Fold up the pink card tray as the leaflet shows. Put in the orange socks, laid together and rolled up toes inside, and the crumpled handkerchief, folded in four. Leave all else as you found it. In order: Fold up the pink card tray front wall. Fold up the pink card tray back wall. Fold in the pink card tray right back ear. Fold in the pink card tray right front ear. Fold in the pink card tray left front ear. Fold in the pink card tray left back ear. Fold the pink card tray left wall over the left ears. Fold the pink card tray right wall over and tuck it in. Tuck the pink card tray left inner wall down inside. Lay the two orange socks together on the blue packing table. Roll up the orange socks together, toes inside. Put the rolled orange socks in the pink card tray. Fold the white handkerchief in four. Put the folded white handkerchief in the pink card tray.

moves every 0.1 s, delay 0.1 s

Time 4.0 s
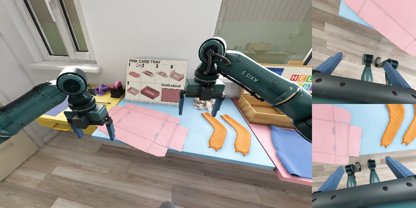C533 R540568335500600500600500491110e596544297 L448584322500600499600499491110e388561289 E505534

hold
E497510
E491532
E484557
E481567
E484554
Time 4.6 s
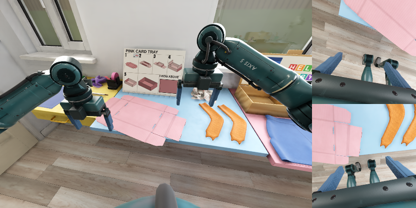C539 R537566337500600500600500493110e594542301 L445582321501600499600499494110e386558286 E503540

hold
hold
hold
hold
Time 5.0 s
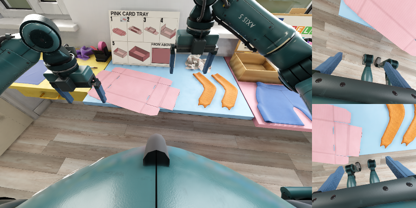C550 R531563341500600500600500499110e590538308 L440578320501600500600499499110e383555282 E500550

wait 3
R500497500e500497500 L500497500e500497500
R500489500e500489500 L500489500e500489500
R500481500e500481500 L500481500e500481500
R500476500e500477500 L500476500e500477501
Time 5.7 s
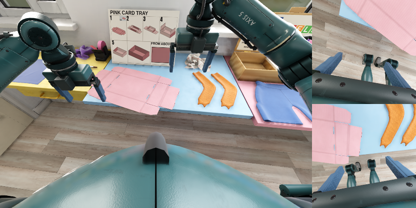C550 R531562341501600500600499499110e590538308 L440578320501600499600499499110e383555282 E500550

R500476500e499478500 L500476500e501479502
R500478500e499480500 L500478500e501481501
R500481500e500481500 L500482500e500480499
R500489500e501485499 L500489500e499484498
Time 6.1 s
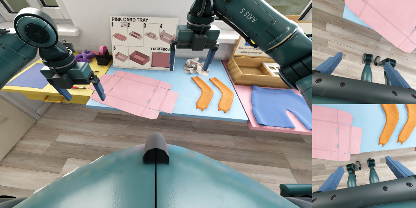C550 R531561341500600500600500499110e589538308 L440577320501600500600499499110e383554283 E500550

hold
hold
hold
hold
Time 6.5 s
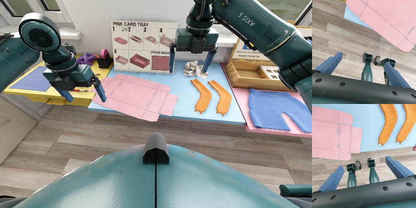C550 R531563341501600500600499499110e590538308 L440579320501600499600499499110e383555282 E500550

hold
B500501499
B501504498
B503508495
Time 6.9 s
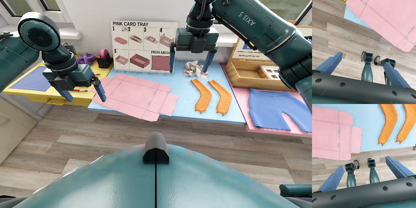C550 R531563341500600500600500499110e590538308 L440578320501600500600499499110e383555282 E500550

B505512493
B506517490
B507521487
B508524485
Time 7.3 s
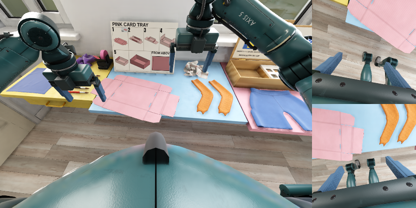C550 R531563341500600500600500499110e590538308 L440578320500600500600500499110e384555281 E500550

B510527483
B511530482
B512533480
B512535479
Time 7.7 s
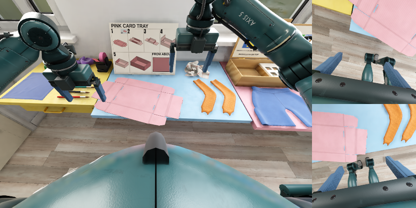C550 R531563341500600500600500499110e590538308 L440578320501600500600499499110e383555282 E500550

B513536477
B513537477
B514538476
B514539476
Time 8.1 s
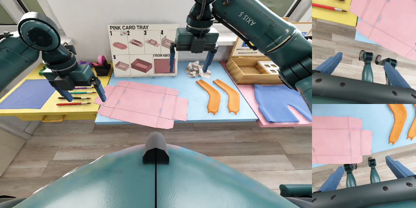C550 R531563341500600500600500499110e590538308 L440578320501600500600499499110e383555282 E500550

B514538476
B514537477
B513536478
B512535479
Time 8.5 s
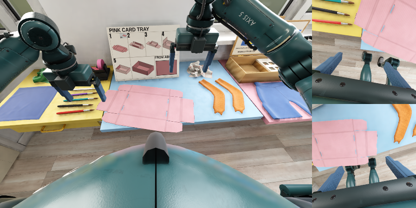C550 R531563341500600500600500499110e591538308 L440578320501600499600499499110e385555281 E500550

B511533480
B511530481
B510527483
B509524485
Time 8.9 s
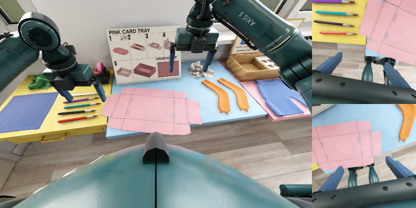C550 R531563341501600500600499499110e590538308 L440578320501600499600499499110e383555282 E500550

B507521488
B506517490
B504512492
B503508495
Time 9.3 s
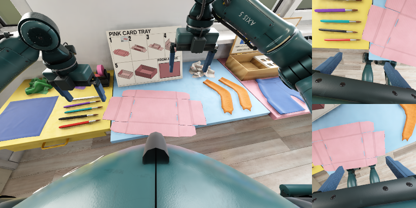C550 R531563341501600500600499499110e590538308 L440578320501600499600499499110e384555282 E500550

hold
hold
hold
hold
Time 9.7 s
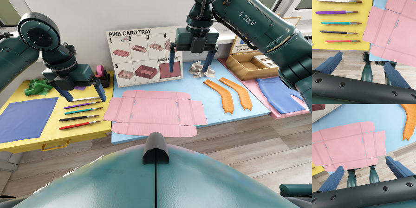C550 R531563341501600500600499499110e590538308 L440578320501600499600499499110e383555282 E500550

hold
R497501497500504501500e502495499 L506501505e504497506
R494501494500508501500e504491498 L513501510500500500497e507492512
R492502492500512502500e505489498 L519502514500501500500e510491516
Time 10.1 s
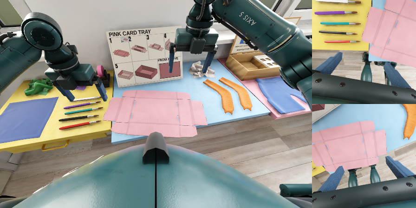C550 R530563340500600500600500493110e591536307 L443579322501600499600499499107e385553285 E500550

R491504491500514503500e505490497 L521504516e513491518
R490507490499516503500e506491497 L523506517e513488518
R489509489499517503500e506492497 L524507517500501500495e514486518
R490509488500517503500e506492496 L524508516e514488516
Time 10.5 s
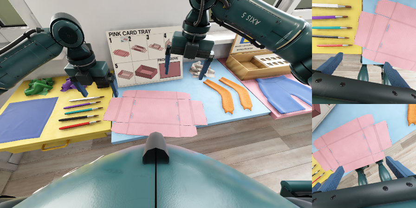C550 R526565337496600500596504474110e592533307 L451580328500600499600500498103e389550291 E500550

R491511488500517504500e507493496 L523509515501501500500e516491516
R491512489499517504500e506498497 L522510514e516491515
R492514490499517503500 L521510513501501500496e515492513
R493515490500517503500 L520511512e516498512
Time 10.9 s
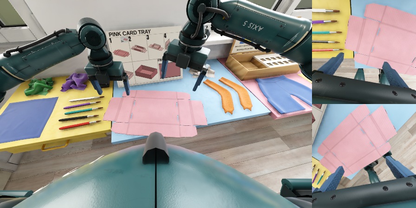C550 R522571331491600502585508448110e595531305 L462585335500600500600500496098e398544299 E500550

R494516490500517503500 L520513512e516503511
R495517490499517504500 L519514511500501500500
R495518490499517504500 L518514509500501500495
R496518491500517503500 L518514508
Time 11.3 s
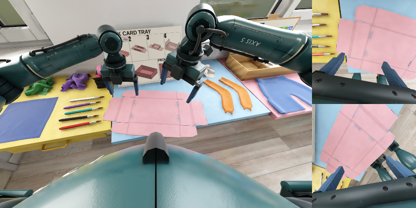C550 R519578327487599504568512428110e597535304 L470591340500600499600500495093e405546304 E500550

R497518491500517503500 L517514507
R499518492500517503500 L515515507500501500500
R500519492499517503500 L514516506501502500497
R501521492499517504500 L514516505
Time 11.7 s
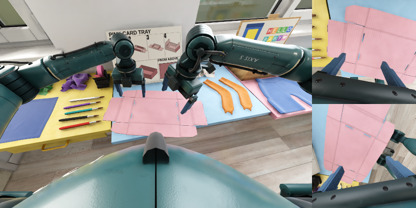C550 R519585323484598507550514415110e599539303 L476596342500600499600500494090e410548306 E500550

R501523492499517505500 L513516504
R501525492499516505500 L513518503
R501528492499516504500 L512521502
R501531492499517504500 L512523500
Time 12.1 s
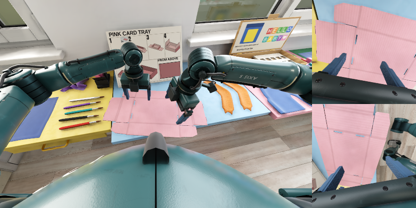C550 R519595320480597510527515405110e602545300 L482604344500600500600500494090e415552308 E500550

R502532492499517505500 L511524499
R502530492499515505500 L509523498
R502527493499512504500 L508521499e506507500
R501521495499510503500 L506517498
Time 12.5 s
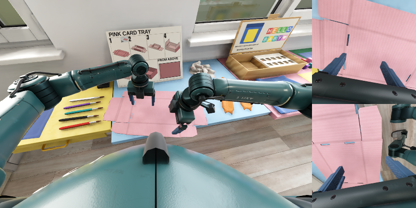C550 R520610316476596514501515401110e606555295 L487615343500600500600500494090e420558308 E500550

R501516497499508502500 L504512498
R501509498 L502506499
hold
R500500500
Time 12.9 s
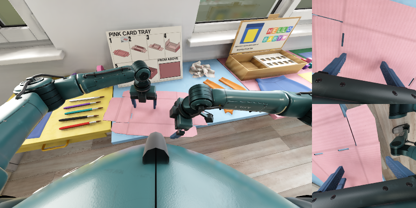C550 R520614315475596515494514401110e607557294 L488618343500600500600500494090e421559308 E500550

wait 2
R500502501 L499501500
R500504501 L500503500
R500506500 L500504500
R500508500 L500504500
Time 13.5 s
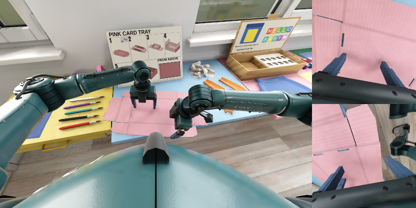C550 R520615315475596515494514401110e607558294 L488619343500600500600500494090e421559308 E500550

R500509500 L500505500
R500509500 L500505500
R500509500 L500505500
R500508500 L500505500
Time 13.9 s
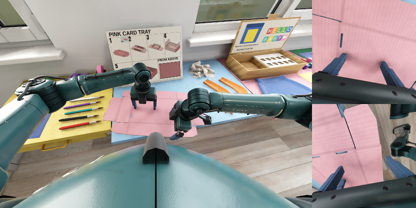C550 R520619315475596515494514401110e606560293 L488621343500600500600500494090e421560308 E500550

R500506501 L500504500
R500505501 L500504500
hold
hold
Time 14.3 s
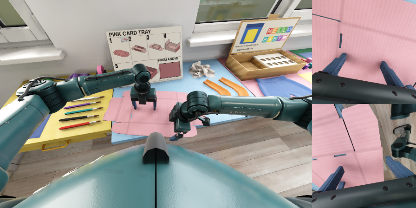C550 R520621316475596515494514401110e606561293 L488621343501600500600499494090e421561308 E500550

hold
R500500500500500500497
hold
R500500500500500500497
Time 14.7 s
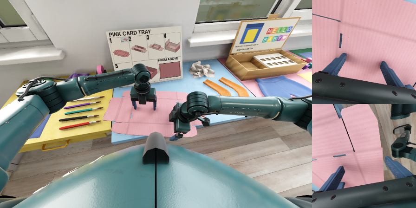C550 R520621316475596515494514401107e606561293 L488621343501600500600499494090e421561308 E500550

hold
R500500500500500500497
hold
R500500501500500500497
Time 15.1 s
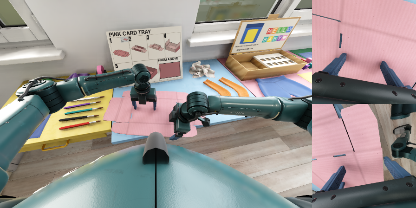C550 R520621315475596515494514401101e606561293 L488621343501600500600499494090e421561308 E500550

hold
R500500500500500500497
R500500500
R500500501500500500497
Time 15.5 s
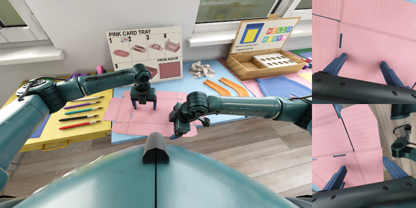C550 R520621315475596515494514401095e606561293 L488621343501600500600499494090e421561308 E500550

hold
R500500501500501500497
hold
R500500501500500500497
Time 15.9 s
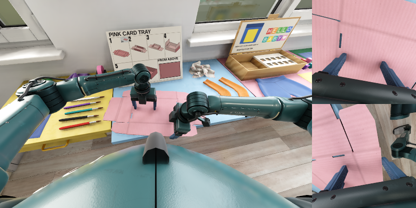C550 R520621315476596515494514401089e606561293 L488621343501600500600499494090e421561308 E500550

hold
R500500502501500501497
hold
hold
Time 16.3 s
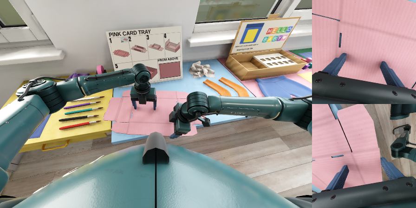C550 R520621315475596515494514401084e606561293 L488621343501600501600499494090e421561308 E500550

hold
R500500502500501500497
R500500502500501500496
hold
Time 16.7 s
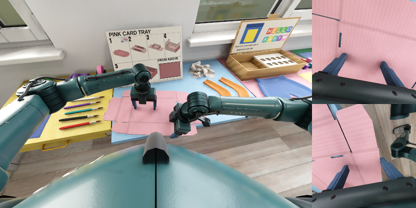C550 R520621315475596514494513401081e607561293 L488621343501600501600499494090e421561308 E500550

hold
hold
hold
R499500502
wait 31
R499498502
R499496502
R499494502
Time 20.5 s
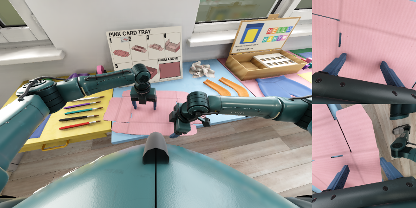C550 R520621315475596514494513401081e606561293 L488621343501600501600499494090e421561308 E500550

R499493503e500495502
R499493503501500500497e500493503
R499493503
R499493502
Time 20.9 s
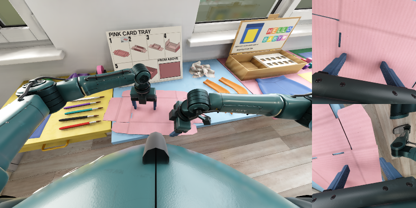C550 R520618316475596515494514401078e606559294 L488621343501600501600499494090e421561308 E500550

R499493501500500500497
R499493501
R499494502500500500497
R499494502
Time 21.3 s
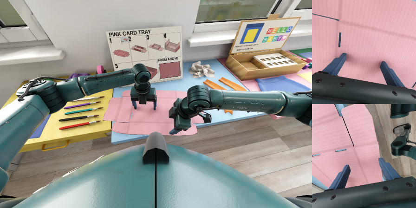C550 R519615316475596515494514401072e606557295 L488621343501600501600499494090e421561308 E500550

R499494502500500500497
R499495502
R499497501500500500497
hold
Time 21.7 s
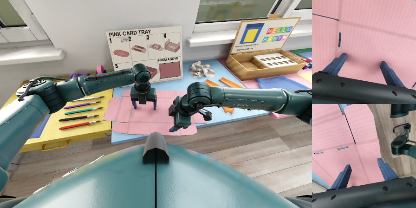C550 R519613317475596515494514401066e606556295 L488621343501600501600499494090e421561308 E500550

R499500500500500500497
hold
R500500501500500500497
hold
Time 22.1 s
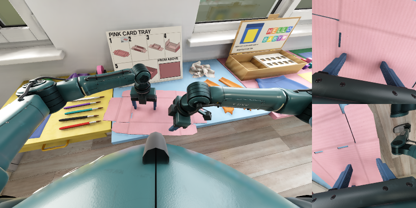C550 R519613317475596515494514401060e605556295 L488621343501600501600499494090e421561308 E500550

R501500500500500500497
hold
R500500500500500500497
hold
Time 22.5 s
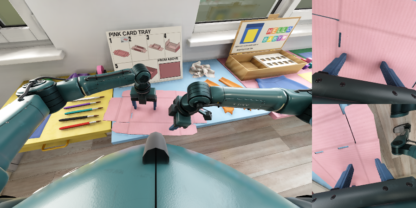C550 R519613317475596515494514401054e606556295 L488621343501600501600499494090e421561308 E500550

R500500500500500500497
R500501500
R500501500500500500497
hold
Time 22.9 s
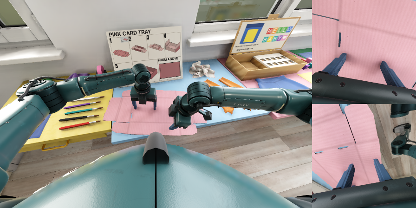C550 R519613317475596516494514401048e606556295 L488621343501600501600499494090e421561308 E500550

R500500500499500500497
hold
R500500501500500500507
hold
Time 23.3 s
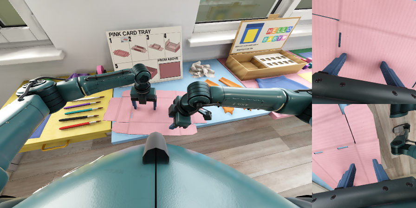C550 R519613317475596515494514401051e606556295 L488621343501600501600499494090e421561308 E500550

R499500501501500500521
R499499501501500499500
R499499501501499499534 L499505499
R499500501502499499500
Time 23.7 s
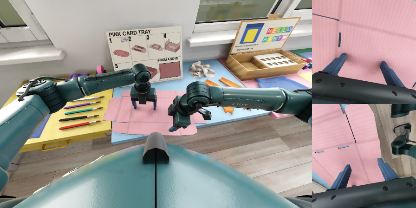C550 R519613317476596516494515401079e605556296 L488621343501600501600499494090e421561308 E500550

R498500501502499499528
R498502500502500499500
R498504498503500498513 L499506499
R497507497504500498500
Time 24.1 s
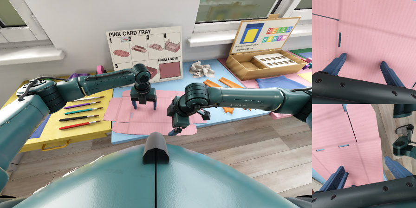C550 R518613317477596519495518402109e604556296 L488621343501600501600499494090e421561308 E500550

R497509498504500499500
R499510499504501499500 L499507499
R499510500504500499500
R499510500504500499500
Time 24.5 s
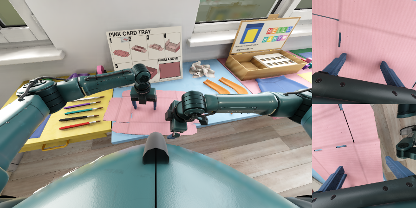C550 R517617317479595525496525403110e602560297 L488622343501600501600499494090e421561308 E500550

R499509501503500499500
R500507501503500499500 L499508499
R500506501502501499500
R500504500
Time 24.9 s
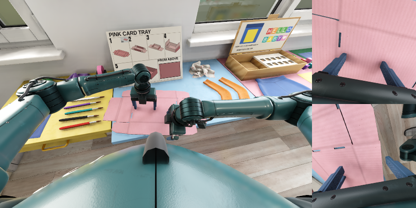C550 R517620317481594530496529404110e601562297 L488622343501600501600499494090e421561308 E500550

hold
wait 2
R500500501500500500497
R500500501500500500496
hold
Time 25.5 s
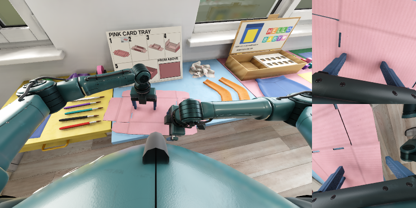C550 R517621317481594530495529405108e601562297 L488622343501600501600499494090e421561308 E500550

R500500501500500500497
hold
R500501500500500500497
R500501500
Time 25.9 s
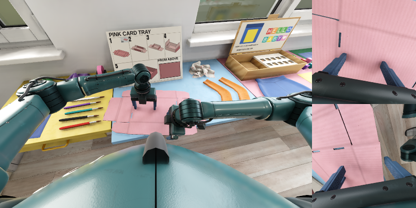C550 R517621317481594530495530405103e601562297 L488622343501600501600499494090e421561308 E500550

R500501500500500500497
hold
R500500501500500500497
hold
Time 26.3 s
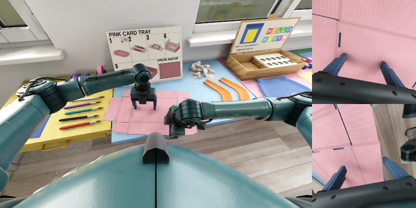C550 R517621317481593530495530405097e601562297 L488622343501600501600499494090e421561308 E500550

R500500501500500500497
hold
R500501500500500500497
hold
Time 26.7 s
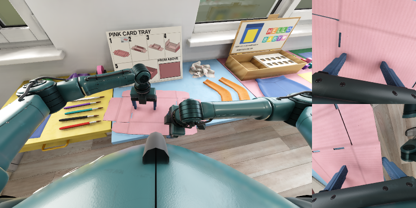C550 R517621317481593530495530405091e601562297 L488622343501600501600499494090e421561308 E500550

R500500501500500500497
hold
R500500502500500500497
hold
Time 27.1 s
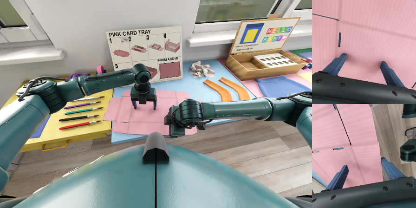C550 R517621316481594530495530405085e601562297 L488622343501600501600499494090e421561308 E500550

R500500503500500500497
hold
R500499503501500500497
hold
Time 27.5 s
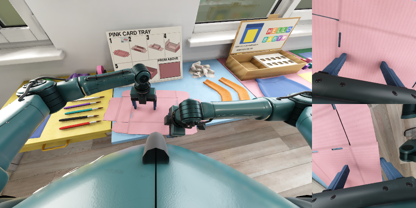C550 R517621316481594529496529404078e601562297 L488621343501600501600499494090e421561308 E500550

R500500504501501500497
hold
R500500504501500500497
hold
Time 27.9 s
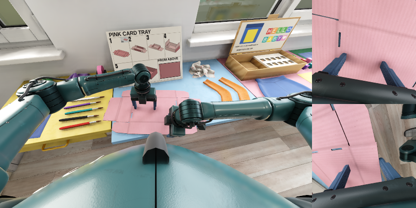C550 R517621316481594529496529404076e601562297 L488621343501600501600499494090e421561308 E500550

R500499504501501500497
hold
R499499504501501501497
hold
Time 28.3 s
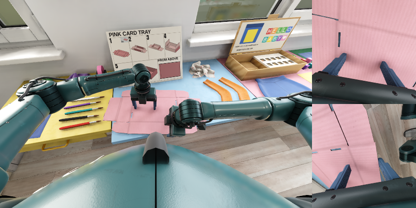C550 R517621316482594529496529404072e601562297 L488621343501600501600499494090e421561308 E500550

R499499505502500501497
hold
R499499504501501500497
hold
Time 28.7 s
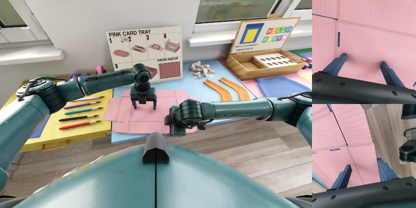C550 R517621316481594529497529404066e601562297 L488621344501600501600499494090e421561308 E500550

R499499504501501501497
hold
hold
hold
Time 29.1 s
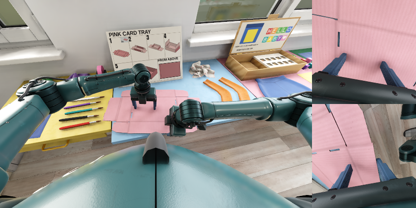C550 R517621316481594529496528404064e601562296 L488622344501600501600499494090e421561308 E500550

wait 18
R498498505
R498496505
R498494505
R499493504
R499492504
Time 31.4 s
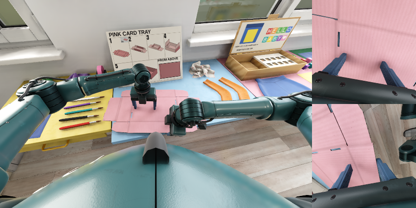C550 R517620316481594529496528404063e601561297 L488622344501600501600499494090e421561308 E500550

R499492504
R498493504
R498495503
hold
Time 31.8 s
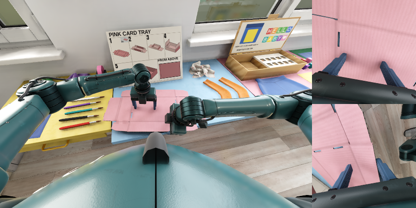C550 R517618316481594529496529404063e601560297 L488621344501600501600499494090e421561308 E500550

R499497503
hold
hold
hold
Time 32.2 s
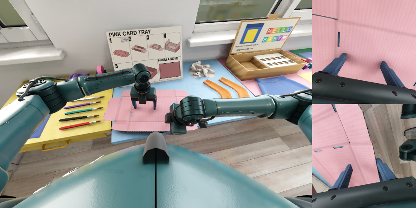C550 R517617316481594529496529404063e601560297 L488621344501600501600499494090e421561308 E500550

R499498503501500500500
hold
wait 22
R499496503500499502500
R499494504499498503500
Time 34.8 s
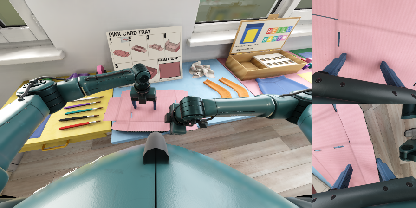C550 R517617316481594529496529404063e601560297 L488621344501600501600499494090e421561308 E500550

R499492504498497503500
R499491505497497503500
R499491507497498503500
R499490508498499504500
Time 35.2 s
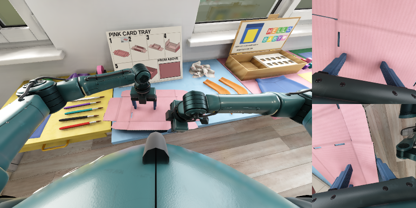C550 R517615317477594525500525403063e603559296 L488621344501600501600499494090e421561308 E500550

R499489508498500504500
R499490509498500503500
R499492510498500503500
R499493510498500503500
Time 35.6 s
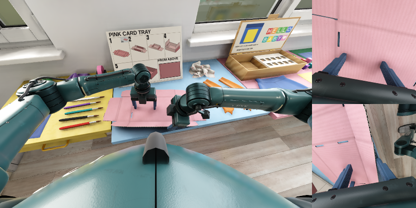C550 R517611319473594521500521402063e605557296 L488622344501600501600499494090e421561308 E500550

R500496511497500503500e502495500
R501498512497500502500e502494501
R502499513498500501500
R502501514498500501500
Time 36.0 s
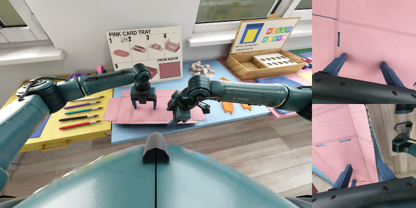C550 R517610322470594515500516401064e606554296 L488621344501600501600499495090e421561308 E500550

R502501515
R502502515500501500500
R501502514499501499500
R501502513499501499500
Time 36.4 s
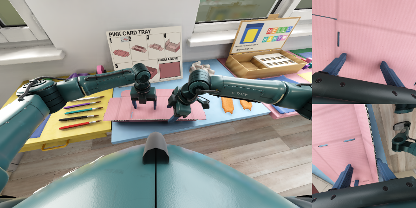C550 R517610327469594511500512401063e605554297 L488621344501600501600499495090e421561308 E500550

R500502513499501500500
R500503513
R500503512499500500500
R499503510
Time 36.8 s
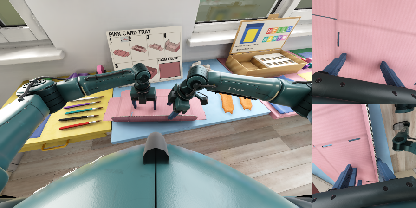C550 R518610330469595510499510401063e604554298 L488621344501600501600499495090e421561308 E500550

R499502509
R499502507500501500500
hold
hold
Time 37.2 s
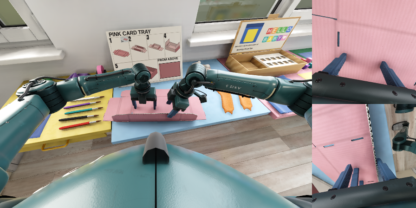C550 R517610332469595507499508400063e602554299 L488621344501600501600499495090e421561308 E500550

hold
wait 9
R499501497
R499500490
R500500486501500500497
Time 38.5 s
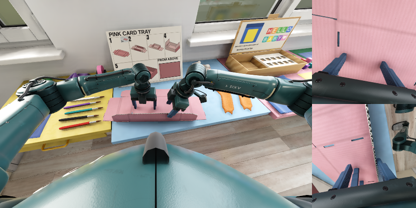C550 R517610331469595508499508400063e603554298 L488621344501600501600499495090e421561308 E500550

R500499484501500500496
R500499484
R500499485
R500500491
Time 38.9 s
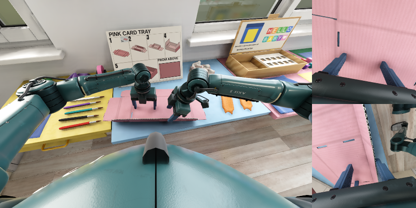C550 R517610324469595509499509400059e605554296 L488621344501600501600499494090e421560308 E500550

hold
hold
hold
hold
hold
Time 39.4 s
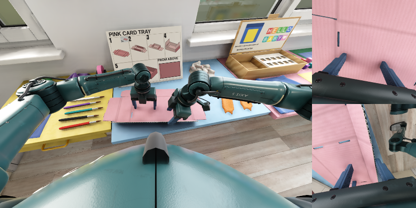C550 R517610323469595509499509400059e605554296 L488621344501600501600499494090e421560308 E500550

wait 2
R500500504499500500497
R500499507
R500499512499500500491
R500500514498501500487
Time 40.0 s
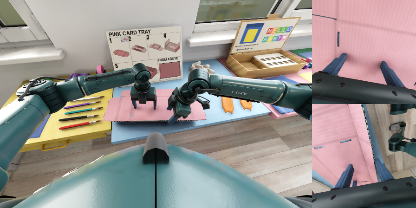C550 R517609324469595507500508400052e605554297 L488621344501600501600499494090e421561308 E500550

R500501516
R500502515499500500496
R500502516
R500503516
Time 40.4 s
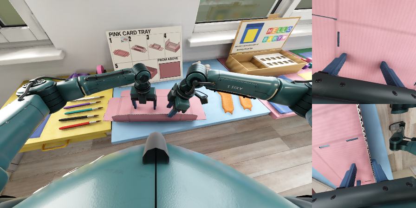C550 R517609330469595505500505400040e602554299 L488621344501600501600499494090e421561308 E500550

R500504516
R500506515
R500506512
R500505508
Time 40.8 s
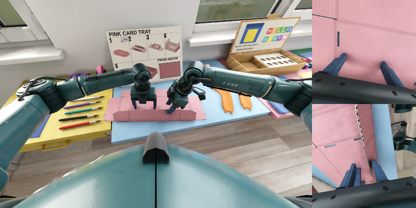C550 R517611335469595505500505400040e600555300 L488621344501600501600499494090e421560308 E500550

R500503505
hold
hold
hold
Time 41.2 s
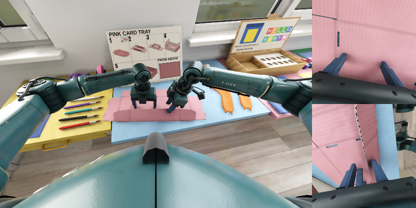C550 R517611336469595505499505400040e600555300 L488621344501600501600499494090e421561308 E500550

R501499498501500500503
R501496494501500500510
R500495489
R500496485500500500506
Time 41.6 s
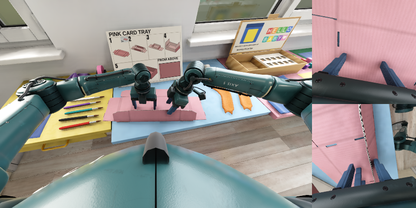C550 R517610334469595505499505400051e601554299 L488621344501600501600499494090e421561308 E500550

R500496483
R500497483500500500503e506495497
R500498486
R500499491
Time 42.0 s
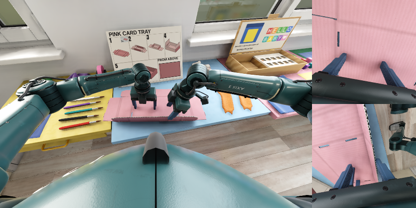C550 R517608327469595506499506400060e603553298 L488621344501600501600499494090e421561308 E500550

R500501495
hold
hold
hold
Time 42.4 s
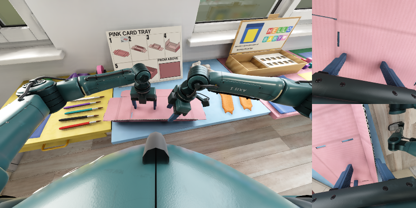C550 R517608325469595505499505400060e604553297 L488621344501600501600499494090e421561308 E500550

R500500501500500500540
R500500501500500500540
R500500501500500500540
R500500500500500500540
hold
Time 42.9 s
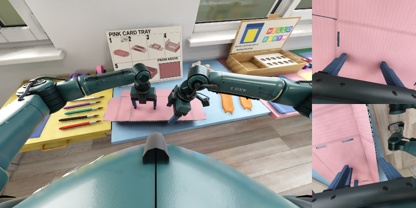C550 R517608325469595505499506400083e604553297 L488621344501600501600499494090e421561308 E500550

hold
hold
hold
hold
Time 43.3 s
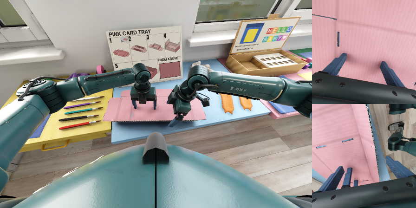C550 R517608325469595506499506400110e604553297 L488621344501600501600499494090e421560308 E500550

hold
R500501501499500500489
R500501501499500501469
R500501502
R501501504499500502460
R502501505499500502500
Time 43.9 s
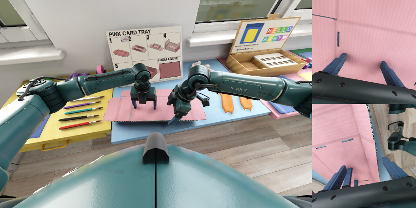C550 R517608326468595505499505400085e605553297 L488621344501600501600499494090e421560308 E500550

R503502507499500502465
R502502513
R502503519500500500479
R501505520
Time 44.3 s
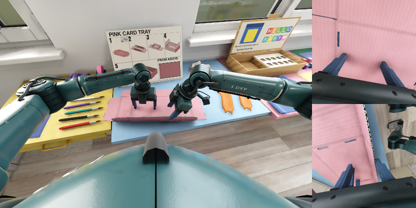C550 R518609329466594503499503400054e605554297 L488621344501600501600499494090e421561308 E500550

R501508519500500500495
R501511517
R502513516
R502513512
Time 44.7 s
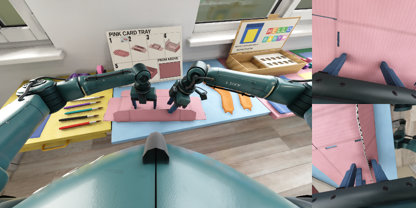C550 R518611336465594503499503400040e602555298 L488621344501600501600499494090e421561308 E500550

R501511508
hold
hold
hold
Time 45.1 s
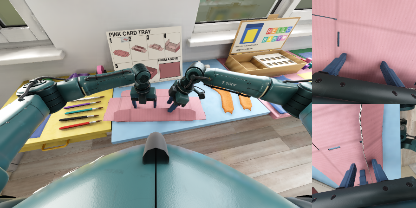C550 R519614339465594502500502400041e601556299 L488621344501600502600499494090e421561308 E500550

hold
hold
hold
hold
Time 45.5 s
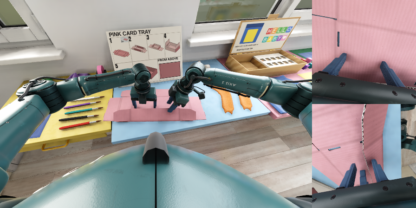C550 R519614339465594502500502400041e601556299 L488621344501600501600499494090e421561308 E500550

hold
hold
hold
hold
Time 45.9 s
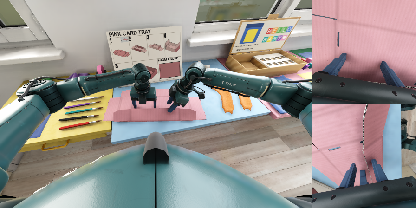C550 R519614339465594502500502400041e601556299 L488621344501600501600499494090e421561308 E500550

R502501500
R502496497501500499509
R501491493
R501487489501501500523 L499508497
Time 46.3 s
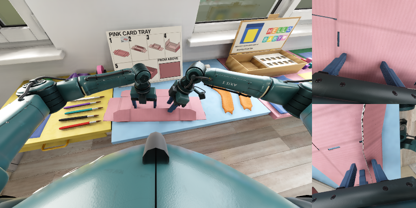C550 R519613338466594502500502400041e601555299 L488621344501600501600499494090e421561308 E500550

R499488484501500500500
R498491483501500500524
R498495483
R498498484500500500517
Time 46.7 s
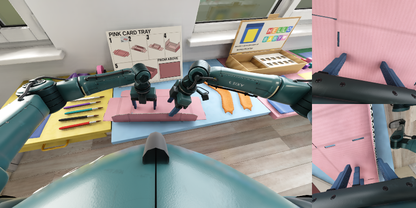C550 R518608332466594504499504400073e604553297 L488621344501600501600499494090e421560308 E500550

R499500488
R500501493
R500501497
hold
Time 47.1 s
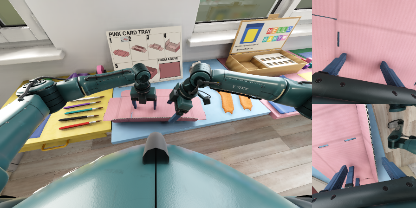C550 R518607327466594504499504400090e605553296 L488621344501600501600499494090e421560308 E500550

hold
R501492503499499500503
R503484507500499500507
R505483513500499499500
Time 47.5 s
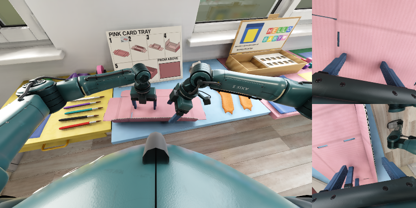C550 R518606327466594503500503400092e605553296 L488621344501600501600499494090e421561308 E500550

R505487517499498499505
R504494523499499498500
R503500529499500497505
R500504534499500496500
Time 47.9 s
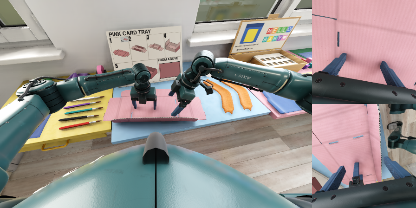C550 R520601336468595502501503400106e602550300 L488621344501600501600499494090e421560308 E500550

R498505536498500496503
R496506534498500495500
R494507533499500494500
R491510532499500493500
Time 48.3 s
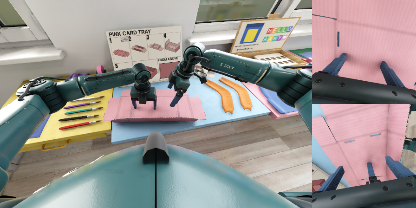C550 R520602348473596499501500400110e594549305 L488621343501600501600499494090e421560308 E500550

R489514531499500491500
R487518529499500490500
R487521527500500490500
R489521519500500491500
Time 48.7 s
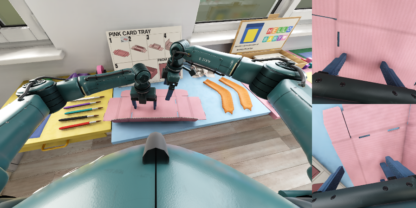C550 R516608362485599497502497400110e577549311 L488621343501600501600499494090e421560308 E500550

R492519511500500492500
R492518505500500494500
R492517502500500495500
R495515501
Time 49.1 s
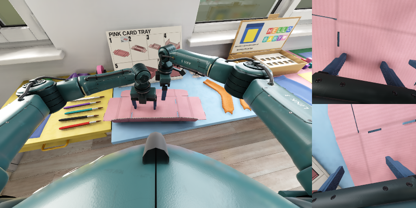C550 R512616367497600496501496400110e561551313 L488621343501600501600499494090e421561308 E500550

R498511500500500498500
R499508500
R499505500
R500503501
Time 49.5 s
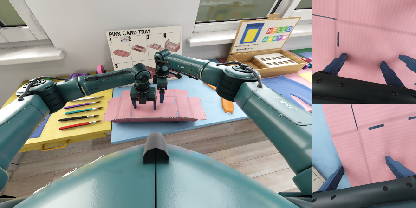C550 R510621367500600496501496400110e557553313 L488621344501600501600499494090e421561308 E500550

R500502501
hold
hold
R500501499
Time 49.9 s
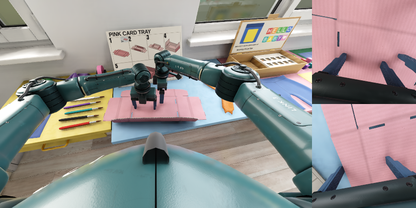C550 R510621368500600496501496400110e556553313 L488621344501600501600499494090e421561308 E500550

R500500498
L499509497
R500501498
R500501497
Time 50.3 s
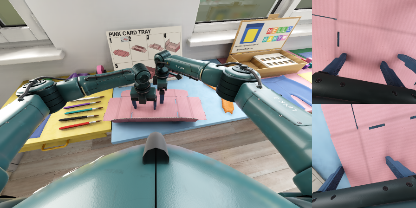C550 R510621367500600497501497400110e557553313 L488621343501600501600499494090e421561308 E500550

R500500497 L499510498
hold
hold
hold
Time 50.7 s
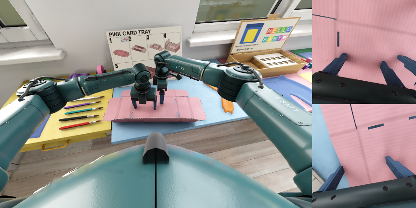C550 R510621366500600496501496400110e558553313 L488621343501600501600499494090e421561308 E500550

R500499500
R500497500
R500495501
R500493500
R500492499
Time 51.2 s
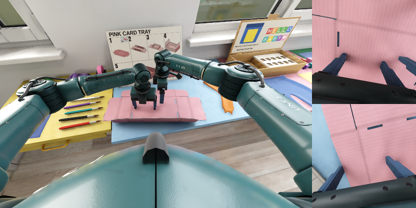C550 R510619366500600496501496400110e559552313 L488621343501600501600499494090e421561308 E500550

R500492499
R500493499
R500493498
R501493497
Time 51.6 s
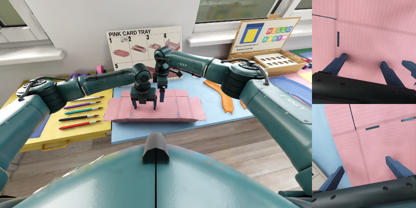C550 R510615365500600496501496400110e561550314 L488621343501600501600499494090e421561308 E500550

R501493497
R500494497
R500494497
R500495498
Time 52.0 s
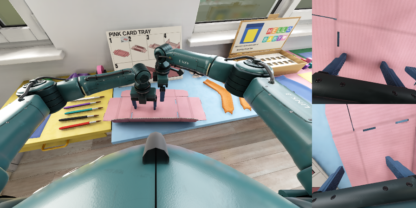C550 R510613364500600496501496400110e562549314 L488621343501600501600499494090e421561308 E500550

R500497498
hold
hold
hold
R500504504
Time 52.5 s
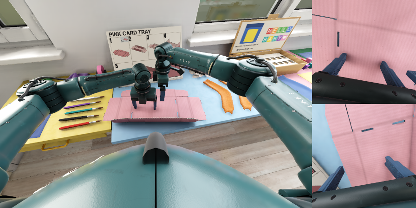C550 R510611363500600496501496400110e564548314 L488621343501600501600499494090e421561308 E500550

R499507508
R499510510
R500513510
R500516508
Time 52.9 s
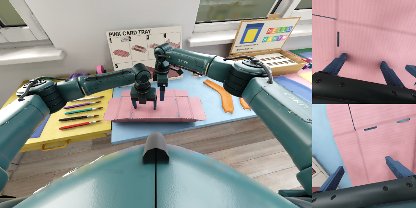C550 R510614366500600496501496400110e559550314 L488621343501600501600499494090e421561308 E500550

R500517505
R500514502
R500511501
R500506501
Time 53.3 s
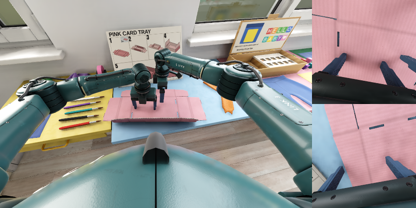C550 R510620367500600496501496400110e557552313 L488621343501600501600499494090e421561308 E500550

R500503501
hold
hold
R500501500500500500497
hold
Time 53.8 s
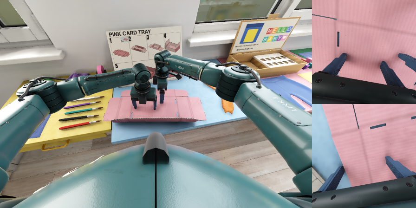C550 R510621368500600496501496400110e557553313 L488621343501600501600499494090e421561308 E500550

R500501501500500500497
hold
R499501500499500500497
hold
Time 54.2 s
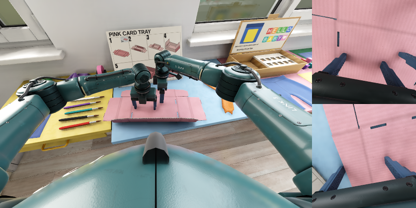C550 R510621368500600497501497400102e557553313 L488621343501600501600499494090e421561308 E500550

R500501500500500500497
hold
R500501500500500500497
hold
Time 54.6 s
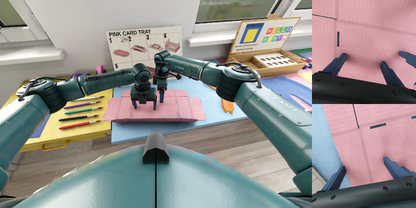C550 R510621368500600497501497400099e557553313 L488621343501600501600499494090e421561308 E500550

R500501501499500500497
hold
R500501501500500500497
hold
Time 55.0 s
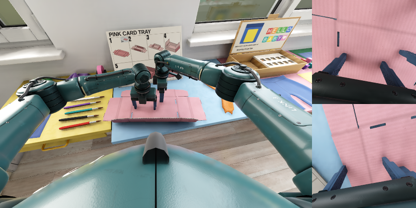C550 R510621368500600496501496400093e557553313 L488621343501600501600499494090e421561308 E500550

R500501500500500500497
hold
R500501501499500500497
hold
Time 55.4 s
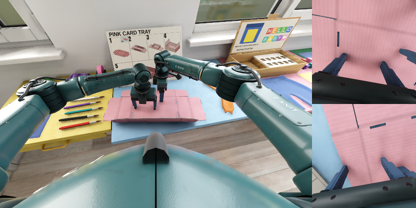C550 R510621367500600497501497400087e557553313 L488621343501600501600499494090e421561308 E500550

R500501501500500500497
hold
R500501500500500500497
hold
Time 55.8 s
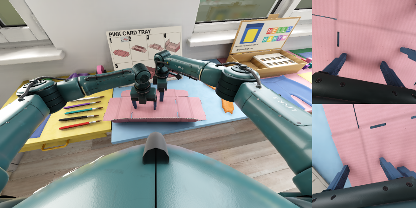C550 R510621368500600496501496400080e557553313 L488621343501600501600499494090e421561308 E500550

R500501501500500500497
hold
R500501501500500500497
hold
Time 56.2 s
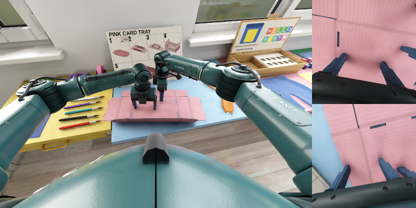C550 R510621368500600496501496400071e557553313 L488621343501600501600499494090e421561308 E500550

hold
hold
R500501500499500500539
hold
hold
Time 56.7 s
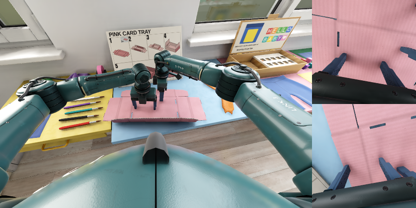C550 R510621367500600496501496400081e557553313 L488621343501600501600499494090e421561308 E500550

hold
hold
hold
hold
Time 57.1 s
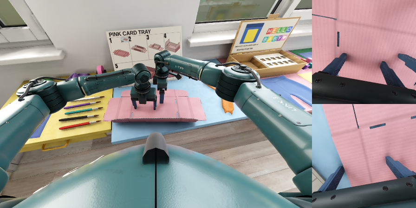C550 R510621368500600496501496400110e557553313 L488621343501600501600499494090e421561308 E500550

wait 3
R500501501
R500502501
R500503501
R500504501
R500504500
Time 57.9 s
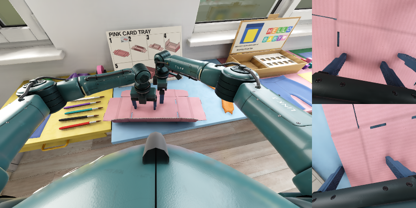C550 R510622368500600496501496400110e556553313 L488621343501600501600499494090e421561308 E500550

hold
R500504500
hold
hold
R500503500
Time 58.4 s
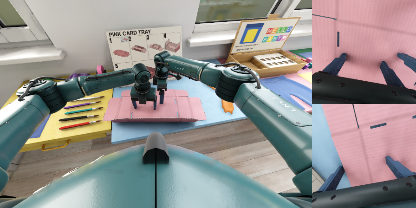C550 R510622368501600497501497400110e556553313 L488621343501600501600499494090e421561308 E500550

R500502500499500500497
hold
hold
R500502500499500501497
hold
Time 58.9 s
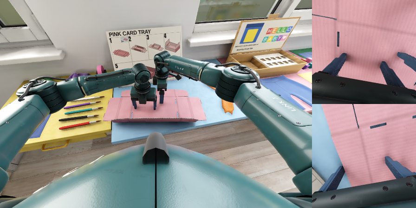C550 R510622368501600497501497400104e557553313 L488621343501600501600499494090e421561308 E500550

R500502500499500500497
hold
R500502499499499500497
hold
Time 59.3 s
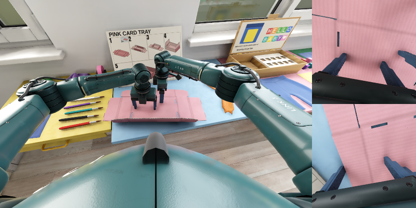C550 R510622368500600497501497400099e556553313 L488621343501600501600499493090e421561308 E500550

R500501498499500500497
hold
hold
R499501498498499500497
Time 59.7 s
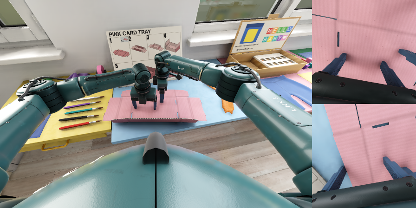C550 R511622368500600497501497400097e557553313 L488621343501600500600499493090e421561308 E500550

hold
R499502498499500500497
hold
R499501497499499500497
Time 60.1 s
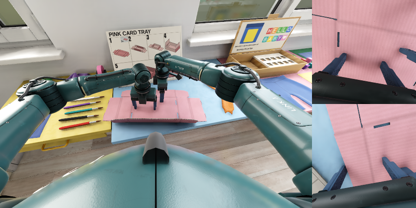C550 R511622368500600497501497400093e557553313 L488621343501600500600499493090e421561308 E500550

hold
R498501497
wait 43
R498500497
R498497497
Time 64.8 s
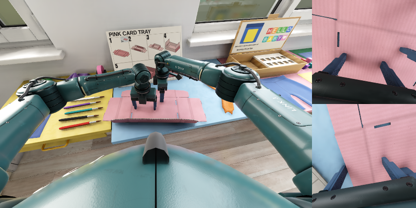C550 R511622368501600497501497400091e557553313 L488621343501600500600499493090e421561308 E500550

R498495497
R498493496
R498492496
R498491496
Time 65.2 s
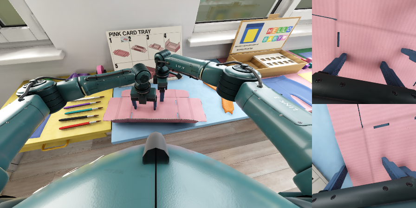C550 R511620368501600497501497400091e557552313 L488621343501600500600499493090e421561308 E500550

R498491495
R498491494
R500492496499500500497
R501493498
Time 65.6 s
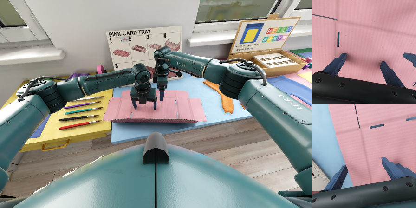C550 R510616366500600497501497400090e560550314 L488621343501600500600499493090e421561308 E500550

R501493497
R500493497500500500497
R500495497
R500496497
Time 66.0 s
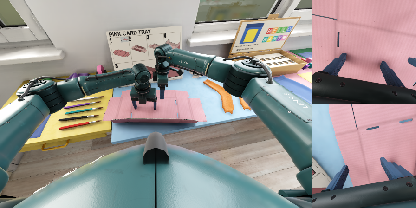C550 R510613365500600496501496400084e561549314 L488621343501600500600499493090e421561308 E500550

R500497497
R500498498
hold
R500501501500500500497
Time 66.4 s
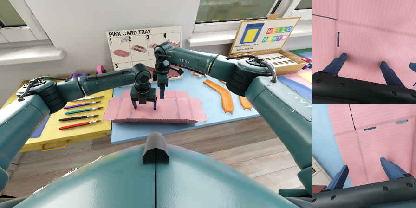C550 R510611363500600496501496400084e563548314 L488621343501600500600499493090e421561308 E500550

R500501501
hold
hold
hold
R506499504500501504496 L498508500
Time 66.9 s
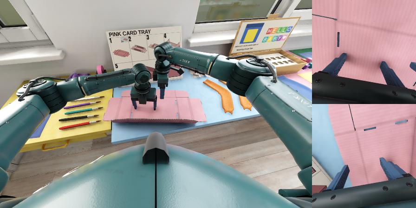C550 R510611363500600496501496400081e563548314 L488621343501600500600499493090e421561308 E500550

R512497507501501507486 L498506499500498501500
R515497508501502510500 L498502499500496501500
R513497508501502510480 L497497498500496500496
R511498510501501509500 L498488496500497501500
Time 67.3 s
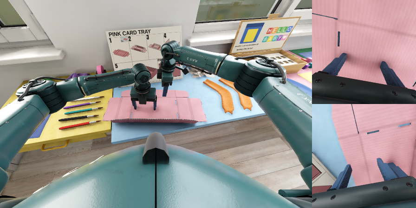C550 R515610365489599498499498400063e573549312 L488621342501600500600499496089e420561307 E500550

R508498511501500506471 L500480494500498501494
R506499511501500505500 L502475492
R504500512501500504470 L501474490500502500494e495486502
R502501511501500504500 L502477488501509500500
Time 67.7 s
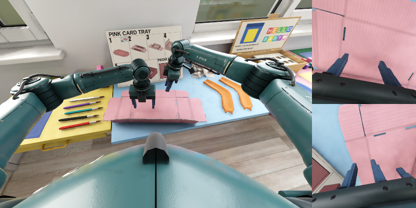C550 R518609369481598499499499400031e575550312 L488614340500600500600500498080e419558308 E500550

R500500509501500504478 L502481489502515501495
R500500506500501504500 L502485489502518501500
R500500503500500503500 L502486489502518501495
L502488489502518501500
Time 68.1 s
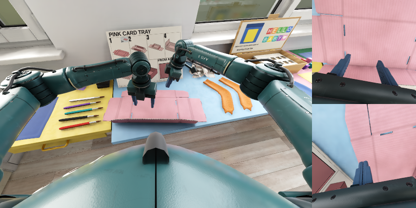C550 R519609373475597500499500400000e574551311 L488605335500600503597501476065e417553308 E500550

R500500501 L502490490502518501496
L502493490502518501500
L503497490502518501497
L503499490502517502500
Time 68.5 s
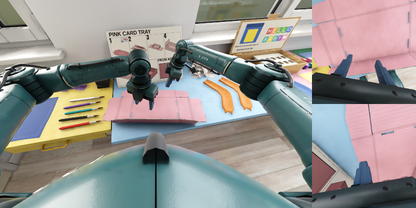C550 R519610373474597500499500400000e574551311 L489601331500600507589503454060e416551308 E500550

L504500489502517502497
L504500489503518503500
L504500488503518503496
L504500488503517503500
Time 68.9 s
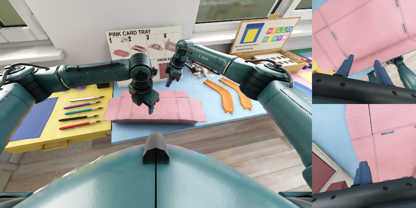C550 R519609374474597500499500400000e574551311 L491601326499599511574508433054e417550309 E500550

L505500488503517502500e502493502
L505500489503518503500e502495502
L504500489502518503494e504496502
L504501490502517503500
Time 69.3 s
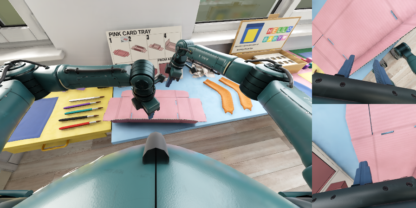C550 R519609374474597500499500400000e574551312 L492600321498599516554514417050e418548309 E500550

L504500492503517502497
L503500494503518502500
L502501496503518503497
L502506500502517504500
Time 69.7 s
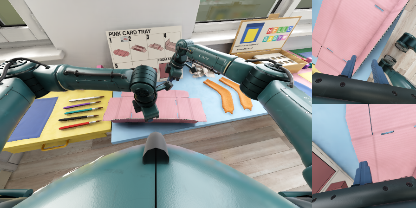C550 R519609374474597500499500400000e574551312 L494600317500598521526520406038e419546310 E500550

L503512503501517503496
L504520505500515503500
L503527506500512503500
L502527506
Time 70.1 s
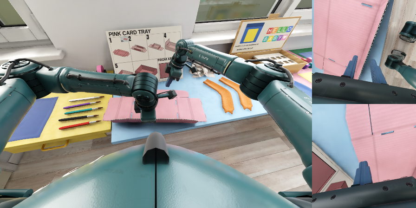C550 R519609374474597500499500400000e574551312 L496607319500597522503522403034e420549310 E500550

L501524505500502500496
L500518504
L499513503
L499507502
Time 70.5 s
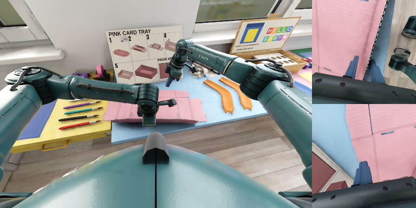C550 R519609374474597500499500400000e574551311 L496615320500598522499522402030e421552310 E500550

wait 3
L500500500
hold
R500500499
hold
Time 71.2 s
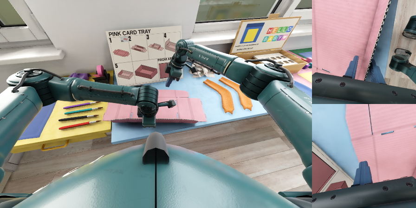C550 R519609374474597500499500400000e574551312 L496617321500598522499522402030e421553309 E500550

hold
hold
L500500500500500500492
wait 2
L500500500501500500492
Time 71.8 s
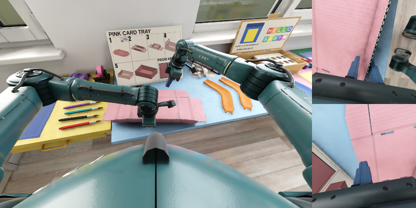C550 R519609373474597500499500400000e574551311 L496617321500598522499522402022e421553309 E500550

hold
L500500500500500500494
hold
L500500500500500500497
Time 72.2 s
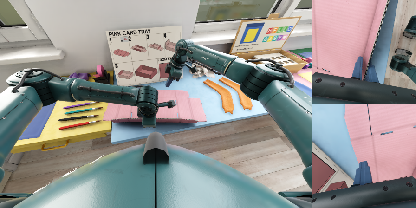C550 R519609373474597500499500400000e574551311 L496617321500597523499523403005e421553309 E500550

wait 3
L500500500500500500497
hold
hold
L502500498501500500500
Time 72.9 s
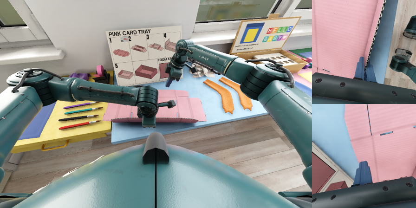C550 R519609373474597500499500400000e574551311 L496617321500597523499523403002e420553309 E500550

R500501501500500499500 L505500497502500500500
R500502502500500497500 L508500495504500500500
R500502503500500497500 L509500494506500500500
R500502503500501497500 L510499493506501500500
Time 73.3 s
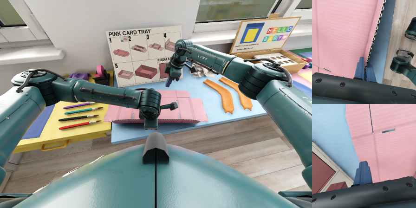C550 R519610374477597500499500400000e573550312 L498617319500596527499527404002e422554310 E500550

R500503502500500496500 L510499493506501500500
R500503502500500496500 L510499493506500500500e513499503
R500502503500500497500 L509499494506500500500
R500502503500500497500 L509499494507500500500
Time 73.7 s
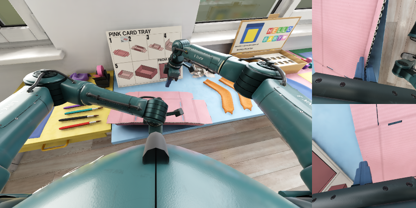C550 R519611375482598500499500400000e569550313 L503617316501593537499537407002e429555311 E500550

R500503503500500497500 L509500493506500500500
R500502502500500497500 L507500494504500500500
R500501501 L505500496503500500500
hold
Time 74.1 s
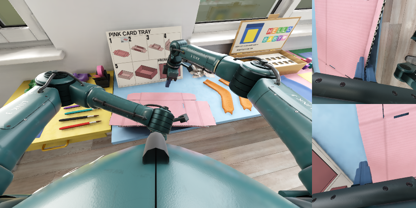C550 R519612376486599500499500400000e566550313 L505617314500590543499543410002e434556312 E500550

hold
R500500500
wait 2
R499503501500500499500 L500500500501500500500
R498505502500500498500 L500500500502500500500
R497508502500500497500 L500500499503500500500
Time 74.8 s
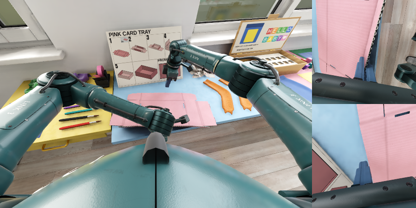C550 R519612376486599500499500400000e565550313 L506617314501590544499544410002e434556312 E500550

R498510503500500497500 L500500499504500500500
R498512502500500498500 L500500500504500500500
R498512501500500498500 L500500500504500500500
R497512501 L500500499505500500500
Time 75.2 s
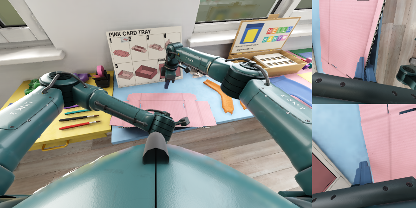C550 R518616377490599500499500400000e560551313 L506617314501587549499549413002e435557312 E500550

R496511501 L500500499505500500500
R497508500 L500501500503500500500
R499505500 L500500500502500500500
R499503500
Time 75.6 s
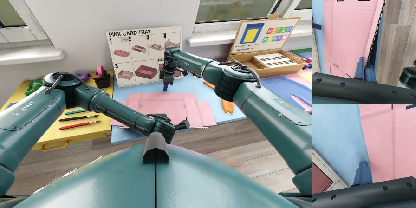C550 R517621378491600500499500400000e556553313 L506617313501584554499554416002e436557312 E500550

hold
hold
hold
R503495499500500501500 L500500500499500500500
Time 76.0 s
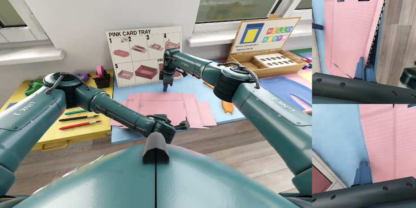C550 R516622378491600500499500400000e555553313 L506617313501584554499554416002e437557312 E500550

R507491497500500502500 L500500501498500500500
R510490496501500504500 L500500501497500500500
R512492494500500505500 L500500501496500500500
R514495491500500505500 L500500501496500500500
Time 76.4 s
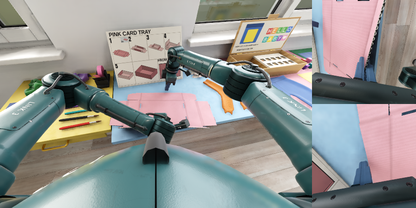C550 R519618376487599501499500400000e563553313 L506618313501586551499551414002e436557312 E500550

R516498488500500504500 L500501500495500500500
R517500486500500504500 L500500500495500500500
R518500485500500505500 L500500500495500500500
R516501485500500505500 L500500501496500500500
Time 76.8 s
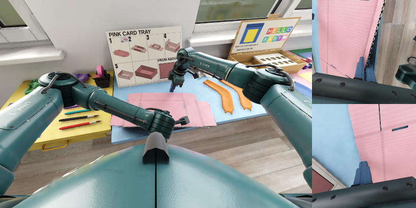C550 R527618370480598501499501400000e581554309 L506618314501590544499544410002e434557312 E500550

R514501486499500504500 L500500501496500500500
R510502488499500503500 L500500501495500500500
R506502491500500503500 L500500501495500500500
R504504493 L500501500496500500500
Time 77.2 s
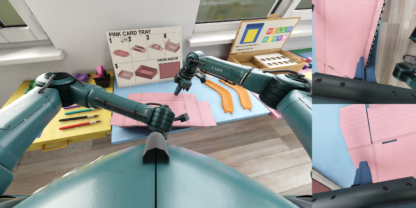C550 R531618365475597501499500400000e590555305 L506618314501592538499538408002e433556311 E500550

R503506495 L500501500496500500500
R502508496 L500500500496500500500
R501508497 L500500501496500500500
R501506498 L500500501497500500500
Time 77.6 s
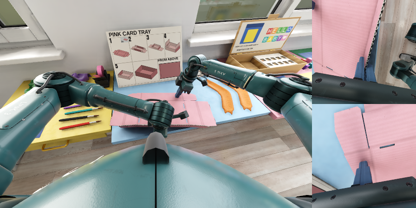C550 R532621363474597501499500400000e591556304 L506618314501594534499534406002e432556311 E500550

R500504500 L500500500498500500500
R500504500
hold
L500501500
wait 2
L500501500499500500500
L500498500498500500500
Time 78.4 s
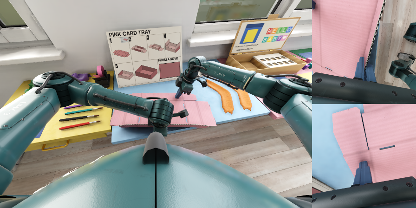C550 R532622363474597501499501400000e591557304 L506618314501595532499532405002e432556311 E500550

L500493501496500500500
L500487502494500500500
L500483503492500500500
L500481504491500500500e497486503
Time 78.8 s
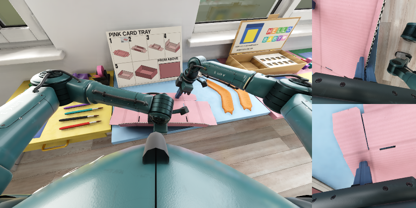C550 R532622363474597501499500400000e591557304 L506615315501596526499526404002e431555312 E500550

L500480506490500500500e498486503
L500480507490500500500e499489502
L500480508490500500500e499492501
L500480509490499500500
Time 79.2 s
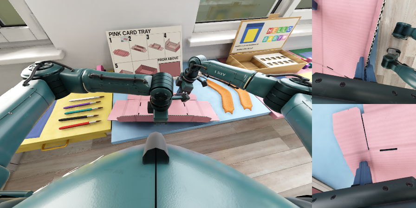C550 R532621363474597501499501400000e592556304 L506605317500600509498509400002e430549313 E500550

L500480511490499500500
L500481512490500500500
L500482513490500500500
L501483513490499500500
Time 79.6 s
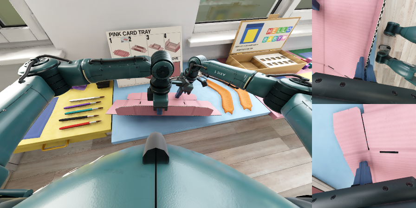C550 R532621363474597501499501400000e592557304 L506598321500600495498495400002e431547313 E500550

L501483514491499500500
L501485515492499500500
L500487514493499500500
L500490512494499500500
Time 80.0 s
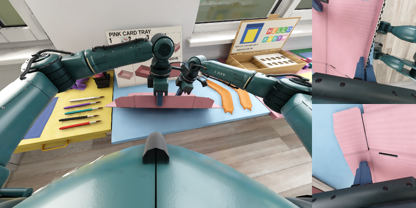C550 R532621363474597501499501400000e592557304 L506591327500598478498478402002e436544314 E500550

L500493510495499500500
L500496507
hold
hold
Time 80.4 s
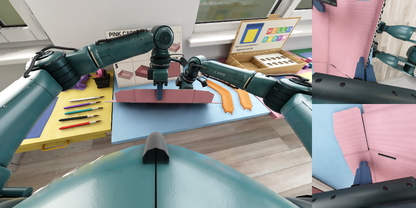C550 R532621363474597501499501400000e591557304 L506588330500596472498472404002e438543314 E500550

L500500501500500500500
hold
L501500501
hold
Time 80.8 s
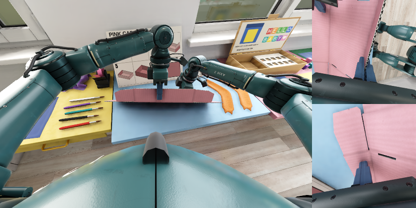C550 R532621363474597501499501400000e591557304 L506588330500596472498472404002e438544314 E500550

R500501500
R500495502
R499487504 L500500501
R497482507
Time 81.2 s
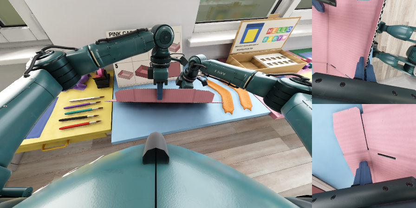C550 R532620363474597501499500400000e591556304 L506588330500596472498472404002e438543314 E500550

R496483510 L500500501501499500500
R496486513500500499500 L500501500
R493490515500500497500 L500503497503500500500
R489494518500500495500 L500508491506500500500
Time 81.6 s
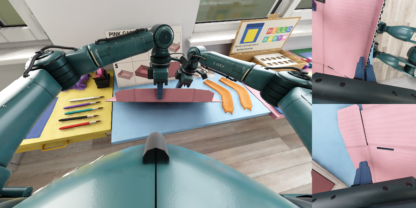C550 R531613368475597501499500400000e588553307 L506588330500596473499473404002e437543314 E500550

R486496518500500494500 L500513487508500500500
R484499517500500494500 L500516484509500500500
R482502514500500494500 L500517485508500500500
R480507509500500493500 L500516486507500500500
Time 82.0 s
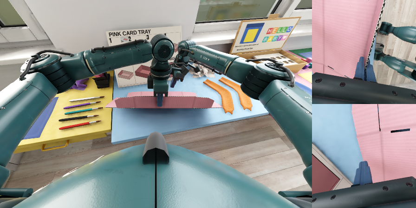C550 R524612376484599500499500400000e570550312 L506594324500599487499487401002e433546313 E500550

R482510505500500494500 L499516489506500500500
R488509503500500496500 L500517490506500500500e496502499
R494508501 L500518490506500500500e497503499
R496507500501500499500 L500518491506500500500
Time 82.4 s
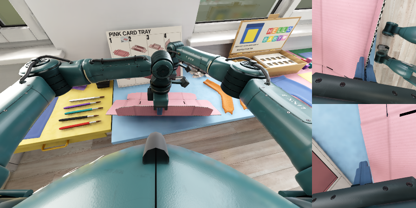C550 R518615378491600500499499400000e559550313 L506602319500600497499497400002e431548313 E500550

R497507500 L500519492506501500500
R497507500 L500519494506501500500
R498506500 L500517495505500500500
R498505500 L500516496
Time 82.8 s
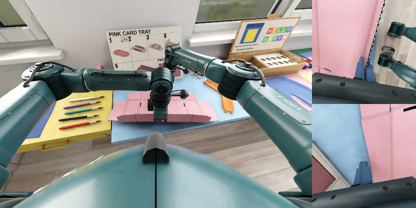C550 R517618378491600500499500400000e558551313 L506609317501600505498505400002e430551312 E500550

R498505500 L500514497502500500500
R498505500 L500513497502500500500
R499504500 L500511498502500500500
R500503500 L500510499
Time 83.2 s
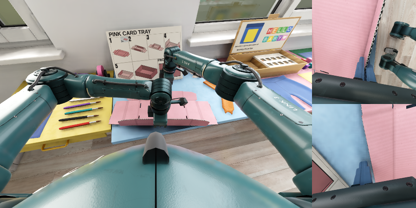C550 R516620378491600500499500400000e556552313 L506614315501600508499508400002e430554312 E500550

R500503500 L500507499501500500500
L500505500
R499501500 L500503500501500500500
hold
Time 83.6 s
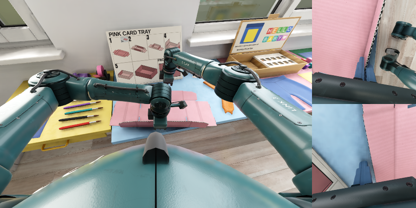C550 R516621378491600500499500400000e556553313 L506617315501600510499510401002e430556311 E500550

hold
hold
R500499498
R500497496
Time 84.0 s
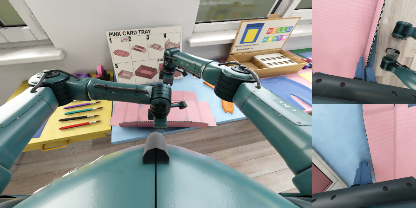C550 R516621378491600500499500400000e556553313 L506617315501599511499511401002e430556311 E500550

R501495495
R501494494500500501500
R500493493500500503500
R500492493500500504500
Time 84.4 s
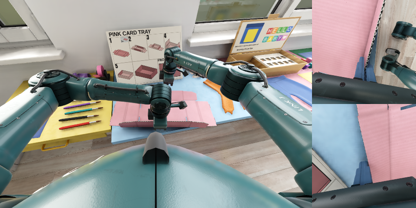C550 R516619375489599501499501400000e562552313 L506617315501599511499511401002e430556311 E500550

R500492492499500505500
R500493491499500506500
R501494491499500506500
R501494491499500506500
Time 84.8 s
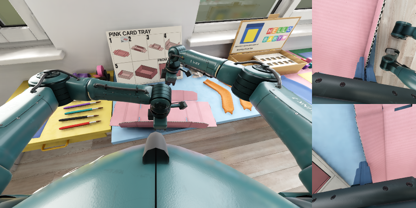C550 R517616373483598501498501400000e569552312 L506617315501600510498510400002e430556311 E500550

R500494490499499507500
R501495489499499507500
R501496487499499507500
R502497485499499508500
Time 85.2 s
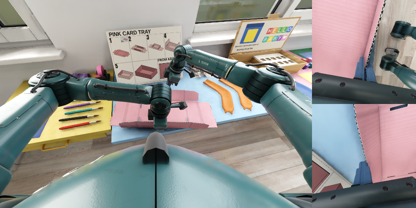C550 R517612369473596502498501400000e577553311 L506617314501600509498509400002e430556311 E500550

R503498481498499509500
R504498479498500509500
R505501477498499507500
R505502477498499504500
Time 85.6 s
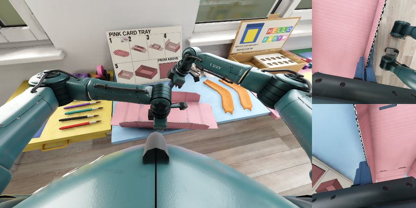C550 R518610363460592502498501400000e587555307 L506617314501600509497509400002e430556311 E500550

R505503478499499503500
R504502481499499502500
R503504484
R502506487
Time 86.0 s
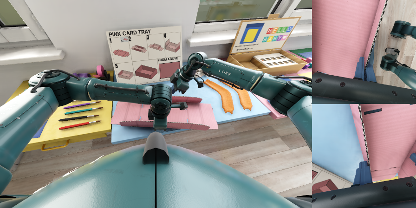C550 R519610355456590502499501400000e595557302 L506617314501600510496510401002e430556311 E500550

R502509489
R503510491
R503510492e504500497
R503511493499500499500
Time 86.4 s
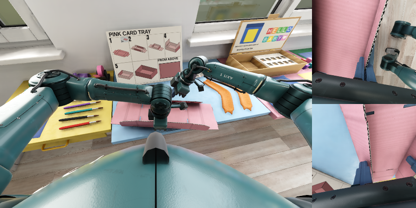C550 R519612351456590501499501400000e598558300 L506617314501600510496510401002e430556311 E500550

R502510495
R502509497
R502508498
hold
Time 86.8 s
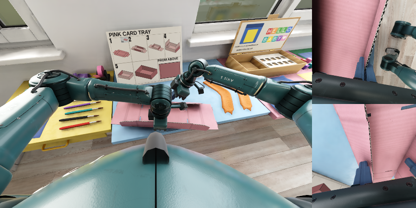C550 R519614350455589501499501400000e599558300 L506617314501600510496510401003e430556311 E500550

hold
hold
R502502502
R502496505
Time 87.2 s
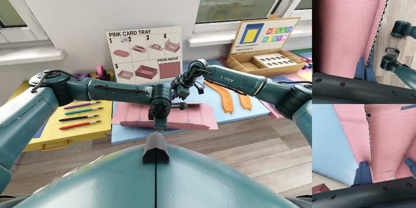C550 R519613350455589501499501400000e598558300 L506617314501600510496510401003e430556311 E500550

R502491511
R502488515499500498500
R504490520500500497500
R507495523500500495500
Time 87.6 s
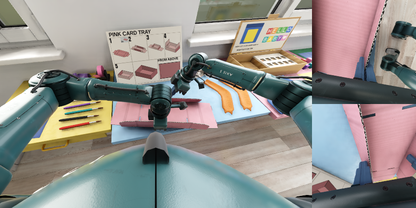C550 R520609355457590501499500400000e597556301 L506617315501599510497510401002e430556311 E500550

R512498522500500495500
R516500519500500494500
R521502514500500493500
R524504511500500493500
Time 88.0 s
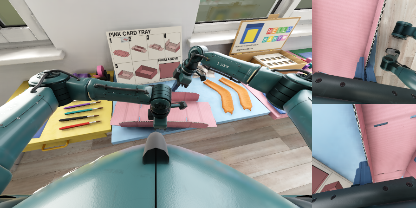C550 R525609363464593500499500400000e592554305 L506617315501599511498511401002e430556311 E500550

R526505510500500493500
R527505509500500493500
R526504507500500493500
R526504505500500494500
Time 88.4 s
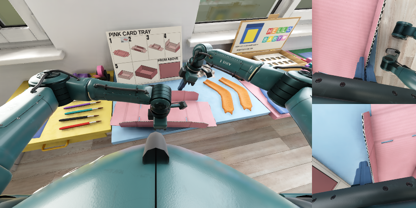C550 R536611367474597500499500400000e592552305 L506617315501599511499511401002e430556311 E500550

R526503504500500495500
R526504501500500495500
R524503499500500495500
R521502498500500495500
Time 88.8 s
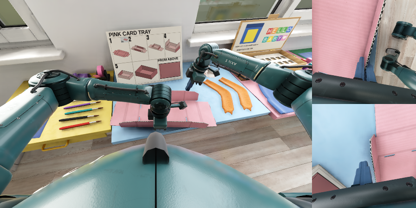C550 R549612368482598500499500400000e595550304 L506617315501599511498511401002e430556311 E500550

R517501498
R512502498500500498500
R507502499
R502501499500500499500
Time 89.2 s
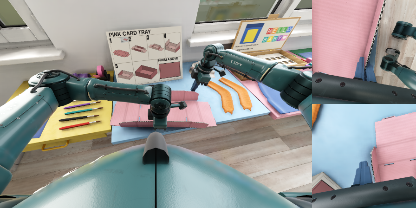C550 R554613367486599500499500400000e598550302 L506617315501599511498511401002e430556311 E500550

R500500500
hold
R500500500
R501503496
R503506492
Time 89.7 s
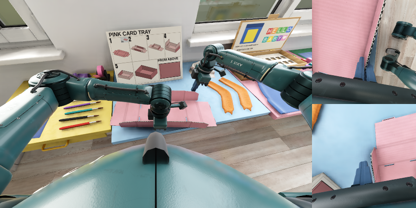C550 R554613367486599500499500400000e599550302 L506617315501599511498511401002e430556311 E500550

R504505488
R505500485
R503497482
R502496480
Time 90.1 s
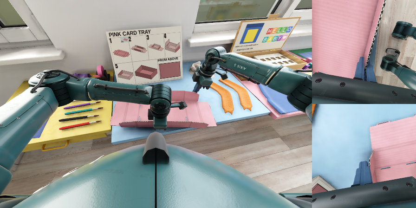C550 R556614361486599500499500400000e604550298 L506617315501599511498511401002e430556311 E500550

R498496479
R495496479
R491497481
R487497484500500501500
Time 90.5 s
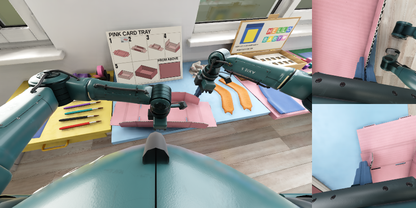C550 R554612352486599500499500400000e609550294 L506617315501599510498510401002e430556311 E500550

R484497487500500502500
R481496489500500503500
R479496493499500503500
R478497496499500503500
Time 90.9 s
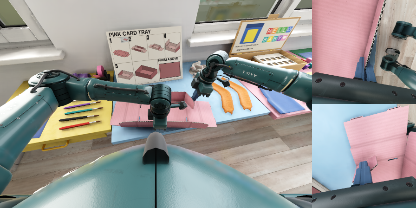C550 R547611347483599501498501400000e608550295 L506617315501599510498510401002e430556311 E500550

R478499500500499503500
R478500503500499504500
R481501505500500503500
R484502506500500503500e490499508
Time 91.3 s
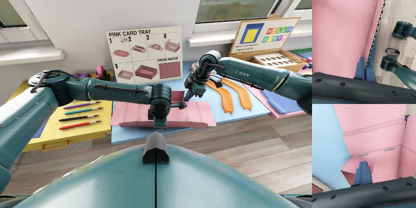C550 R539610347479598500499500400000e605551297 L506617315501599511499511401002e430556311 E500550

R488503506e492500506
R492503505500500502500e494502504
R495502503
hold
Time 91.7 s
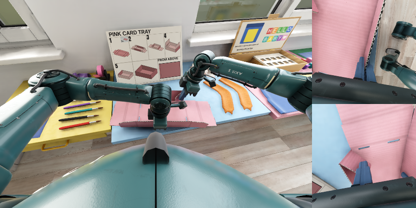C550 R534611350476597500499500400000e601551300 L506617315501599511499511401002e430556311 E500550

hold
hold
R498501502
R496502505
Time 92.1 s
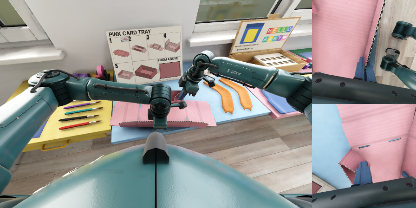C550 R533611350476597500499500400000e601551300 L506617315501599511499511401002e430556311 E500550

R495503506
R495503506
R495503505
R495503505
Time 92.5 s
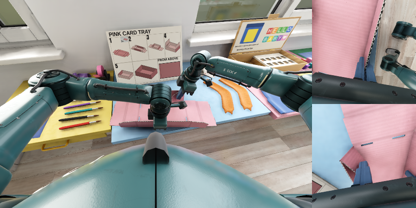C550 R531612352476597500499500400000e599552301 L506617315501599511499511401002e430556311 E500550

hold
hold
R500500501
hold
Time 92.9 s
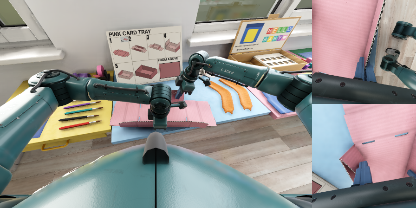C550 R530613354476597500499500400000e597552302 L506617315501599511499511401002e430556311 E500550

hold
R500500500
R501500499
R504498495
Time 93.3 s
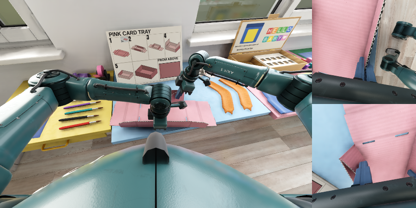C550 R530612353476597500499500400000e597552302 L506617315501599511499511401002e430556311 E500550

R509496491
R514494487
R519494486
R523495486
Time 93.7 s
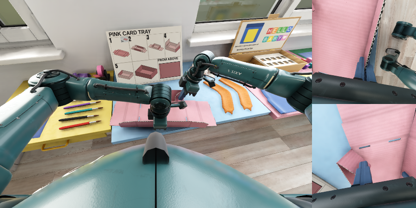C550 R536610348476597501499500400000e604551298 L506617315501599511499511401002e430556311 E500550

R526496487
R529495489500500499500
R530494490500500497500
R525493487500500497500
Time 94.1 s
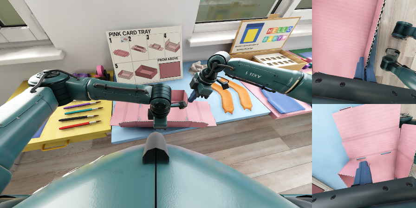C550 R546608344477597501499500400000e611550292 L506617315501599511499511401002e430556311 E500550

R519493483500500498500
R514493479499500498500
R510492475499500498500
R508492472500500498500
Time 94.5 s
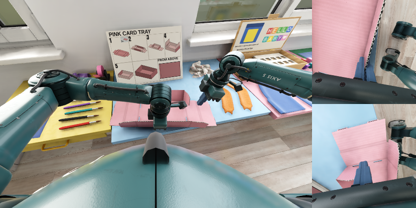C550 R554605336480598500499500400000e618547285 L506617315501599511499511401002e430556311 E500550

R508493471500500498500
R507495471
R506498470499500499500
R503501469
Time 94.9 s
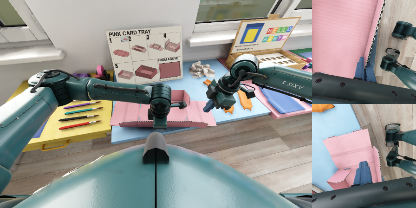C550 R557602323482598501499501400000e624545277 L506617315501599511499511401002e430556311 E500550

R499503469
R496506472
R496511477
R496518484e502501496
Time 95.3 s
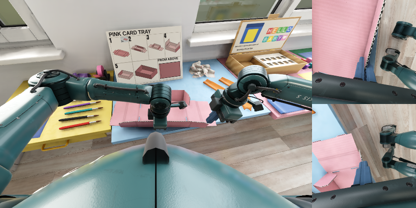C550 R556604311482598500499500400000e628545271 L506617315501599511499511401002e430556311 E500550

R497523492500500500500
R498520504
R499513513
R500506517
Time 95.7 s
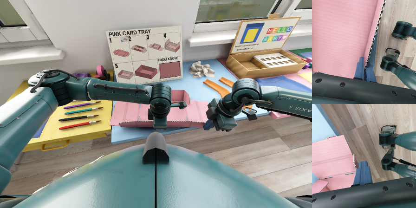C550 R555612309483598500499500400000e628547270 L506617315501599511499511401002e430556311 E500550

R501501518
R500498518
R498498518500500501500
R496498518
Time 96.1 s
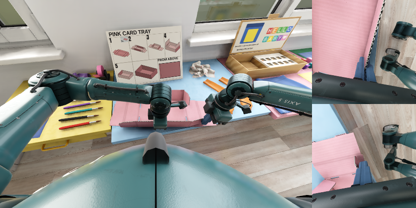C550 R555613316482598500499500400000e625548274 L506617315501599511499511401002e430556311 E500550

R493498517500500502500
R492498517500500503500
R491498516500500503500
R488499513499500503500
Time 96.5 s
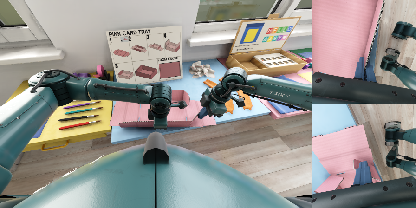C550 R552612324479598499499499400000e623549279 L506617315500599511499511401002e430556311 E500550

R485499511498500504500
R483500509498500504500
R482500507498501505500
R481500504497501506500
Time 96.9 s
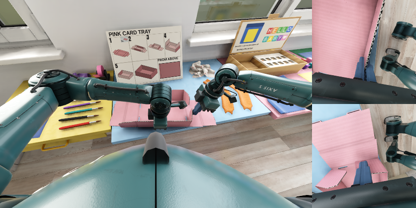C550 R545612329473596496499496400000e618551285 L506617315500599511499511401002e430556311 E500550

R480500502496500507500
R480501498496500507500
R481501495497501508500
R482501493498501508500
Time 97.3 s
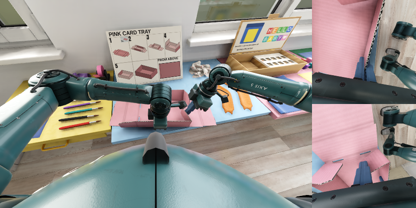C550 R537612328463593492499490400000e615554287 L506617315500599511499511401002e430556311 E500550

R483501492499501508500
R486502490500500506500
R490501490500500504500
R493501491500500503500
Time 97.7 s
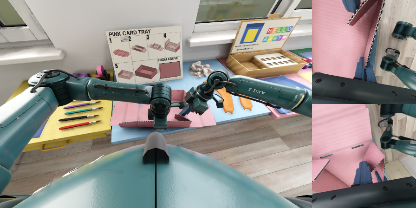C550 R531613324455589491499490401000e615556286 L506617315500599511499511401002e430556311 E500550

R495501493500501502500
hold
hold
R500500500
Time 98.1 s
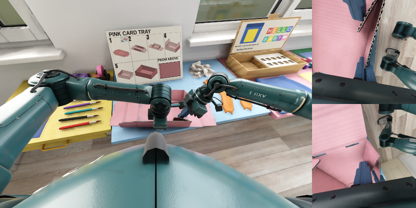C550 R529613323453588492498490401000e616556285 L506617315501599511499511401002e430556311 E500550

hold
R501500501
R506499506500499498500
R511498512501499496500
R512494515501499494500e497490507
R511489516501499493500
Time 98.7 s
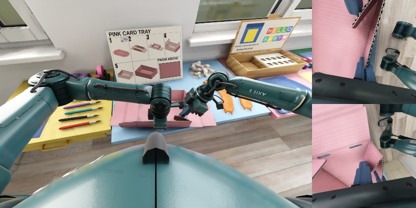C550 R532612325456589492499490400000e615556286 L506617315501599511499511401002e430556311 E500550

R506481516501499491500
R503476516500499490514
R499479519499499490508
R495485522498500491514
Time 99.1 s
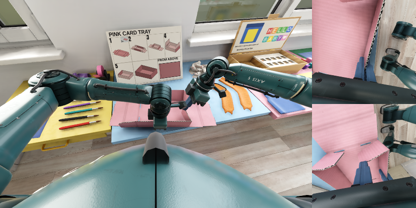C550 R535604333469595492499491400003e610549294 L506617315501599511499511401002e430556311 E500550

R492489525498499492500
R491491527498499492513
R490494528497499492500
R490496529497499492508
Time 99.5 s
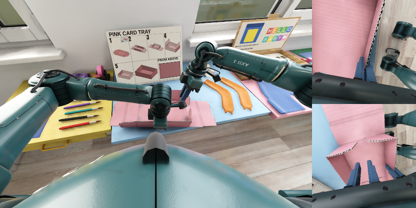C550 R532600342479597488499488401021e601546301 L506617315501599511499511401002e430556311 E500550

R489499532497499492500
R489501534497499492507
R489503532497499493500
R490505527497499493503
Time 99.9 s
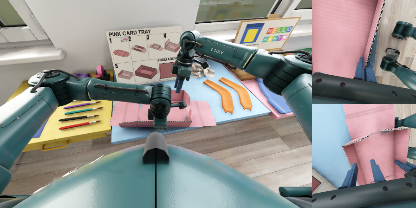C550 R528599356491598483499483402037e583543310 L506617315501599511499511401002e430556311 E500550

R494510515498499494500
R497516504498499496500
R500523497
R500527493499500500495
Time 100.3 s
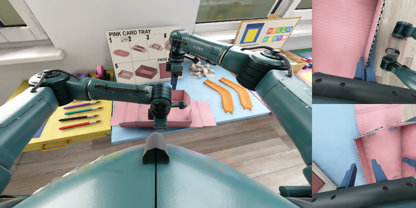C550 R525604363500598478499478402040e567545314 L506617315501599511499511401002e430556311 E500550

R501526492498500500500
R500522493498500500495
R499517495
R500513496499500500500
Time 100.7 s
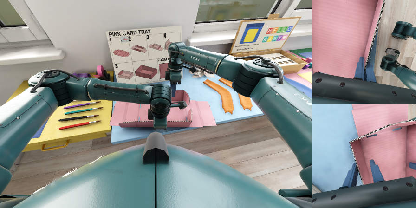C550 R525614360500597476499476403031e568550313 L506617315501599511499511401002e430556311 E500550

R500509498
R500506498499500500500
R500503499
hold
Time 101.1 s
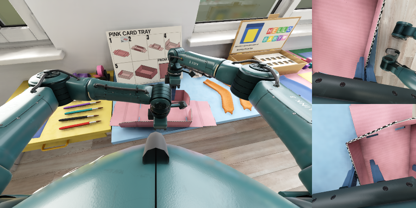C550 R525618359500597475499475403031e567551313 L506617315501599511499511401002e430556311 E500550

hold
hold
R500500500500500500492 L500501500500500500528
hold
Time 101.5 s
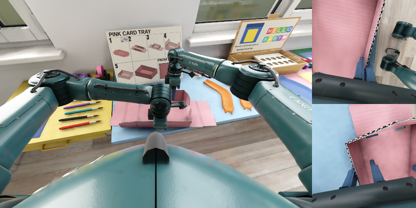C550 R525618359500597474499474403031e567552313 L506617315501599511499511401003e430556311 E500550

R500500500500500500492
R500500500500500500492
R500500500500500500492
R500500500500500500493
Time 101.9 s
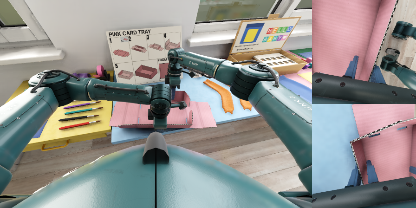C550 R525618359500597474499474403012e567552312 L506617315501599511499511401030e430556311 E500550

hold
R500500501500500500497
hold
R500501500500500500497
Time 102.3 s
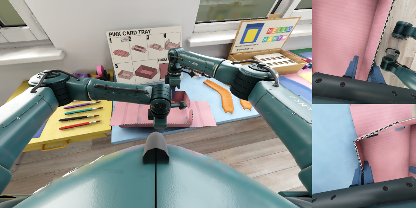C550 R525617359500597474499474403003e567551313 L506617315501599511499511401030e430556311 E500550

hold
hold
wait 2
R500501499504500500500 L500492499501500500500
R500501498508500500500 L499484497503500500500
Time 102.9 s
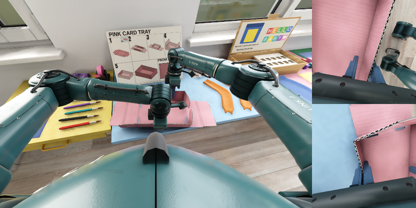C550 R525617359500597474499474403002e567551313 L506617315501599511499511401030e430556311 E500550

R501501498512500500500 L497477496504500500500
R501501499513500500500 L493474496504500500500
R501501500510500500500 L487472496
L481474495501500500492
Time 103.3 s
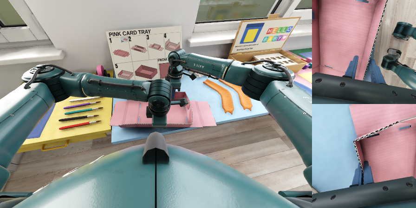C550 R525617358500600491499491400002e577550311 L504607313501599516499516401030e427550312 E500550

L476484494499500499500
L474494492497500497492
L470501491495501496500
L468502491494501496493
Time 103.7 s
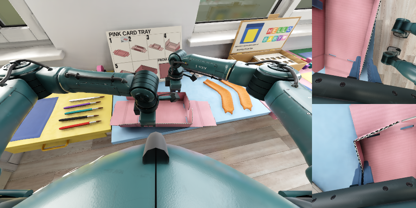C550 R525617358500600493499493400002e578550311 L495601311503599515499515401017e418548310 E500550

L467503492494500496500e459497479
L468504492495500496496e460498476
L469506493495501496500
L472510495495501497497
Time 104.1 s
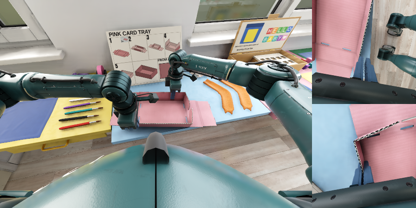C550 R525617358500600493499493400002e578550311 L479603307510599506499506400002e396549298 E500550

L476514497496500498500
L480516497497500499500
L484515498498500499500
L489512499
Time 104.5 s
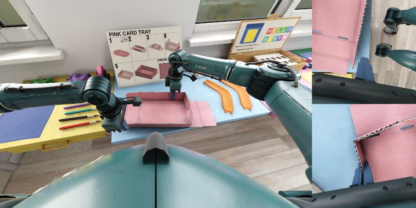C550 R525617358500600493499493400002e578550311 L470608306513599501499501400000e389550291 E500550

L494506500
L498502500499500500500
hold
hold
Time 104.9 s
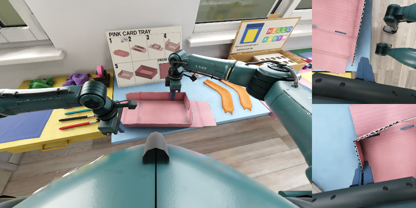C550 R525617358500600493499493400002e578550311 L467611306514599500499500400000e387551288 E500550

L500505503
L500509506
L499509509
L498506512
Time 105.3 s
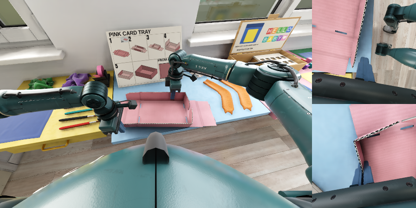C550 R525617358500600493499493400002e578550311 L467613307514599499499500400000e387552288 E500550

L498501515
L498497518
L499496519
L500496519
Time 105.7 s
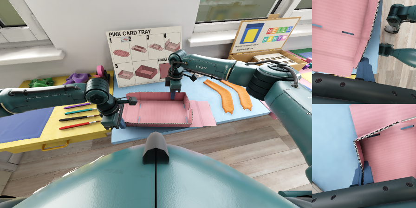C550 R525617358500600493498493400002e578550311 L466613314514599499499500400000e388552289 E500550

L503496519
L506496518
L510497516501500499500
L512497514
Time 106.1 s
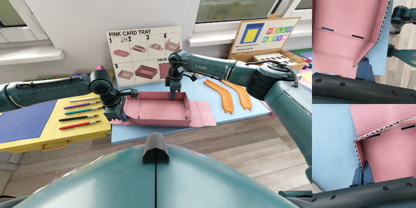C550 R525617358500600493498493400002e578550311 L468612321514599499499500400000e392551293 E500550

L515497512500500498500
L517497511500500498500
L518497508500500497500e512498510
L518498506501500497500
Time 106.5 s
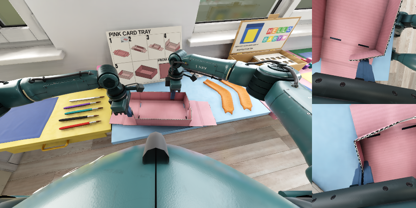C550 R525617358500600493498493400002e578550311 L475611326516599499499500400000e397552297 E500550

L519499502501500497500
L520500498500500497500
L520501496500500497500
L519502495500500497500
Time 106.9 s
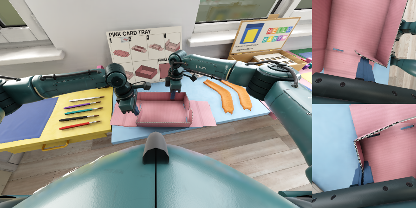C550 R525618358500600493499493400002e578550311 L482611327520598500499500400000e400552300 E500550

L517503492500500497500
L515504490
L513505490500500499500
L510505490
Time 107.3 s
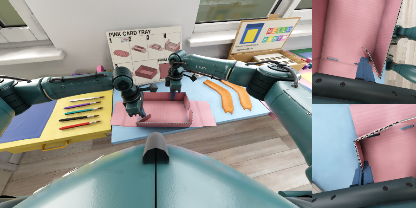C550 R525618358500600493499493400002e578550311 L489612323524597500499500400000e404555301 E500550

L507504491
L505503493
hold
hold
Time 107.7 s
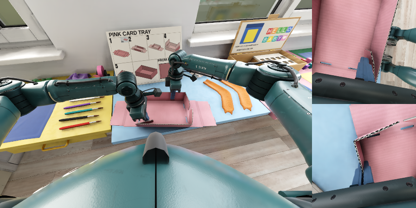C550 R525618358500600493499493400002e578550311 L492613320524597500499500400000e406556302 E500550

hold
hold
L495498505
L491496510
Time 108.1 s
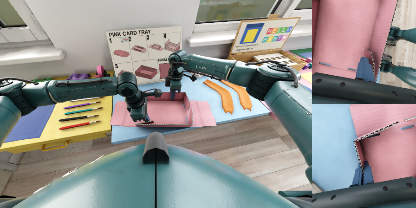C550 R525618358500600493499493400002e578550311 L492613320524597500498500400000e406556302 E500550

L485494514
L481494515
L477494515
L474495513
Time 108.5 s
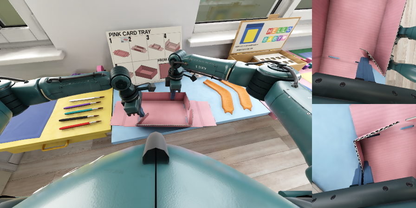C550 R525618358500600493499493400002e578550311 L484610326524597500499500400000e401554299 E500550

L472494512
L471494511500500502500
L474493513500500503500
L478493516500500503500e495491498
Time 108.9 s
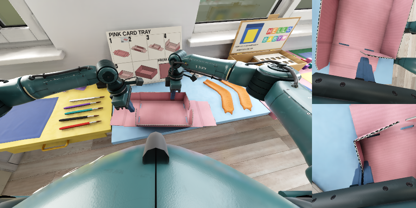C550 R525618358500600493499493400002e578550311 L474608331522597500498500400000e395552296 E500550

L485492521500500502500e499489502
L489492525500500502500e505492506
L492491528500500502500
L493492528
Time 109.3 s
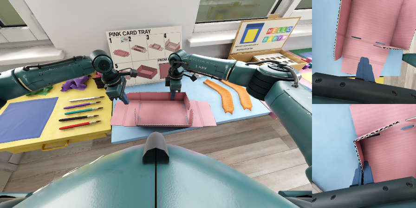C550 R525617358500600493499493400002e578550311 L468605340519598500498500400000e395548296 E500550

L493494529500500502500
L494497529
L498500531
L501503531
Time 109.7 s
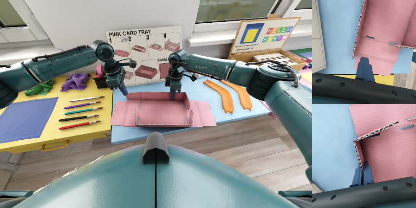C550 R525617358500600493499493400002e578550311 L465603354518598499498500400000e402547302 E500550

L504507527
L504511522
L504518514
L503523506
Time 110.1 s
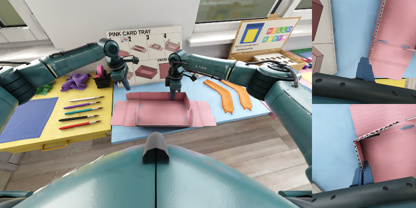C550 R525617358500600493499493400002e578550311 L467606363518598499498500400000e408548305 E500550

L502520496
L501512488e491501495
L499505483e487500493
L498501482e486500492
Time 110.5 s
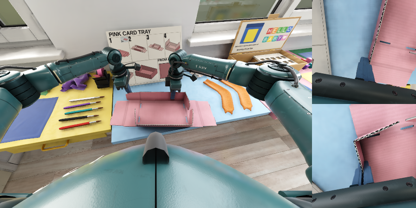C550 R525617358500600493499493400002e578550311 L467613360518598500498500400000e407551304 E500550

L500500482
L503499483500500499500
L505499483500500498500
L507499483500500498500
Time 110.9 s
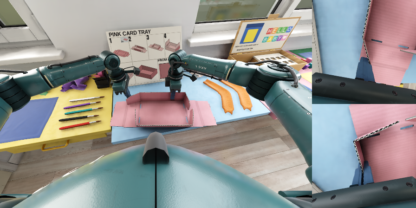C550 R525617358500600493500493400002e578550311 L468613352519598500499501400000e402552301 E500550

L509499484499500498500
L510500485499500497500
L513500487499500497500
L516500489500500497500
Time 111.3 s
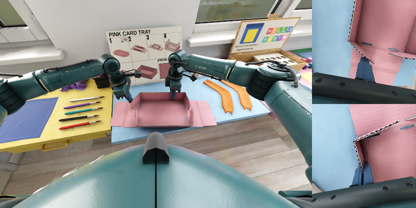C550 R525617358500600493500493400002e578550311 L472613346522597500499500400000e401553300 E500550

L519500492500500497500
L518500495500500497500
L518500497500500496500
L519501499500500496500
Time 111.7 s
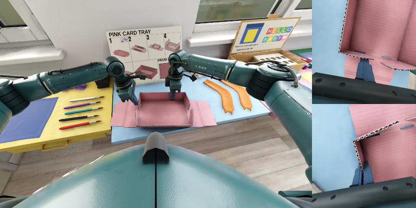C550 R525617358500600493499493400002e578550311 L480612343527596500499500400000e403554301 E500550

L519501502500500496500
L519501505500501495500e510501506
L518501507500501495500
L516501509500500496500
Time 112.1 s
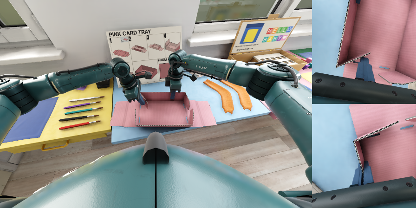C550 R525617358500600493499493400002e578550311 L487613344533595500499500400000e406555302 E500550

L513501510500500497500
L510501511500500497500
L507500509
L505500507500500499500
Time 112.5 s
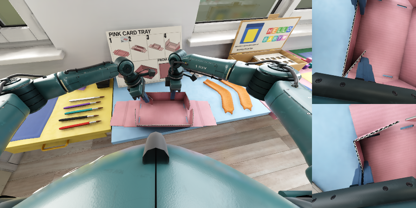C550 R525617358500600493499493400002e578550311 L492613349537593500499500400000e411557305 E500550

L502500504500500499500
L500500502
hold
hold
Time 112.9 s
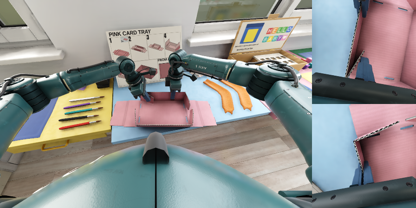C550 R525617358500600493499493400002e578550311 L493613350538593499499500400000e412557305 E500550

hold
L494499495500500501500
L488497490500500502500
L485493487500500503500
L486488485
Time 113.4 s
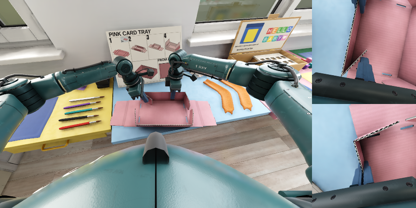C550 R525617358500600493499493400002e578550311 L490612347536593500499500400000e409556304 E500550

L489480485500500501500
L490475486
L486479489
L479486492500500499500
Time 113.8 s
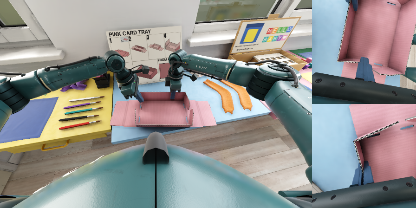C550 R525617358500600493499493400002e578550311 L484603341534594500499501400000e403553301 E500550

L473491493499500498500
L469494493499500498500
L468495494e475494479
L467497494500500499500e477493479
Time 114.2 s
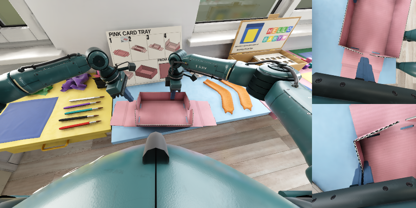C550 R525617358500600493499493400002e578550311 L473600338537593500499500400000e393551294 E500550

L466500496500500498500
R500501500500500502500 L465503497
R500500500 L463505499499500498500
R500500500500500503500 L463507500
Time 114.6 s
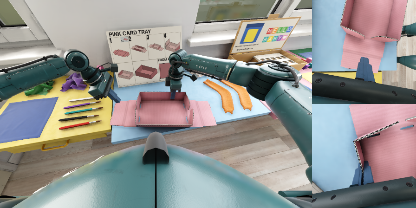C550 R525617358499600493499493400002e578550311 L458600337539592500499501400000e384549285 E500550

R500499500500500504500 L464509501500500498500
R501498500500500505500 L468511502
R501498500500500504500 L476513502500500499500
R501499500500500504500 L486515501500500499500
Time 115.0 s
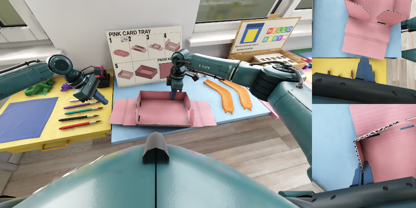C550 R526616358495600493500493400002e580550310 L443604337541591500499500400000e378549276 E500550

R500499500 L497521500500500499500
R500499500501501503500 L505527500
R500499501501501503500 L508526500
L507521500e504504505
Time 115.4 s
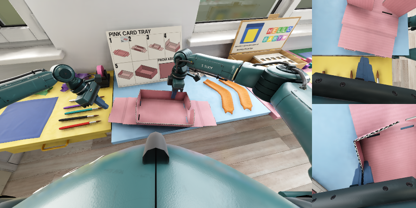C550 R526616358491599493499493400002e583551309 L443614337542591500499500400000e378553276 E500550

R499500500 L506515500
R499501500500500501500 L505510501
L504506500
L503503500
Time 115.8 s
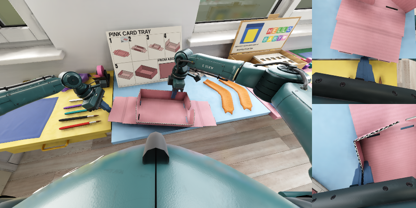C550 R526616358491599493499493400002e583551309 L445619337542591500499500400000e379554277 E500550

hold
L501501500
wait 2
L501500500
L503499500
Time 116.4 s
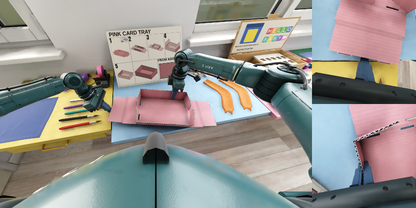C550 R526616358491599493499493400002e583551309 L446620337542591500499500400000e380554277 E500550

L505499500
L505499500
L507498500
L508496500
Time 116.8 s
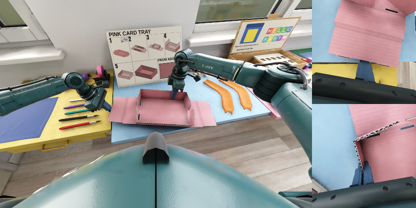C550 R526616358491599493499493400002e583551309 L448619337542591500499500400000e380555278 E500550

R499501500500500500500 L510494500
R497501500500500500500 L511493501
R495501499500500500500 L511491501
R494501499500500500500 L511490500
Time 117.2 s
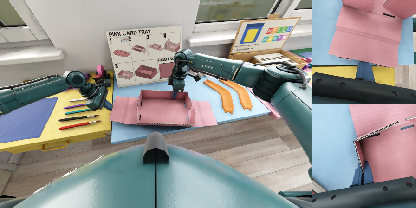C550 R527616358494600493499493400002e582551309 L450617337542591500499500400000e381554279 E500550

R495501499500500501500 L510490500
R495501499500500500500 L509490500
R495502499500500500500 L509490500
R495502500500500500500 L509490500
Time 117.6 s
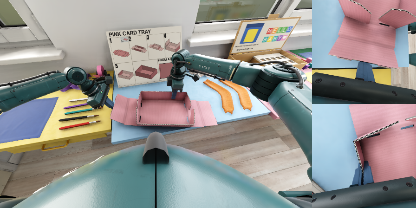C550 R526617358498600493499493400002e580550310 L453613337542591500499500400000e381553280 E500550

R496502500500500500500 L509491501
R497501500500500500500 L508491501
R497501499 L509492500
R498501499500500500500 L509492500
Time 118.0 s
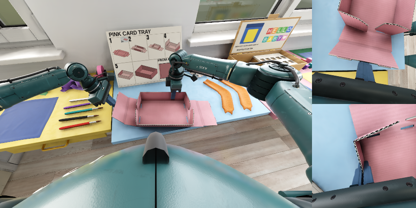C550 R526617358500600493499493400002e578550311 L456609337542591500499500400000e382552282 E500550

L509493500
L509494500
L507496500
L506498500
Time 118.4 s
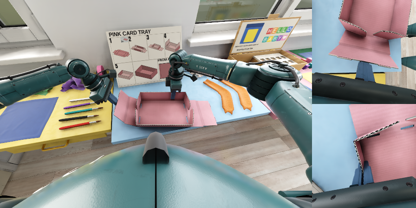C550 R526617358500600494499494400002e578550311 L459606337542591500499500400000e383552283 E500550

hold
hold
hold
L504503500
L506505500
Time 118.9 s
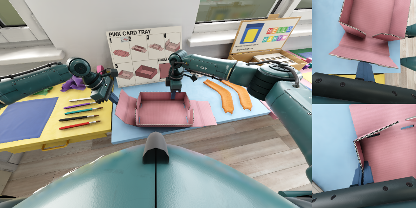C550 R526617358500600494499494400002e578550311 L460605337542591500499500400000e384552284 E500550

L509508500
L512510500
L515511500
L518511500
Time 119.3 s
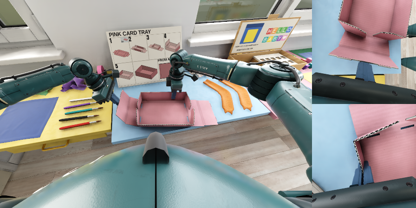C550 R527617359500600494499494400002e579550311 L461607337541591500499500400000e384552285 E500550

L513509501
L512508500
L512507500
L512504500e506499507
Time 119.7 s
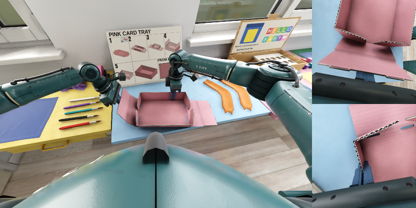C550 R525617358500600493500493400002e578550311 L467611337542591500499500400000e388555288 E500550

L512501500500500501500
L512498500500500503500
L512497500500500503500
L512497500500500503500
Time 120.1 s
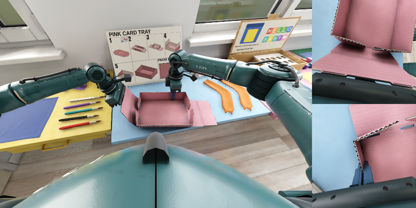C550 R525617358500600493500493400002e578550311 L471611337540592500499500400000e390554291 E500550

L511498500500500503500
L509498500500500503500
L507498500500500502500
L506498501500500502500
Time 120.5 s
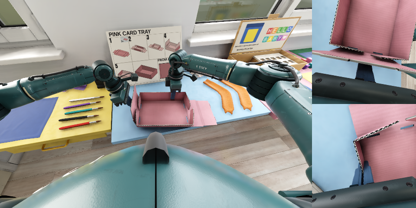C550 R525617358500600493500493400002e578550311 L476610337536593500499500400000e394554294 E500550

hold
hold
hold
L496501503500500499500
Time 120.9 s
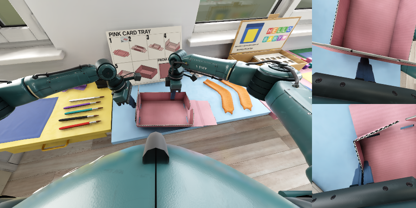C550 R525617358500600493500493400002e578550311 L477610337534594500499500400000e396554296 E500550

L491501506500500498500
L487502510500500497500
L486502513500500497500
L488502516500500497500
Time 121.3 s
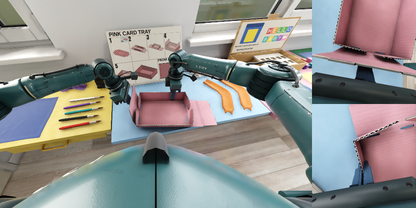C550 R525617358500600493500493400002e578550311 L474610339536593500499500400000e394554294 E500550

L489501519
L491500521
L492499524
L493499525
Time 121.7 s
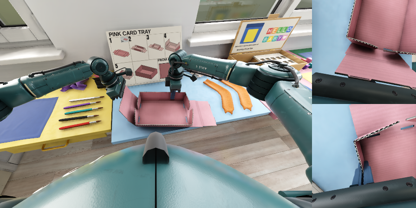C550 R525617358500600493499493400002e578550311 L469611348539592499499500400000e396555295 E500550

R500501500500500500516 L492500525
L493500523500500501500
R500501500500500500528 L495499521
L498498516500500502500
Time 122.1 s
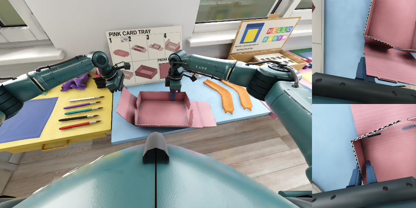C550 R525618358500600493499493400021e578550311 L466610359538592499499500400000e401554299 E500550

R501497501499500500500 L500497512499500503500
R502485504494500500500 L506492510497500505500
R504472508491500500500 L512487509496500506500
R507465509492500500500 L516485509496500507500e527483518
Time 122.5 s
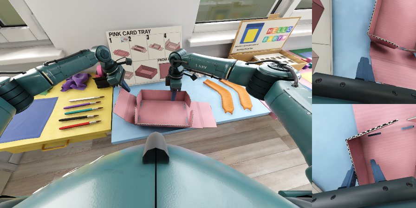C550 R526614359500599488499488401035e575548312 L467608364534594496499496400000e408552304 E500550

R511465508494499500497 L516486507496500507514e527483516
R514474507497496502500 L515488505496500506507e526489513
R516485505500492504496 L512492503497501505509
R518493501503489505500 L511494501498501505500
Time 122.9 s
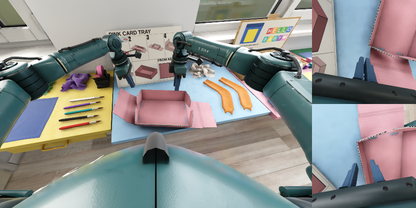C550 R530602362499598481501481402032e574543313 L473603366525596491499491400008e417547309 E500550

R519495497505486506496 L510495499498500506504
R520497493506485507500 L510495498497500505500
R521498490506485508495 L510496498497501505505
R523498486505485508500 L511497497498501505500
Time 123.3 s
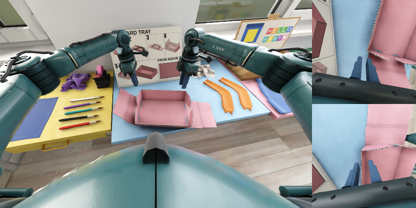C550 R539599361493599487524490404020e590543307 L478600366517598487499487401016e426545312 E500550

R523498484505485507496 L512497497498501505505
R523499484505485507500 L513498497498500505500
R523499485505485507496 L515499498498500505508
R523499485505485508500 L519500498498501505500
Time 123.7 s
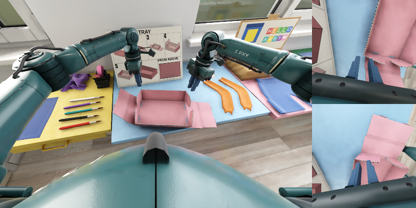C550 R548599354484598493546501411011e605544298 L483600365510598484499484401026e434543314 E500550

R522499486505485508500 L523501498498501505508
R521500488506485506500 L524502497498501505500
R520501490506485505500 L521503496498501504500
R520502491506484504500 L514507495498501503500
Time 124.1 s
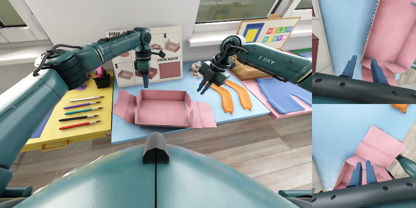C550 R556598349476597496562512422011e613545291 L492600364503598481499481402038e444543315 E500550

R520503492506484504497 L508512494
R520504492506484504500 L504518494499500501500
R520505491507484504500 L502522494499500500500
R520507491507484504500 L502521495499500500500
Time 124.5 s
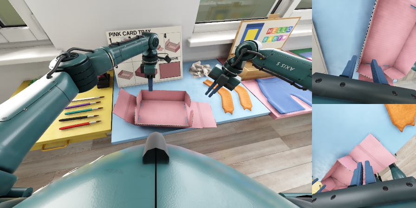C550 R565599345471596499577523441006e620546282 L496605362500598478499478402038e450545314 E500550

R519508492507484504500 L501517496499500500497
R519509493506484504500 L501514496499500500500
R519509493506484504494 L501513496499500500500
R519510493507484504500 L501511496499500500500
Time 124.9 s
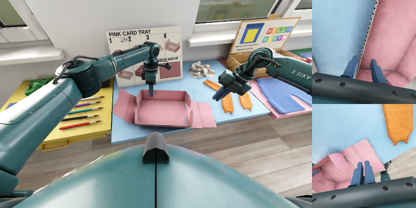C550 R574603341465594500588533466002e626547273 L497613359500597477499477403035e451550313 E500550

R519511492507485504500 L500510496499500500496
R517510494506486503500 L499508497499500500500
R514509495505487503500 L499506499499500500500
R511508496504490502500 L499504499
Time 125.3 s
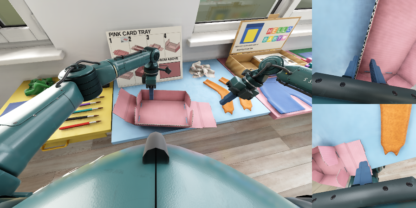C550 R581607338460592501591540487000e628548268 L497617358500597475499475403031e451552313 E500550

R508506497503493501500e502496497 L500503499
R504503498502496501500e501496498 Le500497501
hold
L500499500
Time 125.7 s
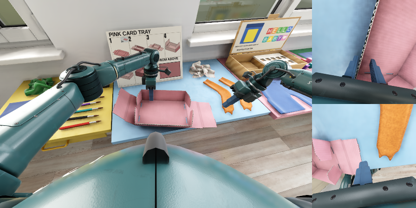C550 R585609336458591501591542499000e629547266 L496618358500597475499475403031e451552313 E500550

hold
L500499500499500500492
hold
L500500500500500500492
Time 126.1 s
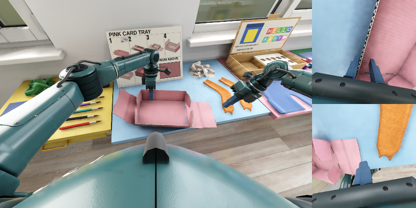C550 R585609336458591501591542499000e629547266 L496618358500597474499474404023e452552313 E500550

L500500500500500500492
L499500500500500500492
L500500500500500500494
L500500500500500500495
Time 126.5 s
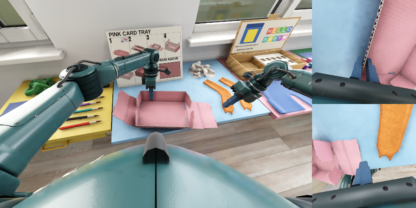C550 R585609336458591501591542499000e629547266 L496618358500597474499474403008e451552313 E500550

L500500500500500500497
L500501500500500500497
hold
hold
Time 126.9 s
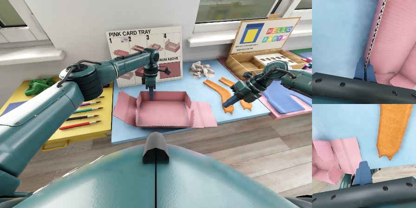C550 R585609336458591501591542499000e629547266 L496618358500596474498474404002e451552313 E500550

hold
L500502500504499500500
R499500500 L500502499508499500500
R498501500 L500502498511500500500
R498502501 L500502498513500500500
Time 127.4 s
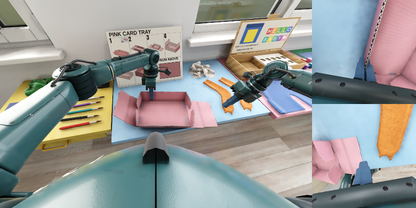C550 R584609336458591501591542499000e629547266 L496617357500599483499483401002e444551314 E500550

R498503501 L499502499512500500500
R497503500 L499501500509500499500
R497504500 L498500500505500498500
R496504500 L498500500502500496500
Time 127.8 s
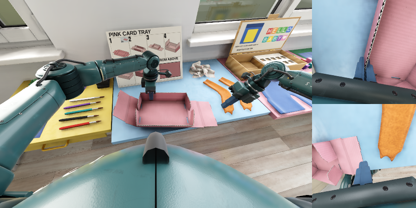C550 R583611337458591501591542499000e629548267 L496617357501600496499496400002e438551313 E500550

R496505500 L499499500500500496500
R496506500 L499499500500500496500
R495507500 L499499500500500496500
R495508500 L500499501500500497500
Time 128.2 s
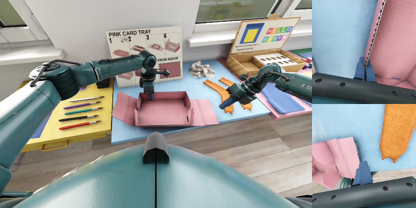C550 R581613337458591501591542499000e629549267 L496616357506600496499497400002e433551313 E500550

R494509500 L500499501500500497500
R494510500 L500500501500500496500
R495510500 L500500500
R496510500
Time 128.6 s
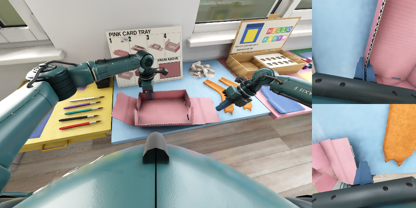C550 R579617337458591501591542499000e628550268 L496616357510599496499496400002e432552313 E500550

R496508500
R497506500
R498503501
hold
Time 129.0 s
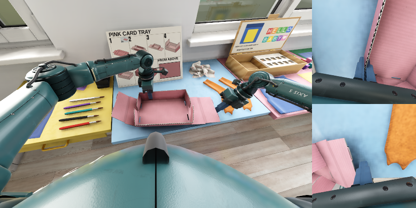C550 R578620337458591501591542499000e627551269 L496616357510599496499496400002e431552312 E500550

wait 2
R499499500
R498499500
R497500500
R495500500
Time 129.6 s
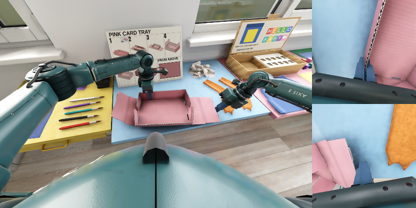C550 R577620337458591501591542499000e627551269 L496616357510599496498496400002e431552312 E500550

R494499500
R493498500
R493497500
R492495500 L501501500501500501500
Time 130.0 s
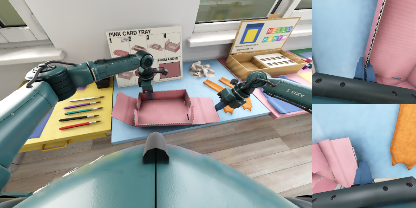C550 R575619337458591501591542499000e627552270 L496616357510599496498496400002e431552312 E500550

R490493500 L502502500501500502500
R489492500 L503502500500500501500
R489492500 L505502499500500501500
R490491500 L505502499500500500500
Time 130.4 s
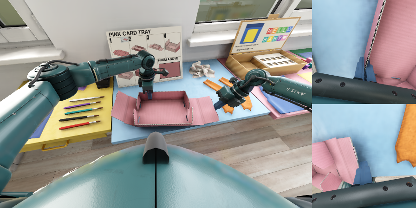C550 R572617337458591501591542499000e627551271 L495617357505600496498497400002e433551313 E500550

R491490500 L506502499500500500500
R492490500 L506502499500500500500
R492491500 L505502499500500500500
R492491500 L504502500500500500500
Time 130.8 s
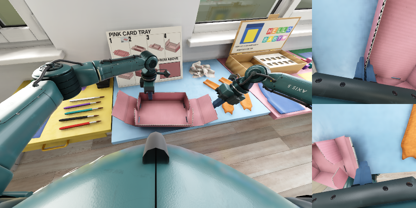C550 R570612337458591501591542499000e627550271 L495617357501600497499497400002e436551313 E500550

R491491500500500500500 L503502500500500500500
R491492500
R491492500
R490492500
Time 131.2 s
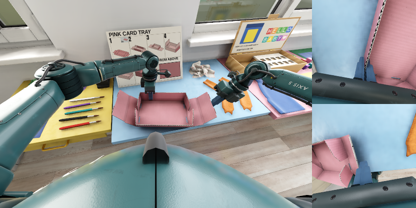C550 R567609337458591501591542499000e626549272 L496617357500600496499496400002e437551313 E500550

R490492500 L503502499501500500500
R490494500
R491499501
R491504500
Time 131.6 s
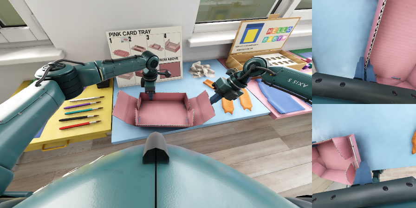C550 R563605337458591501591542499000e626549273 L496617357500600496498496400002e437551313 E500550

R490508500
R489510500
R487512500
R485513500
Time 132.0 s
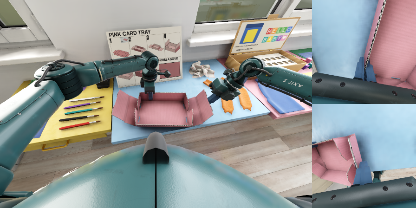C550 R560607337459591501591541499000e624550276 L495617358500600497498497400002e436551313 E500550

R486511499
R487509499500500501514
R489508500499500500507
R490506500499500500520
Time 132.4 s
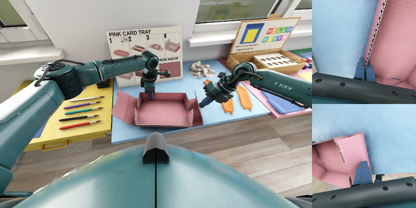C550 R556610337458591501591542499000e623552277 L496617357500600497498497400002e437551313 E500550

R491503500500500499500
R493501500500500498525
R493501500500499498500
R493502500500499498514
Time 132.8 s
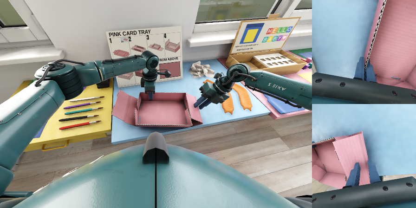C550 R553611337460591501591540499026e621552279 L496617357500600496498496400002e437551313 E500550

R492503499500500498500
R492504499
R494505499499500499500
hold
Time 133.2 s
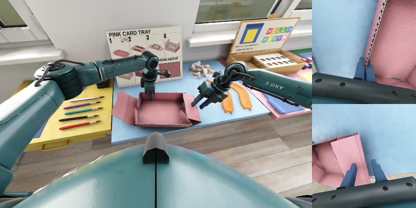C550 R551611337462593501593538499039e621552281 L496617357500600497498497400002e437551313 E500550

hold
hold
R495505499500499503504
R495504499500499507508
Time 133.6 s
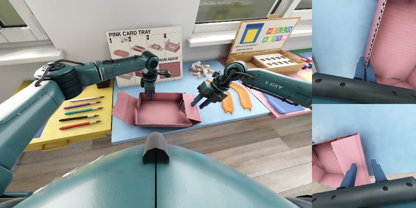C550 R551610337462593501593538499039e620552281 L496617357500600497498497400002e437551313 E500550

R495502499499500510500e504501494
R495499499499500512509
R493497500500500514500
R492495500500500514505
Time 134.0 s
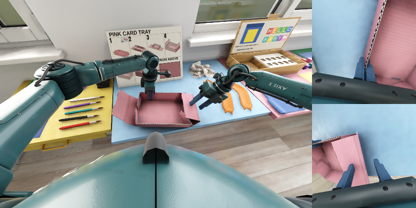C550 R550610337450587501587550499055e622552278 L496617357500600497498497400002e437551313 E500550

R491493500500500511500
R490492500500500508500
R489493500
R488493500
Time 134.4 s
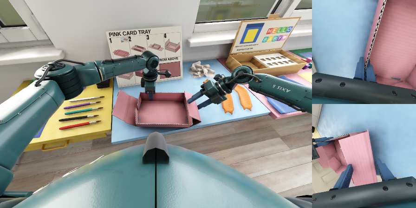C550 R546607337437577501577563499060e623554276 L496617357500600497498497400002e437551313 E500550

R487494500
R488495500
R489497500
R490498500
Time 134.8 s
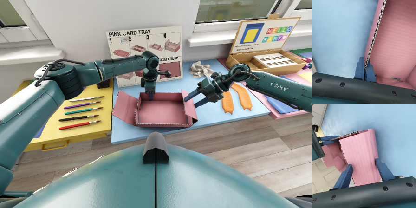C550 R541604337436577501577564499060e622554278 L496617357500600497498497400002e437551313 E500550

R491499500
R494500500
R497500500
hold
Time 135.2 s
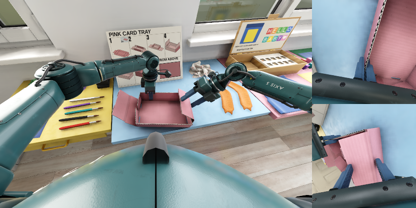C550 R538604337436577501577564499060e620555280 L496617357500600497498497400002e437551313 E500550

hold
R498502500500500498500
R497503500500500495497
R497505500500500492500
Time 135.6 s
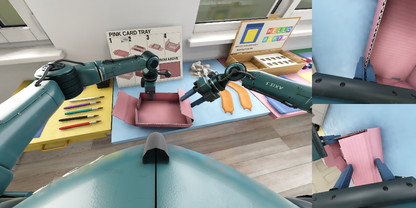C550 R537604337437578501578563499060e620555280 L496617357500600497498497400002e437551313 E500550

R497506500500500490500
R497506500500500489500
R498506500500500489500
R498507500499500489500
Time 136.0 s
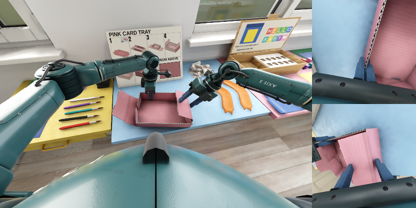C550 R536606337448586501586552499057e618553284 L496617357500600497498497400002e437551313 E500550

R498508500499500489496
R499508500500500489500
R500510500500499490494
R500512500500499490500
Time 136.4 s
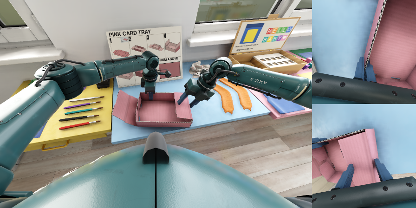C550 R536607337463593501593537498054e614551289 L496617357500600497498497400002e437551313 E500550

R499513500499500491500
R499512500499500493500
R500510500500500496500
R500507500500500498500
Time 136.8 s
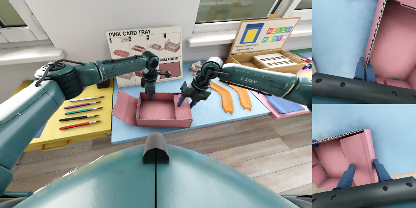C550 R537611337476597501597524499050e610551294 L496617357500600497498497400002e437551313 E500550

hold
hold
hold
R500504499500500499497
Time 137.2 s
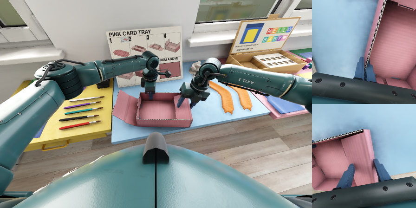C550 R537612337478597501597522499050e609551294 L496617357500600497498497400002e437551313 E500550

R501505499500500498500
R501505499499500497500
R501506499499500497496
hold
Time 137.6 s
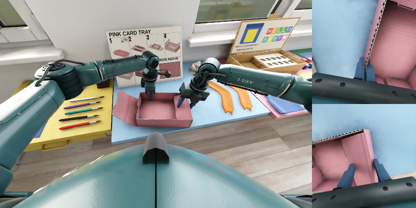C550 R537612337480598501598520499049e608551295 L496617357500600497498497400002e437551313 E500550

R502507499499500497500
hold
R502507499499500498507
hold
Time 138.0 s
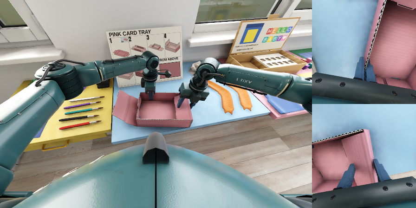C550 R537612337482598501598518499048e608551295 L496617357500600497498497400002e437551313 E500550

hold
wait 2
R501505499500500501515
R501504499500500503503
R500500500499499505500
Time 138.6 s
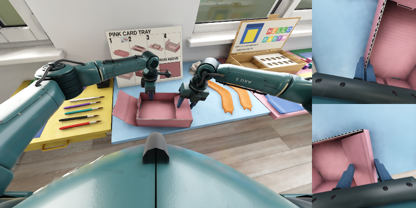C550 R537612337482598501598518499057e608551295 L496617357500600497498497400002e437551313 E500550

R500496500499500505495
R499494501500500506500
R499495500500500506500e506497495
R499495500500500505500
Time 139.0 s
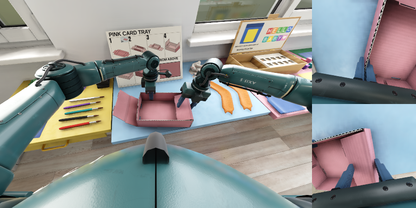C550 R537611337474597500597526499054e610551293 L496617357500600497498497400002e437551313 E500550

R499494501501500505500
R499495501
R499497500500500502500
hold
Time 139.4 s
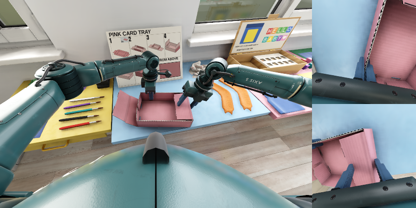C550 R536609337468595501595532499055e612551291 L496617357501600496498496400002e437551313 E500550

R499499500500500501500
L500502500
hold
hold
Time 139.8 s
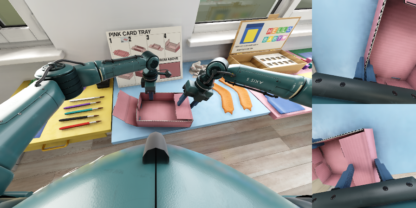C550 R536609337467594501594533499055e612551291 L496617357501600496498496400002e437551313 E500550

R500501500500500499500
R500502500500500498500
R500503500500500497500
R500504501500500496500
R500505501500500496500
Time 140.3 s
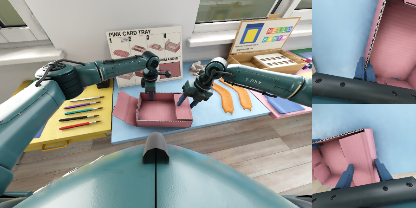C550 R536609337469595501595531499054e612551291 L496617357500600496498496400002e437551313 E500550

R500506500500500496497
R500505500500500496500
R501505500500500496500
R500505500499500497500
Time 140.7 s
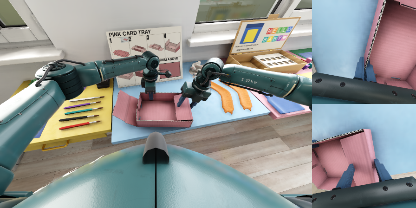C550 R537611337475597501597525499052e610550293 L496617357500600496498497400002e437551313 E500550

R500504500499500498500
hold
hold
hold
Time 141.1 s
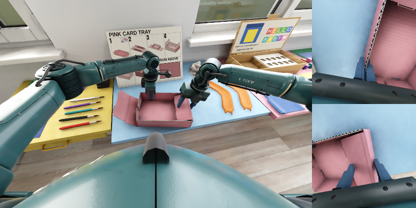C550 R537612337478598500598522498051e609550294 L496617357500600496498497400002e437551313 E500550

R500503500500499498497
R501504500500500496500
R501505500500500494495
R501506500500500493492
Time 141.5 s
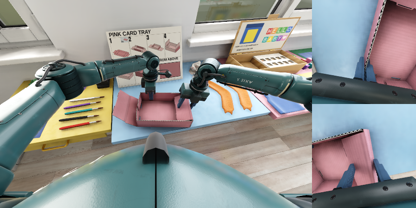C550 R537613337483599500599517499046e607550296 L496617357500600497498497400002e437551313 E500550

R501507500500500494500
R501508500500500496494
R501508500
R500507500499499499500
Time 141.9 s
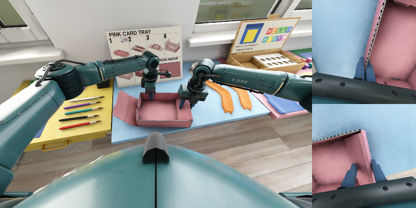C550 R538614337490599501599510498037e606550297 L496617357500600497498497400002e437551313 E500550

hold
hold
hold
R500504499500500499497
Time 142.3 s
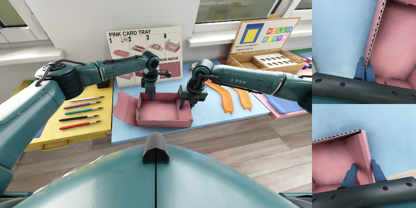C550 R538615337491600500600509499037e605550297 L496617357500600497498497400002e437551313 E500550

R501504499500500498493
R501504499500500497500
R501503499500500497494
R501503499500500497500
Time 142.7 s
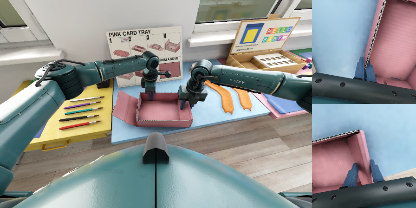C550 R539615337495600501600505498027e604549298 L496617357500600497498497400002e437551313 E500550

R501503499499500498494
R501503499499500498500
R501503499500499498495
R502503499500499498500
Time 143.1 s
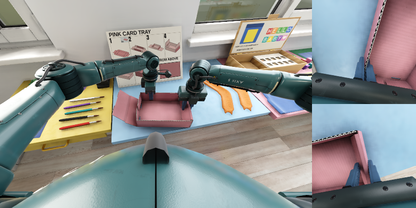C550 R540615337499600501600501498021e604549299 L496617357500600497498497400002e437551313 E500550

R502503499499500499493
R503503499499500499500
hold
R503503500
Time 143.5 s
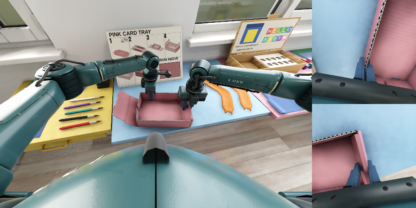C550 R540615337499600500600501498020e604549299 L496617357500600497498497400002e437551313 E500550

hold
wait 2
R503503499
hold
hold
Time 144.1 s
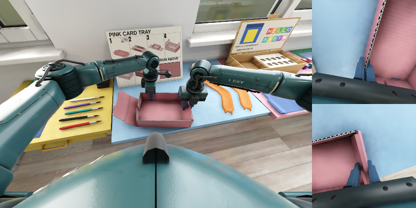C550 R541615337498600500600502498020e604549298 L496617357500600497498497400002e437551313 E500550

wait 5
R502503499500500498490
R502502499500500499500
R502501500500500500500
R501501500500499500500
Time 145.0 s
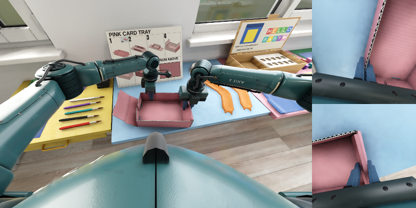C550 R541615337497600500600503498018e605549298 L496617357500600496498496400002e437551313 E500550

R500500500500499500491
R500499500500499501491
R500499500500499501492
hold
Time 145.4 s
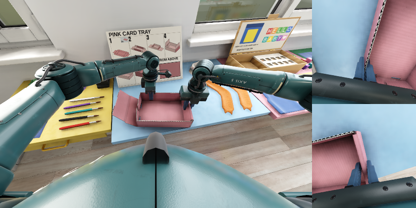C550 R541615337495600500600505498015e605549297 L496617357500600496498496400002e437551313 E500550

R499499500500500500500
hold
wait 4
R498500500500499499514
R497500500500499498503
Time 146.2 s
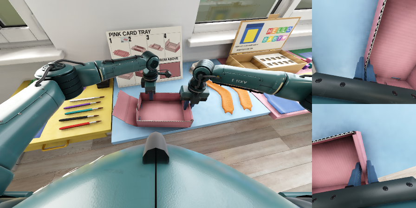C550 R541615337495600500600505498015e606549297 L496617357500600496498496400002e437551313 E500550

R498500500500500497505
R500501501500500497500
R499502501500500497503
R500504500500500496500
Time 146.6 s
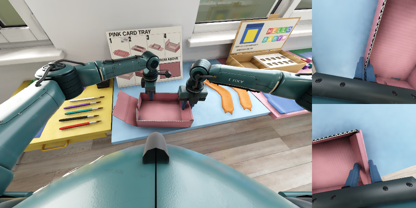C550 R540614337499600500600501499025e604549299 L496617357500600496498496400002e437551313 E500550

R501506500500500495500
R502509500500500495500
R501510500500500496500
R501509500500500496500
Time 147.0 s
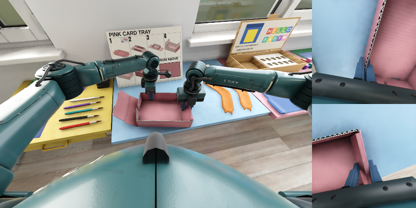C550 R540617337506600501600494499025e601549301 L496617357500600496498496400002e437551313 E500550

R501508500499500497500
hold
hold
hold
R502506499
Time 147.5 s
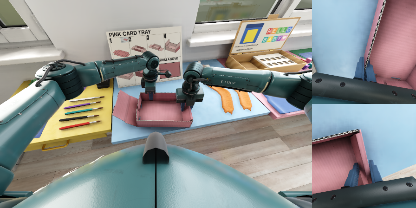C550 R540617337508600500600492499026e600549301 L496617357500600497498497400002e437551313 E500550

R503506499500500500494
hold
R504505499499500500490
R504505499499500500500
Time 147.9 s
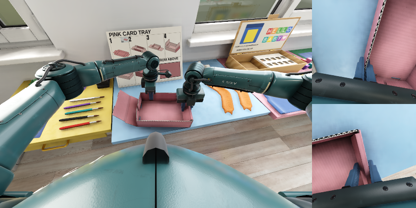C550 R541617337505600501600495499022e601550301 L496617357500600497498497400002e437551313 E500550

R504505499499500500490
R504505499500500500500
R503505499500500499491
R503505499499500499500
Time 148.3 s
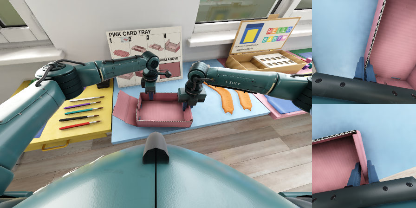C550 R541617337501600501600499499016e603550299 L496617357500600497498497400002e437551313 E500550

R502505499499500500492
R502505499500500500492
R501505499500500500493
R501505499499500500494
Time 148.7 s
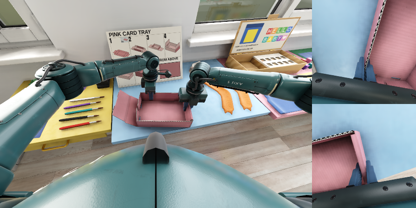C550 R541617337499600501600501499011e604550298 L496617357500600497498497400002e437551313 E500550

R499505499499500500495
R499504499499500500495
hold
hold
R499504499499500501509
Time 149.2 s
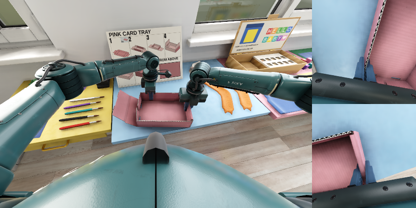C550 R542617337500600501600500498008e604550298 L496617357500600497498497400002e437551313 E500550

hold
R499503499
R499502500500499501509
R500501500
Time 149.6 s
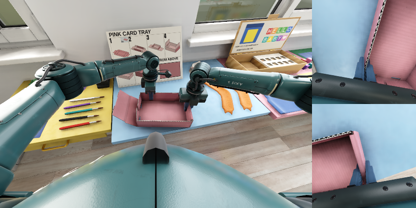C550 R542617337500600500600500498009e604550298 L496617357500600497498497400002e437551313 E500550

hold
R500500499499500500500
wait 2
R500501500500500500514
R500501500500500500510
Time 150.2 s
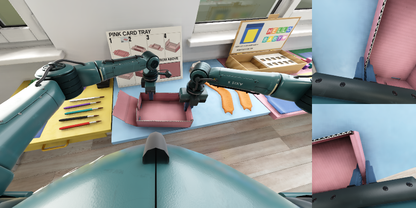C550 R542617337500600500600500499009e604550298 L496617357500600496498496400002e437551313 E500550

hold
hold
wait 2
R500495500
R500489500500500500506
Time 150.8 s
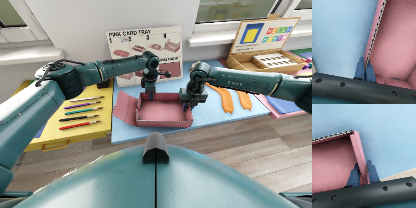C550 R542618337500600500600500499019e604550298 L496617357500600497498497400002e437551313 E500550

R500483500
R500480500500500500504
R500477501
R500476500500500500494
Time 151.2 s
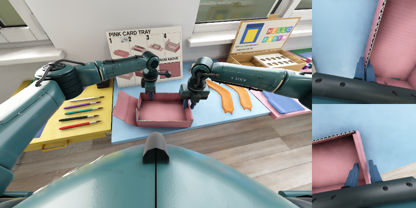C550 R542610337500600500600500499025e605546298 L496617357500600497498497400002e437551313 E500550

R500481500
R500488500
R500494501
hold
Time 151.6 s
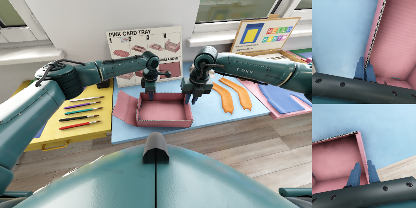C550 R542603337500600501600500499019e605544298 L496617357500600497498497400002e437551313 E500550

hold
R500501500500500499490
hold
R500500500
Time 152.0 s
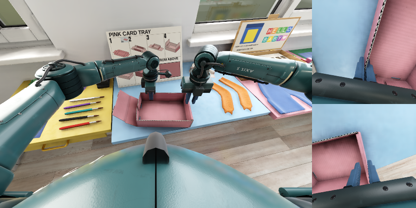C550 R542603337500600500600500499017e605544298 L496617357500600497498497400002e437551313 E500550

hold
R500500500499500500492
hold
hold
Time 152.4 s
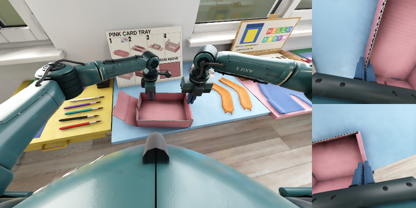C550 R542602337501600500600499499000e605544299 L496617357500600497498497400002e437551313 E500550

R500502500
R500503500
R500505500
R500506501
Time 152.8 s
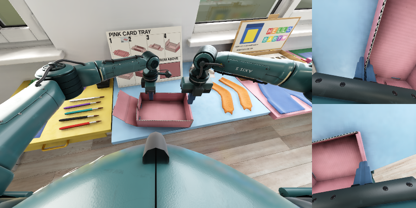C550 R542603337500600500600500499000e605544299 L496617357500600497498497400002e437551313 E500550

R500507501
R500507500
R500506500
R500504500
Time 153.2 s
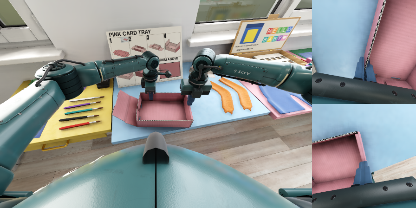C550 R542606337501600500600499499000e605545299 L496617357500600497498497400002e437551313 E500550

hold
hold
R500504501
R500505501
hold
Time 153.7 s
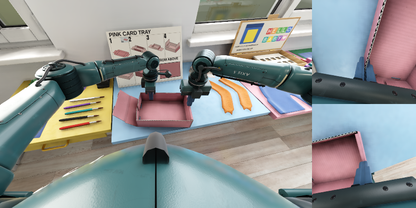C550 R541606337500600500600500499000e605545299 L496617357500600497498497400002e437551313 E500550

R501506501
hold
R501506501500500500500
hold
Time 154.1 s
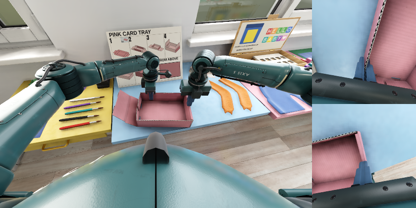C550 R541606337500600500600500499000e605546299 L496617357500600497498497400002e437551314 E500550

hold
R501506501500500500500
R501504501 L500502500500499500515
R501501501 L500502500500499500507
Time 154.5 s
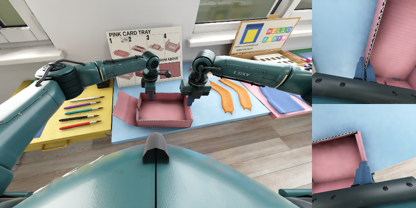C550 R541606337500600500600500499000e605546299 L496617357500600497498497400002e437551314 E500550

R501497500 L500502500500500500519
R500494500 L500500501500500500500
R498492500 L500497500500500500518
R497494500 L500493500
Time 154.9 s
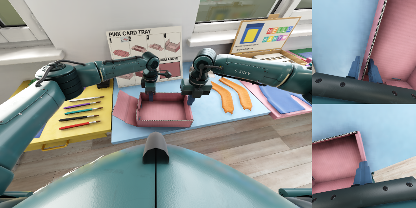C550 R542605337500600500600500499000e605545298 L496618357500600497499497400026e437551313 E500550

R488497500500500500514 L498484501e497488502
R474500500500500500512 L496471501500499500500
R470505500500500500516e477500515 L493463501501497498500
R478512500 L490462499502495495500
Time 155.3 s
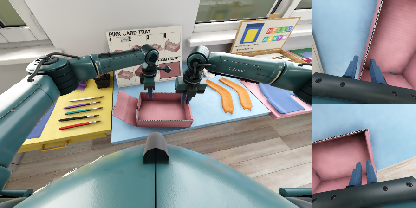C550 R534604337500600500600500499012e601545301 L495609357501600497499497400031e435547314 E500550

R488520500500500500514 L486468497501493493500
R494531500 L484477496500491493500
R497533500 L482485495499488493503
R499526500500500500503 L480489494497486492500
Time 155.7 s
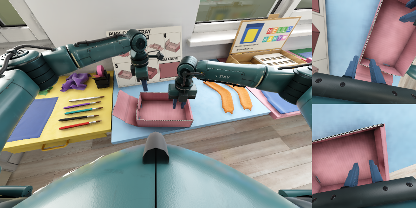C550 R529614337500600500600500499027e595548304 L489596356510599499511498401032e424542312 E500550

R500518501 L478492492496485492500
R500515500 L477494492495485492500e471500488
R500512500 L476494492495485493500
R500508500 L475494492496485493500
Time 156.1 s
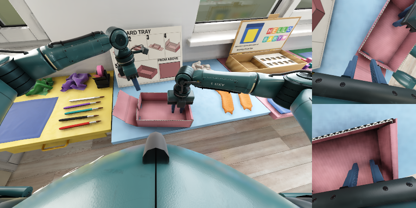C550 R529622337500600500600500499030e594553304 L478592352523597497535489407034e408542306 E500550

R500506500 L475496491496485492504
L475497493496485492500
L477497493495485492500
L478498494495485493500
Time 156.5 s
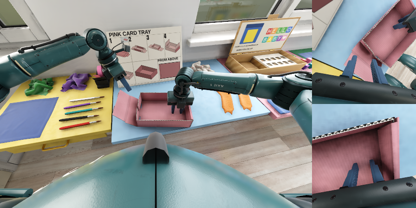C550 R529622337500600500600500499030e594553304 L469591350533594498551480416038e398544300 E500550

L479498494495485493504
L480499494494485493500
L481500494493486494503
L482503493492486494500
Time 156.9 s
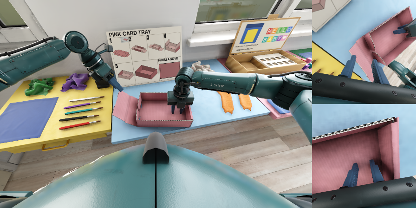C550 R529622337500600500600500499030e594553304 L460590347543590499565468431045e388546291 E500550

L481504493491486494503
L481505493491486495500
L481506493491486495500
L482508493491486495500
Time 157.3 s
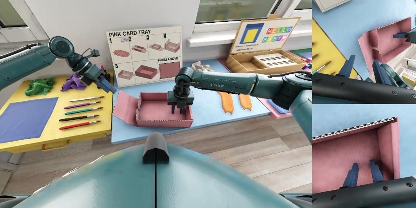C550 R529622337500600500600500499030e594553304 L451592343551586497575453454048e381547282 E500550

L483509494491486495505
L485510494491487495500e490499484
L487511494491487494503
L490512495491486494500
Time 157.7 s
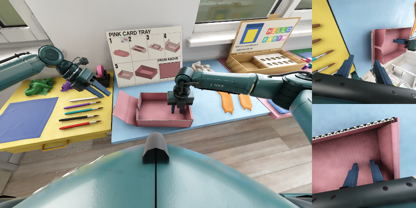C550 R529622337500600500600500499030e594553304 L444596340559581497578443476056e377547275 E500550

L493513496491486495500
L496514497491487495500
L501517497494491496500
L507520497497496497500
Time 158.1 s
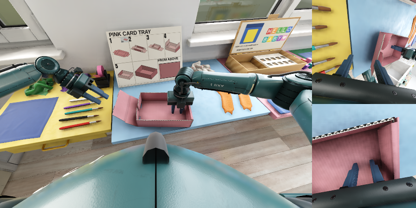C550 R529622337500600500600500499030e594553304 L442601339564577499577436497056e375549272 E500550

L511520497499499497503
L510518498
L507512498500500499500
hold
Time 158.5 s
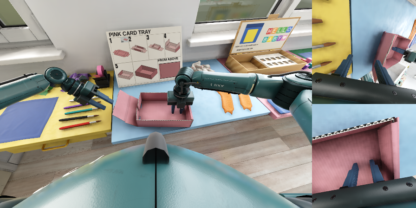C550 R529622337500600500600500499030e594553304 L446608337567574499574433499059e376552272 E500550

L501502500
hold
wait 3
L504500501
L509500501
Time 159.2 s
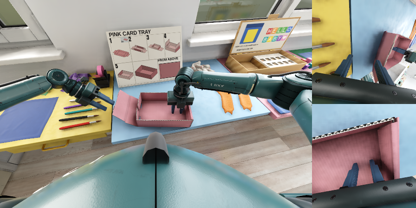C550 R529622337500600500600500499030e594553304 L447609337567574499574433499059e376553272 E500550

L513500501
L514500501
L515498500
L515495500
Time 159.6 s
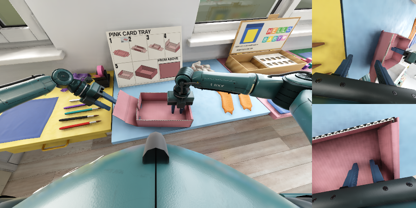C550 R529622337500600500600500499030e594553304 L452609337567574499574433499059e377553274 E500550

L514491501
L514489501
L515490501e503495507
L516493501
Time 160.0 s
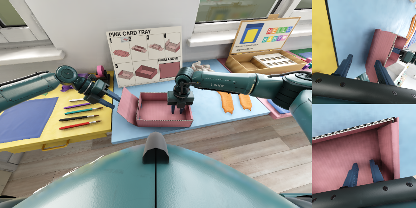C550 R529622337500600500600500499030e594553304 L458605337567574499574433499059e379553276 E500550

L517494500
L517496500
L517498501
L517501501
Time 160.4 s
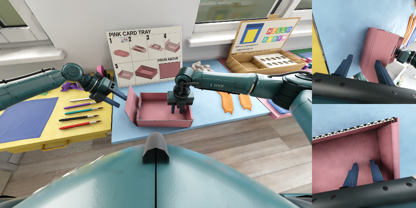C550 R529622337500600500600500499030e594553304 L465602337567574499574433499059e380552280 E500550

L518502500500500501500
L517502500
L517501501500500501500
L517502501500500502500
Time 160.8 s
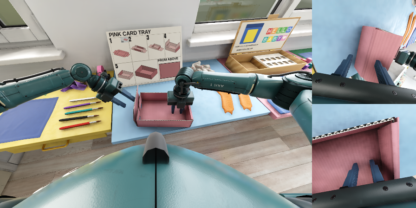C550 R529622337500600500600500499030e594553304 L473603337566575499575434499059e383553283 E500550

L518503501
L517503500500500501500
L516502500e508498510
L515500500
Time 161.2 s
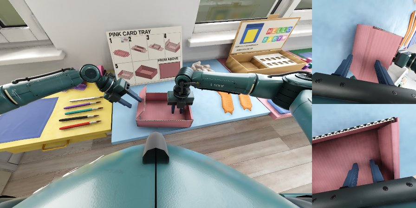C550 R529622337501600500600499499030e594553304 L480604337564576499576436499058e387554287 E500550

L512501501
L509501501
L506501501
hold
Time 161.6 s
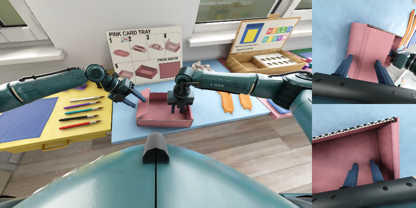C550 R529622337500600500600500499030e594553304 L484603337565576499576435499058e390554290 E500550

hold
hold
L501501501500500503500
L502502501500500506500
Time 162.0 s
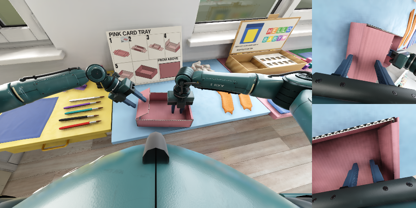C550 R529622337501600500600499499030e594553304 L484603337564577499577436499058e390553291 E500550

L504503501500500508500
L504504501500500510500
L504504501500500511500
L503505500500500511500
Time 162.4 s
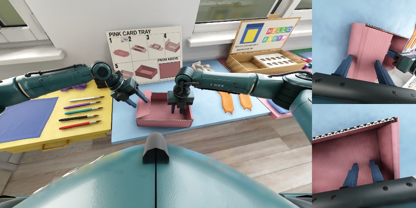C550 R529622337500600500600500499030e594553304 L485604337553585500585447499058e394551296 E500550

L502507500500500512500
L502507501500500512497
L501508501500499512500
L500509501500499511494
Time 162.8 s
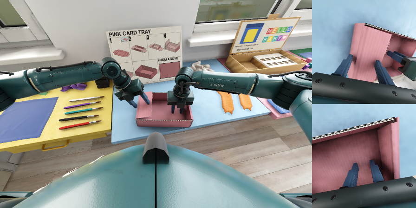C550 R529622337500600500600500499030e594553304 L486606337540592500592460498056e398549299 E500550

L498511501500500511500
L498511501500500511495
L498510501500500511500
L498510501499500511495
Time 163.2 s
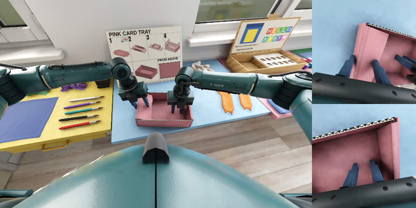C550 R529622337500600500600500499030e594553304 L486610337525597500597475499048e404547304 E500550

L497509501499500510500
L497509501500500509497e513496507
L498507501500500507500e509495505
L498505500500500505500
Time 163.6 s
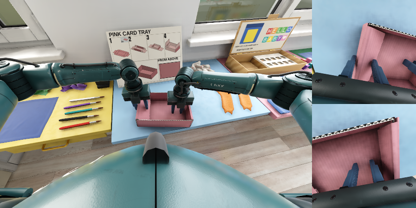C550 R529622337500600500600500499030e594553304 L485613337511599500599489499041e410546307 E500550

L498504500500500503500
hold
hold
L499503501500500502500
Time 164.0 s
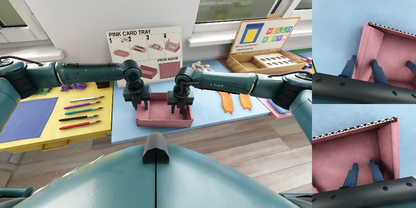C550 R529622337500600500600500499030e594553304 L485614337508600500600492498041e412545308 E500550

L498504501500500504497
L498505501500500505497
L498505501500500505500
L498506501499500506500
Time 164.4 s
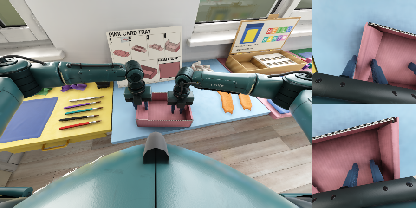C550 R529622337500600500600500499030e594553304 L484615337502600501600498498038e415545309 E500550

L497506500499500506497
L497506500500500506500
L496506500500499506497
L496505500500500505500
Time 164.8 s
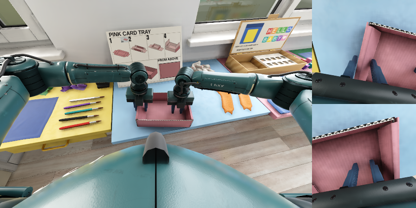C550 R529622337500600500600500499030e594553304 L484617337495600501600505499032e417544310 E500550

L496503500500500503495
L497502501
R500506500 L496501501499500500494
L496501501
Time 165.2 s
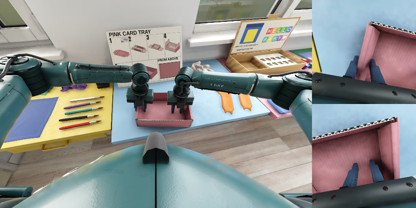C550 R529622338500600500600500499030e594553304 L483617337492600501600508499028e419544311 E500550

R500506500500500500500 L495501500500500500492
L495500500
L495500500499499501492
L496500501499499500500
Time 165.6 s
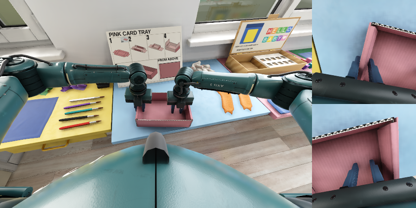C550 R529622338500600500600500499030e594553304 L482617337496600501600504499020e416545310 E500550

L496501500500500500490
L497500500500500501500
L498500500499500501492
L499500501499500500500
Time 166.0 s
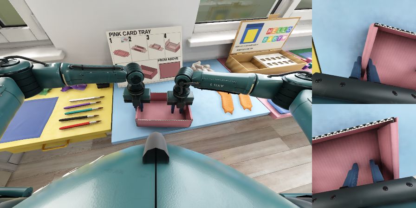C550 R529622338500600500600500499030e594553304 L481617337498600501600502499013e414545309 E500550

L500500500500500500495
L500499500500500500500
L500499500500500499500
hold
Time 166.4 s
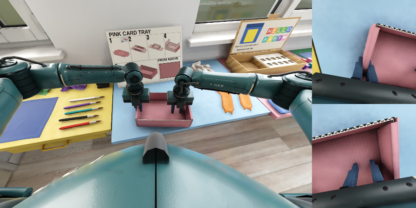C550 R529622337500600500600500499030e594553304 L481617337500600500600500499009e413545308 E500550

L500499501
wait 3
L500499501500500499509
hold
hold
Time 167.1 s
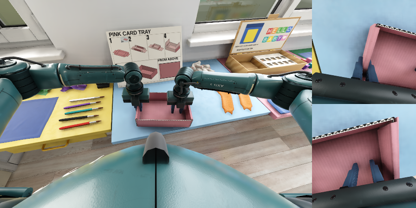C550 R529622338500600500600500499030e594553304 L481617337501600500600499498009e413545308 E500550

L499500500
L499500500500500500509
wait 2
L499500500500500500514
L499500500500500500512
hold
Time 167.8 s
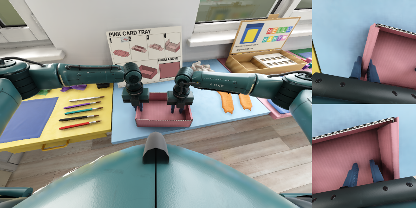C550 R529622338500600500600500499030e594553304 L481617337501600500600499498018e413545308 E500550

hold
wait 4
L501501501
hold
hold
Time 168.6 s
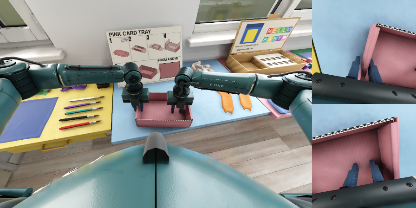C550 R529622338500600500600500499030e594553304 L481617337501600500600499498021e413545308 E500550

hold
L500501501500500500497
L500501501500500500496
hold
L500500500500500500497
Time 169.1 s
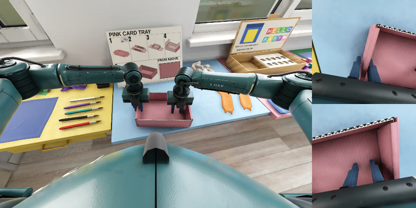C550 R529622338500600500600500499030e594553304 L481617337501600501600499498017e413545308 E500550

hold
L500500501499500500497
hold
L499501501500499501497
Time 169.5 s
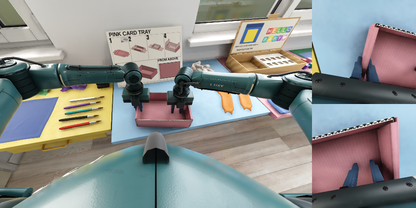C550 R529622338500600500600500499030e594553304 L481617337501600500600499498012e413545308 E500550

hold
hold
L499501501500500500500
hold
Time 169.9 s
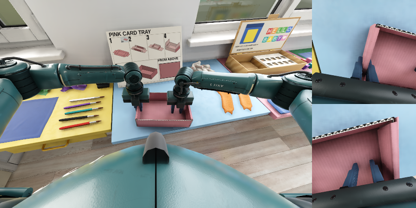C550 R529622338500600500600500499030e594553304 L481617337501600500600499499009e413545308 E500550

hold
hold
L500502501
L500504501
L500505501
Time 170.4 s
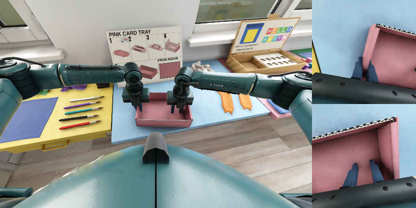C550 R529622338500600501600500499030e594553304 L481617337501600500600499499009e413545308 E500550

L500507501500500501500
L500508500
L499508500
L499508500
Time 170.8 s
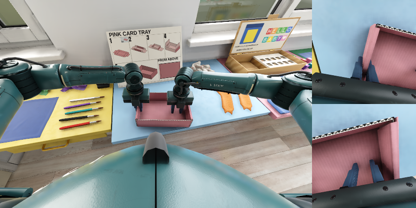C550 R529622338500600501600500499030e594553304 L481617337500600501600500498010e413546308 E500550

hold
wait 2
L500504500
L500502500499500500512
L500501500
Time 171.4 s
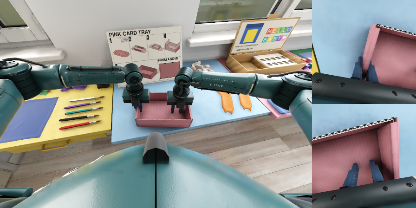C550 R529622338500600501600500499030e594553304 L481618337500600501600500499010e413546308 E500550

hold
hold
hold
hold
hold
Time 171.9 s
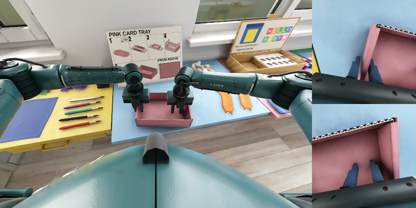C550 R529622338500600500600500499030e594553304 L481618337500600500600500498022e413546308 E500550

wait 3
L500495500
L500489500500500500504
L500483501e497488500
L500480501
L500476501
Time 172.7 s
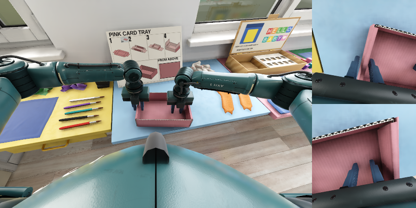C550 R529622338500600500600500499030e594553304 L481613337500600500600500498026e413543308 E500550

L500474500500500500493
L500479500
L500488500
L500496501
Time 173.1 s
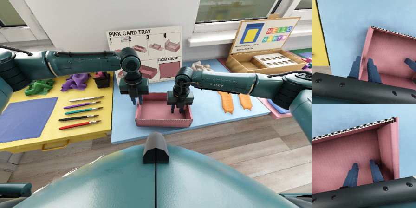C550 R529622338500600500600500499030e594553304 L481603337500600500600500498019e412538308 E500550

L500499501
hold
L500500501500500500489
L500500501
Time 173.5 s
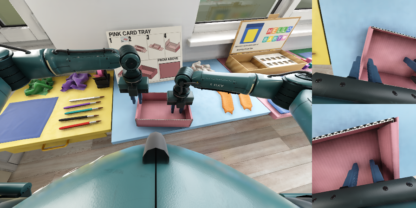C550 R529622338500600500600500499030e594553304 L481602337500600500600500498017e412538308 E500550

hold
hold
L501500500500500500495
hold
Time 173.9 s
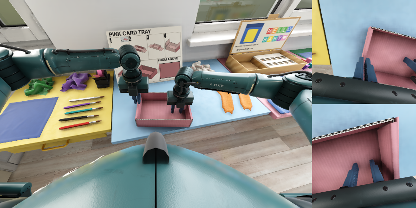C550 R529622338500600500600500499030e594553304 L481602337500600500600500498001e412538308 E500550

L500501501
L500503501
L500505501
L500506500
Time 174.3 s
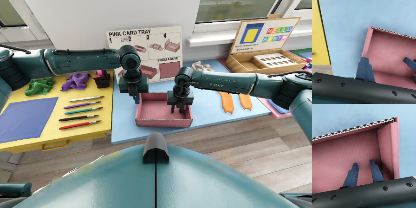C550 R529622338500600500600500499030e594553304 L481603337500600501600500498000e412538308 E500550

L500507500
L500508500
L500508501
L500506501
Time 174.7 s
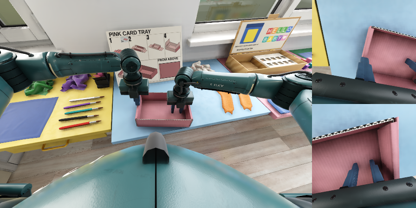C550 R529622338500600500600500499030e594553304 L481605337500600501600500498000e412540308 E500550

L500505501
L500506501
hold
hold
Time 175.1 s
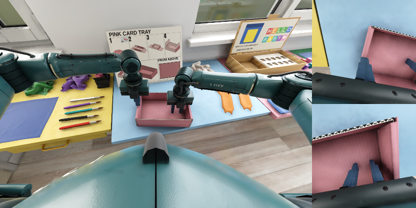C550 R529622338500600501600500499030e594553304 L481605337501600501600499498000e412540308 E500550

R502505499 L499503501
R502503499 L499500501
R502499499 L499497501
R502493499 L500494501500499500514
R501480500 L500494500500500500508
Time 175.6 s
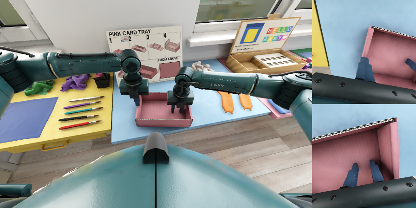C550 R529622337500600500600500499030e594552304 L481605337500600500600500498000e412540308 E500550

R500468500 L500496500500500500515
R501461500
R502458500500500500503 L500499500500500500521
R505461499
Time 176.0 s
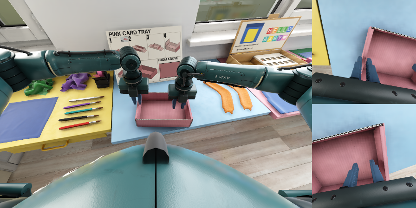C550 R529610337500600500600500499030e596547304 L481603337500600500600500499017e412539308 E500550

R509467499 L500501500500500500504
R518472499 L500506500e502498501
R526476499500500500505 L500511500e502500501
R530480499 L500517500e503507501
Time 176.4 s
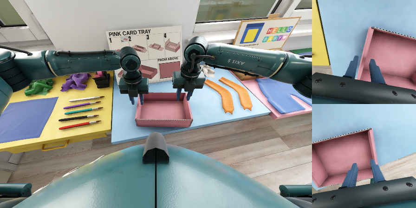C550 R534595337500600500600500499033e600540302 L481604337500600500600500499030e412539308 E500550

R530484499 L500522500
R526489499 L500521500
R520493499 L500517500
R511496500 L500509500
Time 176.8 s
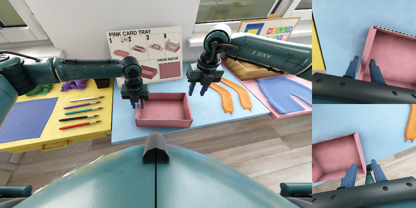C550 R546588336500600501600500499038e609537296 L481612337500600500600500499030e412543308 E500550

R504499500
hold
hold
hold
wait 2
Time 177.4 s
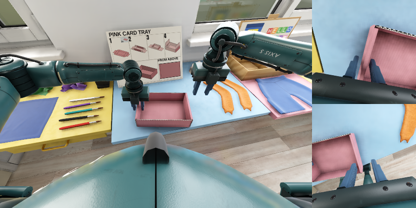C550 R549587336500600500600500499038e610537294 L481614337500600500600500499030e413544308 E500550

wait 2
L500500500500500500493
hold
L500500500500500500493
L500500500500500500493
L500500500500500500493
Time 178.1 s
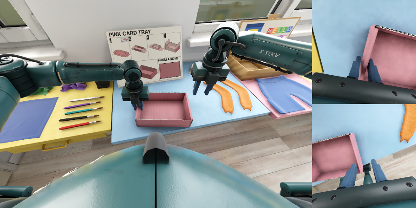C550 R549587336500600500600500499038e610537294 L481614337500600500600500499019e413544308 E500550

L500500500500500500494
L500500500500500500496
L500500500500500500497
hold
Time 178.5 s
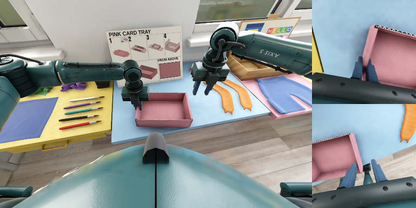C550 R549587336500600500600500499038e610537294 L481614337500600500600500499010e413544308 E500550

L500500500500500500497
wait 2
L495498499
L490496498
L485496498500497500500
L481498498500494500500
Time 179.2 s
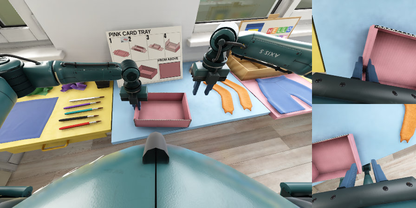C550 R549587336500600500600500499038e610537294 L478613336500600500600500499009e409543306 E500550

L478499498500493500500
L478500497500493500500
L478501497500493500500
L479501497500494500500
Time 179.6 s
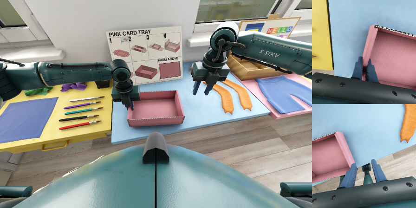C550 R549587336500600500600500499038e610537294 L469613335500600500600500509009e402543302 E500550

L478502498500494500500
L479502498500495500500e486497490
L484502498500496500500
L489501499500497500500
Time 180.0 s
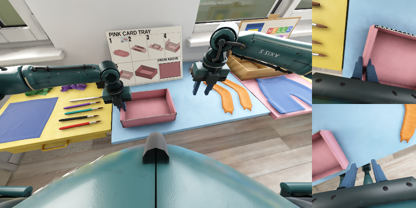C550 R549587336500600500600500499038e610537294 L460614335500600500598500518009e395542298 E500550

hold
L498501500
hold
L500500500
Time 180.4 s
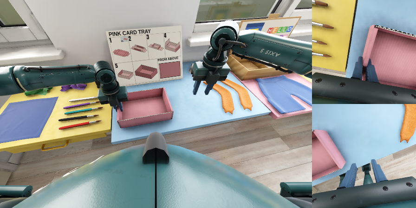C550 R549587336500600500600500499038e610537294 L458614334500600500598500519009e394542297 E500550

L500500500500500500504
hold
L500500500500500500513
hold
hold
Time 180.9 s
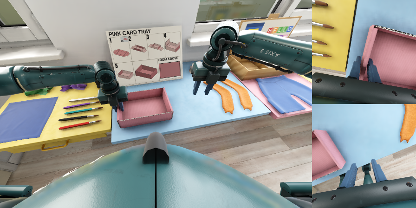C550 R549587336500600500600500499038e610537294 L458614334500600500598500520025e394542297 E500550

hold
L500499500500500500508
L500497500
L500492500500500500503
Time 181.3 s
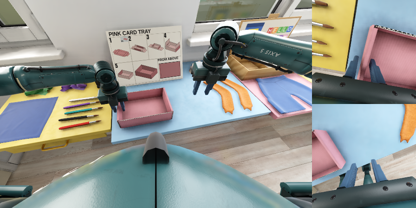C550 R549587336500600500600500499038e610537294 L458614334500600500598500520034e394542297 E500550

L500481500
L500468500
L500455500
L500449500500500500504e498477498
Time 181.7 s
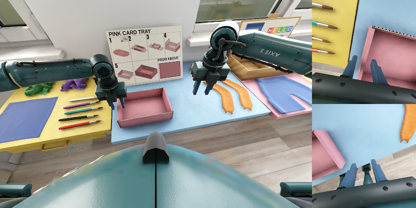C550 R549587336500600500600500499038e610537294 L458606334500600500598500520037e394539296 E500550

L500456500e500479499
L500469500e500486499
L500485500e501493500
L500494500
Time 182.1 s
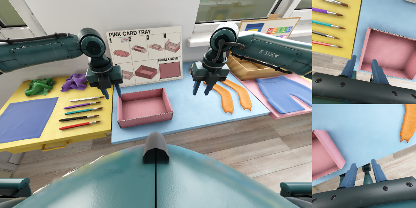C550 R549587336500600500600500499038e610537294 L458587334500600501598500519041e393530295 E500550

hold
hold
hold
B500498500
B500496501
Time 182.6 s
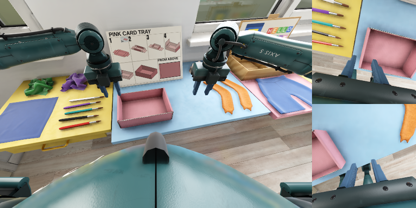C550 R549587336500600500600500499038e610537294 L458587334500600500598500519041e393530295 E500550

B501493502
B501491502
B502488503
B502485503
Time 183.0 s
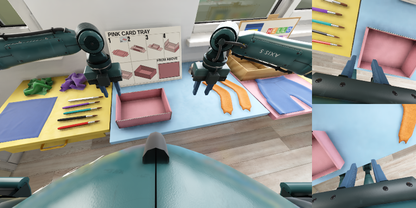C550 R549587336500600500600500499038e610537294 L458587334500600500598500519041e393530295 E500550

B502482504
B502480505
B503478506
B503476506
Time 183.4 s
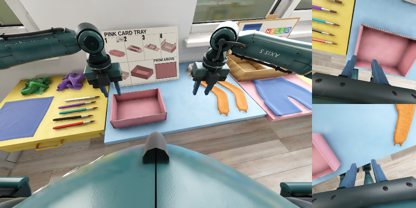C550 R549587336500600500600500499038e610537295 L458587334500600500598500519041e393530295 E500550

B504473506
B504471506
B504469507
B504468508
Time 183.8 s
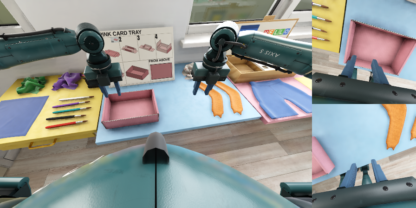C550 R549587336500600500600500499038e610537295 L458587334500600500598500519041e393530295 E500550

B504466508
B504465508
B505463509
B505462509
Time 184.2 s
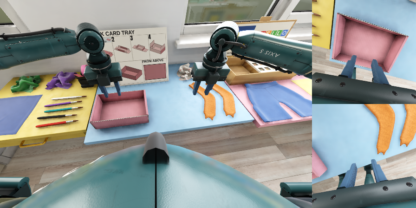C550 R549587336500600500600500499038e612537295 L458587334500600500598500519041e395530295 E500550

B505461509
B505461509
B506460510
B506460510
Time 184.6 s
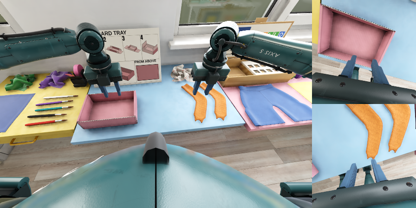C550 R549587336500600500600500499038e610537295 L458587334500600500598500519041e393530296 E500550

B505459509
B505459509
B505459509
B505460510
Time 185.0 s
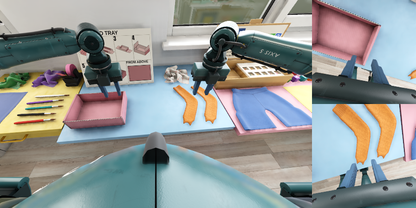C550 R549587336500600500600500499038e610537295 L458587334500600500598500519041e393530296 E500550

B505461510
L500500500 B505462509
B505462508
B505463508
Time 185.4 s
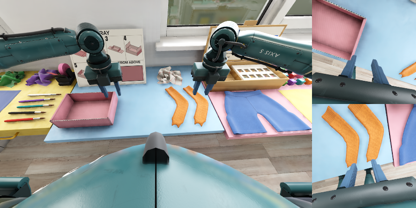C550 R549587336500600500600500499038e612537295 L458587334500600500598500519041e395530295 E500550

B505464509
B504466508
B504468508
B504470507
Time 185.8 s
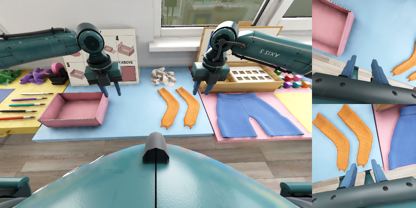C550 R549587336500600500600500499038e612537295 L458587334500600500598500519041e394530295 E500550

B504471507
B503473506
B503476506
B503478505
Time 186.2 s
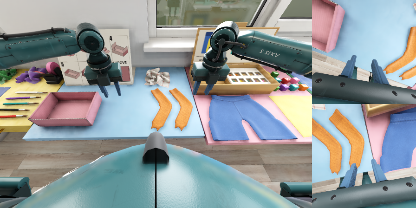C550 R549587336500600500600500499038e610537294 L458587334500600500598500519041e393530295 E500550

B503480505
B502483504
B502486503
B501488503
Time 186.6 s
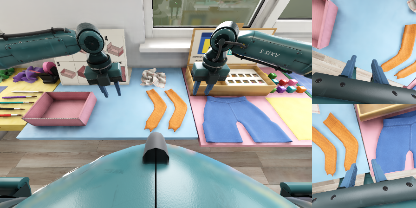C550 R549587336500600500600500499038e610537294 L458587334500600500598500519041e393530295 E500550

B501490502
B501493501
hold
hold
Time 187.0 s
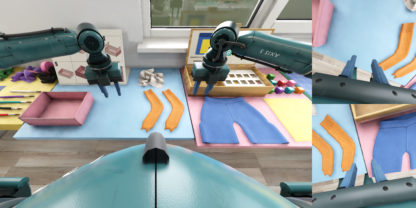C550 R549587336500600500600500499038e610537295 L458587334500600500598500519041e393530296 E500550

hold
hold
hold
R496500506500504500500 L510500494500503500500
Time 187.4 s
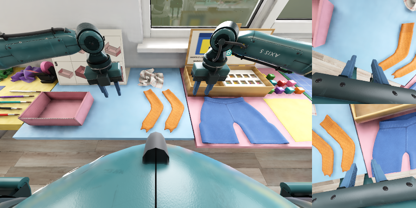C550 R549587336500600500600500499038e610537294 L458587334500600500598500519041e393530295 E500550

R492500512500509500500 L521501488500506500500
R488501517500512500500 L531503484500508500500
R486503519500515500500 L536505482500510500497
R485504521500517500500 L539507480500511500500
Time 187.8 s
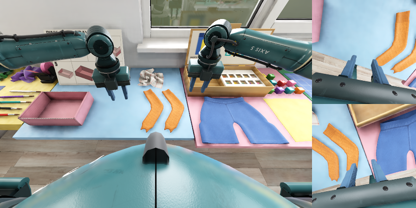C550 R544588343500600500598500482038e604537299 L470588328500600500600500508037e399531300 E500550

R484505522500517500500 L540509481500512500500
R483506521500517500500 L540511484500512500500e532502518
R483508520500518500500 L540513486499512500500e533502517
R484509520500518501500 L538514489499512500500
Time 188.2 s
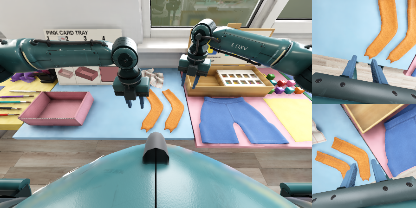C550 R537590352501600500590499457038e595538305 L487592320500600500600500491038e412532308 E500550

R484510520500518501500 L537515492500512500500
R484511519500518500500 L536516496500512500500
R484513518500518500500 L536517500500512500500
R483516518501517500500 L538522502500511499500
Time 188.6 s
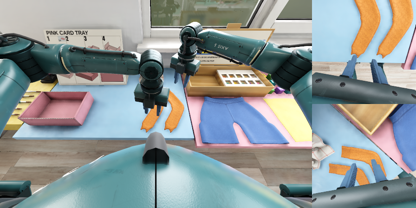C550 R531594359500600499578500437038e587540309 L500598318499600500597501475038e424535312 E500550

R483522518501517500500 L539527504500509499500
R482534518500518500500 L537531504500509500500
R482543517500518500500 L532531504501509500500e535514501
R487542512500515500500 L520527503501507500500
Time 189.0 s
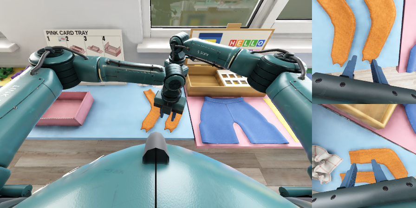C550 R523608368500600499556499417038e572546312 L518611319499600499592500460038e444543315 E500550

R492533506501511500500 L509521502500505499500
R497522503501506500500 L502515500
R499515501 L500511500
R500508500 L500507501501500500500
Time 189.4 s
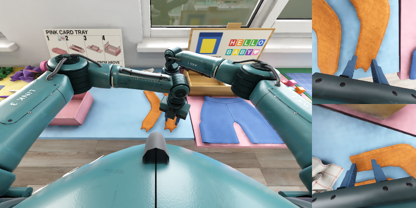C550 R521618370500600500547500412038e568551313 L520618320500600499590500456038e447546314 E500550

R500504500 L500504500
hold
L500501500500500500497
R500500500
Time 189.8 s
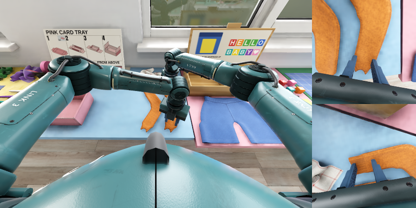C550 R521620370500600500547500412038e567552312 L520619320500600500590500456038e447547314 E500550

L500500500
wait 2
R500501500 L500501500
R500503500 L500503500
R500504500 L500504500
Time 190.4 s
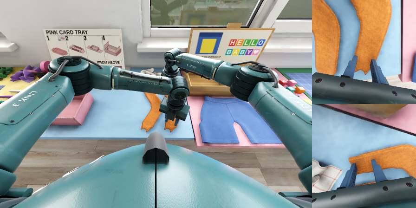C550 R521620370500600500547500412038e567552312 L520620320500600500590500456035e447547314 E500550

R500504500 L500504500
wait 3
R500501500 L500501500
R500502500 L500502500
hold
hold
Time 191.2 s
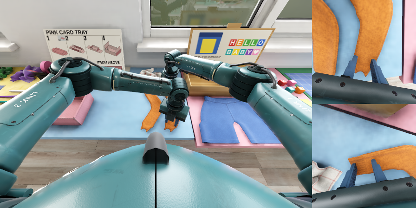C550 R521621370500600500547500412038e567553312 L520621320500600500590500456035e447548314 E500550

R500502500500500500496 L500502500500500500497
hold
hold
L499502500500500500497
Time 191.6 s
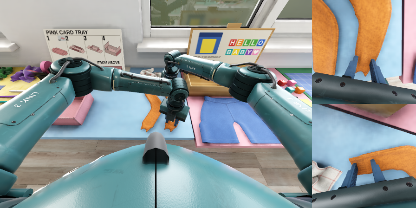C550 R521621370500600500547500412034e567553312 L520621320500600500590500456032e447548314 E500550

hold
hold
R500501500500500500494 L499502500500500501497
hold
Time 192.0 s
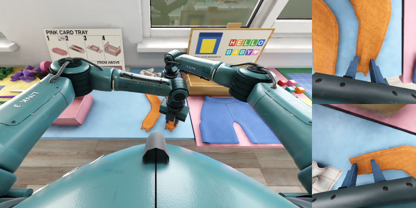C550 R521621370500600500547500412034e567553312 L520621320501600500590500456026e447548314 E500550

hold
hold
R501502500500500500494 L499502500500500500495
hold
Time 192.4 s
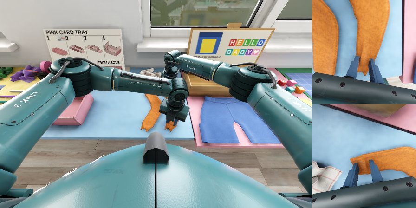C550 R521621370500600500547500412024e567553312 L520621320500600500590500456022e447548314 E500550

hold
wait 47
R500501500499500500495 L500502501499500501495
hold
R500502500500500500497
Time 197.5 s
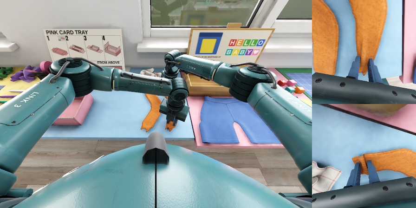C550 R521621370500600500547500412018e567553312 L520621320500600500590500456017e447548314 E500550

L499502500500500500497
hold
hold
R500501500500500500496 L499502500500500500497
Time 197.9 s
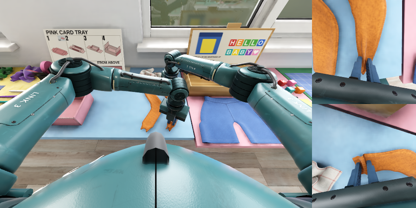C550 R521621370500600500547500412016e567553312 L520621320500600500590500456013e447548314 E500550

hold
R500502500500500500497
hold
R500501500500500500497 L500502500500500501497
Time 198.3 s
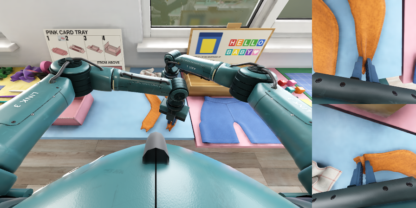C550 R521621370500600500547500412008e567553312 L520621320501600500590499456010e447548314 E500550

hold
R501502501500500500504
hold
R500501500499500500495 L499502500500500500495
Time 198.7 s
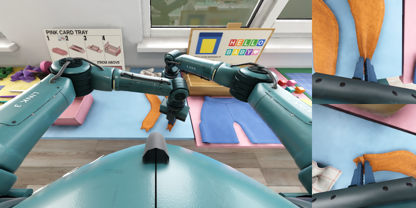C550 R521621370500600500547500412006e567553312 L520621320500600500590500456005e447548314 E500550

hold
hold
hold
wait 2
R500495500 L499495500
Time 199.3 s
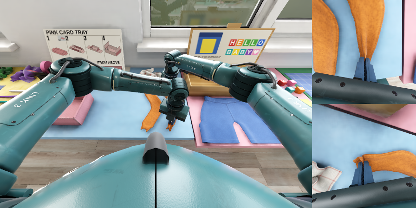C550 R521621370500600500547500412003e567553312 L520621320500600500590500456003e447548314 E500550

R499487500 L499487501
R497478500 L498479501
R496473500 L496474501
R494473500 L493473502
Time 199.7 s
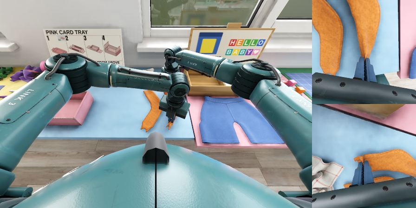C550 R520613369500600500547500412003e568549313 L519613320500600500590500456003e445544314 E500550

R491474500 L491474502e490484501
R487476500 L488476501e486484500
R484476501 L485476501e484484500
R481478501 L481478502
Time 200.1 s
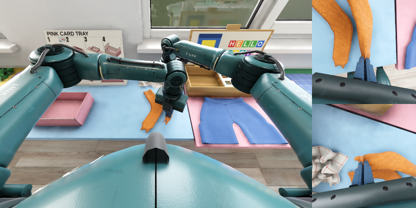C550 R516606370500600500547500412003e566546314 L515606321500600500590500456003e441541315 E500550

R479480501 L479480502
R482483501 L482483501
R487490500 L487490500
R494496501 L494496500
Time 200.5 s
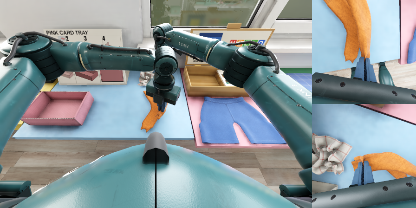C550 R509597370500600500547500412003e559541314 L507596322500600500590500456003e433535314 E500550

hold
L500500500
hold
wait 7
R498504498 L497504500
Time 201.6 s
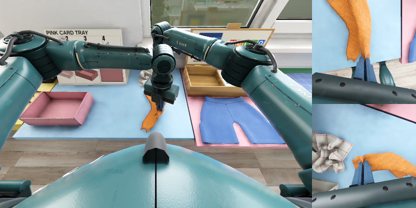C550 R507596370500600500547500412003e557540314 L506595322500600500590500456003e431534314 E500550

R496509496 L494508499
R493514495 L490513499
R491516495 L488516499
R489517495 L487517499
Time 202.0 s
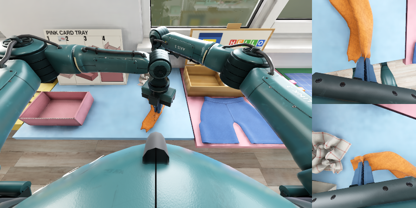C550 R505600369500600500547500412003e556542314 L503599321500600500590500456003e429536313 E500550

R488517496 L487517498
R489517496 L487518498
R489517497 L487518499
R490518498 L489518499
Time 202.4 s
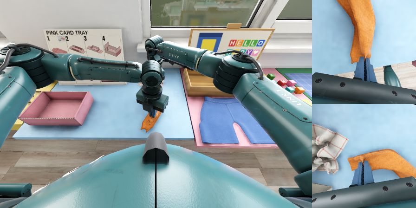C550 R501607367500600500547500412003e553546314 L498607321500600500590500456003e424540312 E500550

R492519498 L491519499e495506498
R493520498 L493520499
R495520498 L494519499
R496515499 L495515500
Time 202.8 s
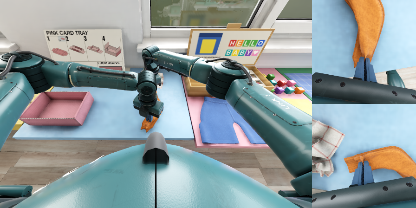C550 R497617366500600500547500412003e547551312 L494616320500600500590500456003e421544311 E500550

R498510499 L497511500
R499505500
hold
hold
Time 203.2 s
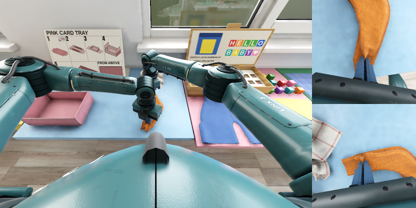C550 R496620366500600500547500412003e546552312 L493619320500600500590500456003e420546311 E500550

L500500500
R500500500500500500515 L500500500500500500514
R500501500500500500504 L500501500500500500504
R499502501500500500504 L500502500500500500505
R499502502 L500503500
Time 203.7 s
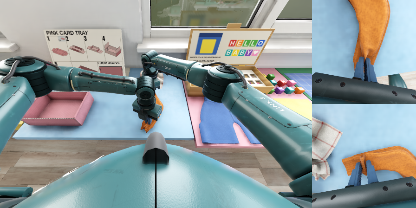C550 R496620366500600500547500412018e546552312 L493619320500600500590500456005e420546311 E500550

R499502502500500500497 L500502500500500500506
R498501503
R498500504500500500506 L500500500500500500506
R497500504
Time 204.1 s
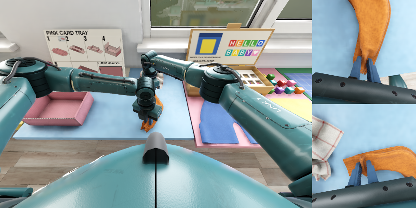C550 R496620367500600500547500412019e544552311 L493620320500600500590500456020e421546311 E500550

R498500504500500500507 L500500500500500500506
R498500504
R498500504500500500507 L500499500500500500507
R498499503
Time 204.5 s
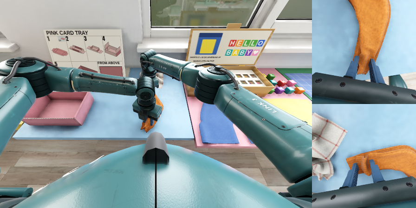C550 R495620369500600500547500412038e539552310 L493620320500600500590500456035e421546311 E500550

R498499502500500500503
R499498502 L500498500
R500495501 L500495500500500500504
R500489500 L500490500
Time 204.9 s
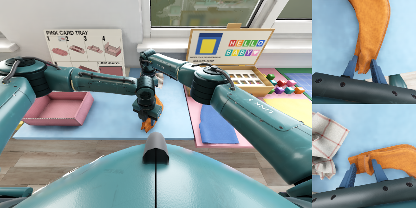C550 R494620370500600499547500412041e537552310 L493619320500600500590500456039e421546311 E500550

R501484500 L500485500
R500482500 L500483500
R500483500500500500503 L500483500
R500485500 L500486500
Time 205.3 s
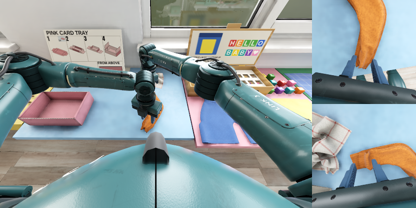C550 R494613370500600500547500412041e539549311 L493613320500600500590500456039e420543311 E500550

R500489500 L500490500
L500495500
R500498500 L500498500
hold
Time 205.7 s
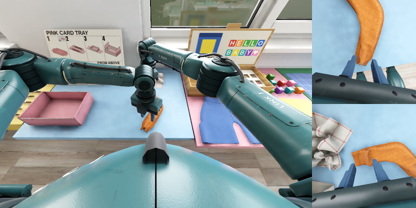C550 R494609370500600500547500412044e540547312 L493609320500600500590500456039e419541311 E500550

hold
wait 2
R508494500500498500500 L499498500500501500500
R517488499500497500503 L497496501500502500503
R525482498500496500500 L497495503500503500500
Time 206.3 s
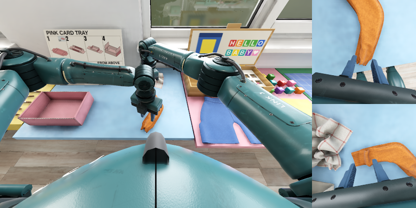C550 R495608370500600500548500412044e542546312 L493609320500600500589500455039e419541311 E500550

R528479497500494500500 L496495504500504500500
R531477496500493500500 L496495506500505500500
R532478495500493500503 L497495508500506500500
R531480494500493500500 L498496511500506500500
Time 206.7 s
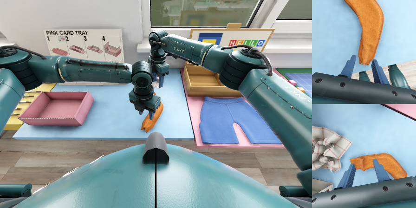C550 R507600369500600500555500416047e558542314 L491607322500600500587500450042e418540310 E500550

R529482493500493500500 L498498512500505500500e502495501
R528485492502491501500 L497499514500505500500
R527486492505489503503 L498499516500507500500
R526487491506487503500 L501499522499510500500
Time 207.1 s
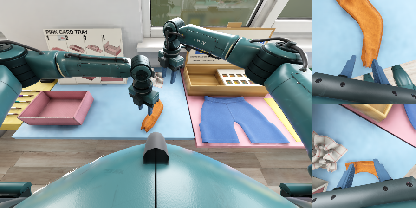C550 R519591365499600502564502423050e574538313 L490605327500600500582500443042e418537310 E500550

R524488489506487503500 L504502528499513500500
R524488488505487504500 L506503537499514499500
R524488487505487504503 L508504545499514499500
R523489486505487504500 L509505549499514499500e531503507
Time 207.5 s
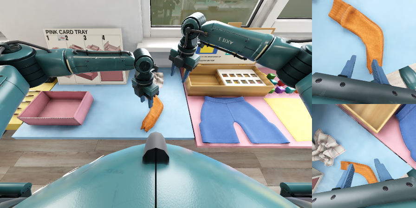C550 R530586361493599510577512437053e591537307 L492605339501600498571498430042e422538312 E500550

R522490484506487504500 L509506550499515499500
R522491483506487504500 L507507547500515499500
R522493482505487503500 L504511541500514499500
R520493481505488503500 L498518532500509500500
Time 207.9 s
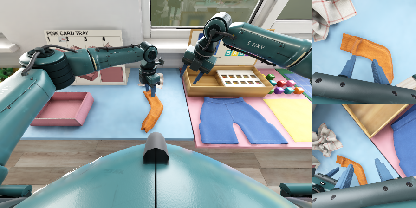C550 R539583354484597517587522455056e606538298 L496609360502600496554495416042e437543314 E500550

R518494479506488504504 L494524522501504500500
R516496480505488504500 L495521511
R514498482504490503500 L498515504
R510499486503492502500 L500508501
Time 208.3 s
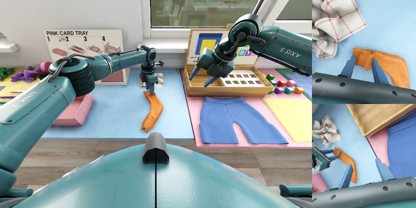C550 R548580344475594521592530475060e619539285 L494618370502600496547495412042e447549314 E500550

R507499489502494501500 L500504500
hold
R501500498
hold
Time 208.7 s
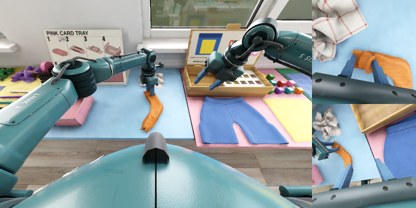C550 R550580340472593522593532483060e622539281 L494620370502600496547496412042e448550314 E500550

hold
L500502500
L500504499
L501506498
L501505499
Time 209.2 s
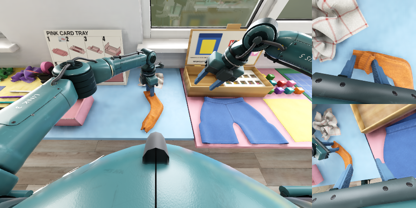C550 R550580340472594522593532483060e622539281 L494621369502600496547496412042e448550314 E500550

L501503499
hold
hold
hold
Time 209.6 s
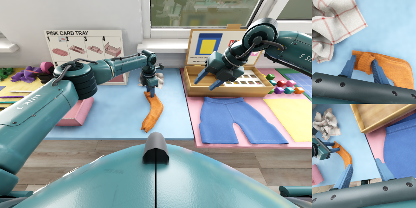C550 R550580340472594522593532483060e622539281 L495622369502600496547496412042e448551313 E500550

hold
hold
L500501500500500500495
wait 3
L500501500500500500495
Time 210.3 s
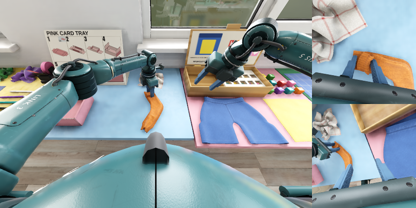C550 R550580340472594522593532483060e622539281 L495622369502600496547496412037e448551314 E500550

hold
L499501501
hold
hold
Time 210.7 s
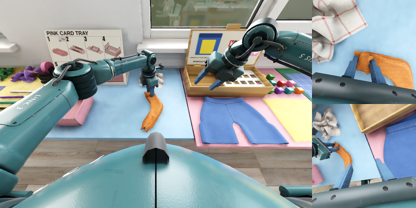C550 R550580340472594522593532483060e622539281 L494622369502600496547496412032e448551314 E500550

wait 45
L500501500500500500495
hold
hold
L500501501500500500497
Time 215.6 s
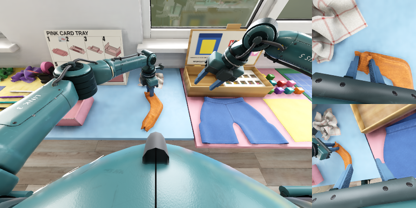C550 R550580340472594522593532483060e622539281 L495622369502600496547496412027e448551314 E500550

hold
hold
hold
L499501500500500500497
hold
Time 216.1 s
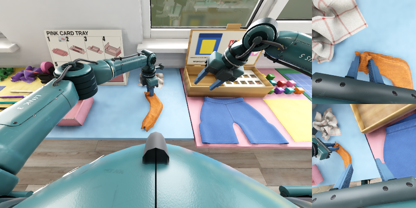C550 R550580340472594522593532483060e622539281 L495622369502600496547495412024e448551313 E500550

hold
L500501501
L500501501500500501495
hold
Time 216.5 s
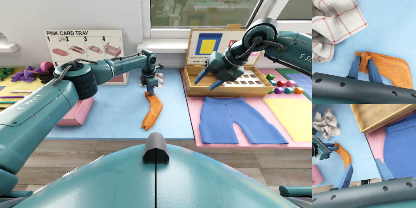C550 R550580340472594522593532483060e622539281 L494622370502600496547495412017e448551313 E500550

L500501501500500500497
hold
L500501500500500500497
hold
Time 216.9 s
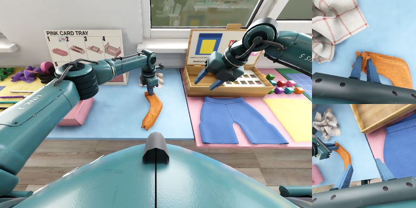C550 R550580340472594522593532483060e622539281 L494622370502600496547495412012e449551313 E500550

L500501500500500500497
hold
L500501501500500500497
hold
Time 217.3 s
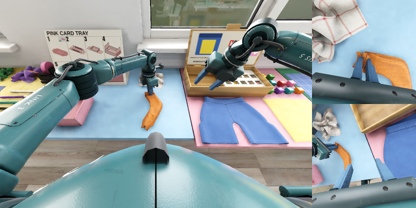C550 R550580340472594522593532483060e622539281 L494622370502600496547495412007e449551313 E500550

hold
hold
hold
L499502501
hold
hold
hold
L500502500
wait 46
L500494500
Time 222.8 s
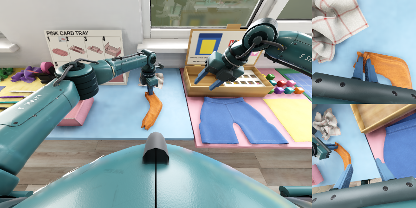C550 R550580340472594522593532483060e622539281 L494622370502600496547495412007e449551313 E500550

L500485499
L501476497501501500500
L500470496e485481502
L500468494503503499500e481479503
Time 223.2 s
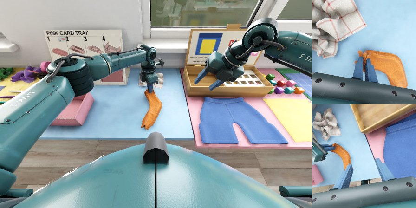C550 R550580340472594522593532483060e622539281 L494614369502600497546496411007e446548314 E500550

L500467492504505498500e476479501
L500467489505506497500
L498467488505506497500
L498467487505506497500
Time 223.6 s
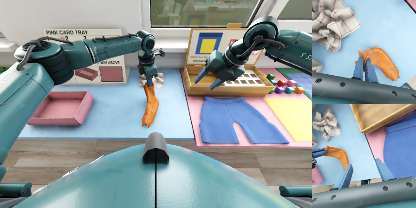C550 R550579340472594522593532483060e622539281 L494598364506600504539502408007e433536314 E500550

L498469485505506498500
L498470484505506497500
L497471483506507497500
L497472480508510496500
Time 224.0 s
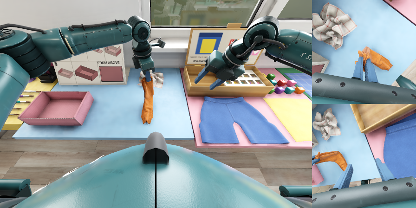C550 R550579340472593522593532483060e622539281 L493586359510599511532507406007e425532312 E500550

L498473476510512495500e469487488
L498474474511512495500e471486487
L497474474511512495500
L496474478510512495500
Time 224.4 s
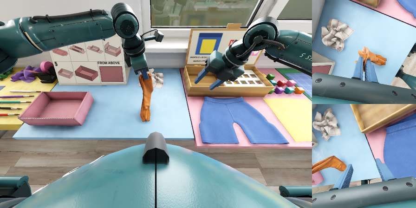C550 R550579340472594522593532483060e622539281 L492575349519595524517520404007e413526308 E500550

L496473483510512495500
L495472490509511496500
L494470496508509496500
L494469500507508496500
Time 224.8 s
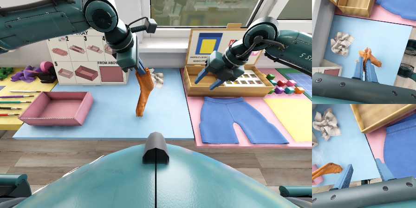C550 R550579340472594522593532483060e622539281 L489561342532589534502535406007e401523301 E500550

L494469500507508497500
L494468500507508497500
L493466501507508497500e489491489
L493465501507508497500
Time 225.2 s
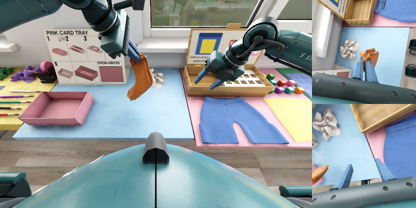C550 R550579340472594522593532482060e622539281 L486547343540583538493545411007e396521296 E500550

L493464501507507497500
L492465502507507497500
L493464502507508497500
L494466502506507497500
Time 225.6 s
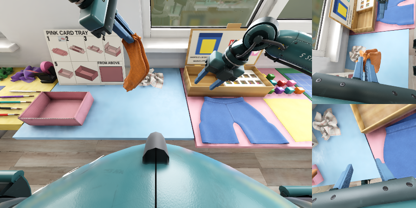C550 R550579340472594522593532483060e622539281 L484534343547578542487553416007e393519293 E500550

L494470502505506497500
L495477502504504498500
L497483502503503499500e499494497
L499490501502502499500
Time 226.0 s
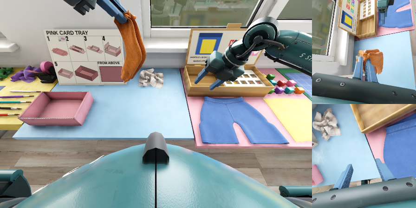C550 R550579340472594522593532482060e622539281 L481522344553573543483559421007e392517292 E500550

hold
hold
hold
hold
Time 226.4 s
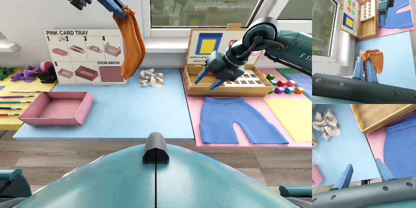C550 R550579340472594522593532483060e622539281 L481521344554572543482560422007e392516291 E500550

hold
hold
hold
hold
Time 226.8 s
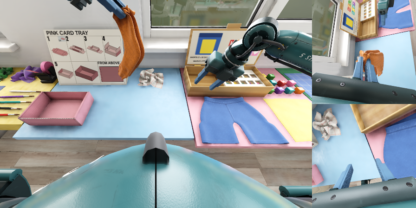C550 R550579340472594522593532482060e622539281 L481521344554572543482560422007e392516291 E500550

hold
hold
R495502504503498501500
R488504508505496502500
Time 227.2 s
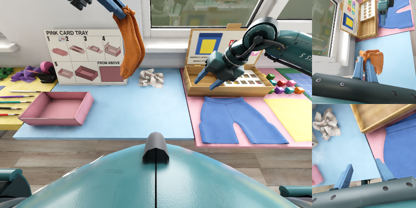C550 R550580341471593523593533484060e622539281 L481521344554572543482560422007e392516291 E500550

R482506511508493503500
R479507513510492504500
R477507513511491505500
R475507513511491505500
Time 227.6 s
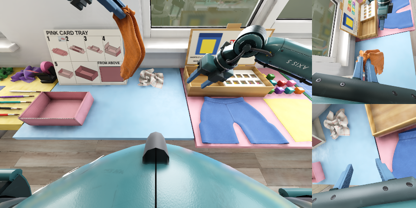C550 R543582345465589530593538497060e620542283 L481521344554572543482560422007e392516291 E500550

R474506512512491505500
R474505511513491505500
R475504509513491505500
R474503508512491505500
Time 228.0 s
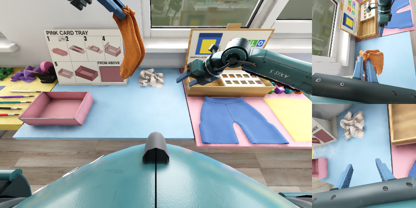C550 R532584351454579540589543517060e618546286 L481521344554572543482560422007e392516291 E500550

R474502507512492506500e494508505
R475501506513492506500e495507504
R476499504513492506500
R475498503513492506500
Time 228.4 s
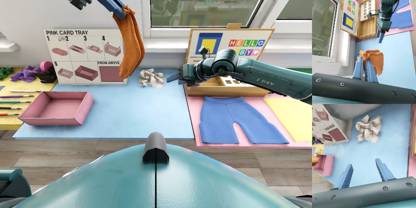C550 R521585354443567547582545536060e615549288 L481520344554572543482560422007e392516291 E500550

R475498502513492506500
R477497502514493506500
R478496500514493506500
R478495498513493506500
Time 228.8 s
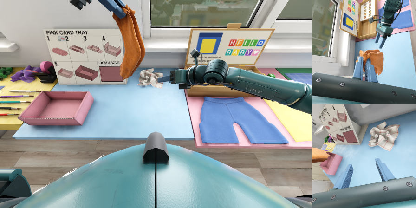C550 R510584354432552551573542553060e613554289 L481520344554572543482560422007e392516291 E500550

R479493497513494506500
R480493496514495506500
R481493495514495507500
R482492494514495507500
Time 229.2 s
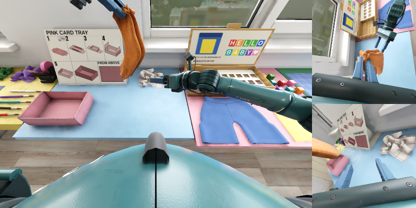C550 R500581353422533554563535569060e609563289 L481520344554572543482560422007e392516291 E500550

R484491494514495506500
R485490492514496507500
R486490491514497507500e489531488
R487490491514497507500e487533486
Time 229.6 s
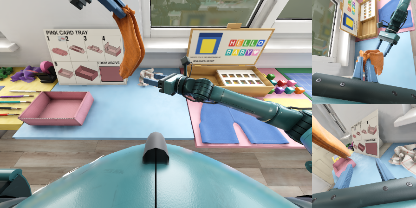C550 R494577350417517553556527578060e607570287 L481520344554572543482560422007e392516291 E500550

R488489490514497507500e487531486
R490490489514498506500e487528485
R491489488514499506500e487526485
R492489488514499507500e488523485
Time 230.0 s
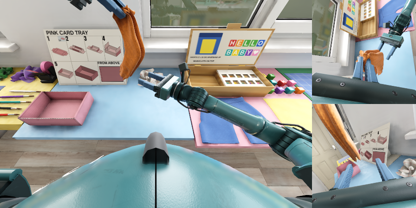C550 R489572345414496551550513585060e600586280 L481521344554572543482560422007e392516291 E500550

R494491489513499506500e489519487
R496492490511500505500
R497493491509500504500
R498495493507500503500
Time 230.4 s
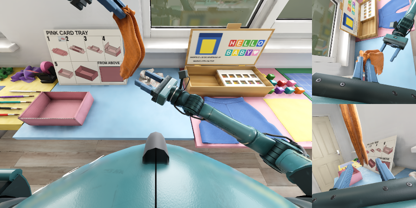C550 R487569340415482549549503587060e596592276 L481521344554572543482560422007e392516291 E500550

R499497497
R500499499501500501500
hold
hold
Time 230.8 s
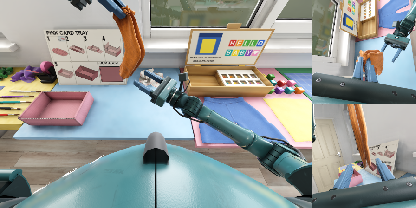C550 R486568339415478548549500587060e595594274 L481521344554572543482560422007e392516291 E500550

hold
L503497499
L506494497
L509491495
L511490493
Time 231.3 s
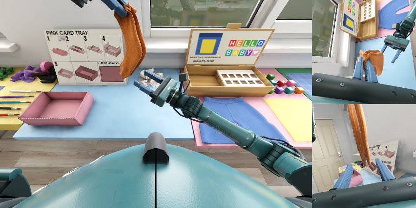C550 R486568339415478548549500587060e595594274 L483519343554572543482560422007e392515291 E500550

L513492493
L514495493
L514497493
L514499492
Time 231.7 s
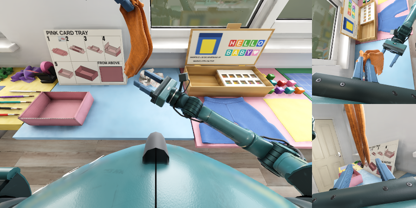C550 R486568339415478548549500587060e595594274 L489516340554572543482560422007e397512294 E500550

L515500492
L515500492
L515500492
L514499492
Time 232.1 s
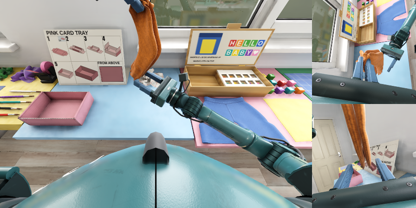C550 R486568339415478548549500587060e595594274 L495516337554572543482560422007e399510295 E500550

L512500493
L508500495
L504500498
hold
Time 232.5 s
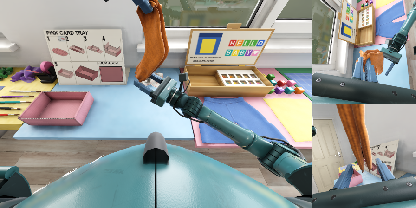C550 R486568339415478548549500587060e595594274 L499516334554572543482560422007e402508297 E500550

hold
hold
hold
hold
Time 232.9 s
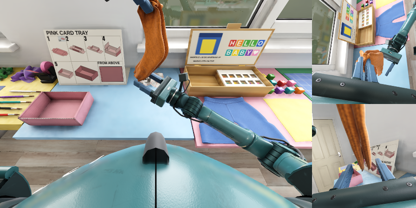C550 R486568339415478548549500587060e595594274 L499516334554572543482560422007e403508297 E500550

hold
hold
hold
hold
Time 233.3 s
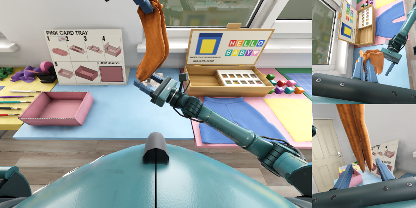C550 R486568339415478548549500587060e595594274 L499516334554572543482560422007e403509297 E500550

R500500500500500500490 L500502500e498498498
R500500500500500500480 L499505500
L499505500
L499505501
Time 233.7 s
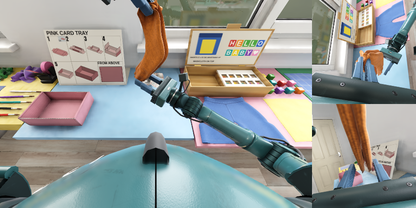C550 R486568339415478548549500587042e595594274 L499517334554572543482560422007e402508296 E500550

hold
hold
hold
R500500500500500500460
hold
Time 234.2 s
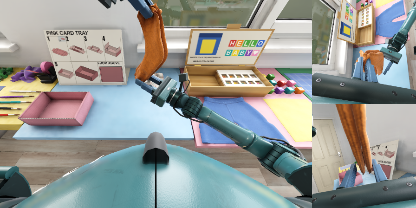C550 R486568339415478548549500587040e595594274 L499518334554572543482560422007e401509296 E500550

hold
hold
hold
hold
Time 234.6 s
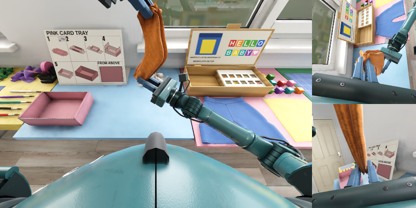C550 R486568339415478548549500587013e595594274 L499518335554572543482560422007e401509296 E500550

hold
hold
hold
hold
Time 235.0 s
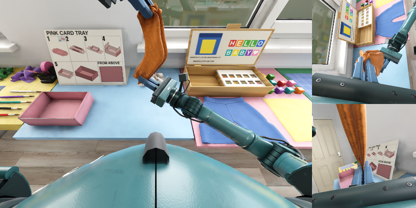C550 R486568339415478548549500587004e595594274 L499518334554572543482560422007e401509296 E500550

hold
hold
hold
hold
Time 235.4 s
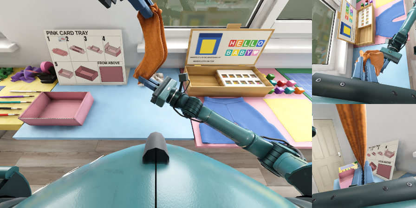C550 R486568339415478548549500587004e595594274 L499518334554572543482560422007e401509296 E500550

hold
hold
hold
hold
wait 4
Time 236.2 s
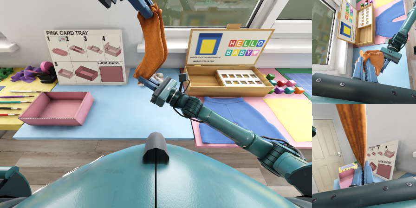C550 R486568339415478548549500587004e595594274 L499518334554572543482560422007e401509296 E500550

hold
hold
hold
hold
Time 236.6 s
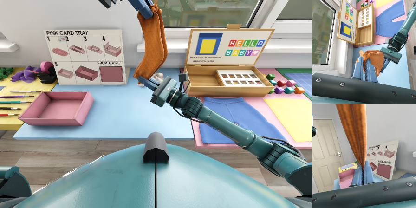C550 R486568339415478548549500587004e595594274 L499518334554572543482560422007e401509296 E500550

hold
hold
hold
hold
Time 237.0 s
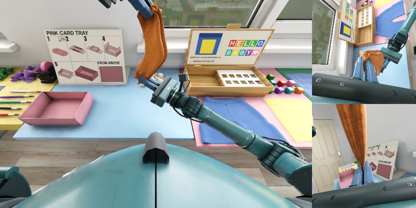C550 R486568339415478548549500587004e595594274 L499518334554572543482560422007e401509296 E500550

hold
hold
hold
hold
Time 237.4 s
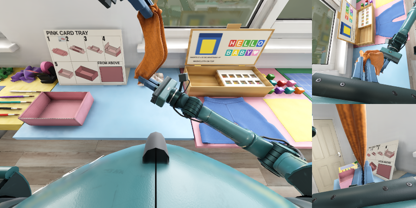C550 R486568339415478548549500587004e595594274 L499518334554572543482560422007e401509296 E500550

hold
hold
hold
hold
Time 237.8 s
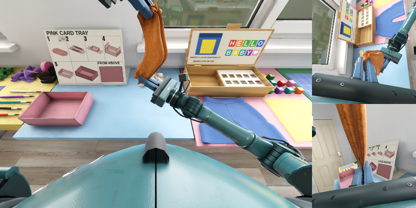C550 R486568339415478548549500587004e595594274 L499518334554572543482560422007e401509296 E500550

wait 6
R500500500493498504500 L499500498
R499500500485496508500 L497500495
R499500500478494512500 L496501493
R500500500473493515500 L495501493
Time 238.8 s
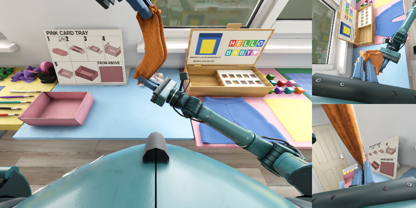C550 R486568339415478548545516588004e595594274 L498518333554572543482560422007e401509296 E500550

R500500500470492517500 L495502492
R500500499469491518500 L494502491
R500500499469491518500 L494503491
R500500500469492517500 L494504492
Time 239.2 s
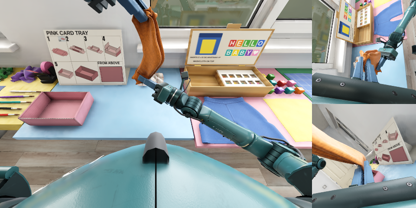C550 R486568339415478548522567571004e595594274 L495519329554572543482560422007e397510294 E500550

R500500500469492517500 L494505492
R500500500469491518500 L494505492
R500500500469491518500 L494506493
R500500500468492517500 L494506494
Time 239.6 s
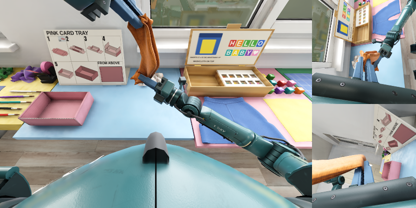C550 R486568339415477547497592539004e595594274 L493521326554572543482560422007e395511292 E500550

R500500500468492517500 L494507493
R500500500469491518500 L495507493
R500500500469491518500 L495508494
R500501500469492517500 L495509495
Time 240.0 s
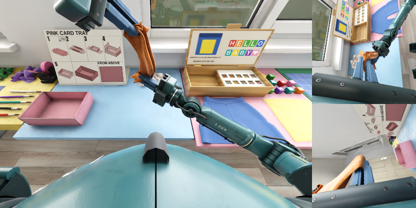C550 R486568339415477547470595492004e595593275 L490524324554572543482560422007e392513290 E500550

R499500499469492517500 L494509495
R500500500468492517500e491512491 L494509495
R500500500468491518500e483519484 L495509496
R501500500469492518500e476524478 L495509496
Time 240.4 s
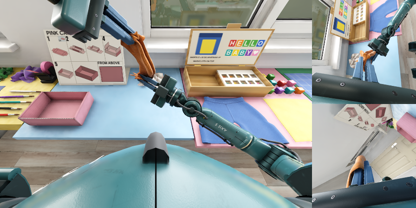C550 R486568339415478548453571447004e594596273 L488528322554572543482560422007e389515288 E500550

R501500500469492518500 L495509496
R501501501468492517500e487511490 L495510496
R500501501468492517500 L496510497
R500500500468492518500 L496510498e495502494
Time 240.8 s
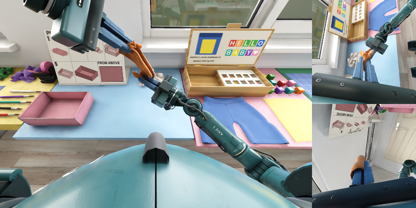C550 R486568339415478548448519416004e585604265 L486532320554572543482560422007e386518286 E500550

R500500500468492518500 L496510498
R500500500468491518500e494503496 L496510498
R500501500469491518500 L496510498
R500501500469492517500 L496509499
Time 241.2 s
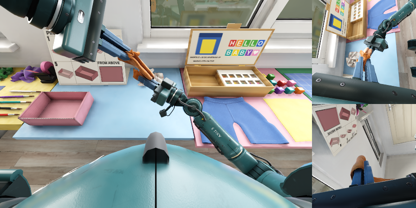C550 R486568339415478547461466414004e582606263 L484537319554572543482560422007e383520283 E500550

R500500500471493516500 L497508499
R501500501475493514500 L497507499
R501500501480495511500 L498505499
R500500500486496508500 L498503499
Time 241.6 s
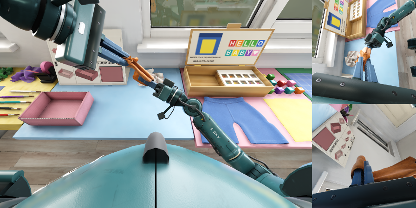C550 R486568339415478548479431431004e580607261 L483540319554572543482560422007e382522282 E500550

R500500500492498504500
Re497502498
L500500500
hold
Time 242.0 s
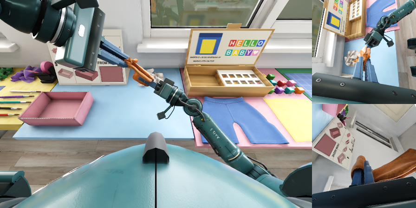C550 R486568339415478548483425436004e579607261 L483540319554572543482560422007e382522282 E500550

hold
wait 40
R500500500495496504500 L501502498500500501500
R500500500490492508500 L503504496499501502500
R500500500488490509500 L504505496
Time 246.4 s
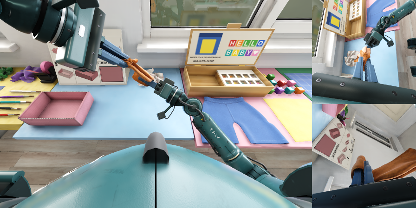C550 R486568339414477545488422438004e578608261 L483541318554573543482560422007e383522283 E500550

R501500500488490509500 L504505497499501501500
R501499500488490508500 L504505497499501501500
R500500500487490508500 L505505498498500501500
R500500500487490507500 L505505498498500501500
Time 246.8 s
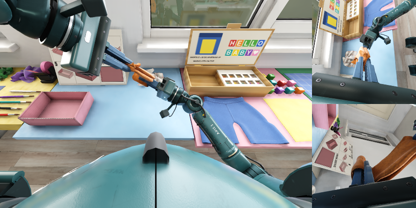C550 R486568339411474538504413451004e577608262 L485543317553574541480558421007e383522284 E500550

R500500500486490507500 L504505498499501502500
R500500500481490508500 L502506499499501502500
R500500500475490510500 L499507501498501501500
R500501500472491510500 L498507502498501501500
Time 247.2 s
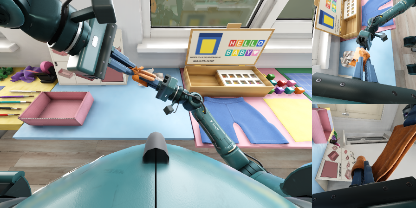C550 R486568339409472531520406474004e576607264 L486545316552576539478556420007e385522286 E500550

R500500501471491509500 L498507502
R500500500471490509500 L498506502499501501500
R500500500471490510500 L498506502499501502500
R500500500471491510500 L498506502499500502500
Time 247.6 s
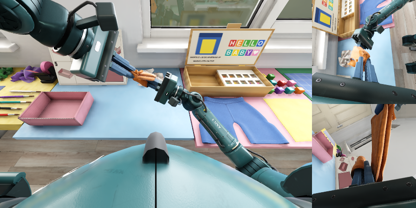C550 R486568339409472531535408517004e580605266 L486548317551577537476554419007e385523286 E500550

R501500501471491510500 L499506502498500501500
R500500500471490510500 L498506503498501501500
R500501500471490510500 L498507503499501502500
R500500500471491509500 L498507503499501502500
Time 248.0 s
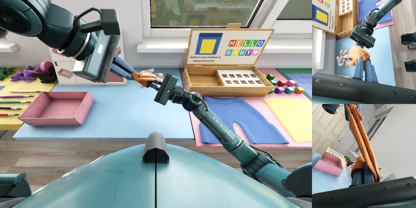C550 R486568339409471531542430558004e584603268 L485551319550579535474552418007e385524287 E500550

R500500500471491509500e508494505 L499506503
R500499501471490510500 L499506504499500501500
R500500500471490510500 L499506504
R501500500471490510500 L499506503
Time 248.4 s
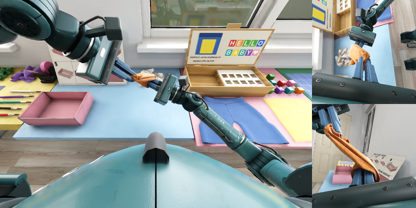C550 R486568339409471531539467586004e587600271 L485554320549581534473551418007e385526287 E500550

R500500500471491510500 L499506503
R500500501471491509500 L498505503
R500500500471490510500 L499504503
R500499500471490510500 L499504503
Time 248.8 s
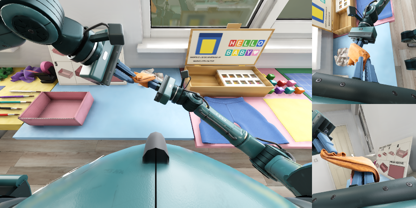C550 R486568339409472531527518595004e591596274 L484557322548581534473550418007e385527287 E500550

R501500500471491510500 L499505503
R501500501472491510500 L499505503
R500500501471490510500 L499505503
R501500501471490509500 L499505504
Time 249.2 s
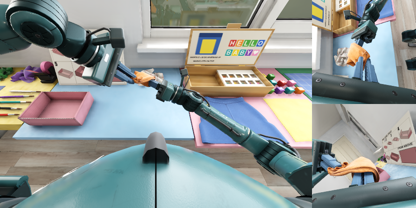C550 R486568339409471531509558581004e594593276 L484559323549581534473551418007e385528288 E500550

R501500501473491509500 L499505505
R501499501483495506500
L499502500
hold
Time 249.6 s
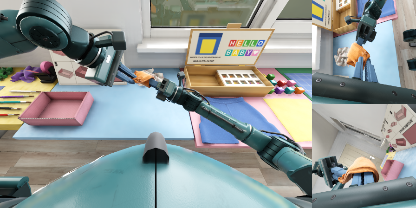C550 R486568339409472531495580560004e595591278 L484560325549581534473551418007e385529288 E500550

R501500501
hold
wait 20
R501500501497499501500 L499501500
R501500501493498503500 L499502502499500500505
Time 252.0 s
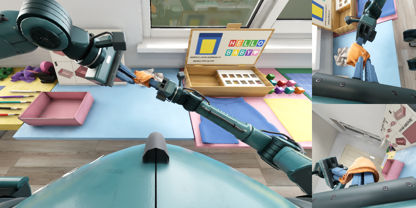C550 R486568339409472531494581558004e595591278 L484560325549580534473551418007e385529288 E500550

R501500501490497504500 L499503503
R501500501489496504500 L500503503499500500511
R500499499488496504500
R500499499487496505500 L501500502501500501507
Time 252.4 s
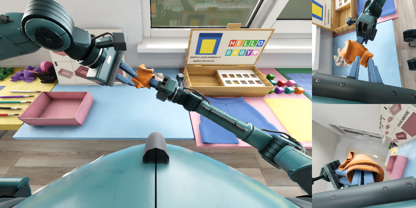C550 R486568339409472531488588546004e596590278 L484561327549581533473550418021e385530288 E500550

R499499499486495505500 L500499501502500503500e503492502
R500500500486495504500 L500498500504499506507e506490505
R500500500486495504500 L500495499507498509500
R500500500486496505500 L500492497509498511507
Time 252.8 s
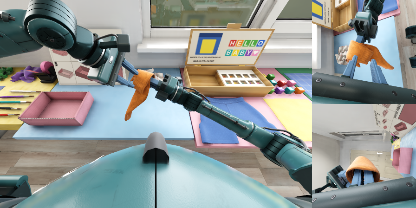C550 R486568339409472531479594525004e597589279 L484561327544582537471552420035e387528289 E500550

R500500500487496505500e499501500 L500488495509498512500
R500500500487495505500 L501487494509498513506
R500500500486495505500 L500487495510498513500
R500500500486495504500 L499488497509498512510
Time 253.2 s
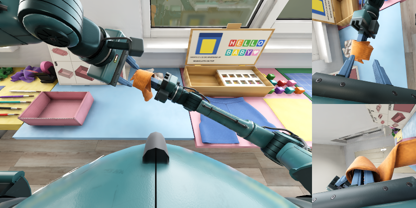C550 R486568339409471531471596505004e597588280 L484556325527582550463557427048e393520294 E500550

R500500500486496504500 L498489499506498509500
R500500500486496505500 L498492500503499505511
R500500500486495505500 L497494503
R500499500487495504500 L495494504501500501509
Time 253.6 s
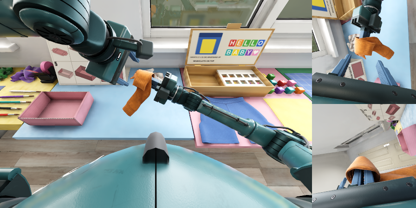C550 R486568339409471531465592483004e598587281 L483552324517580557458558431068e398514296 E500550

R500499500488496504500e503492505 L494495505
R499500500489497504500 L493496506500500500504
R500500500492497503500 L494498506
R500501500494498502500 L496499504
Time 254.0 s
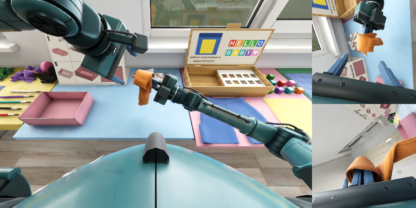C550 R486568339409471531461586466004e599585282 L480550327517580557458558431080e396514294 E500550

R500500500496499501500 L498499502
hold
hold
hold
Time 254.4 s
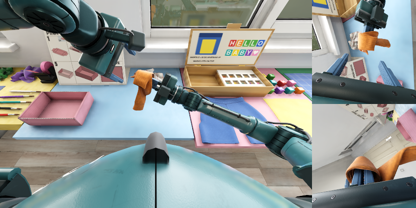C550 R486568339409472531461583461004e599584283 L480550328517580557457558431080e395514294 E500550

hold
hold
hold
hold
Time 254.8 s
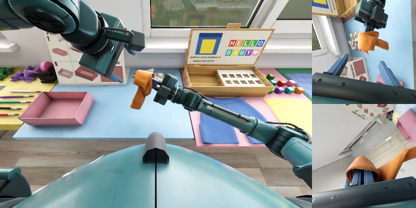C550 R486568339409472531461584462004e599584283 L480550328517580557458558431080e395514294 E500550

hold
hold
hold
hold
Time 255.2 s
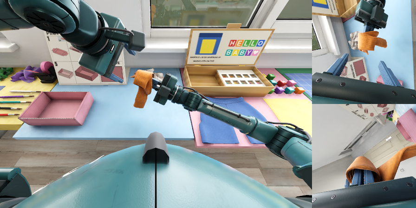C550 R486568339409472531461584462004e599584283 L480550328517580557458558431080e395514294 E500550

hold
hold
hold
hold
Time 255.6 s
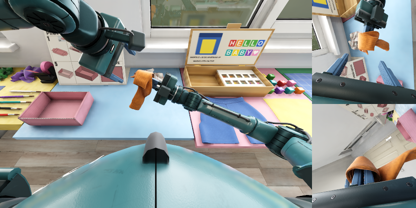C550 R486568339409472531461584462004e599584283 L480550328517580557458558431080e395514294 E500550

hold
hold
hold
hold
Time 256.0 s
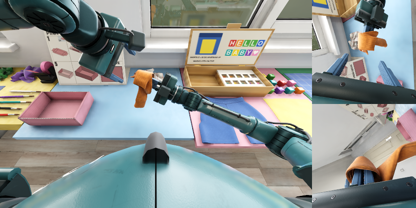C550 R486568339409472531461584462004e599584283 L480550328517580557458558431080e395514294 E500550

hold
hold
hold
hold
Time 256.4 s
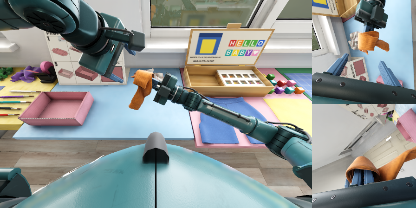C550 R486568339409472531461584462004e599584283 L480550328517580557458558431080e395514294 E500550

hold
hold
hold
hold
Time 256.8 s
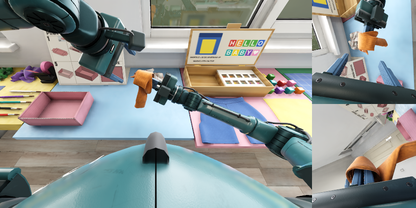C550 R486568339409472531461584462004e599584283 L480550328517580557458558431080e395514294 E500550

hold
hold
hold
hold
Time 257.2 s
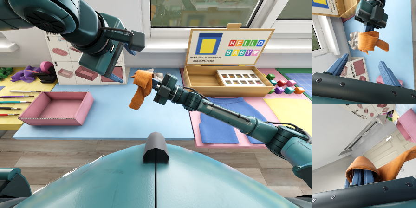C550 R486568339409472531461584462004e599584283 L480550328517580557458558431080e395514294 E500550

hold
hold
hold
hold
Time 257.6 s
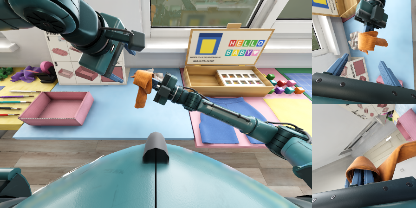C550 R486568339409472531461584462004e599584283 L480550328517580557458558431080e395514294 E500550

hold
hold
hold
hold
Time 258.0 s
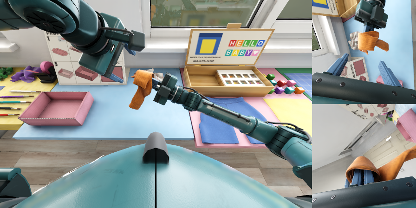C550 R486568339409472531461584462004e599584283 L480550328517580557458558431080e395514294 E500550

hold
hold
hold
hold
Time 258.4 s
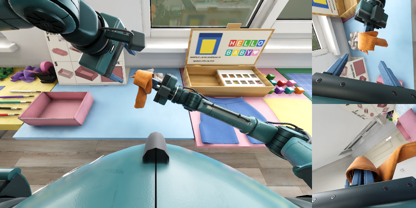C550 R486568339409472531461584462004e599584283 L480550328517580557458558431080e395514294 E500550

hold
hold
hold
hold
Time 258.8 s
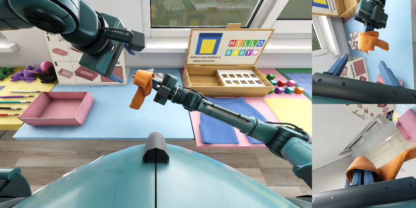C550 R486568339409472531461584462004e599584283 L480550328517580557458558431080e395514294 E500550

hold
hold
hold
hold
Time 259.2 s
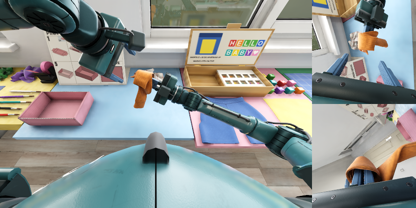C550 R486568339409472531461584462004e599584283 L480550328517580557458558431080e395514294 E500550

hold
hold
hold
hold
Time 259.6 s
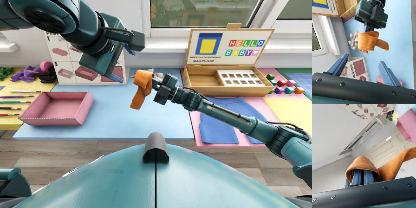C550 R486568339409472531461584462004e599584283 L480550328517580557458558431080e395514294 E500550

hold
hold
hold
hold
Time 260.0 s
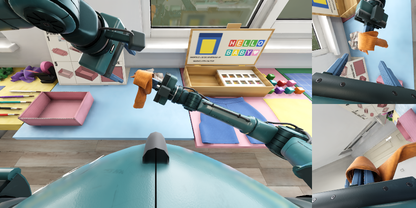C550 R486568339409472531461584462004e599584283 L480550328517580557458558431080e395514294 E500550

hold
hold
hold
hold
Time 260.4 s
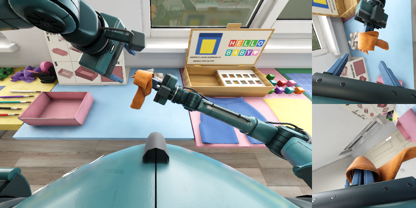C550 R486568339409472531461584462004e599584283 L480550328517580557458558431080e395514294 E500550

hold
hold
L499501499500500499496
L497502497498502497500
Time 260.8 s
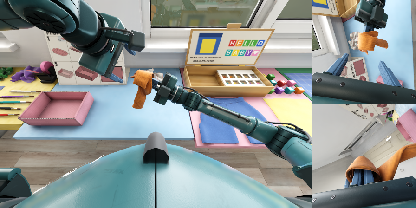C550 R486568339409472531461584462004e599584283 L480550328517580557458558431078e395514294 E500550

L494504494496505494493
L491506491495508491500
L489508488494509490491
L489510488493510489500
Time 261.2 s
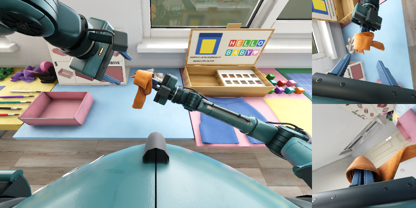C550 R486568339409472531461584462004e599584283 L477552325530581551458559431065e388519289 E500550

L491512488492511488492
L492513489492511487500
L494513490492511487492
L496514492492510487500
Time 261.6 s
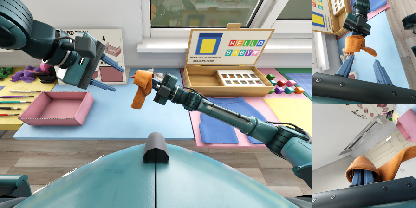C550 R486568339409472531461584462004e599584283 L473557320551579535458558431048e377529276 E500550

L498514494492510487491
L500515495493511488500
L502516496493511488490
L504518498492511488500
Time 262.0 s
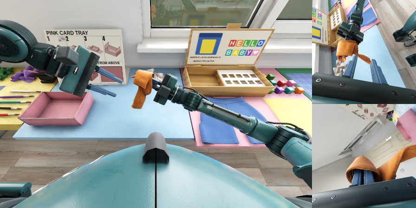C550 R486568339409472531461584462004e599584283 L472563317569570517458558431031e372536268 E500550

L504520499492511487489
L506522499493511487500
L507524500493511488491e504515508
L508524500493511488500e507516512
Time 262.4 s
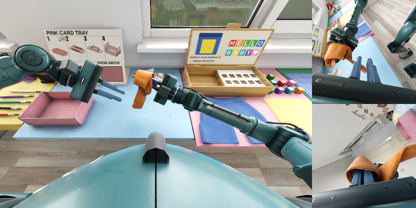C550 R486568339409472531461584462004e599584283 L475571317582557498458558431011e372542268 E500550

L509523500493510488494e509518514
L512522499493510488500
L516521499494509489500
L523519500495507491500
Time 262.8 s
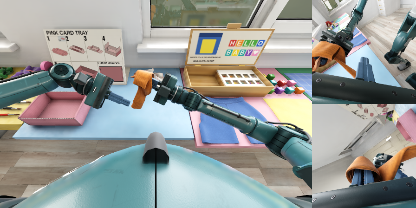C550 R486568339409472531461584462004e599584283 L479581317589540479458559431000e376550274 E500550

L528516502496506494500
L524509507497504497500
L516502514499501499500
R500500500 L509499521e513500516
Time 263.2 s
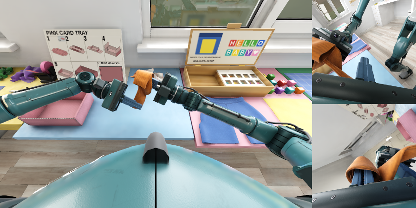C550 R486568339409472531461584462004e599584283 L490586320590531471458558431000e386559284 E500550

L507499526e514498517
L507499527
L508498524
L508497523
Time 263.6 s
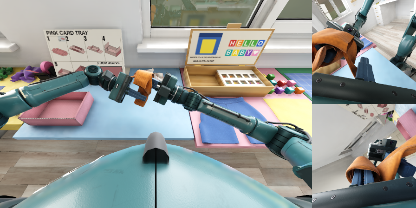C550 R486568339409472531461584462004e599584283 L493586330590531471458558431000e393559291 E500550

L508497523e518507513
L509497523
L509495522
L509491520
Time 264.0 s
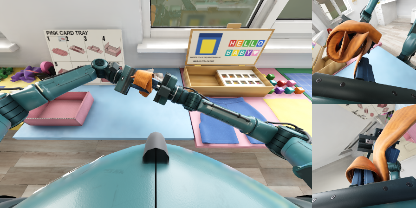C550 R486568339409472531461584462004e599584283 L496585339590531471458558431000e398561295 E500550

L510489518
L510485515
L510482512
L508482507
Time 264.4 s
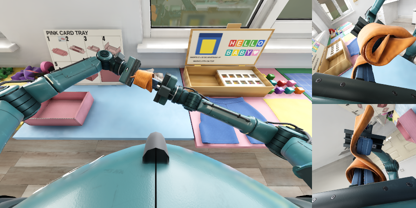C550 R486568339409472531461584462004e599584283 L500579346590531471458558431000e405560301 E500550

L507483503
L505486502
L504490501e504502502
L502494500e502503500
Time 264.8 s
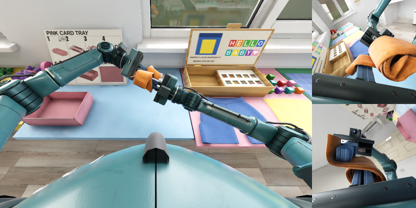C550 R486568339409472531461584462004e599584283 L503573348590532471458558431000e408557303 E500550

Le500501500
hold
hold
hold
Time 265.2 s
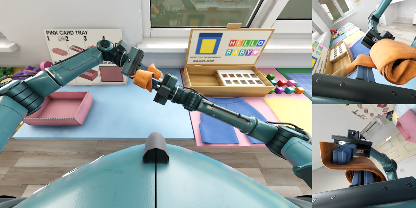C550 R486568339409472531461584462004e599584283 L503571347590532471458558431000e408557303 E500550

hold
hold
R500500500504501499500 L500497499
R500500500509503497500 L501494498
R500500500512504496500 L502491497
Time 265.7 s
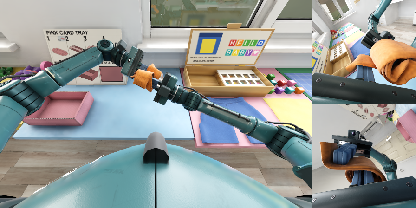C550 R486568339409471531461586466004e599584282 L503571347590531471458558431000e408557303 E500550

R500500500514505495500 L503490495
R500501500516505495500 L502489493
R500500500517505494500 L502489491
R500500500517506494500 L501490491
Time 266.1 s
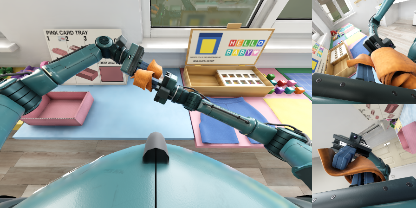C550 R486568339409471531466593488004e598586282 L504566345590532471458558431000e406555303 E500550

R500500500518506494500 L501492490
R500500500518506494500 L500493489
R500500500517506494500 L499494488
R500500499517506494500 L498495488e491496495
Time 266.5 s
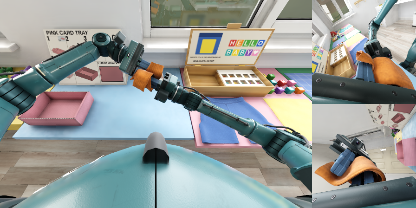C550 R486568339409472531474596512004e598587281 L505563341590532471458558431000e404555301 E500550

R500500500518506494500 L497495488e491496495
R500500501518506494500 L497496488e491499494
R501501501517506494500 L497498487e491500494
R501500501517506495500 L496500487e490499493
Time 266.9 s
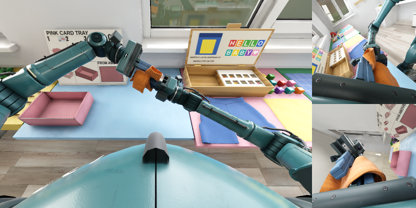C550 R486568339409472531485591539004e597589279 L504561336591532472458558431000e400554299 E500550

R501499501517506495500 L495502487
R500499501517505494500 L495503487
R500500500518505494500 L495504488
R500500500518506494500 L495505490
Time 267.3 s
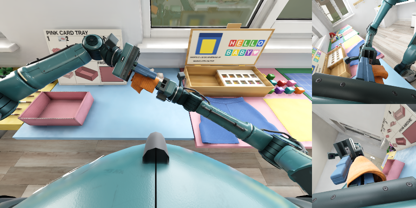C550 R486568339409471531496579561004e596590278 L502561330590532471458558431000e396554296 E500550

R500500500517506494500 L495506490
R500500500517506494500 L495507491
R500500500518506494500 L494508492
R500500500518506494500 L494509493
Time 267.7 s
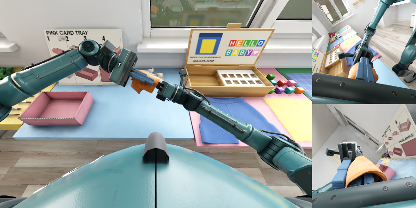C550 R486568339409472531510558581004e595592277 L499564326590532471458558431000e392556292 E500550

R500500500517506494500 L495510494
R500500500517506494500 L495512496
R500500500517505495500 L495512497
R500500499516505495500 L496511498
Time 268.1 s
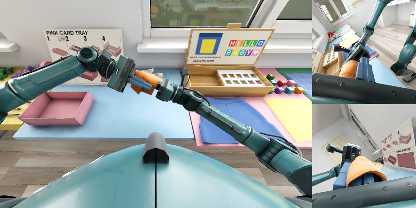C550 R486568339409472531520537591004e594593276 L497568324591532471458558431000e391557290 E500550

R500500500514505495500 L497509499e498500498
R500500500511504496500 L498507500
R500501500508502497500 L498505501
R500500500504501499500 L499503501
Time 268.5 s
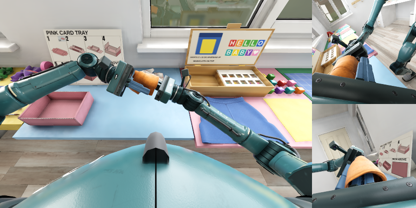C550 R486568339409472531527516595004e593595275 L496572323591531471458558431000e390558289 E500550

hold
hold
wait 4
L501500500501498499500
L501499501501496499500
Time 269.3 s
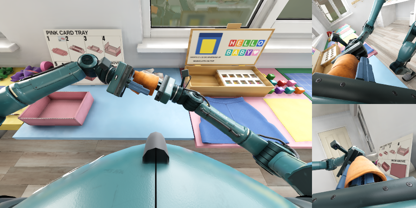C550 R486568339409471531528512595004e593595275 L496573323590532471458558431000e390558289 E500550

L501499502501495499500
L502499503502494499500
L502500504502492499500
L500500504502492499500
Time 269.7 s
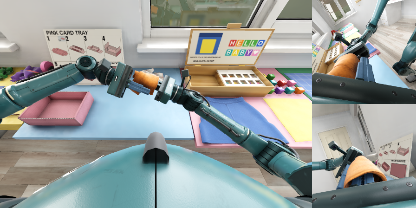C550 R486568339409471531528512595004e593595275 L496572324593531479464560429000e388559287 E500550

L498500504501494499500
L496500504501497499500
L493501504500498498500
L490502504500499498500
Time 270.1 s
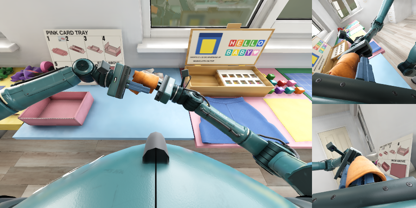C550 R486568339409471531528512595004e593595275 L496572326595530487471562427000e386559284 E500550

L489502504500500498500
L491502504499501498500
L492501503499501498500
L493501503
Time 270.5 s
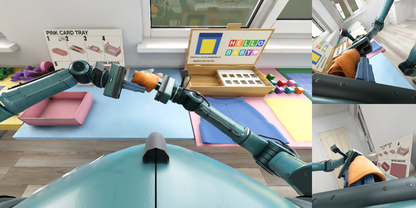C550 R486568339409471531528512595004e593595275 L492573327596527487473563427000e385560282 E500550

L495501502500501499500
L497501502
L498501501
hold
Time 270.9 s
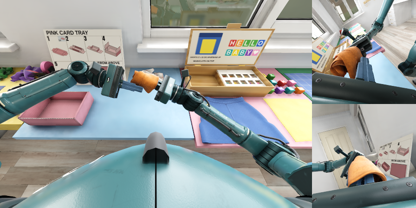C550 R486568339409471531528512595004e593595275 L489574328596525486473563427000e385561281 E500550

hold
hold
hold
R500500500501501499500 L492498500499501500500
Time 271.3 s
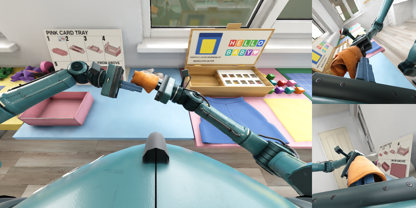C550 R486568339409471531528512595004e593595275 L489574328596525486473563427000e385561281 E500550

R500500500503501499500 L483496499499502501500e493491495
R500500500504501499500 L475492501500502504500
R500500500504501499500 L472489503500503508514
R500500500504502498500 L473488506500503512508
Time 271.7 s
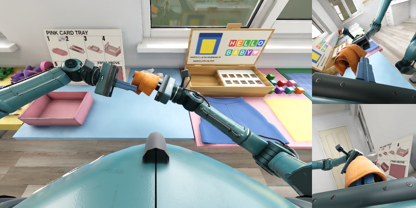C550 R486568339409471531529509595004e592595275 L483572329595527484470562427000e382558280 E500550

R500500500505502498500 L476489509500501515518
R500500500505501499500 L486493511501497515500
R500500500505501499500 L495498513502493515521
R500500500505502498500 L501501512502491514500
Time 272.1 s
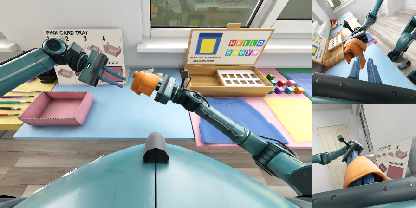C550 R486568339409471531531502595004e592596274 L473568332588545484458555428021e381550280 E500550

R500500500505502498500 L502501512502490514519
R500500500505502498500 L502502511503490514500e502483506
R500500500505501499500 L501502510503490514518
R500500500505501499500 L501501508503490514500
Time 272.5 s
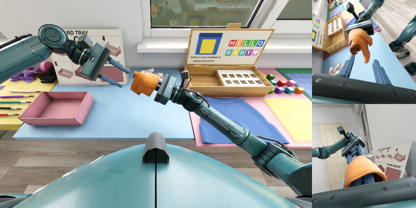C550 R486568339409472531534495594004e592596274 L474569337577563497457549424049e382545283 E500550

R500501500504502498500 L501502506503490515511
R500500500503502498500 L501502505503491515500
R500500500502501499500 L501502504503492515506
R500500500 L500502504502493515500
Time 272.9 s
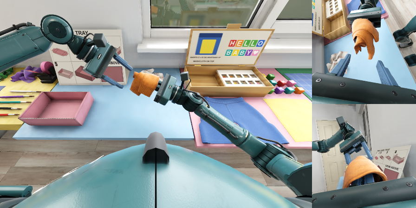C550 R486568339409472531536488593004e591596274 L474570340561578510459543420069e384539286 E500550

L500502503502493516507
L500503503503493516500
L500503503503492516506e514483513
L501502503503492515500
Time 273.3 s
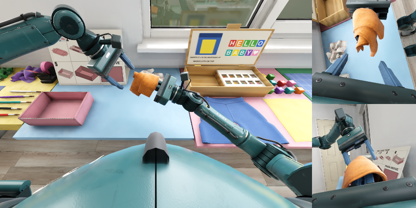C550 R486568339409472531536487593004e591597274 L474571341540590519458536417082e389533292 E500550

L501501502503493515507
L502502502503493515500
L503502502502493515500
L507502500501495509500
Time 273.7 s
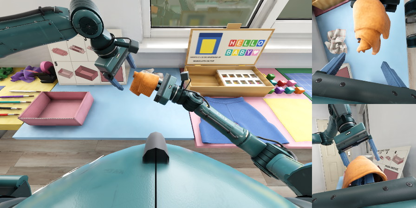C550 R486568339409472531536488593004e591596274 L475571343517595526460531414095e396526298 E500550

L511503498501498503500
L512505497
L513505496
L512504497
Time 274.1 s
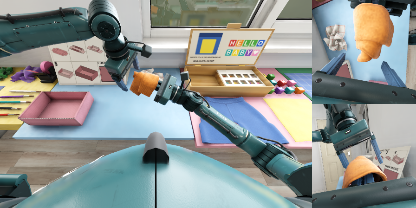C550 R486568339409472531536488593004e591596274 L479573342508596528461529413095e403524302 E500550

L509502497
L505501498
hold
hold
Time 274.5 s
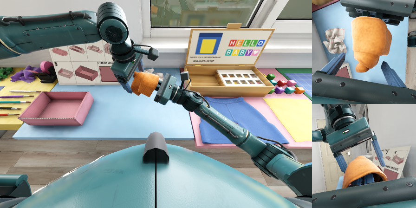C550 R486568339409472531536488593004e591596274 L483574341508596528461529413095e406525304 E500550

hold
L500500501500500500496
L501500502
L502501502
L502501502500500500496
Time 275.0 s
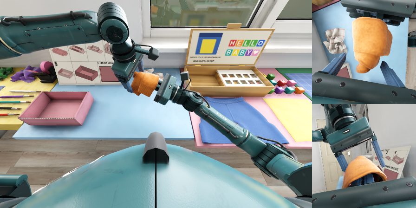C550 R486568339409472531536488593004e591596274 L483574341508596528461529413091e406525304 E500550

L501500502
L501500502500500500496
hold
L500500500500500500496
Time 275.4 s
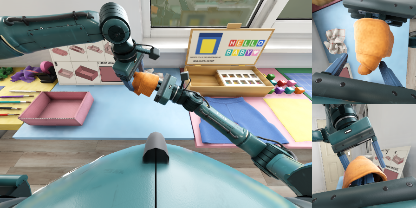C550 R486568339409472531536488593004e591596274 L483574342508596528461529412083e407525304 E500550

L500500500
L500500500500500500496
hold
L500500500500500500496
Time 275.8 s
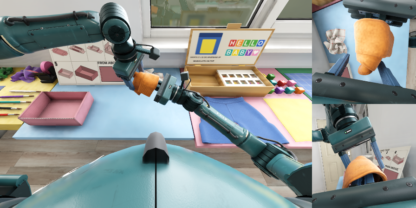C550 R486568339409472531536488593004e591596274 L483574342508596528461529412075e407525304 E500550

hold
L500500500500500500496
hold
L500500500500500500496
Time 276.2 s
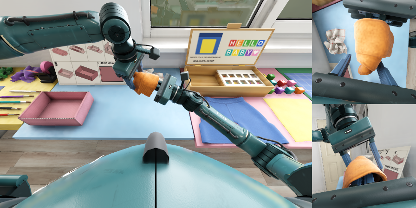C550 R486568339409472531536488593004e591596274 L483574342508596528461529413067e407525304 E500550

hold
L500500500500500500496
hold
L500500500500500500496
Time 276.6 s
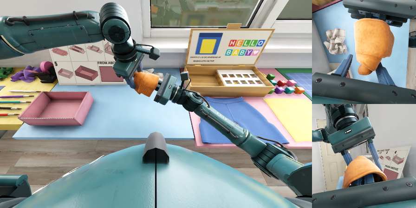C550 R486568339409472531536488593004e591596274 L483574342508596528461529413059e407525304 E500550

hold
L500500500500500500496
hold
L500499500500500500496
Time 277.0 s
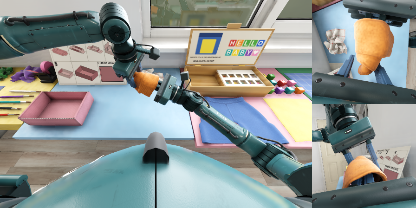C550 R486568339409472531536488593004e591596274 L483574342508596528461529413051e407525304 E500550

hold
L500500500500500500496
hold
L500500500500500500496
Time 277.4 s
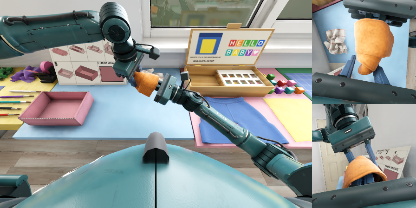C550 R486568339409472531536488593004e591596274 L483574342508596528461529412043e407525304 E500550

L500500500
L500500500500500500496
hold
L500500500500500500496
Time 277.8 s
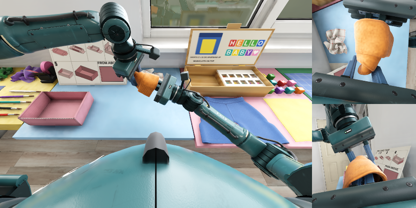C550 R486568339409472531536488593004e591596274 L483574342508596528461529413035e407525304 E500550

hold
L500500500500500500496
hold
L500500500500500500496
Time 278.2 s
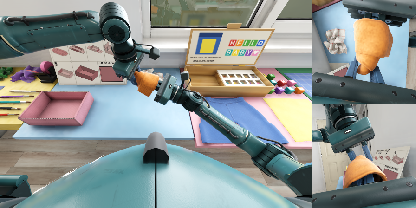C550 R486568339409472531536488593004e591596274 L483574342508596528461529412027e407525304 E500550

hold
L501500501500500500496
hold
L501500500500500500496
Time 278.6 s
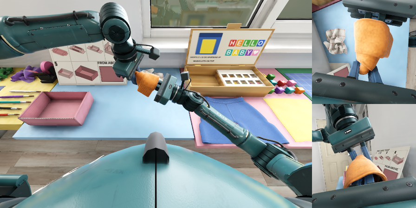C550 R486568339409472531536488592004e591596274 L483574342508596528461529412020e407525305 E500550

hold
L501499500500500500496
hold
L501500500500500500487
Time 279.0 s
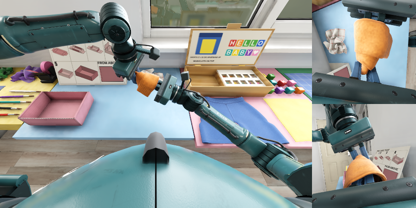C550 R486568339409472531536488593004e591596274 L483574342508596528461529412013e407525305 E500550

hold
L501500500
hold
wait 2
R499499500500500500514
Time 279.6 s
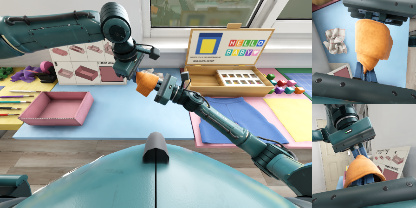C550 R486568339409472531536487593004e592596274 L483574342507596528461528412005e407525305 E500550

R499499500500500500506
hold
R498500499 L499499501
L498499501
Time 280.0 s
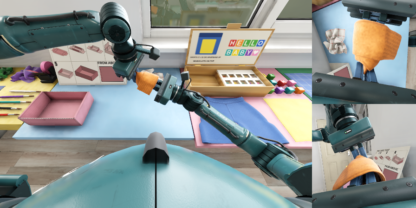C550 R486568339409472531536487592009e592596274 L483574342507596528461529413005e407525305 E500550

L495498502
L493497503
L492497503e494496496
L492497503
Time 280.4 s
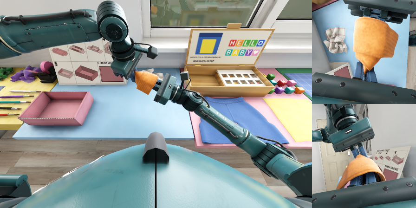C550 R486568339409472531536487593009e591596274 L481573343508596528461529413005e405524303 E500550

L492498503
L493498503
hold
hold
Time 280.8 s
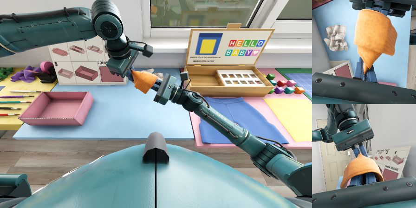C550 R486568339409472531536487593009e591596274 L478573344508596528461529413005e404524302 E500550

L499499500
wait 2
L498499501
L496499502
L494498502
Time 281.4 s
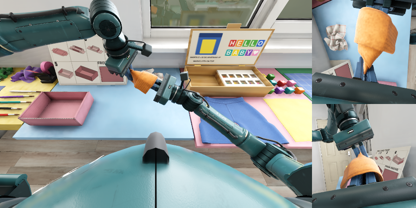C550 R486568339409472531536487593009e591596274 L478573344507596528461529413005e403524302 E500550

L494498502
L494498502
L495498502
hold
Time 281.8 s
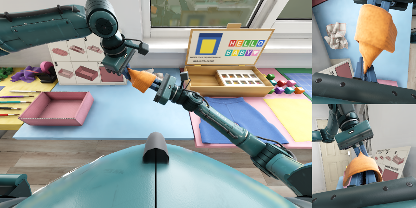C550 R486568339409472531536487593009e591596274 L475572345507596528461529413005e401524301 E500550

L498499500
R501500500
L500500500
hold
hold
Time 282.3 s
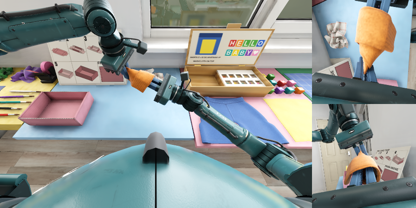C550 R486568339409472531536487593009e591596274 L475572345508596528461529413005e401524301 E500550

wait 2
L498499500
L496499501
L495498502
L495498502500500500540
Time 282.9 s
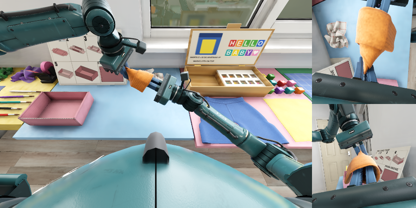C550 R486568339409472531536487593009e591596274 L473571346508596528461529412005e400524300 E500550

L497499501500500500540
L499500500500500500540
L500500500500500500540
L500500500500500500540
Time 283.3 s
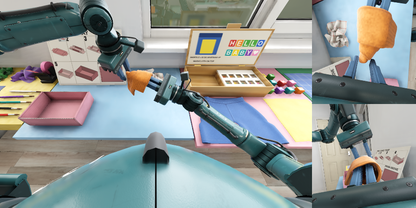C550 R486568339409472531536487593009e591596274 L473571346508596528461529413035e400524300 E500550

L500500500500500500540
L500500500500500500540
hold
hold
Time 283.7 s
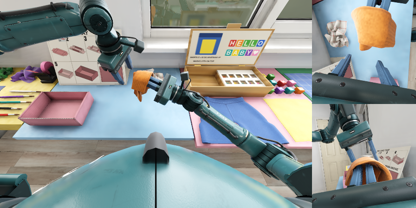C550 R486568339409472531536487593009e591596274 L473571346508596528461529413071e400524300 E500550

hold
hold
hold
L501500499
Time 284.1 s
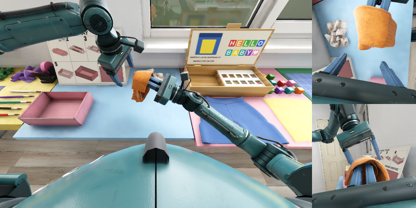C550 R486568339409472531536487593009e591596274 L473571346508596528461529413088e400524300 E500550

L502501496
L503502492
L509504491
L515505492
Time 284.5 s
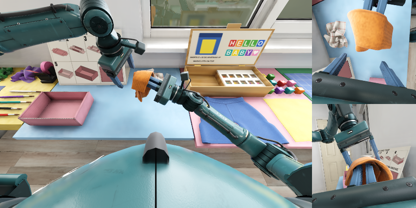C550 R486568339409472531536487593009e591596274 L474571344507596528461529413088e400524300 E500550

L519506494
L518506494
L514505495
L509503497500500499460
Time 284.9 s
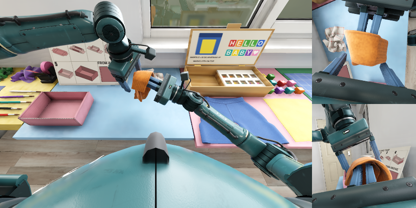C550 R486568339409472531536487593009e591596274 L481574341507596528461529412088e404525303 E500550

L505501500500500499460
L503500502500500500460
L502500503500500500460
L501500503500500500460
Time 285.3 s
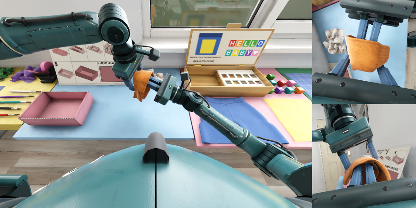C550 R486568339409472531536487593009e591596274 L483574341508596528461529412063e406525304 E500550

L500500503500500500490
L501500503500500500490
L501500501500500500490
L500500500500500500490
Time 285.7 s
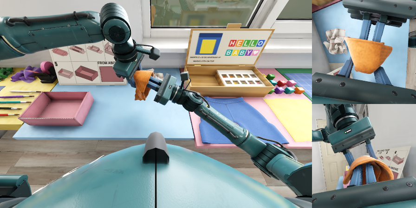C550 R486568339409472531536487593009e591596274 L484574342508596528461529412043e407525305 E500550

L499500500500500500490
L500500500500500500490
L500500500500500500490
L501500499500501500490
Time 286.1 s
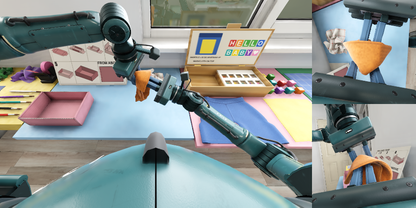C550 R486568339409472531535487593009e591596274 L483574342508596528461529412024e407525305 E500550

L500500499500501500490
L500500499500500500491
L501501499500500500493e502496500
hold
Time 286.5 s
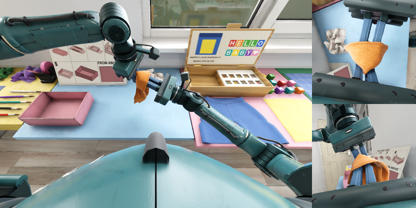C550 R486568339409472531536487593009e592596274 L483574342508596528461529413006e407524304 E500550

L501500499
hold
hold
hold
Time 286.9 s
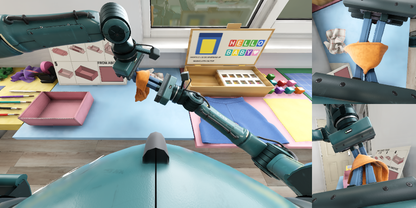C550 R486568339409472531536487593009e592596274 L483574342508596528461529413006e407524304 E500550

hold
hold
hold
hold
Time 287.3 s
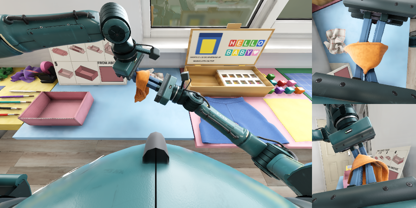C550 R486568339409472531536487593009e592596274 L483574342508596528461529413006e407524304 E500550

hold
hold
hold
hold
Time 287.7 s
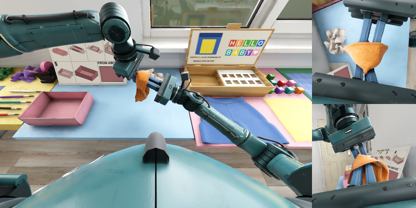C550 R486568339409472531536487593009e592596274 L483574342508596528461529413006e407524304 E500550

hold
hold
hold
hold
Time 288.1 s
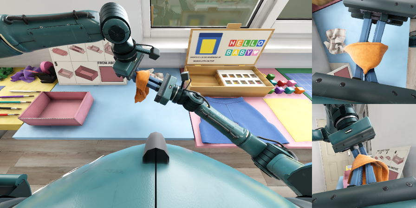C550 R486568339409472531536487593009e592596274 L483574342508596528461529413006e407524304 E500550

hold
hold
hold
R504500495504500498500 L497498502
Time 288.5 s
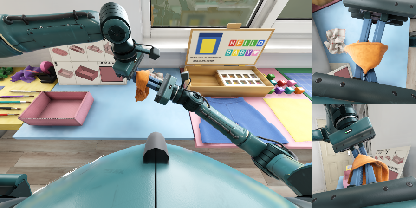C550 R486568339409472531536487593009e592596274 L483574342508596528461529413006e407524304 E500550

R509500490509499497500 L492496505
R510500486513498495500 L488493508
R509500485516498494500 L486493508
R509500484517498494500 L484494507
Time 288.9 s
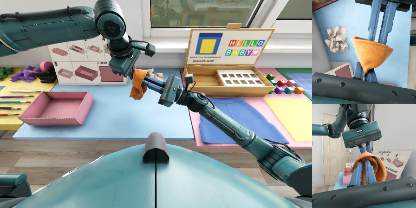C550 R490568335407473525533472590009e595596272 L480572345508596528461529413005e405524303 E500550

R509500483518497494500 L484495505
R509501482519497494500 L484496502
R508501483519497494500 L486498500
R503500485519497495500 L486500497498500501500
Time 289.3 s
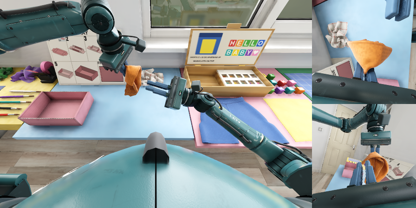C550 R494568327404476515525446580009e599594269 L473570346508596528461529413005e400524300 E500550

R498499487519497495503e499500500 L486502493497500501500
R495499488518497495500e497500503 L487504486496500501500
R495499488518497495504 L487506479495500501500
R496500488519497495500 L487508473494500501500
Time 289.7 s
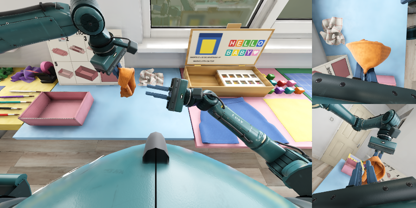C550 R493568321402482503516422561016e599594269 L467572341507597523460524411005e395525296 E500550

R496500489519496495504 L488509469495500501500
R497501489519496495500 L489510467495500501500
R497502489518496496503 L490511467495500502500e487502488
R498502489518496496500 L491513469495500502500e489501489
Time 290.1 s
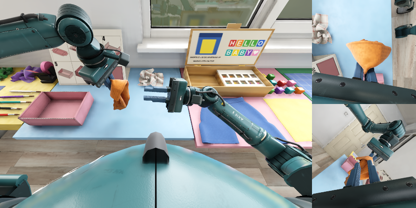C550 R491568317401489495508409540023e599593271 L462576329505598517460517410005e390527292 E500550

R498503490519496496503 L492513471494500501500
R498504490519496496500 L494513476494501501500
R498504490518496496504 L496513482494501501500
R500504491518495496500 L498514491494500502500
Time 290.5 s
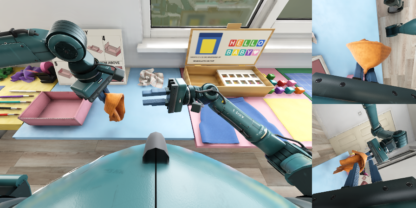C550 R490570312401498486500401511030e600591274 L459581317503600508459509409005e386528288 E500550

R501505492518495496503 L499514497494500503500
R501505493518495497500 L501515503493500503500
R500505492518495497503 L502515507493500503500
R500506493518494496500 L503516509493500503500
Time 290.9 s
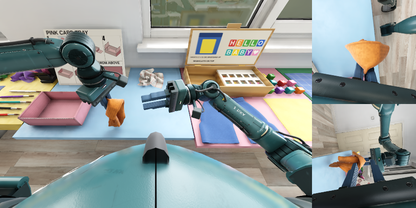C550 R491572309403508479495401484036e600590276 L459588317499600498459498409005e389531292 E500550

R500506494518494496500 L504516511493500503500
R499505495518494497500 L504516511493500503500
R499506495517494497500 L504516511494500503500
R500506496517493497500 L504515511494500503500
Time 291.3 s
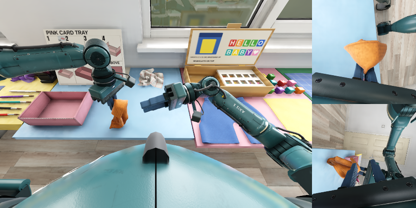C550 R490574307405518475493408461036e599588278 L460594321495599489459488410005e393533296 E500550

R501506496517493497500 L504513511494500503500
R502506497517493497500 L504512512494500503500
R502506497517493497500 L504512512494500502500e516503511
R502507498517493497500 L504512512494500502500
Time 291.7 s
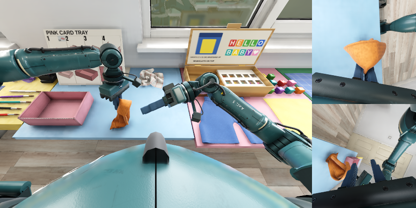C550 R491577305410531471494423436036e599586281 L462600327490597479460477411005e402536303 E500550

R502507498517493497500 L505511512494500503500
R503507499517492497500 L505511513494500503500
R504507500516492496500 L505511513494500503500
R504507501516492496500 L504511513494500503500
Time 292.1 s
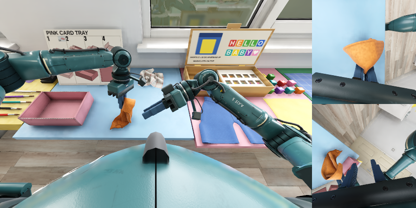C550 R492580305414541470499439420036e598584283 L464605332487595471461468414005e408538306 E500550

R504507501516492497500 L505511512494500503500
R505507501515491497500 L505511512494500503500
R505506502515491496500 L505511512494500503500
R505506503515491496500 L505511513494500503500
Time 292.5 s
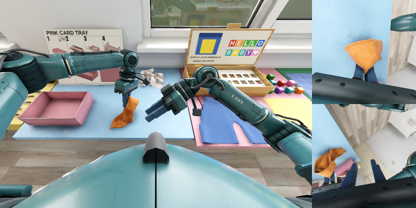C550 R494583305421554470508461408036e598581287 L467610337482590461463457418005e421543311 E500550

R506506503515491496500 L505510513494500503500
R507506503515491496500 L506511513494500503500
R507506504515491496500 L506511512495500503500
R507506504514490496500 L505509511495500502500
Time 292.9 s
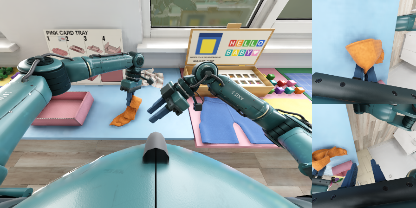C550 R497585306428564473518479404036e598578289 L469614342479586453465449422005e431547313 E500550

R507505505514490496500 L504508510496500502500
R508505506514490495500 L503506508497500502500
R509505506514490495500 L503505505497500502500
R509504506513490495500 L501502503
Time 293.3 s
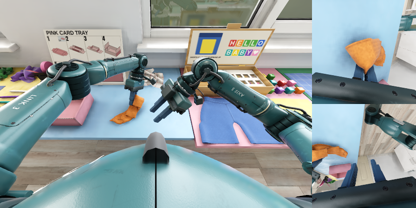C550 R500587309436573477532498405036e598575291 L471617346477582448466443425005e443551314 E500550

R509504506513490495500
R508503507513489495500
R509503508512489495500
R510502509512489495500
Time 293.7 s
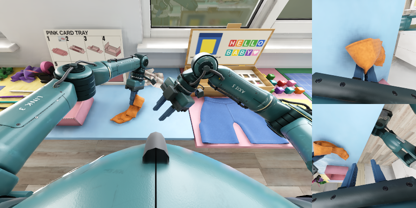C550 R504589312446583483549514414036e598571294 L471618346476582447467442426005e447552313 E500550

R510502508512490494500
R510501508512490494500
R510501509511489494500
R511501509511489493500
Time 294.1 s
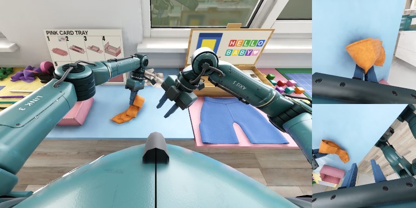C550 R509590316456589490563523426036e598567296 L471618347476582447467442425005e447552313 E500550

R511500509511489493500
R511499510510489493500
R511499510510489493500
R511498510510489493500
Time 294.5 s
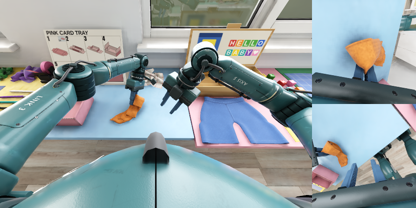C550 R513590319465594497575526439036e598564297 L471618347476582447467442425005e447552313 E500550

R511497510510489492500
R512497510509490492500
R511497511508490492500
R511497510508490492500
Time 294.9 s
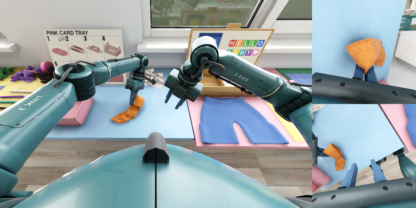C550 R519588324477597506588523458036e598559299 L471618346476582447467442425005e447552313 E500550

R509496508507492493500
R507496506505494495500
R504497505503495497500
R502499503502497498500
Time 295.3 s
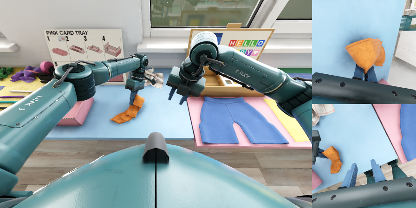C550 R522587327484598512593519468036e598557300 L471618346476582447467442425005e447552313 E500550

hold
hold
L500500500500500500503
hold
L500500500500500500508
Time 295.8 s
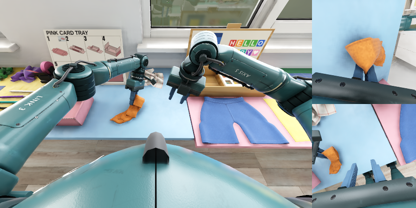C550 R522587327485598513594518470036e598556301 L471618346476582447467442425006e447552313 E500550

L500499500
L500498500500500500509
L499498501
L498497501501500499508
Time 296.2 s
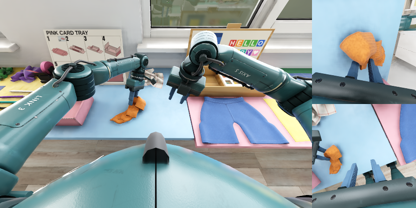C550 R522587327485598513594518470036e598556301 L471617347476582447467442425024e447551313 E500550

L497497502502500499500
L493496505505500498504
L485494510508500496500
L477491513512500495500e458482499
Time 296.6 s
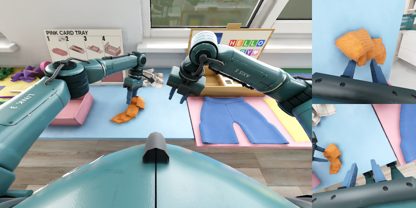C550 R522587327485598513594518470036e598556301 L468616348478585452465447423035e442550314 E500550

L478489511514500494500
L485485505514500494500
L491481500514500493500
L493478497514500493500
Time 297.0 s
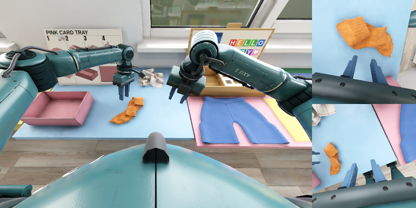C550 R522586327485598513594518470036e598556301 L461610352486594470461467414035e424542312 E500550

L495477494513500494500
L498478492511500495500
L500481492508500496500
L501485493506500497500
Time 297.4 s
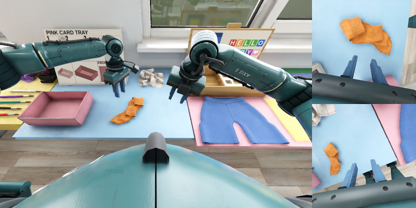C550 R522586327485598513594518470036e598556301 L459600349494599488459487410035e408536306 E500550

L501492496
hold
L500500500
hold
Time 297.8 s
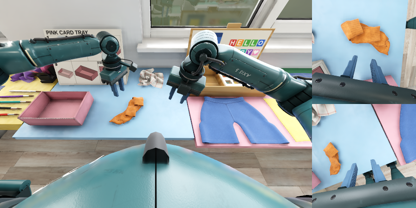C550 R522586327485598512594518470036e598556301 L459597348496600492459491409035e404534304 E500550

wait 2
L505504492501498500500
L511509484502495499500
L516514478503491499500e495503497
L518517475504489499497e496504498
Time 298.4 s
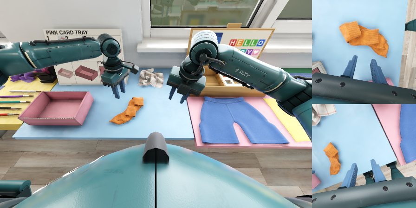C550 R522586327485598513594518470036e598556301 L462600343497600493464493407035e403535303 E500550

L518518477504488499500e498505499
L515517481504489498500
L512516486503491499500
L508517490501493500500
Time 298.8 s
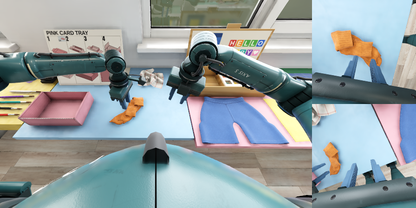C550 R522587327485598512594518470036e598556301 L469607334500600499480499402032e402538303 E500550

L507517494500494500500
L505515496500495499500
L503511497
L501507498500498500500
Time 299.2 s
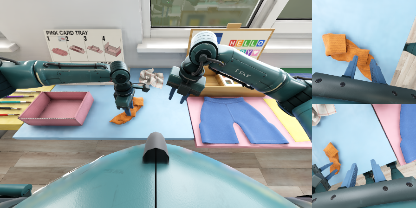C550 R522587327485598513594518470036e598556300 L471613332500600500488500401032e404541304 E500550

L500504499
hold
hold
hold
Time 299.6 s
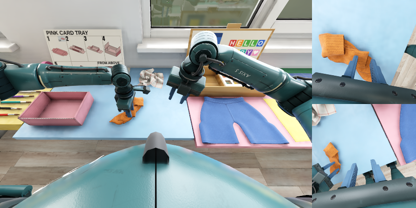C550 R522587327485598513594518470036e598556301 L472615331500600500490500401032e404542304 E500550

L500504500
L501508500
L501509500
L501508500500500500497
L501505500
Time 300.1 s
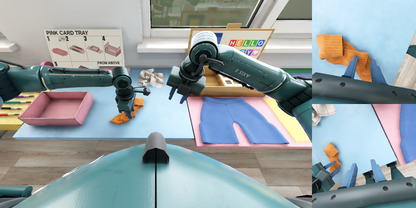C550 R522587327485598513594518470036e598556301 L472618331500600500490500401032e405544304 E500550

L502502500500500500495
hold
L500500499500500500494
L499500498
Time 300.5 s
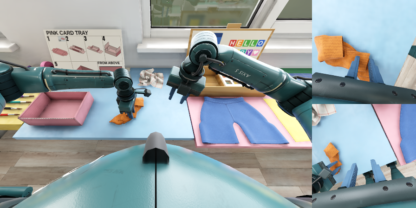C550 R522587327485598513594518470036e598556301 L473619331500600500489500401024e405544304 E500550

L500500498500500500494
L500500498
L500500498500500500496
hold
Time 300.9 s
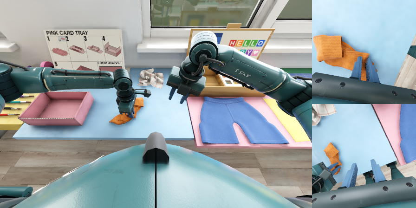C550 R522587327485598513594518470036e598556301 L472619330500600500489500401008e405544304 E500550

L500500498500500500495
L500500498
L500500498
hold
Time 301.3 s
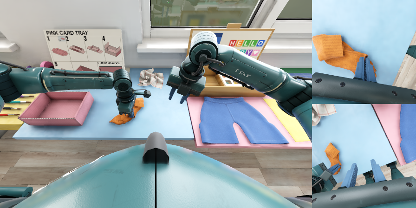C550 R522587327485598513594518470036e598556301 L472619330500600500489500401002e404544304 E500550

hold
L500497501
L500492502
L500486504
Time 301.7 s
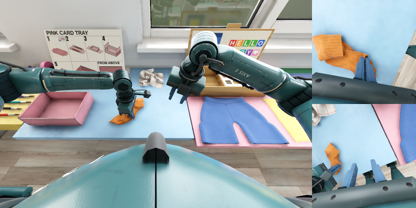C550 R522587327485598513594518470036e598556301 L472619329500600500489500401002e404544304 E500550

L501482506
L501481508e502489502
L501483508e502487502
L500490506e501492501
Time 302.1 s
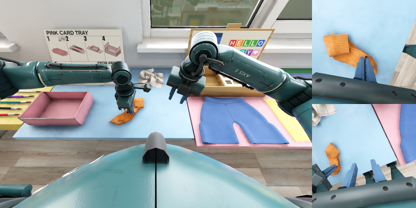C550 R522587327485598513594518470036e598556301 L473612332500600500489500401002e404541304 E500550

Le500500500
hold
hold
hold
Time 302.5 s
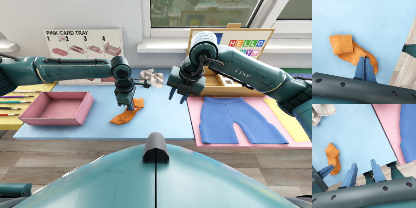C550 R522587327485598513594518470036e598556301 L473610333500600500489499401002e405539304 E500550

hold
L501494504500499500500
L501488509500498500500
L501484514500498500500
L500483517500497500500
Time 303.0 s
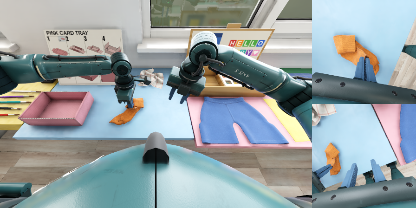C550 R522587327485598513594518470036e598556301 L473606337500600499492499400002e406538305 E500550

L500483521499496500500
L500485523497495500500
L500487525496495499500
Re500500500 L499489527496495499500e516495507
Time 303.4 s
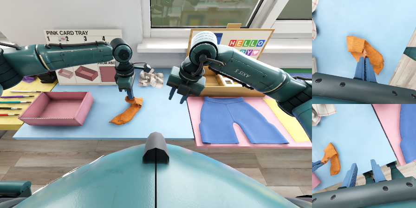C550 R522587327485598513594518470036e598556300 L473599346500600496498496400002e410536307 E500550

L498494527496495500500e518497508
L498498528496495501500e522500509
L499504527497495500500
L498508528497495500500
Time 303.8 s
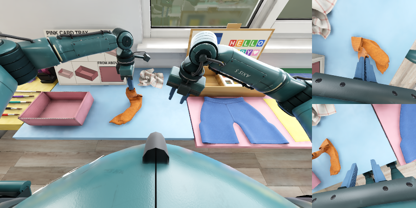C550 R522587327485598513594518470036e598556301 L472598358501599489505489401002e419535311 E500550

L498511527497495500500
L498513526498495501500
L498516523499495501500
L498518521500495501500
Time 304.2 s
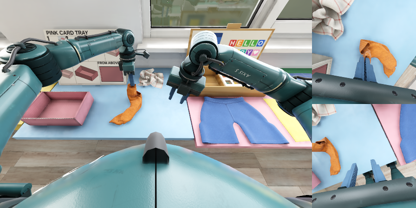C550 R522587327485598513594518470036e598556301 L472602368501599486512486402002e428539313 E500550

L498519518501496501500
L498518515501497501500
L498515511501497500500
L499512507
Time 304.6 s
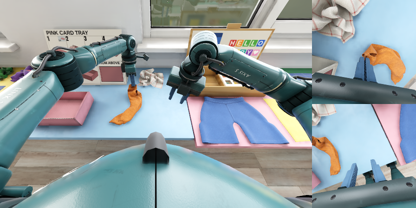C550 R522587327485598513594518470036e598556301 L471611375502599486518486403002e442545314 E500550

L500507504
hold
hold
hold
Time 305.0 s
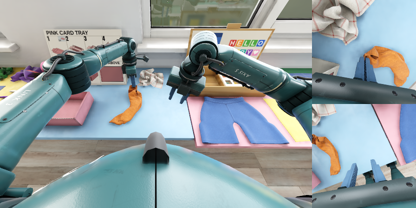C550 R522587327485598513594518470036e598556301 L471612377502599486518486403002e444546314 E500550

L499500500
hold
hold
L499500500
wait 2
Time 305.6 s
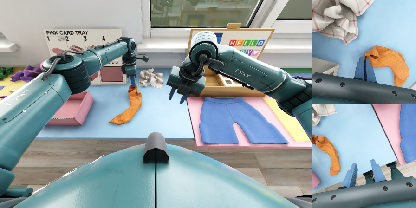C550 R522587327485598513594518470036e598556301 L471612377502599486518486403002e444546314 E500550

hold
L499501504503499501500
L497502508508499501500
L495504513513499502500
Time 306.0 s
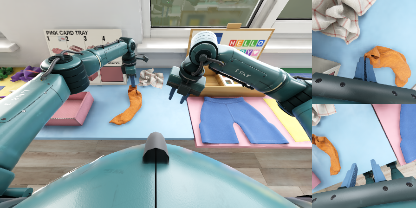C550 R522587327485598513594518470036e598556301 L470613378501600492519492402002e441546314 E500550

L493506516516499502500e473495498
L494508516516498501500
L494508515514498501500
L495507511511499501500
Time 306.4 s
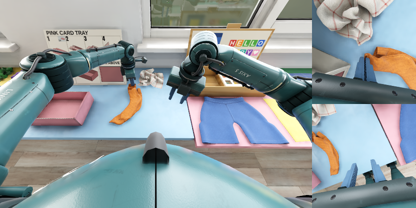C550 R522587327485598513594518470036e598556301 L467616385498599514522514403002e432545313 E500550

L496505507507500500500
L498503503504500500500
hold
L500500500
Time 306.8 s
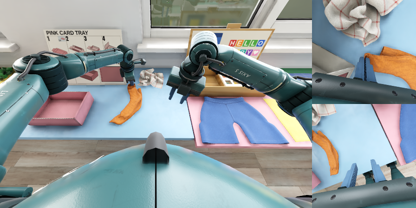C550 R522587327485598513594518470036e598556301 L467618386498598521522520405002e429545313 E500550

hold
L500498500
L500492499500502499500
L501484497501504498500
L501476494501505498500
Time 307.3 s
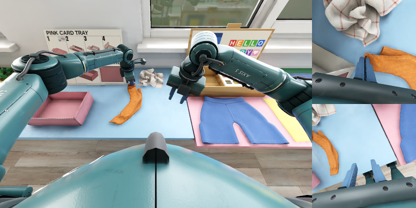C550 R522587327485598513594518470036e598556300 L466616386499598521521520404002e428545313 E500550

L502471491501506497500
L502468489501507496500e478480495
L502467487501508496500
L502467486501508498500
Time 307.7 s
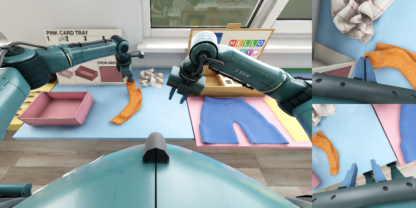C550 R522587327485598512594518470036e598556301 L467604383505597523513522403002e420538311 E500550

L501467485502507500500
L501468483502506501500
L501468481502506501500
L501469479502507501500
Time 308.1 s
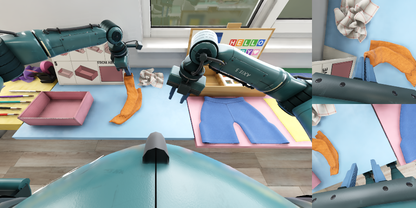C550 R522586327485598513594518470036e598556301 L468588375508596525502525403002e410529307 E500550

L501469478502507501500
L501470478502506501500e487482490
L500472478502506502500
L500474478502507502500
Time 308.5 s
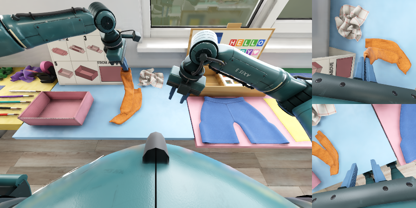C550 R522586327485598512594518470036e598556301 L468577367509596527494528404002e405524303 E500550

L500477479501507501500
L500478479501505501500
L500479479501505501500
L500479479500505501500
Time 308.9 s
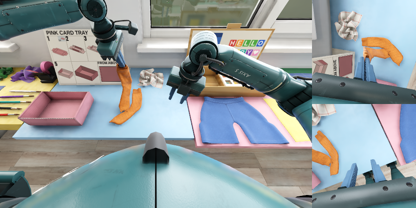C550 R522587327485598512594518470036e598556301 L468566358510595529484530406002e400519299 E500550

L500480479500504501500
L500481479500504502500
L499482479500505502500
L498484479500505501500e493490490
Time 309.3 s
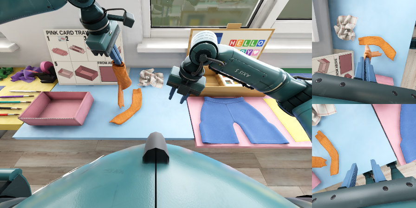C550 R522587327485598513594518470036e598556301 L467557348510595529477531408002e396515295 E500550

L498486479500504501500
L499489479500504501500
L499492480500504501500
L498495480500503501500
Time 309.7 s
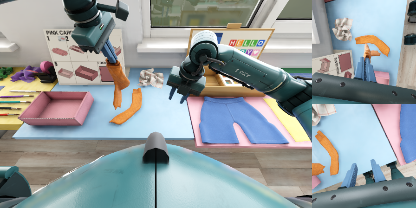C550 R522587327485598513594518470036e598556301 L467551340510595529471531409002e394512292 E500550

L497497480499501501500
L497498480498500501500
L497498481
L497498481498500500500
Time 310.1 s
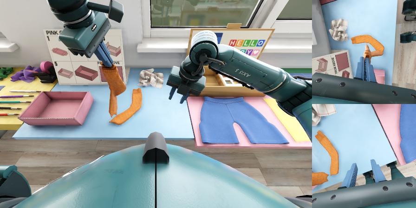C550 R522587327485598513594518470036e598556301 L466550331510595528469530410002e391512289 E500550

L497498481
L497498481499500501500
L496499481498500501500e495495492
L496500483
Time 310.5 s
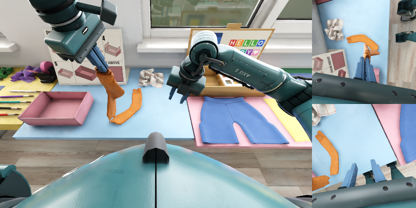C550 R522587327485598513594518470036e598556301 L464549322509596526469528409002e388511285 E500550

L497500486
L497500489499501500500
L498500492
L499500496
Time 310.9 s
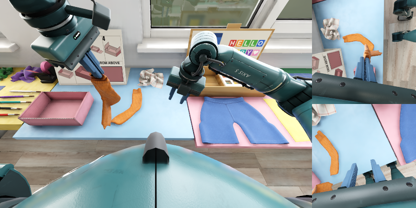C550 R522587327485598512594518470036e598556301 L463549317509596525468526409002e387511283 E500550

hold
hold
L500500500
hold
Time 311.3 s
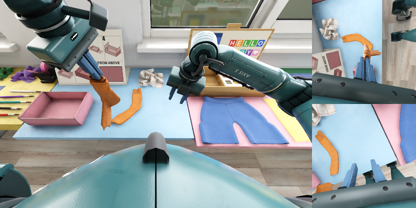C550 R522587327485598513594518470036e598556301 L462549316509597524468526409002e386511283 E500550

hold
hold
hold
hold
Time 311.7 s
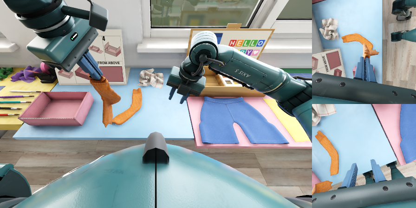C550 R522587327485598513594518470036e598556301 L462549316509597524468526409002e386511283 E500550

hold
hold
hold
hold
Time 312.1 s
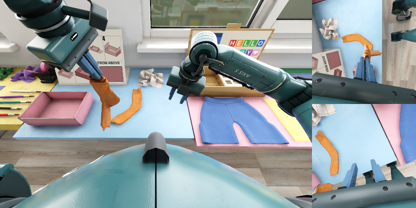C550 R522587327485598513594518470036e598556301 L462549316509597524468526409002e386511283 E500550

hold
hold
hold
hold
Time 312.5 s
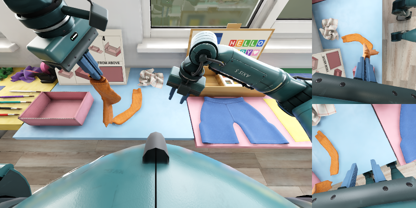C550 R522587327485598513594518470036e598556301 L462549316509597524468526409002e386511283 E500550

hold
hold
hold
hold
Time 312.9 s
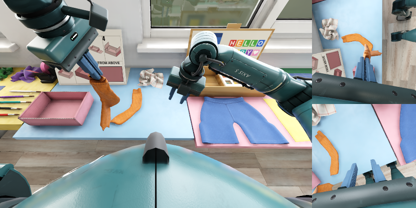C550 R522587327485598513594518470036e598556301 L462549316509597524468526409002e386511283 E500550

hold
hold
hold
hold
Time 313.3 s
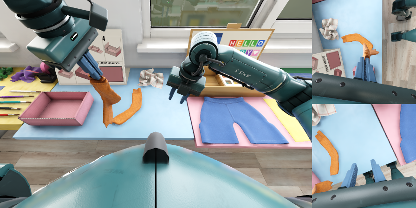C550 R522587327485598513594518470036e598556301 L462549316509597524468526409002e386511283 E500550

hold
hold
hold
hold
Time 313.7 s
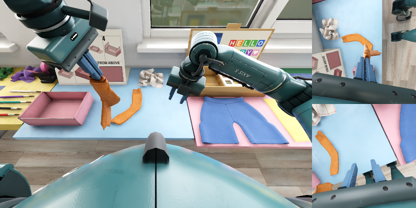C550 R522587327485598513594518470036e598556301 L462549316509597524468526409002e386511283 E500550

hold
hold
hold
hold
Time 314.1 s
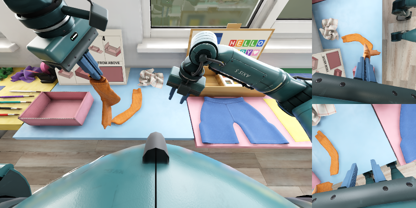C550 R522587327485598513594518470036e598556301 L462549316509597524468526409002e386511283 E500550

hold
hold
hold
hold
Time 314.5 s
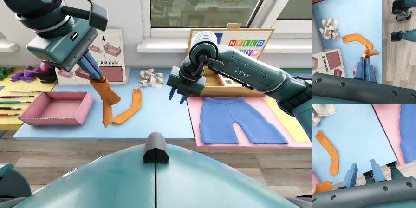C550 R522587327485598513594518470036e598556301 L462549316509597524468526409002e386511283 E500550

hold
hold
hold
hold
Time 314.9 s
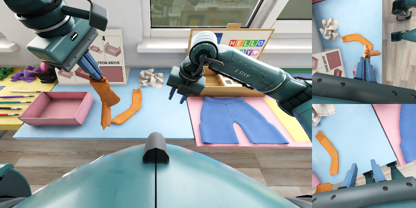C550 R522587327485598513594518470036e598556301 L462549316509597524468526409002e386511283 E500550

L498505503499500501500
L496510506
L495514510
L495516512499500500500
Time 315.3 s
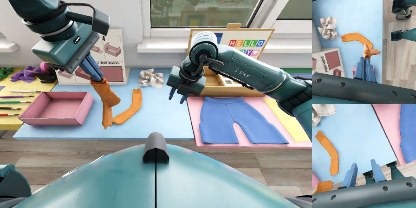C550 R522587327485598513594518470036e598556301 L461553318508597523468525409002e386513283 E500550

L495518513498500501500
L496518514
L497517515499500501500
L497516516498500501500
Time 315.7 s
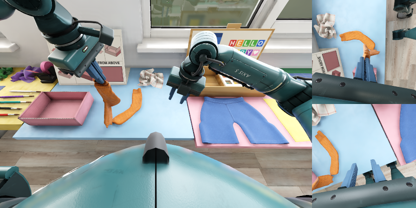C550 R522587327485598513594518470036e598556301 L459559323507597521468523408002e386516284 E500550

L498515517498500500500
L499514517498499500500
L501512518498498501500
L504511519497497501500e512498512
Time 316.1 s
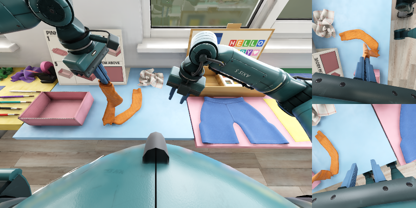C550 R522587327485598513594518470036e598556301 L459566332506598518469519407002e388519289 E500550

L506510520497497501500e513499513
L507509521497498501500e514501514
L508510521497498500500
L508510520497497500500
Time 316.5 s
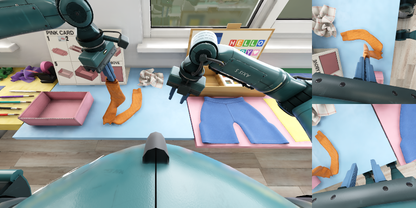C550 R522587327485598513594518470036e598556301 L462570340505599513472514405002e395519295 E500550

L508511519498497501500
L507512519498498501500
L506513518498497501500
L505514517498496501500
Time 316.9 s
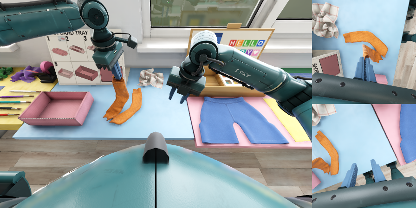C550 R522587327485598513594518470036e598556301 L465575348503599510476510404002e400521299 E500550

L505515517498496501500
L505516516498496500500
L505517516499496500500
L504517516499496501500
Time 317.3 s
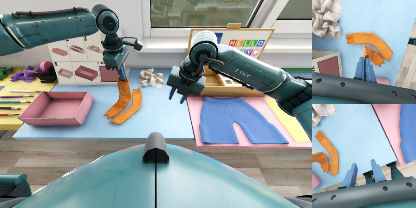C550 R522587327485598513594518470036e598556301 L467581355502600507482507402002e406524304 E500550

L504518515498496501500
L505519514498496501500e517506509
L504519513498495501500
L504518512498495501500
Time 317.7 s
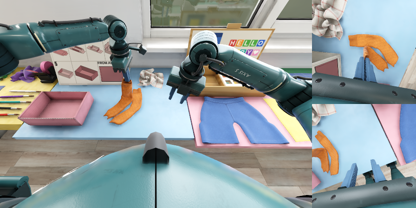C550 R522587327485598513594518470036e598556301 L469589361500600504487504401002e413527308 E500550

L504520511498494500500
L505521511498494500500
L505522511497494499500
L504522511497494499500
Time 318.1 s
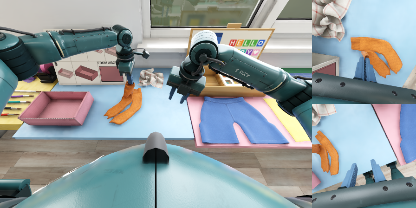C550 R522587327485598513594518470036e598556301 L471598366499600500496500400002e419532311 E500550

L504521510497494500500
L504520509497494500500
L503519508498494500500
L502518507499494500500
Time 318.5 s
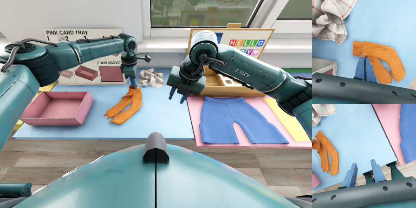C550 R522587327485598513594518470036e598556301 L473608370500600495506495400002e429540313 E500550

L502517507499495500500
L503515506499496500500
L502514505500496500500
L501511505500497501500
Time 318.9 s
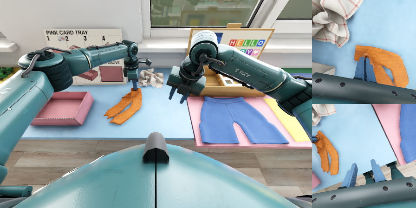C550 R522587327485598513594518470036e598556301 L474615373501600493512493401002e434544314 E500550

L501509503500498500500
L501506502500498500500
hold
hold
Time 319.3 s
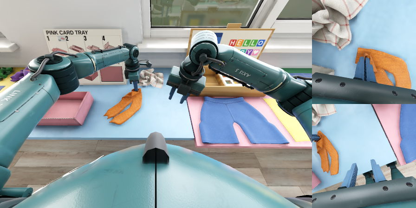C550 R522587327485598513594518470036e598556301 L474617374501600493515493401002e436546314 E500550

L500500500
hold
R499500500
R496500495502497500500
R493500490504493500500
R489501486505489500500
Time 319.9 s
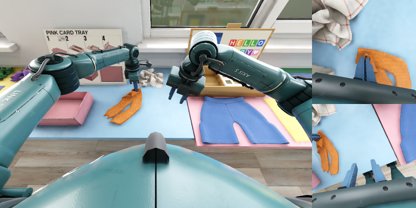C550 R521587327485598513594519471036e598556301 L474617374501600493515493401002e437546314 E500550

R485502485506487500500
R482503486508485500500
R481503487508485500500
R480504488508485500500
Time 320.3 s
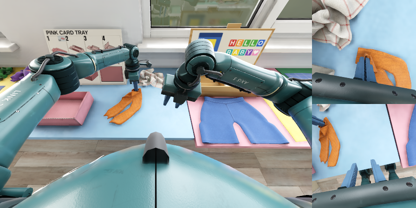C550 R515587321482596519598520491036e596557302 L474617374501600493515493401002e437546314 E500550

R479505490508484500500
R477505492508484500500
R477505494508485500500
R476506495508485500500e484506505
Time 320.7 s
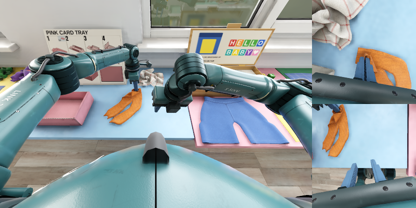C550 R506589316477594526597519516036e591558304 L474617374500600493515493401002e437546314 E500550

R475507496508484500500e484507504
R474507496508484500500
R474507497508485500500
R473508498508486500500
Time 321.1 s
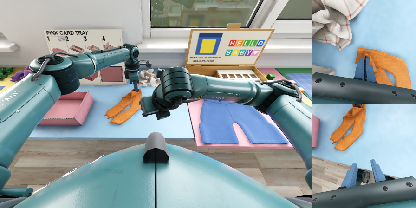C550 R495592314471591530590516540036e583560306 L474618374501600493515493401002e437546314 E500550

R472508500507487501500
R468509504506488501500
R465511510505490500500
R461513516504491500500
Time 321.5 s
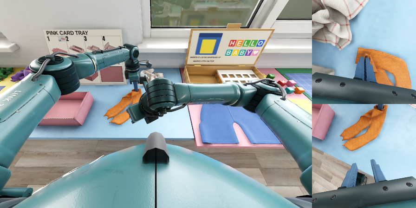C550 R481597315463587533579510560036e572561309 L474618374500600493515493401002e437546314 E500550

R459514520504491500500
R459515524505491500500e469505501
R460516525505492501500
R463516525504492501500
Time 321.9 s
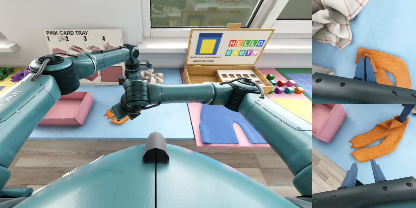C550 R466602323460585534572506570036e562562310 L474618374500600493515493401002e437546314 E500550

R466516524504491501500
R472516519505491500500
R479516515504493500500
R485515511503496501500
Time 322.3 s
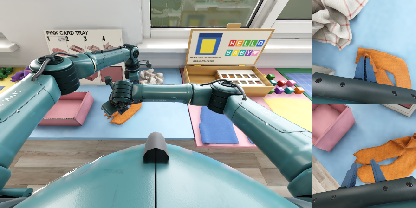C550 R452609333456583534562501578036e550563309 L474618374500600493515493401002e437546314 E500550

R489514508
R492513506
R495512504
R497509502
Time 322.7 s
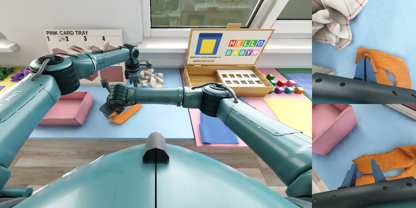C550 R446616337454582534559500581036e545565308 L474618374501600493515493401002e437546314 E500550

R499506502
R500503501
hold
hold
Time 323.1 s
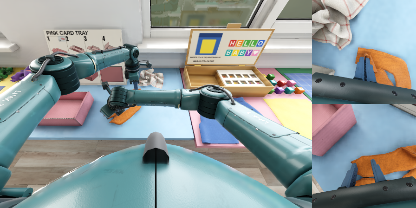C550 R446619337454582534559500581036e544566307 L474618374501600493515493401002e437546314 E500550

R501503502
R502506503
R502506502
R501505501
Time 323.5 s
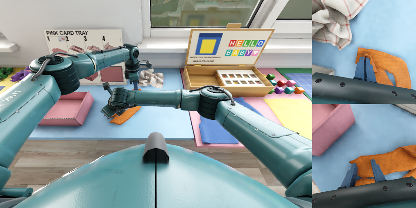C550 R446620338454582534559500581036e545567307 L474618374501600493515493401002e437546314 E500550

hold
hold
hold
R500500500500500500497
R500501500
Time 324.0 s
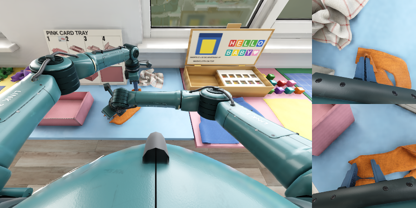C550 R446621338454582534559500581036e545567307 L474618374501600493515493401002e437546314 E500550

hold
hold
R500501500499500500497
R500501501
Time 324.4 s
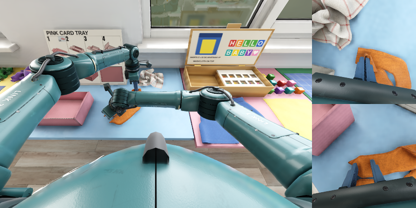C550 R446621338454582534559500581030e545567307 L474618374501600493515493401002e437546314 E500550

R501500501500500500495
R501500502
R501501502500500499495
hold
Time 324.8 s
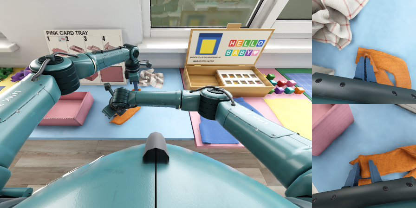C550 R447621339454582534559500581021e545567307 L474618374501600493515493401002e437546314 E500550

R501501501500500500495
R501500502
R501500502500500500495
R501501502
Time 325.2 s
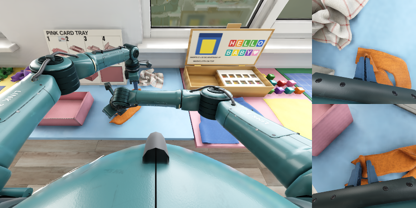C550 R447621339454582534559500581011e545567307 L474618374501600493515493401002e437546314 E500550

R501501501500500500497
R501501502
R501500502500500500495
hold
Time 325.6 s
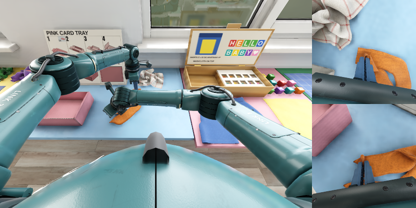C550 R448621340454582534559500581003e545567307 L474618374501600493515493401002e437546314 E500550

R501501501
hold
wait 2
R501494499e502501500 L500496500
R501487497 L501491500
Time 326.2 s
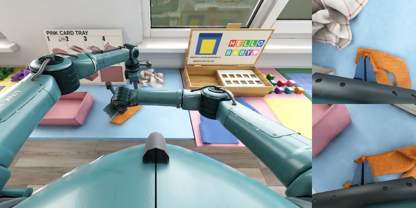C550 R448621340454582534559500581003e546567307 L474618374501600493515493401002e437546314 E500550

R502480495 L501485500
R503477494 L501483500e499488502
R505476493 L501482500
R507478491499502499500 L503483499
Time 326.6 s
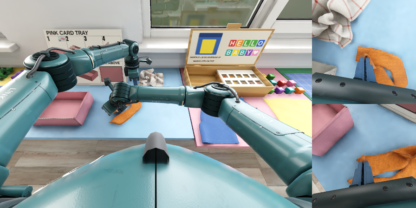C550 R449612338454582534559499581003e548563309 L475611374500600493515493401002e436542314 E500550

R510479490498503498500 L504483499
R513481489498503498500 L505483499
R516482489498504498500 L507483498501500500500
R519483488498504498500 L509484497
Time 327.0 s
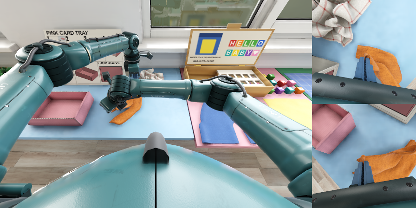C550 R453604334457583535562500578003e551560311 L476605373500600493515493401002e435539314 E500550

R521484488498504498500 L511484496501500500500
R523486488498504498500 L513485496
R523489488499503498500e516498501 L513488496501500500500
R521491489499503498500 L511489496
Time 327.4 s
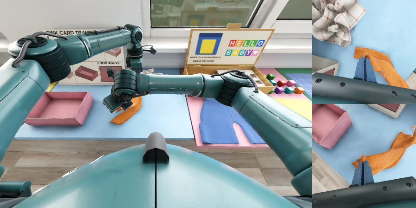C550 R463597328461585535567500574003e559556312 L481597372500600495515495401002e436535314 E500550

R517495490 L509492497
R513496493499502499500 L507494498
R508498497 L504497499
L502499499
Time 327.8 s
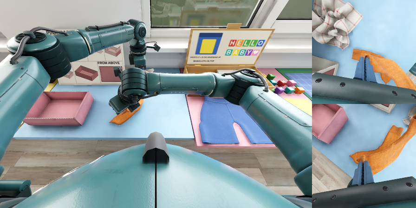C550 R470594325464586535569500572003e563556312 L485594371500600496515496401002e437533314 E500550

hold
L500500500501500500500
hold
hold
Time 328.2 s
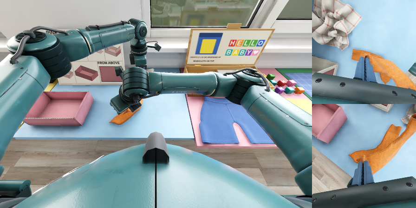C550 R470594325464587535569500572003e563555312 L485594370501600496515496401002e437533314 E500550

hold
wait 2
R499505500 L499505500e501499501
R497510500501500501500 L498510501499499500500
R495515501503500503500 L496515502
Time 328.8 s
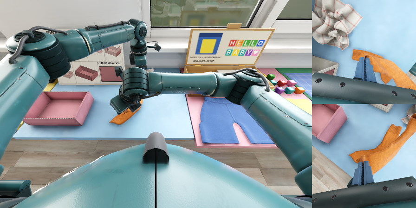C550 R470596325464586535569500572003e563557312 L485596370500600496515496401002e437534315 E500550

R494517502503500503500 L494519502499500500500
R492518503 L491519502
R490517503 L489517503
R489517503500500501500 L488517503
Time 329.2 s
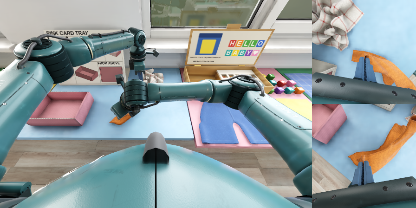C550 R467603326461584538569500572003e561561310 L482603371500600495515495401002e436538314 E500550

R488516503 L488517503
R489517503 L489518503
R490518503 L490518503
R492519502e492512496 L491518503
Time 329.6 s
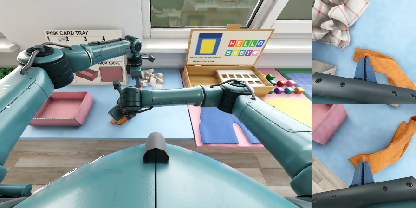C550 R462609327461584538569500572003e558563310 L478610373501600495515495401002e435542314 E500550

R493518502e493511496 L493518502
R496514501500501500500e495509496 L495515502
R497509501 L497510501
R499505500 L499505500
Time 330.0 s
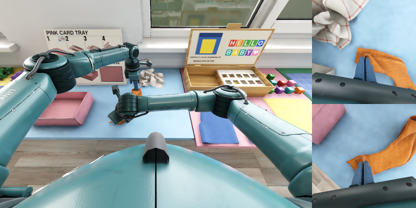C550 R459616328461584538569500572003e555567308 L474617373501600495515495401002e435545314 E500550

hold
hold
L500500500499500500500
hold
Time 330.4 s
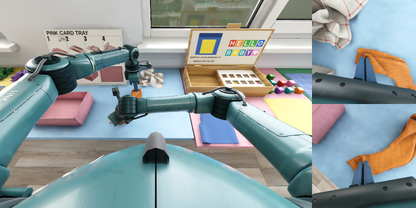C550 R459618328461584538570500572003e555568308 L474618374501600495515495401002e435546314 E500550

hold
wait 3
L501500500
hold
hold
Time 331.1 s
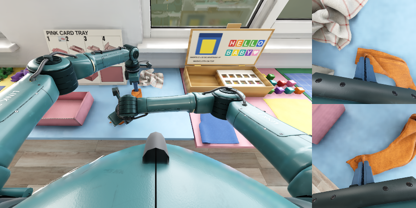C550 R459618328461584538570500572003e555568308 L474618374501600494515494401002e436546314 E500550

hold
R499501500500500500514 L500501500500500500514
R499502499500500500509 L501501500500500500510
R499502498 L501501501
R498501498500500500503 L501501501500500500507
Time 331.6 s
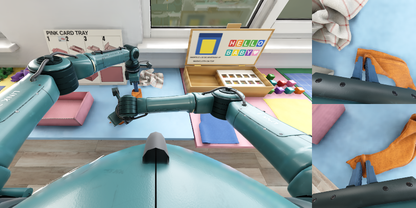C550 R459618328461584538570500572016e555568308 L474618374501600494515494401012e436547314 E500550

R498500498 L501500501
R498500498500500500509 L501500502500500500514
R497499498 L500499502
R497499498500500500508 L500499501500500500507
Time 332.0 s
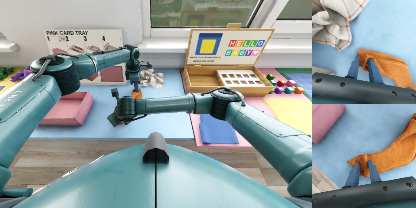C550 R458618327461584538570500572026e554569307 L475618374501600494515494401027e437547314 E500550

R497499498 L500498501
R498499497500500500504 L501498500500500500503
R500497497 L500498500
R502494497500500500503 L500497499
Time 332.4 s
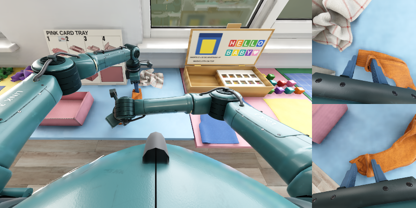C550 R457618326461584538570500572038e553568307 L475618374501600494515494401037e438547314 E500550

R505489497 L500494498501500500500
R507485496 L500492497501500500503
R507483496 L499491497e494489501
R508483497500500500504 L500491497e495490500
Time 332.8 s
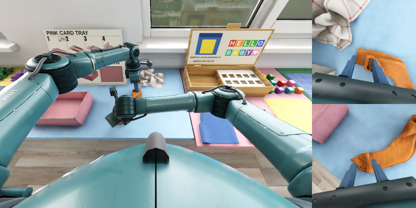C550 R459614324461584538570500572041e554567308 L475616374501600495515495401040e435545314 E500550

R507485497 L500493497
R504489498500499500515 L500495498
R499492499500498503500
R494494500499497507500
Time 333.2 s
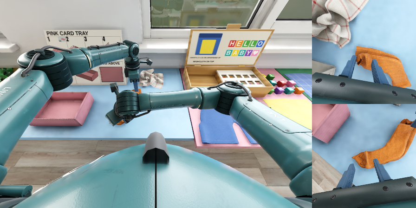C550 R461607323460584538569500572058e558564310 L475613373501600495515495401040e433542314 E500550

R491493501499496511500
R490491502499495514500
R491489504500495516500
R492486505502495516500
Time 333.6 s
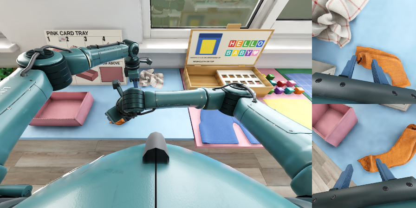C550 R458604324444576534563513576060e564567308 L475613373501600495515495401040e433542314 E500550

R494485506503495516500e517513493
R496485508503496516500
R499484509504497515500
R502482509505498515500 L500499500
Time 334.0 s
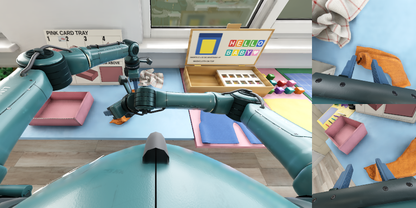C550 R456598326428562532555522580060e569570306 L475612373501600495515495401040e433542314 E500550

R505482509506498515500
R507482511507499514500
R509482512508500514500
R511482511508500513500
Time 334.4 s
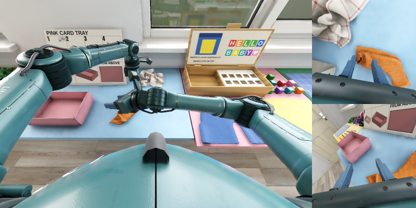C550 R457590330416542535548526584060e577574302 L475612373501600495515495401040e433542314 E500550

R514482511509501513500e516518483
R517483511510501512500e515522479
R520484510510502511500e514523476
R521483510511502511500e513521476
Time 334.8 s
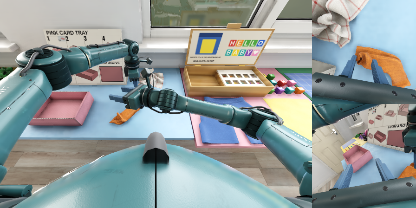C550 R463583334410521539544523587060e584581295 L475612373501600495515495401040e433542314 E500550

R522483508512503511500e511520475
R524484508512503510500e511518475
R526484506512504509500
R527485505513504508500
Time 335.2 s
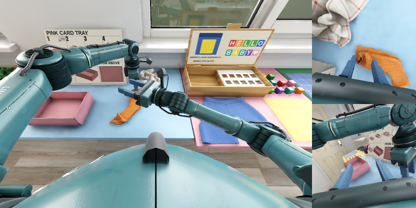C550 R472576338410500544544514589060e589589285 L475612373501600495515495401040e433542314 E500550

R525487503512504507500
R522489502511503506500
R517492500508503504500
R512494499506502503500
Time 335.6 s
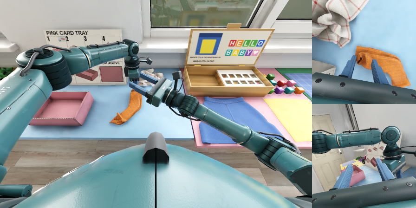C550 R483570339413483547547503588060e594593277 L475612373501600495515495401040e433542314 E500550

R507496499504501502500
hold
hold
hold
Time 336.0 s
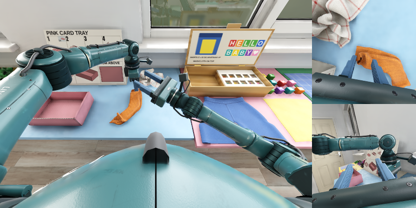C550 R486568339415478547549499587060e595594274 L475612373501600495515495401040e433542314 E500550

hold
hold
R499500501
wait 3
R500500500 L498507499
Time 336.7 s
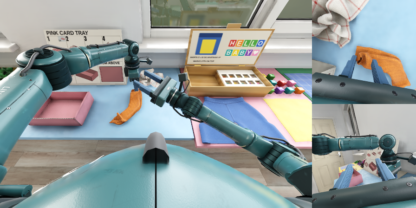C550 R486568339415478547549499587060e595594274 L475612373501600495515495401040e433542314 E500550

L496515499
L495519499
L497517500
L499514500
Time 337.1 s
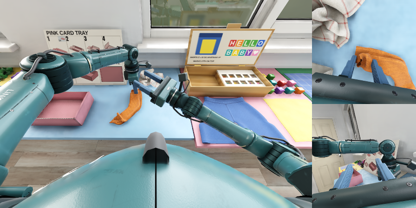C550 R486568339415478547549499587060e595594274 L473618372501600495515495401040e433545314 E500550

L500510500500500500497
L500506500
L500503500500500500493
L500502501
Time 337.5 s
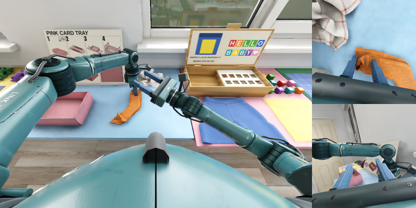C550 R486568339415478547549499587060e595594274 L473622372501600495515495401033e434548313 E500550

L500501502500500500495
hold
L500502501500500500494
L500502501
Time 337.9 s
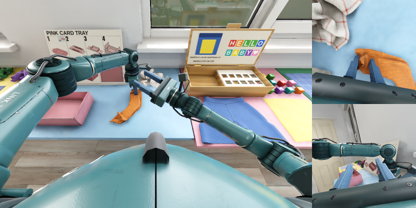C550 R486568339415478547549499587060e595594274 L473622373501600495515495401024e434548314 E500550

L500501502501500500495
hold
L499502502500500501494
L499502502
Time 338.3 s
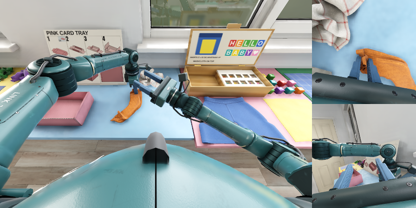C550 R486568339415478547549499587060e595594274 L473621373501600496515496401013e434548314 E500550

L500502502500500500496
hold
L499502501
L499502502
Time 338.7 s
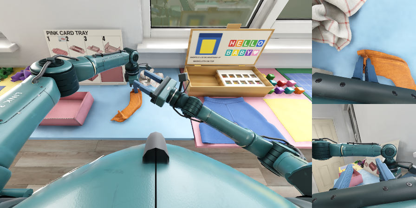C550 R486568339415478547549499587060e595594274 L473621374501600495515495401007e436548314 E500550

hold
hold
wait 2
L499493500
L499484500
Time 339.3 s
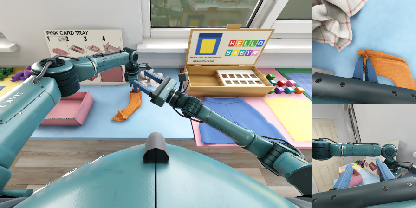C550 R486568339415478547549499587060e595594274 L473621374501600495515495401007e436548314 E500550

L499475499501500500495
L498470497501501499500e485480500
L495467495502502498500e478476498
L493466493504503498500
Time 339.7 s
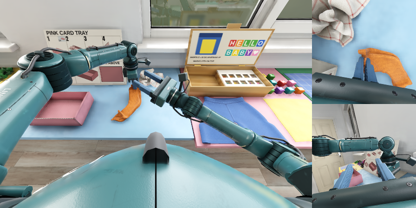C550 R486568339415478547549499587060e595594274 L473612374501600497515496401005e432542314 E500550

L491466491505504497500
L489467490504504496500
L488468489504503496500
L489468487504503497500
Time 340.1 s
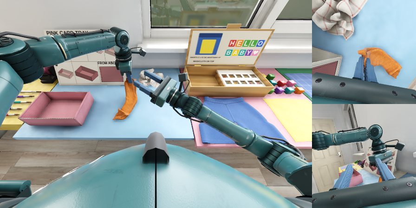C550 R486568339415478547549499587060e595594274 L469598370505600503510502400005e419534311 E500550

L491468486505504497500
L493469486506505496500
L494470483507506495500e472486482
L495470480508506494500
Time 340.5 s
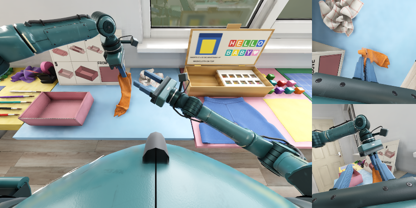C550 R486568339415478547549499587060e595594274 L465584365511599510504510401005e406528305 E500550

L496470478508506494500
L497470478508507494500
L499471480508507494500
L500471482508507494500
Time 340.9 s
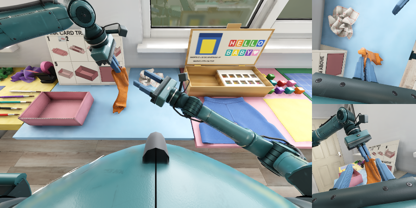C550 R486568339415478547549499587060e595594274 L463569355522595522496524403005e392524293 E500550

L502472485507506495500
L503472489507505495500
L505473491506505495500e492493489
L506473492506505496500
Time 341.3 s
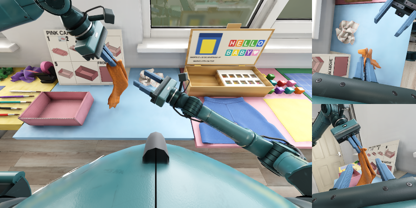C550 R486568339415478547549499587060e595594274 L463559349530591529491533406005e387523288 E500550

L507474493506505496500
L508474494506505496500
L509474495506504496500
L509475496506504496500
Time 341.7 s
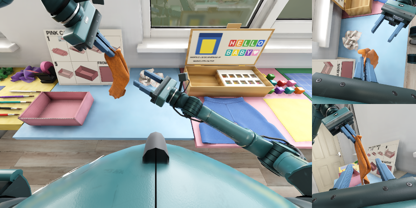C550 R486568339415478547549499587060e595594274 L466547346538586535486542410004e385520285 E500550

L508476498506504496500
L508476499506504496500
L508476499504504497500e502491499
L508477499503503498500
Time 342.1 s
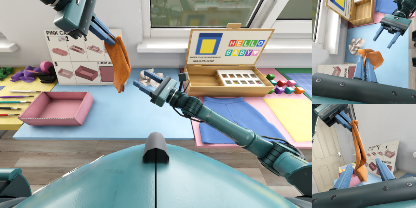C550 R486568339415478547549499587060e595594274 L470536345546580540484551416004e385517285 E500550

L507478500503502498500
L507479501503502498500
L508479501503502498500
L509479500503502498500
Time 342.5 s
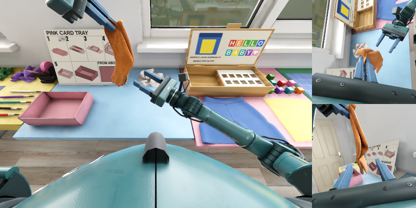C550 R486568339415478547549499587060e595594274 L473526345549577541483555418004e388514286 E500550

L509479500503502498500
L508480501503502498500
L508482501
L507485501502501499500
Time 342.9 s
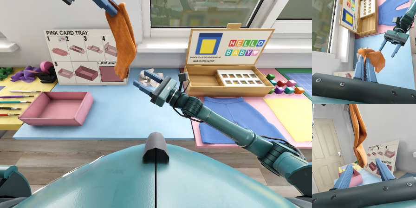C550 R486568339415478547549499587060e595594274 L476518345552574542482558421004e390512287 E500550

L505488500502501499500
L504492500502501499500
L502496501
hold
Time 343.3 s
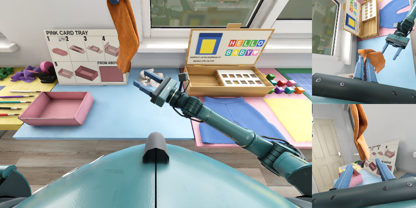C550 R486568339415478547549499587060e595594274 L479513345554572543482560422004e392510288 E500550

hold
hold
hold
hold
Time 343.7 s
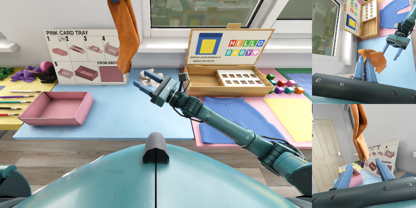C550 R486568339415478547549499587060e595594274 L479513345554572544482561423004e392510288 E500550

hold
hold
hold
hold
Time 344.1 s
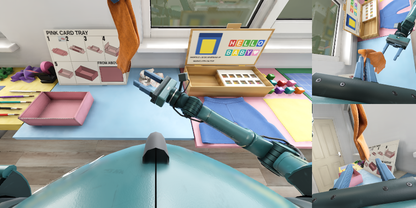C550 R486568339415478547549499587060e595594274 L479513345554572543482560422004e392510288 E500550

hold
hold
hold
hold
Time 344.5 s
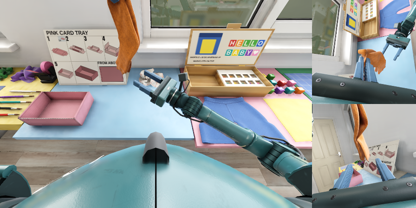C550 R486568339415478547549499587060e595594274 L479513345554572543482560422004e392510288 E500550

hold
hold
hold
hold
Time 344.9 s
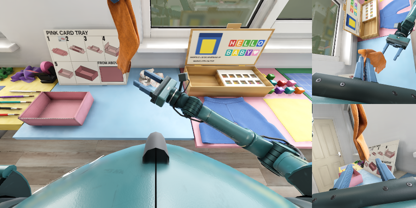C550 R486568339415478547549499587060e595594274 L479513345554572544482560422004e392510288 E500550

hold
L503500498
L506501496
L508501495e502495499
L510502494
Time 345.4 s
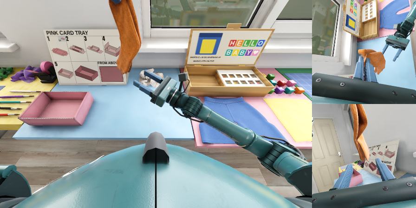C550 R486568339415478547549499587060e595594274 L480513344554572544482560422004e392510289 E500550

L511502493
R500500500 L512503493
L512503493
L512503493
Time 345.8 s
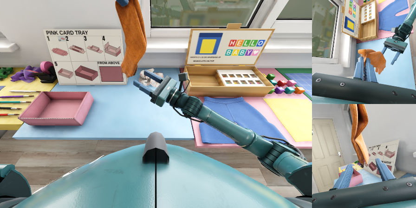C550 R486568339415478547549499587060e595594274 L485514341554572544482560422004e394508289 E500550

L511503493
L512502493
L512502493
L511502493
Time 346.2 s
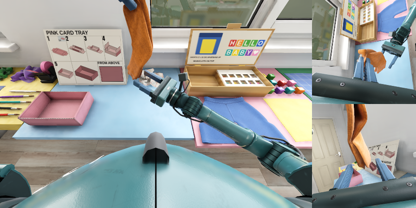C550 R486568339415478547549499587060e595594274 L491515338554572544482560422004e396506291 E500550

L510503493
L509502494
L507502496
L505501497
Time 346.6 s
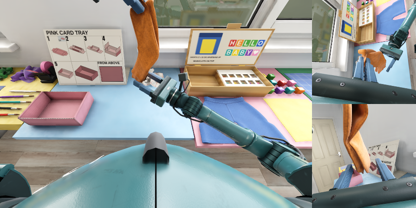C550 R486568339415478547549499587060e595594274 L494516336554572544482560422004e398506291 E500550

L503501498
hold
hold
hold
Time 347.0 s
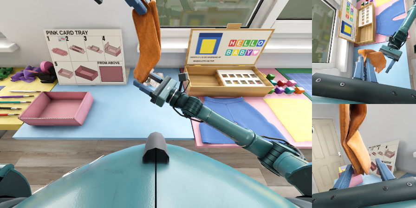C550 R486568339415478547549499587060e595594274 L495517335554572544482560422004e398505292 E500550

hold
hold
hold
hold
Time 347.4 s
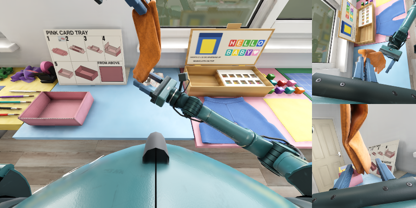C550 R486568339415478547549499587060e595594274 L495517335554572543482560422004e398505292 E500550

hold
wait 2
R500500500500500500460
R500500500500500500460
R500500500500500500460
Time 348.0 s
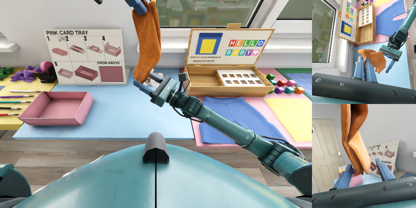C550 R486568339415478547549499587058e595594274 L495517335554572543482560422004e398505292 E500550

R500500500500500500460
R500500500500500500460
hold
hold
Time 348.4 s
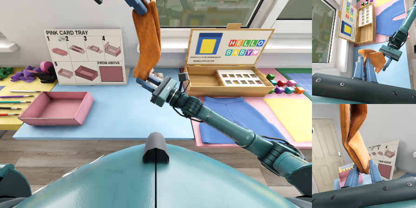C550 R486568339415478547549499587017e595594274 L495517335554572543482560422004e398505292 E500550

hold
hold
hold
hold
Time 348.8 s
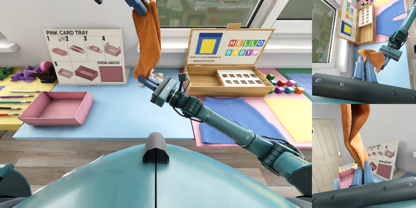C550 R486568339415478547549499587004e595594274 L495517335554572543482560422004e398505292 E500550

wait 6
R500500500492498504500 L499500498
R500500500484496509500 L498500495499501501500
R500500500477494513500 L496501492
R500500500473492515500 L495502491499500501500
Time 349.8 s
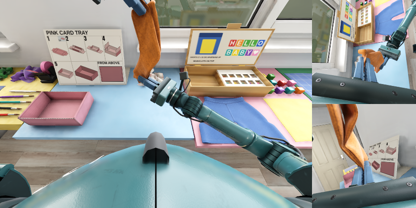C550 R486568339415478548545517588004e595594274 L495517333554573542481560422004e398505292 E500550

R500500500470492517500 L494502490499500501500e494498494
R500500500468492518500 L494503490499501501500e495498494
R499500499467491518500 L494504490499501501500
R499500499467491518500 L494505490499501501500
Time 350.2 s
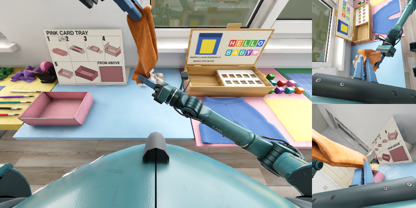C550 R486568339415478548525564573004e595594274 L492518329553574541480558421004e396505289 E500550

R500500500467491519500 L494505490499501501500
R500500500468491519500 L494506491
R500501500468491518500 L494507491499500501500
R500500500467491518500 L494508492498500501500
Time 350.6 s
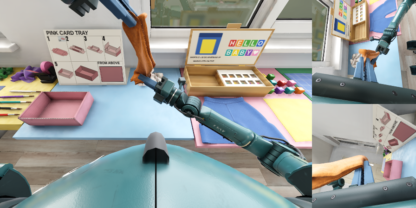C550 R486568339415477547495593535004e595594274 L489521325552575540478557421004e393506287 E500550

R500500500467491518500 L495508492498501501500
R500500500468491518500 L494509493499501501500
R500500500468492518500 L494510493
R500500500467491518500 L495510494499501501500
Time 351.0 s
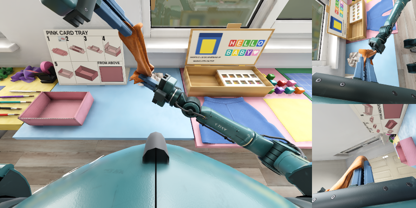C550 R486568339415478548465591480004e595594274 L487525322552577538477555420004e389509285 E500550

R500500499467491518500 L495510494499501502500
R501500501467491518500 L495511495
R500500500467491518500e488516487 L495511495499500501500
R500500500468492518500e476526477 L495510495499500501500
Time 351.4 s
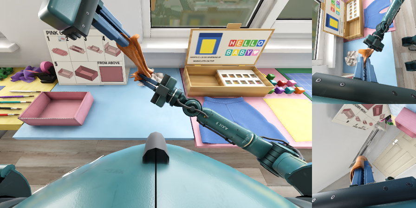C550 R486568339415478547451564441004e595594274 L485529320550578537475554419004e388510284 E500550

R501501500467492518500e475525476 L495511495499501501500
R501501500468492518500 L496511496499501501500
R500501501471492517500 L496510497498501501500
R500500501474493514500e494505496 L497508498
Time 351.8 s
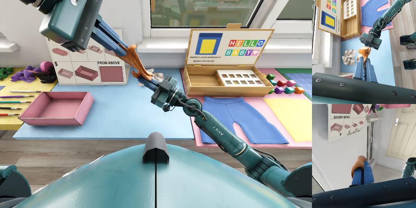C550 R486568339415478547449515415004e586603266 L483534318550579535474552419004e386513283 E500550

R500500500479495511500 L498507498499500501500
R501500500485496508500 L498505499499500502500
R501500500492498505500 L499503500
L500501500
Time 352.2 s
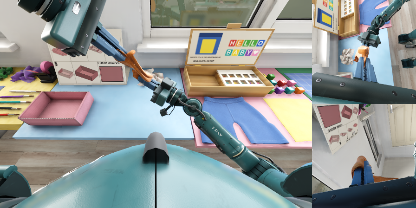C550 R486568339415478547455484412004e584604265 L482536317548581533473550418004e385514283 E500550

hold
hold
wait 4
R500501500495496504500 L501503497e499497498
R500500500490492507500 L502507495501499501500
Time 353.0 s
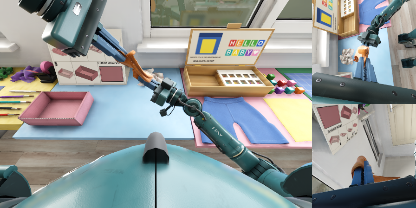C550 R486568339415478548455484412004e584605264 L482536317548581533473550418004e385514283 E500550

R500500500488490509500 L503508494
R500500500487490509500 L503508494501499501500
R500500500487490508500 L503508495501499502500
R500500500488490507500 L504508495501499502500
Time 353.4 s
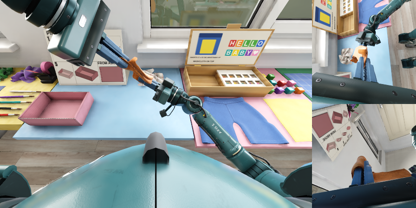C550 R486568339412475540470465411004e581606264 L483540315547581535474551418004e385513283 E500550

R501500500488489507500 L504508495501499501500
R501500500487490507500 L503508495501499501500
R500500500485492507500 L501508496501499502500
R500500501483493507500 L498508497501498502500
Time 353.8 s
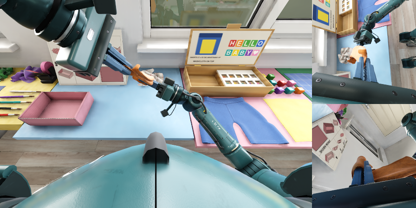C550 R486568339409472532487446416004e579606265 L485543313545581537474551418004e387513284 E500550

R500500501478492507500 L496509498
R500500500473491509500 L495511498501499501500
R500500500470490510500 L494513499501499502500
R500500500469490510500 L494514500501499502500
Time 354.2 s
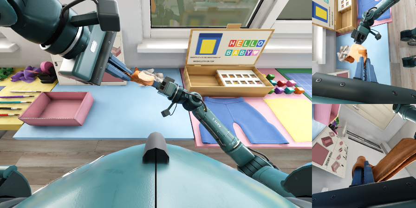C550 R486568339409471531506419442004e582604267 L483548312542582540475552419004e386514284 E500550

R500500500468490510500 L495515501501499501500
R500500500467490511500 L496515502501498501500
R500500501467489511500 L496514503501498502500
R500500501468489511500 L496513503e499502499
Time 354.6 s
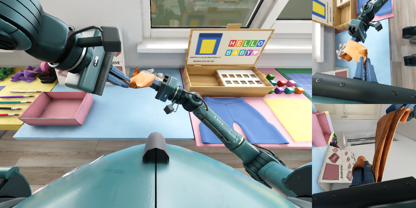C550 R486568339409471531526404487004e587600270 L481554313539582542476553419004e385517284 E500550

R501500501468490511500 L496512503501499502500
R501500500468490510500 L496512504
R501499501468490511500 L496512505501498502500
R500500501468489511500 L497513506
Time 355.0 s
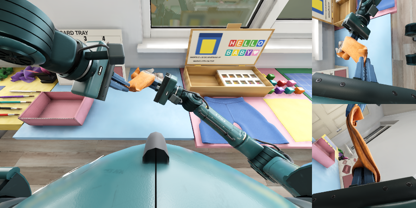C550 R486568339409471531538412529004e590598273 L480559314537582544475554419004e385518284 E500550

R500500501467489511500 L498512507501498502500
R501500501467490510500 L498511508
R501499501468490511500 L498510507500499502500
R501499501468490511500 L498509507500499502500
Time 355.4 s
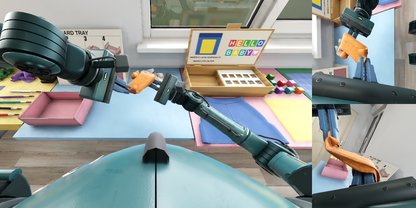C550 R486568339409472531541448575004e593594276 L479564318535582546476555420005e385520286 E500550

R501500501468489511500 L498509507501498502500
R501499501468489511500 L498509507501498502500
R501499501468490511500 L498508507500498502500
R501499501468490511500 L499507508500498502500
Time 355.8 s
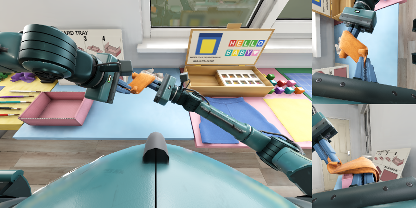C550 R486568339409472530534489593004e595591278 L479567321532582548477556420005e386522287 E500550

R501499501471490510500 L500506509500498502500
R501498501475492509500 L500506508500498502500
R501498501480494507500 L499505506500498502500
R501497501485495506500 L499503504500498502500
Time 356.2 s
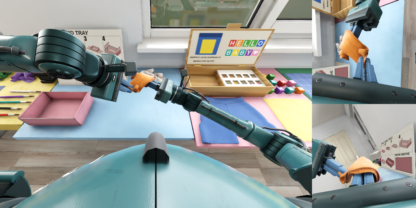C550 R486569339409472531521533592004e597589280 L479570325530582549477556421005e388522289 E500550

R502497501492497504500 L499502502
hold
hold
hold
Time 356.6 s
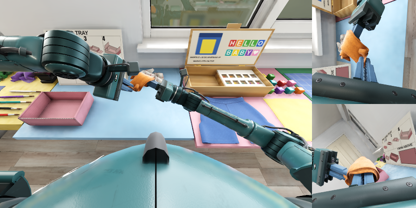C550 R486569339409472531515547587004e597588280 L480570326529581551478557421005e389522290 E500550

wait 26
L498503502
L499504505
L500505507
L500505507
L499505506
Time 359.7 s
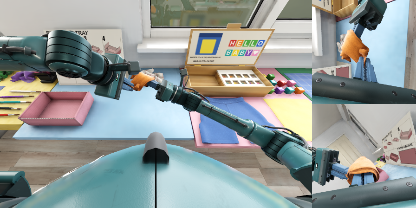C550 R486569339409472531515547587003e597588280 L480571328528582550477557421005e390523291 E500550

L499505505499499501515
L499506503499499501504e503498502
L499505500500499500506
L500503497500500500500
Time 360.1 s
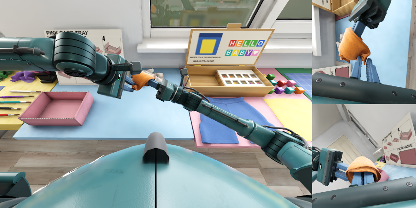C550 R486568339409471531515547587004e597588280 L480573330527582550478556420009e390523292 E500550

L499503495500500500518
L499503495
L498503496500500500507
L497501497
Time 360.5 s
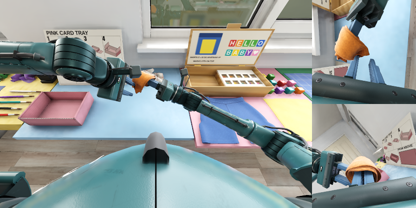C550 R486568339409471531515547587004e597588280 L480574328528582550478556420027e390523291 E500550

L495499498
L491497499
L487495499500500500505
L485494499
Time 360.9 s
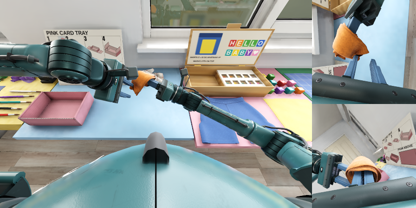C550 R486568339409471531515546587004e597588280 L477574327528582550478556420032e387524289 E500550

L485494499
L488494500
L491494502500500501515
L494496508497502506500
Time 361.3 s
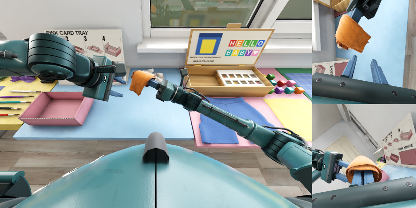C550 R486568339409471531515546587004e597588280 L471571327528582550478556420037e382524283 E500550

L497498516495504511521
L501499525493505514500
L503500530492505514519
L504501528492502512500e528487524
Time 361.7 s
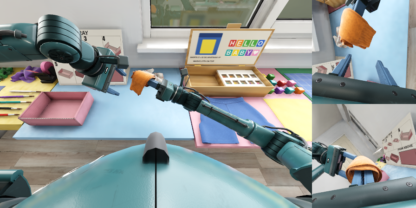C550 R486568339409471531515546587004e597588280 L470570333518588544467547418067e387521288 E500550

L505503521492499510512
L506503514493498507500
L506503509494498504500
L504502504497498502500
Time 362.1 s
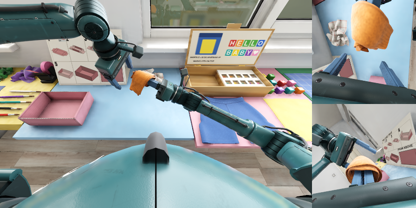C550 R486568339409471531515546587004e597588280 L472571343505594533460532414088e399517297 E500550

hold
hold
hold
hold
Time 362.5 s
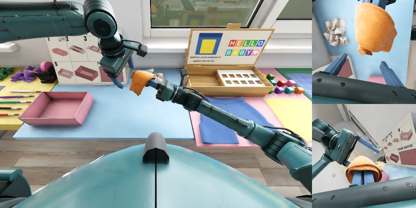C550 R486568339409471531515546587004e597588280 L473571344503595530461529413088e401516299 E500550

hold
L503503499499501498503
L507506497498502495507
L511508495497502492500
L514508494496503491500
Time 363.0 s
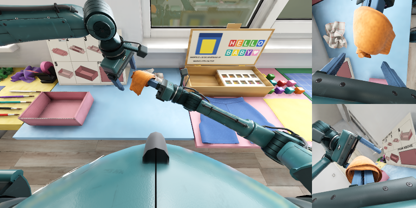C550 R486568339409471531515546587004e597588280 L475573343508596528461529413095e401518299 E500550

L516508494497502494500
L515507495
L512504496
L508502497500500500485
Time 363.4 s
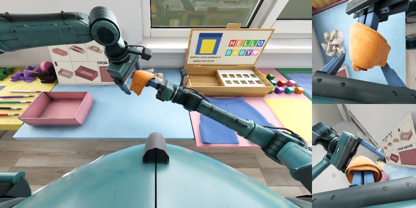C550 R486568339409471531515546587004e597588280 L482576340515596525461529412095e402521301 E500550

L504501499
L502500501500501500472
L501500502
L501500502500500500476
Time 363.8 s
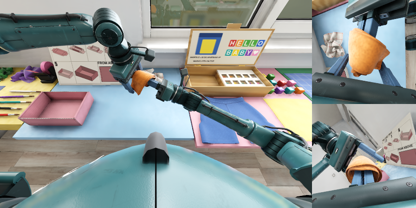C550 R486568339409471531515546587004e597588280 L483576340515596524460529413067e403521302 E500550

hold
L500500502500500500480
hold
L501500502500500500490
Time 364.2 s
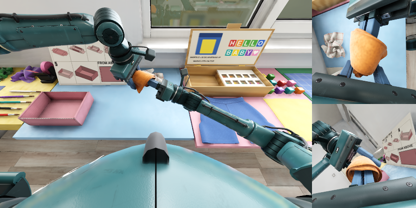C550 R486568339409471531515546587004e597588280 L483576341515596524461529413038e404521302 E500550

L501500502500500500490
L501500501500500500490
L501500501500500500490
L501500502500500500490
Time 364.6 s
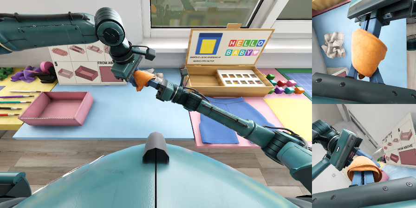C550 R486568339409471531515546587004e597588280 L483576342515596524461529413020e404521302 E500550

L501500502500500500490
L501500501500500499492
L501500500500500499495
L501500500
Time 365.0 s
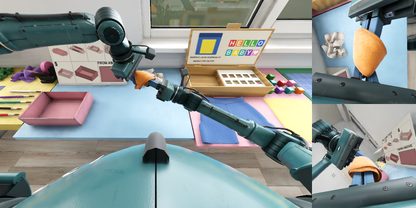C550 R486568339409471531515546587004e598588280 L483576342516596524461529413008e404521302 E500550

hold
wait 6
R498500500499500500515
R498500500499500500506
hold
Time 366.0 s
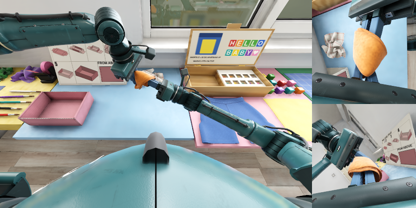C550 R486568339409472531515547587009e598588280 L483576342516596524461528413008e404521302 E500550

R499499499
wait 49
R500500499 L500499501
R501500499 L498499501
R503501498 L495498502
R505502498 L493498503
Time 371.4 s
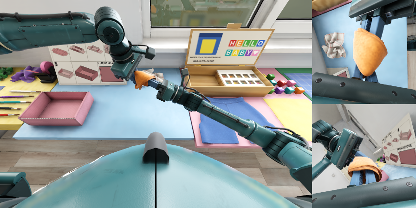C550 R487568339409472531515547587009e598588280 L483576342516596524461529413007e404521302 E500550

R507502498 L492498504
R508503497 L491497504e495497496
R509503497 L490497503e494496495
R509502497 L491497503
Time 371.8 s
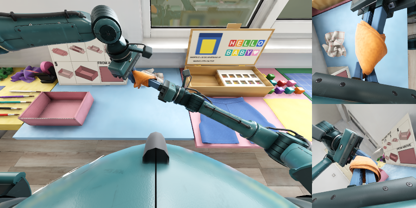C550 R489569338409472531515547587009e600587278 L481575343516596524461529413007e402520301 E500550

R508502498 L491498503
R507503498500500500497 L491498503
R507503498 L492498503
R507502498500500500504 L493498502
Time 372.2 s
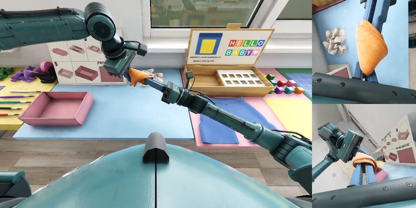C550 R492570337409472531515547587002e602587276 L477574345516596524461529413007e400521299 E500550

R506502498 L493498502
R506502498 L493497502
R506501498 L494498502
R505501499 L495498502
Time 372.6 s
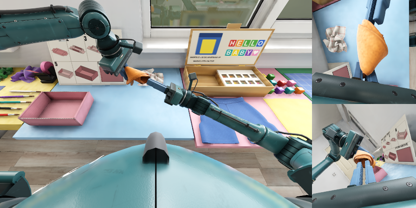C550 R494571336409472531515547587008e604587275 L474574346516596524461529413007e398521298 E500550

R504501499 L496499502
R503501499 L497499501
hold
hold
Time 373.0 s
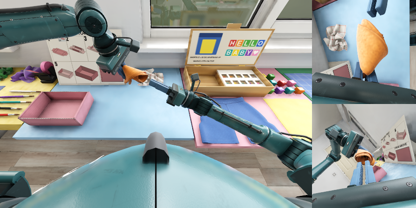C550 R496571336409472531515547587008e605586273 L473573346516596524461529413007e397521297 E500550

hold
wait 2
R498499499502498499504 L493500500500503500500
R495497497504497499507 L486500500500505499500
R492496495506495498500 L480500499500508497500
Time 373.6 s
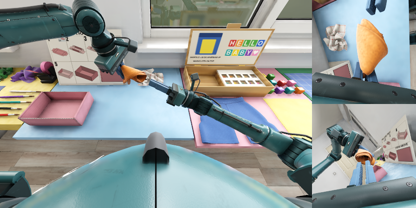C550 R495571335408472528513544589015e605585275 L470573346517596524458529414007e395522295 E500550

R490495494507493497504 L477500498500510497500
R490495494508493496500 L474500498500511497500
R490497493508493496504 L472500499500511497500
R490498492508492496500 L471500499500510497500
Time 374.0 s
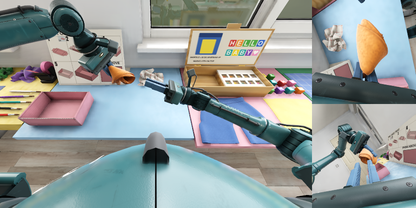C550 R492569333405474517507535593023e605582279 L461573346525595521448531421007e388525290 E500550

R491499492508491495503 L470501499500510498500e483506480
R491501492508492494500 L469502498500510498500e485503480
R491503492508492494504 L468503498500509497500
R492504493508492493500 L467505498500509497500
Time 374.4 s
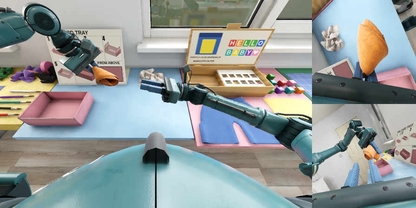C550 R487569329402480501497522597030e603575287 L446573345532593517437534430007e379528279 E500550

R493505494507492492500 L466506498500509498500
R494506494507492492500 L466507498499510498500
R494507494507493491500 L467507499500510498500
R495509496507493491500 L467509499500509498500
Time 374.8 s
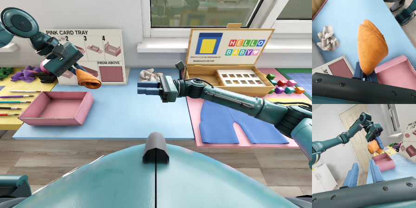C550 R485571327401493488488513598030e601568293 L431576345537592512429536439007e375532272 E500550

R496510497506493490500 L467509498500509498500
R498511498506493489500 L469510498500510497500
R499512498506494489500 L471510498500510497500
R499513500506494489500 L473511498500509498500
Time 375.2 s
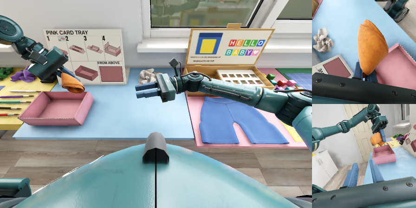C550 R484575326402507480480507598030e600563297 L420580344542590507424539448006e373534269 E500550

R500513501506495488500 L476511499500509498500
R502513503507495487500 L479512500500509498500e502500502
R503513503506495487500 L482512500500509498500
R504514506506496487500 L485512500500510498500
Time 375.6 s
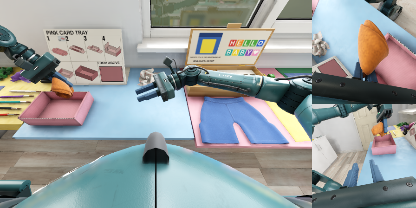C550 R484581327407526474473503596030e598555301 L410585344546589501419542458006e373535268 E500550

R505514507506497486500 L489513499500509498500
R507514509506498486500e493481507 L492514500500505498500
R508513510506498486500e493482506 L493516501
R510513512506499485500e494480505 L494520502
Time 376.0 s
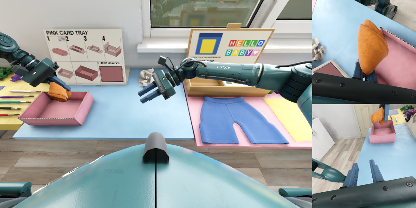C550 R487588331417549473469500595030e594545305 L405591344549587496417545467006e374537271 E500550

R511512514506500485500 L495522502
R512510514506500485500 L496522501
R514509516506501484500 L497521501
R515508518507502484500 L498520501
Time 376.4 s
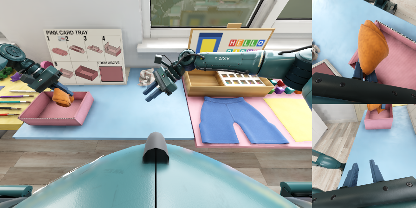C550 R492591336428566477469499595030e591538307 L403599344549587496417545466006e374539272 E500550

R516507519507502485500 L500519501
R517505520507503485500 L502518500
R519504521507504484500 L503517500
R520501522507504484500 L503515500
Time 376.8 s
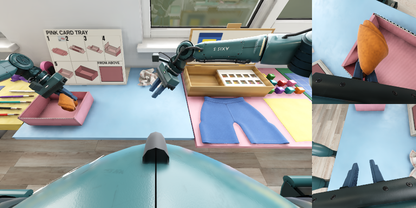C550 R499594344444582487472496596030e587528308 L403607345549587496417545466006e375542273 E500550

R521499523507505484500 L503514500
R522497524508506485500 L503514500
R523495524509507485500 L501512500
R523492524509507485500 L499510500e502500504
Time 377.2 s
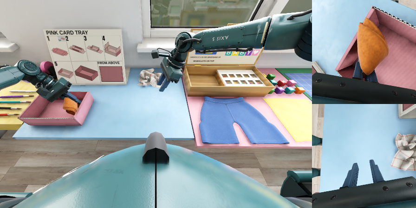C550 R509593354464593500479491597030e583519308 L405614345549587496417545466006e376545274 E500550

R523490525508507485500 L497509500
R522489523508507487500 L497508500
R520490519507507489500 L496507500
R516490515506506491500 L496503500
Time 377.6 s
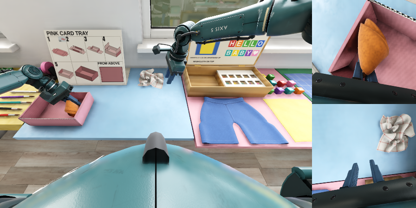C550 R518590364484598514486483598030e578511307 L404618345549587496417545466006e377546275 E500550

R512492511505504493500 L497502500
R506495506
R502498502501501499500
hold
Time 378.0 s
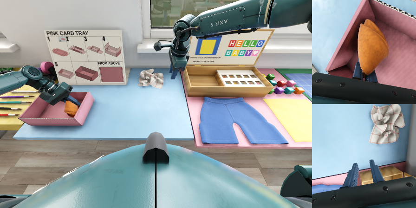C550 R523587368493598520489479597030e575507307 L403619345549587496417545466006e377546275 E500550

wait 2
L500500500500501500500
hold
L500500500500500500503
hold
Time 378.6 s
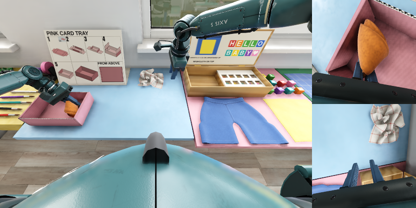C550 R523587368493598521490479597030e575507306 L403619345548587496417545467006e377546275 E500550

L501500500500500500506
hold
L502500500500500500504
L502499500
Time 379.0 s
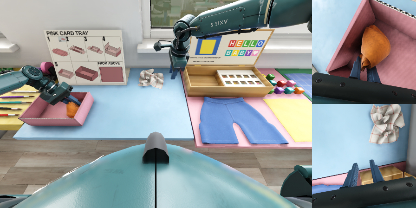C550 R523587368493598521490479597030e575507306 L403619345548587496417545467019e377546275 E500550

L503499501500500500505
L503498502
L503498502
L501498502
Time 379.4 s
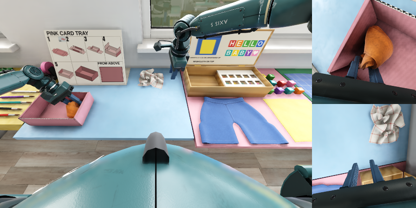C550 R523587368493598520490479597030e575507306 L404619345548587496417545467024e377546276 E500550

L500499503500500500503
L499499505
L499499507
L499498508
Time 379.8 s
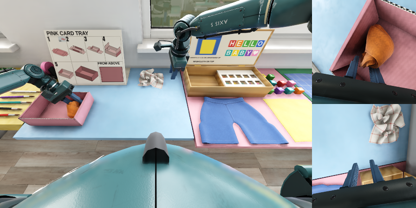C550 R523587368493598520490479597030e575507306 L404618347548587496417545467027e378547278 E500550

L498498509
L498499509
L497498507
L495495504
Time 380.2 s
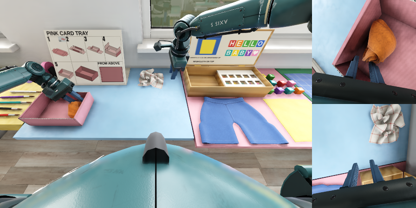C550 R523587368493598521490479597030e575507306 L403617350549587496417545467027e380547281 E500550

L492491502
L488485501
L485479500
L486476500
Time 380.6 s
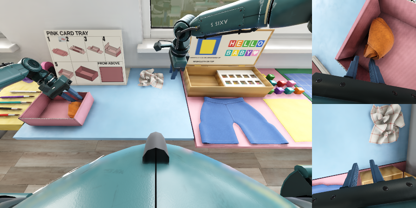C550 R523587368493598520490479597030e575507306 L399612351548587496417545467027e380545281 E500550

L488476499500499501500
L491478499498494505500
L494479498496488509500e493484492
L496480497496486510500
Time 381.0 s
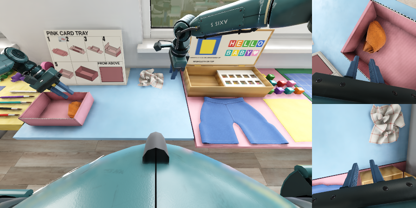C550 R523587368493598520490479597030e575507306 L395603351546589497417542463027e379542279 E500550

L496481495496486510500
L496483494496487509500
L498484494496489508500
L499487495497492506500
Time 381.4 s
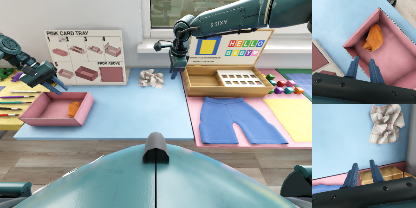C550 R523587368493598520490479597030e575507306 L393595349533595500421527445027e376537274 E500550

L499491496498494505500
hold
L500499500500499501500
hold
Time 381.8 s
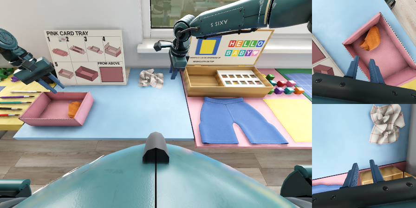C550 R523587368493598520490479597030e575507307 L392591348525597499425519437027e375535273 E500550

hold
R497505505499503502500
R493509510498507504497
R491514515497511506500 L500500500
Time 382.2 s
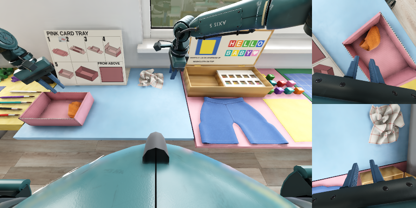C550 R522588369492598520493480598030e575508307 L393591348525597500425519437027e375535273 E500550

R489516517497513507500
R489517518497514508500
R488517518497515508500
R489518517497515508500
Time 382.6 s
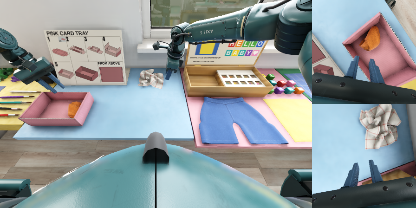C550 R518595376485597517514485598027e570516311 L393591348525597500425519437027e375535273 E500550

R489518515497515509497
R491518514497515509500
R492518513497515508500
R493517511497515508500
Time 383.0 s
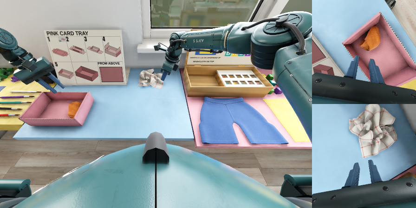C550 R513604384476596517540494591024e564528314 L393591348525597500425519437027e375535272 E500550

R493517509497514508500
R495517507498510505500
R495517506
R496517505500501501500
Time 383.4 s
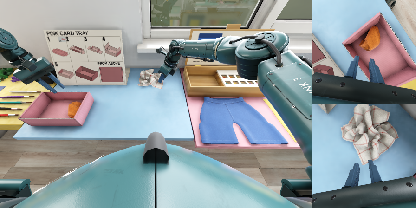C550 R511611387472594518553500585024e560536314 L393591348525597500425519437027e375535273 E500550

R497517504
R498515503
R498513502
R499510501
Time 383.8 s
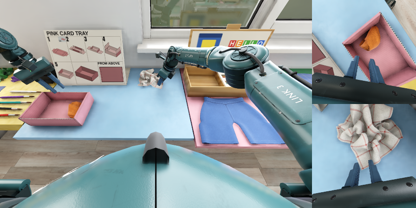C550 R510618388471594518553500585024e556542314 L393591348525597500425519437027e375535273 E500550

R499508501
R500504501
hold
hold
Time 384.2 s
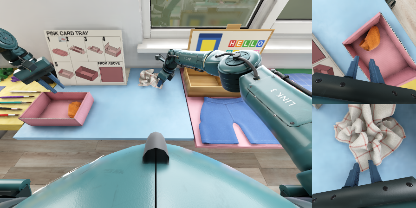C550 R509620388471594518553500585024e555544314 L393591348525597500425519437027e375535273 E500550

hold
R500502500
R500504500
R500506500
R500505500
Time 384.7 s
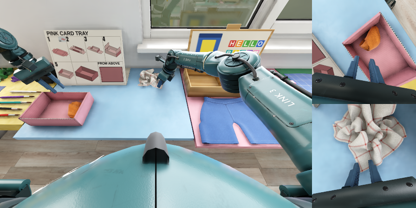C550 R510621388471594518553500585024e554544314 L393591348525597500425519437027e375535273 E500550

R500503500
R500501500
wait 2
R500501501500500500497
R501501501500500500493
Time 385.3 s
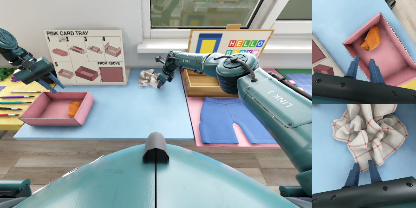C550 R509622388471594518553500585024e554546314 L393591348525597500425519437027e375535273 E500550

R501501501
R501501501500500500496
R500501501
R500501501500500500496
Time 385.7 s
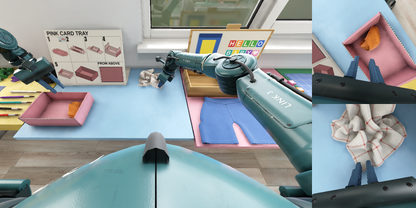C550 R510622389471594518553500585013e554546314 L393591348525597500425519437027e375535273 E500550

R501501502
R501501502500500500497
R501501502
R501501501500500500495
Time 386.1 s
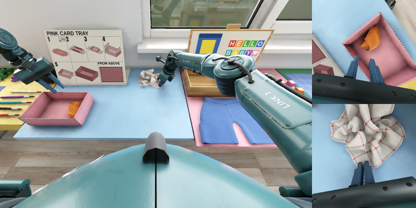C550 R510622390471594518553500585002e553547314 L393591348525597500425519437027e375535273 E500550

R501501501
R501501501
hold
R500501501
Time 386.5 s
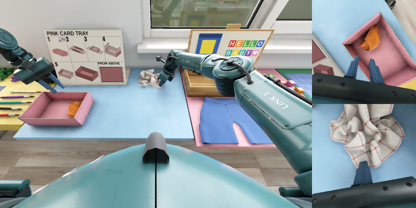C550 R510622390471594518553500585000e552547314 L393591348525597500425519437027e375535273 E500550

hold
hold
R500498500
R500495500500500500514
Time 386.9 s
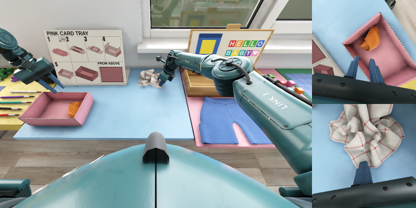C550 R510622390471594518553500585000e552548313 L393591348525597500425519437027e375535273 E500550

R500493502501499501500
R499493502501498502528
R499494503501497503500
R499494503502496503523
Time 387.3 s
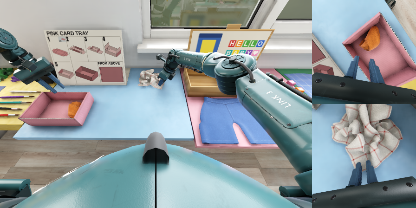C550 R510620390470593519552500586017e553546314 L393591348525597500425519437027e375535273 E500550

R499497502502496503500
R498499502502497503500
R498502502501498503500
R499504502501498502500
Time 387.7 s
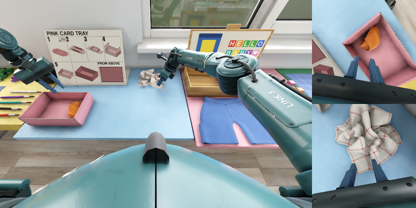C550 R510618392465592519547500588040e554546314 L393591348525597500425519437027e375535273 E500550

R499506501
R499506501
R499507500
R500506500
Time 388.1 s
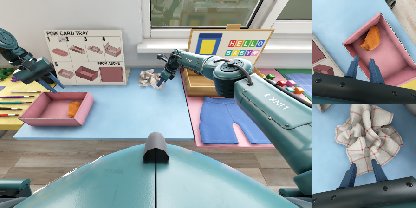C550 R509621392463591519546500589040e552549313 L393591348525597500425519437027e375535273 E500550

hold
R500501500
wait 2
R500501499500500500497
R499501499500500500493
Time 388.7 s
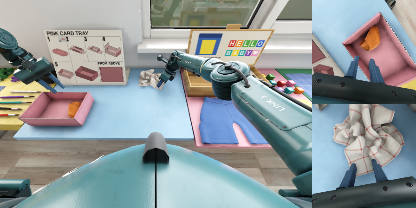C550 R509622392463591520546500589040e551551313 L393591348525597500425519437027e375535273 E500550

R499501499
R499501498500500500496
hold
R500501498499500500496
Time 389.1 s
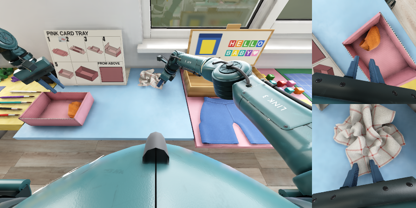C550 R509622392463591520546499589029e553550313 L393591348525597500425519437027e375535273 E500550

hold
R499501498500500500496
R499501498
R499501498500500500496
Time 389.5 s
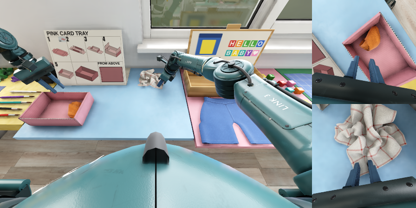C550 R509622391463591520546500589021e554549313 L393591348525597500425519437027e375535273 E500550

hold
R500501499500500500496
R500501498
R500501498500500500496
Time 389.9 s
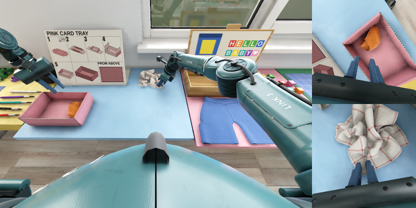C550 R508622390463591520546500589014e555548314 L393591348525597500425519437027e375535273 E500550

R499501498
R499501499500500500497
R499501499
R499501499500499500495
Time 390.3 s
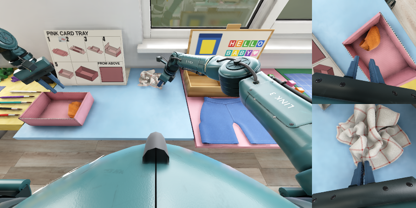C550 R508622390462591520546500589003e556548314 L393591348525597500425519437027e375535273 E500550

R499501498
R499501498499500500500
hold
hold
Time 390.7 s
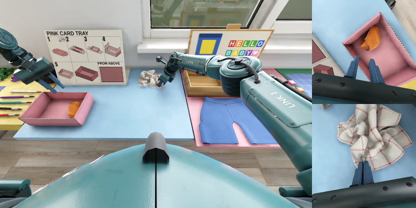C550 R508622389462591519545500589002e557547314 L393591348525597500425519437027e375535273 E500550

R500495499 L503498500499498498500
R500489498 L506496500499497497503
R500481498 L508494501498495496500
R500478497 L509493500498494496500
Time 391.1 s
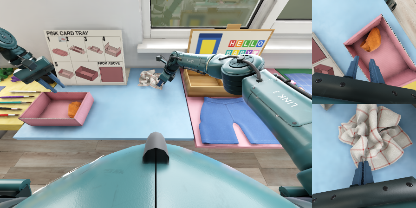C550 R508619389462591519545500589002e559544314 L394590348528596499428521434030e375535273 E500550

R500477495500498500500 L511493500498494495500
R501477493500497500500 L511493500498494494500
R500477490500496500500 L511493500497493494500
R500478487500496500500 L512493500497493495500
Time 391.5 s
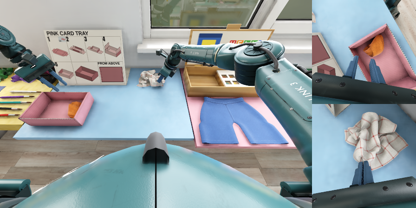C550 R508611387462591519544500590002e563537314 L398587348535594499435523428030e375535273 E500550

R499479485500496500500 L512493500498493495500
R499479484500496500500 L512493500498493494500
R499480483499496500500 L512494500498493494500
R499480483499495500500 L513495500498494494503
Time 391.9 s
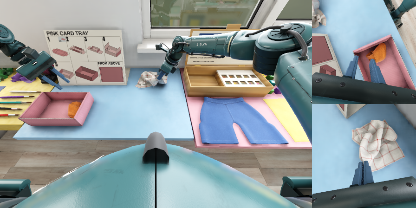C550 R507601381461591517539499592002e570529313 L403584348542591500445525421030e375535273 E500550

R499479483500495500500 L512495499498494495500e500496499
R498479484500495500500e508481494 L512495499497493495500
R497479485500495500500e506483495 L513495500497493494500
R497478485500494500500 L513496500498493494500
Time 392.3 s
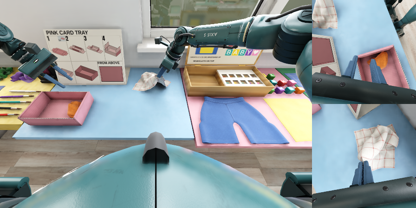C550 R507592374460591514532500595002e574520311 L408581347549587501455526415033e374533272 E500550

R496479484500494500500 L513497500498493494500
R495480484499494500500 L513497499498493495500
R495480484499494499500 L513498499498493495500
R495480484500494500500 L513498500498493494503
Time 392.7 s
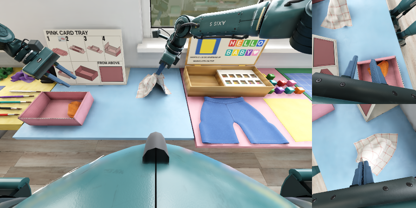C550 R505583367459591510524500597002e577514309 L414580347556583503466526410033e374534271 E500550

R494479484500493500500 L513498500497494494500
R494479485500493500500 L513499499496494494500
R494479486500494500500 L514500499496495494500
R494478487500494500500 L514500498496496494500
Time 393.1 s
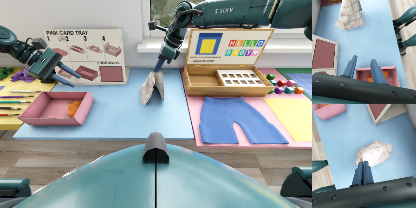C550 R503574360458591507515500599002e579510307 L420579347562578505477525406036e373535270 E500550

R495478488499494500500 L514499498496496493500
R496478489499494500500 L514500498496495493500
R497478490500494500500 L515500498496495494500
R498477491500494500500 L515500498495496494500
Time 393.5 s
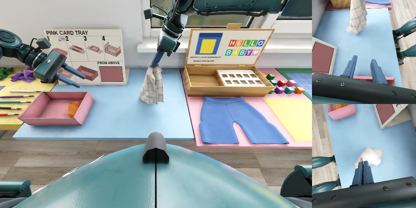C550 R500563355458591502505500600002e579505304 L427579346570572505487520403036e373536269 E500550

R499476492500494500500 L515500498495496493500
R499476493500494500500 L515501498496495493500
R498475494500494500500 L515502497496495494500
R498474495500494500500 L515501497496495494503
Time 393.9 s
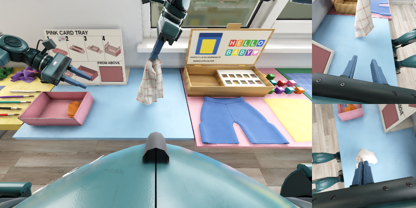C550 R500553351458591499497500600002e578501303 L433579345576565506495514401036e373538269 E500550

R499475496500495500500 L516502498496496493500
R500475497500496500500 L516503498496496493500
R500475499 L516503497495496493500
R500475500 L515503497495495494500
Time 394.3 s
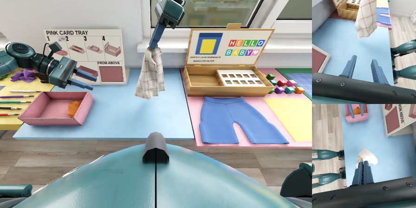C550 R499543350458591496490500600002e577499302 L439580344581559506502508400039e373539269 E500550

R499477500 L514502497496496494500
R499480500 L513503497497496495500e499499498
R500485500 L510502498498497496500
R501489500 L507501499498498497500
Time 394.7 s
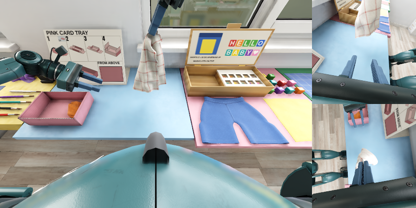C550 R499533350458591496490500600002e574495301 L446582343585552508509501400039e373540268 E500550

R500494500 L504502499
hold
hold
hold
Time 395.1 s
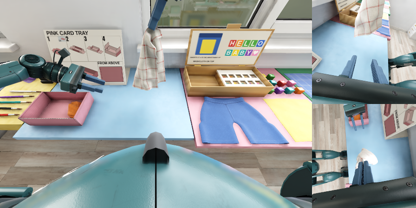C550 R499531350458591496490500600002e574495300 L447582342586550509510500401039e373540269 E500550

hold
hold
hold
hold
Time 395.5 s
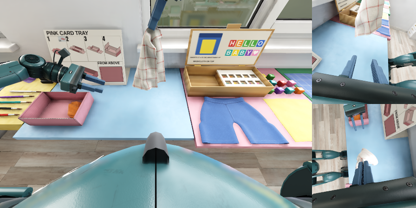C550 R499531350458591496490500600002e574495300 L447582342586550509510500401039e373540269 E500550

hold
hold
hold
hold
hold
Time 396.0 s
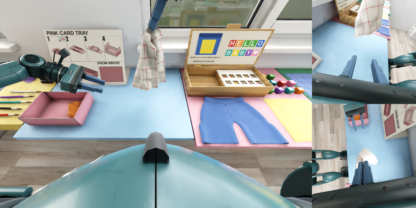C550 R499531350458591496490500600002e574495301 L447582342586550509510500401039e373540269 E500550

hold
R499500501 L503499499500496501500
R498500502500502500500 L506498498499492501500
R497500502500503500500 L509498497499489502500
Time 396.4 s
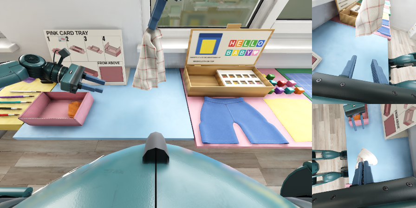C550 R499531350458591496490500600002e574495300 L448582342586551510512499401039e372540268 E500550

R496500502500504500500 L510498496499487502500
R496500503500504500500 L512498496499485502500
R495500503500504500500 L512497496499484503500
R495500504500505500500 L512497496499484503500
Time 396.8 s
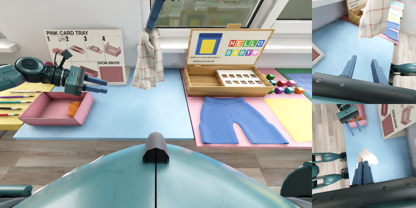C550 R497531352458591499496500600002e572494301 L453581341580554527534498406039e370538261 E500550

R496500504500505500500 L512497496499484502500
R496500504500505500500 L512497497498484502500
R495500503500505500500 L511497497498484502497
R495500503500505500500 L511497497499484502500
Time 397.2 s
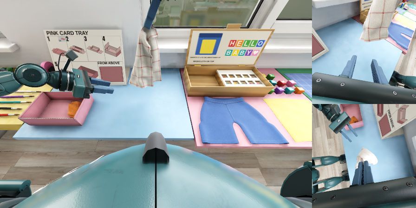C550 R496531353458591501503500600002e571494301 L457580339570557542552499415039e369536260 E500550

R496500504500504500500 L512498498499484503500e503492509
R496500504500504500500e495498499 L512497499498484503500e505493514
R496500504500505500500 L511497500498484502500e506496517
R495499503500505500500 L510497500500483501500
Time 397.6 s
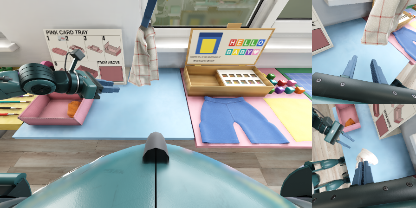C550 R493530355458591504510500599002e568493300 L463579338555561557572500431036e371533265 E500550

R495501503500505500500 L510497501501483500500
R496500504500505500500 L511497502501483500500
R496500504500504500500 L512497501501483500500
R496500503500504500500 L512496500501484499500
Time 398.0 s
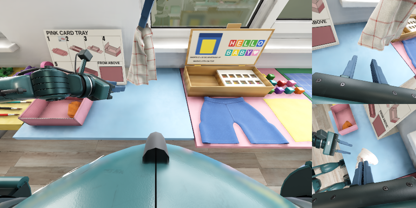C550 R492531356459591507517500598002e566492300 L467578338539561569587501450036e377534276 E500550

R495501503500505500500 L511496500501484499500
R495500503501505500500 L511497501501484499500e526498534
R496500504500505500500 L512498501501484500500
R496500504500505500500 L511498500501483500500
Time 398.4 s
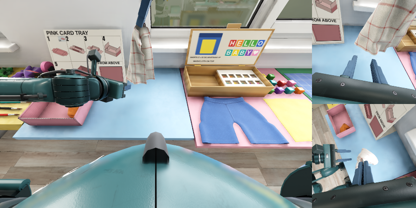C550 R490531358459591510523500597002e565492300 L472576338524560576595500469036e384534287 E500550

R495500503500505500500 L511497500502483500500
R495500503500504500500 L510497501502484500500
R496500504500505500500 L510497501501484500500
R496500504500505500500 L509498501501484500500e536499523
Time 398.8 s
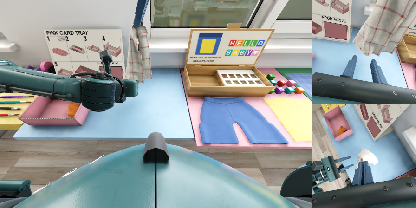C550 R488531359460591513530500595002e562492300 L476575338505558581600501493036e399534300 E500550

R496500503500505500500 L508499500501484500497e536499519
R495500503500504500500e493501499 L507499501502484500500e536495517
R495500503500504500500 L507498503502484501500e536492514
R496498503501505501500 L507496504503484501500e536486512
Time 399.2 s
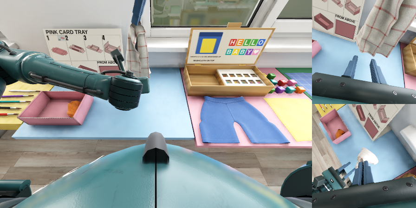C550 R486530361461591515536500593002e559491300 L480574338486557581599501517033e414533309 E500550

R496501503500505500500 L506499504503484501500e535486509
R496500504500505500500 L506497506503484501500e532487507
R495501503500505500500 L505499506502485501500e531483504
R496500504500504500500 L505498505502486501500e528481502
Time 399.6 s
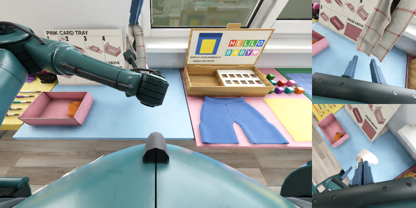C550 R484531362462591518543500590002e557491300 L482574341466553577592501540033e429528313 E500550

R497500503500503500500 L504498505502488501500e526482500
R497501502500503500500 L503499504502490500500e520486499
L502499503501493500500e513492499
hold
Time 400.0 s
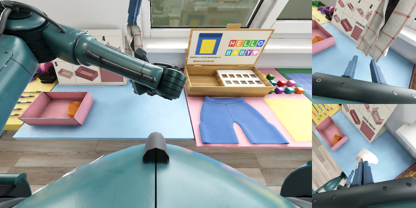C550 R483531363463591520548500588002e555491299 L484573343450550571582500557033e441520313 E500550

L500500500500499500500
hold
hold
R500500500500501500500
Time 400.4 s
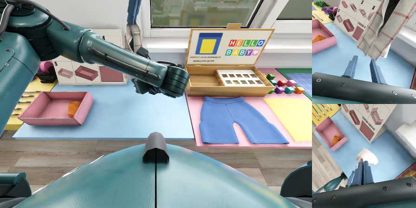C550 R483531363463591520548500588002e555491299 L484573343449550570581500559033e441520313 E500550

hold
hold
hold
hold
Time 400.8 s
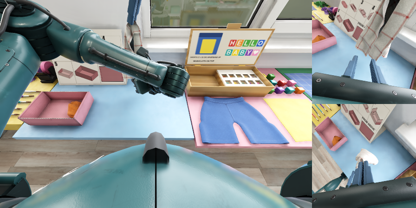C550 R483531363463591521549500587002e555491299 L484573343449550570581500559033e441520313 E500550

hold
hold
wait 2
L500502502501499501500e505495499
L499504503501498501500e507494499
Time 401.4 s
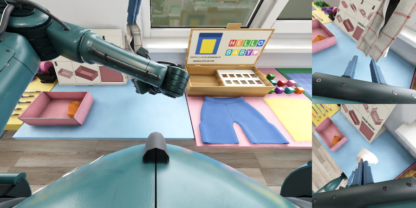C550 R483531363463591521549500587002e555491299 L484573343449550570581500559033e442520313 E500550

L499504504502497501500e509496499
L498505504502496502500e511497499
L498506505503495503500e513497499
L498505506503495503497e511500500
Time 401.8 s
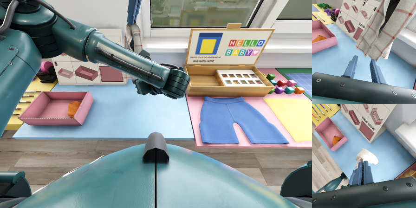C550 R483531363463591521549500587002e555491299 L484575345444546569578501563033e447518313 E500550

L498505506503496502500e510501500
L498505507503496502500e511499499
R500500501 L498505507503495502500e513497498
L497505507503495502500e511500499
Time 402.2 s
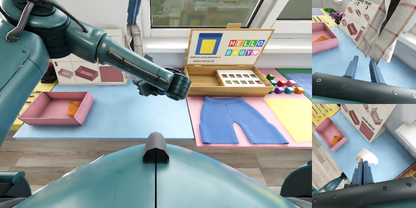C550 R483531363463591521549500587002e555491299 L483577347439542567574501567030e450518312 E500550

L495504507503496503500e510500499
L493504507502496503500e508500499
L493504508502496502500e508497498
L492504508502497502500e504498499
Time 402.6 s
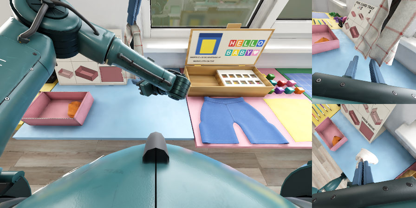C550 R483531364463591521549500587002e555491299 L481579350432536564569501572030e454518312 E500550

L492503507e500500500
L492504507e496499500
L493503506e494501501
L495502504e496501501
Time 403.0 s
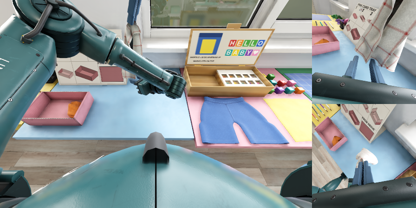C550 R483531364463591521549500587002e555491299 L478581354430534563567500574030e455518312 E500550

hold
L499500501
hold
hold
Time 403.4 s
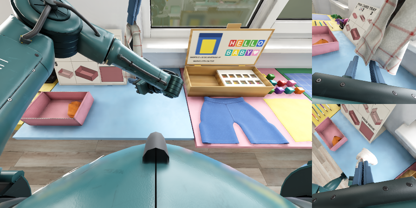C550 R483531364463591521549500587002e555491299 L476581355430534563567501574030e454518312 E500550

hold
hold
hold
hold
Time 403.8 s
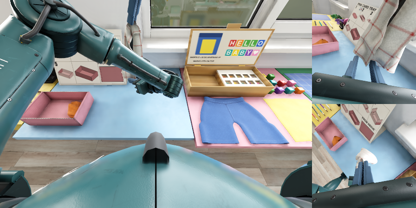C550 R483531364463591521549500587002e555491299 L476581355430534563567500574030e454518312 E500550

L500500500500500500496
L499500499500500500492
L498500499
L498500500500500500496
L498500500
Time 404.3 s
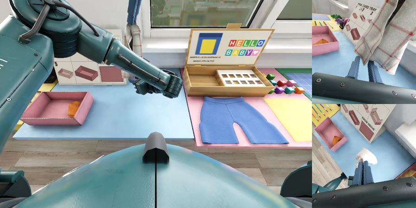C550 R483531364463591521549500587002e555491299 L476581354430534563567501574022e454518312 E500550

L498500500500500500496
L497500500
L497500500500500500496
L498500500
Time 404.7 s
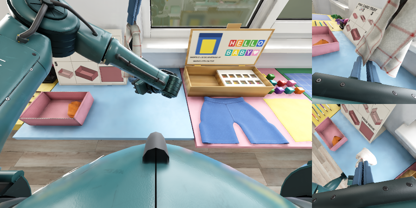C550 R483531364463591521549500587002e555491299 L475581355430534563567500574014e453518312 E500550

L498500500
hold
L498500500500500500490
L498500500
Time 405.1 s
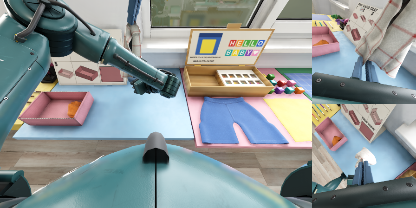C550 R483531364463591521549500587002e555491299 L474581354430534563567501574010e452517312 E500550

L498500500
hold
hold
hold
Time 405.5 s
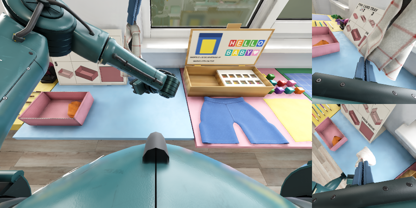C550 R483531364463591521549500587002e555491299 L473581354430534563567501574002e451517312 E500550

hold
hold
hold
hold
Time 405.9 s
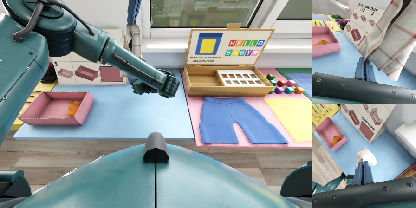C550 R483531364463591521549500587002e555491299 L473581354430534563567501574002e451517312 E500550

hold
hold
hold
hold
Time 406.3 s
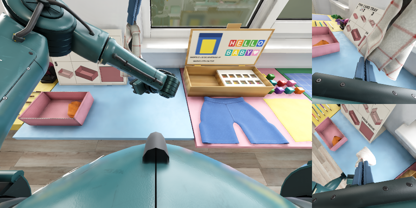C550 R483531364463591521549500587002e555491299 L473581354430534563567501574002e451517312 E500550

hold
hold
R500500499 L499499499499503499500
R501499499500499500500 L498498497499506499500
R502498499 L496497496498508498500
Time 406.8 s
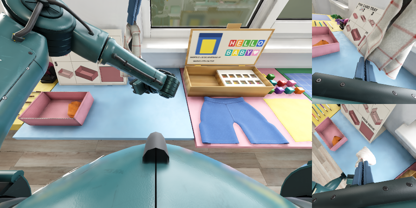C550 R483531363463591521549500587002e555491299 L473581354432535565569501572002e449516312 E500550

R502499498500499500500 L495497497498510498500
R503499498500499500500 L495496497497511497500
R503499497500499500500 L494495496497512497500
R503499496500498500500 L494495495496512497500e476484493
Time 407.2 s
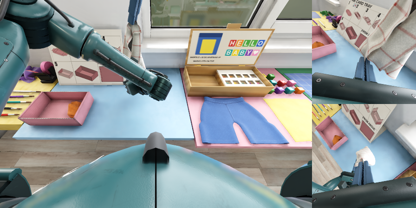C550 R484530363463591520547500588002e557490299 L471580353444540572579500561002e441511310 E500550

R502500496500498500500 L493496495496513498500e476483491
R503500496500498500500 L493496495495513498500
R503499496500498500500 L492496495495513498500
R504499496500498500500 L493495495495513497500
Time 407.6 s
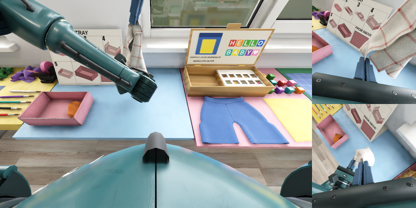C550 R485530361462591519545500589002e558490299 L468578351458545578588501547002e432505307 E500550

R504500495500498500500 L493495495494513497500e462495487
R504500495500498500500 L492494495494513498500e458500485
R503500496500498500500 L492494495494514499500e458501482
R503501495499497500500 L492494495494515499500e457503479
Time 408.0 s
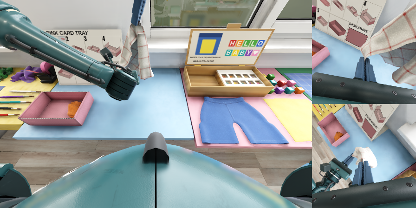C550 R486530359462591518542499591002e561489298 L465576349475553581596500529002e417503302 E500550

R504500494499497500500 L491494495493515499500e455508476
R505501493500497500500 L491494494492514499500e455512474
R505502492500496500500 L491493494492515499500e458513471
R505502492500496500500 L490492494492515500500e464508469
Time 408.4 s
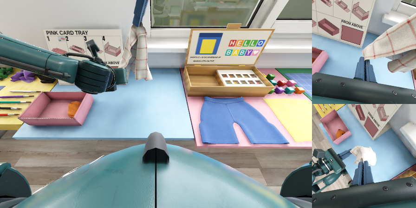C550 R488530357461591516538500592002e564489298 L462573346493562578600501508002e398506292 E500550

R505502492500496500500 L490493493492515500500
R505503491500496500500 L491493493491516501500e474507470
R505503490500496500500 L491491493491516502500e478510474
R505503490500496500500 L491490493491516502500e483508477
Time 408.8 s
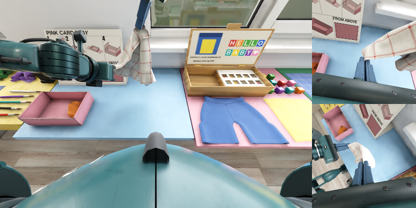C550 R490531353460591514533500594002e568488297 L458569343510571570599500485002e384509279 E500550

R505503490500495500500 L492491493491516502500e487504480
R505504490500495500500 L492491493491516503500
R505504490499496500500 L493490493491516504500
R506504490499496500500 L494490493491516505500
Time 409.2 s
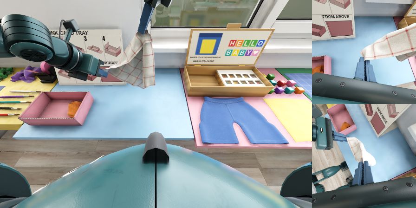C550 R492533349459591512526500596002e573488296 L454565340523580556593500463002e378512270 E500550

R506505489500496499500 L494491492491516505500
R506506488500496499500 L494491492491516506500
R505506487500496500500 L495491491491517506500
R505507488500496500500 L496491491492517507500
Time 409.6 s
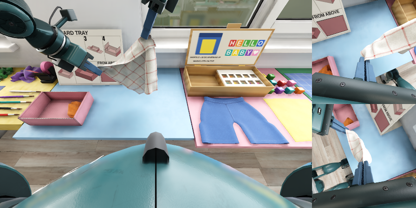C550 R494535344459591509521500598002e577489295 L451561337528588539582500442002e377511268 E500550

R506508487500495500500 L496491492492516508500
R506508487500495500500 L496491492492516508500
R505509487500496500500 L497492492493516508500
R505509487500496500500 L498492492494515509500e510488508
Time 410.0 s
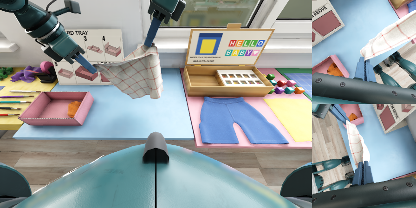C550 R497538338458591506514500599002e582489294 L449557334526594522565500424002e380509271 E500550

R504509488500496500500 L498491492494515509500e512486508
R504508488500497500500 L499491492494514509500
R504508489499497500500 L499492493495513509500
R503508489 L499492493496512508500
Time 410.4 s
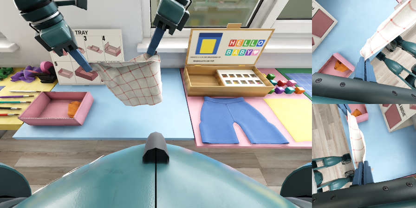C550 R498542333458591504509500600002e585490293 L449553330516598508547500412002e384504274 E500550

R503508490500498500500 L500493493497512508500
R503508490500498500500 L500493493497511509500
R503508491500498500500 L500493493497511509500
R503509491500498500500 L501493494498511508500
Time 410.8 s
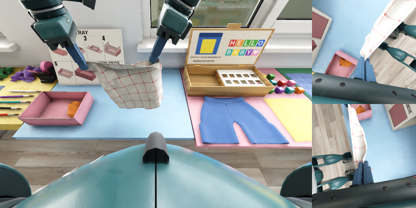C550 R500545328458591503506500600002e588491292 L448550327505600501531500405002e388500278 E500550

R502509491500498500500 L502493494498510508500
R502509491500498500500 L502494494498509508500e512485502
R502509492500498500500 L502495494498509508500e512484500
R502508492 L502495493499509508500
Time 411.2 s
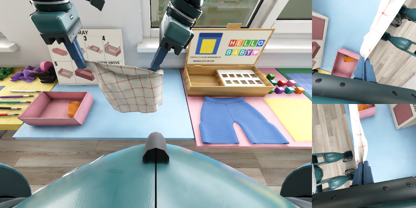C550 R500549325458591501503500600002e590492291 L449547325493600498516500401002e393496279 E500550

R502508493500499499500 L502495494499509507500
R501508494 L502496495500508506500
R501507494500499500500 L501497496500506506500
R501505495 L501498497500504505500
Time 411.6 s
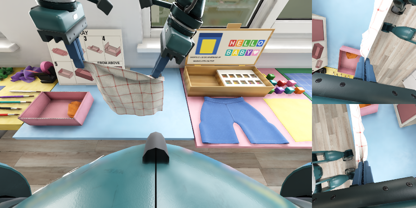C550 R501553322458591501502500600002e591492291 L450545322482598499504500400002e397492280 E500550

R501504497 L501498498500503503500
L501499499500502501500
hold
hold
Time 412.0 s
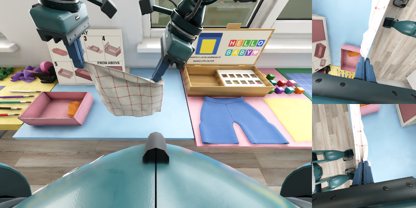C550 R501554320458591501501500600002e592493291 L450544321477597500499500400002e399491281 E500550

hold
hold
hold
hold
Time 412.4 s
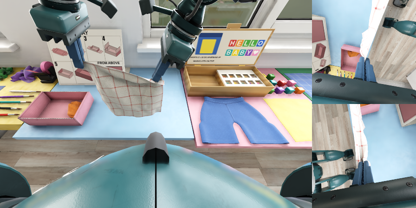C550 R501554320458591501501500600002e592493291 L450545321478597500499500400002e399491281 E500550

hold
hold
R500504496 L500505496500500501500
R500509493 L499510492500500503500
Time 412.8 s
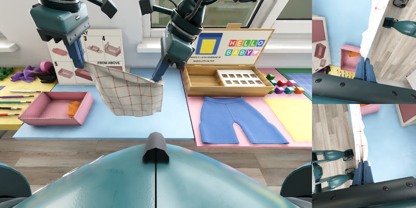C550 R501555319458591500501500600002e592493291 L450545320477597500499500400002e399491281 E500550

R500514491 L499514490500500504500
R500517491 L500516491500500504500
R500519493 L500519493500500504500
R500521496 L500521496500500504500e506500506
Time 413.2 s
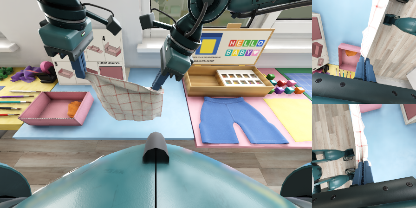C550 R501561316458591501501500600002e592493291 L450551317472596500499500400002e399491281 E500550

R500523498 L500522499500501504500e507500507
R500523500 L500522501500501504500
R500521502 L500521503500500503500
R501519504 L500520505500500503500
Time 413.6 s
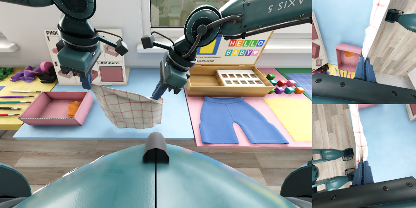C550 R501570316458591500501500600002e591495294 L450560317466594500499500400002e401492284 E500550

R500517508 L500518510500500503500
R500515513 L500516515
R500514516 L500514519500500501500
R500514518 L500514520
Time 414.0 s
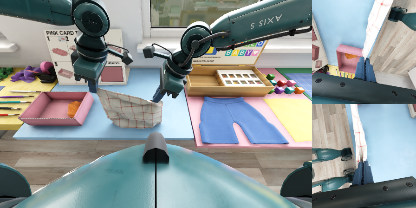C550 R501577320458591500501500600002e590499297 L450568321463593500499499400002e404495290 E500550

R500513517 L500514519500500501500e510505510
R500513516 L500514519
R500513516 L500513518
R500513517 L500512518
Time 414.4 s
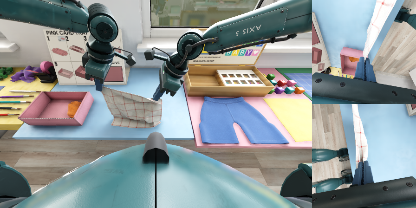C550 R501583327458591500501500600002e588503300 L450574330462593499499499400002e408498294 E500550

R500512517 L500512518
R500512517 L500513518
R500512517 L500513519
R500512517 L500513519
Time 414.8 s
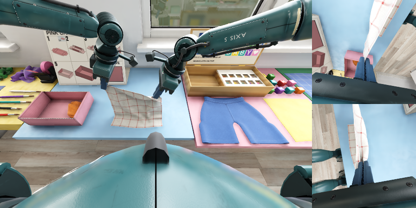C550 R502589334458591500501500600002e586508303 L450579337462593499499499400002e411502298 E500550

R500511517 L500513518
R499512516 L500513518e509507508
R499513516 L500513518
R500513517 L500513518
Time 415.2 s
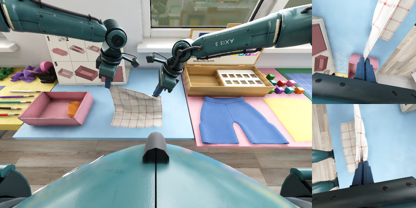C550 R501595342458591500501500600002e583515307 L450586346462593500499499400002e416507303 E500550

R500512517500500501500 L499513518
R500512516 L500513518e506515508
R500512517 L500513518e505519509
R500512517 L500514518e506518508
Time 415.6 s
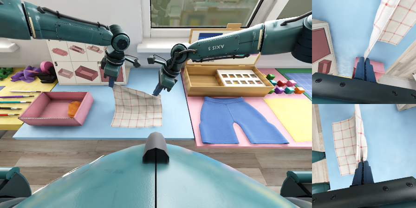C550 R502599348458591500501500600002e582520309 L450591353462593499499499400002e418511306 E500550

R500513517 L500513518
R500513516 L500513518
R500512517 L500513518
R499512516 L500513518
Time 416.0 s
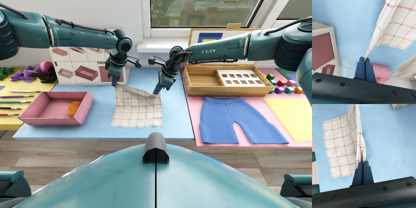C550 R502605355458591500501500600002e578526311 L450596361463593499499499400002e422518309 E500550

R499512516 L500513518
R500512517 L500513518
R500511515 L500512516
R500510513 L500510514
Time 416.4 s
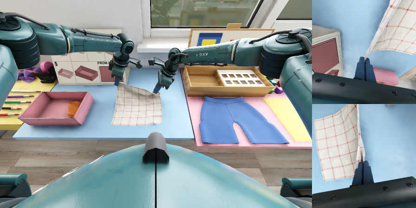C550 R502611363458591500501500600002e573533313 L451603369463593499499499400002e428526312 E500550

R500507510 L500507511
R500505507 L500505508
R500502504 L500503504
hold
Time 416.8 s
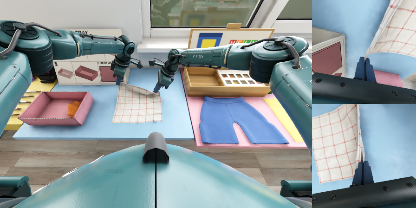C550 R502613366458591500501500600002e571536313 L451605373463593500499499400002e431529313 E500550

hold
hold
hold
R500498498 L500497497501500500500
R500496496 L500494493502500500500
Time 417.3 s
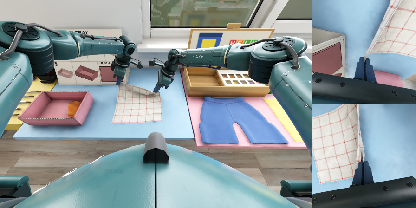C550 R502613366458591501501500600002e570536313 L451605372463593500499500400002e431529313 E500550

R500494494 L500492488503501500500
R500494493 L500492485504500500500e485482494
R500495491 L501493483505500500500
R500496489 L501494481505500500500
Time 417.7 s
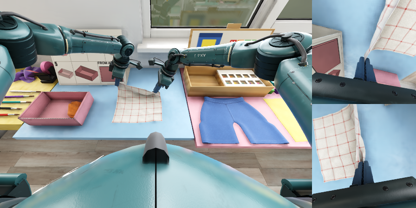C550 R502611364458591501501500600002e572534313 L451602367462593505499505400002e426524312 E500550

R500497487 L500496480505500500500
R501497486 L500496480505500500500
R501498485 L500497480505500500500
R501498485 L500498480505500500500e482500493
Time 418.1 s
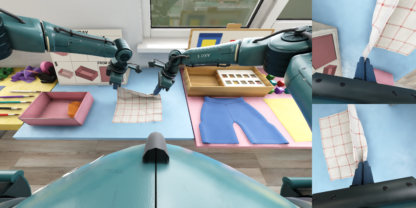C550 R502609358458591501501500600002e576531312 L451600359462592513499513401002e419518308 E500550

R500499487 L500500481505500500500
R500501489 L500503481506500500500
R500501490 L501504481506500500500
R500501490 L500506480505500500500
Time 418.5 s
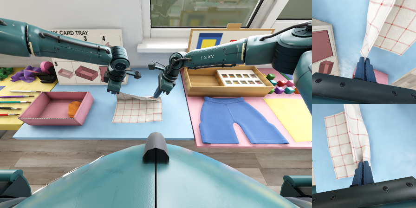C550 R502609353458591501501500600002e578528311 L451600350463590520499522402002e413517306 E500550

R500502490 L500508481505500500500
R501502490 L500508481506500500500
R501502489 L500508482505500500500
R500503488 L500509482505500500500
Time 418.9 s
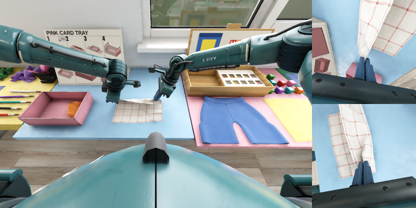C550 R502610348458591501501500600002e580526311 L451603342463589528499529404002e410517304 E500550

R500504487 L500510482505500500500e492513499
R501505486 L500511482505500500500
R500507486 L500512483505500500500
R500508487 L500512484505500500500
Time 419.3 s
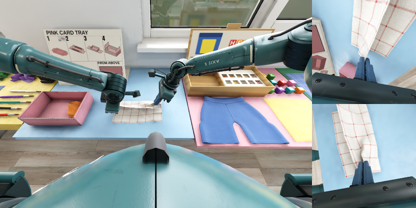C550 R502611343458591500501500600002e581525310 L451607334463586534499536407002e407521304 E500550

R501509490 L500514486503500500500
R501509492 L500515489502500500500e498517502
R500511494 L500515491502500500500e496522501
R500512496 L500514493502500500500e498519501
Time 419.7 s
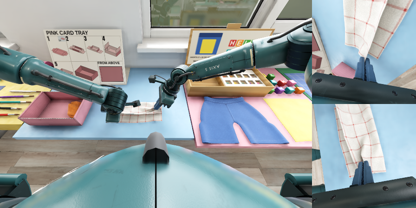C550 R502615338458591500501500600002e581525310 L450614329463585538499541409002e407526305 E500550

R501510498 L500512496e502510502
R501508499 L500509497e503505502
L500505498e502503501
Le500502500
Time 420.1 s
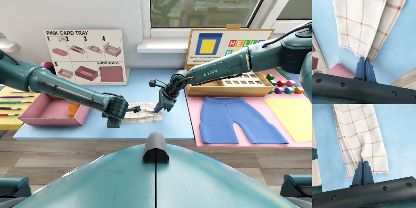C550 R502620338458591500501500600002e581527311 L450618327463584539499542409002e407532305 E500550

hold
hold
R500500499500500500514 L500500500500500500515
R500500498500500500510 L500499499500500500510
R500500497 L500499498
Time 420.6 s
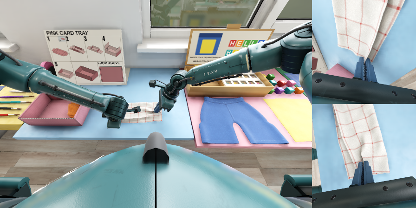C550 R502620337458591500501500600011e581527310 L450618327463584539499542409013e407532305 E500550

R500500497500500500506 L500499498500500500506
R500500496 L500499498
R500500496500500500507 L500499498500500500504
R500500496
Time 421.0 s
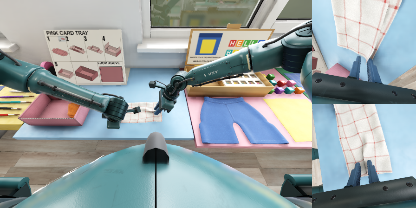C550 R502619336458591500501500600018e581526310 L450618326463584539499542409018e407532305 E500550

R500500497500500500506 L500499499
R500500497 L500499498
R500500497
L500500499
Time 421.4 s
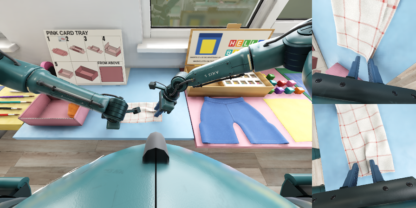C550 R502619335458591500501500600030e581525310 L450618325463584539499542409022e406532305 E500550

R500501499 L499500499500500500503
hold
L500500500
hold
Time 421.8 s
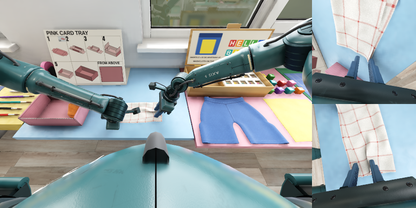C550 R502620334458591500501500600030e581525310 L450618325463584539499542409025e406532305 E500550

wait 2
R500499502500500500494 L501495500501498498500
R501498504500500500488 L502490499502496496503
R501499505 L503487499502493495500
R500500504500500500493 L503488500502492494500
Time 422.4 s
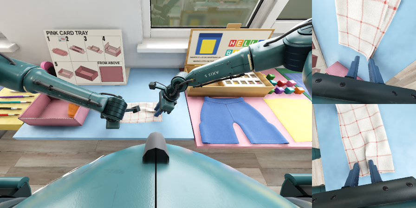C550 R502619335458591500501500600020e581525310 L451616325464585539502543410028e405531304 E500550

R500502503 L503491500502491493500
R500503502 L504494499502491492503
R500504501 L504496499501490492500
R500504501 L504497500501490493500
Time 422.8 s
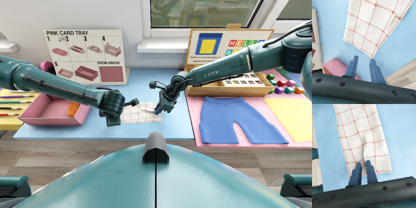C550 R503620336458591500501500600013e581527310 L452611325468587537518544412031e402530302 E500550

R500504500 L504497501501490493500
R500504500500500500505 L504497500501490493503
R500502499 L504498500501490492500
R500502498500500500506 L504498500502490492500
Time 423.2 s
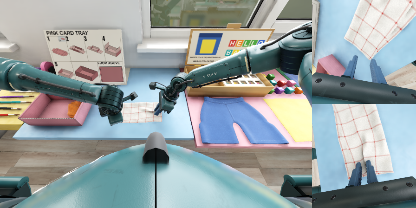C550 R503621337458591500501500600016e580528311 L454610325472590534536543417034e400531301 E500550

R500502497 L504498501502491493500
R500502497500500499505 L504498500501491493500
R500502497 L504499501501490492500
R500502497500500500504 L504499501501490492504e497501497
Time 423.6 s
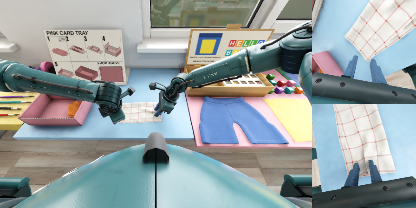C550 R502621336458591501501499600026e580527311 L456609325478592532554539425034e397533299 E500550

R501502496 L505499501501490493500e496498498
R501502496499500500504 L505499501501491493500
R501502497 L504499501502491493500
R500502497500500499504 L504499501502490493500
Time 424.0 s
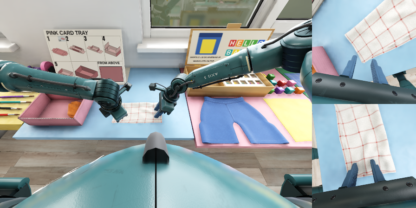C550 R502621335458591501501500600034e580526311 L458608325483594531566534434038e396532299 E500550

R500502497 L504500501501491493500
R501502497500500500504 L503500501501492494503
R501502497 L502500501501494495500
R501502497 L503500501501496496500
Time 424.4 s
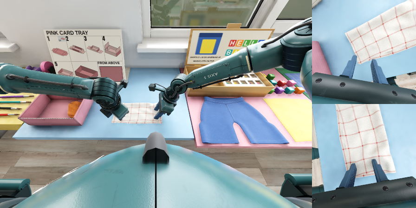C550 R502621334458591501501499600041e580526311 L459608325488594530578528444041e395534297 E500550

R500502497 L502500501500498498500
hold
L500500500
hold
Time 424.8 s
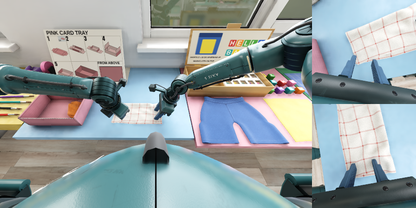C550 R502621333458591501501500600041e580525310 L460608326490595530581526447041e394535297 E500550

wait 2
R500492501500498500500 L501500500500499499500
R500484502501496499500 L503500500500497499500
R498482504502492499500 L505500499500496498500
R497487505502487498503 L506501499500495498503
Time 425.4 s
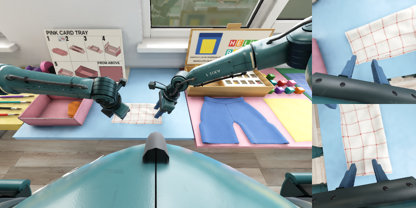C550 R502617334458591500497499600042e581524310 L461608326490595530583525449041e394535297 E500550

R496491507502485497500 L506501500499495497500
R494492508502484497500 L506501500499494497500
R492493508502483497500 L506501499500494497500
R492495508502483497500 L506502499500494497500
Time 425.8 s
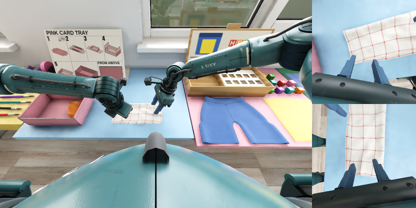C550 R500612337464593493471496596045e578526311 L464609325492595529588520457044e396536299 E500550

R491496509502483497500 L507502499500494497500
R491497509502483497503 L507502500499494497500
R491498508502483497500 L507502500499494497500
R492499507502483497500 L506502499500494497503
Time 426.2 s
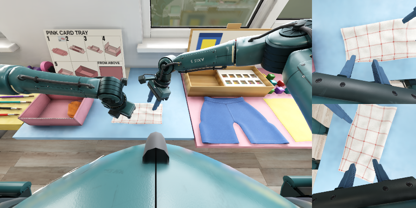C550 R496611341471595487448495585045e571529313 L467609325493596527592516465044e398538300 E500550

R492500506502483497500 L506502499500494497500
R492500505502483498500 L507503499500494497500
R492500504501483499500 L507503500500494497500
R493501504501483499500 L507503500500495497500
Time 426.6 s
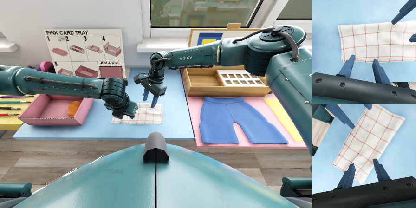C550 R493611343478596482428496569048e563532314 L469611325495596526596512474047e399540301 E500550

R492501504501483498500 L507503499499495497500
R492501504501483498500 L507503499499494497500
R492502503501483499500 L507503499499494497500
R492502504502483499500 L507505499499494497500e505502503
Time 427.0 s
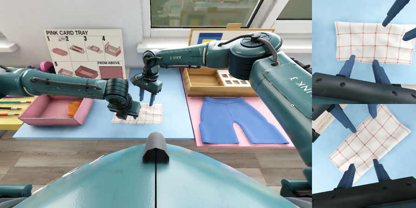C550 R490611345484596479414497551048e557534314 L472612324497597525598508481047e401541302 E500550

R492502503502483498500 L507506499499494497500
R491503503501483498500 L507507499500494498500
R490503503501483499500 L507507499500494498500
R489504502501483499500 L507508499499494497500
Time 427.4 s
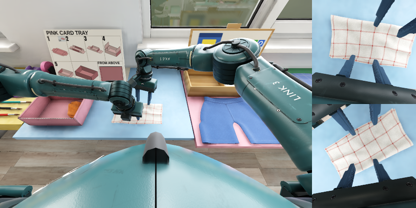C550 R486613347493597477403498524048e545538313 L475615324498597524599504491047e403543303 E500550

R489506501501485499500 L506507499499495497500
R490509501501487499500 L505507499499496498500
R492509502501490499500 L505505499499496498500
R493508501500492499500 L504504499
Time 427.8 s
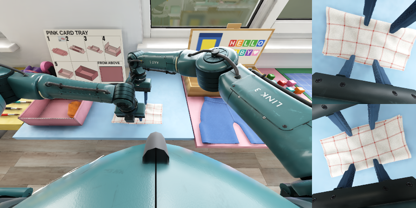C550 R482616347499597477400500505048e535542311 L478617323500598522600501498047e405546304 E500550

hold
hold
R500500500
hold
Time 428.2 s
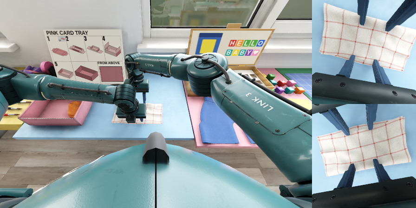C550 R481617347500597477400500501048e533543310 L478618323500598522600500498047e405546304 E500550

R500501500 L500501500
R500504500 L501503501500499500500
R500507500 L501505501
R499508500 L501506501499500500500
R500508500 L501506501
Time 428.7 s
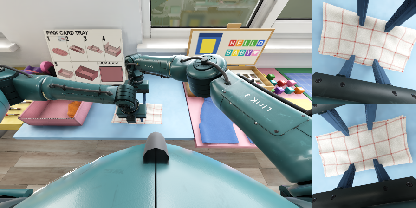C550 R481619347500597477400500501048e532545309 L479619324500598522600500499047e406547304 E500550

R500508500 L501506501
R500508500 L501505500
R500505500 L501503500499500500500
hold
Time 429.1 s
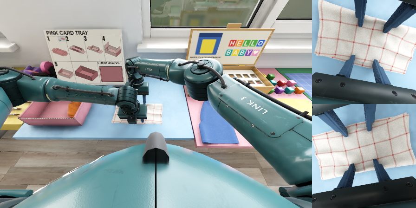C550 R480621347500597477400500501047e531547309 L479621324500598521600500499047e406548304 E500550

hold
hold
hold
R501502501500500500497 L500503500500500500497
R502502501500500500493 L501503500500500500494
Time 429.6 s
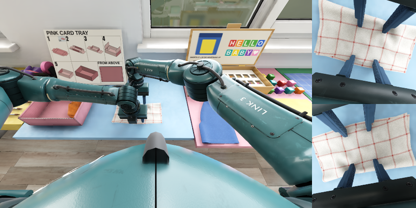C550 R480622347500597477400501501047e531547309 L479621324500598520600500499047e406548304 E500550

L501503500
R502502501500500500496 L501503500500500501496
L502503500
R502502500500500500496 L501503499500500500496
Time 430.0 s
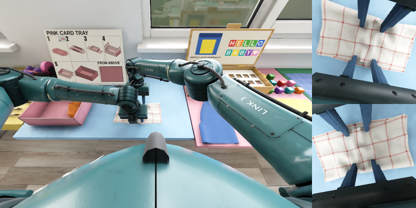C550 R481622347500597478400501501036e531547309 L480621324500598521600500499036e407549305 E500550

R503502500 L501503499
R503502501500500500496 L501503500499500501496
L501503500499500501500
R502502500500500500495 L501503500499500500496
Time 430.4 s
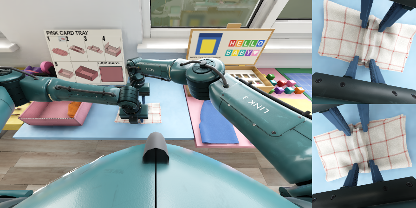C550 R482622347500597478400500501029e532546310 L480621324500598521600500499029e408549305 E500550

R502502500 L501503499500500500500
R502502500500500500496 L501503499500500500496
hold
R502502501500500500496 L501503500499500501496
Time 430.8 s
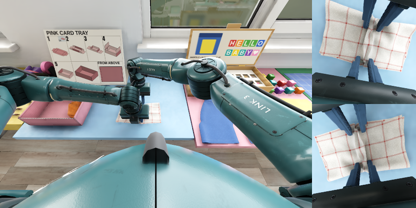C550 R482622347500598478400500501020e533546310 L481621324501598521600500499021e408549305 E500550

R503502501
R503502501500500500496 L501503500500500500496
R503502501 L502503499
R502502500500501500497 L501503499500500500497
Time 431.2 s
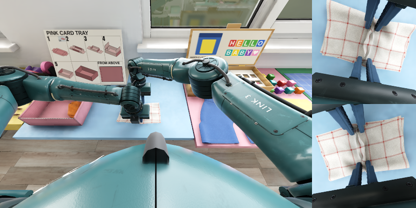C550 R483622347500598478400500500012e534546310 L482621324500598521600500499013e409549306 E500550

R502502500 L502503499
R502502500500500500497 L501503499499500500497
R503502501 L502503499
hold
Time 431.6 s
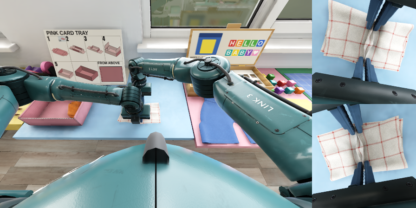C550 R483622347500598478400500501004e536545311 L482621324501598521600500499006e409549306 E500550

R503502501 L501503499
L501503499
hold
L501503499
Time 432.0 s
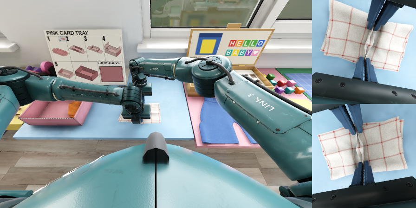C550 R484622347500598478400500501004e536545311 L483621324500598521600500499005e410549306 E500550

hold
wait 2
R502495500 L500495499
R502487500 L500487499e499490501
R501478501500500500495 L500479501e500484502
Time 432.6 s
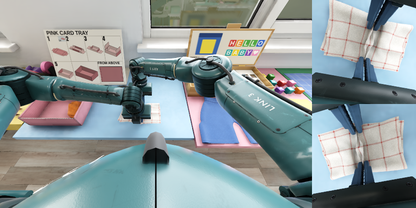C550 R484621347500598478400500501004e537545311 L483621324500598521600500499005e410549306 E500550

R499474500 L500475500e499485501
R500472500 L500472500
R500472500 L500471500
R500471500 L501471500
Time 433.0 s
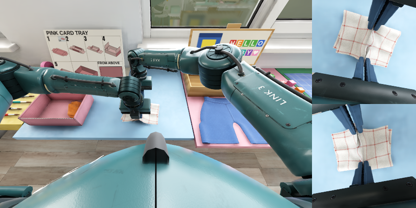C550 R484611347500598478400500501002e539538312 L483611324500598521600500499005e409543306 E500550

R500471500 L501471500
R501471500 L500471500
R500471499 L500471500
R500471500 L500471500
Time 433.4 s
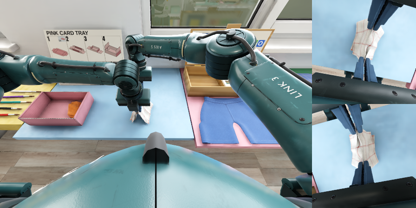C550 R484599347500598478400500501002e541531312 L483598324500598521600500499005e408537306 E500550

R500472500 L500471500e500482499
R500472500 L500471500
R500471500 L500471500
R500474500 L500474500
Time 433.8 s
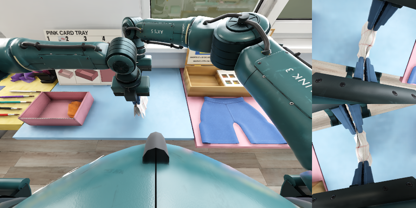C550 R484586347500598478400500501002e542525312 L483585324500598521600500498005e408530306 E500550

R500478500 L500478500
R500483500 L501483500
R500487499 L500487500
R500493500 L500493500
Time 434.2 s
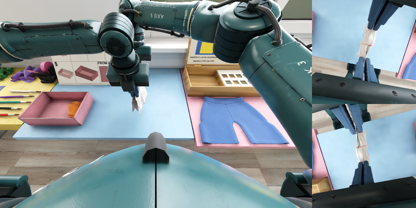C550 R484576347500598478400500501002e541520311 L483576324500598521600500498005e408525305 E500550

R500498500
hold
hold
hold
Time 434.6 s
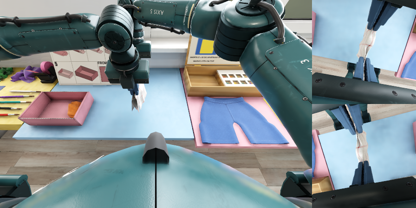C550 R484574347500598478400500501002e541519310 L483574324500598520600500498005e408524305 E500550

hold
hold
hold
hold
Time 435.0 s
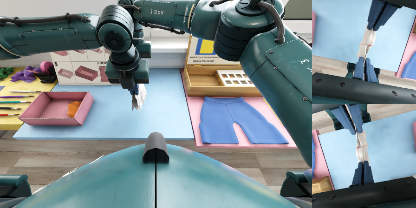C550 R484574347500598478400500501002e541519310 L483574324500598520600500498005e408524305 E500550

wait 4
B500501500
B500503500
B500505500
B500508500
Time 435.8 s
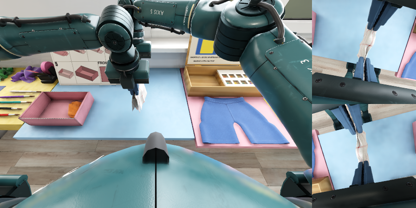C550 R484574347500598478400500501002e541519311 L483574324500598520600500498005e408524305 E500550

B500511500
B500513500
B500516500
B500518500
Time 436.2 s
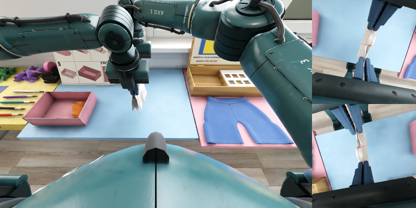C550 R484574347499598478400500501002e541519311 L483574324500598520600500498005e408524305 E500550

B500520500
B500522500
B500525500
B501527500
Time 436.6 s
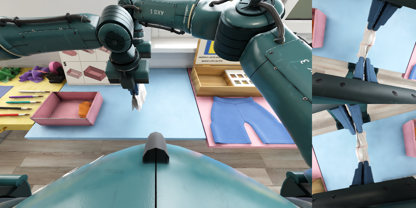C550 R484574347499598478400500501002e541519311 L483574324500598520600500498005e408524305 E500550

B501529500
B500530500
B500532501
B500533501
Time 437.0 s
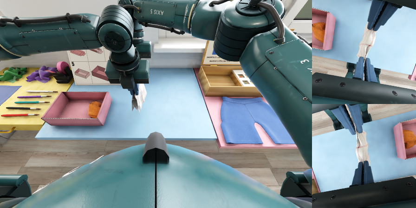C550 R484574347500597478400500501002e543519310 L483574324500598520600500498005e410524305 E500550

B500535500
B500536500
B500538500
B501539500
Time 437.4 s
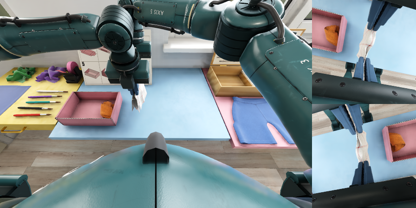C550 R484574347500598478400500501002e541519311 L483574324500598520600500498005e408524305 E500550

B501539500
B500540500
B500540500
B500541500
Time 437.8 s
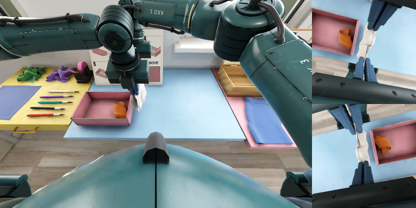C550 R484574347500597478400500501002e543519311 L483574324500598520600500498005e410524305 E500550

B500541501
B500541500
B501540500
B501540500
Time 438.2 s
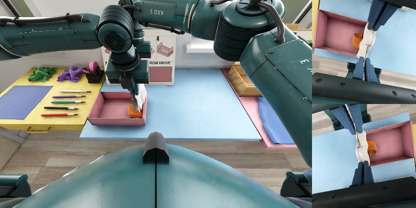C550 R484574347500598478400500501002e541519311 L483574324500598521600500498005e408524305 E500550

B500540500
B500540500
B500539500
B500537501
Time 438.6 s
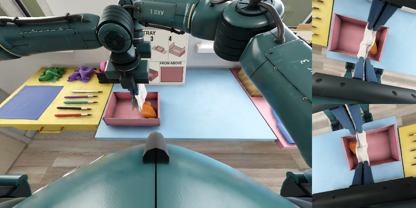C550 R484574347500598478400500501002e543519311 L483574324500598521600500498005e410524305 E500550

B500536501
B500535500
B501534500
B501532500
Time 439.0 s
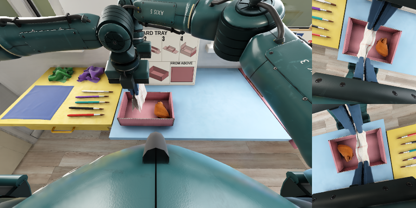C550 R484574347500598478400500501002e541519311 L483574324500598520600500498005e408524305 E500550

B500530500
B500529500
B500527500
B500525500
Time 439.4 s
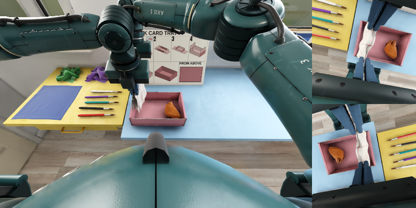C550 R484574347500598478400500501002e541519311 L483574324500598520600500498005e408524305 E500550

B500522500
B500520500
B500518500
B500516500
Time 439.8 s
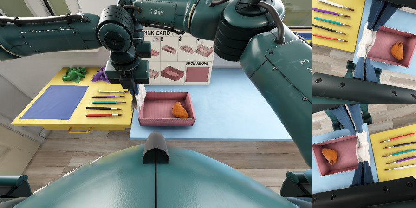C550 R484574347500598478400500501002e542519311 L483574324500598520600500498005e409524305 E500550

B500513500
B500510500
B500508500
B500506500
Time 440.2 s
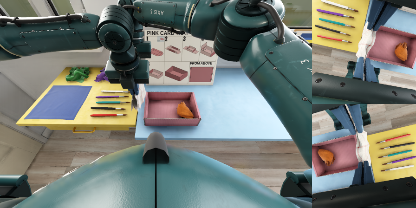C550 R484574347500598478400500501002e542519311 L483574324500598520600500498005e408524305 E500550

hold
hold
hold
hold
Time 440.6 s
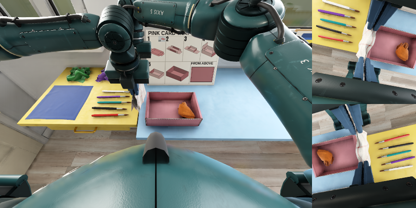C550 R484574347500598478400500501002e541519310 L483574324500598520600500498005e408524305 E500550

hold
hold
hold
hold
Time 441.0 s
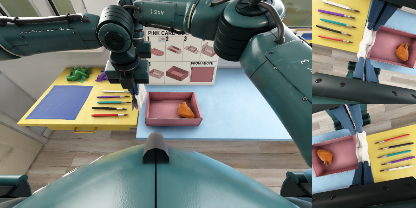C550 R484574347500598478400500501002e541519311 L483574324500598520600500498005e408524305 E500550

hold
hold
hold
hold
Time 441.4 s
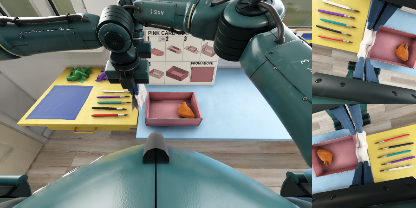C550 R484574347500598478400500501002e541519311 L483574324500598520600500498005e408524305 E500550

hold
hold
R498503501 L498503501
R495507502 L495507502
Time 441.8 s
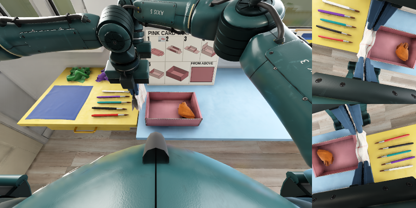C550 R484574347500598478400500501002e541519311 L483574324500598521600500498005e408524305 E500550

R493511503 L493511503
R494513503 L493513503
R496514503 L496514503
R498515504 L498515503
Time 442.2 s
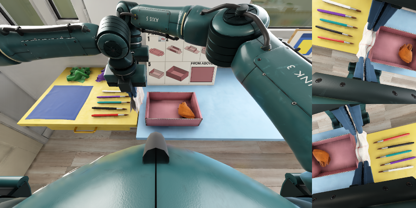C550 R482579348500597478400500501002e538522310 L480579325500598520600500499005e406527304 E500550

R500516504 L500516503
R501517503 L501517503
R502516502 L503516502
R504515501 L504515501
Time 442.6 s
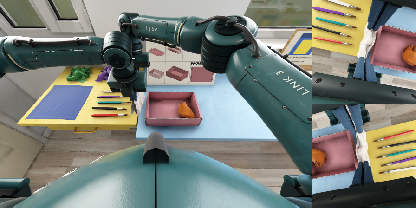C550 R482586350500597478400500501002e536526311 L481586326500598520600500499005e406531305 E500550

R508513501 L507513501
R511512501 L511513500
R513511500 L513511500
R514509500 L514509500
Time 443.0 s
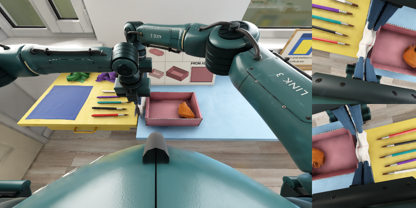C550 R486592350500598478400500501002e541529312 L485592327500598520600500499005e410535307 E500550

R515507500 L515507500
R515506500 L516506500
R515505500 L516505500e514499506
R516505501 L515505500
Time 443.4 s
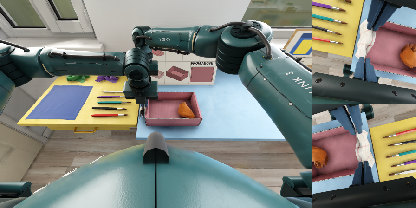C550 R493595350500597478400500501002e548529313 L491595327500598520600500499005e416536310 E500550

R516506501 L515506499
R515507500500500501500 L515507500
R514508500 L514508500500500501500
R514508500500500502500 L514509500500500502500
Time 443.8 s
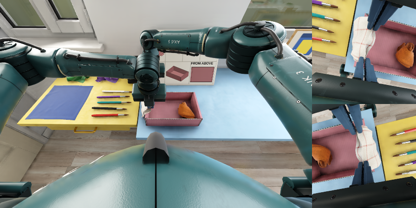C550 R498598350499597478400499501002e553529314 L497597327500598520600500499005e421537311 E500550

R513509500500500502500 L514509500500500502500
R514509501500500502500 L513509500500500502500
R513510501500500502500 L513510500500500502500
R513510500500500502500 L513510500500500502500
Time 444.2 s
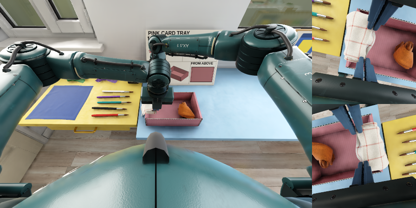C550 R504602350496597478400496501002e560530314 L503601327497598520600504499005e429539313 E500550

R512511500500500503500 L513511500500500503500
R512511501500500503500 L512511500501500503500
R512511500500500503500 L512511499501500503500
R512511500500500503500 L511511499500500503500
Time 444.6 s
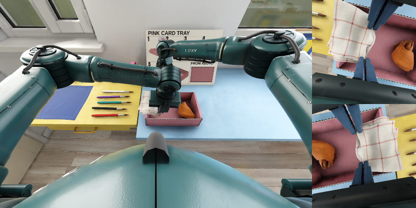C550 R509606350492597478400492501002e566533314 L508606327493598521600508499005e437541314 E500550

R512511500500500504500 L511511500500500503500
R512511501500500504500 L512511500500500504500
R512511500500500504500 L513511500500500504500
R512512500501500504500 L513511500500500504500
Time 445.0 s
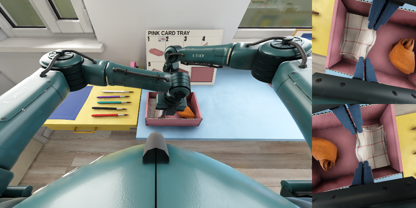C550 R515611350487597477401487501002e573536313 L513611326487597521599513499005e445543315 E500550

R512511501501501504500 L512511500500501504500
R512509501500500504500 L512510499500501503500e520502498
R512508500500500503500 L512508500500500503500
R511507500500500502500 L511506500
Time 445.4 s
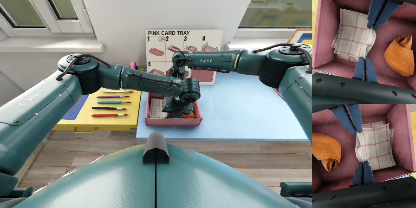C550 R520615349481596478402481501002e579539312 L518615326482596521598519498005e454545314 E500550

R509505500 L508504500500500501500
R506503500500500501500 L506503500500500501500
R504502500
hold
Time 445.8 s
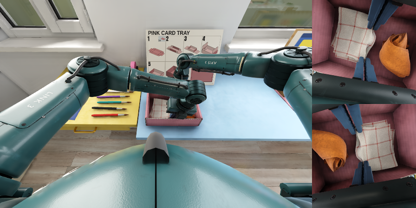C550 R523617349480595478402479501002e583540310 L522617326480596521598521498005e459546313 E500550

L500500500
hold
R500500501500500500514 L501500500500500500504
R500500501500500500507
R501500500500500500507 L501501500500500500505
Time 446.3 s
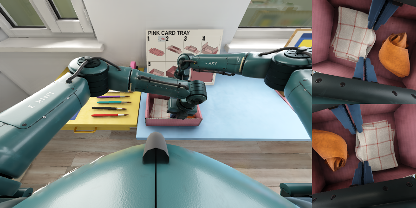C550 R523617350480595478402479501006e583540310 L522617326480596521598521498008e460546313 E500550

L502500500
R502500500500500500503
R502498500 L502498500
R503496500 L502497500500500500503
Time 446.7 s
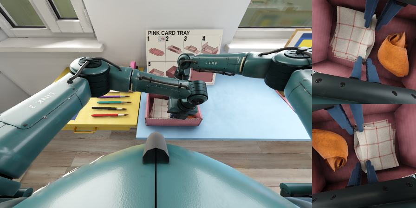C550 R524617350480595478402479501014e583540310 L523617326480596521598521498013e460547312 E500550

R504494500 L504494500
R505492500 L505491500
R505488500 L505488500
R505485500500500500506e506489499 L505485500500500500504
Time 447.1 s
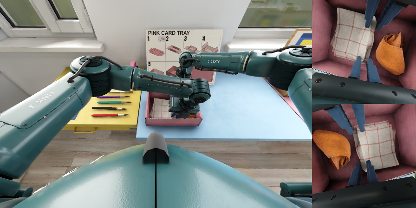C550 R526614349480595478402479501014e585538309 L524614326480596521598521498016e462545312 E500550

R506482500e505487498 L506482500
R506480500500500500509 L506480500500500500506
R506477500 L506477500
R506475500500500500506 L506474500500500500506
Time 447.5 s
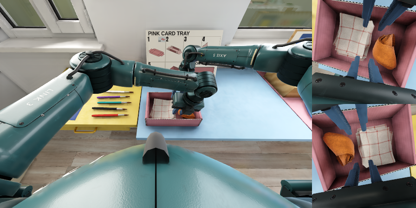C550 R528608349479595478402479501026e587535309 L527608326480596521598521498026e463542312 E500550

R506473500 L506474499
R505474500500500500504 L505474500500500500504
R503478499 L503479500
R502484499 L502484500
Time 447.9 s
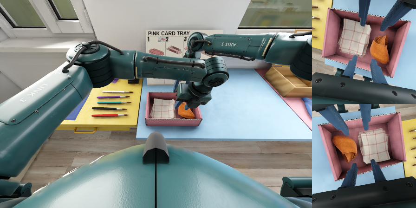C550 R530597349479595478402479501036e590529307 L529597326480596521598521498036e465537312 E500550

R501492500 L501492500
hold
L500500500
hold
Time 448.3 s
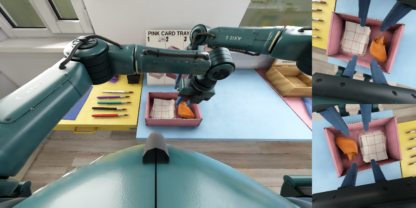C550 R531593349479595478402479501036e591527307 L529592326480596521598521498036e465535312 E500550

R502500500500500500508 L499499499500500500508
R507496500500502499500 L493496497500501499500
R514491500500504498516 L485492495500502498520e480491504
R520487499500506498500e514490491 L477487492500503497500e469490505
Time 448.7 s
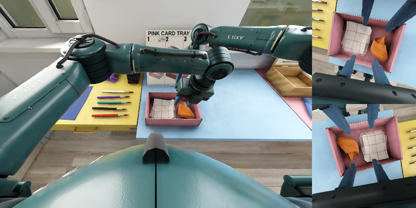C550 R533591349480596479402480503048e592527306 L527591325481596521598520497048e463535312 E500550

R524485498500508498519 L472485490499504496518
R527483497501509497500 L469484489499505495500
R529486495500509496517 L466486489499505496517
R529485495501509496500 L465485491499505496500
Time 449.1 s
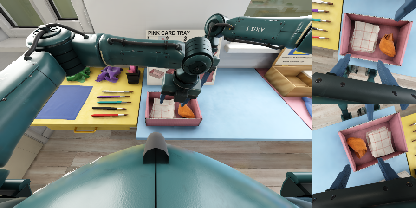C550 R543585348481596482402484515076e599522301 L515584321489597521599513491075e448531314 E500550

R529486495501509497507 L464486493499506497508
R529487494502510497500 L463487494498507498500
R529488493502510497506 L463487495498507500505
R529488491502510497500 L463488495499507501500e460492489
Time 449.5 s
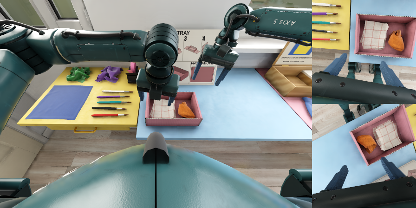C550 R556579346483598487405487528092e608519294 L500579318495598521598509481092e429530313 E500550

R530488490503510496505 L462489494499507500506
R530489488503510496500 L461490494498507500500
R529489487502510497505 L461490495498507500505
R530490486502510497500 L461491495499508501500
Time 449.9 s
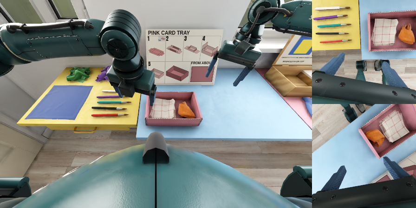C550 R568574341486599493410490542102e616517285 L483574316498598519595508471103e412528307 E500550

R529491485503510497505e518498473 L462492495499507501505
R526492485502509497500 L465493496499506500500
R523493487502508497500 L469494496499506500500
R518496490501506498500 L475497497499505500500
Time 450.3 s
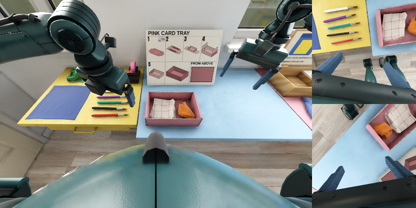C550 R580570335490599498416492554108e624517274 L468571314500598519592507461108e395529298 E500550

R513497492501505499500 L482498498499503501500
R508498495 L490499499
hold
L500500500500500500500
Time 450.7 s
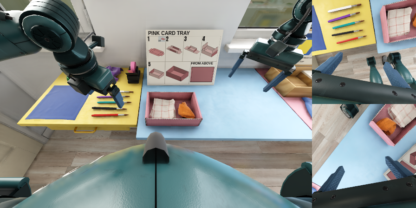C550 R584569332491600500419492559108e627519268 L461570313500598518590508457108e388530291 E500550

hold
hold
hold
hold
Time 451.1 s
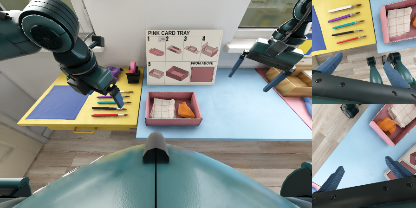C550 R584569332491600500419493558108e627519268 L461570313500598518590508457108e388530291 E500550

hold
hold
hold
hold
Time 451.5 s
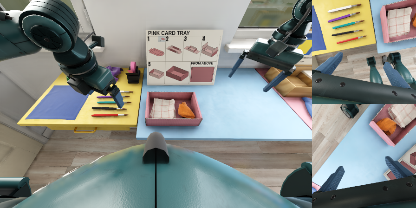C550 R584569332491600500419493558108e627519268 L461570313500598518590508457108e388529291 E500550

done
